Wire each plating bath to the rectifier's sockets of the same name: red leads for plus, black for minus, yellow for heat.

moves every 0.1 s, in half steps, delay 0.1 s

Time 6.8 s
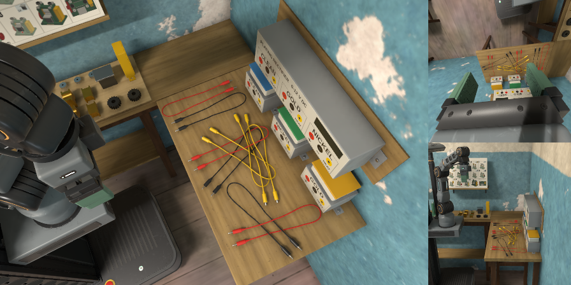C564 R448604291500600500452500588094e378596309

hold
B505500496
B517500485
B533499470
B546498457
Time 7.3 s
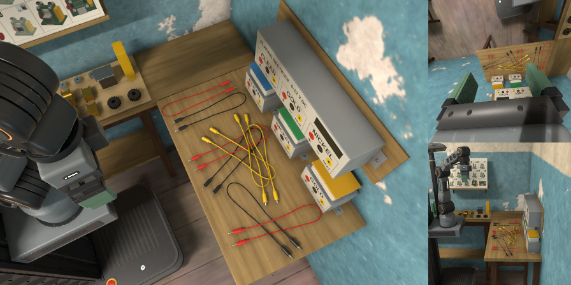C564 R451604291500600500454500589094e380596310

B554498451
R500500498 B555498452
B549498456
B538498465
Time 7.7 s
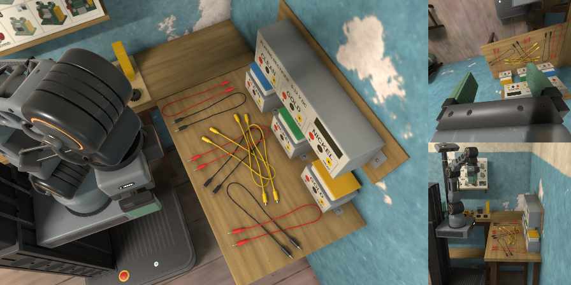C564 R470604288500600500467500594094e400596316

B523499480
hold
R496498501
hold
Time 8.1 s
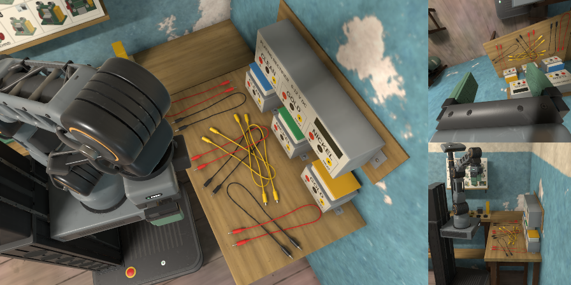C564 R476604286500600500472500596094e411596319

hold
hold
hold
R501498502494498499460
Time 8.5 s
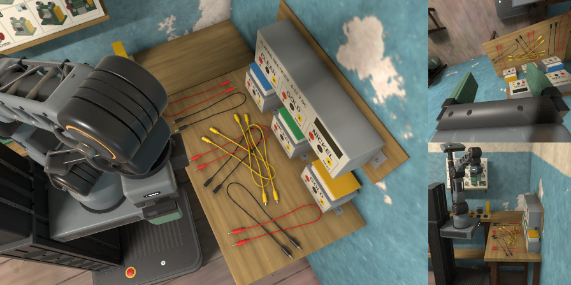C564 R476604286500600500472500596094e410596319

R503502507486494499460
R507532516482488508460
R511568523479482518460
R522596528475476527463
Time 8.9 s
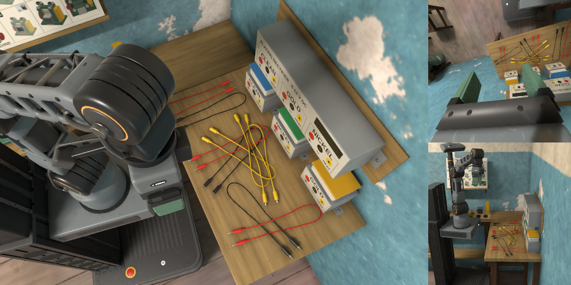C564 R476608288497599490466508594076e408596320

R528606531473472529500
R532608532473466529500
R536606531473464529500
R542604532471462528500
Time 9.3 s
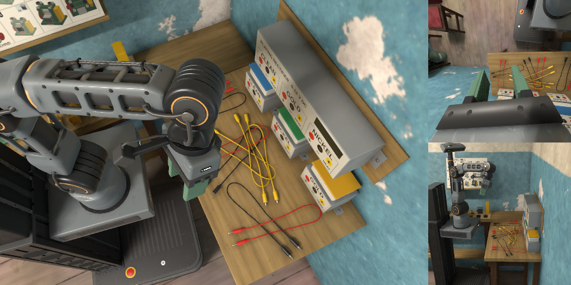C564 R482630294481593468444517581044e408596320

R545604535471460526500
R547602536473458527500
R550600534474458525500
R554600533474458523500
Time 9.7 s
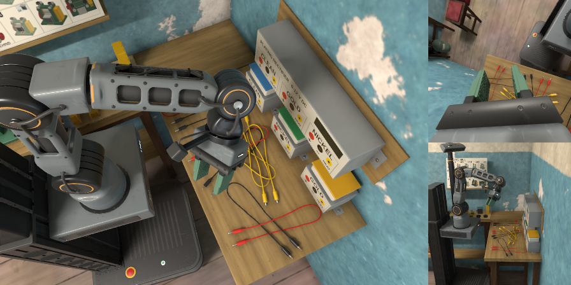C564 R492652301477579443420518557044e419597321

R555600535475460519500
R557598536477460517500
R561596537480460516500
R563596537482460514500
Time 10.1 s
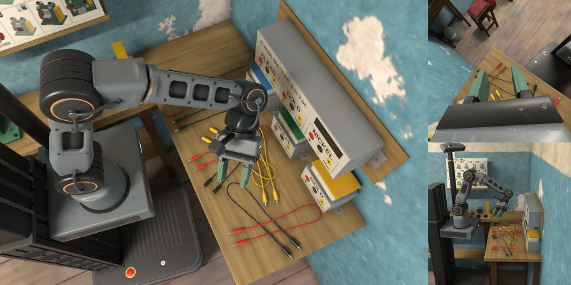C564 R504673309486564424405513528044e436602327

R565596538485462511500
R568596536488464509500
R568594534488468507500
R565590531490472506500
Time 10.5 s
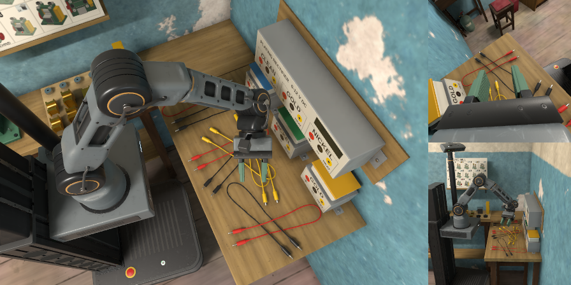C564 R518693317503554416400506500044e452612335

R559586528495476505500
R551576520497482503500
R542564512498488501500
R530550503
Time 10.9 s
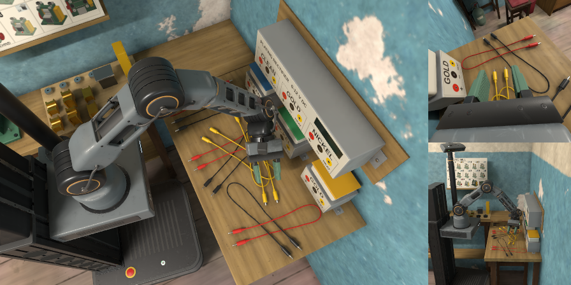C564 R529710322514550415401501484044e465625342

R517536498500498500500
R507522496500500502500
R503512497
hold
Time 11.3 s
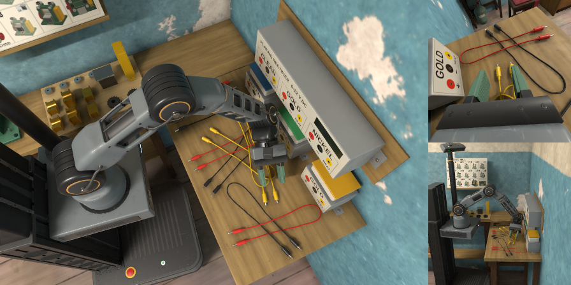C564 R532717322515550415401500483044e469632344

hold
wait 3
R505510489500500500477
R509520478500498500500
R513528470
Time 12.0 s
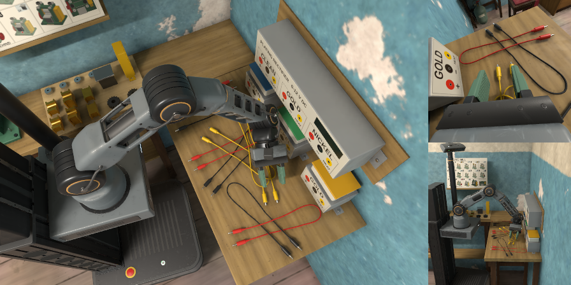C564 R533718322515550415401500483044e470633343

R513530472500498500500
R511528480
R507524487500498500500
R503516495
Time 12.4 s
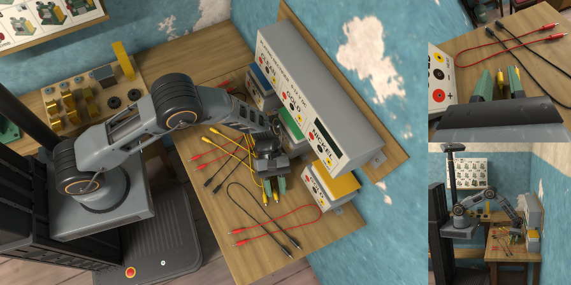C564 R536724316516550415402500482026e473637341

R500510498
hold
hold
R498504500
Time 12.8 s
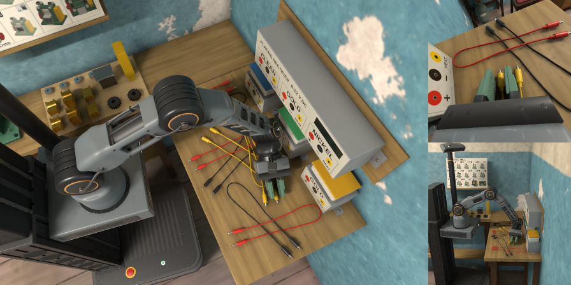C564 R536726315516550415402500481021e474638341

R497500503502500500479
hold
R497502503
R499502504500500500500
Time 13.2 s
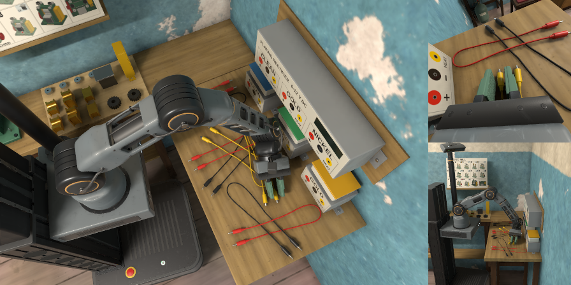C564 R536726316516550415402500481017e474638341

hold
hold
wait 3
R502484500503498497500
R502464499509494496500
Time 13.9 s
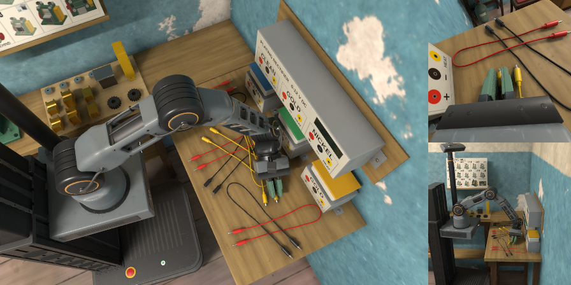C564 R535726316516550415402500481010e474638341

R505454497527482498500
R509458496543468500500
R512470494556454497500
R513480495563446494500
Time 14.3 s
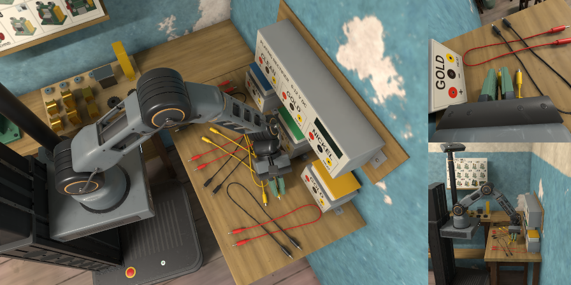C564 R537718315527563428405506469010e467625336

R513488497566442489500
R513490499561444485500
R509492498540456487500
R507494496519470490500
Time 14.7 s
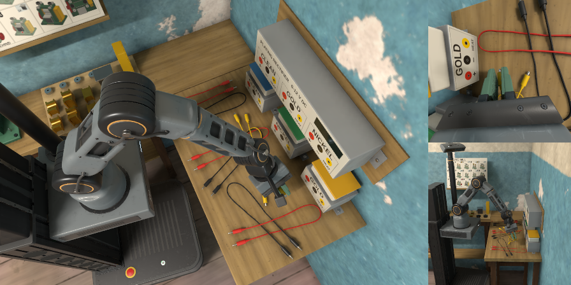C564 R539715315552583478425532443010e456612322

R507498497508476494500
R505500497505478495500
R506498493504480493500
R506496493504480493500
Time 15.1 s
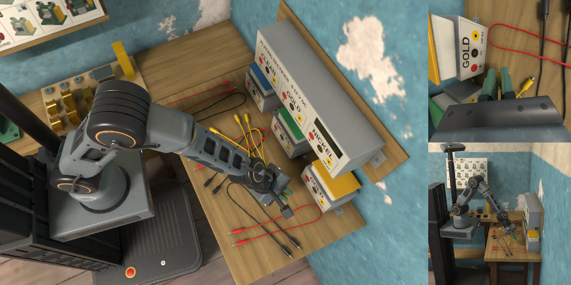C564 R541714314559581497439542432010e454611318

R510498484497464487500
R514500475486444480500
R520502466478432472500
R524504467473430467500
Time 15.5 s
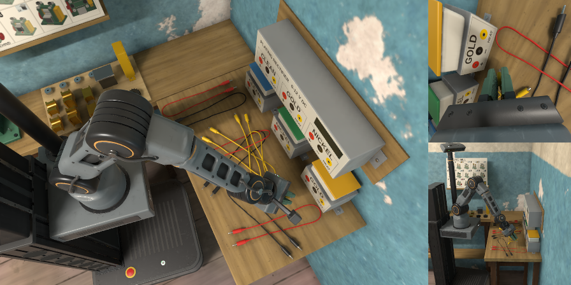C564 R543714311565576511463544418010e455613313

R527508471474434463500
R530508478474442461500
R532510487476450464500
R538510494479460466500
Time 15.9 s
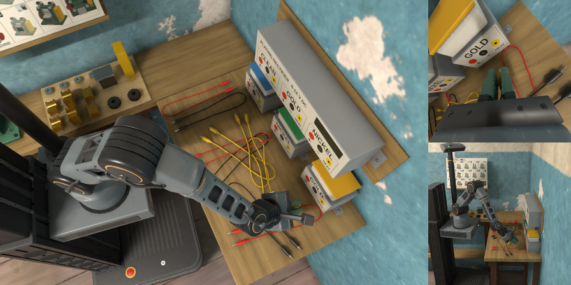C564 R548715305572562531516529406010e461619304

R541512501485472474500
R537510507491484484500
R527506508496492493500
R517502508499496498500
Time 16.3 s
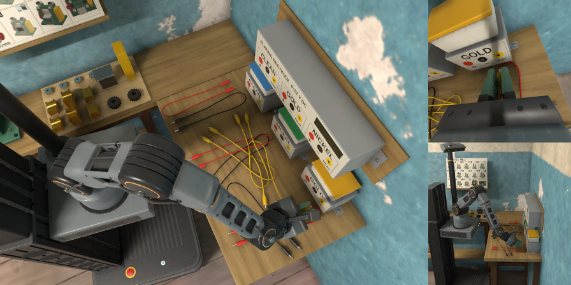C564 R556718305575552541540513409011e467627301

R507502504
hold
hold
hold
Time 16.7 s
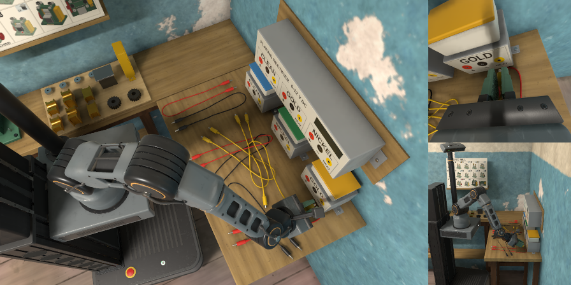C564 R558718306575551542542512410011e468628301

hold
R504498499
R510496500500502500500
R514496503
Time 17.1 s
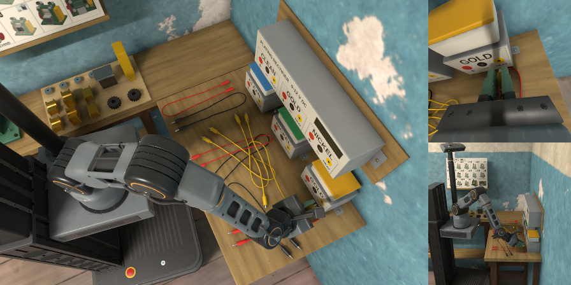C564 R559718306575551542542512410011e468628301

R513496505500502500500
R513498505
R513498507
R515500508
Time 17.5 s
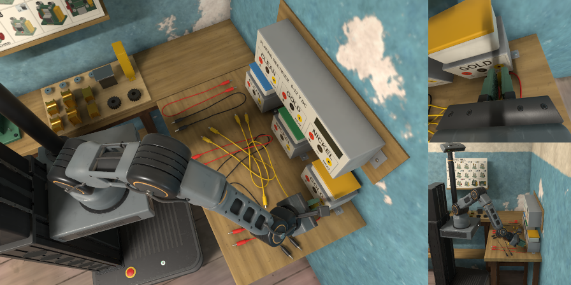C564 R562717307575551541541512410011e469629302

R515500508
hold
hold
hold
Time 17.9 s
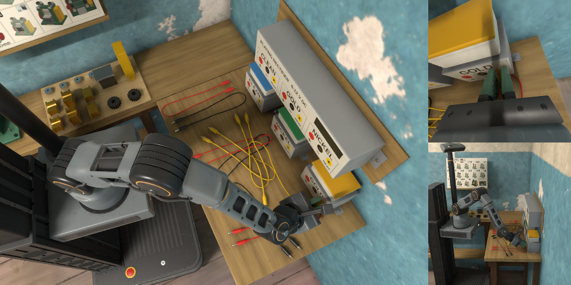C564 R563717308575552541541512410011e470630303

R513498505504502491500
R519498508506502485500
R524496510505502489500
R524494510
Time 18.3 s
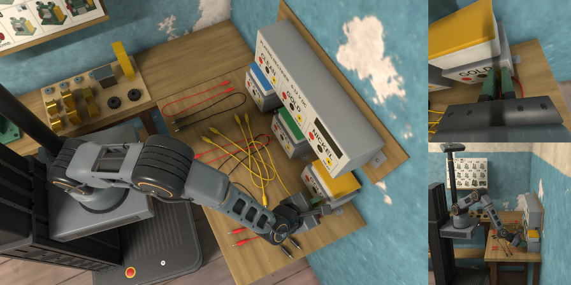C564 R564717308578547541541512409011e471631302

R524494510
R522494509501500494500
R519494508
R513496505
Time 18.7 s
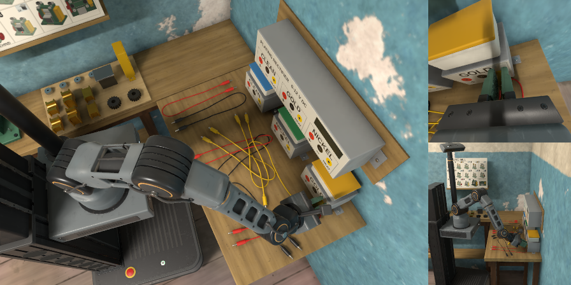C564 R565717308578548541541512410010e471632302

R508496502
R500498500
R500498500
R500498500
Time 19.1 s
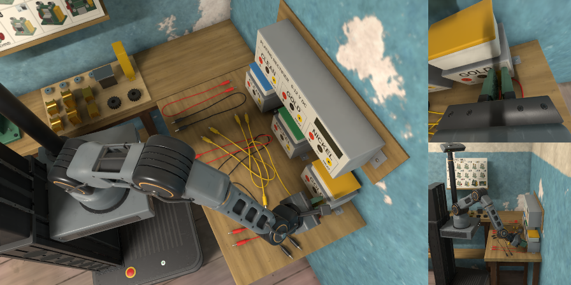C564 R565717308579546541541512409010e471631302

R500498500
hold
R500498500500500498513
hold
hold
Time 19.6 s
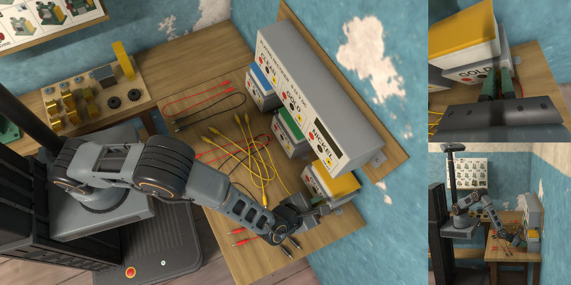C564 R564717308579546541541512409010e471631302

hold
hold
hold
hold
hold
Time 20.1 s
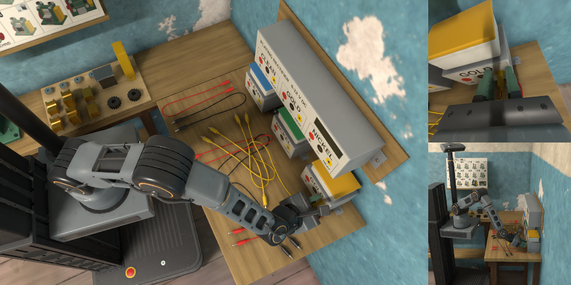C564 R564717308579545541541512409023e471631302

R485490492501502502500
R471478485503506507520
R453470475501516521500
R443470470500528535500
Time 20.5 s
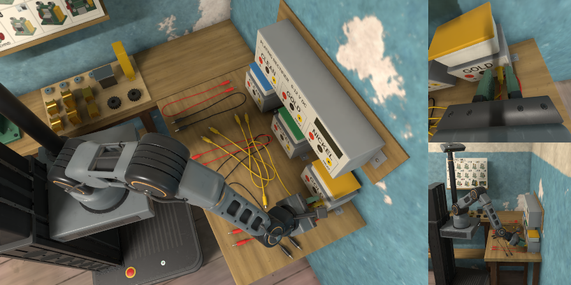C564 R560714305579548539537514408023e469628302

R444476467498542545500
R450484466495552546500
R458488468493556537500
R464490469492552527500
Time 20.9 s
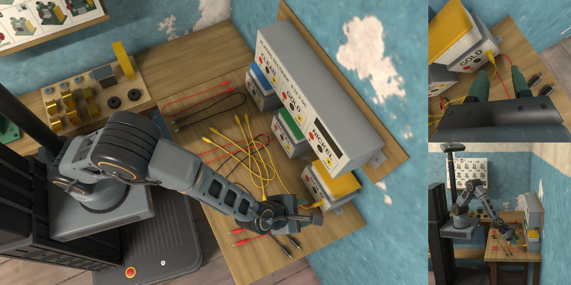C564 R549710298569570515502519402043e458616306

R474496478482542516500
R486498482472530508500
R491498488467522503500
R491498488467520503500
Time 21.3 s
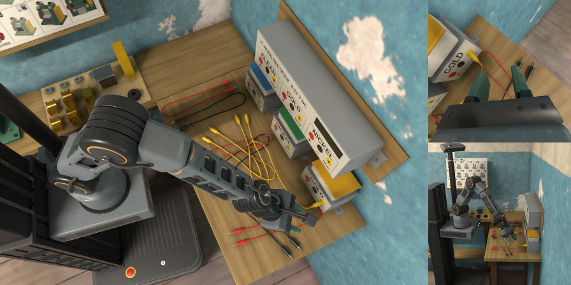C564 R545708294563576485473503404043e453611311

R486500482476530497500
R477502476489542487500
R476502470492546473500
R482504469487542466500
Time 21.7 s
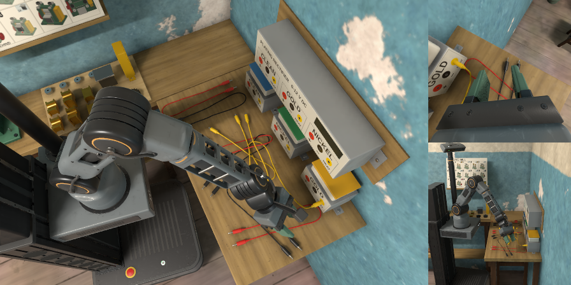C564 R541708289560569460450493413043e454611315

R490516473487534468500
R494526474490526471500
R499532479494518480500
R503532486
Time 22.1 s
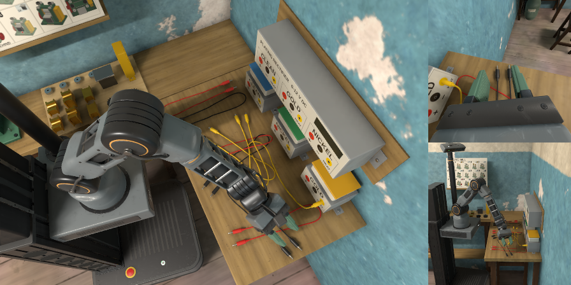C564 R539712284562551441432500427043e459615316

R506524493
R503516495500502500500
hold
hold
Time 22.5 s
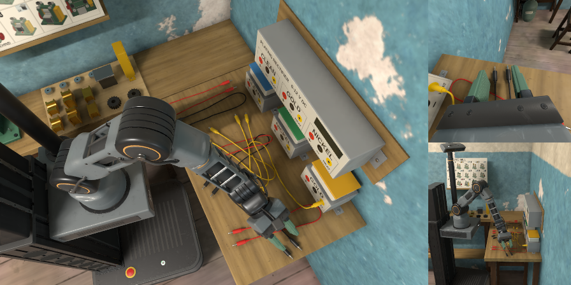C564 R540716282562550439429501429043e464620316

hold
hold
hold
R510510500500502502477
R521522499500504502500
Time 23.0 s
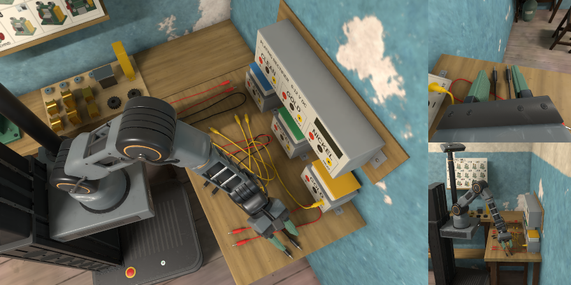C564 R540716282562550439429501429043e464620316

R529530500500506500500
R527532500500506500500
R520530501500504500500
R513526499500504500500
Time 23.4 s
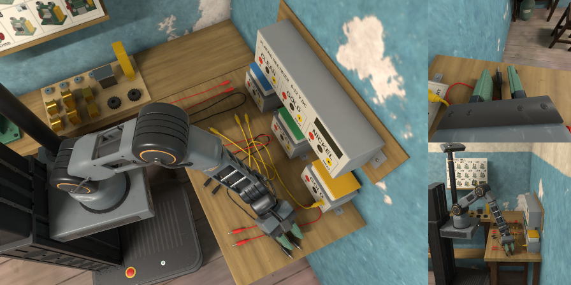C564 R545723282559550436427500432027e469626316

R506516499
R502510500
hold
hold
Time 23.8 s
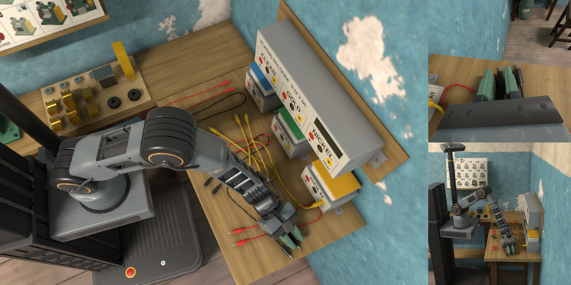C564 R547726282558550436426500433021e472630317

R500502500500500500479
hold
hold
hold
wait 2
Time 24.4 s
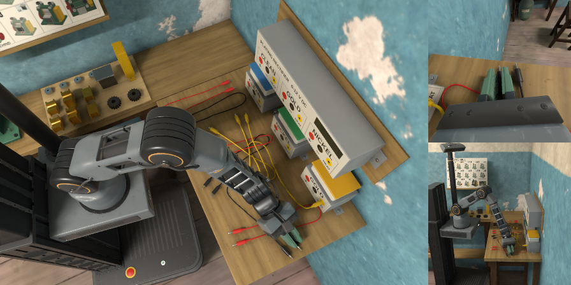C564 R547726282558550435426500433011e472630317

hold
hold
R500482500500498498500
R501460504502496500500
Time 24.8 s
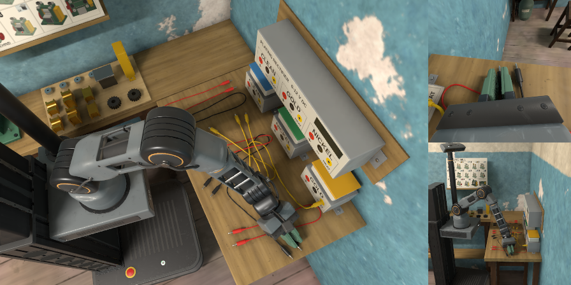C564 R547726282558550435426500433010e472630317

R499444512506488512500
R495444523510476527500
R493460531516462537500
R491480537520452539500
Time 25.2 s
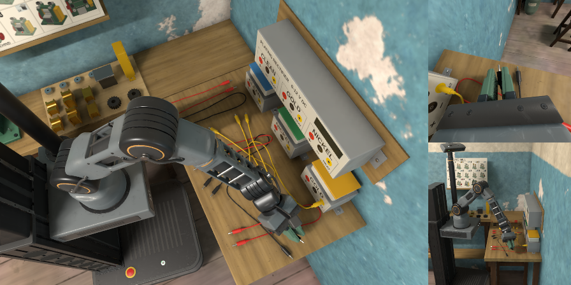C564 R546715286559560446435495424012e465621316

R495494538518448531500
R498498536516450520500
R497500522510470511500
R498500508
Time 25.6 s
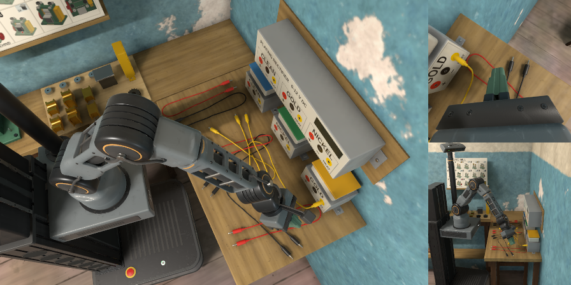C564 R545713293559577474466495406000e458614314

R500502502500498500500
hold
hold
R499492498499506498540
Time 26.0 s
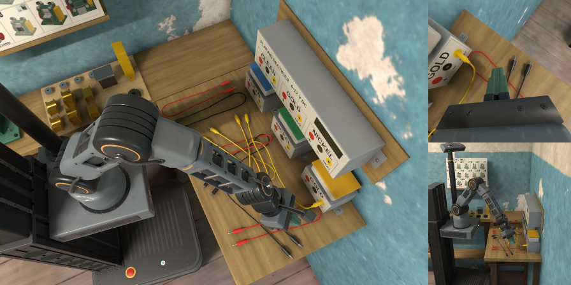C564 R545714293559577476468495406000e457614313

R496484493495514495540
R493486488490524489540
R491496484488534483540
R492504480485538478540
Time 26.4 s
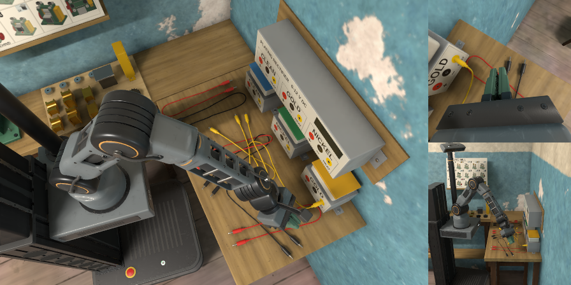C564 R543711291559572465455493411007e456613315

R492508480485536474532
R492510482488530473500
R493512484490524473500
R497514487492516480500
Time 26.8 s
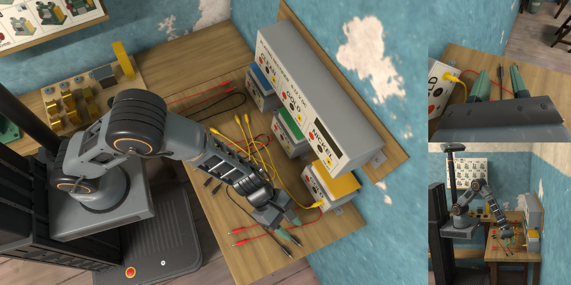C564 R542713288561557444435496425043e460616317

R500518490497510487500
R501514494
R501510496499502498500
hold
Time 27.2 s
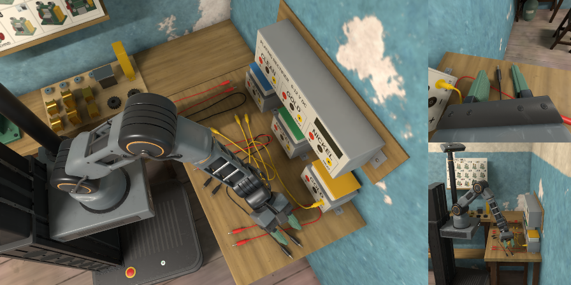C564 R542716286561550439430500429044e464620318

R500502500500500500500
R500500500
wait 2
R509510496500500500477
R516522493
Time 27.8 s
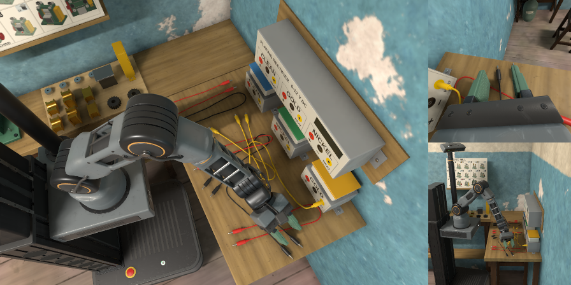C564 R542716286561550439430500429044e465621318

R520530492
R520530492500498500500
R516528493
R510526494
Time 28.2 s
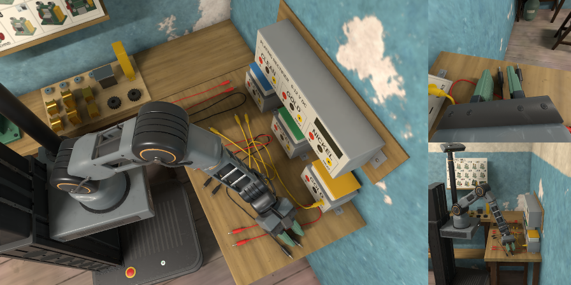C564 R546722284562550439430500429024e469626317

R504518499
R502510500
R500506500
hold
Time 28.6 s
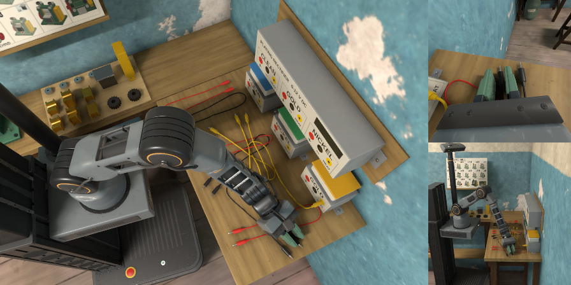C564 R547726284562550439430500428021e472629316

hold
R500502500500500500479
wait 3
R500502500
hold
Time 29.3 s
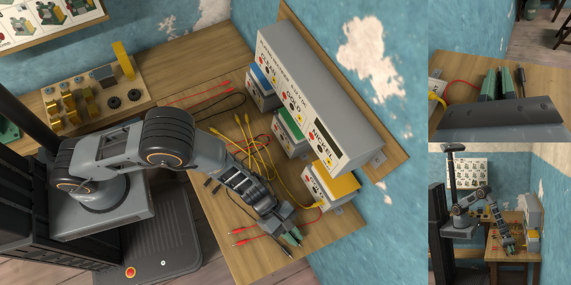C564 R547726284562549439430500429011e472629316

hold
hold
R500482500
R501460504502498500500
R497444512506490512500
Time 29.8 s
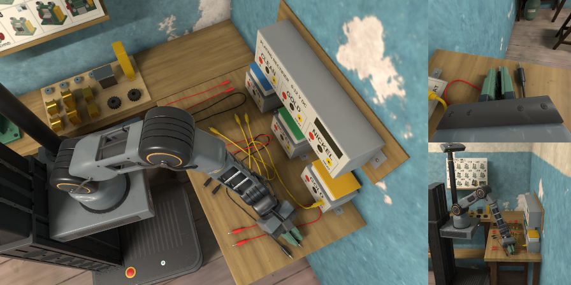C564 R547725284562550439430500428010e471628316

R495444521508478527500
R493460529514464536500
R492480535518456539500
R493494539517450535500
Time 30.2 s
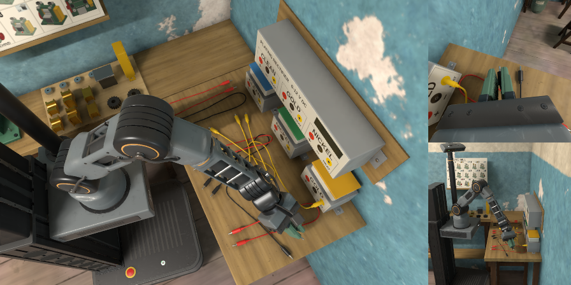C564 R546714288561563452442494419010e462618316

R495498540515448524500
R497502540533448510500
R500504537552452496500
R500504537544450488500
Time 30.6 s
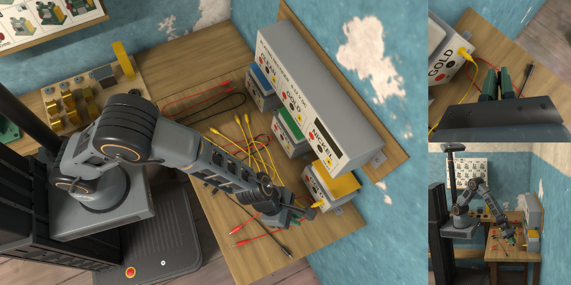C564 R545714296560578485475500403010e457614312

R504504538517448479500
R505506542502450472500
R511506540504454466500
R520508537505462462500
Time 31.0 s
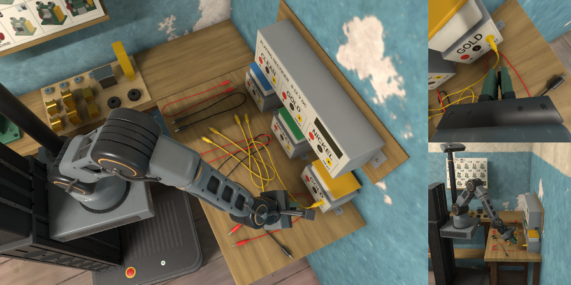C564 R545715304568570522513519403010e458616307

R529510535500470463500
R532510530499478471500
R530508523500486484500
R521506515499494494500
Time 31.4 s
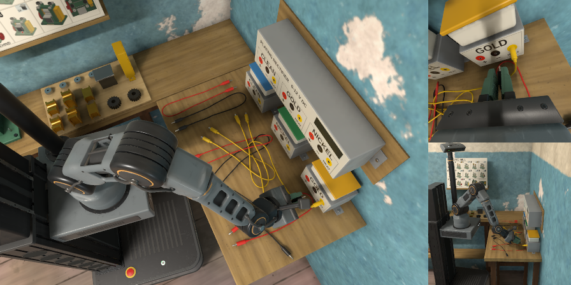C564 R551717312575552540539514409010e465623304

R512502509499498498500
R505500503
hold
hold
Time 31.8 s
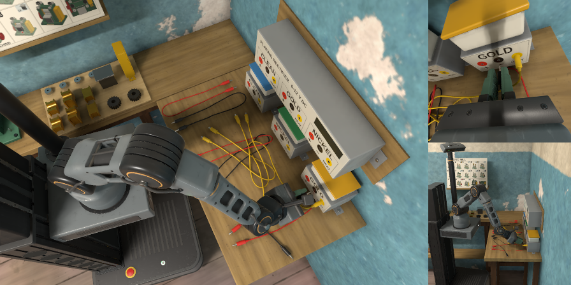C564 R554717314576550542542512410010e467625305

hold
hold
R507498504500498500500
R515498508
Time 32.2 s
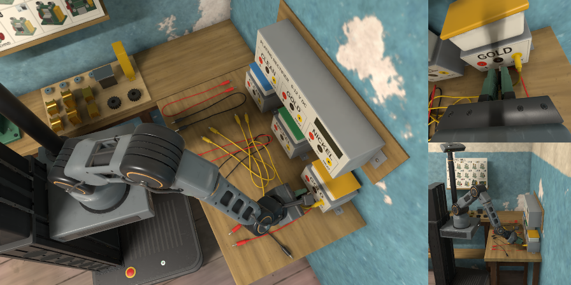C564 R554717314576550542542512410010e467625305

R517498508
R513498505
R513498505
R513500507
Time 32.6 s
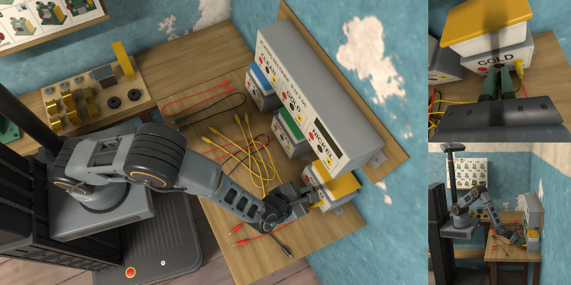C564 R557717315575550543543512410010e468626306

R509500504
hold
R502500500
hold
R504500501
R511498505
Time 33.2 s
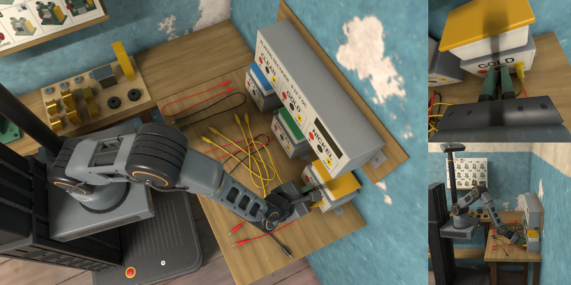C564 R558717316575550543543512410010e468627306

R519498508
R524496510
R528496513
R522496509
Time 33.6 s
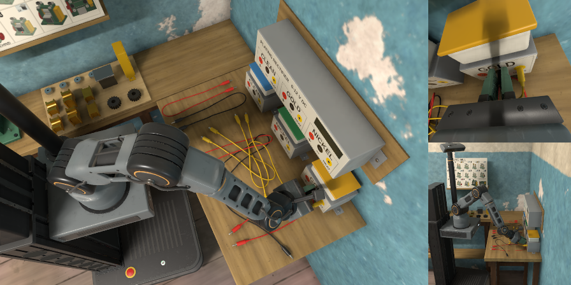C564 R560717317575551543543512410010e469628307

hold
R517496506501498494500
R513498505
R506498501
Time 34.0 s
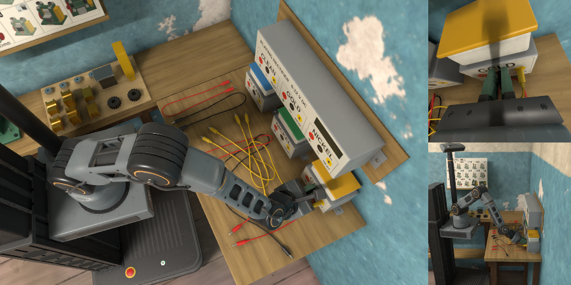C564 R560717317574552543543513410010e469628307

R500500500
R498500500
R499500498
hold
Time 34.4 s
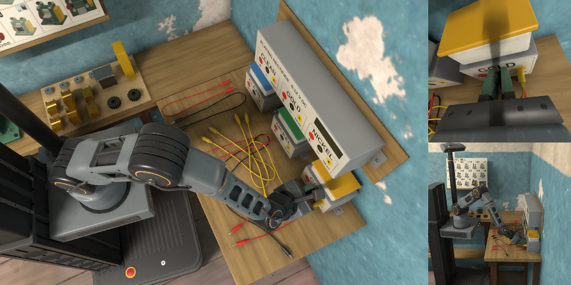C564 R560717317575550543543512411010e469627307

hold
hold
R498500500500502500500
R499500498
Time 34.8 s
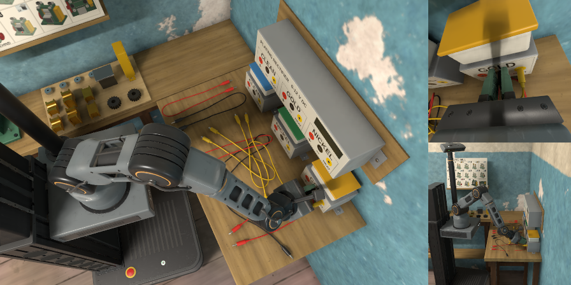C564 R560717317575550543544512411010e469628307

R497500497500500500500
hold
hold
R500500500
hold
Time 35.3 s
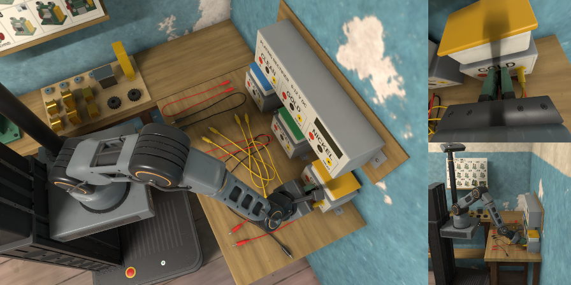C564 R560717317575549543543512411010e469628306

hold
hold
R498500500500500500514
hold
hold
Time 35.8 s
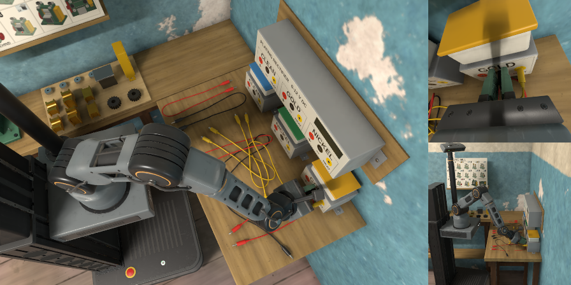C564 R560717317575549543543512411010e469628306

hold
hold
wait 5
R502500500
hold
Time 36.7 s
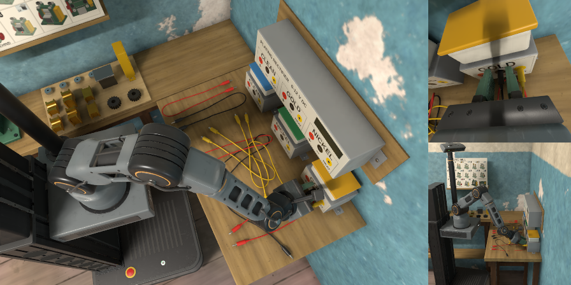C564 R560717317575549543543512411024e469628306

R502500500
hold
hold
R485490492501502502500
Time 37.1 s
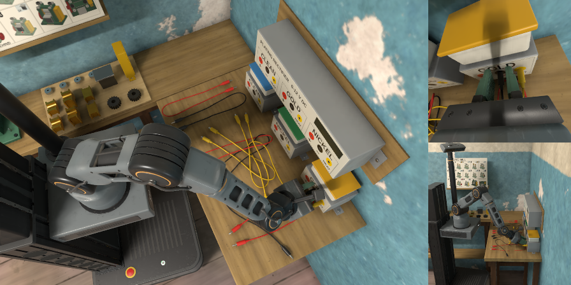C564 R560717317575549543543512411024e469628307

R467482482501508506520
R447476473503520515500
R436478467507534524500
R430480463509548533500
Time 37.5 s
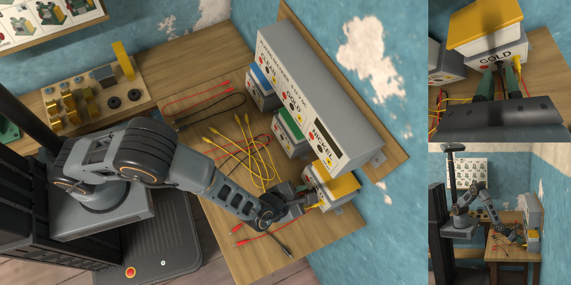C564 R552713313575554537533517407024e464622306

R429486461509560539500
R427490462507568543500
R424492464503572542500
R426492464489568540500
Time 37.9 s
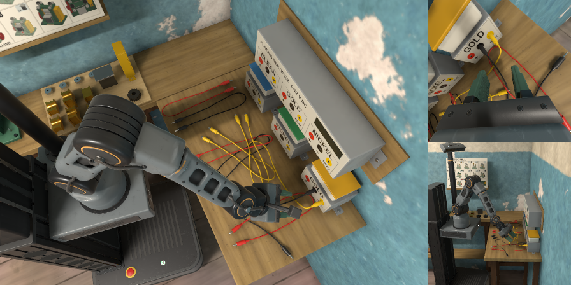C564 R537710304568573508485525404044e452610310

R432494466476562542500
R443496472479568536500
R452498477488578526500
R459498480490586518500
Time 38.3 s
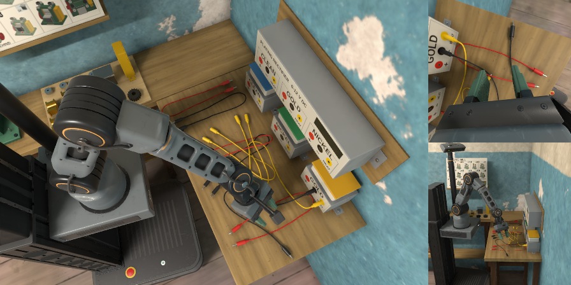C564 R524709298542586471437504422044e444605316

R463498483489586514500
R466498486488586509500
R470498489484586509500
R473500492480584508500
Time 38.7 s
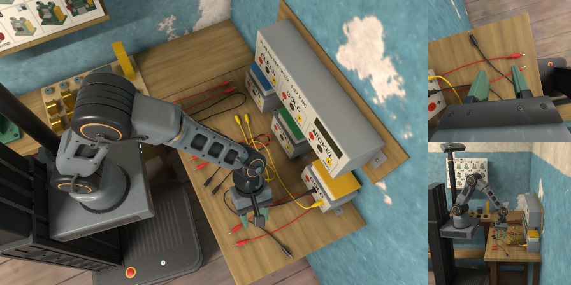C564 R516708294508585448404493474044e449608320

R477500495476584507500
R479500495472582506500
R482502498468580507500
R485506501467574509500
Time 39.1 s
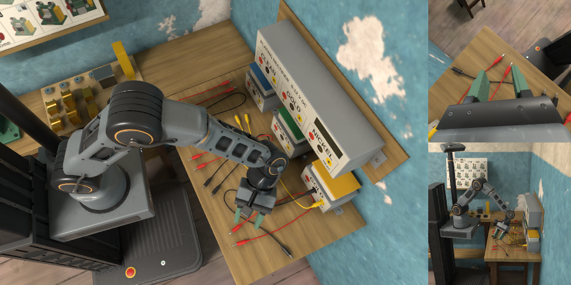C564 R511708293470574440407490535044e460616321

R487510501467568509500
R489516502469558509500
R492522500473546512500
R492528498481530512500
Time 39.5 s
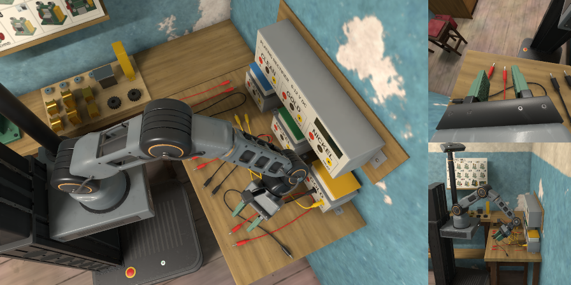C564 R509711294439558446433498574044e471629320

R493530496489518510500
R495522497
R497512497499502504500
R498506500
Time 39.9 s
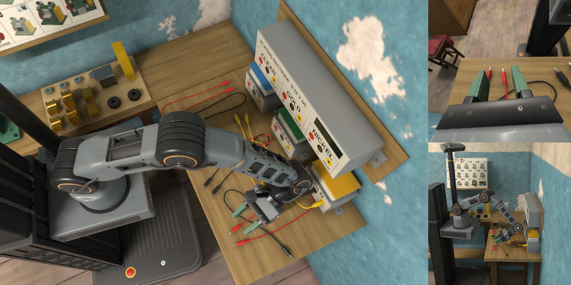C564 R508716293430550450442500582044e477638319

hold
R500500500
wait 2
R496510499500498500477
R492520498
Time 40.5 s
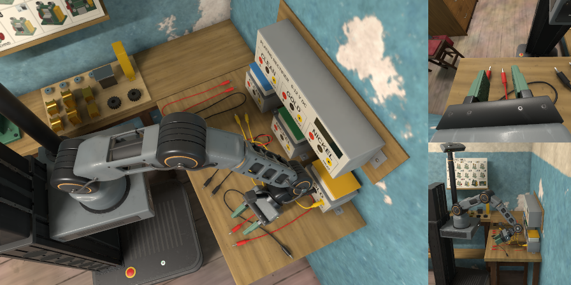C564 R508716293429550450442500582044e477638319

R488528497500496500500
R490530498
R492530498500498498500
R494526499
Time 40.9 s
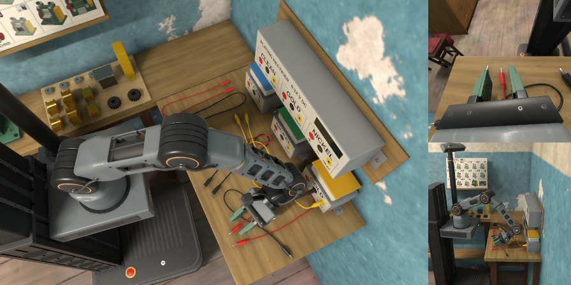C564 R506722292430550448441500580030e478640319

R498518500
R500510500
R500506500
hold
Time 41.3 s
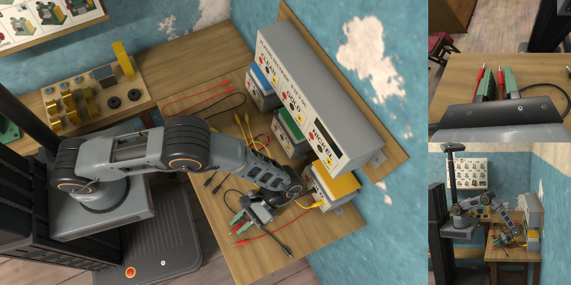C564 R505726292431550448440500580021e479642319

hold
R500502500500498500479
hold
R500502500500500500500
hold
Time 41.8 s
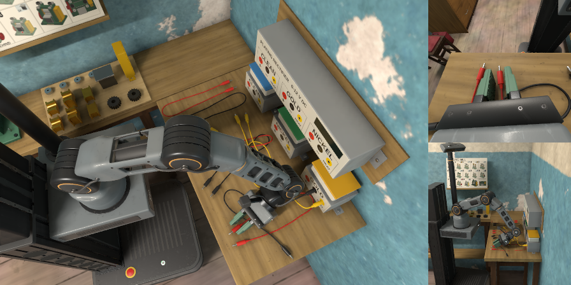C564 R505726292431550448440500580021e479642319

hold
R500502498500500500500
hold
hold
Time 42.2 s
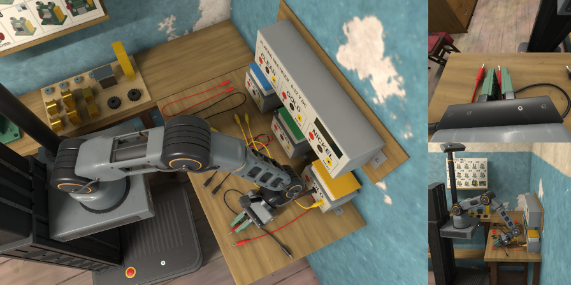C564 R505726292431550448440500580010e479642319

hold
hold
R499482498501498496500
R500462498504494493500
R504446501515480487500
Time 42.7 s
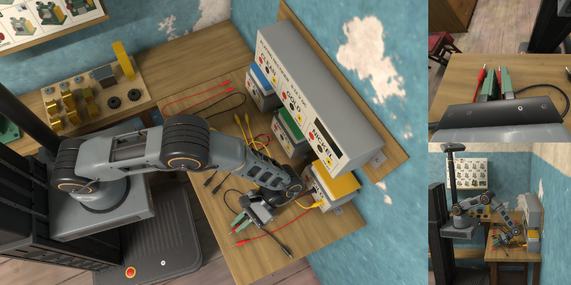C564 R505723292432552448439501579010e479641319

R507444504526464484500
R511450507537446482500
R516464510541434481500
R520476513539428482500
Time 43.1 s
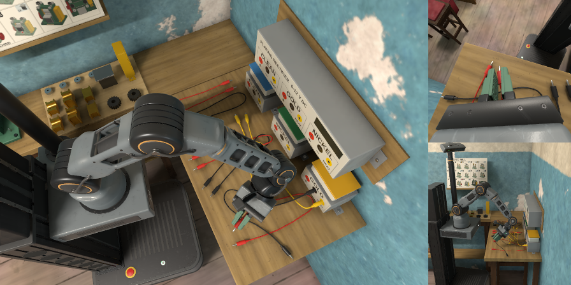C564 R507713293456570444418494557010e468624320

R522484513535424483500
R525488516530422484500
R527492517526422485500
R528494519522420485500
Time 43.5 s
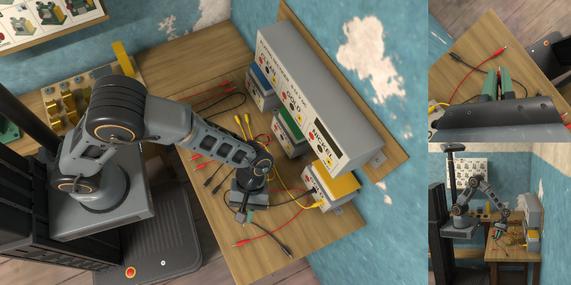C564 R511710296495586449400497504010e453611321

R530496521519418482500
R533498524515418481500
R535502525511418480500
R537502527505418479500
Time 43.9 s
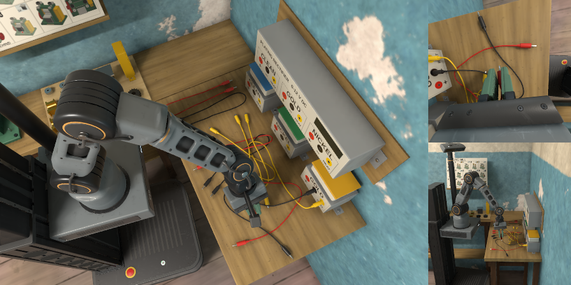C564 R518709301531590469416511447010e444605319

R538502529502420476500
R540506530500424473500
R542508530499428471500
R546510533496430466500
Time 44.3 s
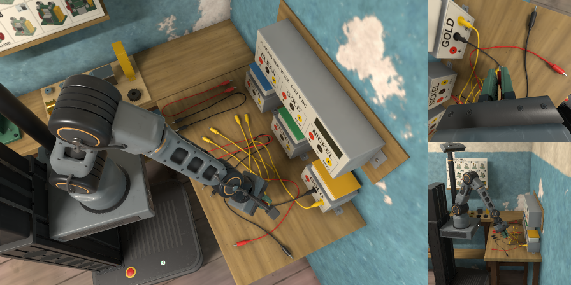C564 R526711307557582495460522411010e443605316

R550510534494430462500
R553514535495434460500
R555516537495440460500
R557516536494452462500
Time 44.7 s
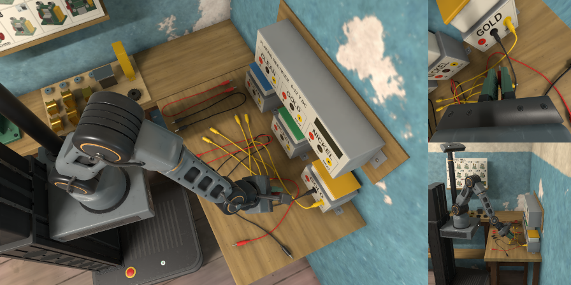C564 R536713314572565525513522403010e451610312

R556516533495462468500
R549516528497474477500
R538514521499486487500
R525508514499494494500
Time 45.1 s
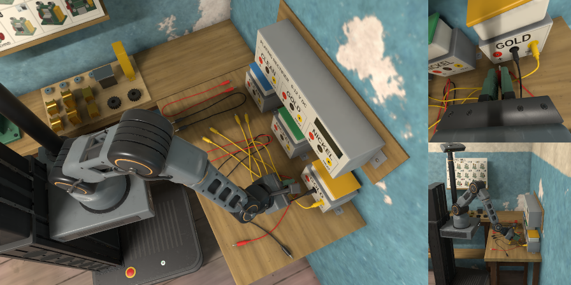C564 R547716321576550542541513410010e462619309

R513504507
R506502501
hold
hold
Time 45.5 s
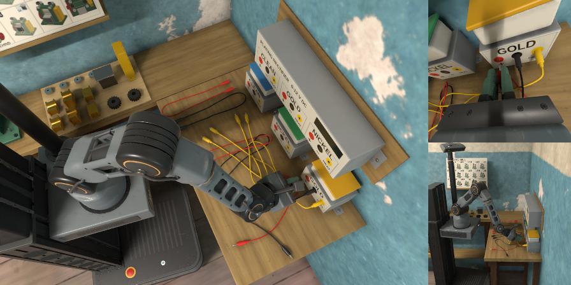C564 R549717322576549543542513410010e465622309

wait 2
R507500504
R515498508500502500500
R517498508
R513500505
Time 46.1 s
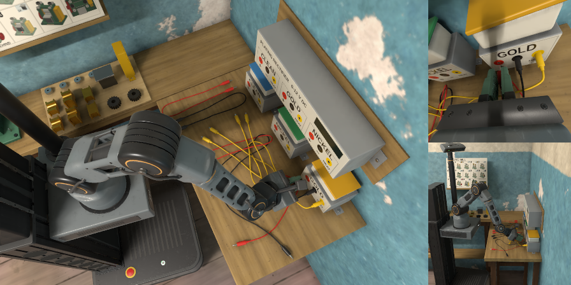C564 R551717323576549542542512410010e466622310

R513500505
R513500507
R511498507
hold
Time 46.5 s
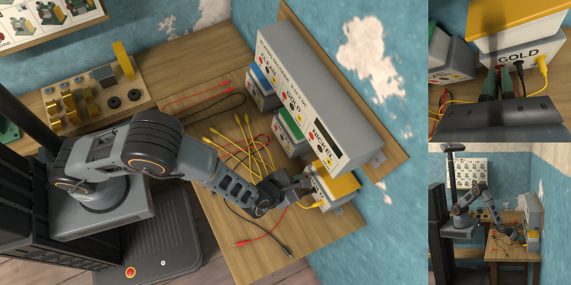C564 R553717324576550542542513410010e466623311

hold
R513498505
R522498509
R528496511
R528496511
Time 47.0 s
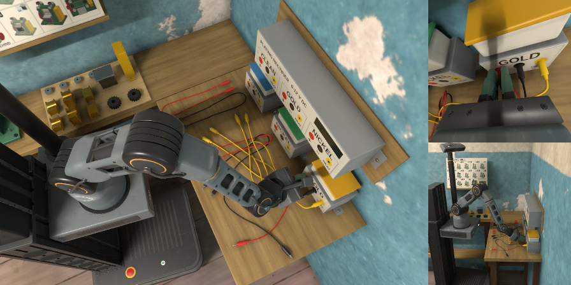C564 R555717325576550542541513410010e467624311

R528494511
R522494509
R515494506
R511496505
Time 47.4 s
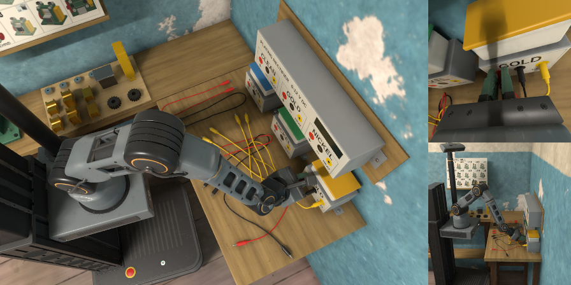C564 R556717326575552542541513410010e468625312

R504496501
R497498497
hold
R497498497
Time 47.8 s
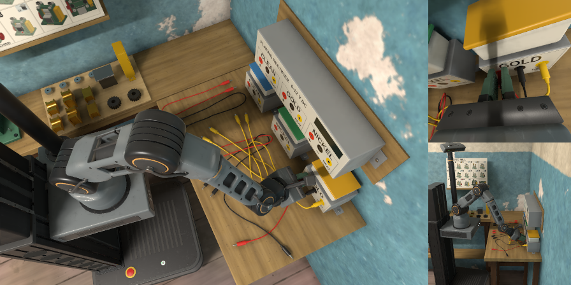C564 R556717326576550542541513410010e468624312

R497498497500500500500
hold
R500500500 B500500500
hold
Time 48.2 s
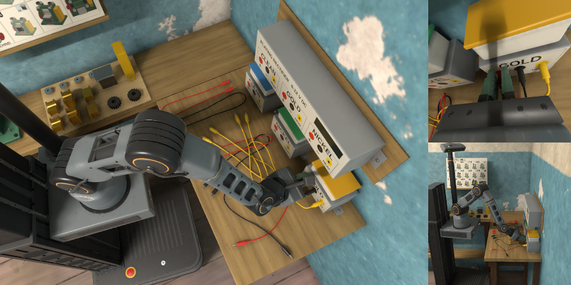C564 R556717326576550542541512410010e468624312

hold
hold
R500500500500500500514
hold
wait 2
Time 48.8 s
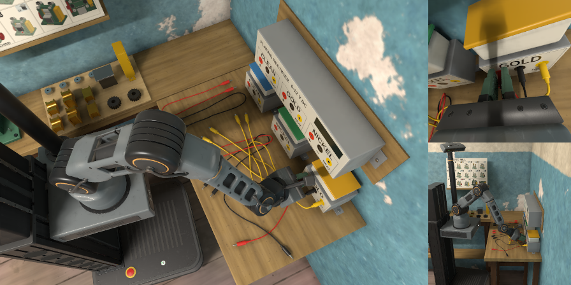C564 R556717326576550542541512410011e468624312

hold
hold
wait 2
R483488494
R463478489500500502520
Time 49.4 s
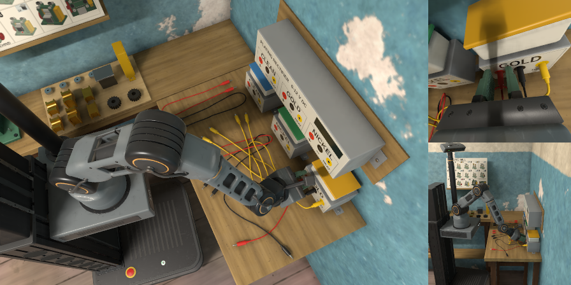C564 R556717326576550542541512410024e468624312

R441468499500494502500
R427466516498484501500
R415468546496466499500
R411474574497450495500
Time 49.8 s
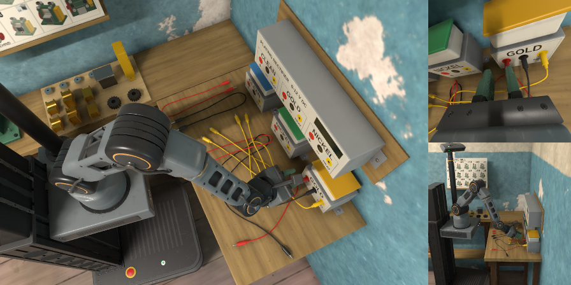C564 R545711326574551545546512412024e460617311

R418482596497436493500
R428486608497428493500
R440492617498422491500
R450498620498420491500
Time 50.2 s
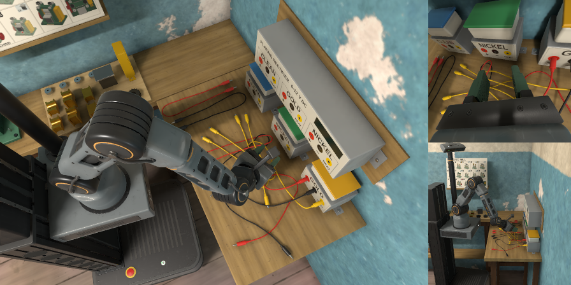C564 R528707344551550570578507438044e455612314

R461510614498422491500
R472518604498428491500
R482528586497442493500
R491534568497458495500
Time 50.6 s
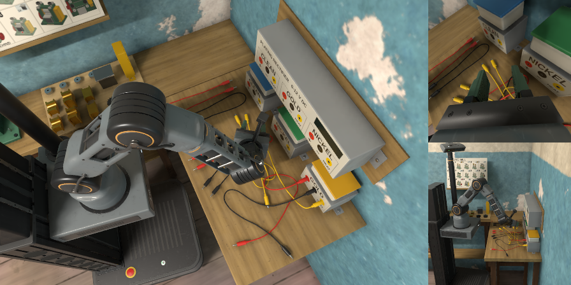C564 R519708367511549586599500487044e461617322

R495534546498476500500
R498530528500488502500
R499520514501494502500
R501512506
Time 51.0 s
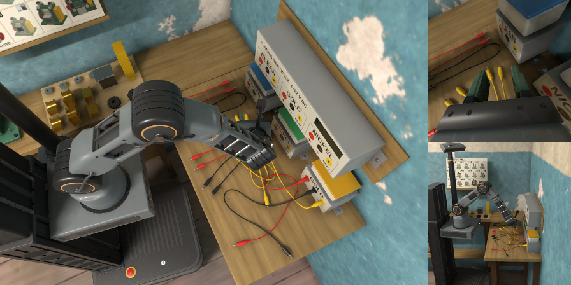C564 R518715378493550586600499508044e468624328

hold
hold
hold
hold
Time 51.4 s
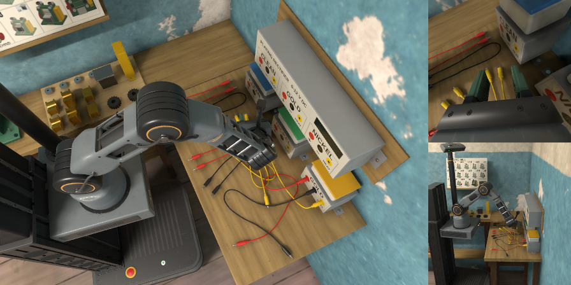C564 R518716378492550586600500509044e469626328

hold
R498510510500498500477
R495522519
R494530525498496501500
R494532525498494501500
R495530519500496500500
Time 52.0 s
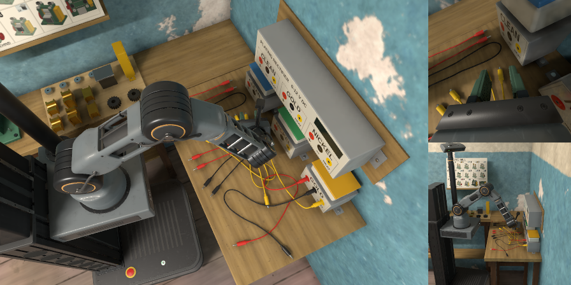C564 R517720382490550586599500511032e471628330

R497526512
R499518506
R500510502
R500506500
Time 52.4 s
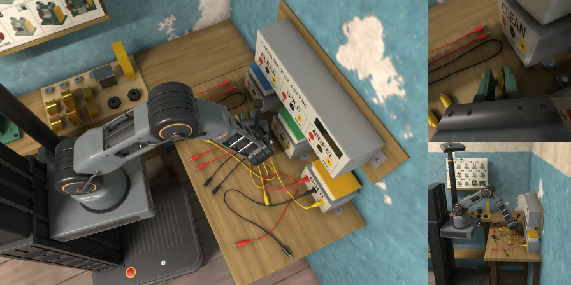C564 R516725385489550586599500513021e473632332

hold
hold
hold
hold
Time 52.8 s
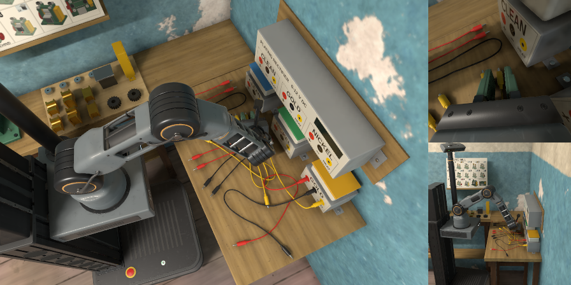C564 R516726385489550586599500513021e473633332

R500500500500500500479
hold
hold
hold
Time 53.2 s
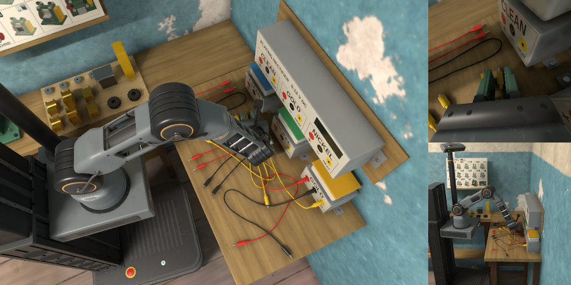C564 R516726385489550586599500513021e473633332

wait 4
R500502500
hold
hold
hold
R500504500
hold
hold
R500484498500500498500
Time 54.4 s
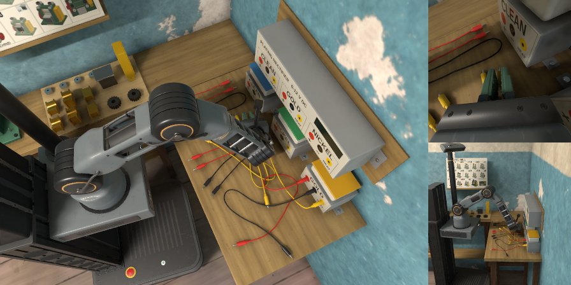C564 R516726385489550586599500513010e473633332

R501462494501504496500
R507440477505522497500
R514434458508544502500
R521450437510564511500
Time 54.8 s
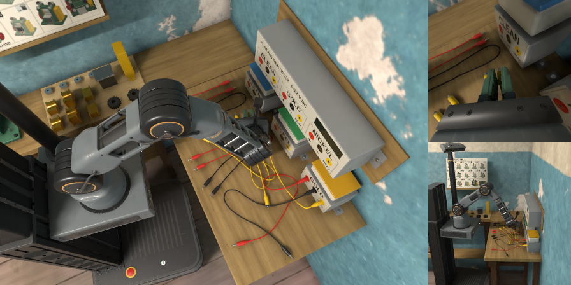C564 R517717382499548588600498502010e470627331

R524472423510578517500
R529492412510584521500
R529502408507584522500
R533508411506580520500
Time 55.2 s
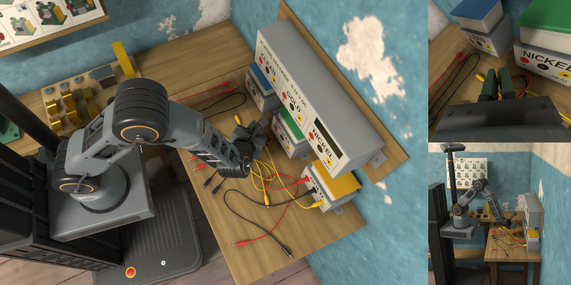C564 R523712365541545579585512449010e461617324

R535514418504574517500
R544518432505562513500
R551520450504550509500
R549518476503530505500
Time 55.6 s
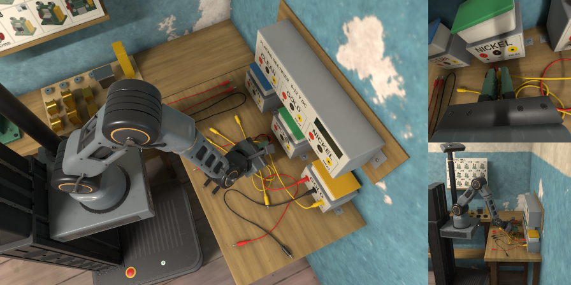C564 R531715349569549554549523416010e459615321

R542512497
R527506506500502498500
R515502506
hold
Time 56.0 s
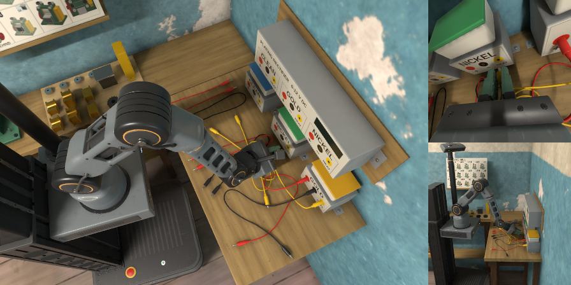C564 R538717348573549547541524412010e462618322

hold
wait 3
R509500504500502500500
R516500510500506500500
R518500510
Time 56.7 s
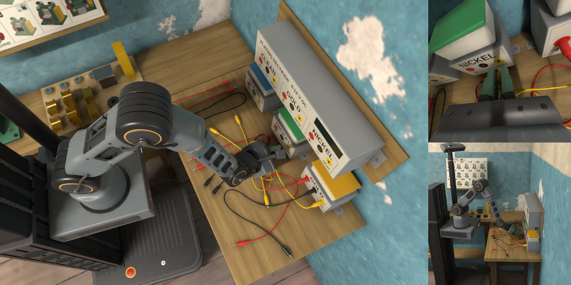C564 R539717348574548547540524412010e463618323

R515498508498502500500
R515500506
R515500506
R511500505
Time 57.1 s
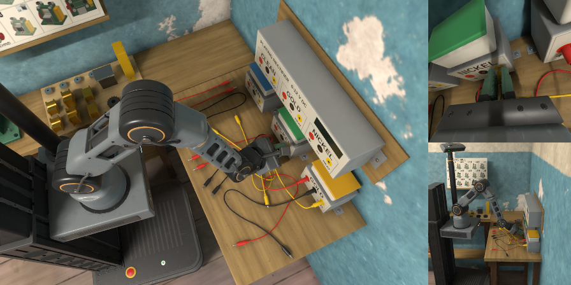C564 R542717350575549545538523411011e463619324

hold
hold
R513500505
R519500508
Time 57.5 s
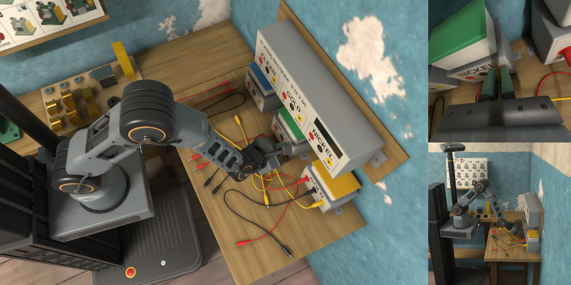C564 R543717350574549545538524411010e464620324

R524498512
R526496512
R524496512
hold
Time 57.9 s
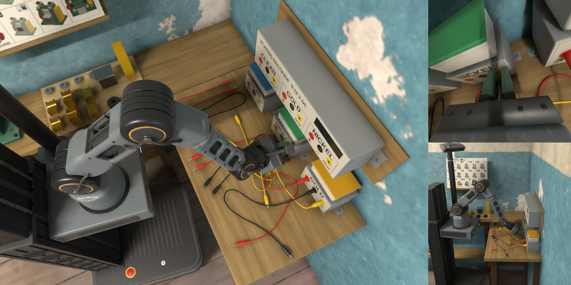C564 R544717351574551545538523411010e464620325

R519498508
R513498505
R505500503
R500500500
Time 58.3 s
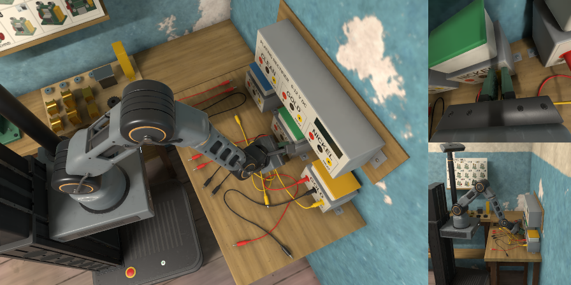C564 R544717351574551545538523411011e464620325

R498502500
hold
hold
R500500502500500500513
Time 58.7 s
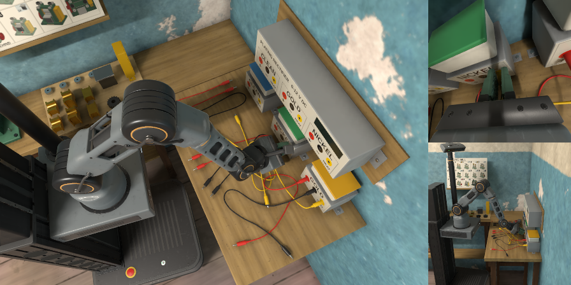C564 R544717351575549545538523411010e464620325

hold
hold
hold
hold
hold
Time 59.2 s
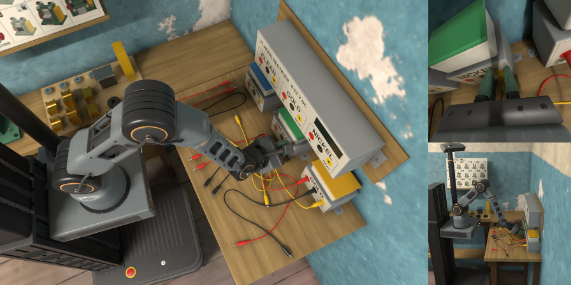C564 R544717351575549545538523411023e464620325

hold
hold
R487490493501502502500
R473480483501506506520
R459472472504516519500
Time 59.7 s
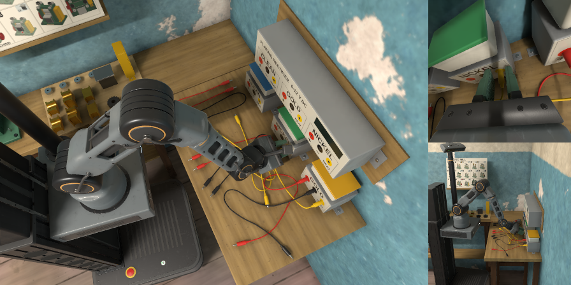C564 R543716350575549544537524410023e463619325

R457472465506528534500
R462476462506542546500
R469484464501548549500
R482490473495540538500
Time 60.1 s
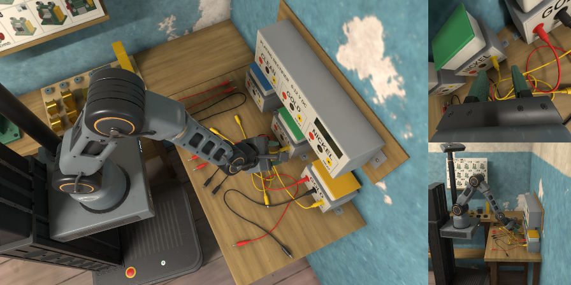C564 R534711343568567530508533406043e452610324

R490494479489526522500
R493498484486516515500
R492500490486514515500
R494498488487514513500
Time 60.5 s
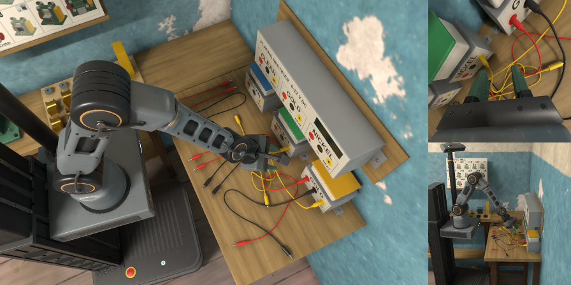C564 R532710339560579512485525404043e447607325

R495496485485516511500
R493496478482532514500
R490496471477554517500
R487498466475568513500
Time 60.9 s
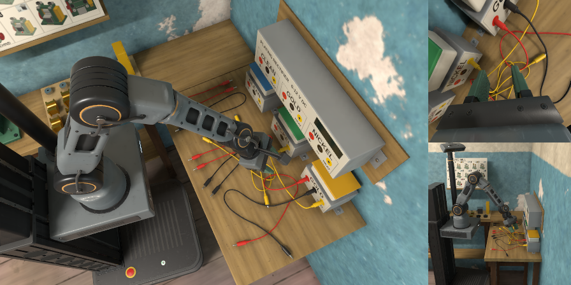C564 R530709335552585492465512407043e446606327

R488498464472574504500
R490498465470576495500
R492500465466574486500
R493504468463566481500
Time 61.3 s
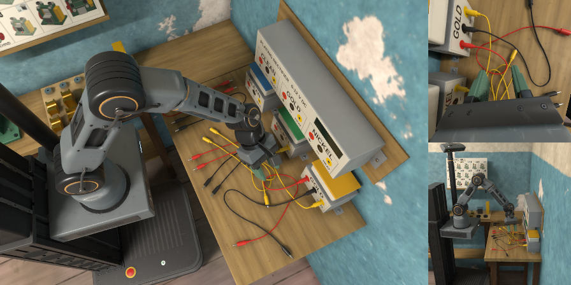C564 R528708327536580451422496437043e450610333

R493508468462558477500
R493514468464548477500
R495522470466540480500
R496528474476528486500
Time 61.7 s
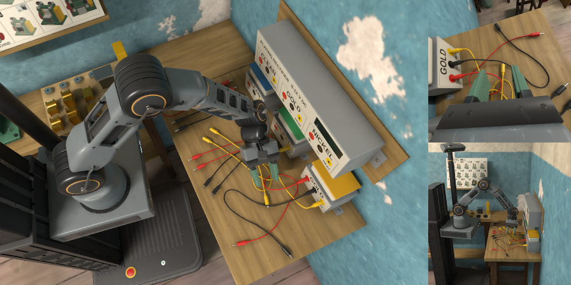C564 R527710321521558421404499473043e460619339

R499530479487516495500
R499522485494506501500
R500516492
hold
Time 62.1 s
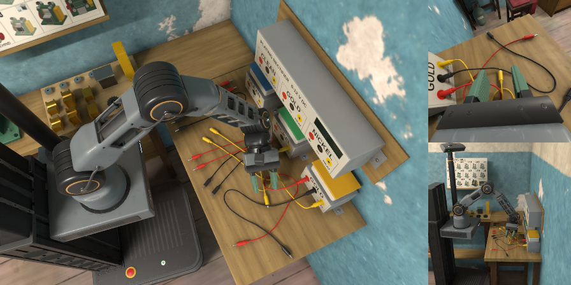C564 R527715317515550414401501484043e467627341

hold
hold
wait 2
R504512493500502500477
R507522487
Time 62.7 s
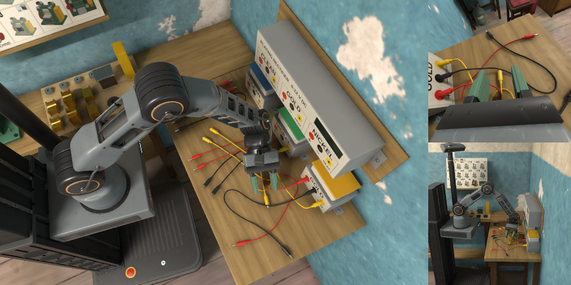C564 R527716317515550414401500483043e467627341

R508530483
R506532483
R506530485
R504526491
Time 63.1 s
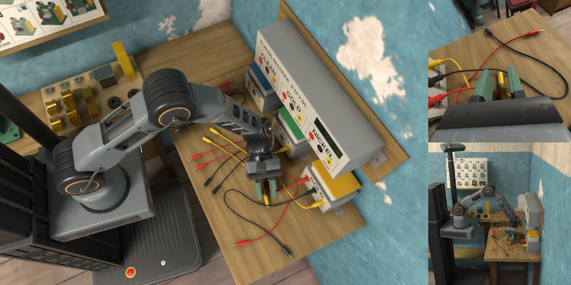C564 R528723313514550414401500484026e470631340

R503518497
R500512500
hold
hold
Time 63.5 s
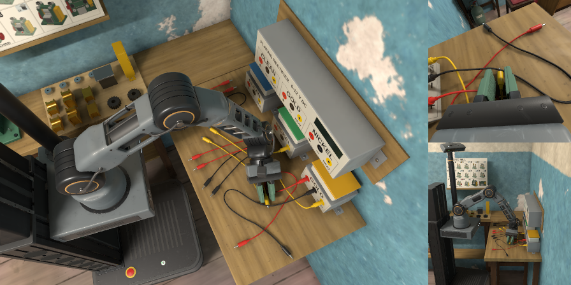C564 R529726312514549414401500484020e472634340

hold
R500502500501500502479
hold
hold
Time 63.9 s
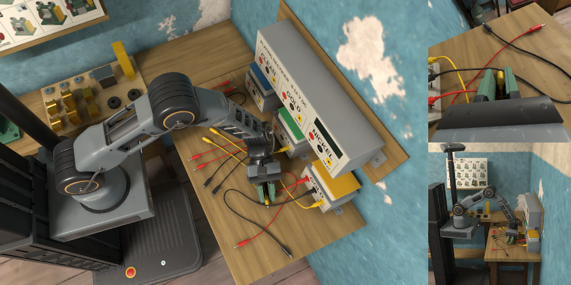C564 R529726312514550414401500484020e472634340

hold
R496502499
hold
hold
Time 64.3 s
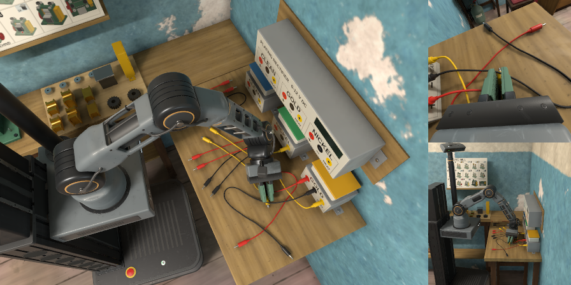C564 R529726313514550415401500484010e472634340

hold
hold
R498484500500498498500
R500462502503496497500
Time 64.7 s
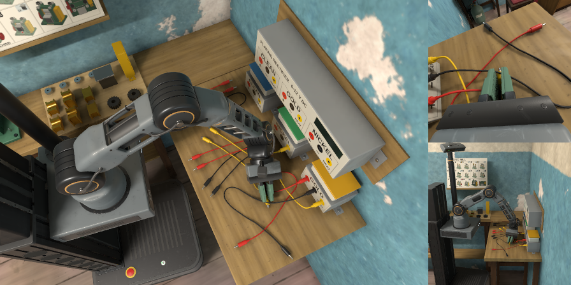C564 R529726313514550415401500484010e472634340

R502436511511488496500
R502424519520476503500
R502418527529456507500
R502418535533440510500
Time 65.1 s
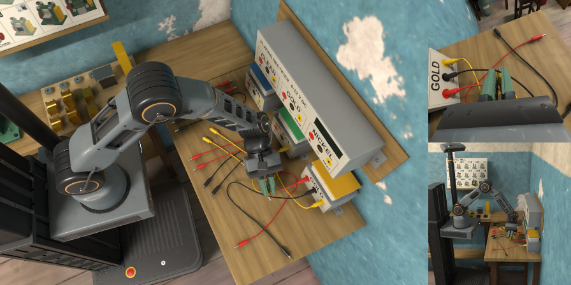C564 R529712315525558423404502471010e464623338

R501422541533430510500
R502428544529424507500
R504432546522420501500
R503434548518418494500
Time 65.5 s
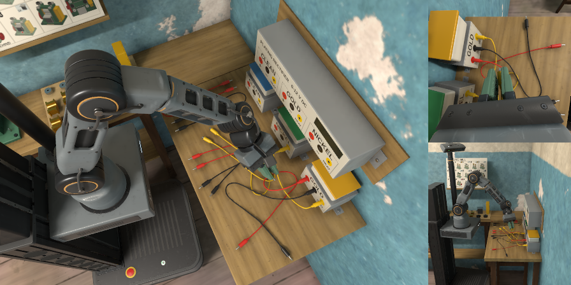C564 R529696324552574458431508428010e444605330

R505436550513416487500
R505438550508418481500
R505450542502434482500
R505462532500452484500
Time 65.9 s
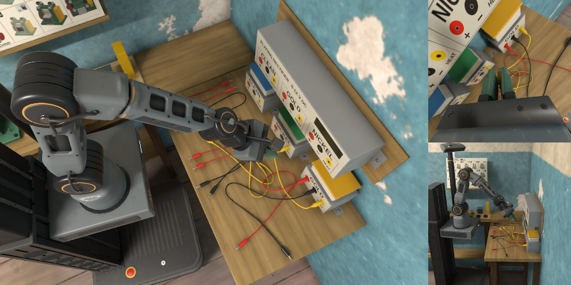C564 R530683334572570501484518403010e428599323

R507470524500462484500
R507472524500464484500
R513468532499458479500
R523464542498450473500
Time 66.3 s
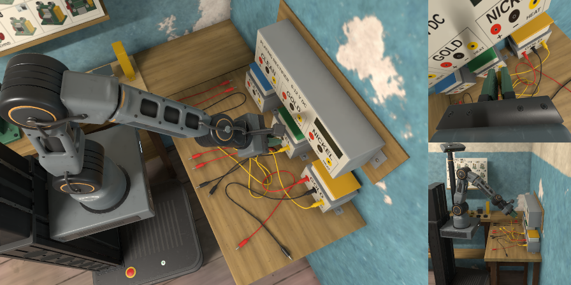C564 R531677340576561522514518403010e424598322

R530474540498458475500
R534488532500474484500
R528496521499488494500
R520500511
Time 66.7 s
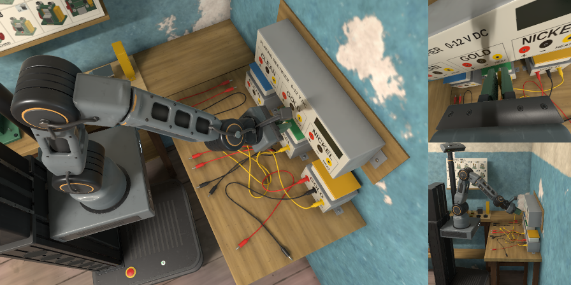C564 R537672348576550541541512410010e429599322

R509502504
hold
hold
hold
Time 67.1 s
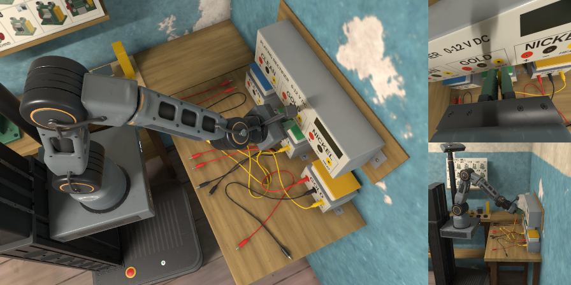C564 R539673349576550542542512410010e432600322

hold
R507498504500498498500
R515496508
R517496508
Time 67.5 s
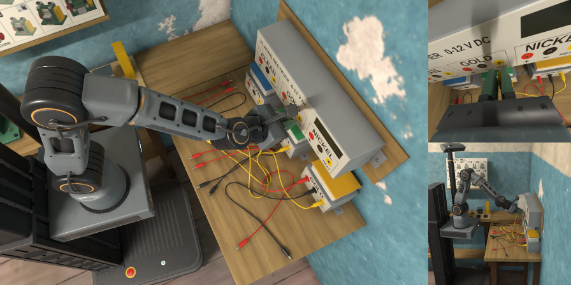C564 R540672349576549542542512410010e432600322

R513498507500498500500
R513498507
R513500505
R511500505
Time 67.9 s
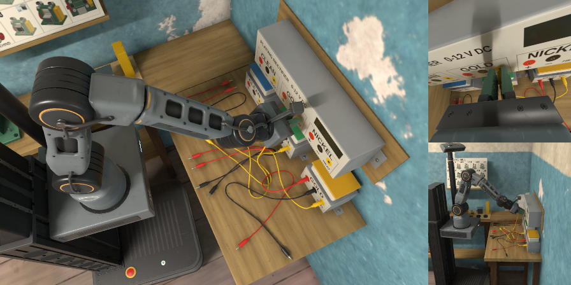C564 R542672350575550543543512411010e434601322

hold
hold
R513498507
R520498511
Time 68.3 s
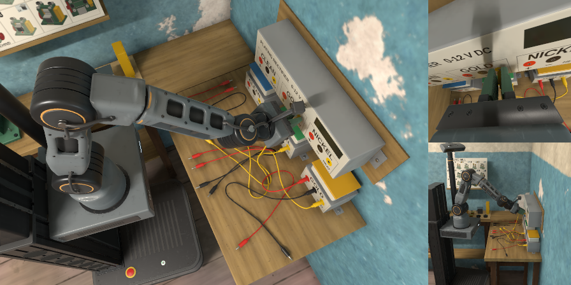C564 R543672350575550543543512411010e435601322

R526498512
R529496515
R524496512
hold
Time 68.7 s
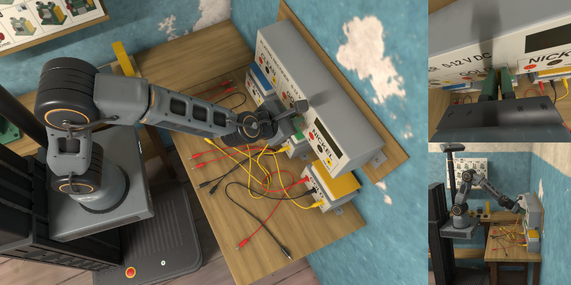C564 R544672351575551542542512410010e437602323

R519496508
R513498507
R505498503
R500500500
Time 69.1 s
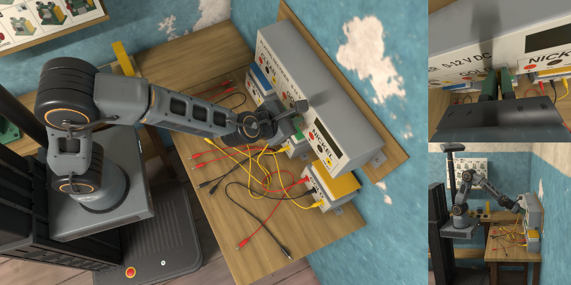C564 R544672351575551542542512410010e436602323

R498500500
hold
hold
R500500502502500500514
hold
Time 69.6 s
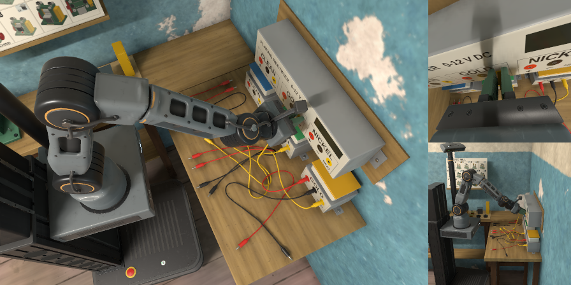C564 R544672351576550543543512410010e436601323

hold
hold
hold
hold
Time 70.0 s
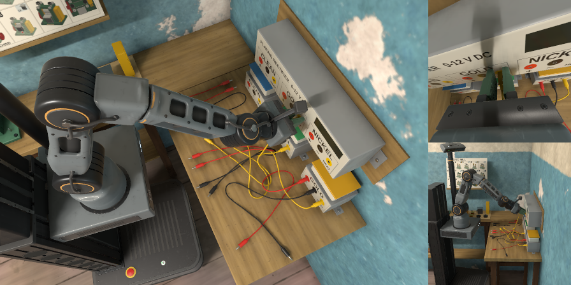C564 R544672351576549543543512411019e436601323

hold
hold
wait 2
R483492492
R464484486499500498520
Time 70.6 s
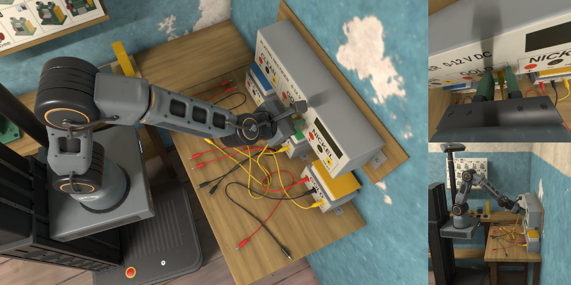C564 R544672351575549543543513411024e436601323

R439484480497496497500
R421494478494490499500
R402514479488478497500
R389532484486466497500
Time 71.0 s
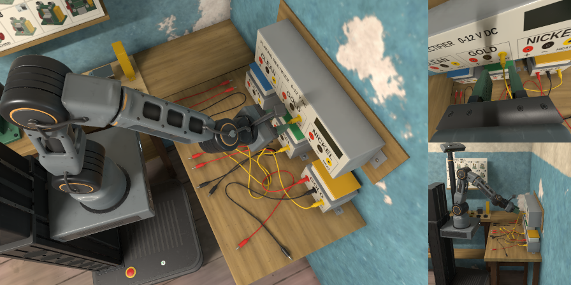C564 R530670347574549545547509412038e425598321

R389554499484448500500
R402572514485434503500
R429584533491424504500
R453586544497418505500
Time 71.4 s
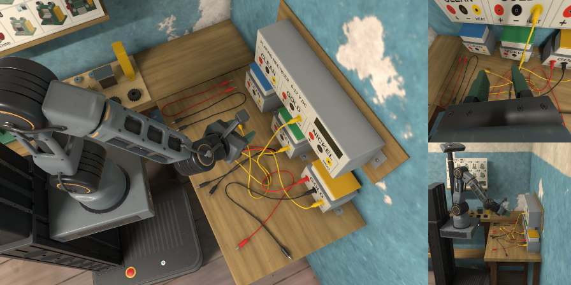C564 R509682347553555565577500437044e419597319

R481586557503416503500
R502584562508416502500
R518580564509424498500
R527574560507436496500
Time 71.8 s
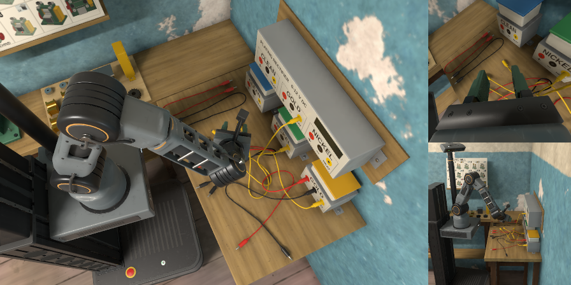C564 R506699359506554584600502491044e445605318

R529564552507452496500
R525554541505466497500
R518544531502482499500
R510534521500492500500
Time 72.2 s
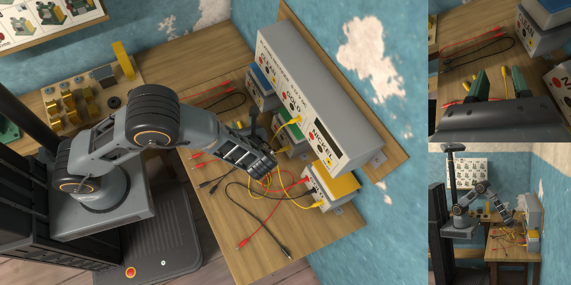C564 R511712370480550584597499524044e466621323

R504522511500496500500
R501510504
R500504502
hold
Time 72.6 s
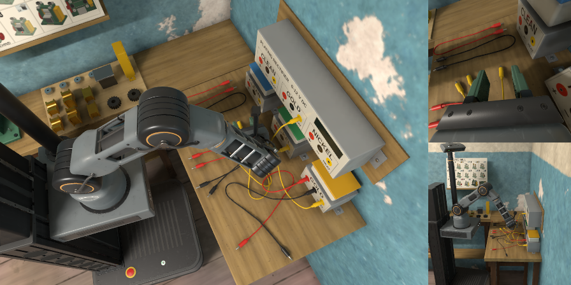C564 R512716372477550583596499527044e470626325

R500500500500500502500
hold
hold
hold
R496510509500502500477
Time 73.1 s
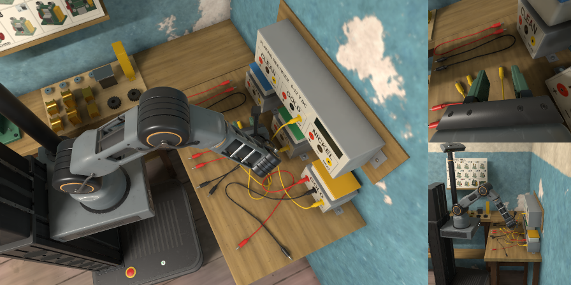C564 R512716372477550583596500527044e470627325

R494522519
R492532527500502500500
R492534525500502500500
R494530519
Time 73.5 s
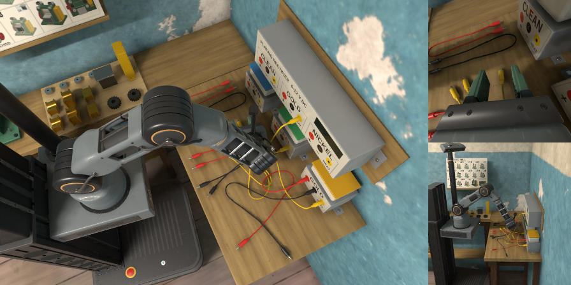C564 R511721376478550584597500526040e471628327

R497526512500502500500
R499518506
R500512502
hold
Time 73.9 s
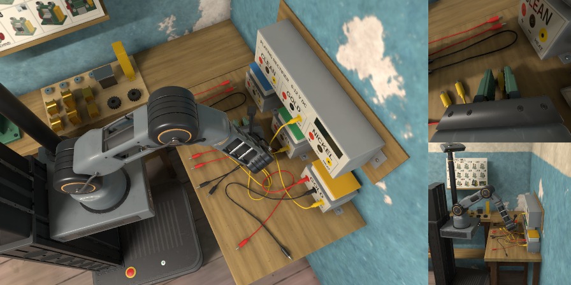C564 R510726378479550584597500525021e473632329

hold
R501498496
R501496494
R501498496
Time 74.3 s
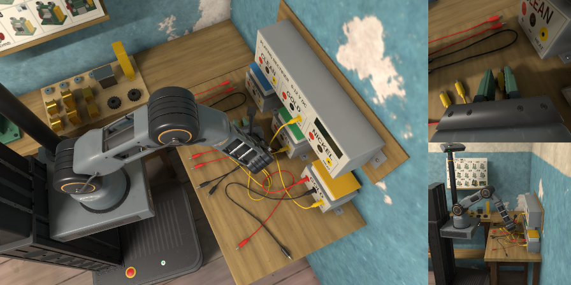C564 R510726378479550584597500525021e473632329

R500504498
hold
hold
R501498496
R501496494
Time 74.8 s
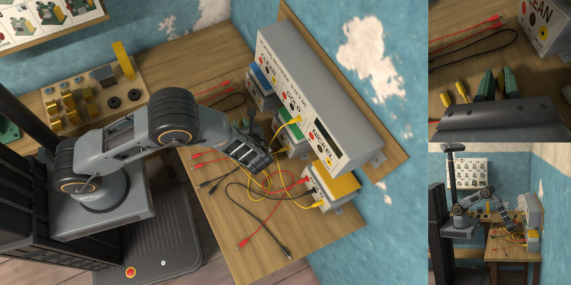C564 R510726378479550584597500525021e473632329

R501498496
R500504500
hold
hold
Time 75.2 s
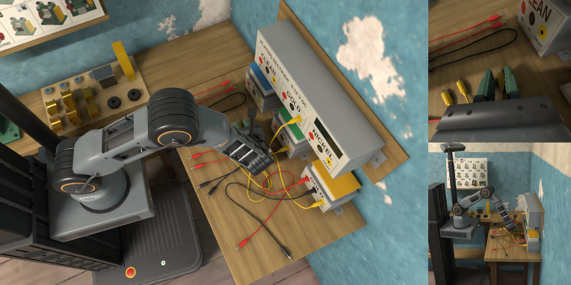C564 R510726377479550584597500525021e473632329

R500502500500500500479
hold
hold
hold
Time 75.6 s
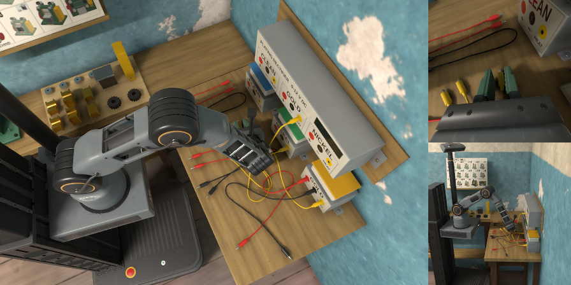C564 R510726377479550584597500525021e473632329

hold
hold
hold
hold
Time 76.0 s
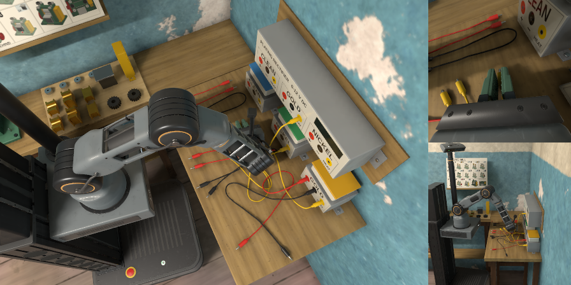C564 R511726377479550584597500524010e473632328

R497484497500500498500
R494462492501502496500
R490438479499510496500
R485426466497516497500
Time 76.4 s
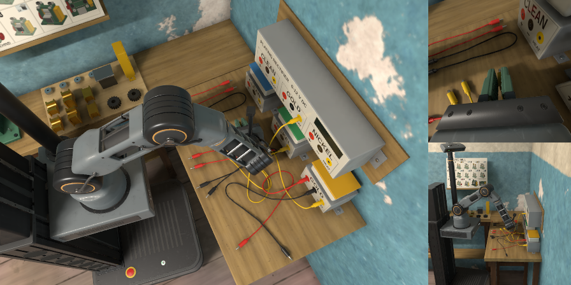C564 R510721376481550584597498523010e471629328

R479416448496528499500
R478410433494538501500
R481412422492546500500
R490416418492550498500
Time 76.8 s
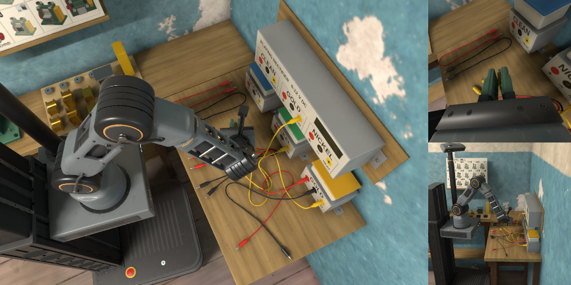C564 R506703364501554584600497500010e456612322

R500420412495556497500
R511422406495562495500
R523426403497566495500
R539430402499566496500
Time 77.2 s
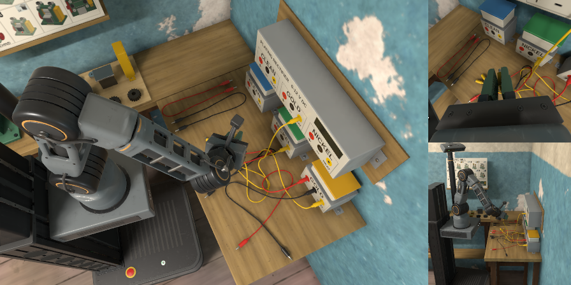C564 R506687345537556574591494459010e432600317

R559436403501564496500
R577444409505562497500
R592456421509556498500
R604468434510548500500
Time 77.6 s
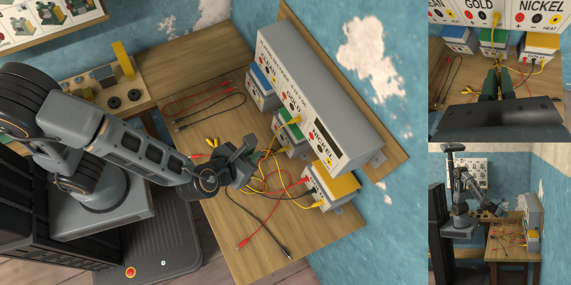C564 R519674326567553552564493423010e420597317

R610484452510538500500
R607494471508528500500
R595502489506516499500
R580506500504508499500
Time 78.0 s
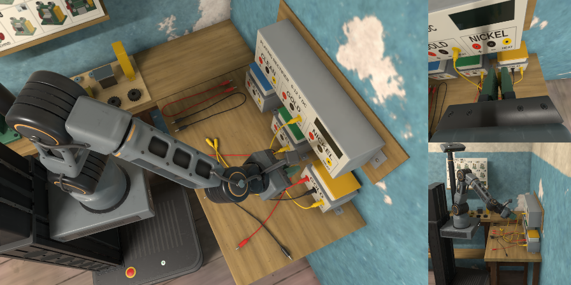C564 R541671317578551537543499410010e430600315

R562508506
R545508508500500498500
R527504508500498498500
R513502505500498498500
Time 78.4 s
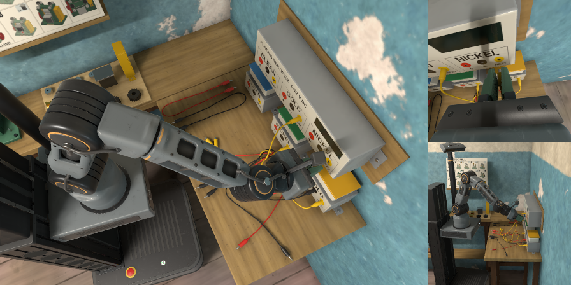C564 R552672318579550536542500409010e441604313

R505500503
hold
R502500500
hold
hold
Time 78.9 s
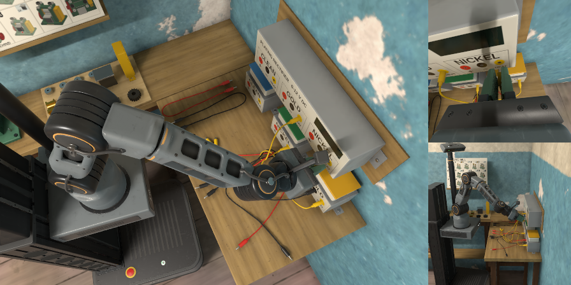C564 R553672318579549537542500409010e442604313

hold
R507498504
R515498506
R517498506498498500500
R513500505
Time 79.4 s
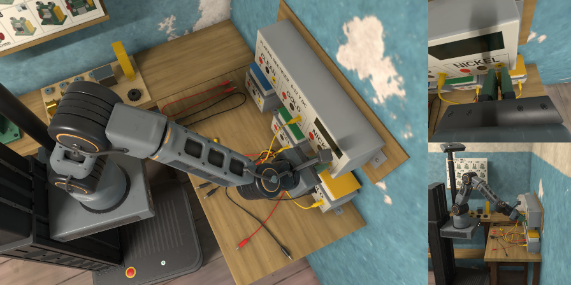C564 R555672319579549537543500410010e444605313

R513498505
R513500507
R511498505
hold
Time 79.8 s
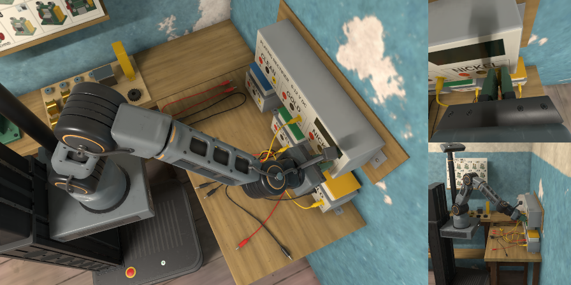C564 R557672320578550537543500410010e445606314

hold
hold
R513498507503500495500
R521496509504500491500
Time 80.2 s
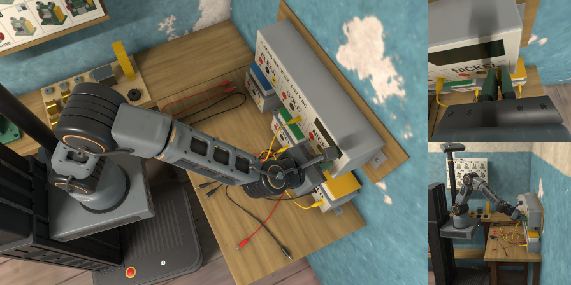C564 R557672320578550537543500410010e446606314

R524496512
R530496513
R522496511
hold
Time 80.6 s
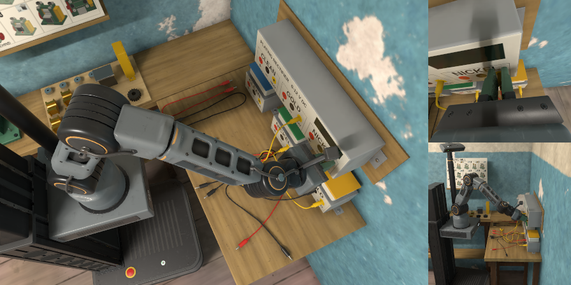C564 R559672321580547538543500410010e447607314

R519496508
R513498507
R507498504
R500500500
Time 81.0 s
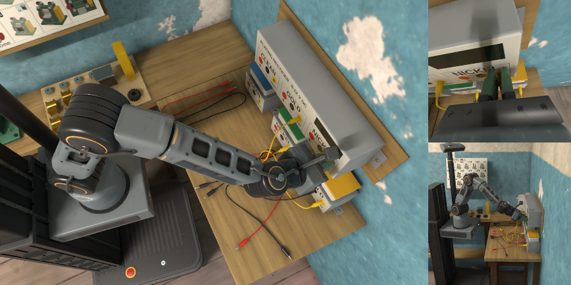C564 R559672321580547538543500410010e447607314

hold
R500500502
hold
hold
R500500502502500500513
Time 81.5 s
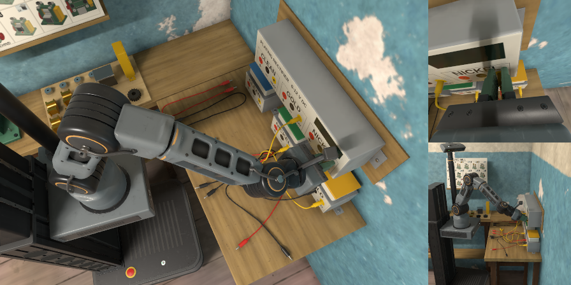C564 R559672321580546538543499410010e446606314

hold
hold
hold
hold
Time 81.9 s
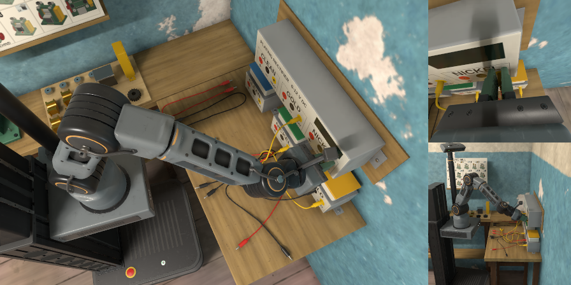C564 R559672321580546538543500410015e446606314

hold
hold
hold
R485492494500502500500
R466486486502506500520
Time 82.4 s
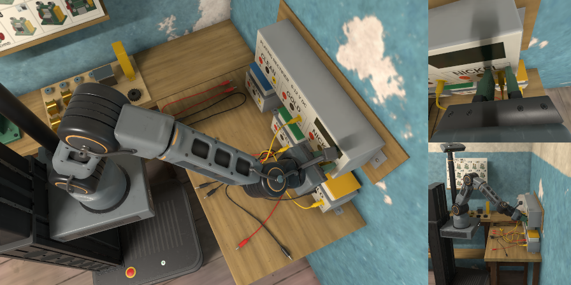C564 R558672321580546538543500410023e446606314

R441486478507518506500
R426492475513532513500
R412502473522548521500
R401512475531560526500
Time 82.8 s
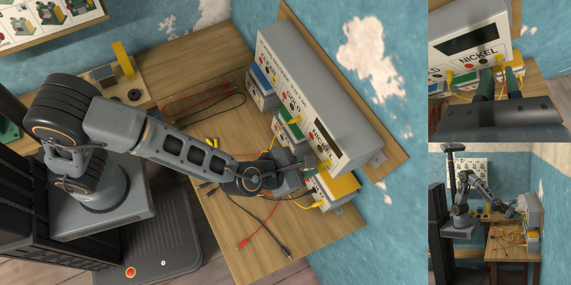C564 R545669316583549528527509404027e436601315

R396522478535564525500
R399530483531564524500
R416532489510556527500
R432530491487550530500
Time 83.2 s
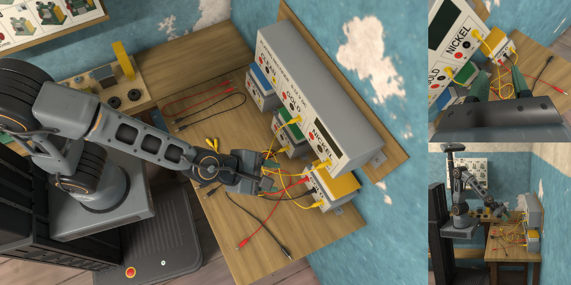C564 R524674311580560502480531407043e417597319

R441530490483550529500
R437534496510558521500
R434536503532568512500
R433540505534576512500
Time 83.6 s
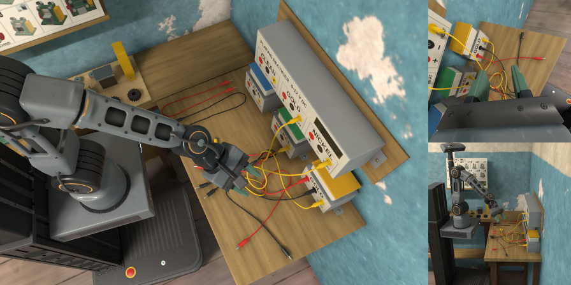C564 R511680310564573475441524423043e410596320

R437542506527580517500
R442544509520584521500
R448542513513584524500
R455540516504584526500
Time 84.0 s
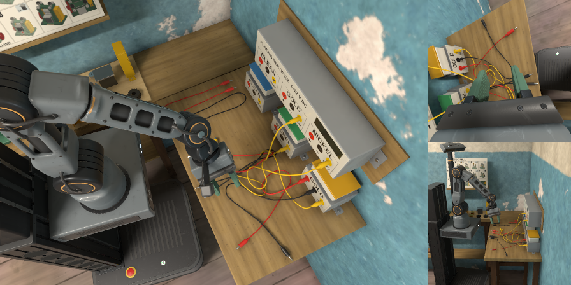C564 R498689311535585459407526474043e412596321

R459540519500584527500
R462540522494584527500
R468540523487584528500
R474540525483582531500
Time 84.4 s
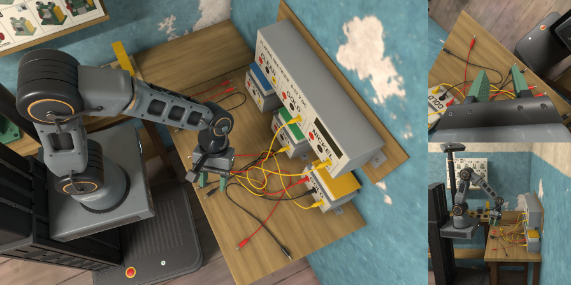C564 R489697316490586450406508533043e429599325

R479540528478578532500
R483540529476570533500
R487540528476562533500
R492542525476552531500
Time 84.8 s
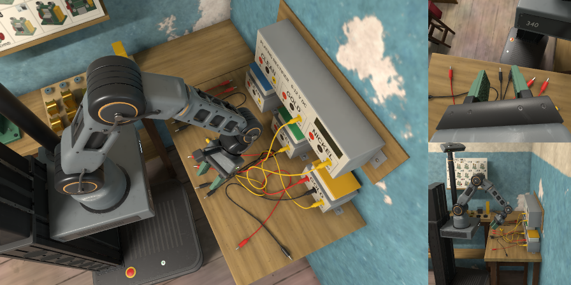C564 R485705322445570455436499577043e451610330

R495544521479540528500
R494542515487522522500
R494534507493510513500
R494522501496504507500
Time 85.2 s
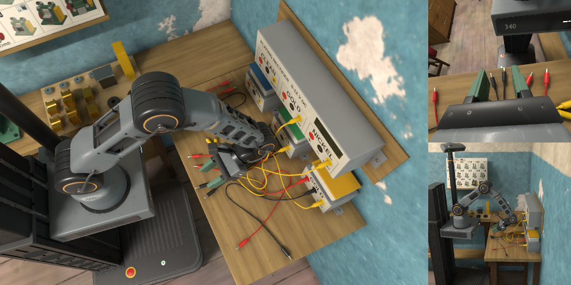C564 R484714326423552463457500590043e467624332

R496512499
hold
hold
hold
hold
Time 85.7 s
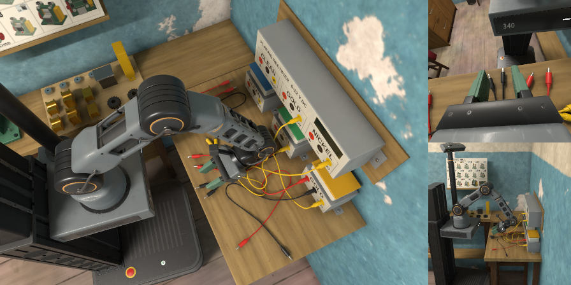C564 R483716326422550463458500591043e469627333

hold
R496510499500504500477
R490522498500508500500
R488530497500512502500
R488530497500512500500
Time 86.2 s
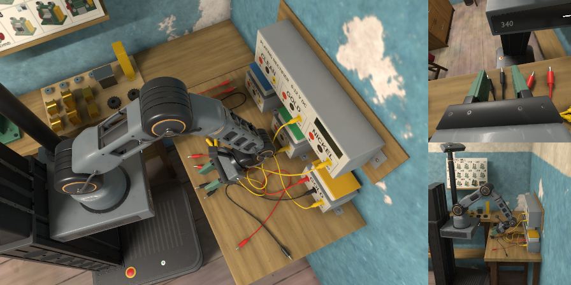C564 R482719325420550466461500592043e470628332

R492528498500508500500
R494524499502506500500
R498518500
R500512500
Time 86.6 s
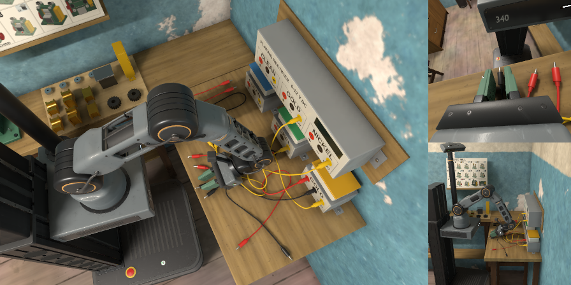C564 R480725325418550471467500594020e472631331

hold
R500502500
hold
hold
hold
R498502500500500500479
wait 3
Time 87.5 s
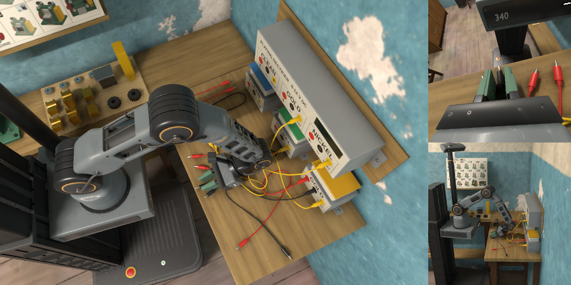C564 R480726325418550471467500594021e473632331

hold
hold
hold
hold
R498482500501498494500
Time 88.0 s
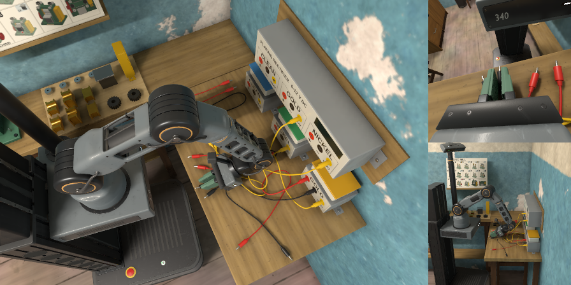C564 R480726325418550471467500594010e473632331

R500464500505496489500
R504452501517484479500
R509452504529470474500
R515458506536456467500
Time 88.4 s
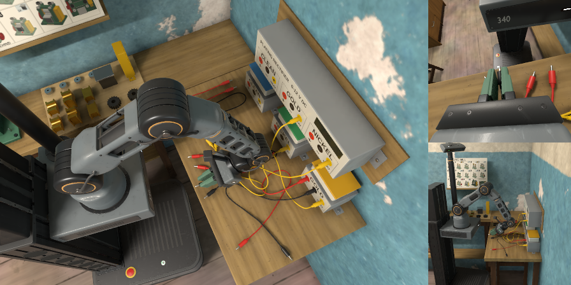C564 R481720325424558470462498593010e467625330

R517468506539444464500
R521478509541438466500
R522482511538434468500
R526488512534430469500
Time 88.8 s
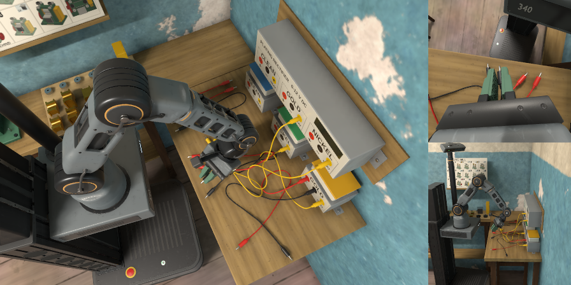C564 R484713326453582467429487569010e452610330

R526490512530428470500
R527492515525426471500
R529494517521424472500
R527494517517422473500
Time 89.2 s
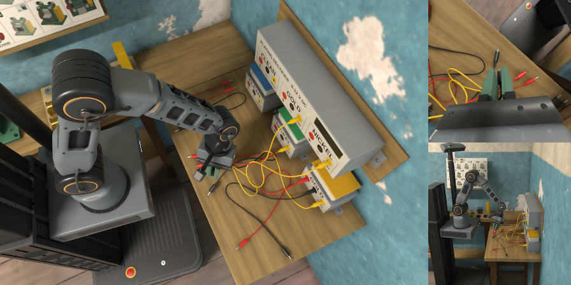C564 R490711329489595472402496522010e438603328

R531496517514422475500
R533498518510422474500
R534500520507422471500
R539500526504422466500
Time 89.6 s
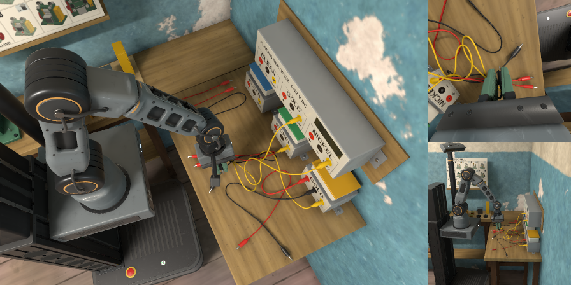C564 R496710333520597485407514466010e430600326

R546502531505424462500
R555506535512436456500
R561508539518448451500
R562508541510442449500
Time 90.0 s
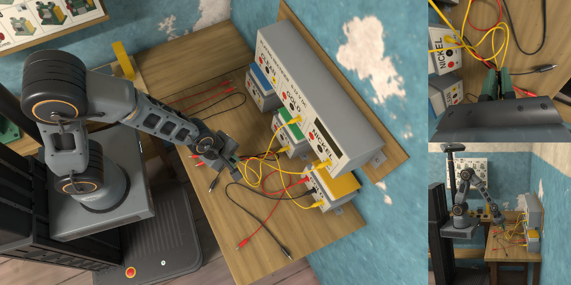C564 R505711339548587508444538426010e431600325

R561510539496432448500
R561514537487432448500
R561516537487440448500
R561516537488452452500
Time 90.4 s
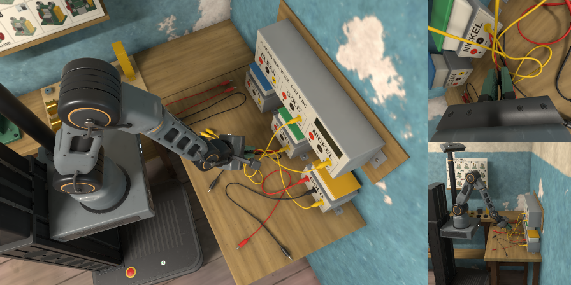C564 R518713347566566536499549413011e445606325

R560516534491462459500
R553516527494476472500
R541514520498488483500
R525508514
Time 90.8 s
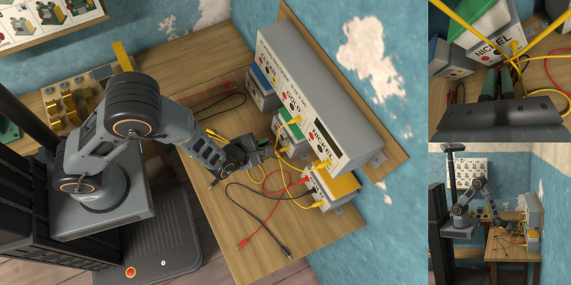C564 R530716355570549552536538415011e459615325

R515504508500498498500
hold
hold
R502500500
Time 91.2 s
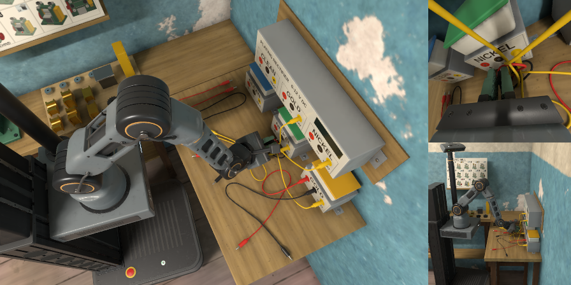C564 R534717357570547553540536416011e462618326

hold
hold
R500500500
hold
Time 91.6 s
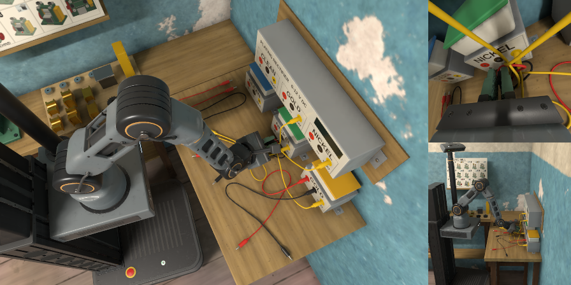C564 R534717357570547553540536416011e462618326

hold
R507498504500498498500
R515498506
R517498506
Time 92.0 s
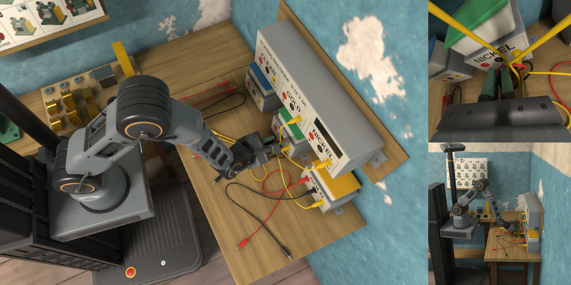C564 R534717357570546554540536416011e462618326

R513500507
R513500507
R515500508
hold
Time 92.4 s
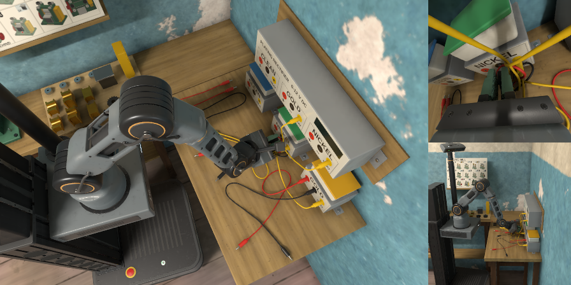C564 R537717358570546554541536416011e463619326

R505500503
hold
hold
R513500507
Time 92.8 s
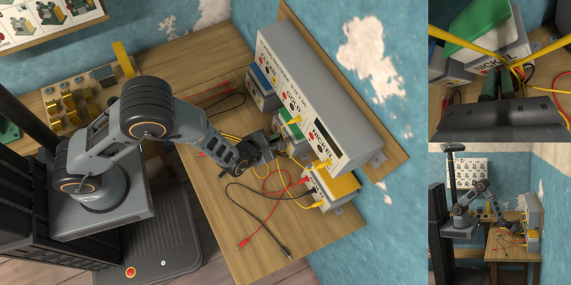C564 R538717358570547554541536416011e463619327

R522498511
R528498513
R529496515
R529496515501500496500
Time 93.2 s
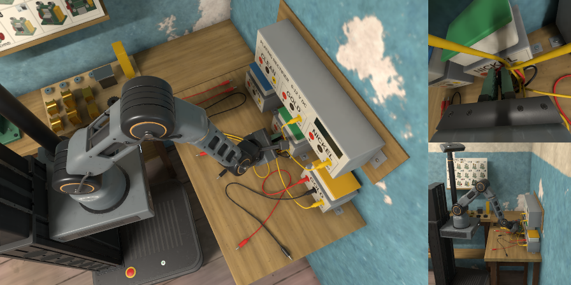C564 R539717359569548554540536416011e464620327

R526494512
R520496511
R515496508
R507498504
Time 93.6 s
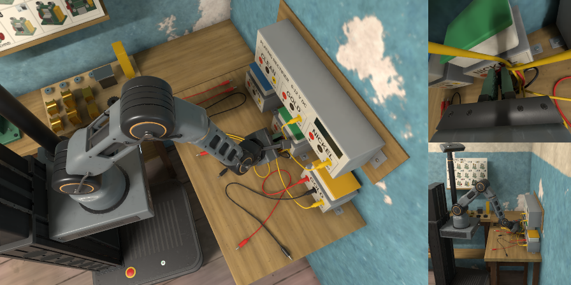C564 R540717359569549554540536416010e464620327

R501500502
R501500502
hold
hold
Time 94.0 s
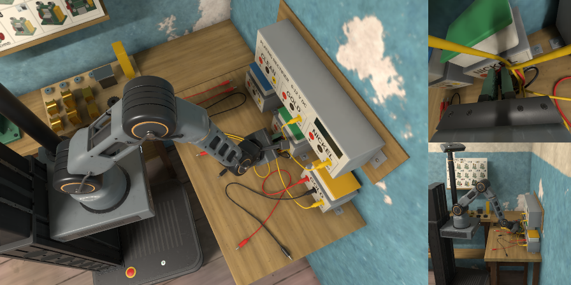C564 R540717359570547554541536416010e464620327

R496498501
R488498497
R481500494
R474500490
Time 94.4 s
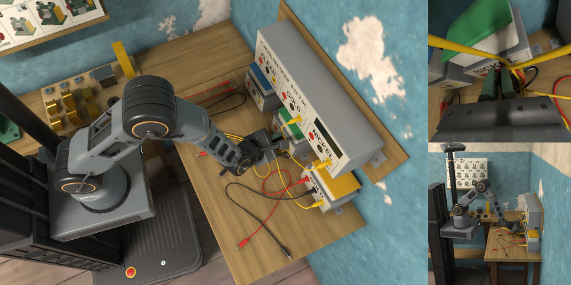C564 R540717359571546554541536416011e464620327

R462502485
R463504483
R465506484
R465508484
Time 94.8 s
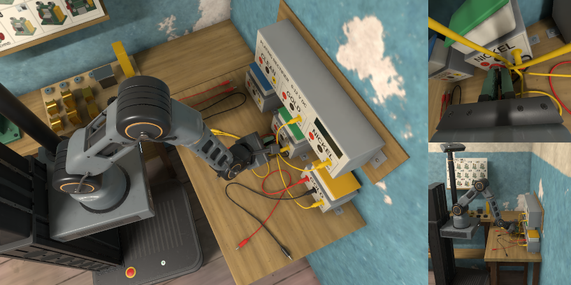C564 R533718356570546554541536416010e462618325

R472506487
R481504492
hold
hold
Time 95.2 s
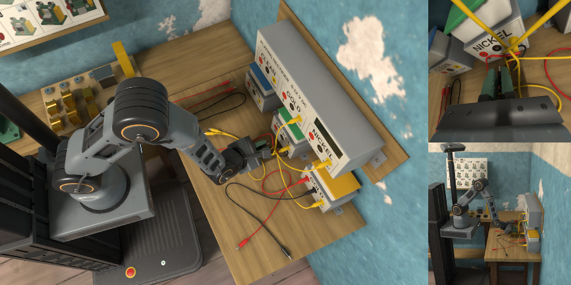C564 R527719354570546554541536416010e461617324

hold
hold
R509502506
R517504514
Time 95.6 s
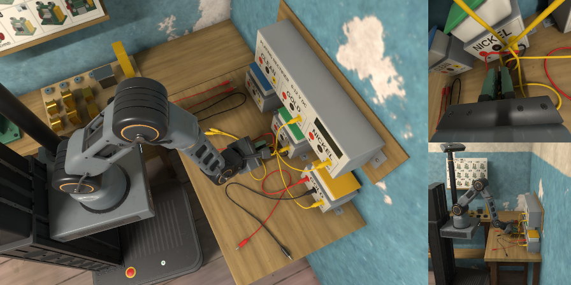C564 R527719354570546554541536416010e461617324

R523504518
R527502517
R526498510
R525494508
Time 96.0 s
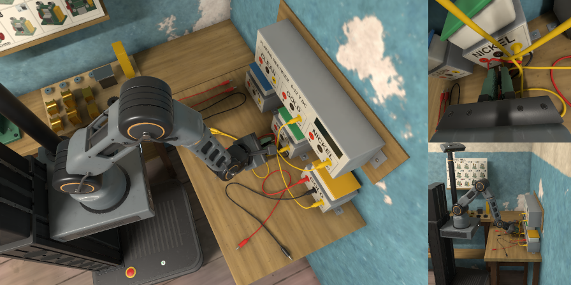C564 R533719357570546554541536416010e463619326

R518490504
R510490500
R505492497
R502496499
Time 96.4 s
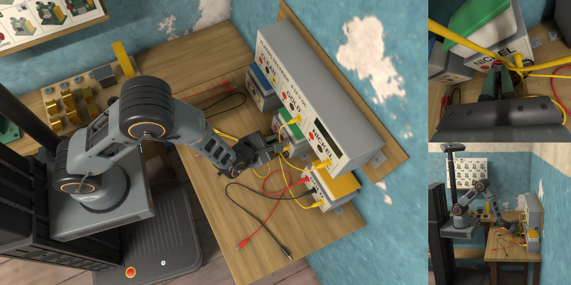C564 R536717357570546554541536416010e463619326

hold
hold
R504500501
R505498503
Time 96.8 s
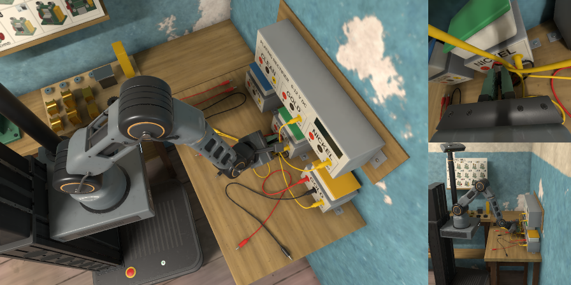C564 R536717357570546554541536416010e463619326

R505500503
R505500503
R509500504
R513500507
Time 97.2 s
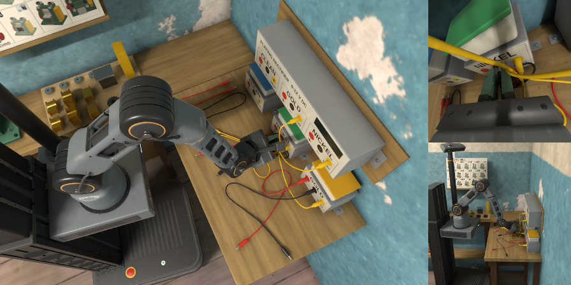C564 R537717358570546554541536416010e463619326

R509500504
R505500503
hold
hold
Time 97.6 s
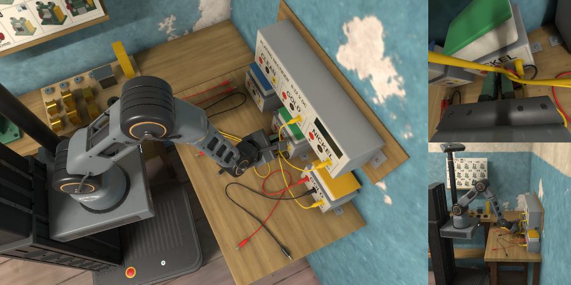C564 R538717358570547554541536416010e463620327

R513498507
R522498511
R527496515
R529496515
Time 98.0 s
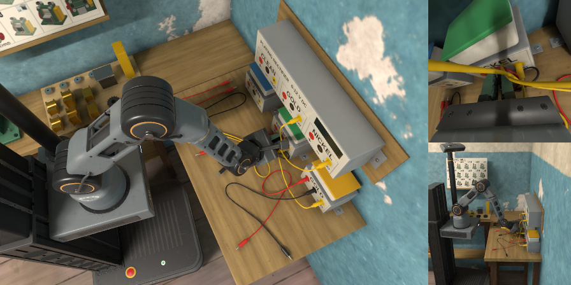C564 R539717359570548554541536416011e464620327

R529496515
R524496512
R521496509
R515498508
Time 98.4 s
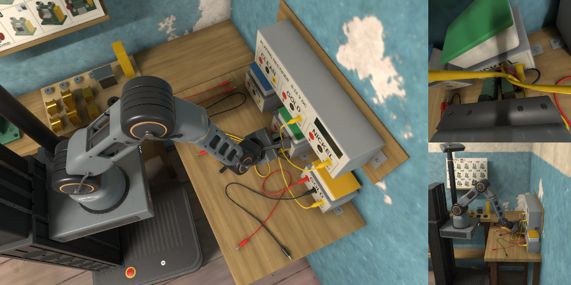C564 R540717359569548554540536416010e464620327

R507498504
R501500502
R500500502
hold
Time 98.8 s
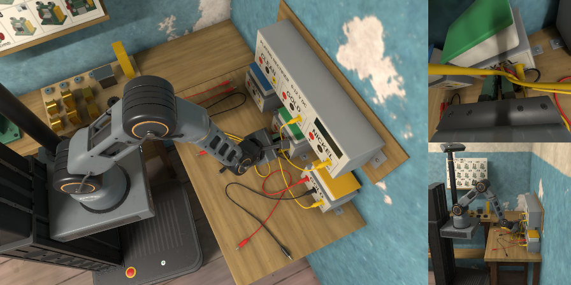C564 R540717359571546554540536416010e464620327

hold
R501500502500498500513
hold
hold
hold
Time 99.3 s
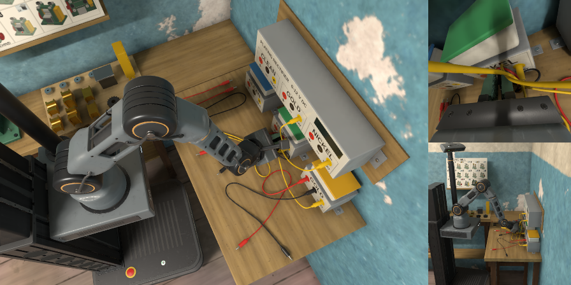C564 R540717359571546554541536416012e464620327

hold
hold
hold
hold
R487494493500502502500
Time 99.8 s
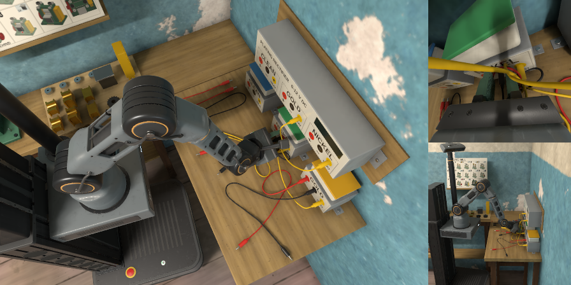C564 R540717360570546554541536416023e464620327

R469484485501504504521
R449466480504508509500
R439448480507512514500
R432426484514522520500
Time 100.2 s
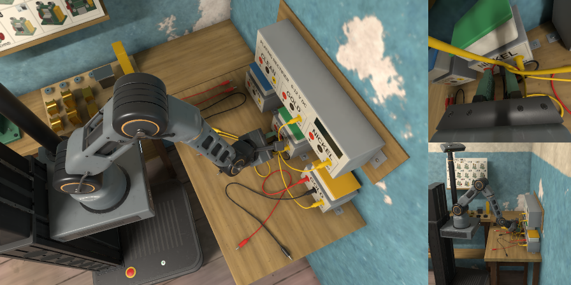C564 R534713357570548553537538415025e459615326

R429412488523532526500
R431408496534542532500
R439414504540548538500
R450434513543554543500
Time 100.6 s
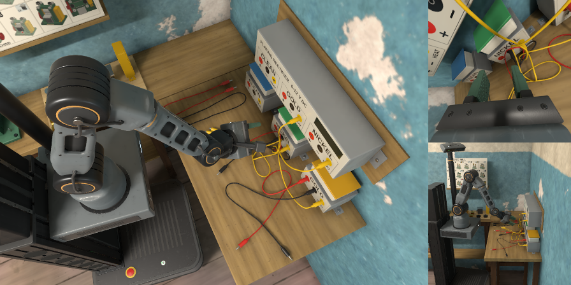C564 R520697354572553545511555417044e435601324

R459458517543556545500
R467484519541558544500
R477502519535556543500
R487508513521540532500
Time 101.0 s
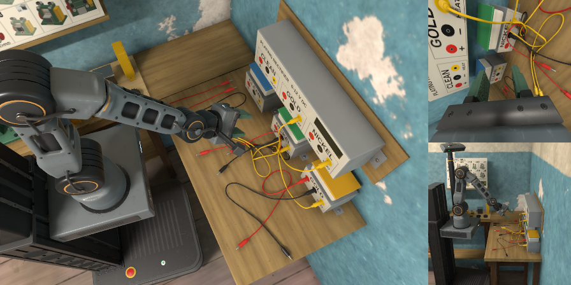C564 R510687357570563534461573444044e417597323

R494510509508522520500
R494512507501512515500
R495512505499512512500
R498510501498512510500
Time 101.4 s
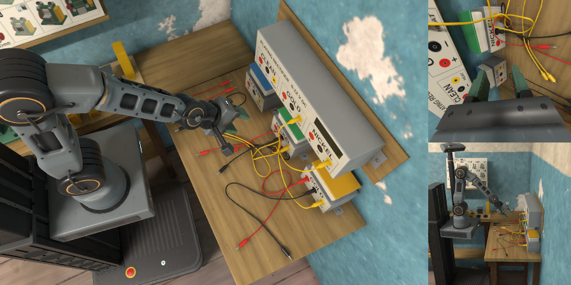C564 R508689359564573526438568461044e417597324

R500508502498512508500
R499510504498514510500
R497510503498514510500
R496514501490518516500
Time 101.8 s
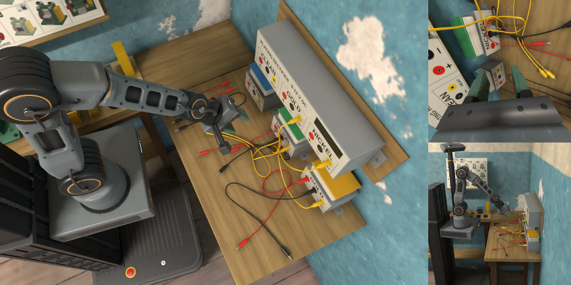C564 R508691360560578519430563467044e419597325

R492524498470530530500
R490532498452542540500
R490536498442546540500
R491536494440548537500
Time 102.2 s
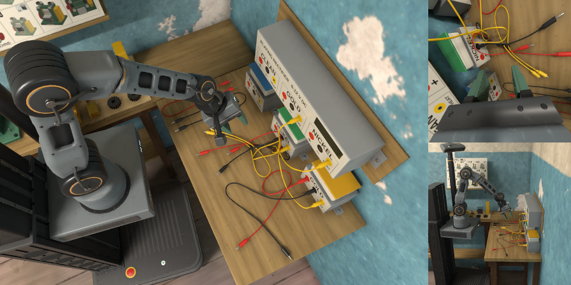C564 R506695360545589492413542473044e426599330

R492536492437548533500
R492538492436546526500
R491540494439544523500
R494540492445538518500
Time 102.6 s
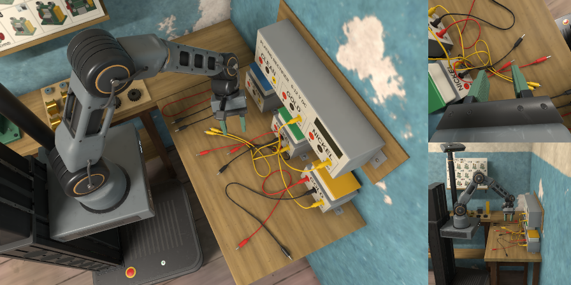C564 R505703359513580442401512494044e445611347

R494542492451532515500
R494542492462524514500
R496538491475514511500
R498530489488506506500
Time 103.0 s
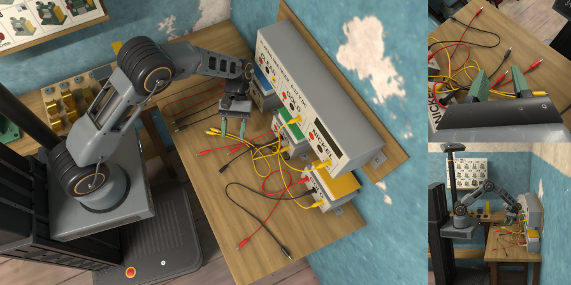C564 R503712357488555418401502516044e459629359

R499518494495502503500
R499510498
hold
hold
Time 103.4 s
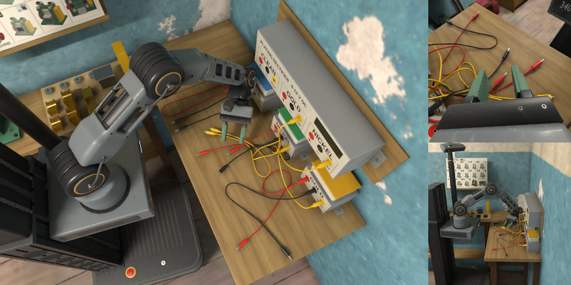C564 R503716356484550415402500519044e462635361

hold
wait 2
R504510493500500500488
R507522487
R509530486500498500500
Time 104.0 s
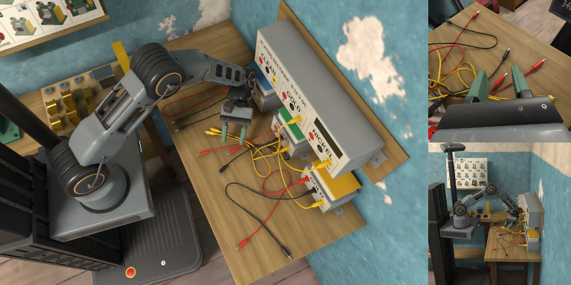C564 R504718355484550415402500518044e462635361

R509532486
R509528490500498500500
R506526493
R503518497
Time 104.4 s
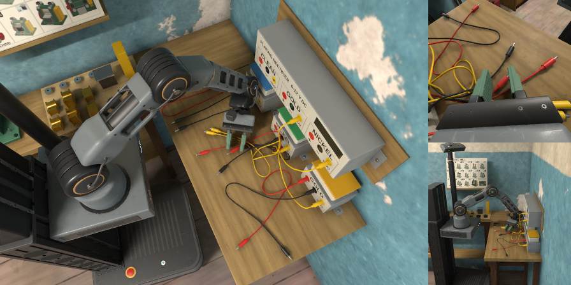C564 R506724353485550415402500517032e465639361

R500512498
hold
hold
hold
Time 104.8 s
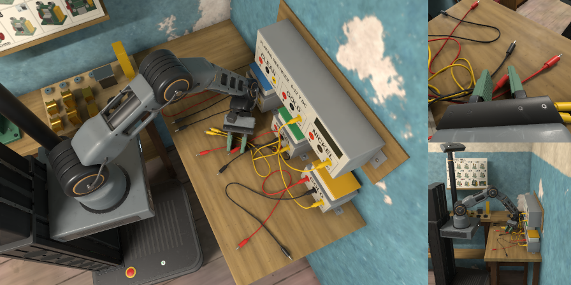C564 R506726352485550414401500517032e465640361

R500502500502500500490
R500502500502500500490
R498502500500500500490
hold
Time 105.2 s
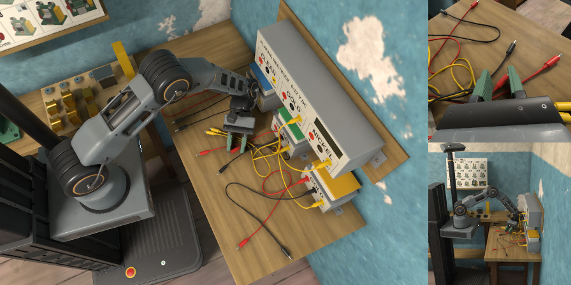C564 R506726352485550415401500517032e465640361

hold
R500502500500500500475
hold
hold
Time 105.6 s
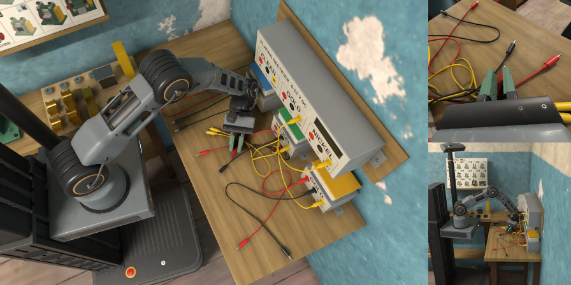C564 R506726353485550414401500517012e465640361

hold
hold
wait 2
R500484500505498497500
R502464500510496494500
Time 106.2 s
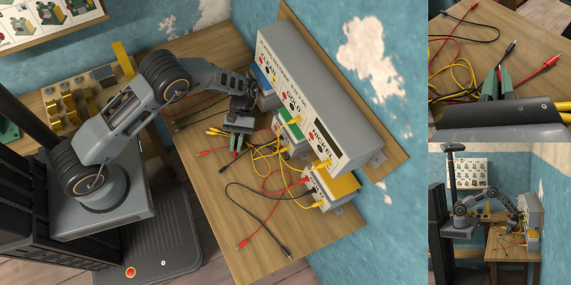C564 R506726353485550414401500517010e465640361

R505448503527488492500
R509446504543478490500
R511456507560466487500
R512470511567458485500
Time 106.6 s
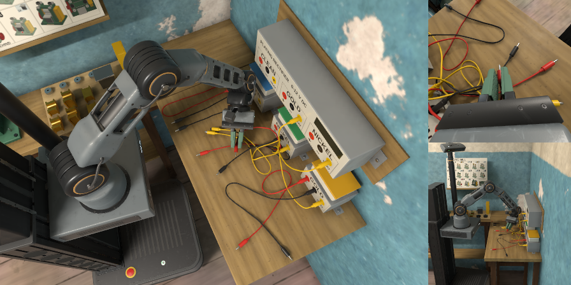C564 R507717353495565424400503509010e459626356

R513478513570454479500
R515482516569452475500
R515486516566452470500
R516488518561452465500
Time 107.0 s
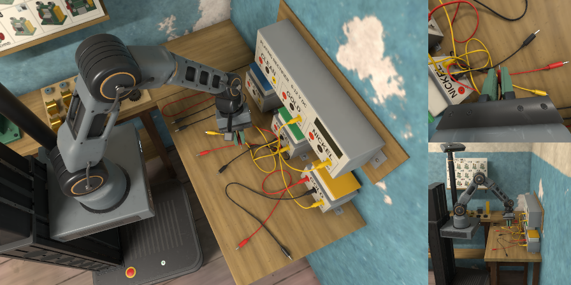C564 R509712355525591467404519481010e444608341

R517486516554450461500
R515486514542448460500
R514490509518450465500
R515494508497452470500
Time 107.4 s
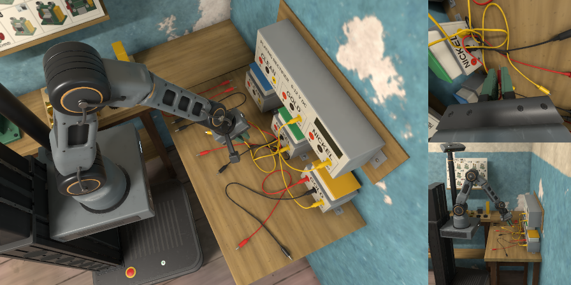C564 R512709358551585516424553462010e436602331

R515496506484452470500
R517498506478444464500
R521502507473438457500
R523508507468438452500
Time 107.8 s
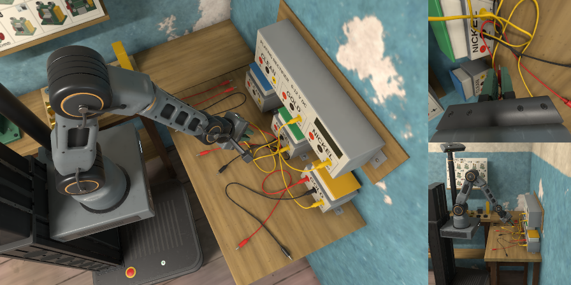C564 R515708360560574531457563435010e438603329

R523510505465442447500
R523512507463448448500
R525514508464456451500
R528518511469464456500
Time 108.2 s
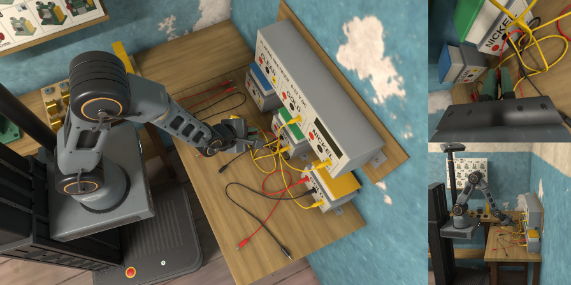C564 R520710361568559542510550414010e446607330

R532524512474472463500
R532526512483482476500
R526524510491490488500
R517516508
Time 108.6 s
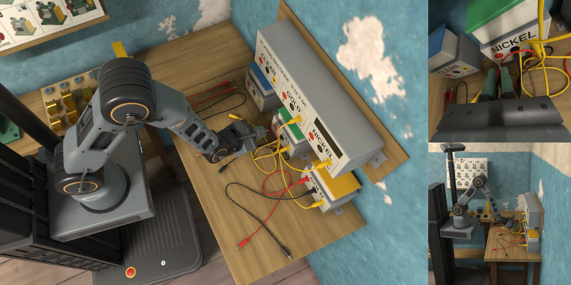C564 R527715364573549547539527412010e456614332

R509508506
hold
hold
hold
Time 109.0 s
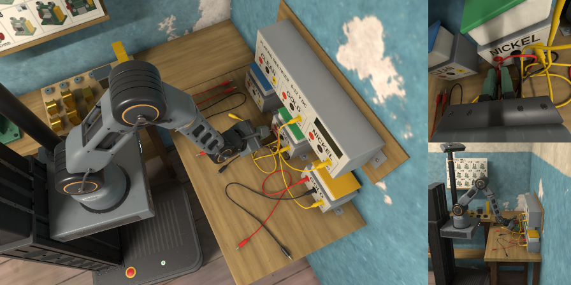C564 R529717365573548548541524412010e459616333

hold
hold
R503494505
R508490510
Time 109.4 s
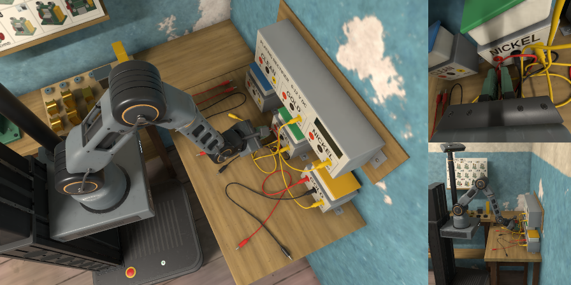C564 R529717365573548548541525412010e459616333

R510490511
R509498506
R508502500
R507506496
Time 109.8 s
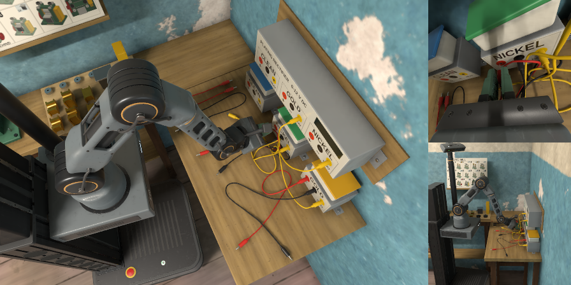C564 R531716367573548548541525412010e458616333

R505506497
R504504501
R507500504498500500500
R511498505
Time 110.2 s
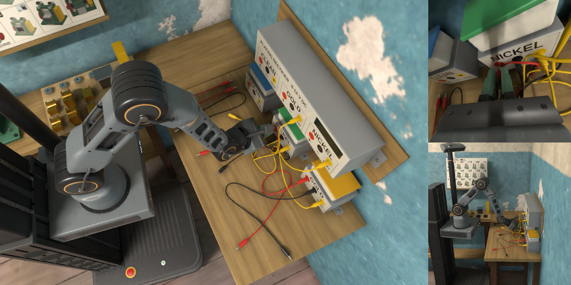C564 R532717367573548548541524412010e459617333

R509498504
hold
hold
R512498503
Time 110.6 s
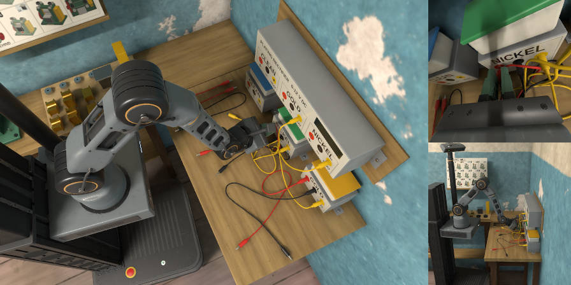C564 R533717367573549547541524412010e460617334

R521498507
R524496510
R526496510
R526496510
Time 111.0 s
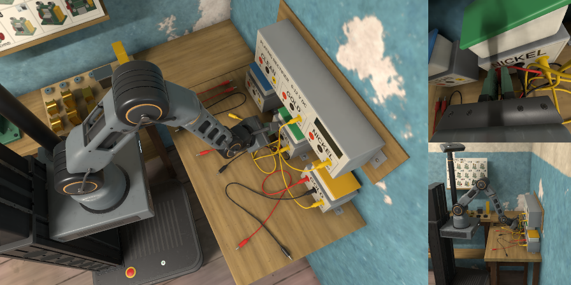C564 R535717368572550547541524412010e460618334

R524496510503502497500
R517496506
R513496505
R506498501
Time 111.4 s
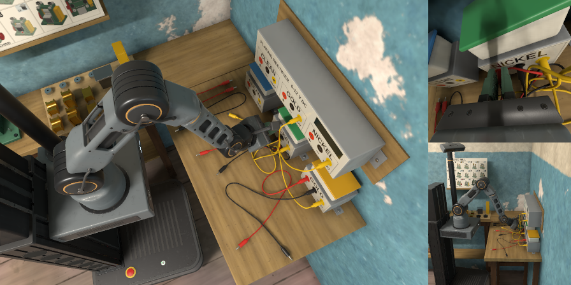C564 R535717368572551547541524412010e460618334

R499500498
R499500498
R499500498
hold
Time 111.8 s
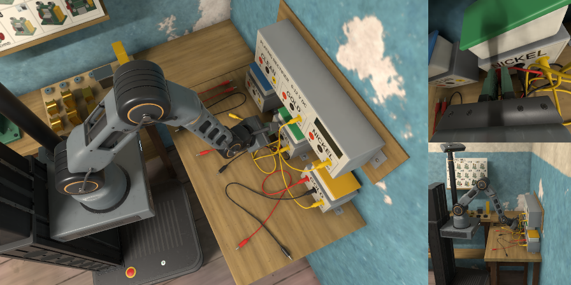C564 R535717368573549547541524412010e460618334

hold
R500500498500500500514
hold
hold
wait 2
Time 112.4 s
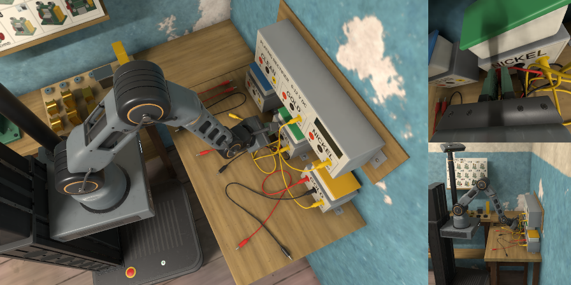C564 R535717368573549548541524412011e460618334

hold
hold
hold
R483494494
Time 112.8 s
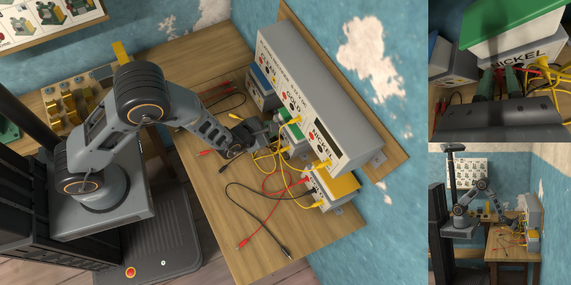C564 R535717368573549547541524412024e460618334

R466486488500498502520
R448476486499488498500
R438470492497472493500
R443468505499452487500
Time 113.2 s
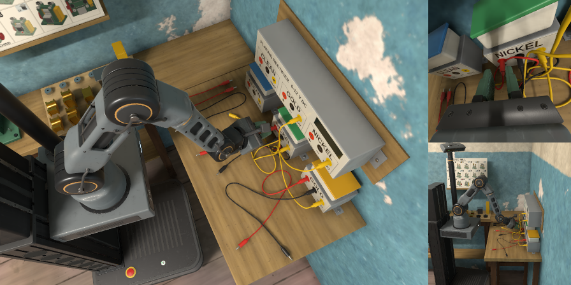C564 R527713366571549551546523414024e456614332

R454472520502436482500
R467480529505426481500
R474484533505422481500
R478488534503422480500
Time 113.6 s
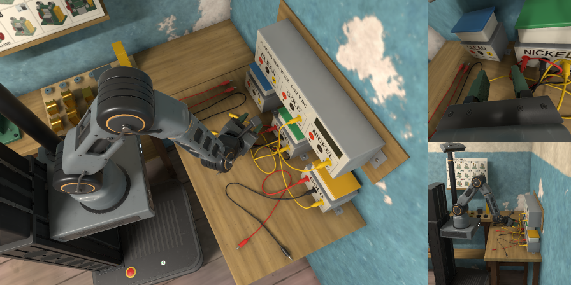C564 R518708370546540579582516444044e455612326

R480494532498422481500
R481498528494422482500
R482502527491424484500
R482508525489428487500
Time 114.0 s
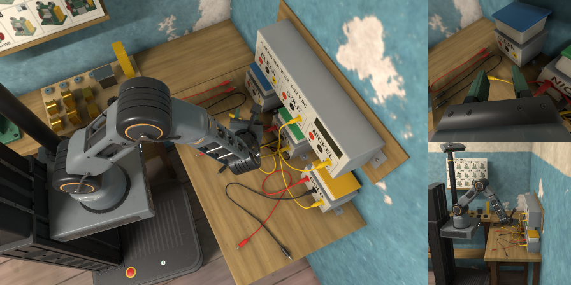C564 R514706376502539592600503497044e462618325

R484516523486434489500
R485526521487444493500
R485532519489454495500
R488534518492470500500
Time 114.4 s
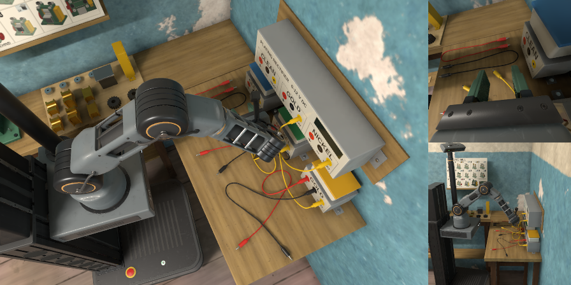C564 R511711381465548581591498541044e468626330

R491530514495484503500
R494522509
R497512503
hold
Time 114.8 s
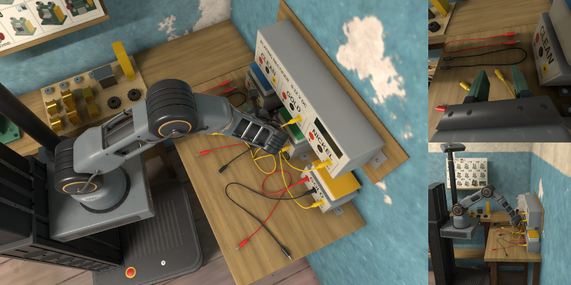C564 R509716383456550575586500550044e472631333

hold
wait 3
R494510509500498500485
R486522515500496500500
R483530521500496502500
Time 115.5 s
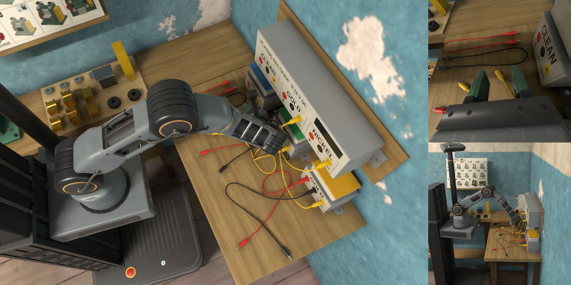C564 R508718385456550575586500551044e472632334

R483532519500496502500
R487532513500496500500
R492526508
R497518503
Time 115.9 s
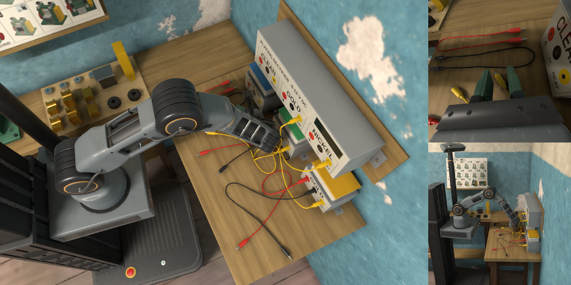C564 R505724388453550573585500553029e474636337

R500512502
R500506500
hold
hold
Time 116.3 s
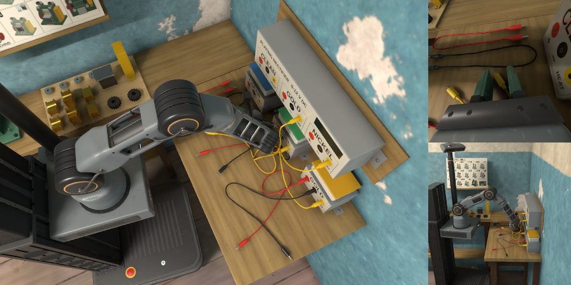C564 R505726388454550573584500554029e475637338

R500502500500500500471
hold
hold
hold
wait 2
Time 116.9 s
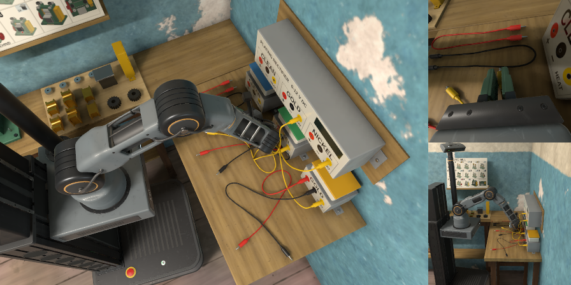C564 R505726388454550573585499553011e475637338

hold
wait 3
R498484500498500500500
R497462497497502497500
R491438496487510493500
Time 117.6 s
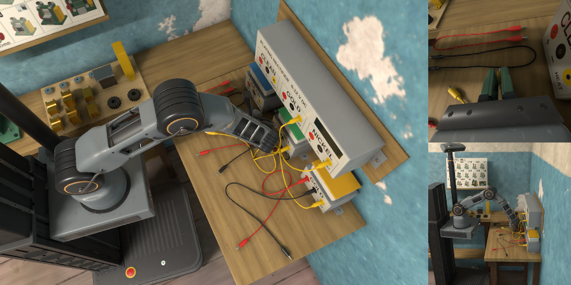C564 R505724388454551573585500553010e474636337

R485428492473520492500
R483432492459536491500
R484444490449550488500
R486460491450560486500
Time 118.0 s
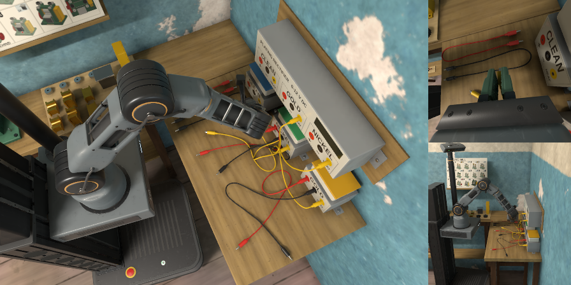C564 R502711387472569567594504535010e461619336

R489474493456566486500
R497488495465572482500
R503496497474574480500
R504502499486566480500
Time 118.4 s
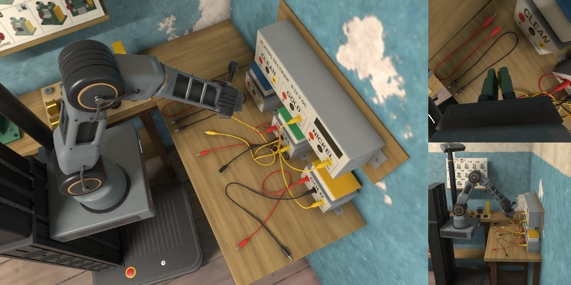C564 R500706385511587548599495486010e441605335

R508508502494556480500
R510512500498548481500
R511512505502540482500
R512512503503530480500
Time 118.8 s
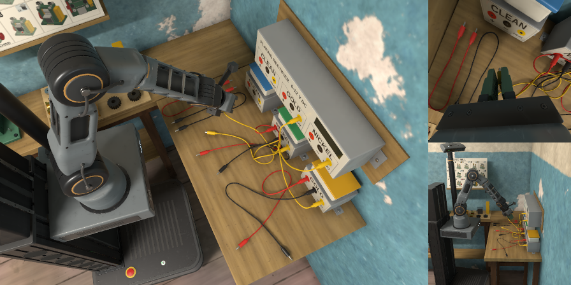C564 R502707386540585535584482450010e434603336

R514512503503524478500
R512510503505522479500
R515512506508524475500
R523520507511528463500
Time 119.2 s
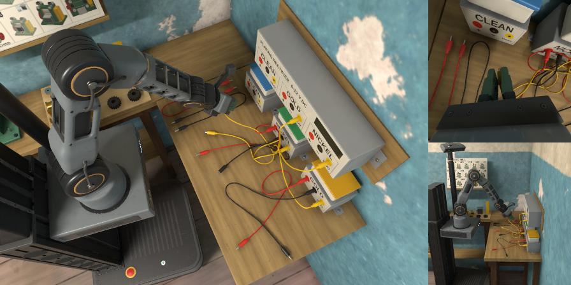C564 R504709387558576529570472435010e435604340

R534526514514530456500
R541528518518526457500
R545526519518520465500
R541522518514512476500
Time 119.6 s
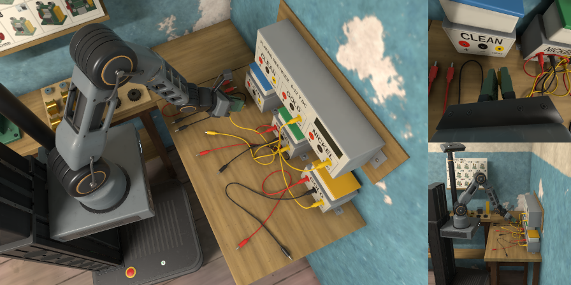C564 R511715390582553523547464419010e442611351

R533516516507506487500
R521508509
R512502503
R504500501500500500500
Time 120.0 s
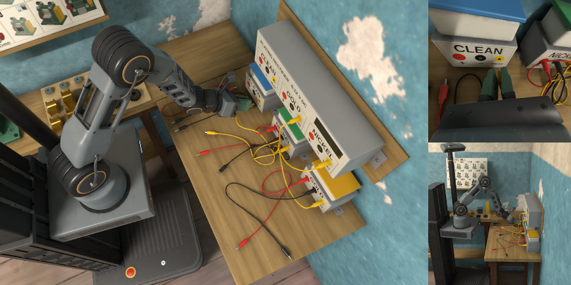C564 R517718393587545522540464416010e448618357

hold
hold
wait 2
R506496501
R509494504
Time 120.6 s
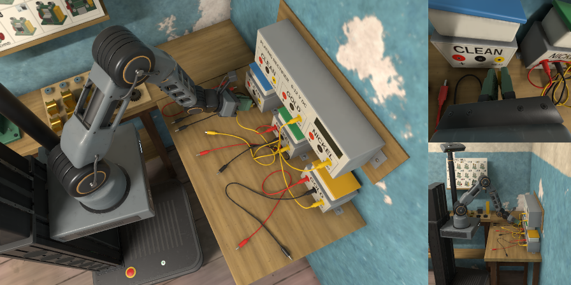C564 R518718393587545522540464416010e448619357

R511494505
R511498505500502500500
R513498505
R513500507
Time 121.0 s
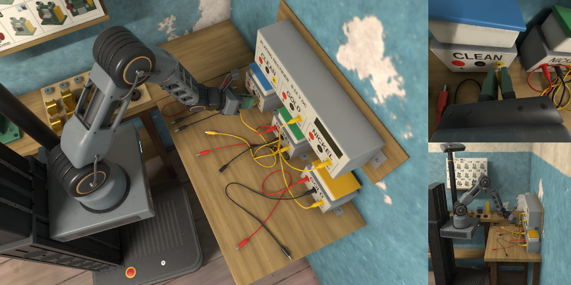C564 R520717394587545521539464415010e449619357

R513500505
R515500506
hold
hold
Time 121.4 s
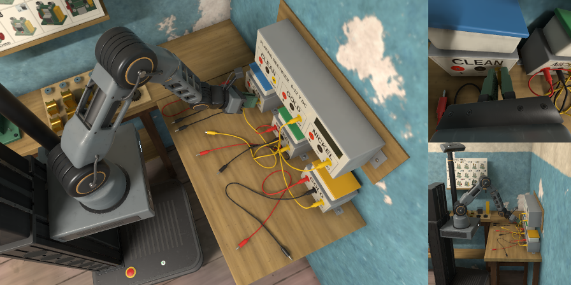C564 R522717395586546521540464416010e449620357

hold
R513498507
R521498509
R526496512
R530496513
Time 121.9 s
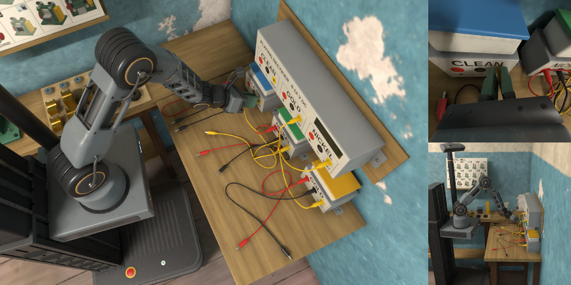C564 R523717395586547520540464416010e450620358

R528496513
R520494511503498495500
R517494508
R511496507
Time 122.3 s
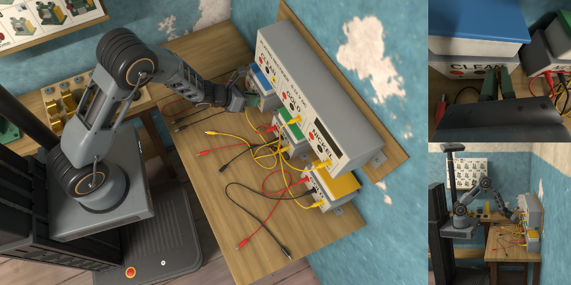C564 R524717396586547520540464415010e450620358

R503496503
R498498500
R498498500
hold
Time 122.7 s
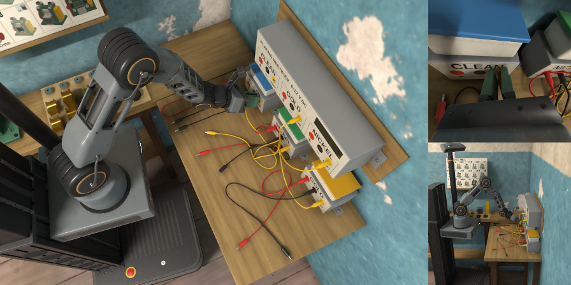C564 R524717396587545521540464415010e450620357

R498498500
hold
R498498500500500500514
hold
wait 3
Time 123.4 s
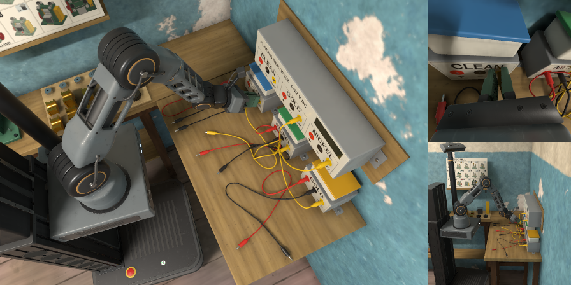C564 R524717396587545521539464415010e450620358

hold
hold
hold
R484490490
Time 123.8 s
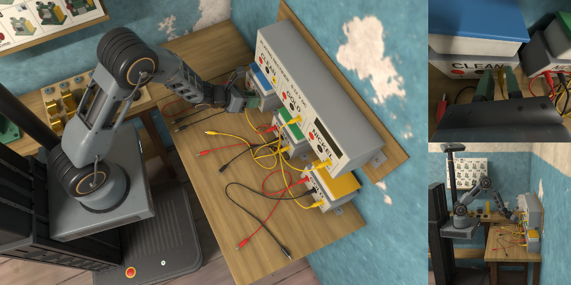C564 R524716396587545521540464415024e450620357

R466480480500502500520
R445472461504512501500
R435470444508528500500
R428470422515550497500
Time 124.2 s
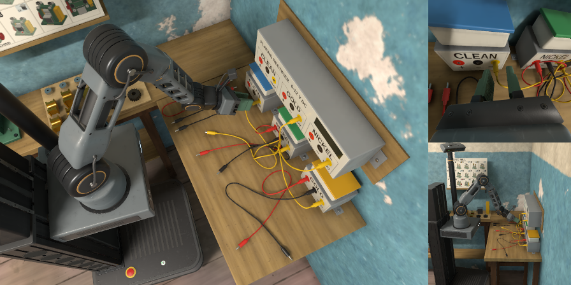C564 R516712390588545517535466412031e445615355

R427472407520572492500
R440478406522584487500
R454484413518588484500
R469490421516590483500
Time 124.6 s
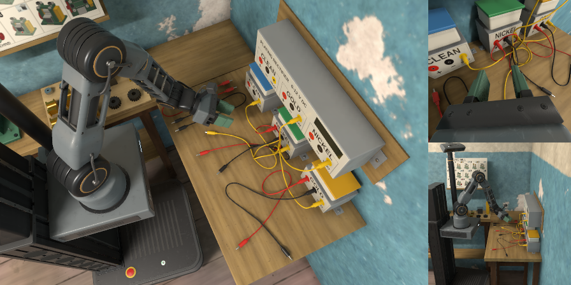C564 R502707371589539478485480403044e436610354

R475494431517590481500
R481496440516590483500
R486500447516592485500
R490502453515592487500
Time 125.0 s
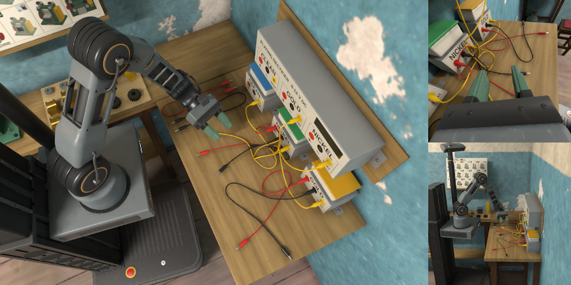C564 R497705357564536432428496430044e438613358

R493504459517590490500
R496506464516590491500
R499510469518588494500
R502514474517584498500
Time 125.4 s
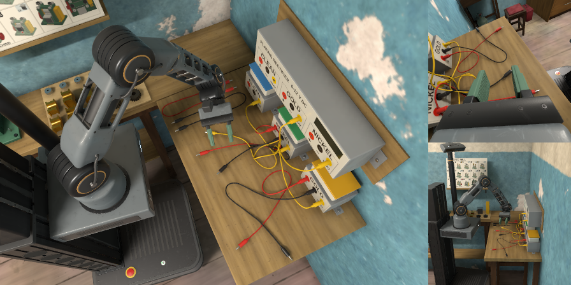C564 R496706349513543410401507489044e448619358

R503516478514578501500
R506522483511566505500
R508526485509554504500
R504530484505538505500
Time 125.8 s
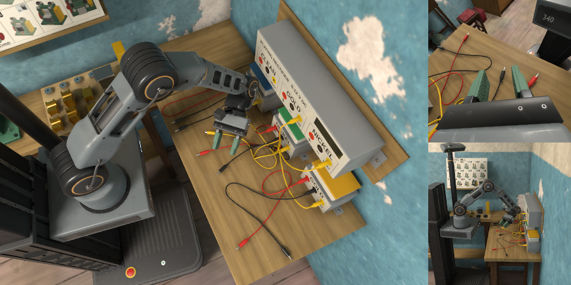C564 R497710345466551421409504541044e460626353

R499532485503522507500
R498524491501508506500
R499514496499502504500
hold
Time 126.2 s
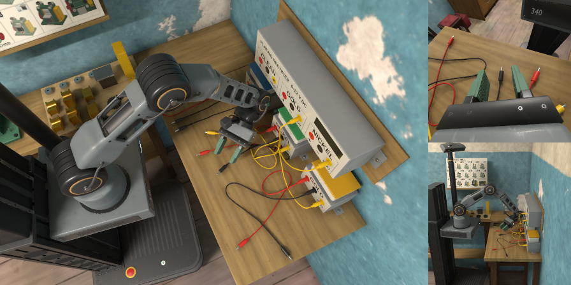C564 R497716342453550427416500554044e466632350

hold
hold
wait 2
R497510493500498500481
R495522487500496500500
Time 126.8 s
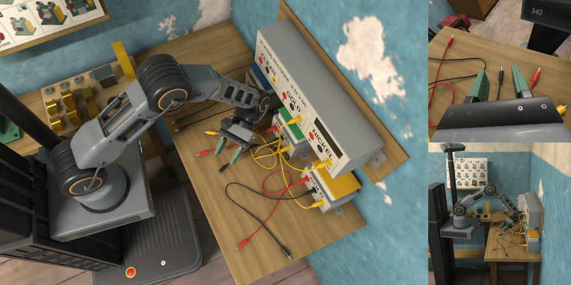C564 R497716342453550427416500554044e467633350

R494530482500494500500
R496532483500494500500
R497530487500496500500
R498526491
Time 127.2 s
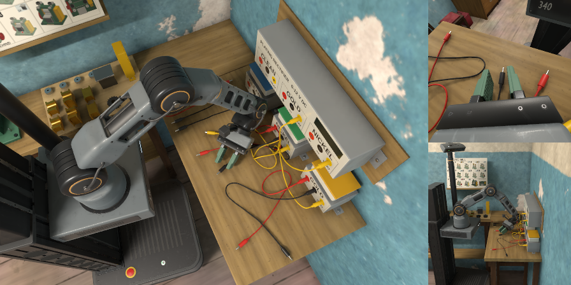C564 R496723339456550425414500551025e468634350

R499518498500498500500
R500510500
R500504500
hold
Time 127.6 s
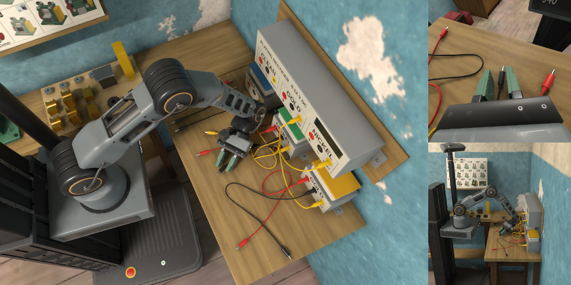C564 R496726338456550425413500550025e469636351

hold
R500502500500500500475
hold
hold
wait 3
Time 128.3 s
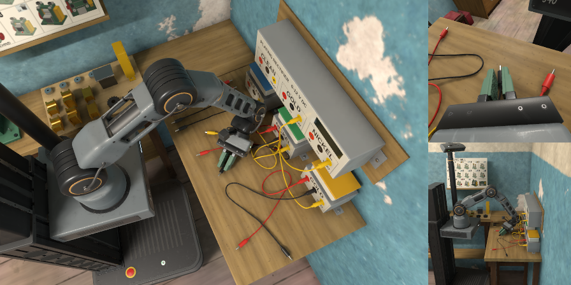C564 R496726338456550425413500550011e469637351

hold
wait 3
R500484498503500497500
R501462496506496493500
R505436489517484490500
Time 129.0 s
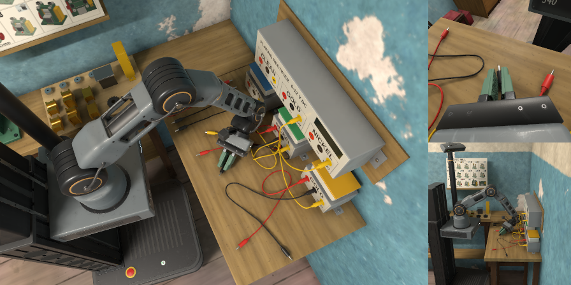C564 R496724338457551425413501550010e469635351

R510422484525468489500
R518418477533448489500
R524424477538432488500
R528430476535424490500
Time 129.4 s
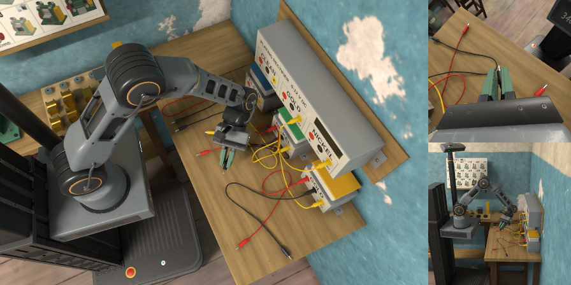C564 R499708334483568429403500523010e456617344

R532438477529422490500
R536444479521420488500
R537446482515416487500
R539446482509416486500
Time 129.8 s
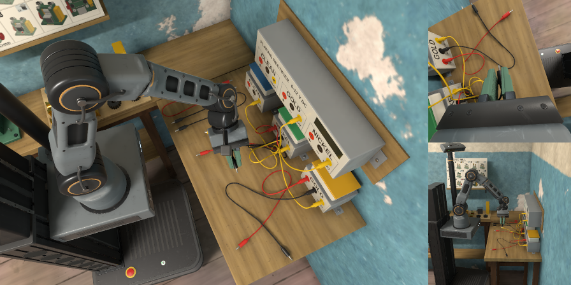C564 R506695330526581447406508467010e435602332

R541448481502416484500
R545452482493416484500
R547452484487416485500
R553452486481420483500
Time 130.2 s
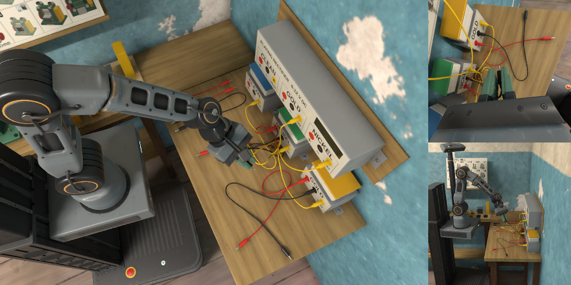C564 R514685326559576473444515419010e420597323

R559452485480426479500
R562458490496436474500
R563462494515444473500
R564468496506444475500
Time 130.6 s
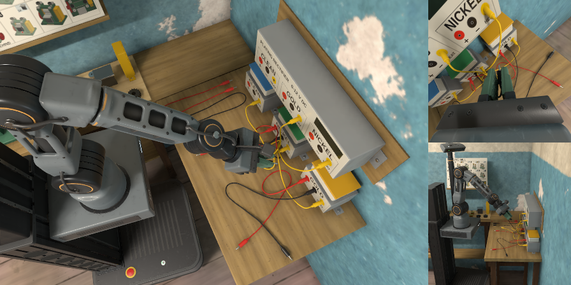C564 R526676323577564503493513401010e417597320

R568474497489442475500
R567484505483448477500
R561492510484458482500
R551498512489474487500
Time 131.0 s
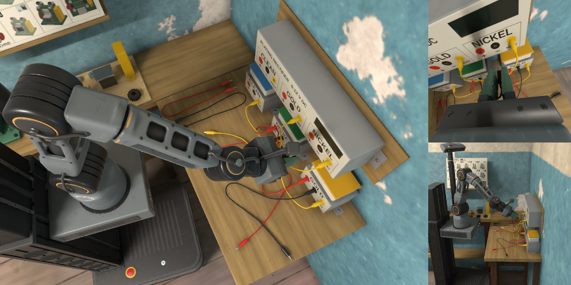C564 R540671324579553531533505406010e428599318

R539504511496486493500
R522504509
R513502505500498500500
hold
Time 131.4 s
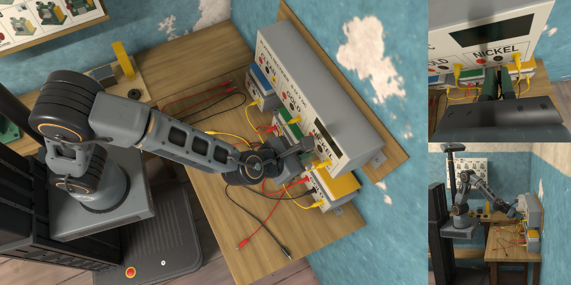C564 R547672326578550537542500409010e437602316

hold
hold
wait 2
R507498504500502498500
R513498507
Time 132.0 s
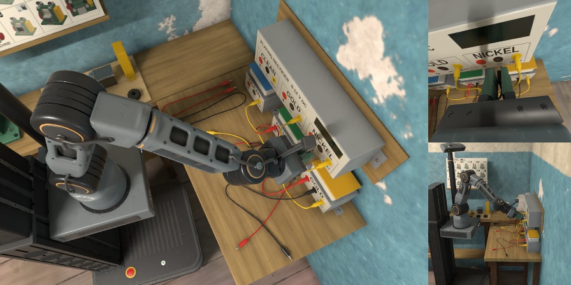C564 R548672326578550537542500409010e437602316

R515498508500502500500
R513498505
R513500507
R513500507
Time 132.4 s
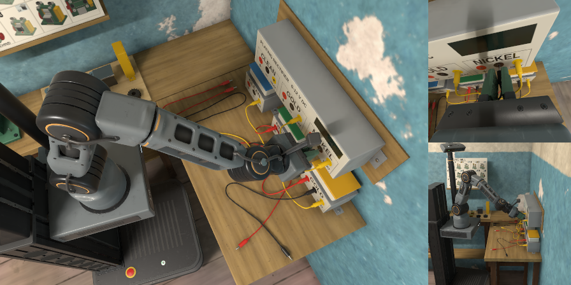C564 R551671328579550536541500409011e439603317

R511500507
hold
hold
R504500501
R496500499
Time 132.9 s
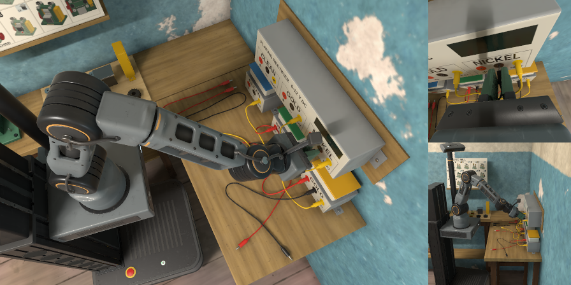C564 R551672328579551535541500409010e440603317

R494500499
R494500499
R500500502
R503500503
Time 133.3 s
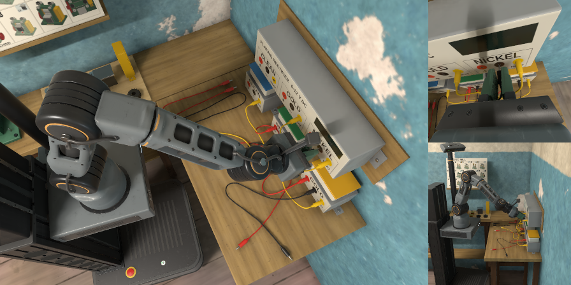C564 R550672328579550536541500409010e439603317

R509500506
R513500505
hold
R511500505
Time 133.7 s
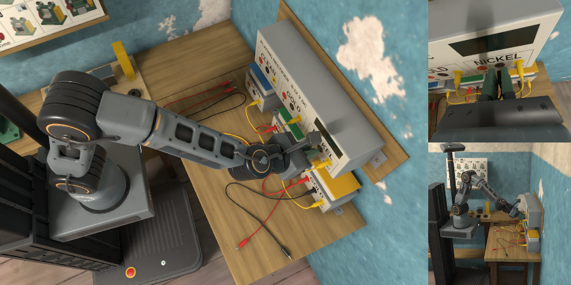C564 R550672328579550536541500409010e440603317

hold
hold
R504500501
R497500497
R495502495
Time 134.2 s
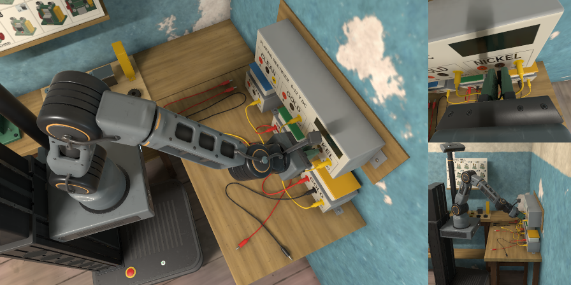C564 R550672328579550536541500409010e439603317

hold
R500500498
R506500501
R510500502
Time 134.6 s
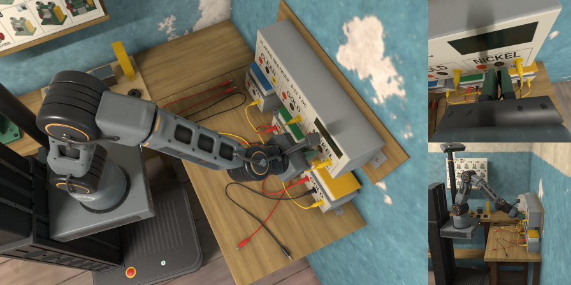C564 R550672328579550536541500409010e439603317

R513500505
hold
hold
R502498500
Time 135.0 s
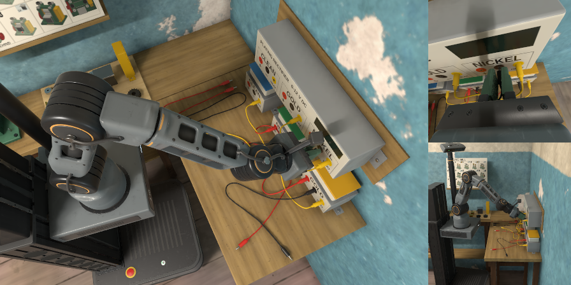C564 R552672328579550536541500409010e440603317

hold
R504498501
R511498505
R519496508
R524496510
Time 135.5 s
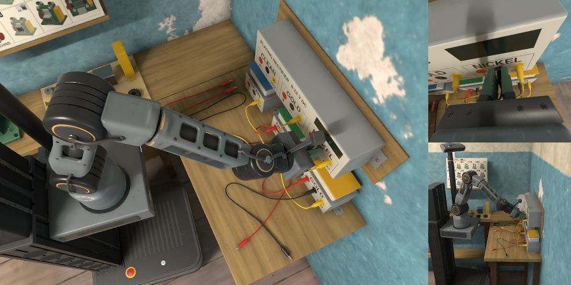C564 R553672329579550536541500409010e441604317

R526496510
R521496509
R521496507
R515496506
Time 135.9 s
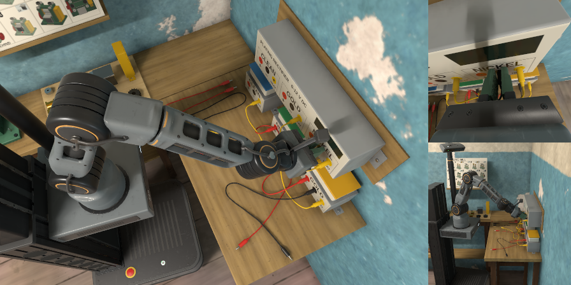C564 R554672329578552535541500409011e443604317

R512498503
R504498499
R499500498
R497500497
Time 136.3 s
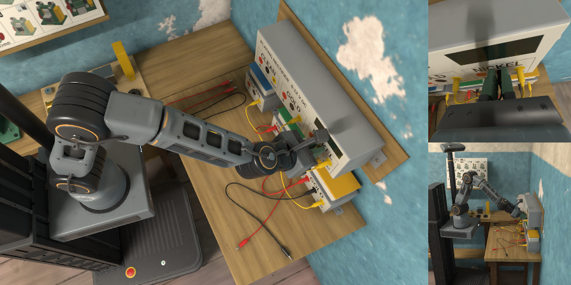C564 R554672329579551536541500409010e442604317

hold
hold
R498500500500500500513
hold
hold
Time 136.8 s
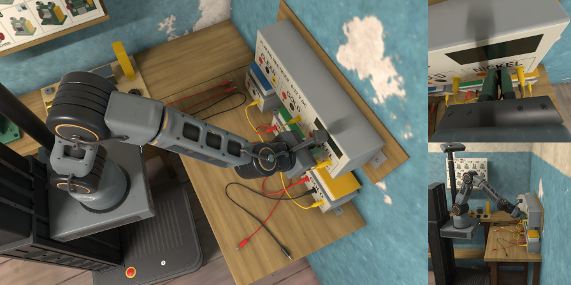C564 R554672329579550536541500409010e442604317

hold
R499500498
hold
hold
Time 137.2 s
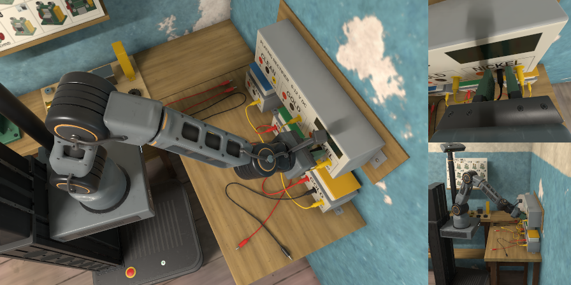C564 R554672329579550536541500409023e442604317

hold
R483494494500502500500
R462486487500502500520
R434484485496498499500
R413492484494490501500
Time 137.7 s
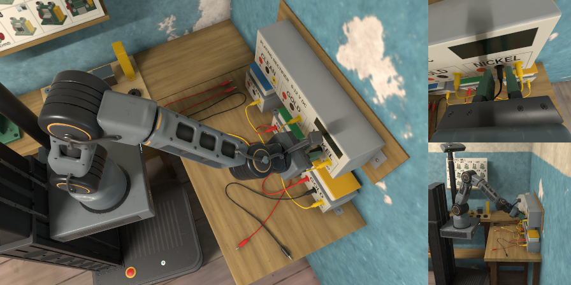C564 R550670328579550535540500409023e438602317

R392504489489480502500
R378514494485470503500
R371526507483460502500
R371536517485450505500
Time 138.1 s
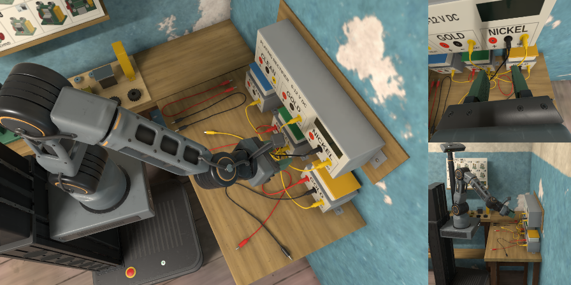C564 R528671325574553541552493415043e422597317

R375546533486436507500
R383552545488424507500
R401556555494416509500
R419554559499412512500
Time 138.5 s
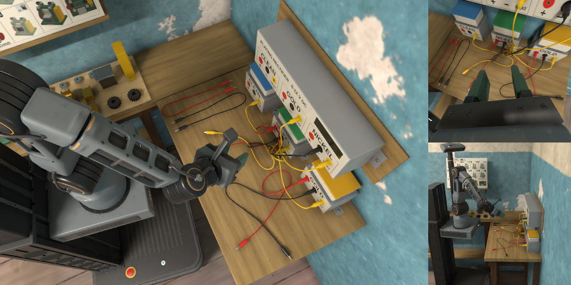C564 R503679331550560562583488445043e414596318

R439552560505410515500
R453548559507410514500
R468546560509410512500
R480546561509410512500
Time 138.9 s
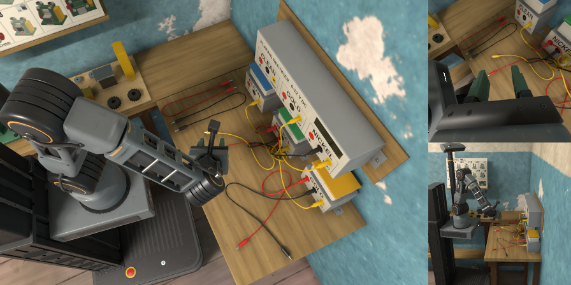C564 R489690343499561579600496505043e431600315

R490546561508412510500
R500548562508414508500
R510550562509418506500
R520552562507426504500
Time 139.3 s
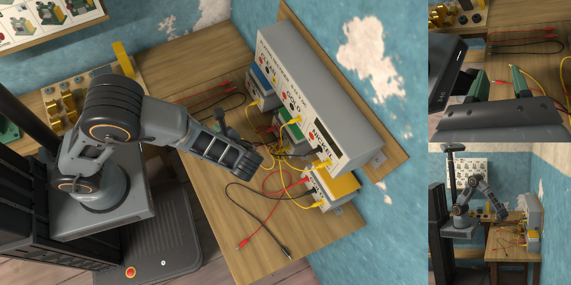C564 R486700356446555564577501564043e454611322

R522552556506440501500
R520550548504454501500
R513544532502472500500
R508536520500486502500
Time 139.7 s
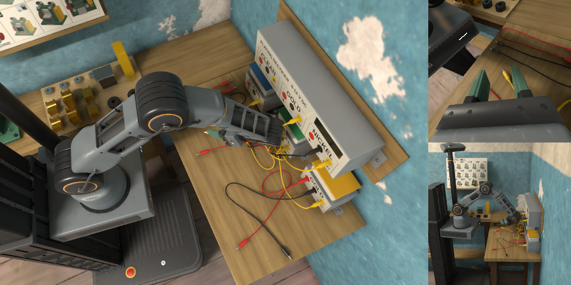C564 R490711368422551535540499592043e469628335

R502522511500496502500
R499512506
R498504501500500500500
hold
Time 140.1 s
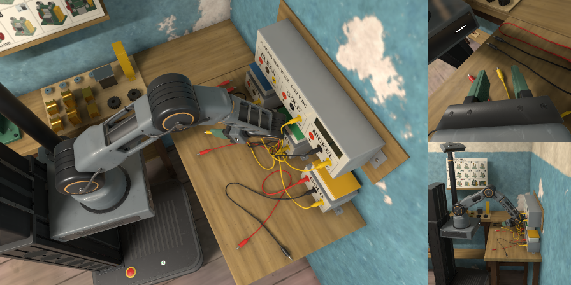C564 R491716371419550529534500594043e472634339

hold
hold
hold
R491510502500504500483
R483522504500506500500
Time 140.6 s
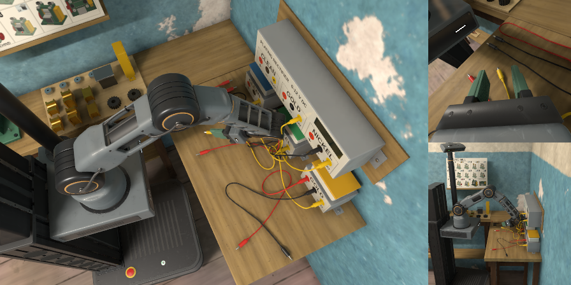C564 R491716371419550529534500594043e472634339

R478530505500508500500
R480532506500508500500
R485530505
R489526502500502500500
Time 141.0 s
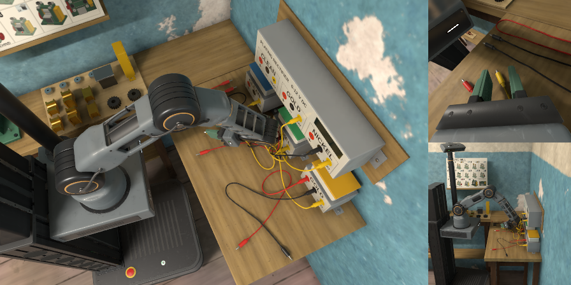C564 R486723372420550534539500592028e472634339

R494520501500502500500
R498512500
hold
hold
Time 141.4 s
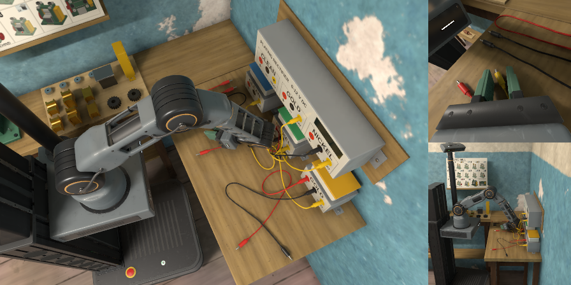C564 R485726372421550535540500592026e473636339

R502502500500500500473
hold
R500500500
hold
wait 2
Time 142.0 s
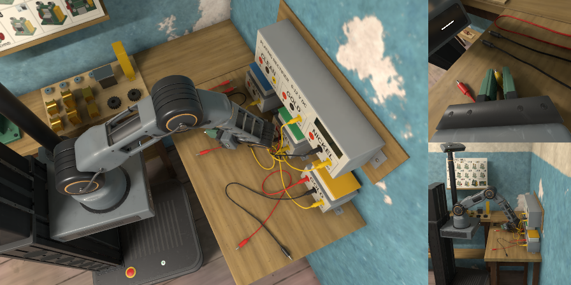C564 R485726372421550535540500592012e473636339

hold
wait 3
R502482500501500496500
R504462501498504491500
R508440502492514482500
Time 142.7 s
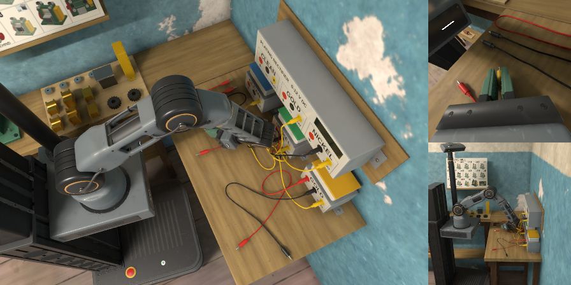C564 R485725372421551535540499592010e473635339

R514430503482528473500
R521428505473544465500
R526434504470556462500
R530440505472566463500
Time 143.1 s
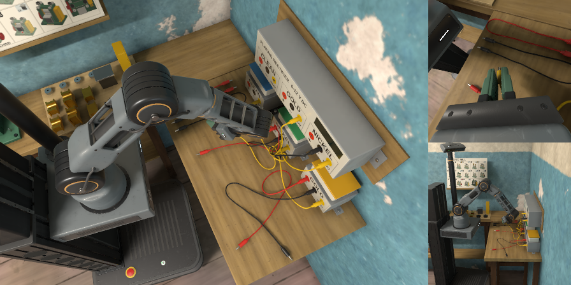C564 R488712373440568541557501582010e461618335

R532446505476570464500
R534448504483574467500
R534450504489576469500
R534450502497578470500
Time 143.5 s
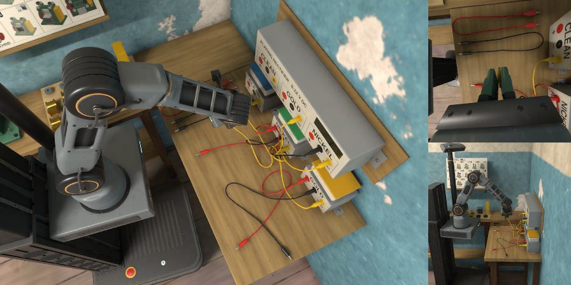C564 R495700374483586548589493545010e440604330

R534450504503578470500
R536450502511578472500
R536450502517576473500
R538448505524576475500
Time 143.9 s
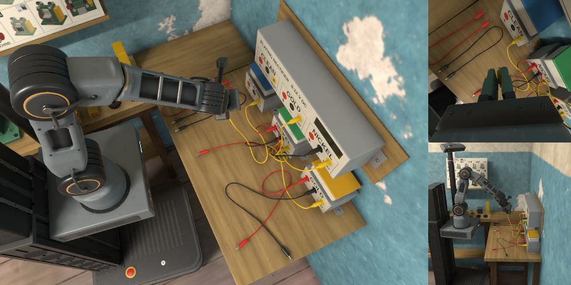C564 R502689374529584546596473490010e424598326

R540448505529572474500
R536458504528558478500
R530468503524546483500
R528472504524538485500
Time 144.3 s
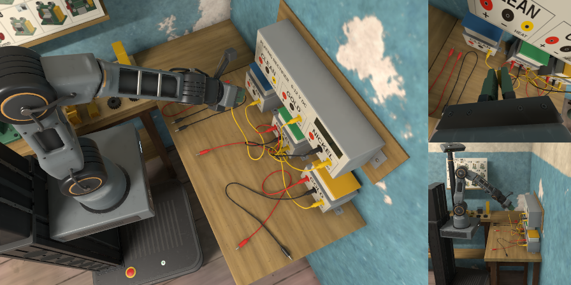C564 R510679375563568537572465441010e417597325

R535472508526536484500
R544472512529538482500
R546482515524530487500
R540494513512516493500
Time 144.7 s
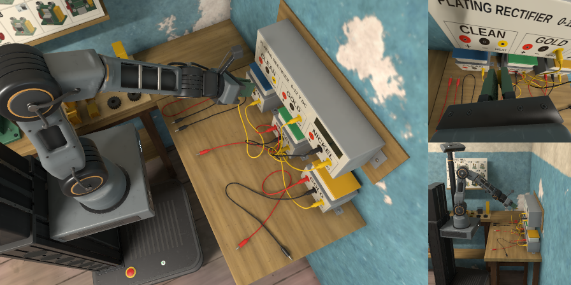C564 R517673377580553529549472417010e419597327

R528500511505506497500
R517500508
hold
R502500500
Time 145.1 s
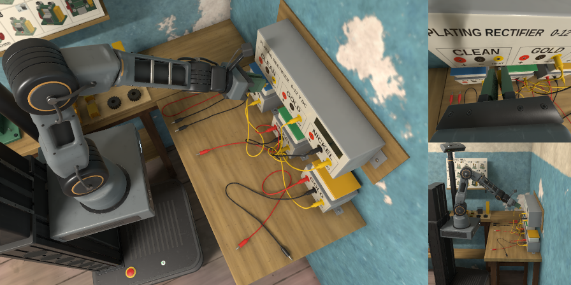C564 R523672379583549526541476412010e424598330

hold
hold
hold
R507498504
R517496508500500498500
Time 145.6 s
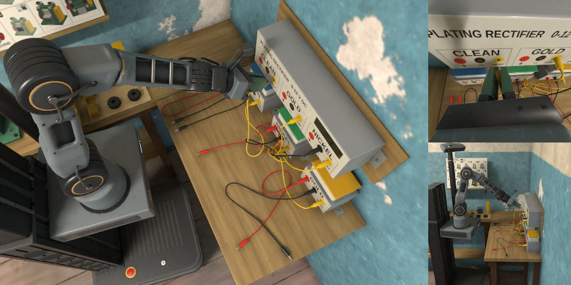C564 R524672380583549526541476412010e424598330

R519498508
R515498506
R513498505
R513500507
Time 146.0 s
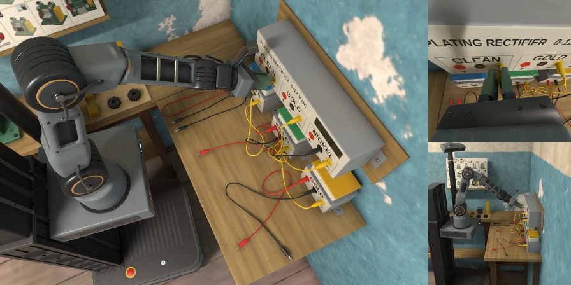C564 R527672381584548526541476412010e426599331

R509500504
R507500504
hold
hold
R513500507
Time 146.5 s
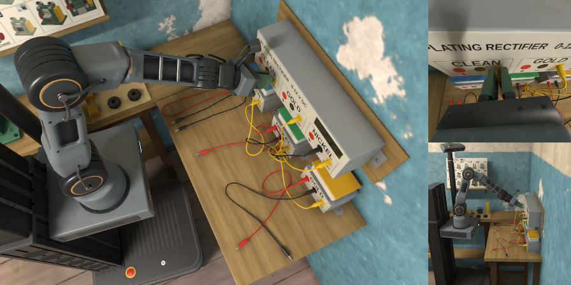C564 R528672381584548526541476412010e427600332

R521498509
R526498512
R528496513
hold
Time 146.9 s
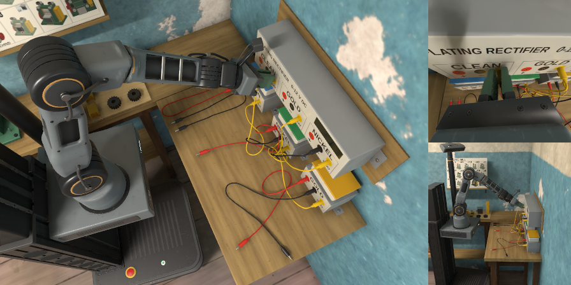C564 R529672382583549526541476412011e429600333

hold
R517498508
R513498505
R506500501
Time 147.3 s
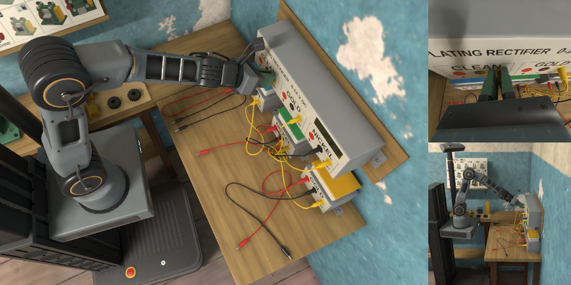C564 R529672382583550526541476412010e429600333

R498500500
hold
R499500498
hold
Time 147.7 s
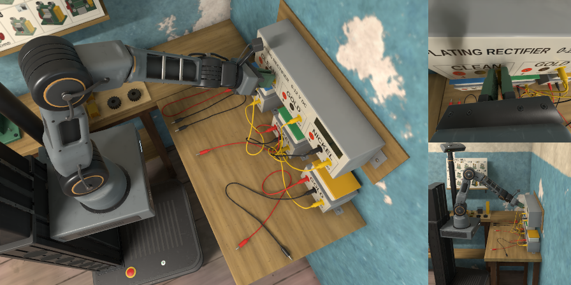C564 R529672382584548526541476412010e428600333

hold
R499500498500502500513
hold
hold
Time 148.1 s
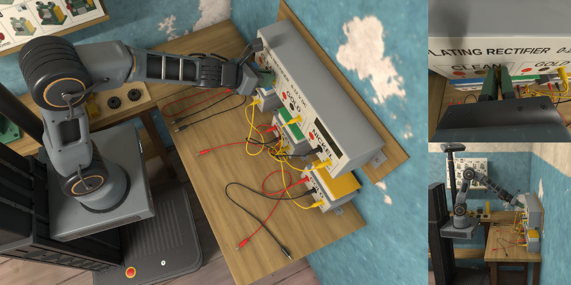C564 R529672382584548526541476412010e428600333

hold
hold
hold
R483490494
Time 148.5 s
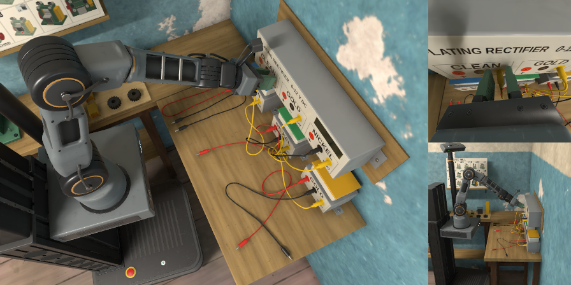C564 R529672382584548525540476412023e428600333

R465480484504502499520
R441472472515512499500
R425476462525526500500
R408486452538544503500
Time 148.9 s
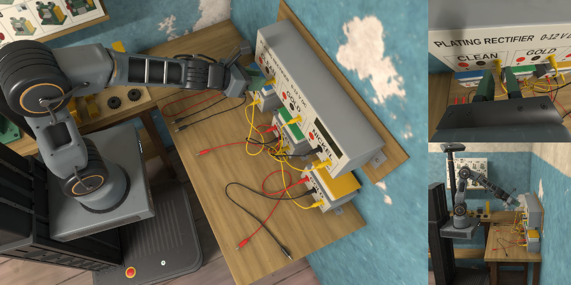C564 R520667378586546524535482408025e421598328

R402500446548558505500
R406516445552570508500
R416530448549576511500
R426540454540580515500
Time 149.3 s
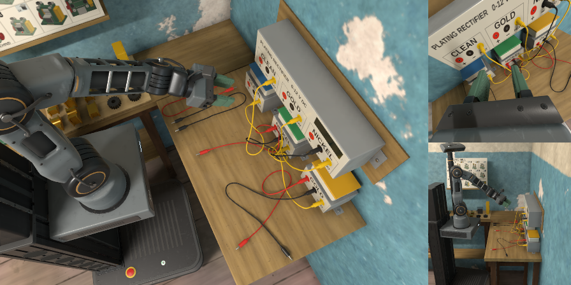C564 R501668367589545501493516401043e407596320

R434548458531582517500
R443554462522586520500
R448558465514588520500
R455558471506590520500
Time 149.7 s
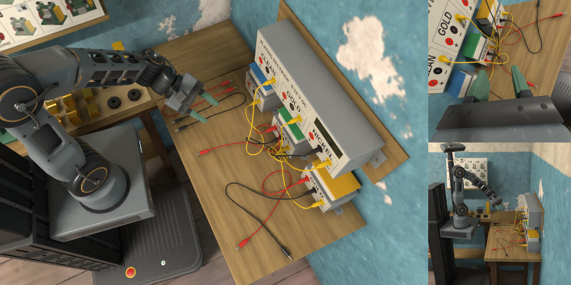C564 R488678358572558463438531428043e410596323

R462558477500590518500
R469558483494590519500
R472560487491588521500
R478560491489586522500
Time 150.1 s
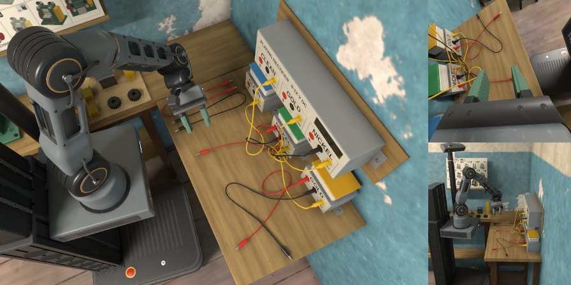C564 R480690354528565429404520480043e423600339

R485560494487586522500
R492562500487580522500
R499562506487572522500
R510562511490560518500
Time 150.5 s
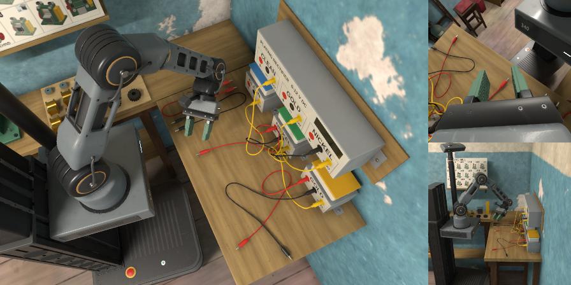C564 R477703353472557423408506538043e443612352

R519560515492548515500
R522548513496530509500
R520534511499514504500
R515520508
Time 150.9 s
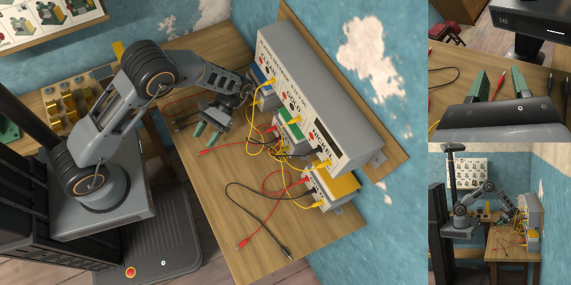C564 R481714356445549433423500563043e459628356

R509512504
R504504501500500498500
hold
hold
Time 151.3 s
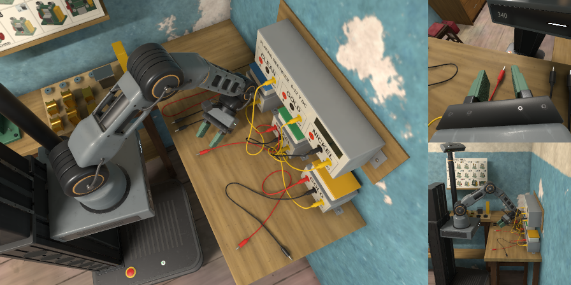C564 R482716357445550434423500564043e462631357

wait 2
R496510493500502500484
R491522486500506500500
R490530481502508500500
R490532481501508502500
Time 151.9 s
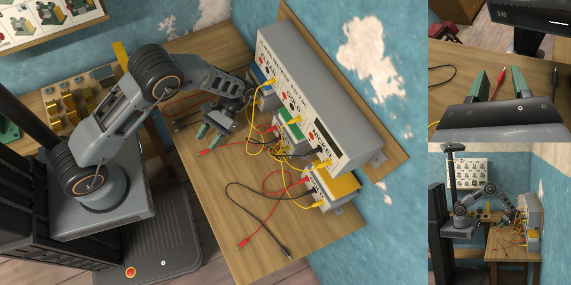C564 R482718355443550435425501566043e462631356

R491530484500506500500
R494524490500504500500
R497518495500502500500
R500512498
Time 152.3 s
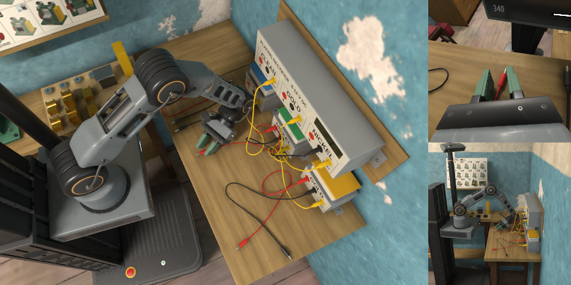C564 R480725352440550437428500569027e465634355

hold
hold
R500502500500500500473
hold
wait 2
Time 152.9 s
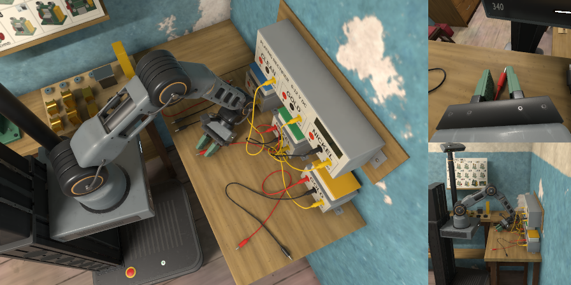C564 R480726352440550437428500569027e465635356

hold
R500502500
hold
hold
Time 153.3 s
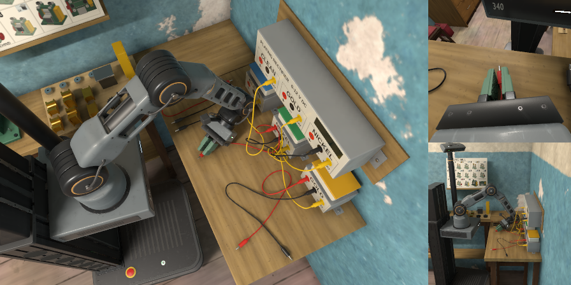C564 R480726352440550437428500569011e465635356

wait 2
R495484497502500499500
R492462492505496495500
R497434485517484488500
R508420481529472482500
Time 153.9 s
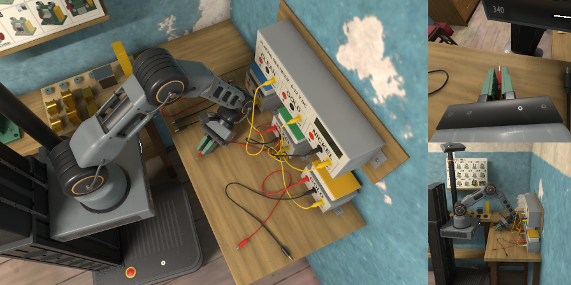C564 R479722351441552438427500569010e463631354

R523412479538454476500
R534412477544440471500
R542416479542432469500
R545424482538428470500
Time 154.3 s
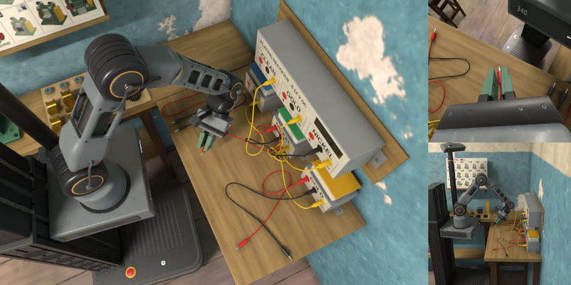C564 R483705347471575441410498543010e445610343

R551430483530422470500
R553434484521420470500
R554436482511418470500
R555440482503418470500
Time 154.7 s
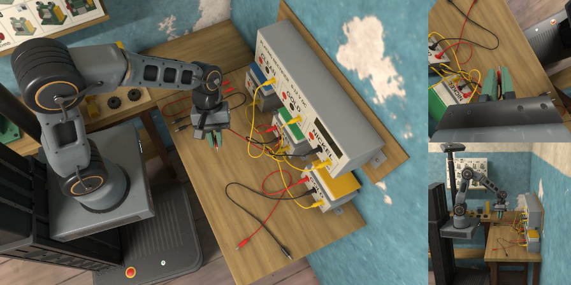C564 R493690343518589458402515490010e424598329

R555444482495418470500
R557448483486418470500
R557452483478420472500
R557456483471422475500
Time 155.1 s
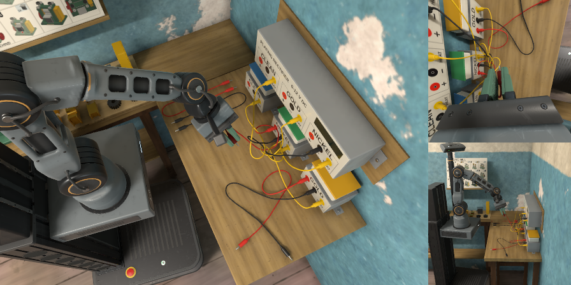C564 R505678339556580478430532436010e410596321

R560462481462426479500
R562468480459432480500
R564476482482440473500
R565482486505444470500
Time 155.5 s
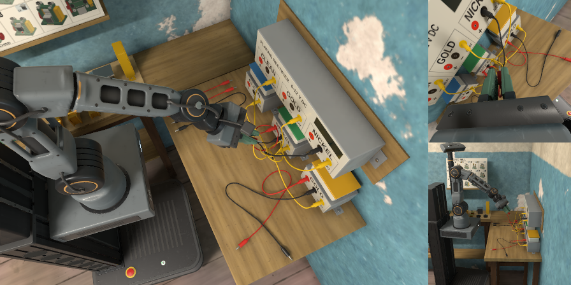C564 R517670336575566496479518404010e408596320

R567492487500444475500
R573502488482446479500
R569512493475454482500
R560516499479462485500
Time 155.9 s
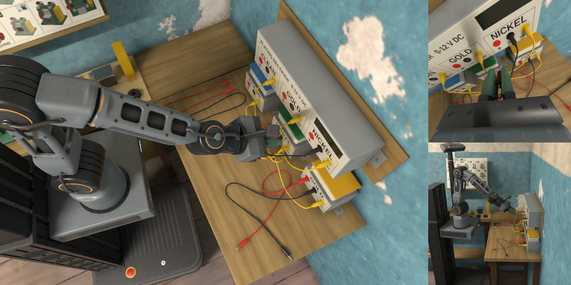C564 R531668333581553526522513403010e419597320

R548516505486474489500
R537514509493486494500
R523508507
R511504505500498500500
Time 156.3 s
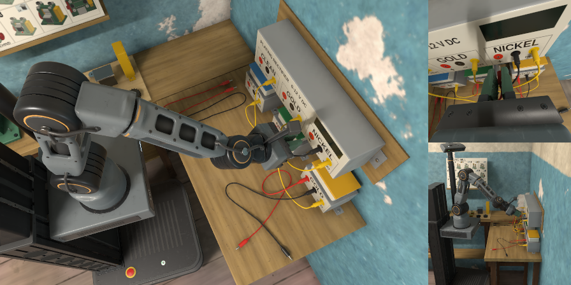C564 R542671334579550536542500409010e432600319

hold
R502500500
hold
hold
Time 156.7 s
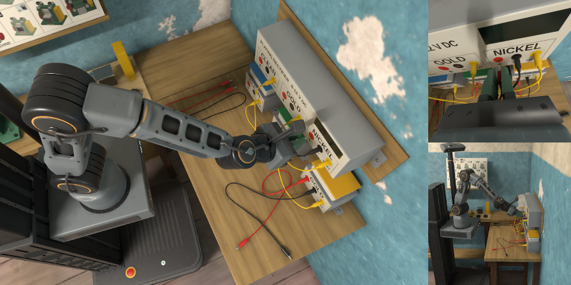C564 R543672335578550537543500410010e434600319

hold
R507500504
R515500508500498500500
R517500508
R513500507
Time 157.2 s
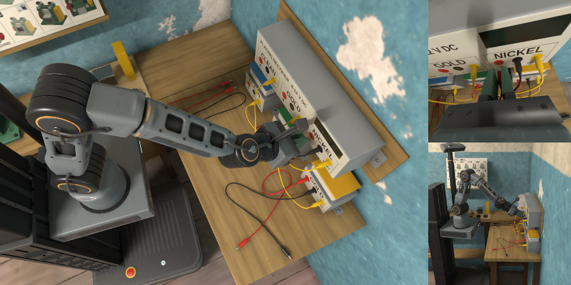C564 R545672336578550538544500410010e435601319

R513498507
R515500506
hold
R504500501
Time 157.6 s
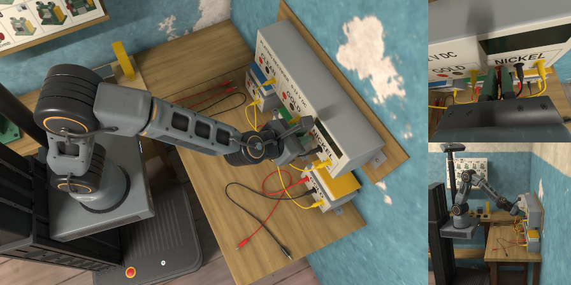C564 R548672337578550538544500410010e437602319

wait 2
R511500505
R521498509
R526498512
R526496512
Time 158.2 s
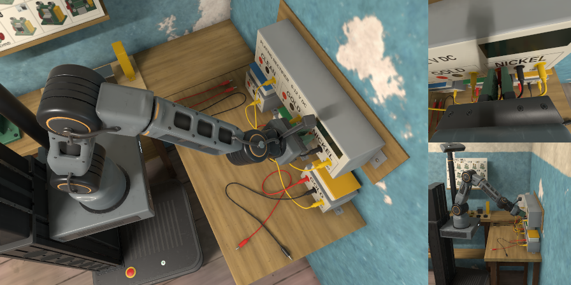C564 R549672338578551538544500410010e439602320

R522494509
hold
R517496506
R511496505
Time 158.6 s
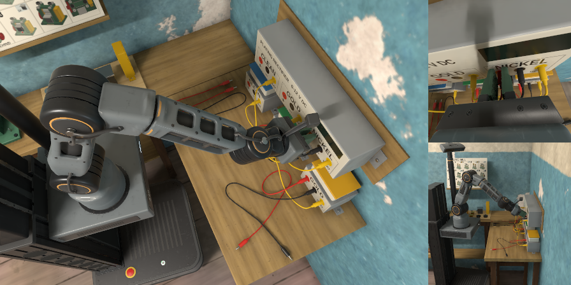C564 R550672338577552537543500410011e440603320

R504498501
R499500498
R496500499
hold
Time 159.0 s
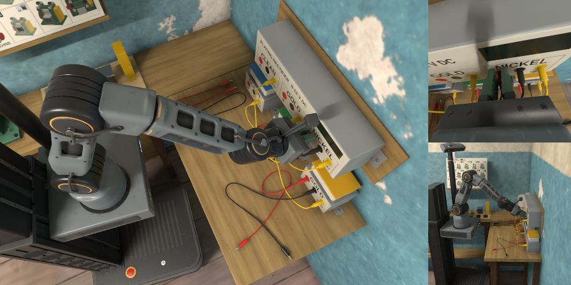C564 R550672338578550537543500410010e439603320

hold
R498500500502500500513
hold
hold
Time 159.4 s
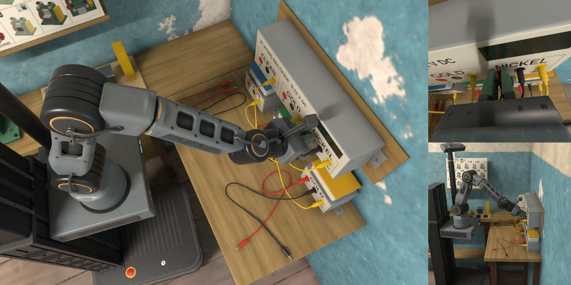C564 R550672338578550538543501410011e439603320

hold
hold
hold
R484492490500502500500
R464486479500506502520
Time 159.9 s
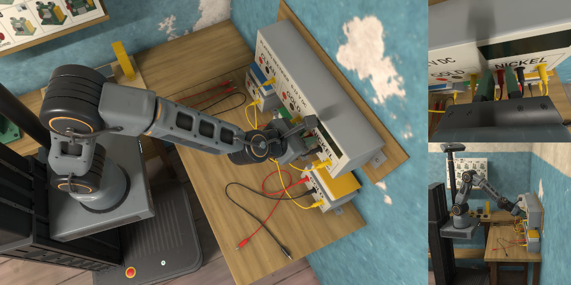C564 R550672338578550538543501410023e439603320

R441484462501512504500
R426492448502522511500
R411504430503534515500
R404516418504542519500
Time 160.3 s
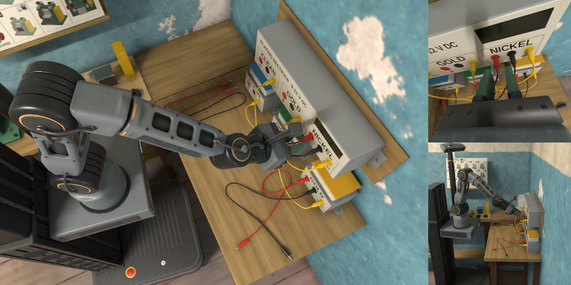C564 R539669331579552531535503406023e427599319

R405528412504548519500
R413538408500552518500
R423548406485556519500
R436554405475558521500
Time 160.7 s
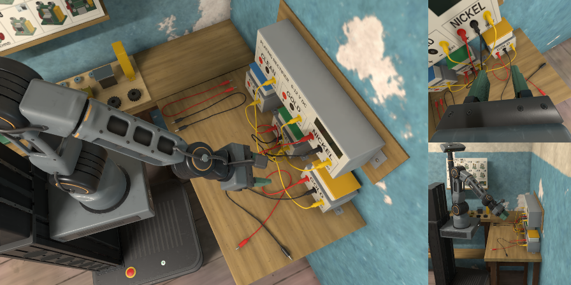C564 R519674313578562506502507400043e411596320

R454562407479560520500
R471570411488560516500
R498574421493562504500
R524576434491562494500
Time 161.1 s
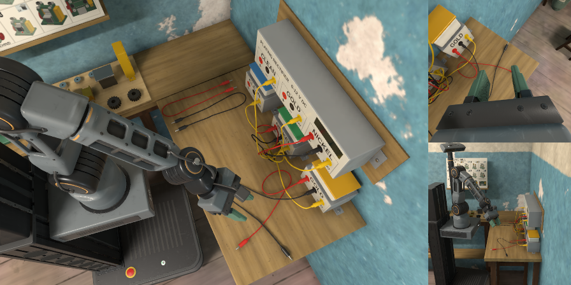C564 R509686294564570467461492408043e414596319

R551574448487556485500
R568570462487544478500
R575564476487530475500
R575558487491520475500
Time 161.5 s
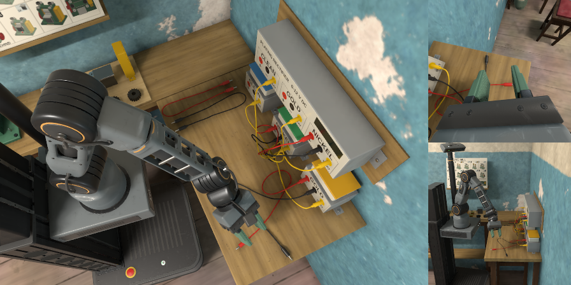C564 R518701282552561440429492430043e441603317

R565550493494514480500
R553544494497508487500
R536538496497504493500
R524530495
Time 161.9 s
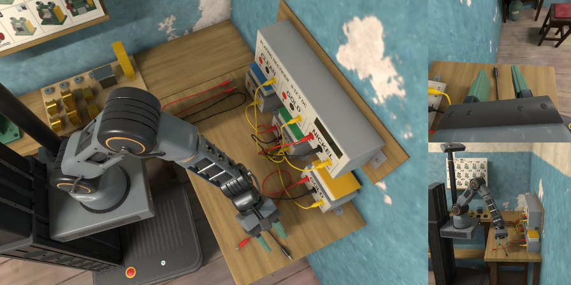C564 R531712280552551432421500439043e459615317

R513520497
R507510497
hold
R500502500
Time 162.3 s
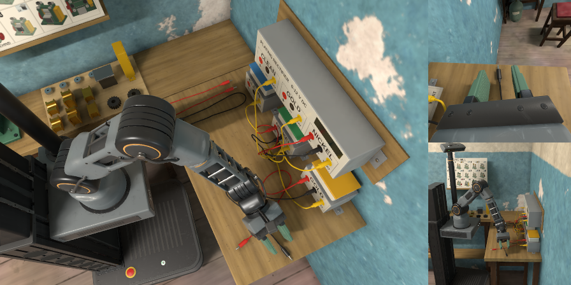C564 R535716279552550431420500440043e464620316

hold
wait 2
R507510496500502500477
R514522491
R519530488
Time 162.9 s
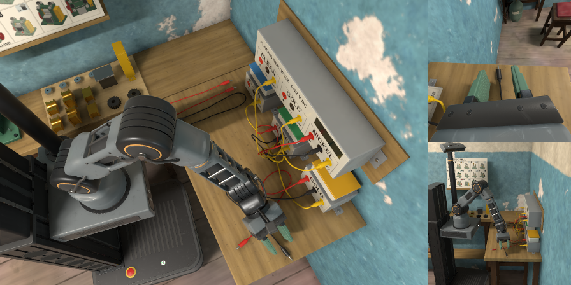C564 R535717279552550431420500440043e465621316

R517530488500502500500
R514528491
R510524494
R503518497
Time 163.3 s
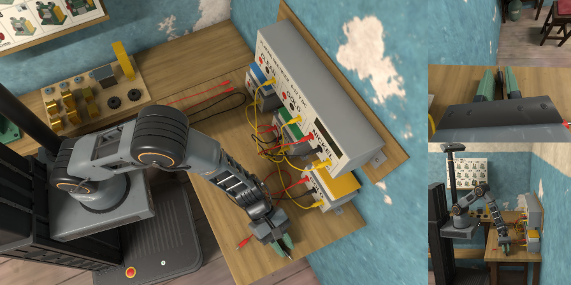C564 R539723276551550430419500441020e469626315

R500510500
R500504500
hold
hold
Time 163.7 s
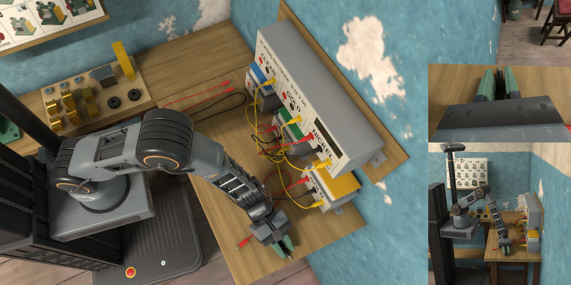C564 R540726276551550430419500441021e471628315

R500504500500500500479
R502502499
hold
hold
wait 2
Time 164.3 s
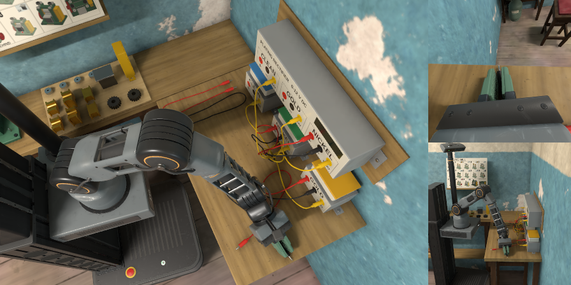C564 R540726276551550430419500441011e471628314

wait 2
R498484501500500498500
R495462503
R488436507500498498500
R478420515502494500500
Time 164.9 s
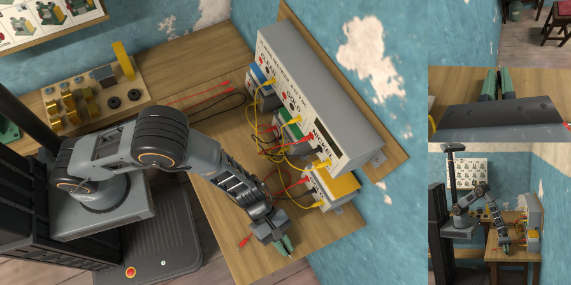C564 R539720276552549430419501441010e469626315

R469406526505490505500
R463398537508484510500
R458398550509478512500
R457402560511470513500
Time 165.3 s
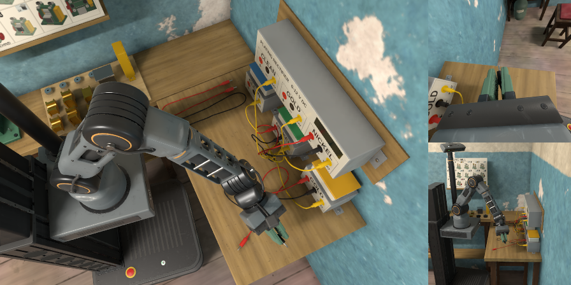C564 R532701282556555437425500434010e453611317

R459408573513462513500
R463412582512454511500
R468418593507448506500
R474426603501444502500
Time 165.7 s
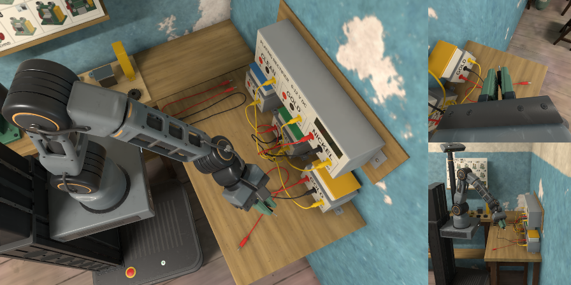C564 R523682298566564459447500415010e427599319

R483438607500442498500
R491450611504438493500
R502466617520432484500
R511474622534430479500
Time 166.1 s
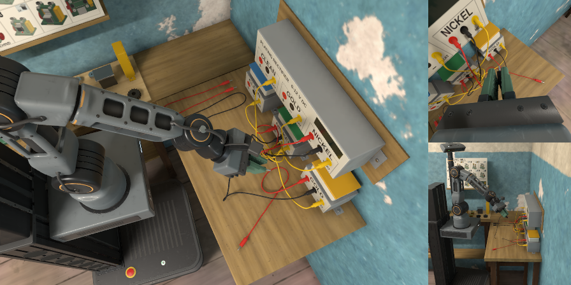C564 R520670320578562491487503401010e409596320

R521488620523438481500
R533500616506450485500
R542514604496460489500
R546522585498468491500
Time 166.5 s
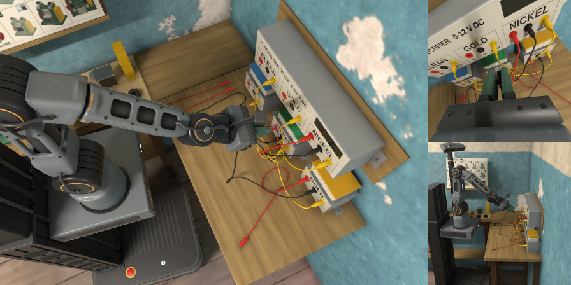C564 R524668345580552531528514405010e412596320

R544522559501478494500
R536516539501488496500
R526510520500494498500
R516506510
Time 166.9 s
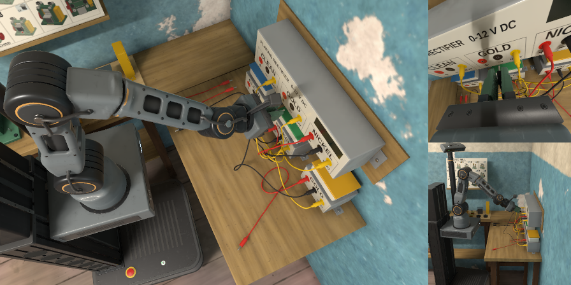C564 R532672356577549542541512410010e425598323

hold
hold
hold
hold
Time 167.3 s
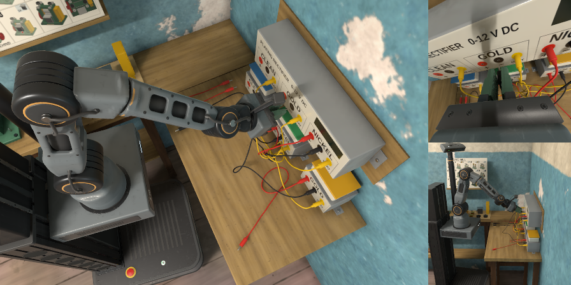C564 R534672357576549542542513410010e428599324

hold
R507498504498500501500
R515498506
R515498508
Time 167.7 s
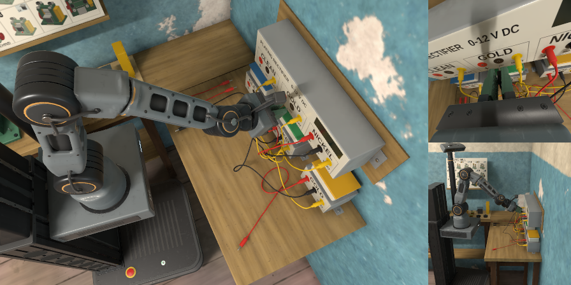C564 R535672357576550542542512410010e428599324

R511498505
R511500505
R513502505
R509500504
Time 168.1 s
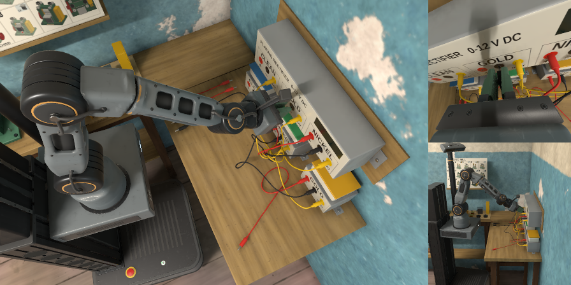C564 R537672358576550542542512410010e431600324

R505500503
hold
hold
R509498504
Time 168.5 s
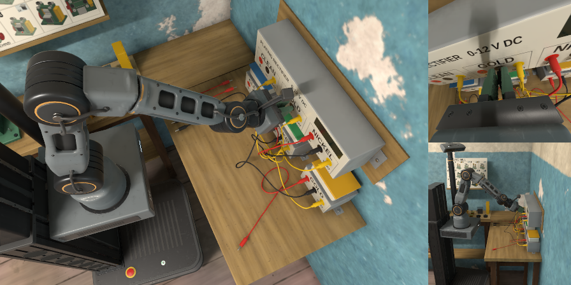C564 R538672359576550542542512410010e431600325

R519498508
R524496512
R528496513
R522496511
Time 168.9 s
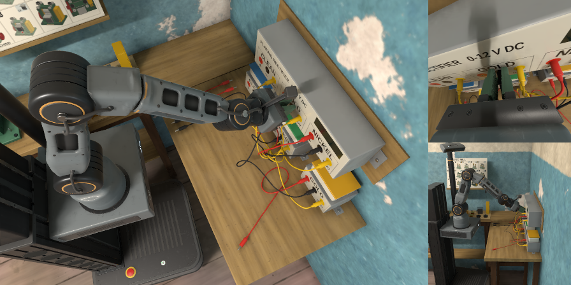C564 R540672360576551541541512410011e433600325

R522496509
R517496508
R511498505
R504498501
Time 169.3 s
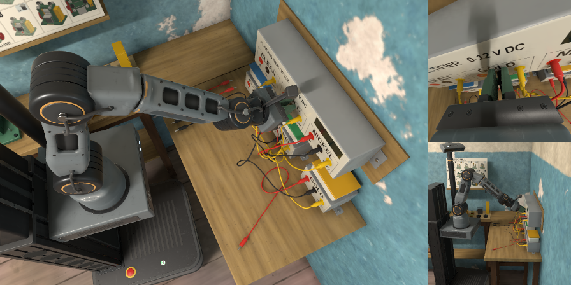C564 R540672360575551541541512410010e433601325

R499500498
hold
R498500500
hold
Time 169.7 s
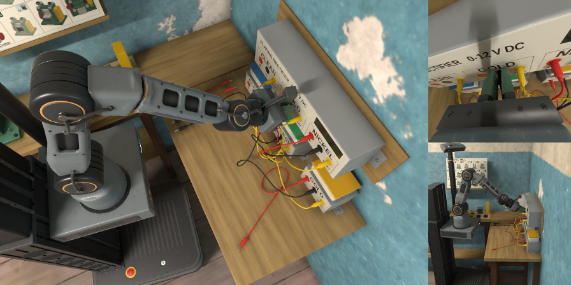C564 R540672360576550542542512410010e433600325

hold
R498500500500500500513
hold
hold
hold
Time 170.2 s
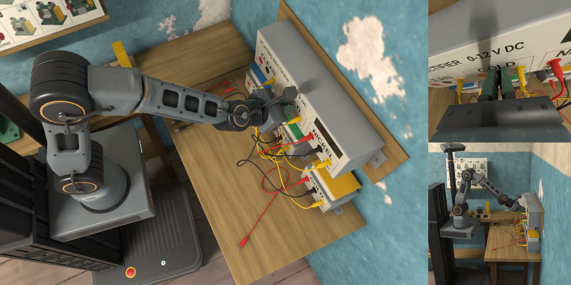C564 R540672360576550542542512410010e433600325

hold
hold
hold
hold
hold
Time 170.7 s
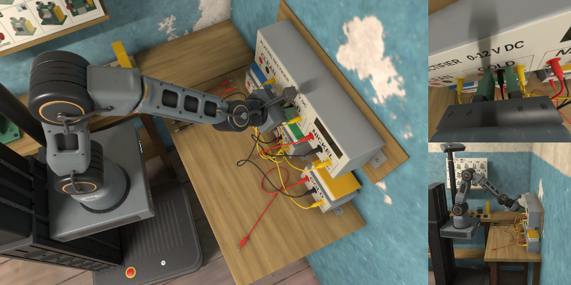C564 R540672360576550542542512410023e433600325

hold
R486492491
R470484481500504500520
R450478466501512502500
R437480453503520507500
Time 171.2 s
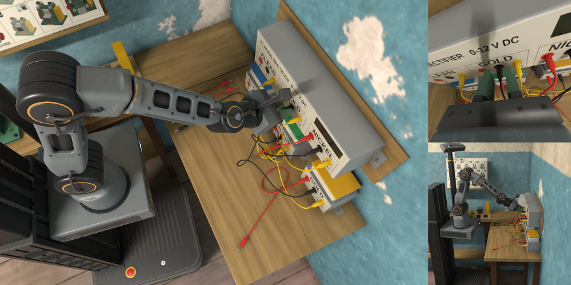C564 R535670357577550540540512409023e429599324

R425484435502530511500
R416490421499538512500
R414496410493544513500
R413504404488548516500
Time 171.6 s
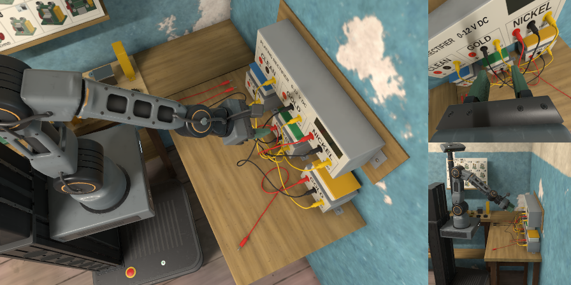C564 R519667342581555522517514403043e410596320

R417514399491556521500
R423522398499566522500
R434526405507574522500
R445528411513580522500
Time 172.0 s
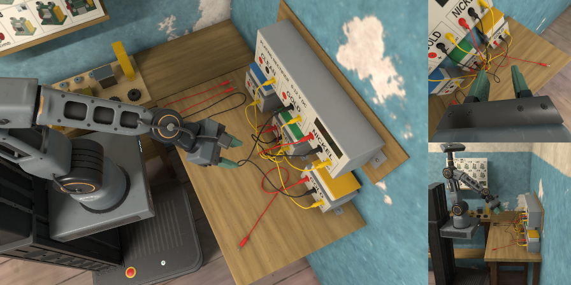C564 R503670322574566487474511404043e392598318

R455532420513584522500
R462534425512586521500
R469536431507586522500
R474538436503586523500
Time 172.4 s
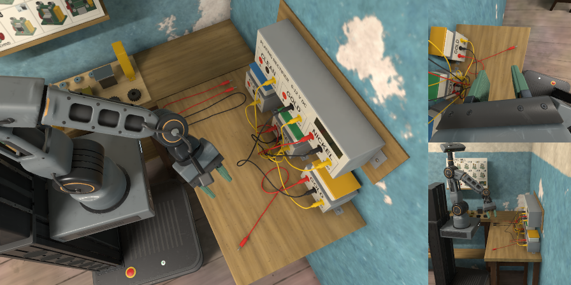C564 R494676305546578458423511437043e395597319

R481540442498586524500
R486540447495584523500
R493542451488584524500
R498544454484582523500
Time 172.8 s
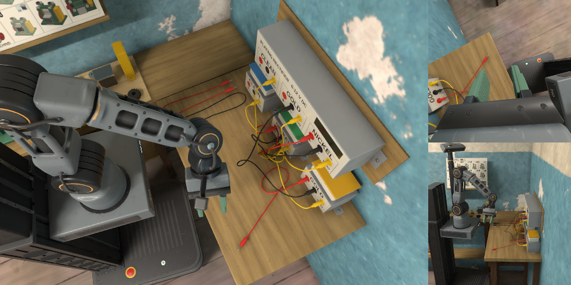C564 R490684293501581441400496492043e416596320

R507546461480580522500
R514548464476580523500
R528556469470578522500
R541562475467576519500
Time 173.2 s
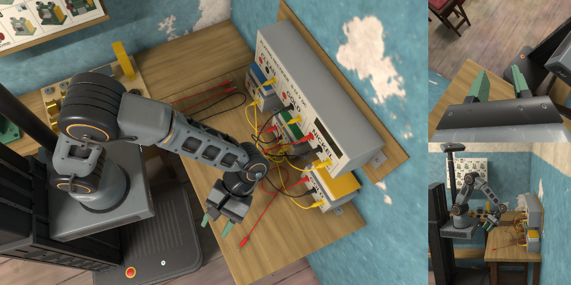C564 R492694285453568444415484551043e445606318

R553566484468566515500
R561568492469556511500
R562562500474538504500
R556552505482522500500
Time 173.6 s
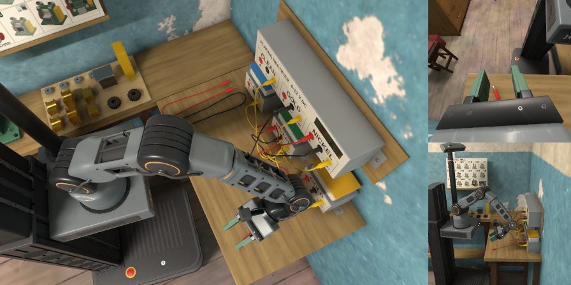C564 R504708283424550459449493586043e472629312

R543538508491510496500
R533530508497502495500
R521518505
R512510503500498498500
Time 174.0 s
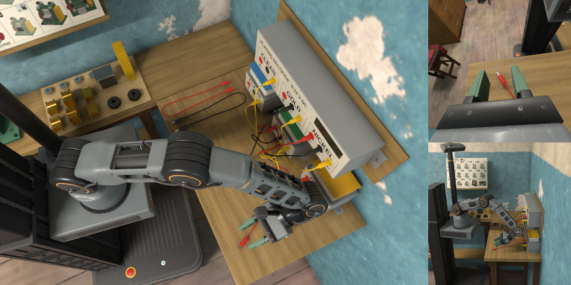C564 R512715284422549461455500589043e480645311

hold
hold
hold
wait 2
R494510499500490500482
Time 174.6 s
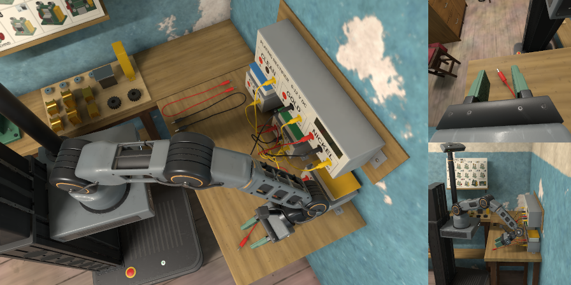C564 R513716284423550461454500589043e481646312

R489522495500482500500
R485530494500478500500
R487532493500478498500
R489530495500482498500
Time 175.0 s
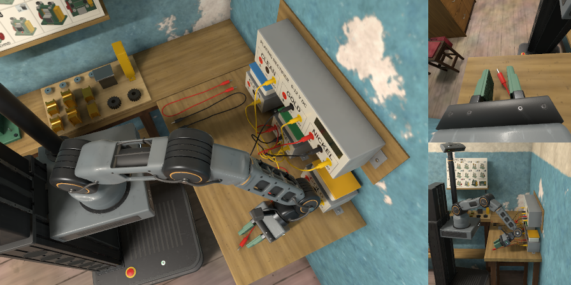C564 R511721283428550451444500583025e480645313

R492524498500488500500
R496518499
R498512500
R500506498
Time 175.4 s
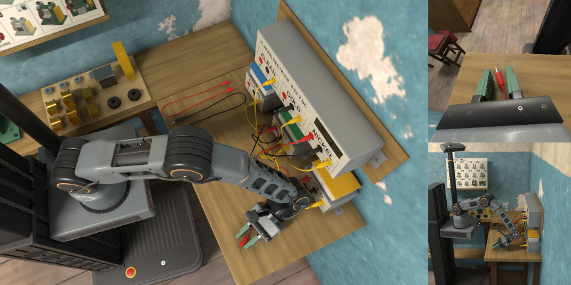C564 R509726283432550446438500578025e480644314

hold
hold
R500502500500500500475
hold
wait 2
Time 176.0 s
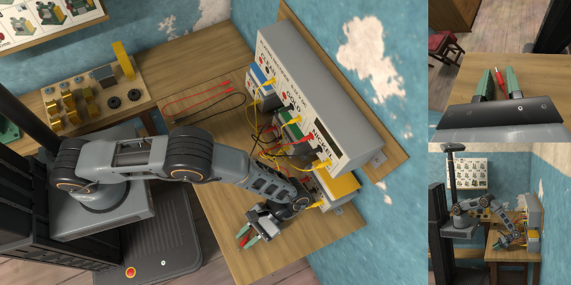C564 R509726283432550446438500578023e480645314

hold
hold
hold
hold
R492484498500500498500
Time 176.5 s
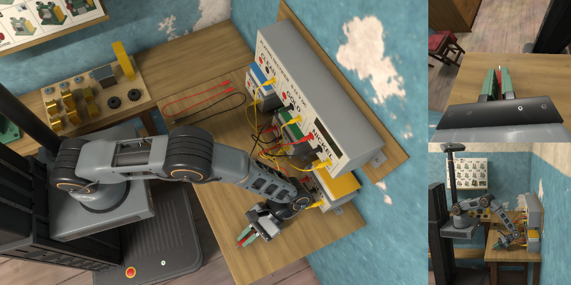C564 R509726283432550446438500578010e480645314

R484464498502498499500
R479438503509490496500
R480424514516480491500
R483410529526462485500
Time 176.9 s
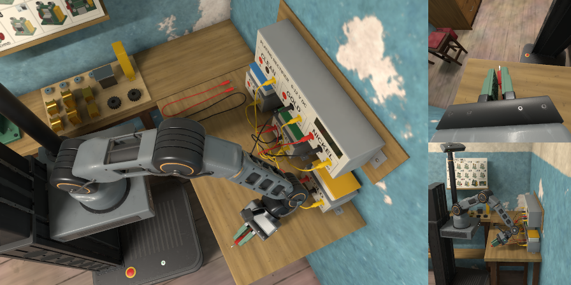C564 R506717283436554445434498575010e476637315

R486406542533444481500
R493410550536434479500
R500418555534428477500
R505428559530426476500
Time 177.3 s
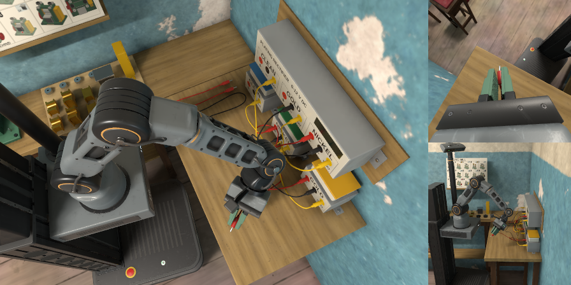C564 R504698292469574440409495541010e456612320

R506434561524424477500
R510440564520422476500
R513444567516422475500
R515448569510422476500
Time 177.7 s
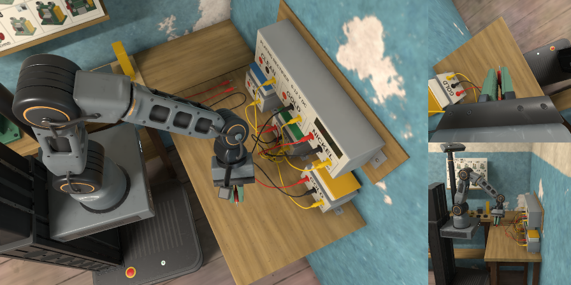C564 R505685305515585450401509485010e429599322

R516452572506420475500
R518456574502420474500
R519458576498420475500
R522464581494420474500
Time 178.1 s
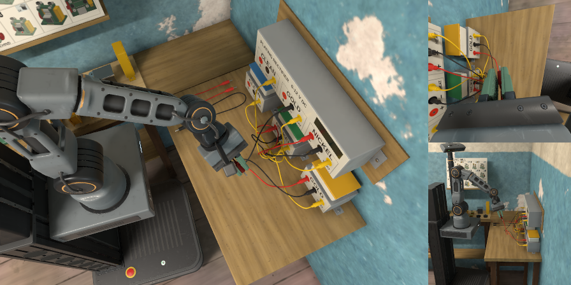C564 R508675320554580473429526435010e409596320

R525468586490420471500
R526474590486420470500
R530482593484422470500
R535492588484430472500
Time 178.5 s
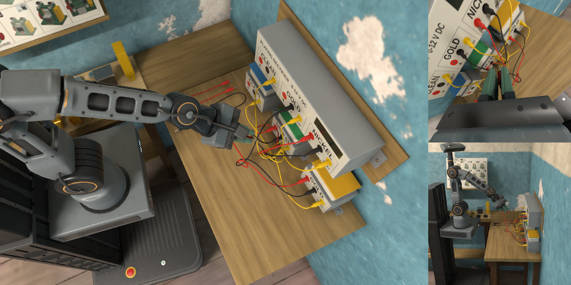C564 R513668339576565505482528406010e403596319

R536500582485440474500
R539506579487448476500
R544514576489454477500
R547520564493464484500
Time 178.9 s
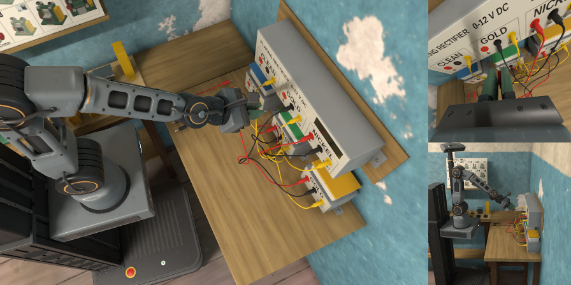C564 R520668356578553533528516405010e411596321

R543520545496478493500
R533514526499490498500
R522508513
R513506505
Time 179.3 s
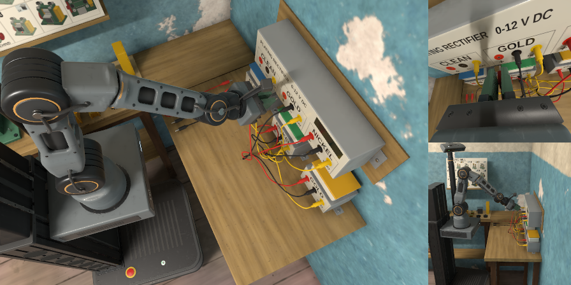C564 R528671365576549543543512410010e423598324

hold
hold
hold
hold
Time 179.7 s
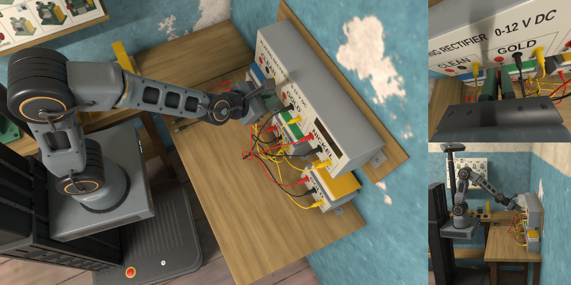C564 R529672366576549542542512410010e425598325

R500500500
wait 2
R507498504500496500500
R515498508500494500500
R517500506
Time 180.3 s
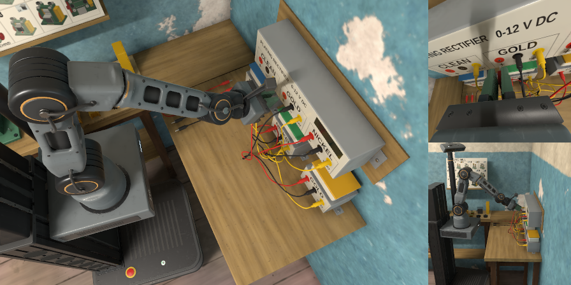C564 R530672366575549544544512411010e426598325

R515500506500498500500
R513500507
R515500508
hold
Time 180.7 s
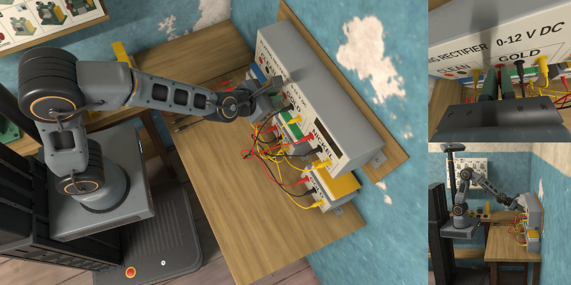C564 R533672367575550545545512411010e429599326

hold
hold
R511500505
R521498509
R526498512
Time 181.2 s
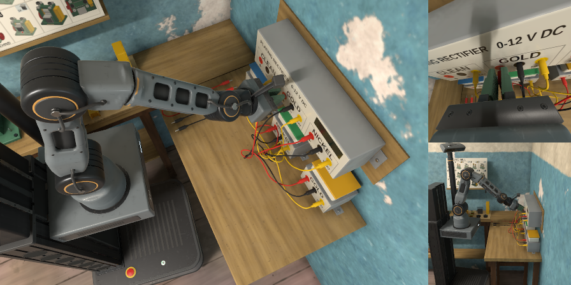C564 R534672368574550545545512412010e430600326

R527496515
R524496512
R521494509
R515496508
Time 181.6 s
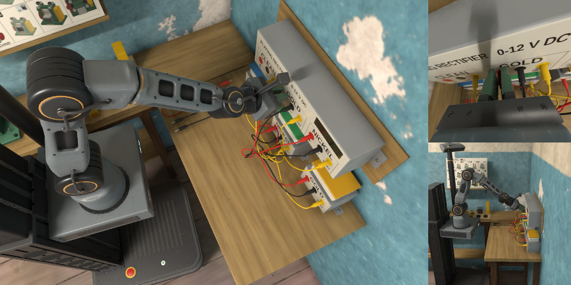C564 R536672369574551544545512411010e432600327

R511496505
R504498501
R498500500
R496500499
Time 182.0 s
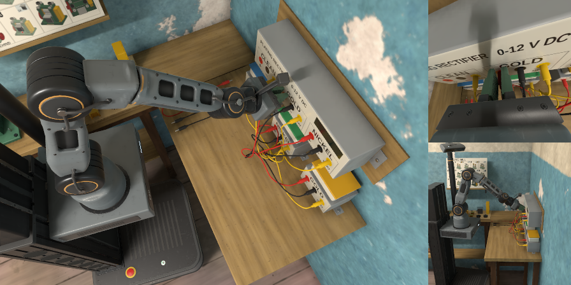C564 R536672369574551544545512411010e431600327

hold
hold
R496500499500498500513
hold
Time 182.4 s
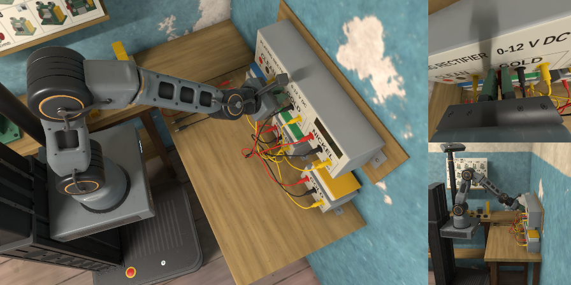C564 R536672369575550544545512411011e431600327

hold
hold
hold
hold
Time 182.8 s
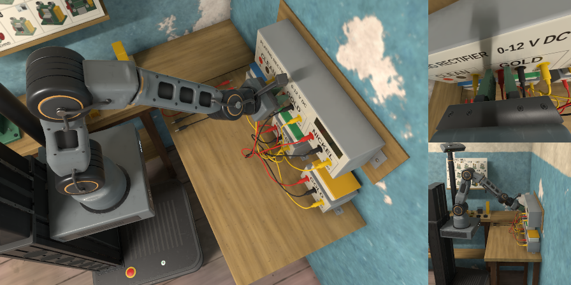C564 R535672369574549545545512412023e431600327

hold
hold
R481488494502502500500
R458478486504506501520
R429472479508516508500
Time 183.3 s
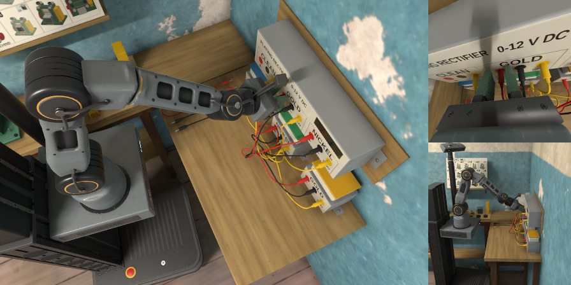C564 R534671368574550545545512412024e429599326

R408478479512528517500
R393490481504536526500
R389504484495540532500
R397516493506546538500
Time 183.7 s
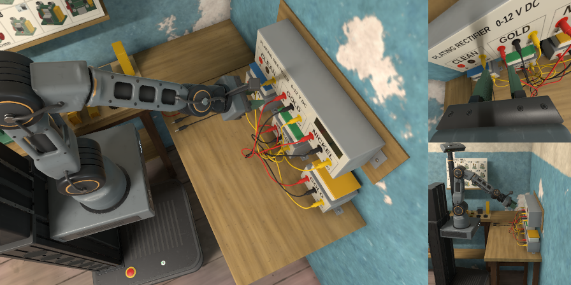C564 R516667364576555534527521406036e410596321

R408524497525554541500
R418530501536560541500
R427530504536566541500
R437534506529570544500
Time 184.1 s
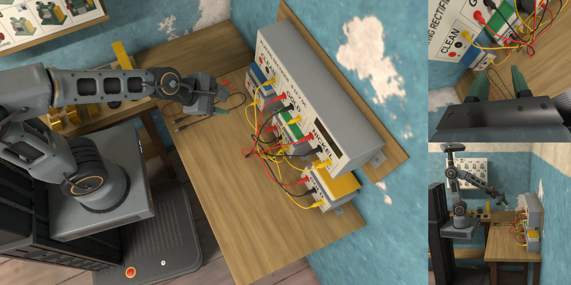C564 R496671362567572517484536408044e399597314

R441536507525570545500
R443538507519572543500
R447536508512574544500
R450538511504576544500
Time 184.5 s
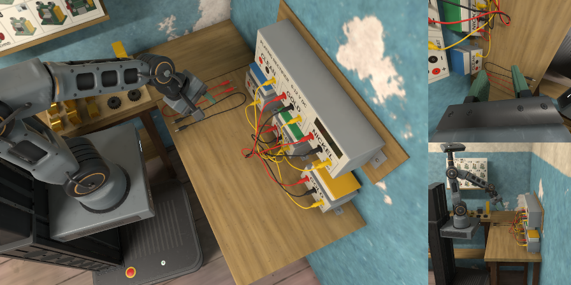C564 R483678363547588502432538437044e401597314

R452540512498576543500
R455540510491576541500
R458540511485574540500
R462540514479572538500
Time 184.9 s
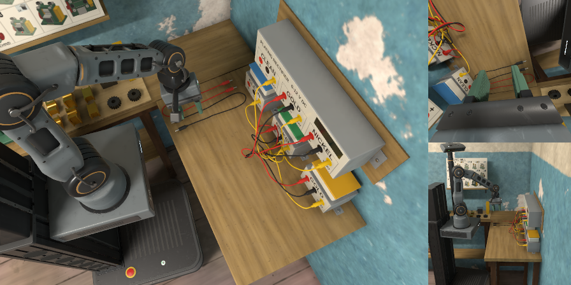C564 R473686365515598484402512484044e411596323

R466542515473572537500
R468542513467570536500
R472542516463568535500
R475544519459564534500
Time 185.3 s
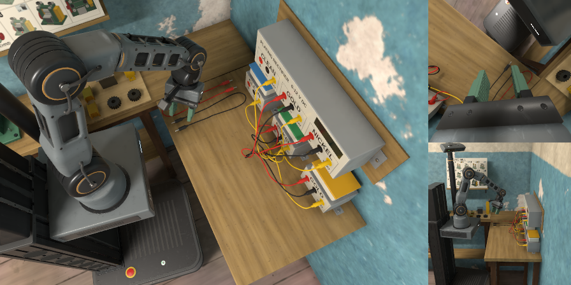C564 R466694368476591467407489536044e427600337

R481546520455562533500
R487546522454556532500
R495548523456548531500
R502550525464538524500
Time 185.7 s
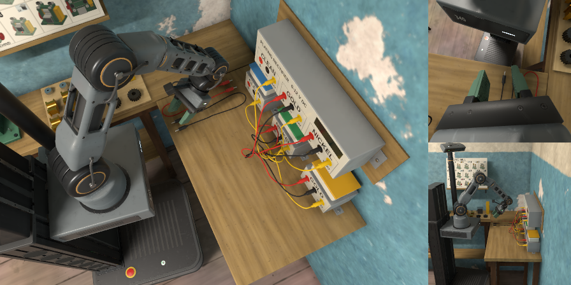C564 R461704372440569460436489576044e444612351

R511550525471530520500
R516540520481518512500
R517530514493508504500
R512518509
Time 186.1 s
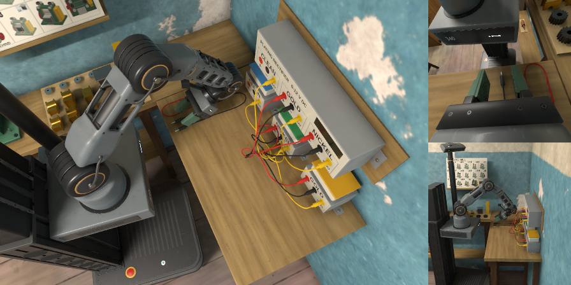C564 R463714377422550462456500590044e457628359

R507510504500502498500
R504504501
hold
hold
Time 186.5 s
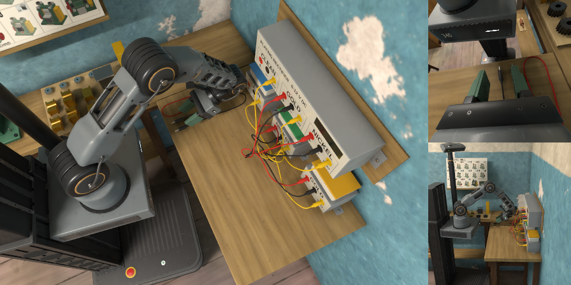C564 R465716379422550463458500591044e459630360

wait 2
R493510496500498500477
R488522491
R484530488500496500500
R484532488
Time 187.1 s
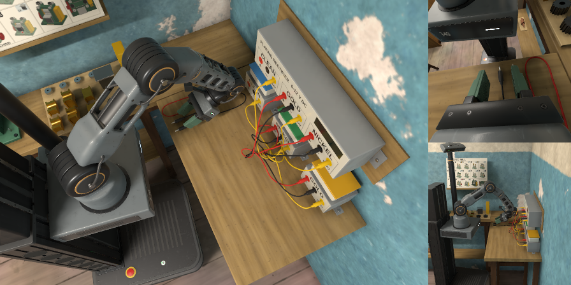C564 R463719378422550462457500590044e459631361

R486530491
R491524494500498500500
R497518497
R498512500
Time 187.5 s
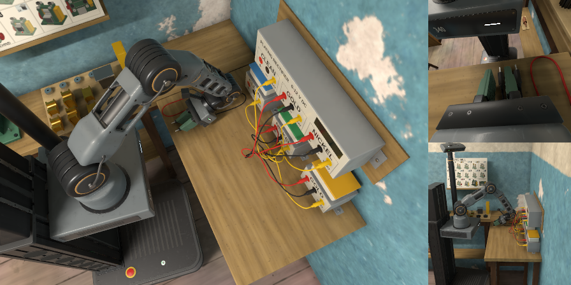C564 R461725376423550461455500589021e460633362

R500506500
hold
hold
R500502500500500500479
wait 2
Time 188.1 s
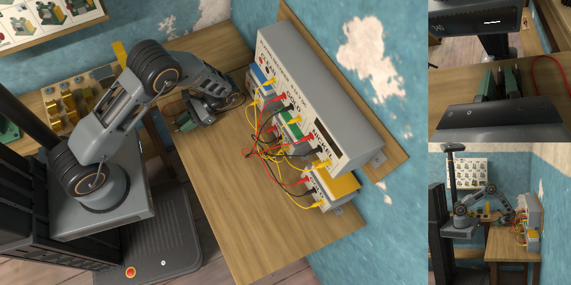C564 R461726376423550461455500589020e460634363

hold
hold
hold
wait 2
R500484498501502494500
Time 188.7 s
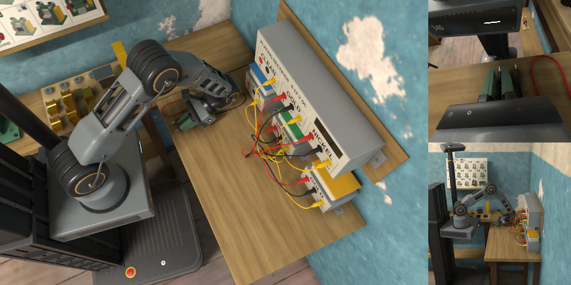C564 R461726376423550461455500589010e460634363

R500464500503506488500
R505450505502518472500
R512448509502532457500
R522454513500548449500
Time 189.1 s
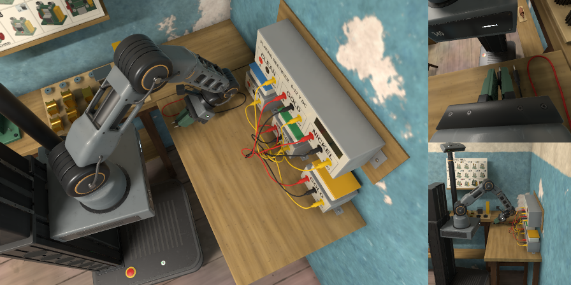C564 R462719377428561468463505593010e456626359

R525462516498560446500
R528470519496566448500
R528476519497570450500
R531480517500572457500
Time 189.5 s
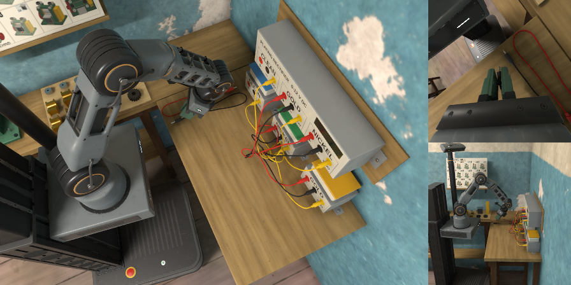C564 R467711380448585495510512599010e445611348

R533482518503574462500
R533484518506576464500
R533486518508578467500
R533488516511580472500
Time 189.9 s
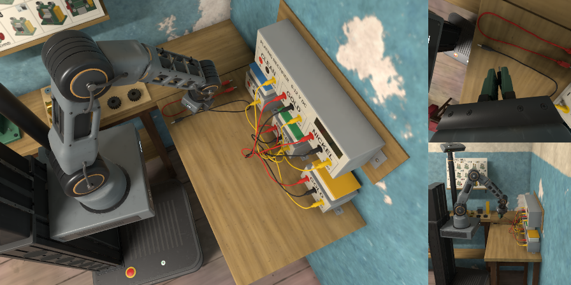C564 R473708384478596518562499579010e435604339

R535490516514580476500
R535492516519582480500
R537494517521582480500
R541496518525578481500
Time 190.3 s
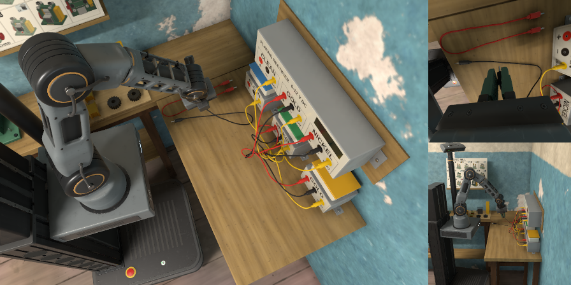C564 R481706387509594533593480530010e428600335

R545500521527572480500
R545504517524558475500
R542506516519540470500
R540506515516530467500
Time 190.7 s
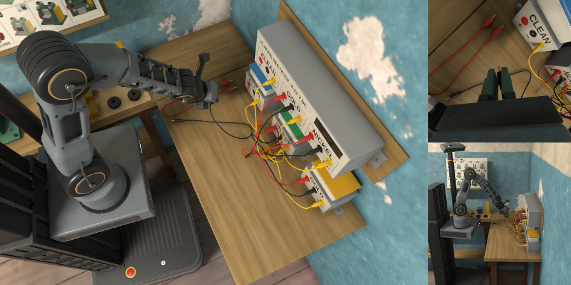C564 R490706391541583537591464480010e427600336

R541508518525538473500
R545514519537554480500
R549520520544560486500
R549524518546558486500
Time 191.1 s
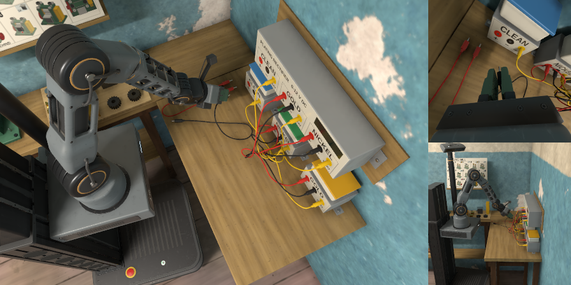C564 R499708395566567535572458445010e432604343

R547526517542548487500
R547528519536538488500
R543524518525526491500
R536520514513514495500
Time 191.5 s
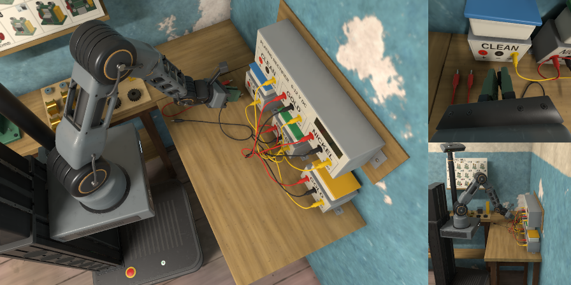C564 R509714399581551528546474415010e441612355

R524512510505506497500
R515506506
R505502503
hold
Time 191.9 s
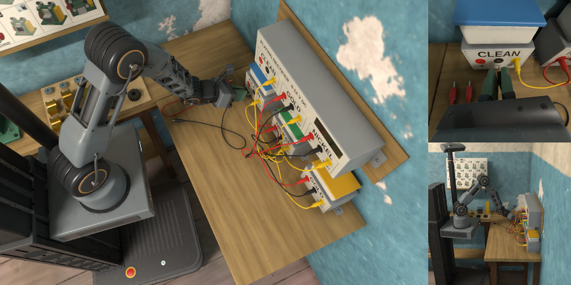C564 R514716401583549526542476412010e445617359

R500500500
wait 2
R507502504500500498500
R513502507500502498500
R515502508
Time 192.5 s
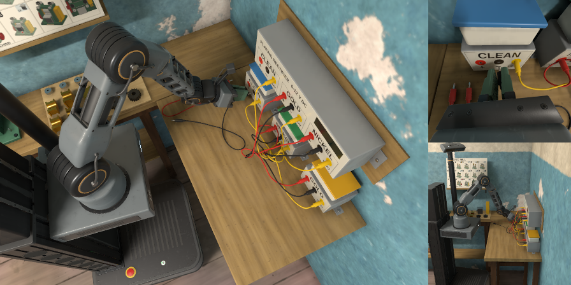C564 R515717402584548526541476412010e445618359

R513500505
R513500505
R513500505
R509500504
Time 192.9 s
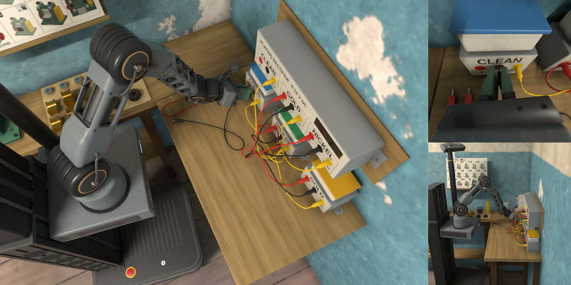C564 R517717403584548525541476412010e446619360

hold
hold
hold
R511500507
R518498510
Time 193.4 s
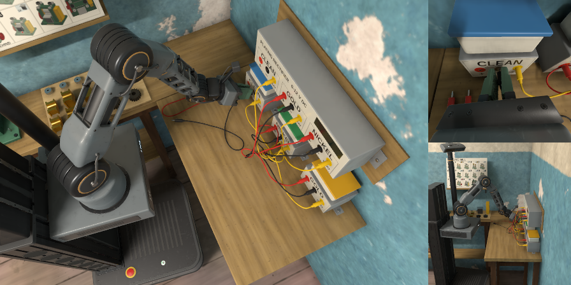C564 R518717403584548525541476412010e447620360

R524496512
R530496513
R524496512
hold
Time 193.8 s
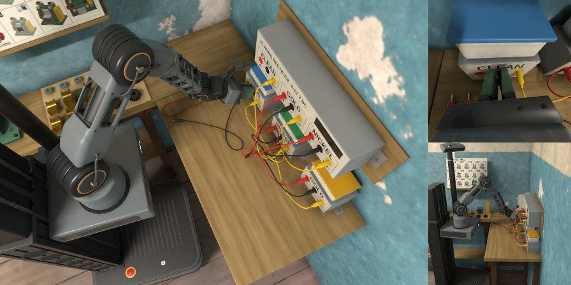C564 R520717404583550525541476412011e448620360

R517494508
R511496507
R503498503
R498498500
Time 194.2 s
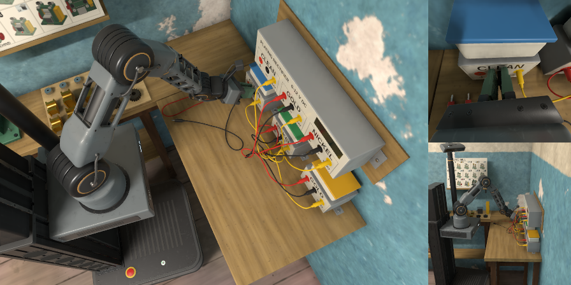C564 R520717404583550525541476412010e448620360

hold
R498500500
hold
hold
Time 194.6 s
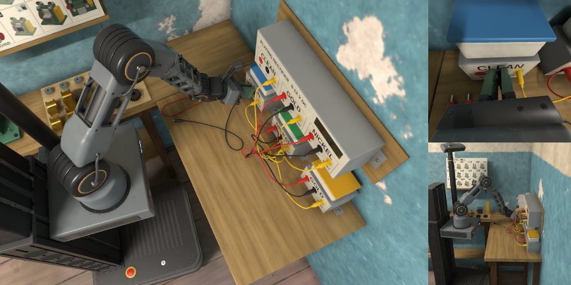C564 R520717404584548525541476412010e448620360

hold
R498500500500500500513
hold
hold
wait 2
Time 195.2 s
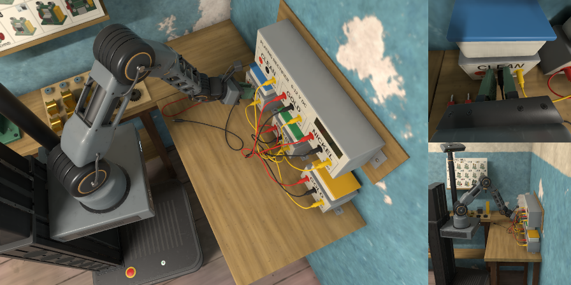C564 R520717404584548525541476412021e448620361

hold
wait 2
R487486493500498500500
R470470487498494501520
R453452481493488504500
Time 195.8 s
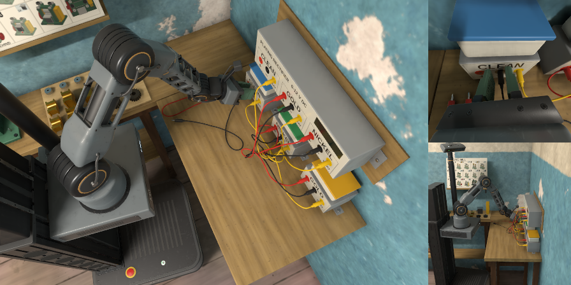C564 R519716404584548526541476412023e447619360

R442438476484478507500
R426424473473462510500
R417418470464448514500
R414426472458436515500
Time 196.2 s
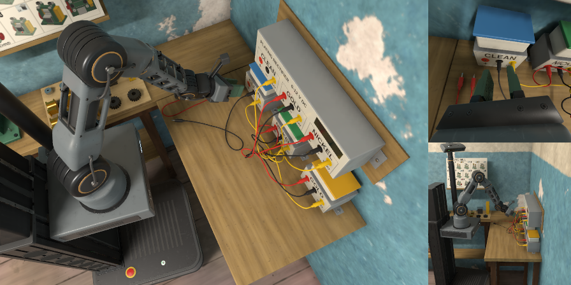C564 R507704399577555533556469423033e435606348

R420438475458432511500
R444462483470448507500
R470482489483470504500
R485496492489482504500
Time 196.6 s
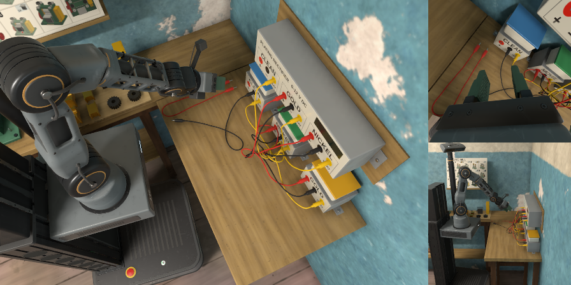C564 R491691394555570545583458464043e418597330

R487494495491484504500
R486492497493484503500
R488494499493482503500
R486496497493482503500
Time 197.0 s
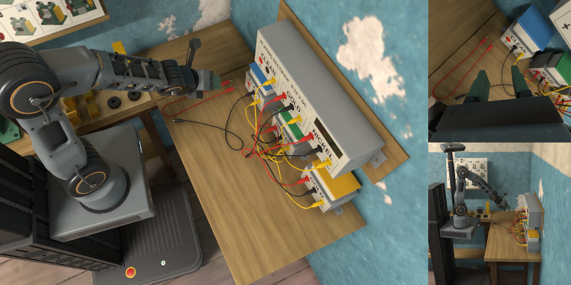C564 R488689393548575546588457477043e416597327

R487494495493484503500
R485494494493484503500
R483494494489478502500
R467494490480454506500
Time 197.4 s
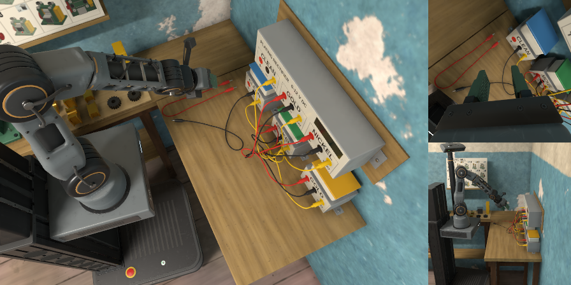C564 R485688392541578547590458491043e414597325

R450494484473432512500
R443500481471420518500
R447508482473416520500
R450518484478416526500
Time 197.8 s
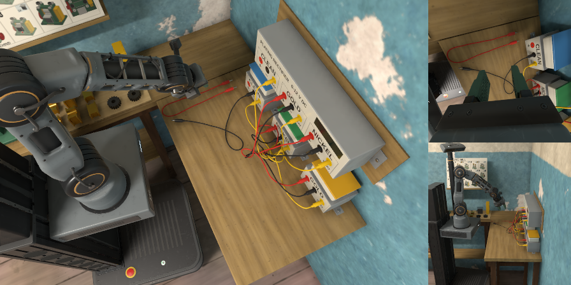C564 R476687389515588545587466536043e412596323

R455524483482418533500
R458530484487420538500
R462536485490422543500
R466542488495426550500
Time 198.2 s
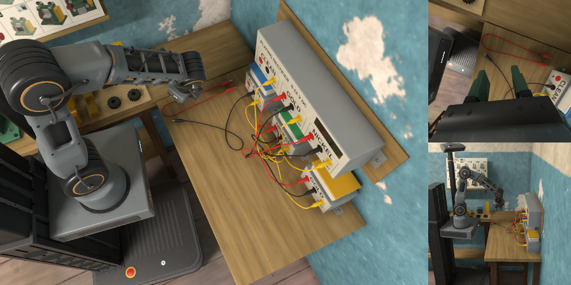C564 R466692385473592529555490583043e423598330

R472548489498430555500
R479554491501438558500
R487558493503448556500
R496560499505460548500
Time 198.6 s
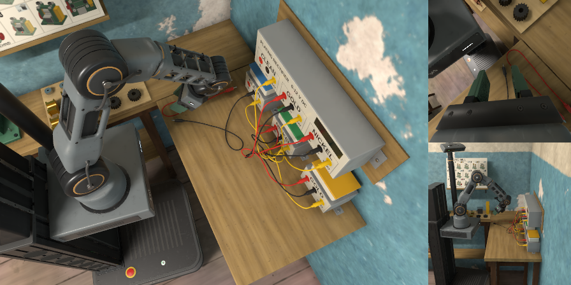C564 R460701383432573502507504600043e443609345

R505560503504470538500
R513550505503484523500
R515536506502494511500
R511520505
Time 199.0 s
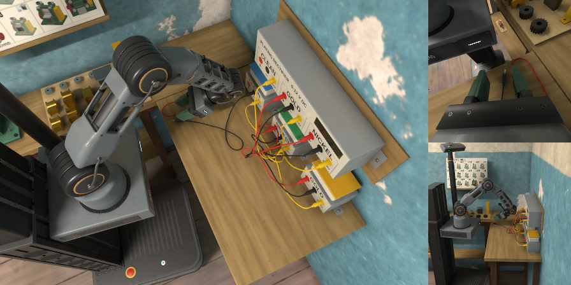C564 R461713383415551486484500599043e457626356

R507510504
R503504503
hold
hold
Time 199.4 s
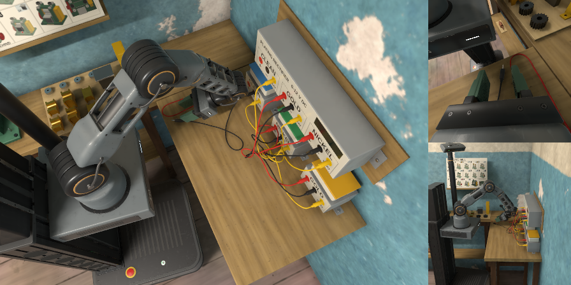C564 R463716384415550486483500599043e459629357

hold
hold
R492510498500504500480
R484522496500508500500
R478528497500510502500
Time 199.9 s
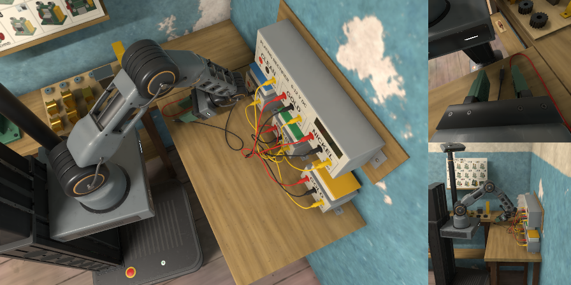C564 R462718384415550487485500599043e460629357

R478530497500508502500
R482530498500506500500
R488526497500504500500
R494518499
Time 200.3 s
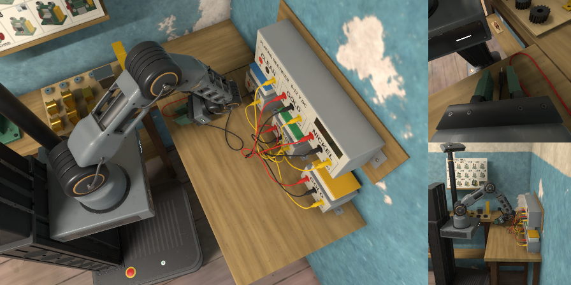C564 R458724383414550492491500600024e461631358

R498512500
hold
hold
R502502500500500498476
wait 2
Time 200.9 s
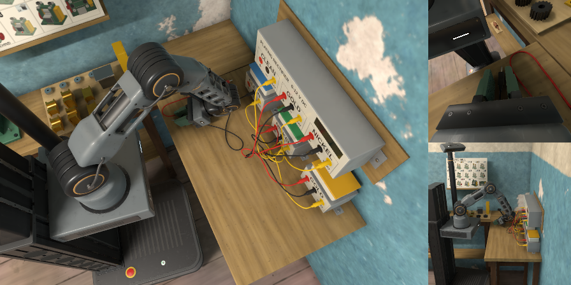C564 R457726383413549492491500600023e461632358

hold
R500502500
hold
hold
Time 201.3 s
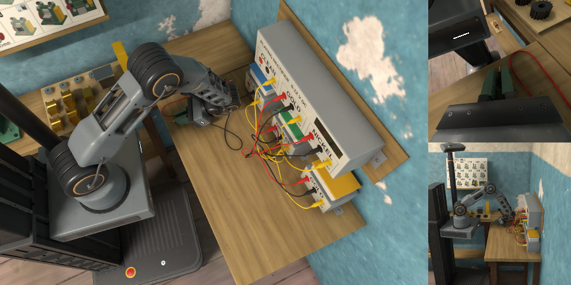C564 R457726383414550492491500600010e461632358

hold
R498482500499504496500
R499462498498508489500
R509444498495524478500
R521440499487542466500
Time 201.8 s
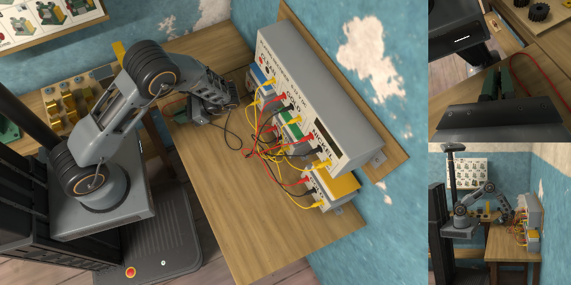C564 R457722383415553495494501600010e459628356

R533440501483560459500
R538446503481570459500
R544452504480578461500
R546456505483580465500
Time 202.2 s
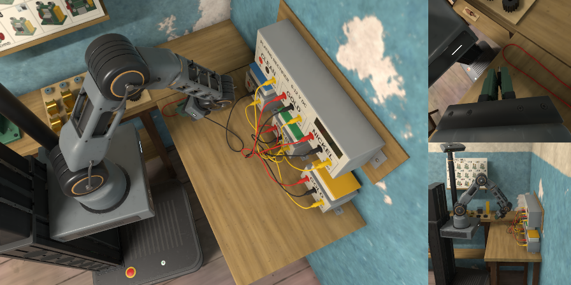C564 R463710383436574518534508594010e447611344

R547456503489584469500
R549456503494584472500
R551456502497586477500
R553458502503588480500
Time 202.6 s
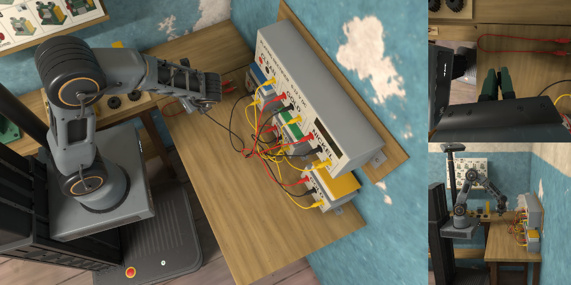C564 R473701384473588539582501557010e432601333

R553456502510588484500
R553456502514588485500
R555456500519588488500
R558454499525586489500
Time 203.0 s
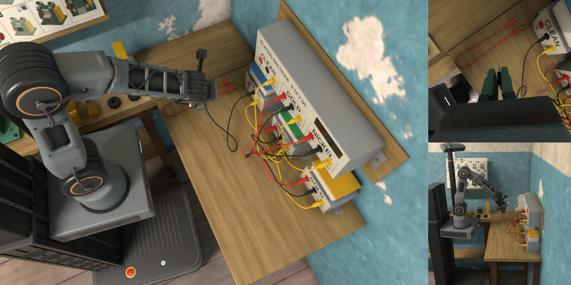C564 R484692384512587549599488496010e420597327

R564450500530582486500
R570446500532576479500
R580442502528566467500
R585442503521554462500
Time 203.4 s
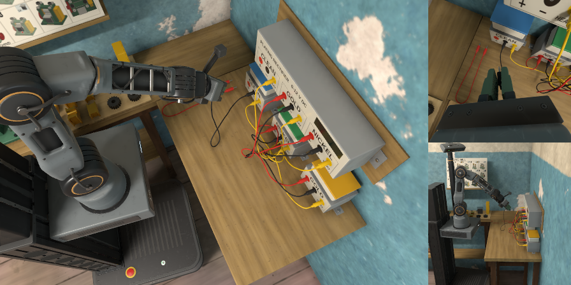C564 R497682385550573547577486438010e414596324

R580454508520546468500
R571470512521538478500
R555486513517524490500
R540496511509512496500
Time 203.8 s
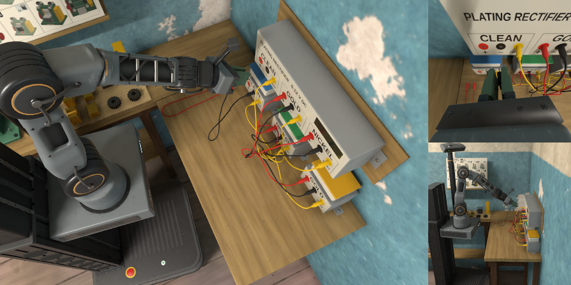C564 R514672386578552534548485413010e419597328

R525502508
R513502507
hold
hold
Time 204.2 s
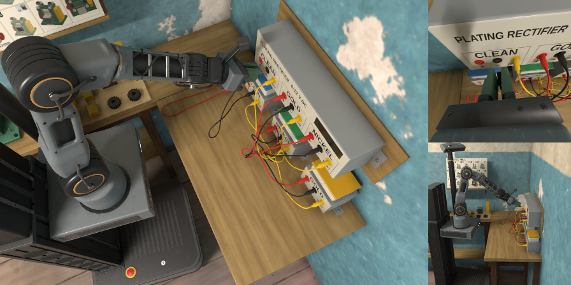C564 R520672388581550532542488410010e423598331

R500500500
hold
hold
R507500504500502500500
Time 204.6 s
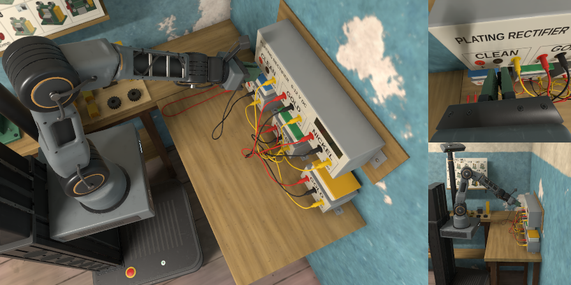C564 R520672388581550532543488410010e423599331

R512502509498504500500
R512502509
R511500507
R513498505
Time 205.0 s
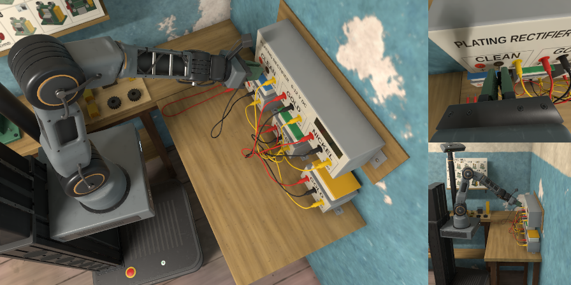C564 R522672390581550530541487410010e425599333

R515500506
R509500504
hold
hold
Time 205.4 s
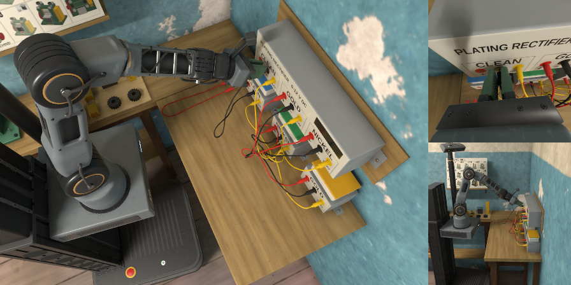C564 R524672391581550530541487410010e427600334

R511500505
R521498509
R524498512
R526496512
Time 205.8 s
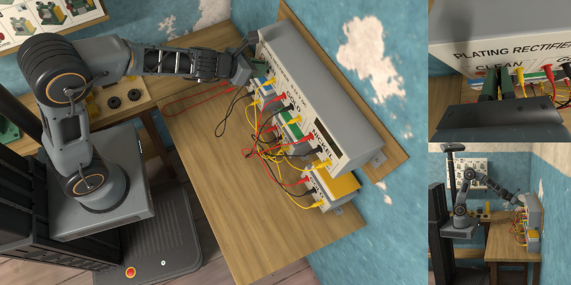C564 R526672391581550530541487410010e428600335

R522496509
hold
R519496508
R513498505
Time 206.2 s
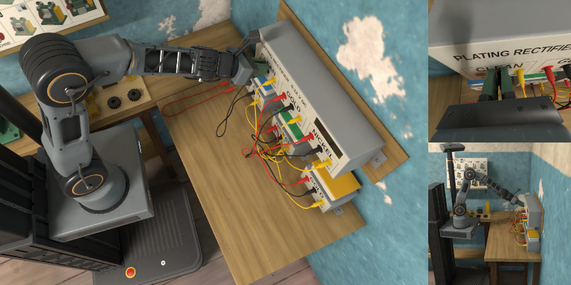C564 R526672392581551530542487410010e429601335

R506498501
R500500500
R499500498
hold
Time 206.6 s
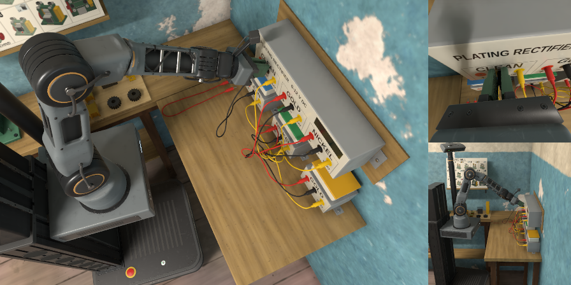C564 R526672391581550530541487410010e428600335

hold
R500500498500502500514
hold
hold
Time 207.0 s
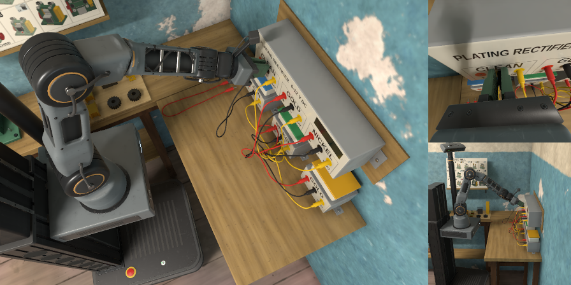C564 R526672392581550530541487410010e428600335

hold
hold
hold
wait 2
R484488496502498499500
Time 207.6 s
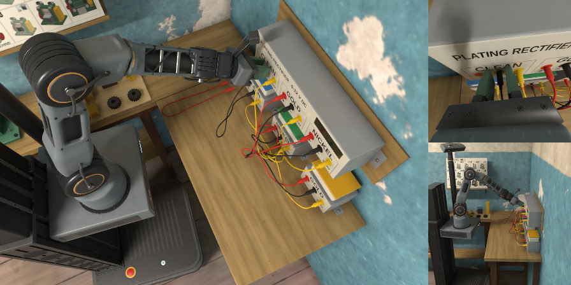C564 R526672391581550530541487410024e428600335

R467472492505498495520
R444454495510500492500
R429454506517502490500
R416486528522506493500
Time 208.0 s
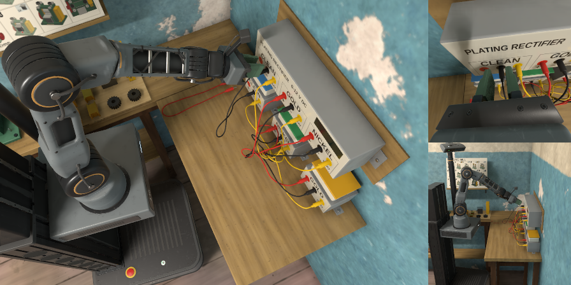C564 R519667390583546532541490409024e422598331

R412528545523508497500
R424572554518508502500
R439600550511506507500
R456616541502504509500
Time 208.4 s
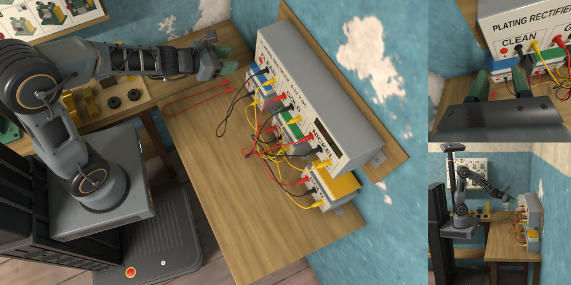C564 R502671398586539534536503407044e417597331

R467620536496504509500
R477618528494504509500
R487610522494504509500
R496596516492502506500
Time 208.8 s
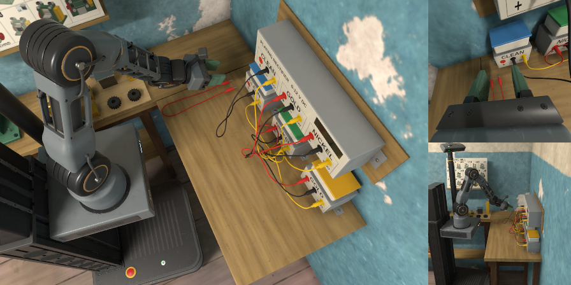C564 R494695406584544531532504405044e426604349

R506580512493502504500
R511562507495502505500
R513542505497504503500
R510524502498502501500
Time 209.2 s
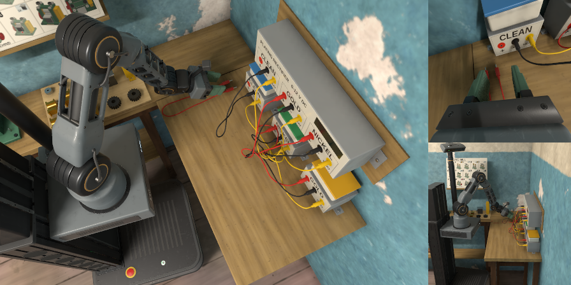C564 R495713408583549527530501405044e433613362

R506512499
hold
hold
R500500500
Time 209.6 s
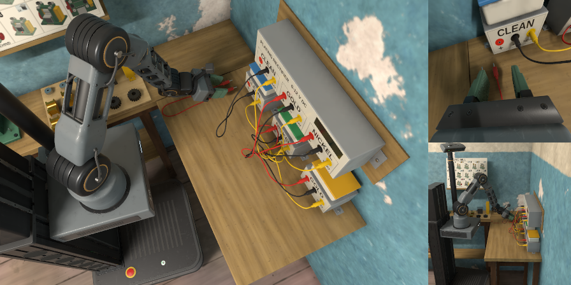C564 R496716409583550525530500404044e435616364

hold
hold
R510510511500498500477
R520522519500494500500
R528532523500492500500
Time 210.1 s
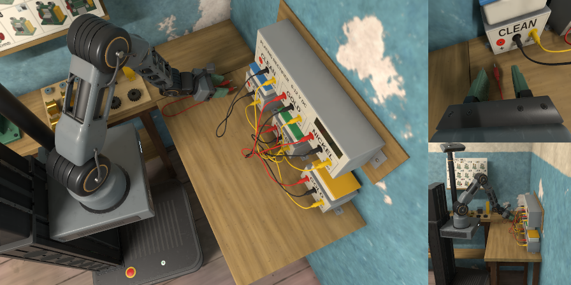C564 R497718410583550526531500405044e436616365

R526532522500490500500
R518530519500492500500
R511526513500494500500
R505520505
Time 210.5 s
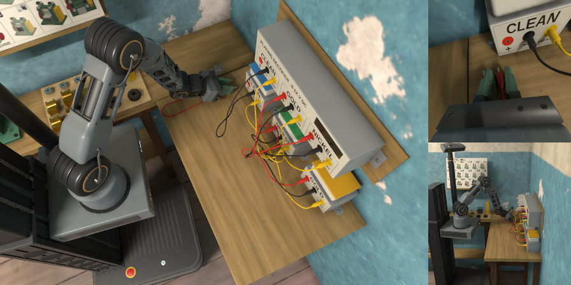C564 R502724414581550531536500407021e441622368

R501512502
hold
R500504500
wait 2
R500504500500500502479
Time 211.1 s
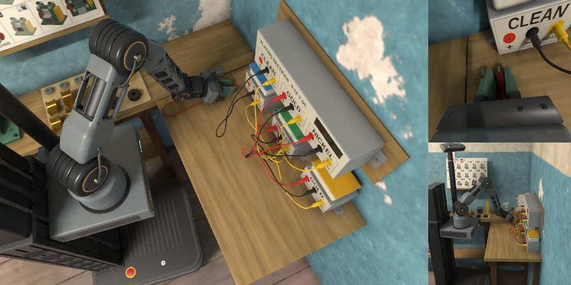C564 R503726415581550532537500407021e442625370

hold
hold
R500502500500500500500
hold
hold
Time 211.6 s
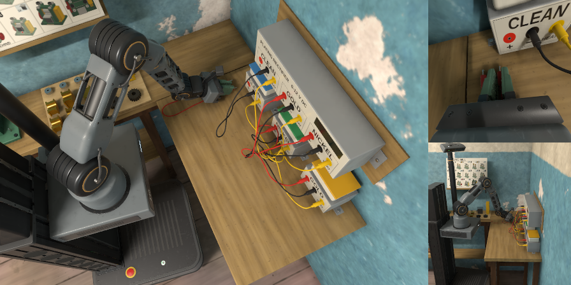C564 R503726415581550532537500407010e442625370

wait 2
R502486499
R504470493499498498500
R512458482491494496500
R520460474483490494500
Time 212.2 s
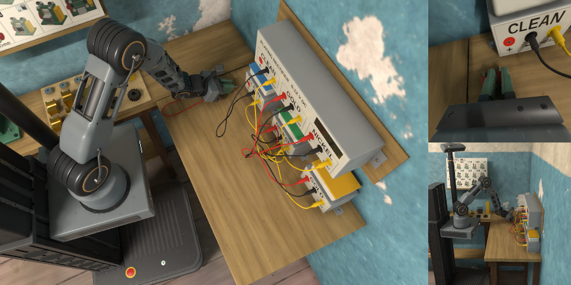C564 R503723414581549532537499407010e442622368

R528472478483492494500
R528486486489496495500
R520494494
R511498498
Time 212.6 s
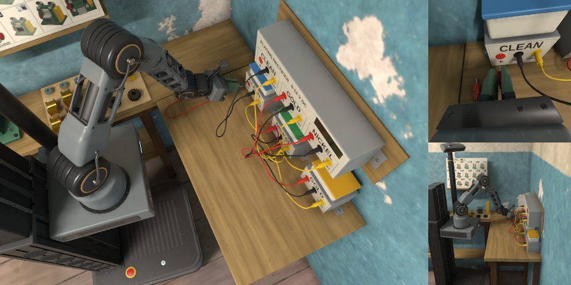C564 R508717410581550531542488410010e442618363

hold
R502500500
hold
hold
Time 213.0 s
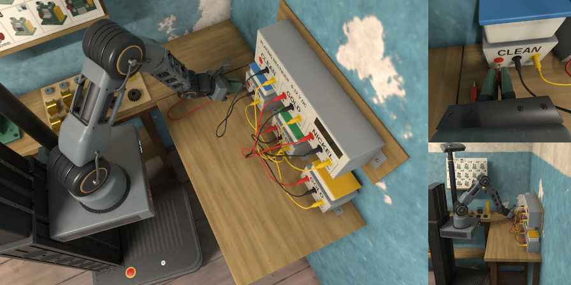C564 R509717410581549531542488410010e443619362

hold
R507500504500498500500
R515498506500496502500
R517500506
R513498507500498500500
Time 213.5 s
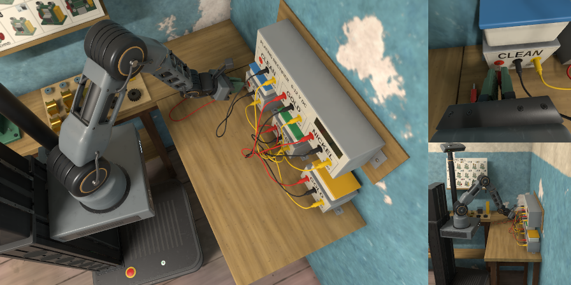C564 R511717411580550532544488411010e444619362

R513500507
R513500505
R509500504
hold
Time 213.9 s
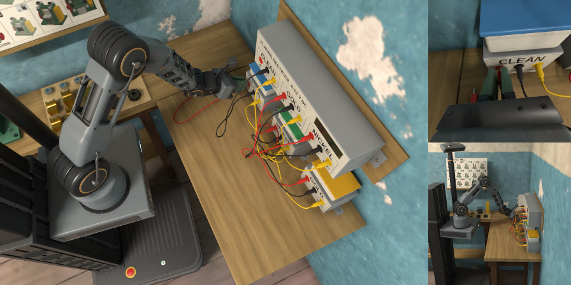C564 R514717412580550533544488411010e445620362

R504500501
hold
R504500501
R511500505
R521498509
R526498512
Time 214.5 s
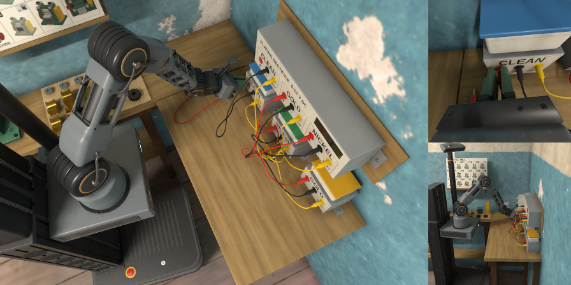C564 R514717412580550533544488411010e445620362

R530496513
hold
hold
R519496508
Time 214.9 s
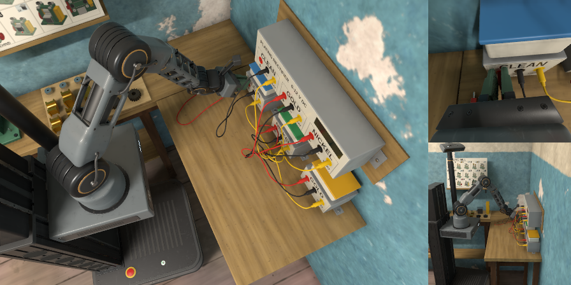C564 R516717413579552532544488411010e446621362

R513496507
R505498503
R500498500
R498500500
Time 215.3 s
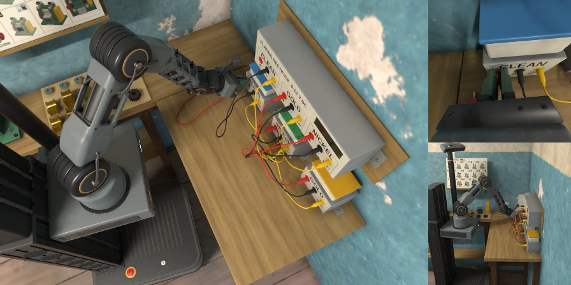C564 R516717413580551533544488411010e446620362

hold
hold
R500500498500500500514
hold
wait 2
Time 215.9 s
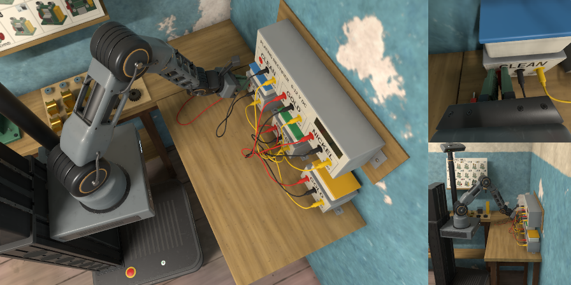C564 R516717413580550533544488411010e446621362

hold
hold
hold
hold
hold
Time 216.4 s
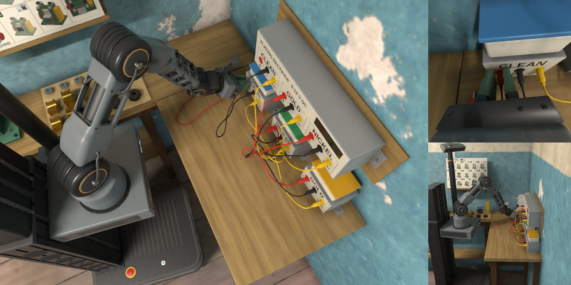C564 R516717413580550533544488411021e446621362

hold
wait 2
R486484497502502500500
R471468493504504501520
R456462496506504501500
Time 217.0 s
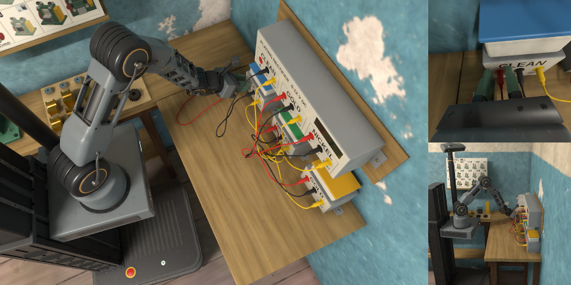C564 R515716412580550533544488411024e445620362

R449468500505504503500
R442480511505506503500
R443492517508506502500
R451508524508506502500
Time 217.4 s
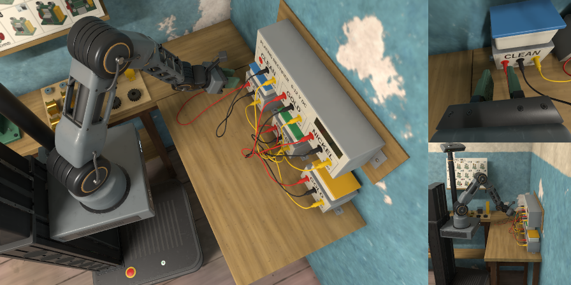C564 R504709413580550532541493409033e437613360

R462518524505506503500
R472526522505504503500
R483528519506504501500
R491524512
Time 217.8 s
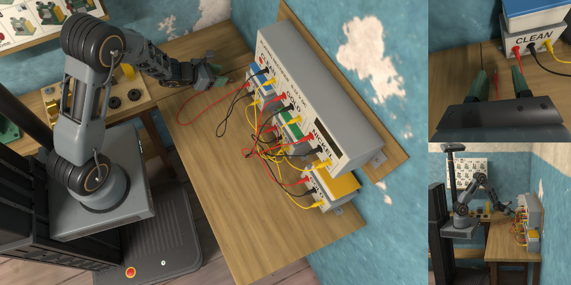C564 R495712417581550531537498407044e433615364

R496518507
hold
hold
R500500500
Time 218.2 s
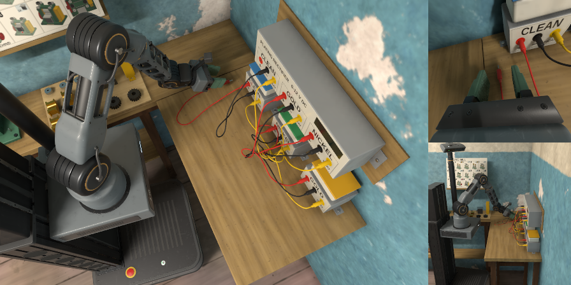C564 R494716419581550531536499407044e434618367

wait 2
R507512506501500502477
R516522512
R521532515
R519532515
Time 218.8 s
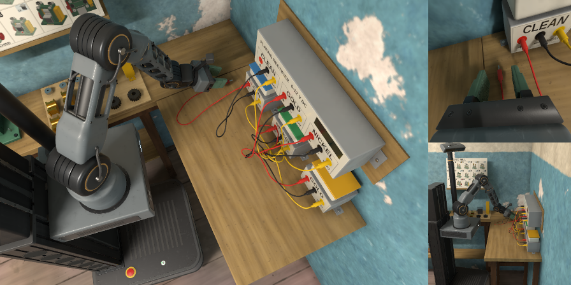C564 R496719420581550531536500407042e435620369

R514530509
R509526506500498500500
R503518503
R500512500
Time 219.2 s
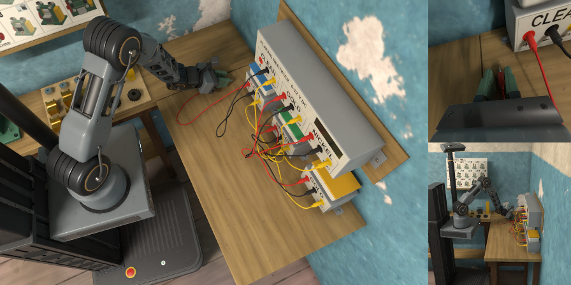C564 R499725423580550532537500407021e439625373

hold
R500504500
hold
hold
R500504500500500500479
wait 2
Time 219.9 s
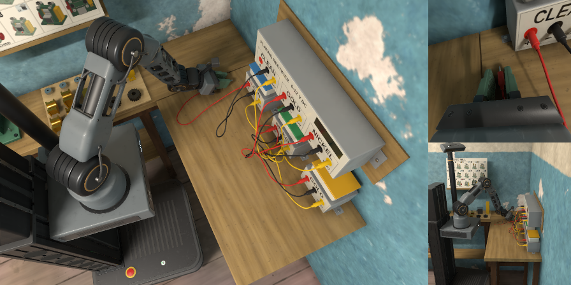C564 R499726423581550532537500407021e439626373

hold
hold
hold
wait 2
R497484497502500500500
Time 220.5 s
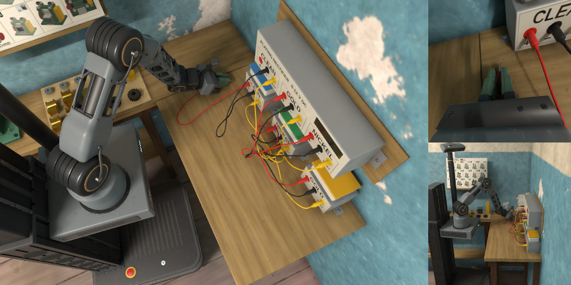C564 R499726423581550532537500407010e439626373

R491464494
R479438483502496500500
R470424470500494500500
R465412455498492501500
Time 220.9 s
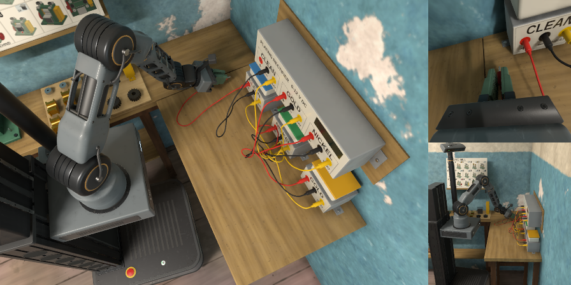C564 R496717420580550534539501408010e436620369

R466406445497492505500
R476402435496492507500
R491402432495492505500
R515402434498494501500
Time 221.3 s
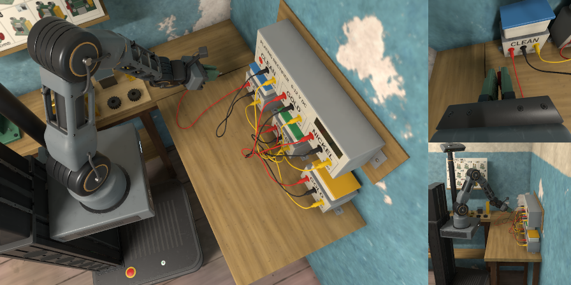C564 R490697408576553538544501410010e427605350

R540404444
R561416457
R574432472500502498500
R577450485501504496500
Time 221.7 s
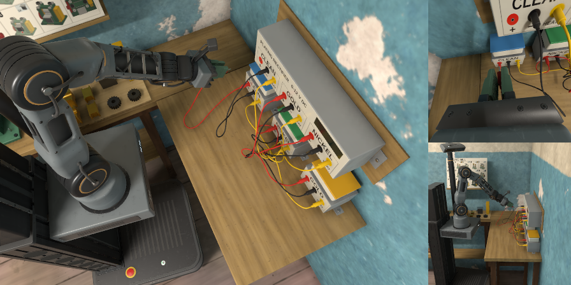C564 R499679398575553539546500411010e418598332

R571466494503504497500
R555480500503504497500
R541488501501504496500
R524496502
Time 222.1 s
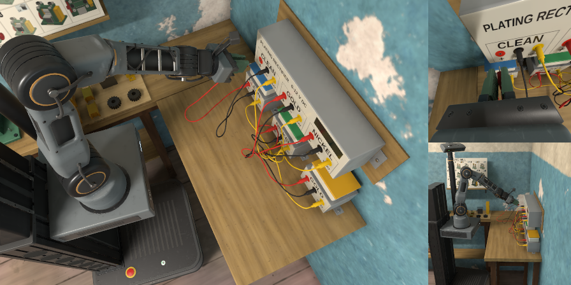C564 R513672397577551538543501410010e421598332

R514498501500502498500
hold
hold
hold
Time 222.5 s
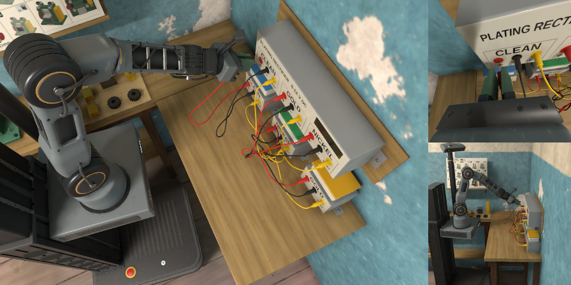C564 R515672397578550537542500409010e423599333

hold
hold
R507500504
R515498508
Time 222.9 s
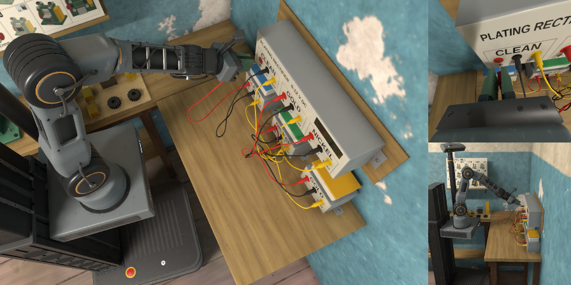C564 R515672397578550537542500409010e423599333

R517498508500498500500
R513500505
R511500505
R513500505
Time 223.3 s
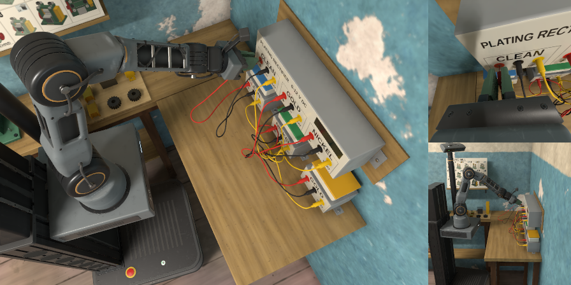C564 R518672398578550537543500410010e426600335

R509500504
hold
hold
hold
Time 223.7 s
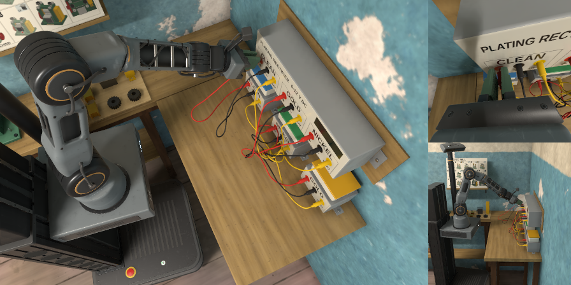C564 R520672399578550537543500410010e427600336

R511498505
R519498508
R524496512
R526496512
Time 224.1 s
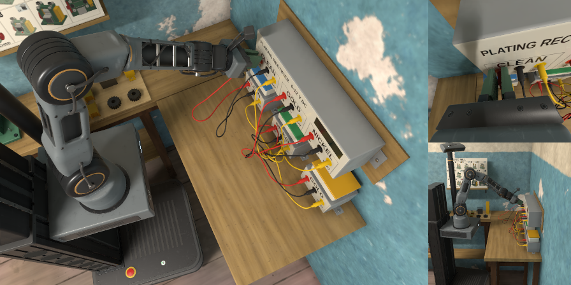C564 R521672400578551537543500410010e428600336

R522496511
hold
R517496508
R511496507
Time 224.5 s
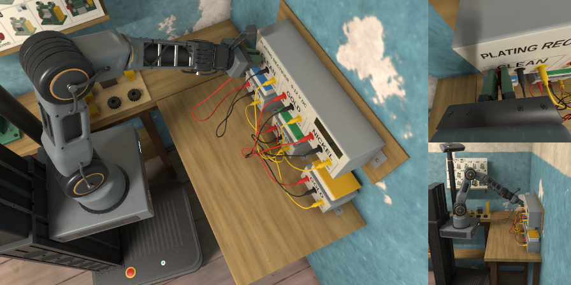C564 R522672400577552537543500410010e429601337

R503498503
R498500500
R498500500
hold
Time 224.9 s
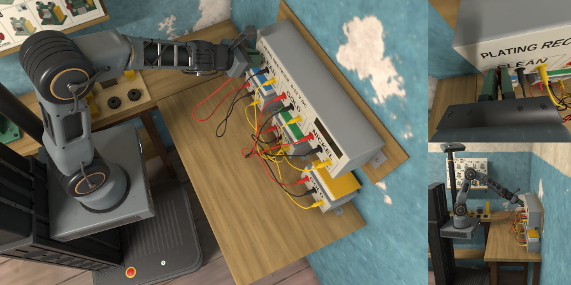C564 R522672400578550537543500410010e428601336

hold
hold
R499500498
R497500497
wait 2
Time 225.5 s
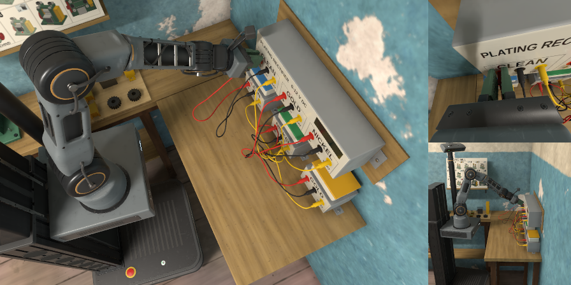C564 R522672400578550537543500410010e428601336

R498500500
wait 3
R500500500
hold
hold
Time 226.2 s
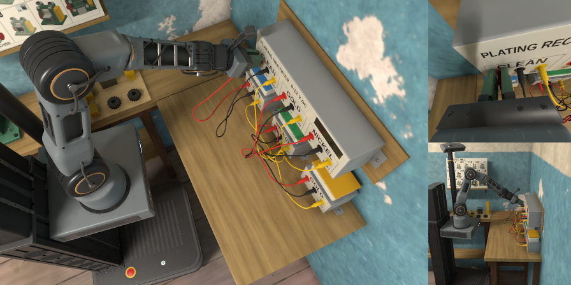C564 R522672400578550537543500410010e428601337

hold
R500500500500500500514
hold
hold
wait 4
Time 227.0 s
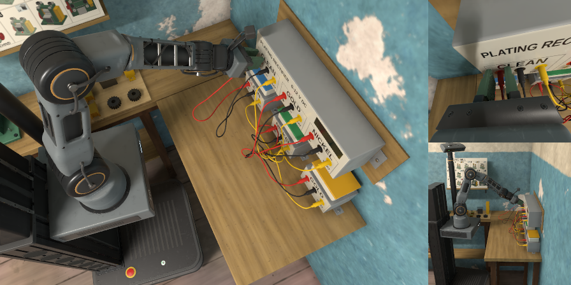C564 R522672400578550537543500410024e428601337

hold
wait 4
R485490492502500500500
R469476485502498499516
R448464476503498497500
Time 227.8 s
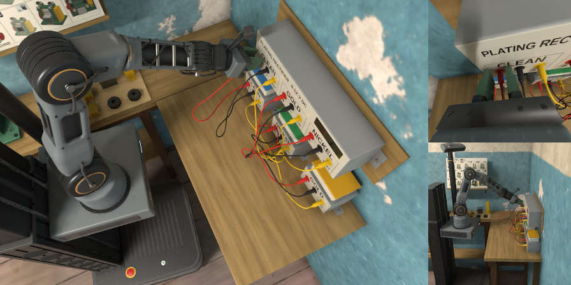C564 R520671399578550538543501410024e427600336

R437458471
R428456467500500498500
R426458464498502500500
R433470468498502501500
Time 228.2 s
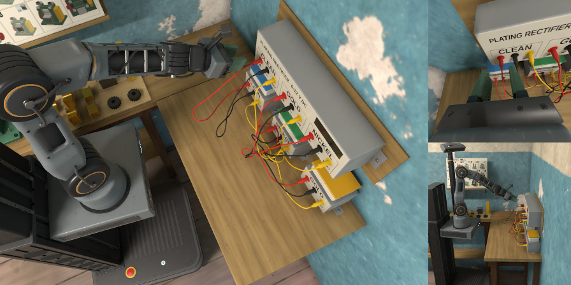C564 R506662393579548539544501410040e414597326

R446478475497502503500
R463486483
R474492488499500504500
R485496492
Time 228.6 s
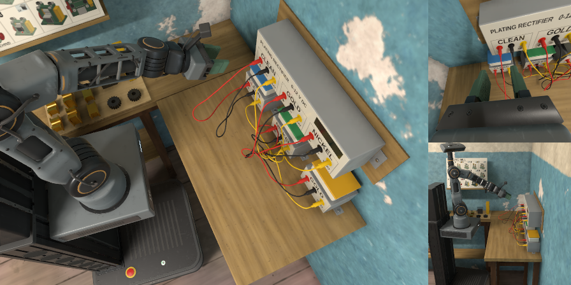C564 R496657388579549537543500410040e403596316

R491498496
hold
hold
hold
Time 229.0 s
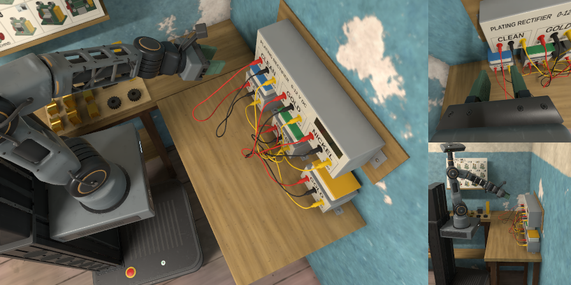C564 R494657387578550537543500410040e401597313

hold
hold
hold
hold
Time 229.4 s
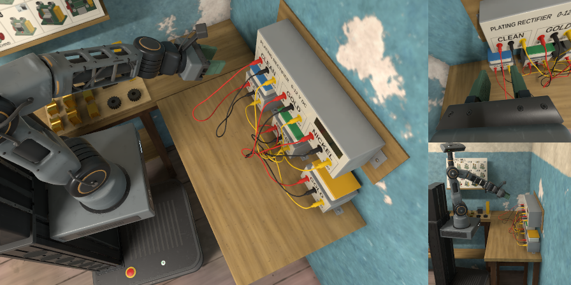C564 R494657387578550537543500410040e401597313

hold
hold
hold
hold
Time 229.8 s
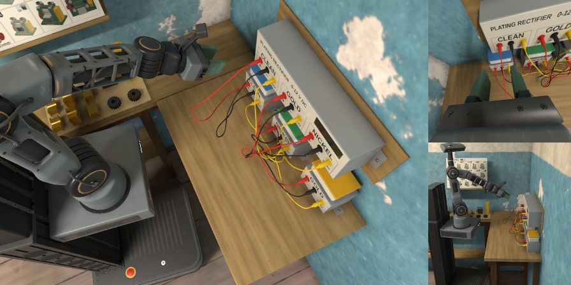C564 R494657387578550537543500410040e401597313

done
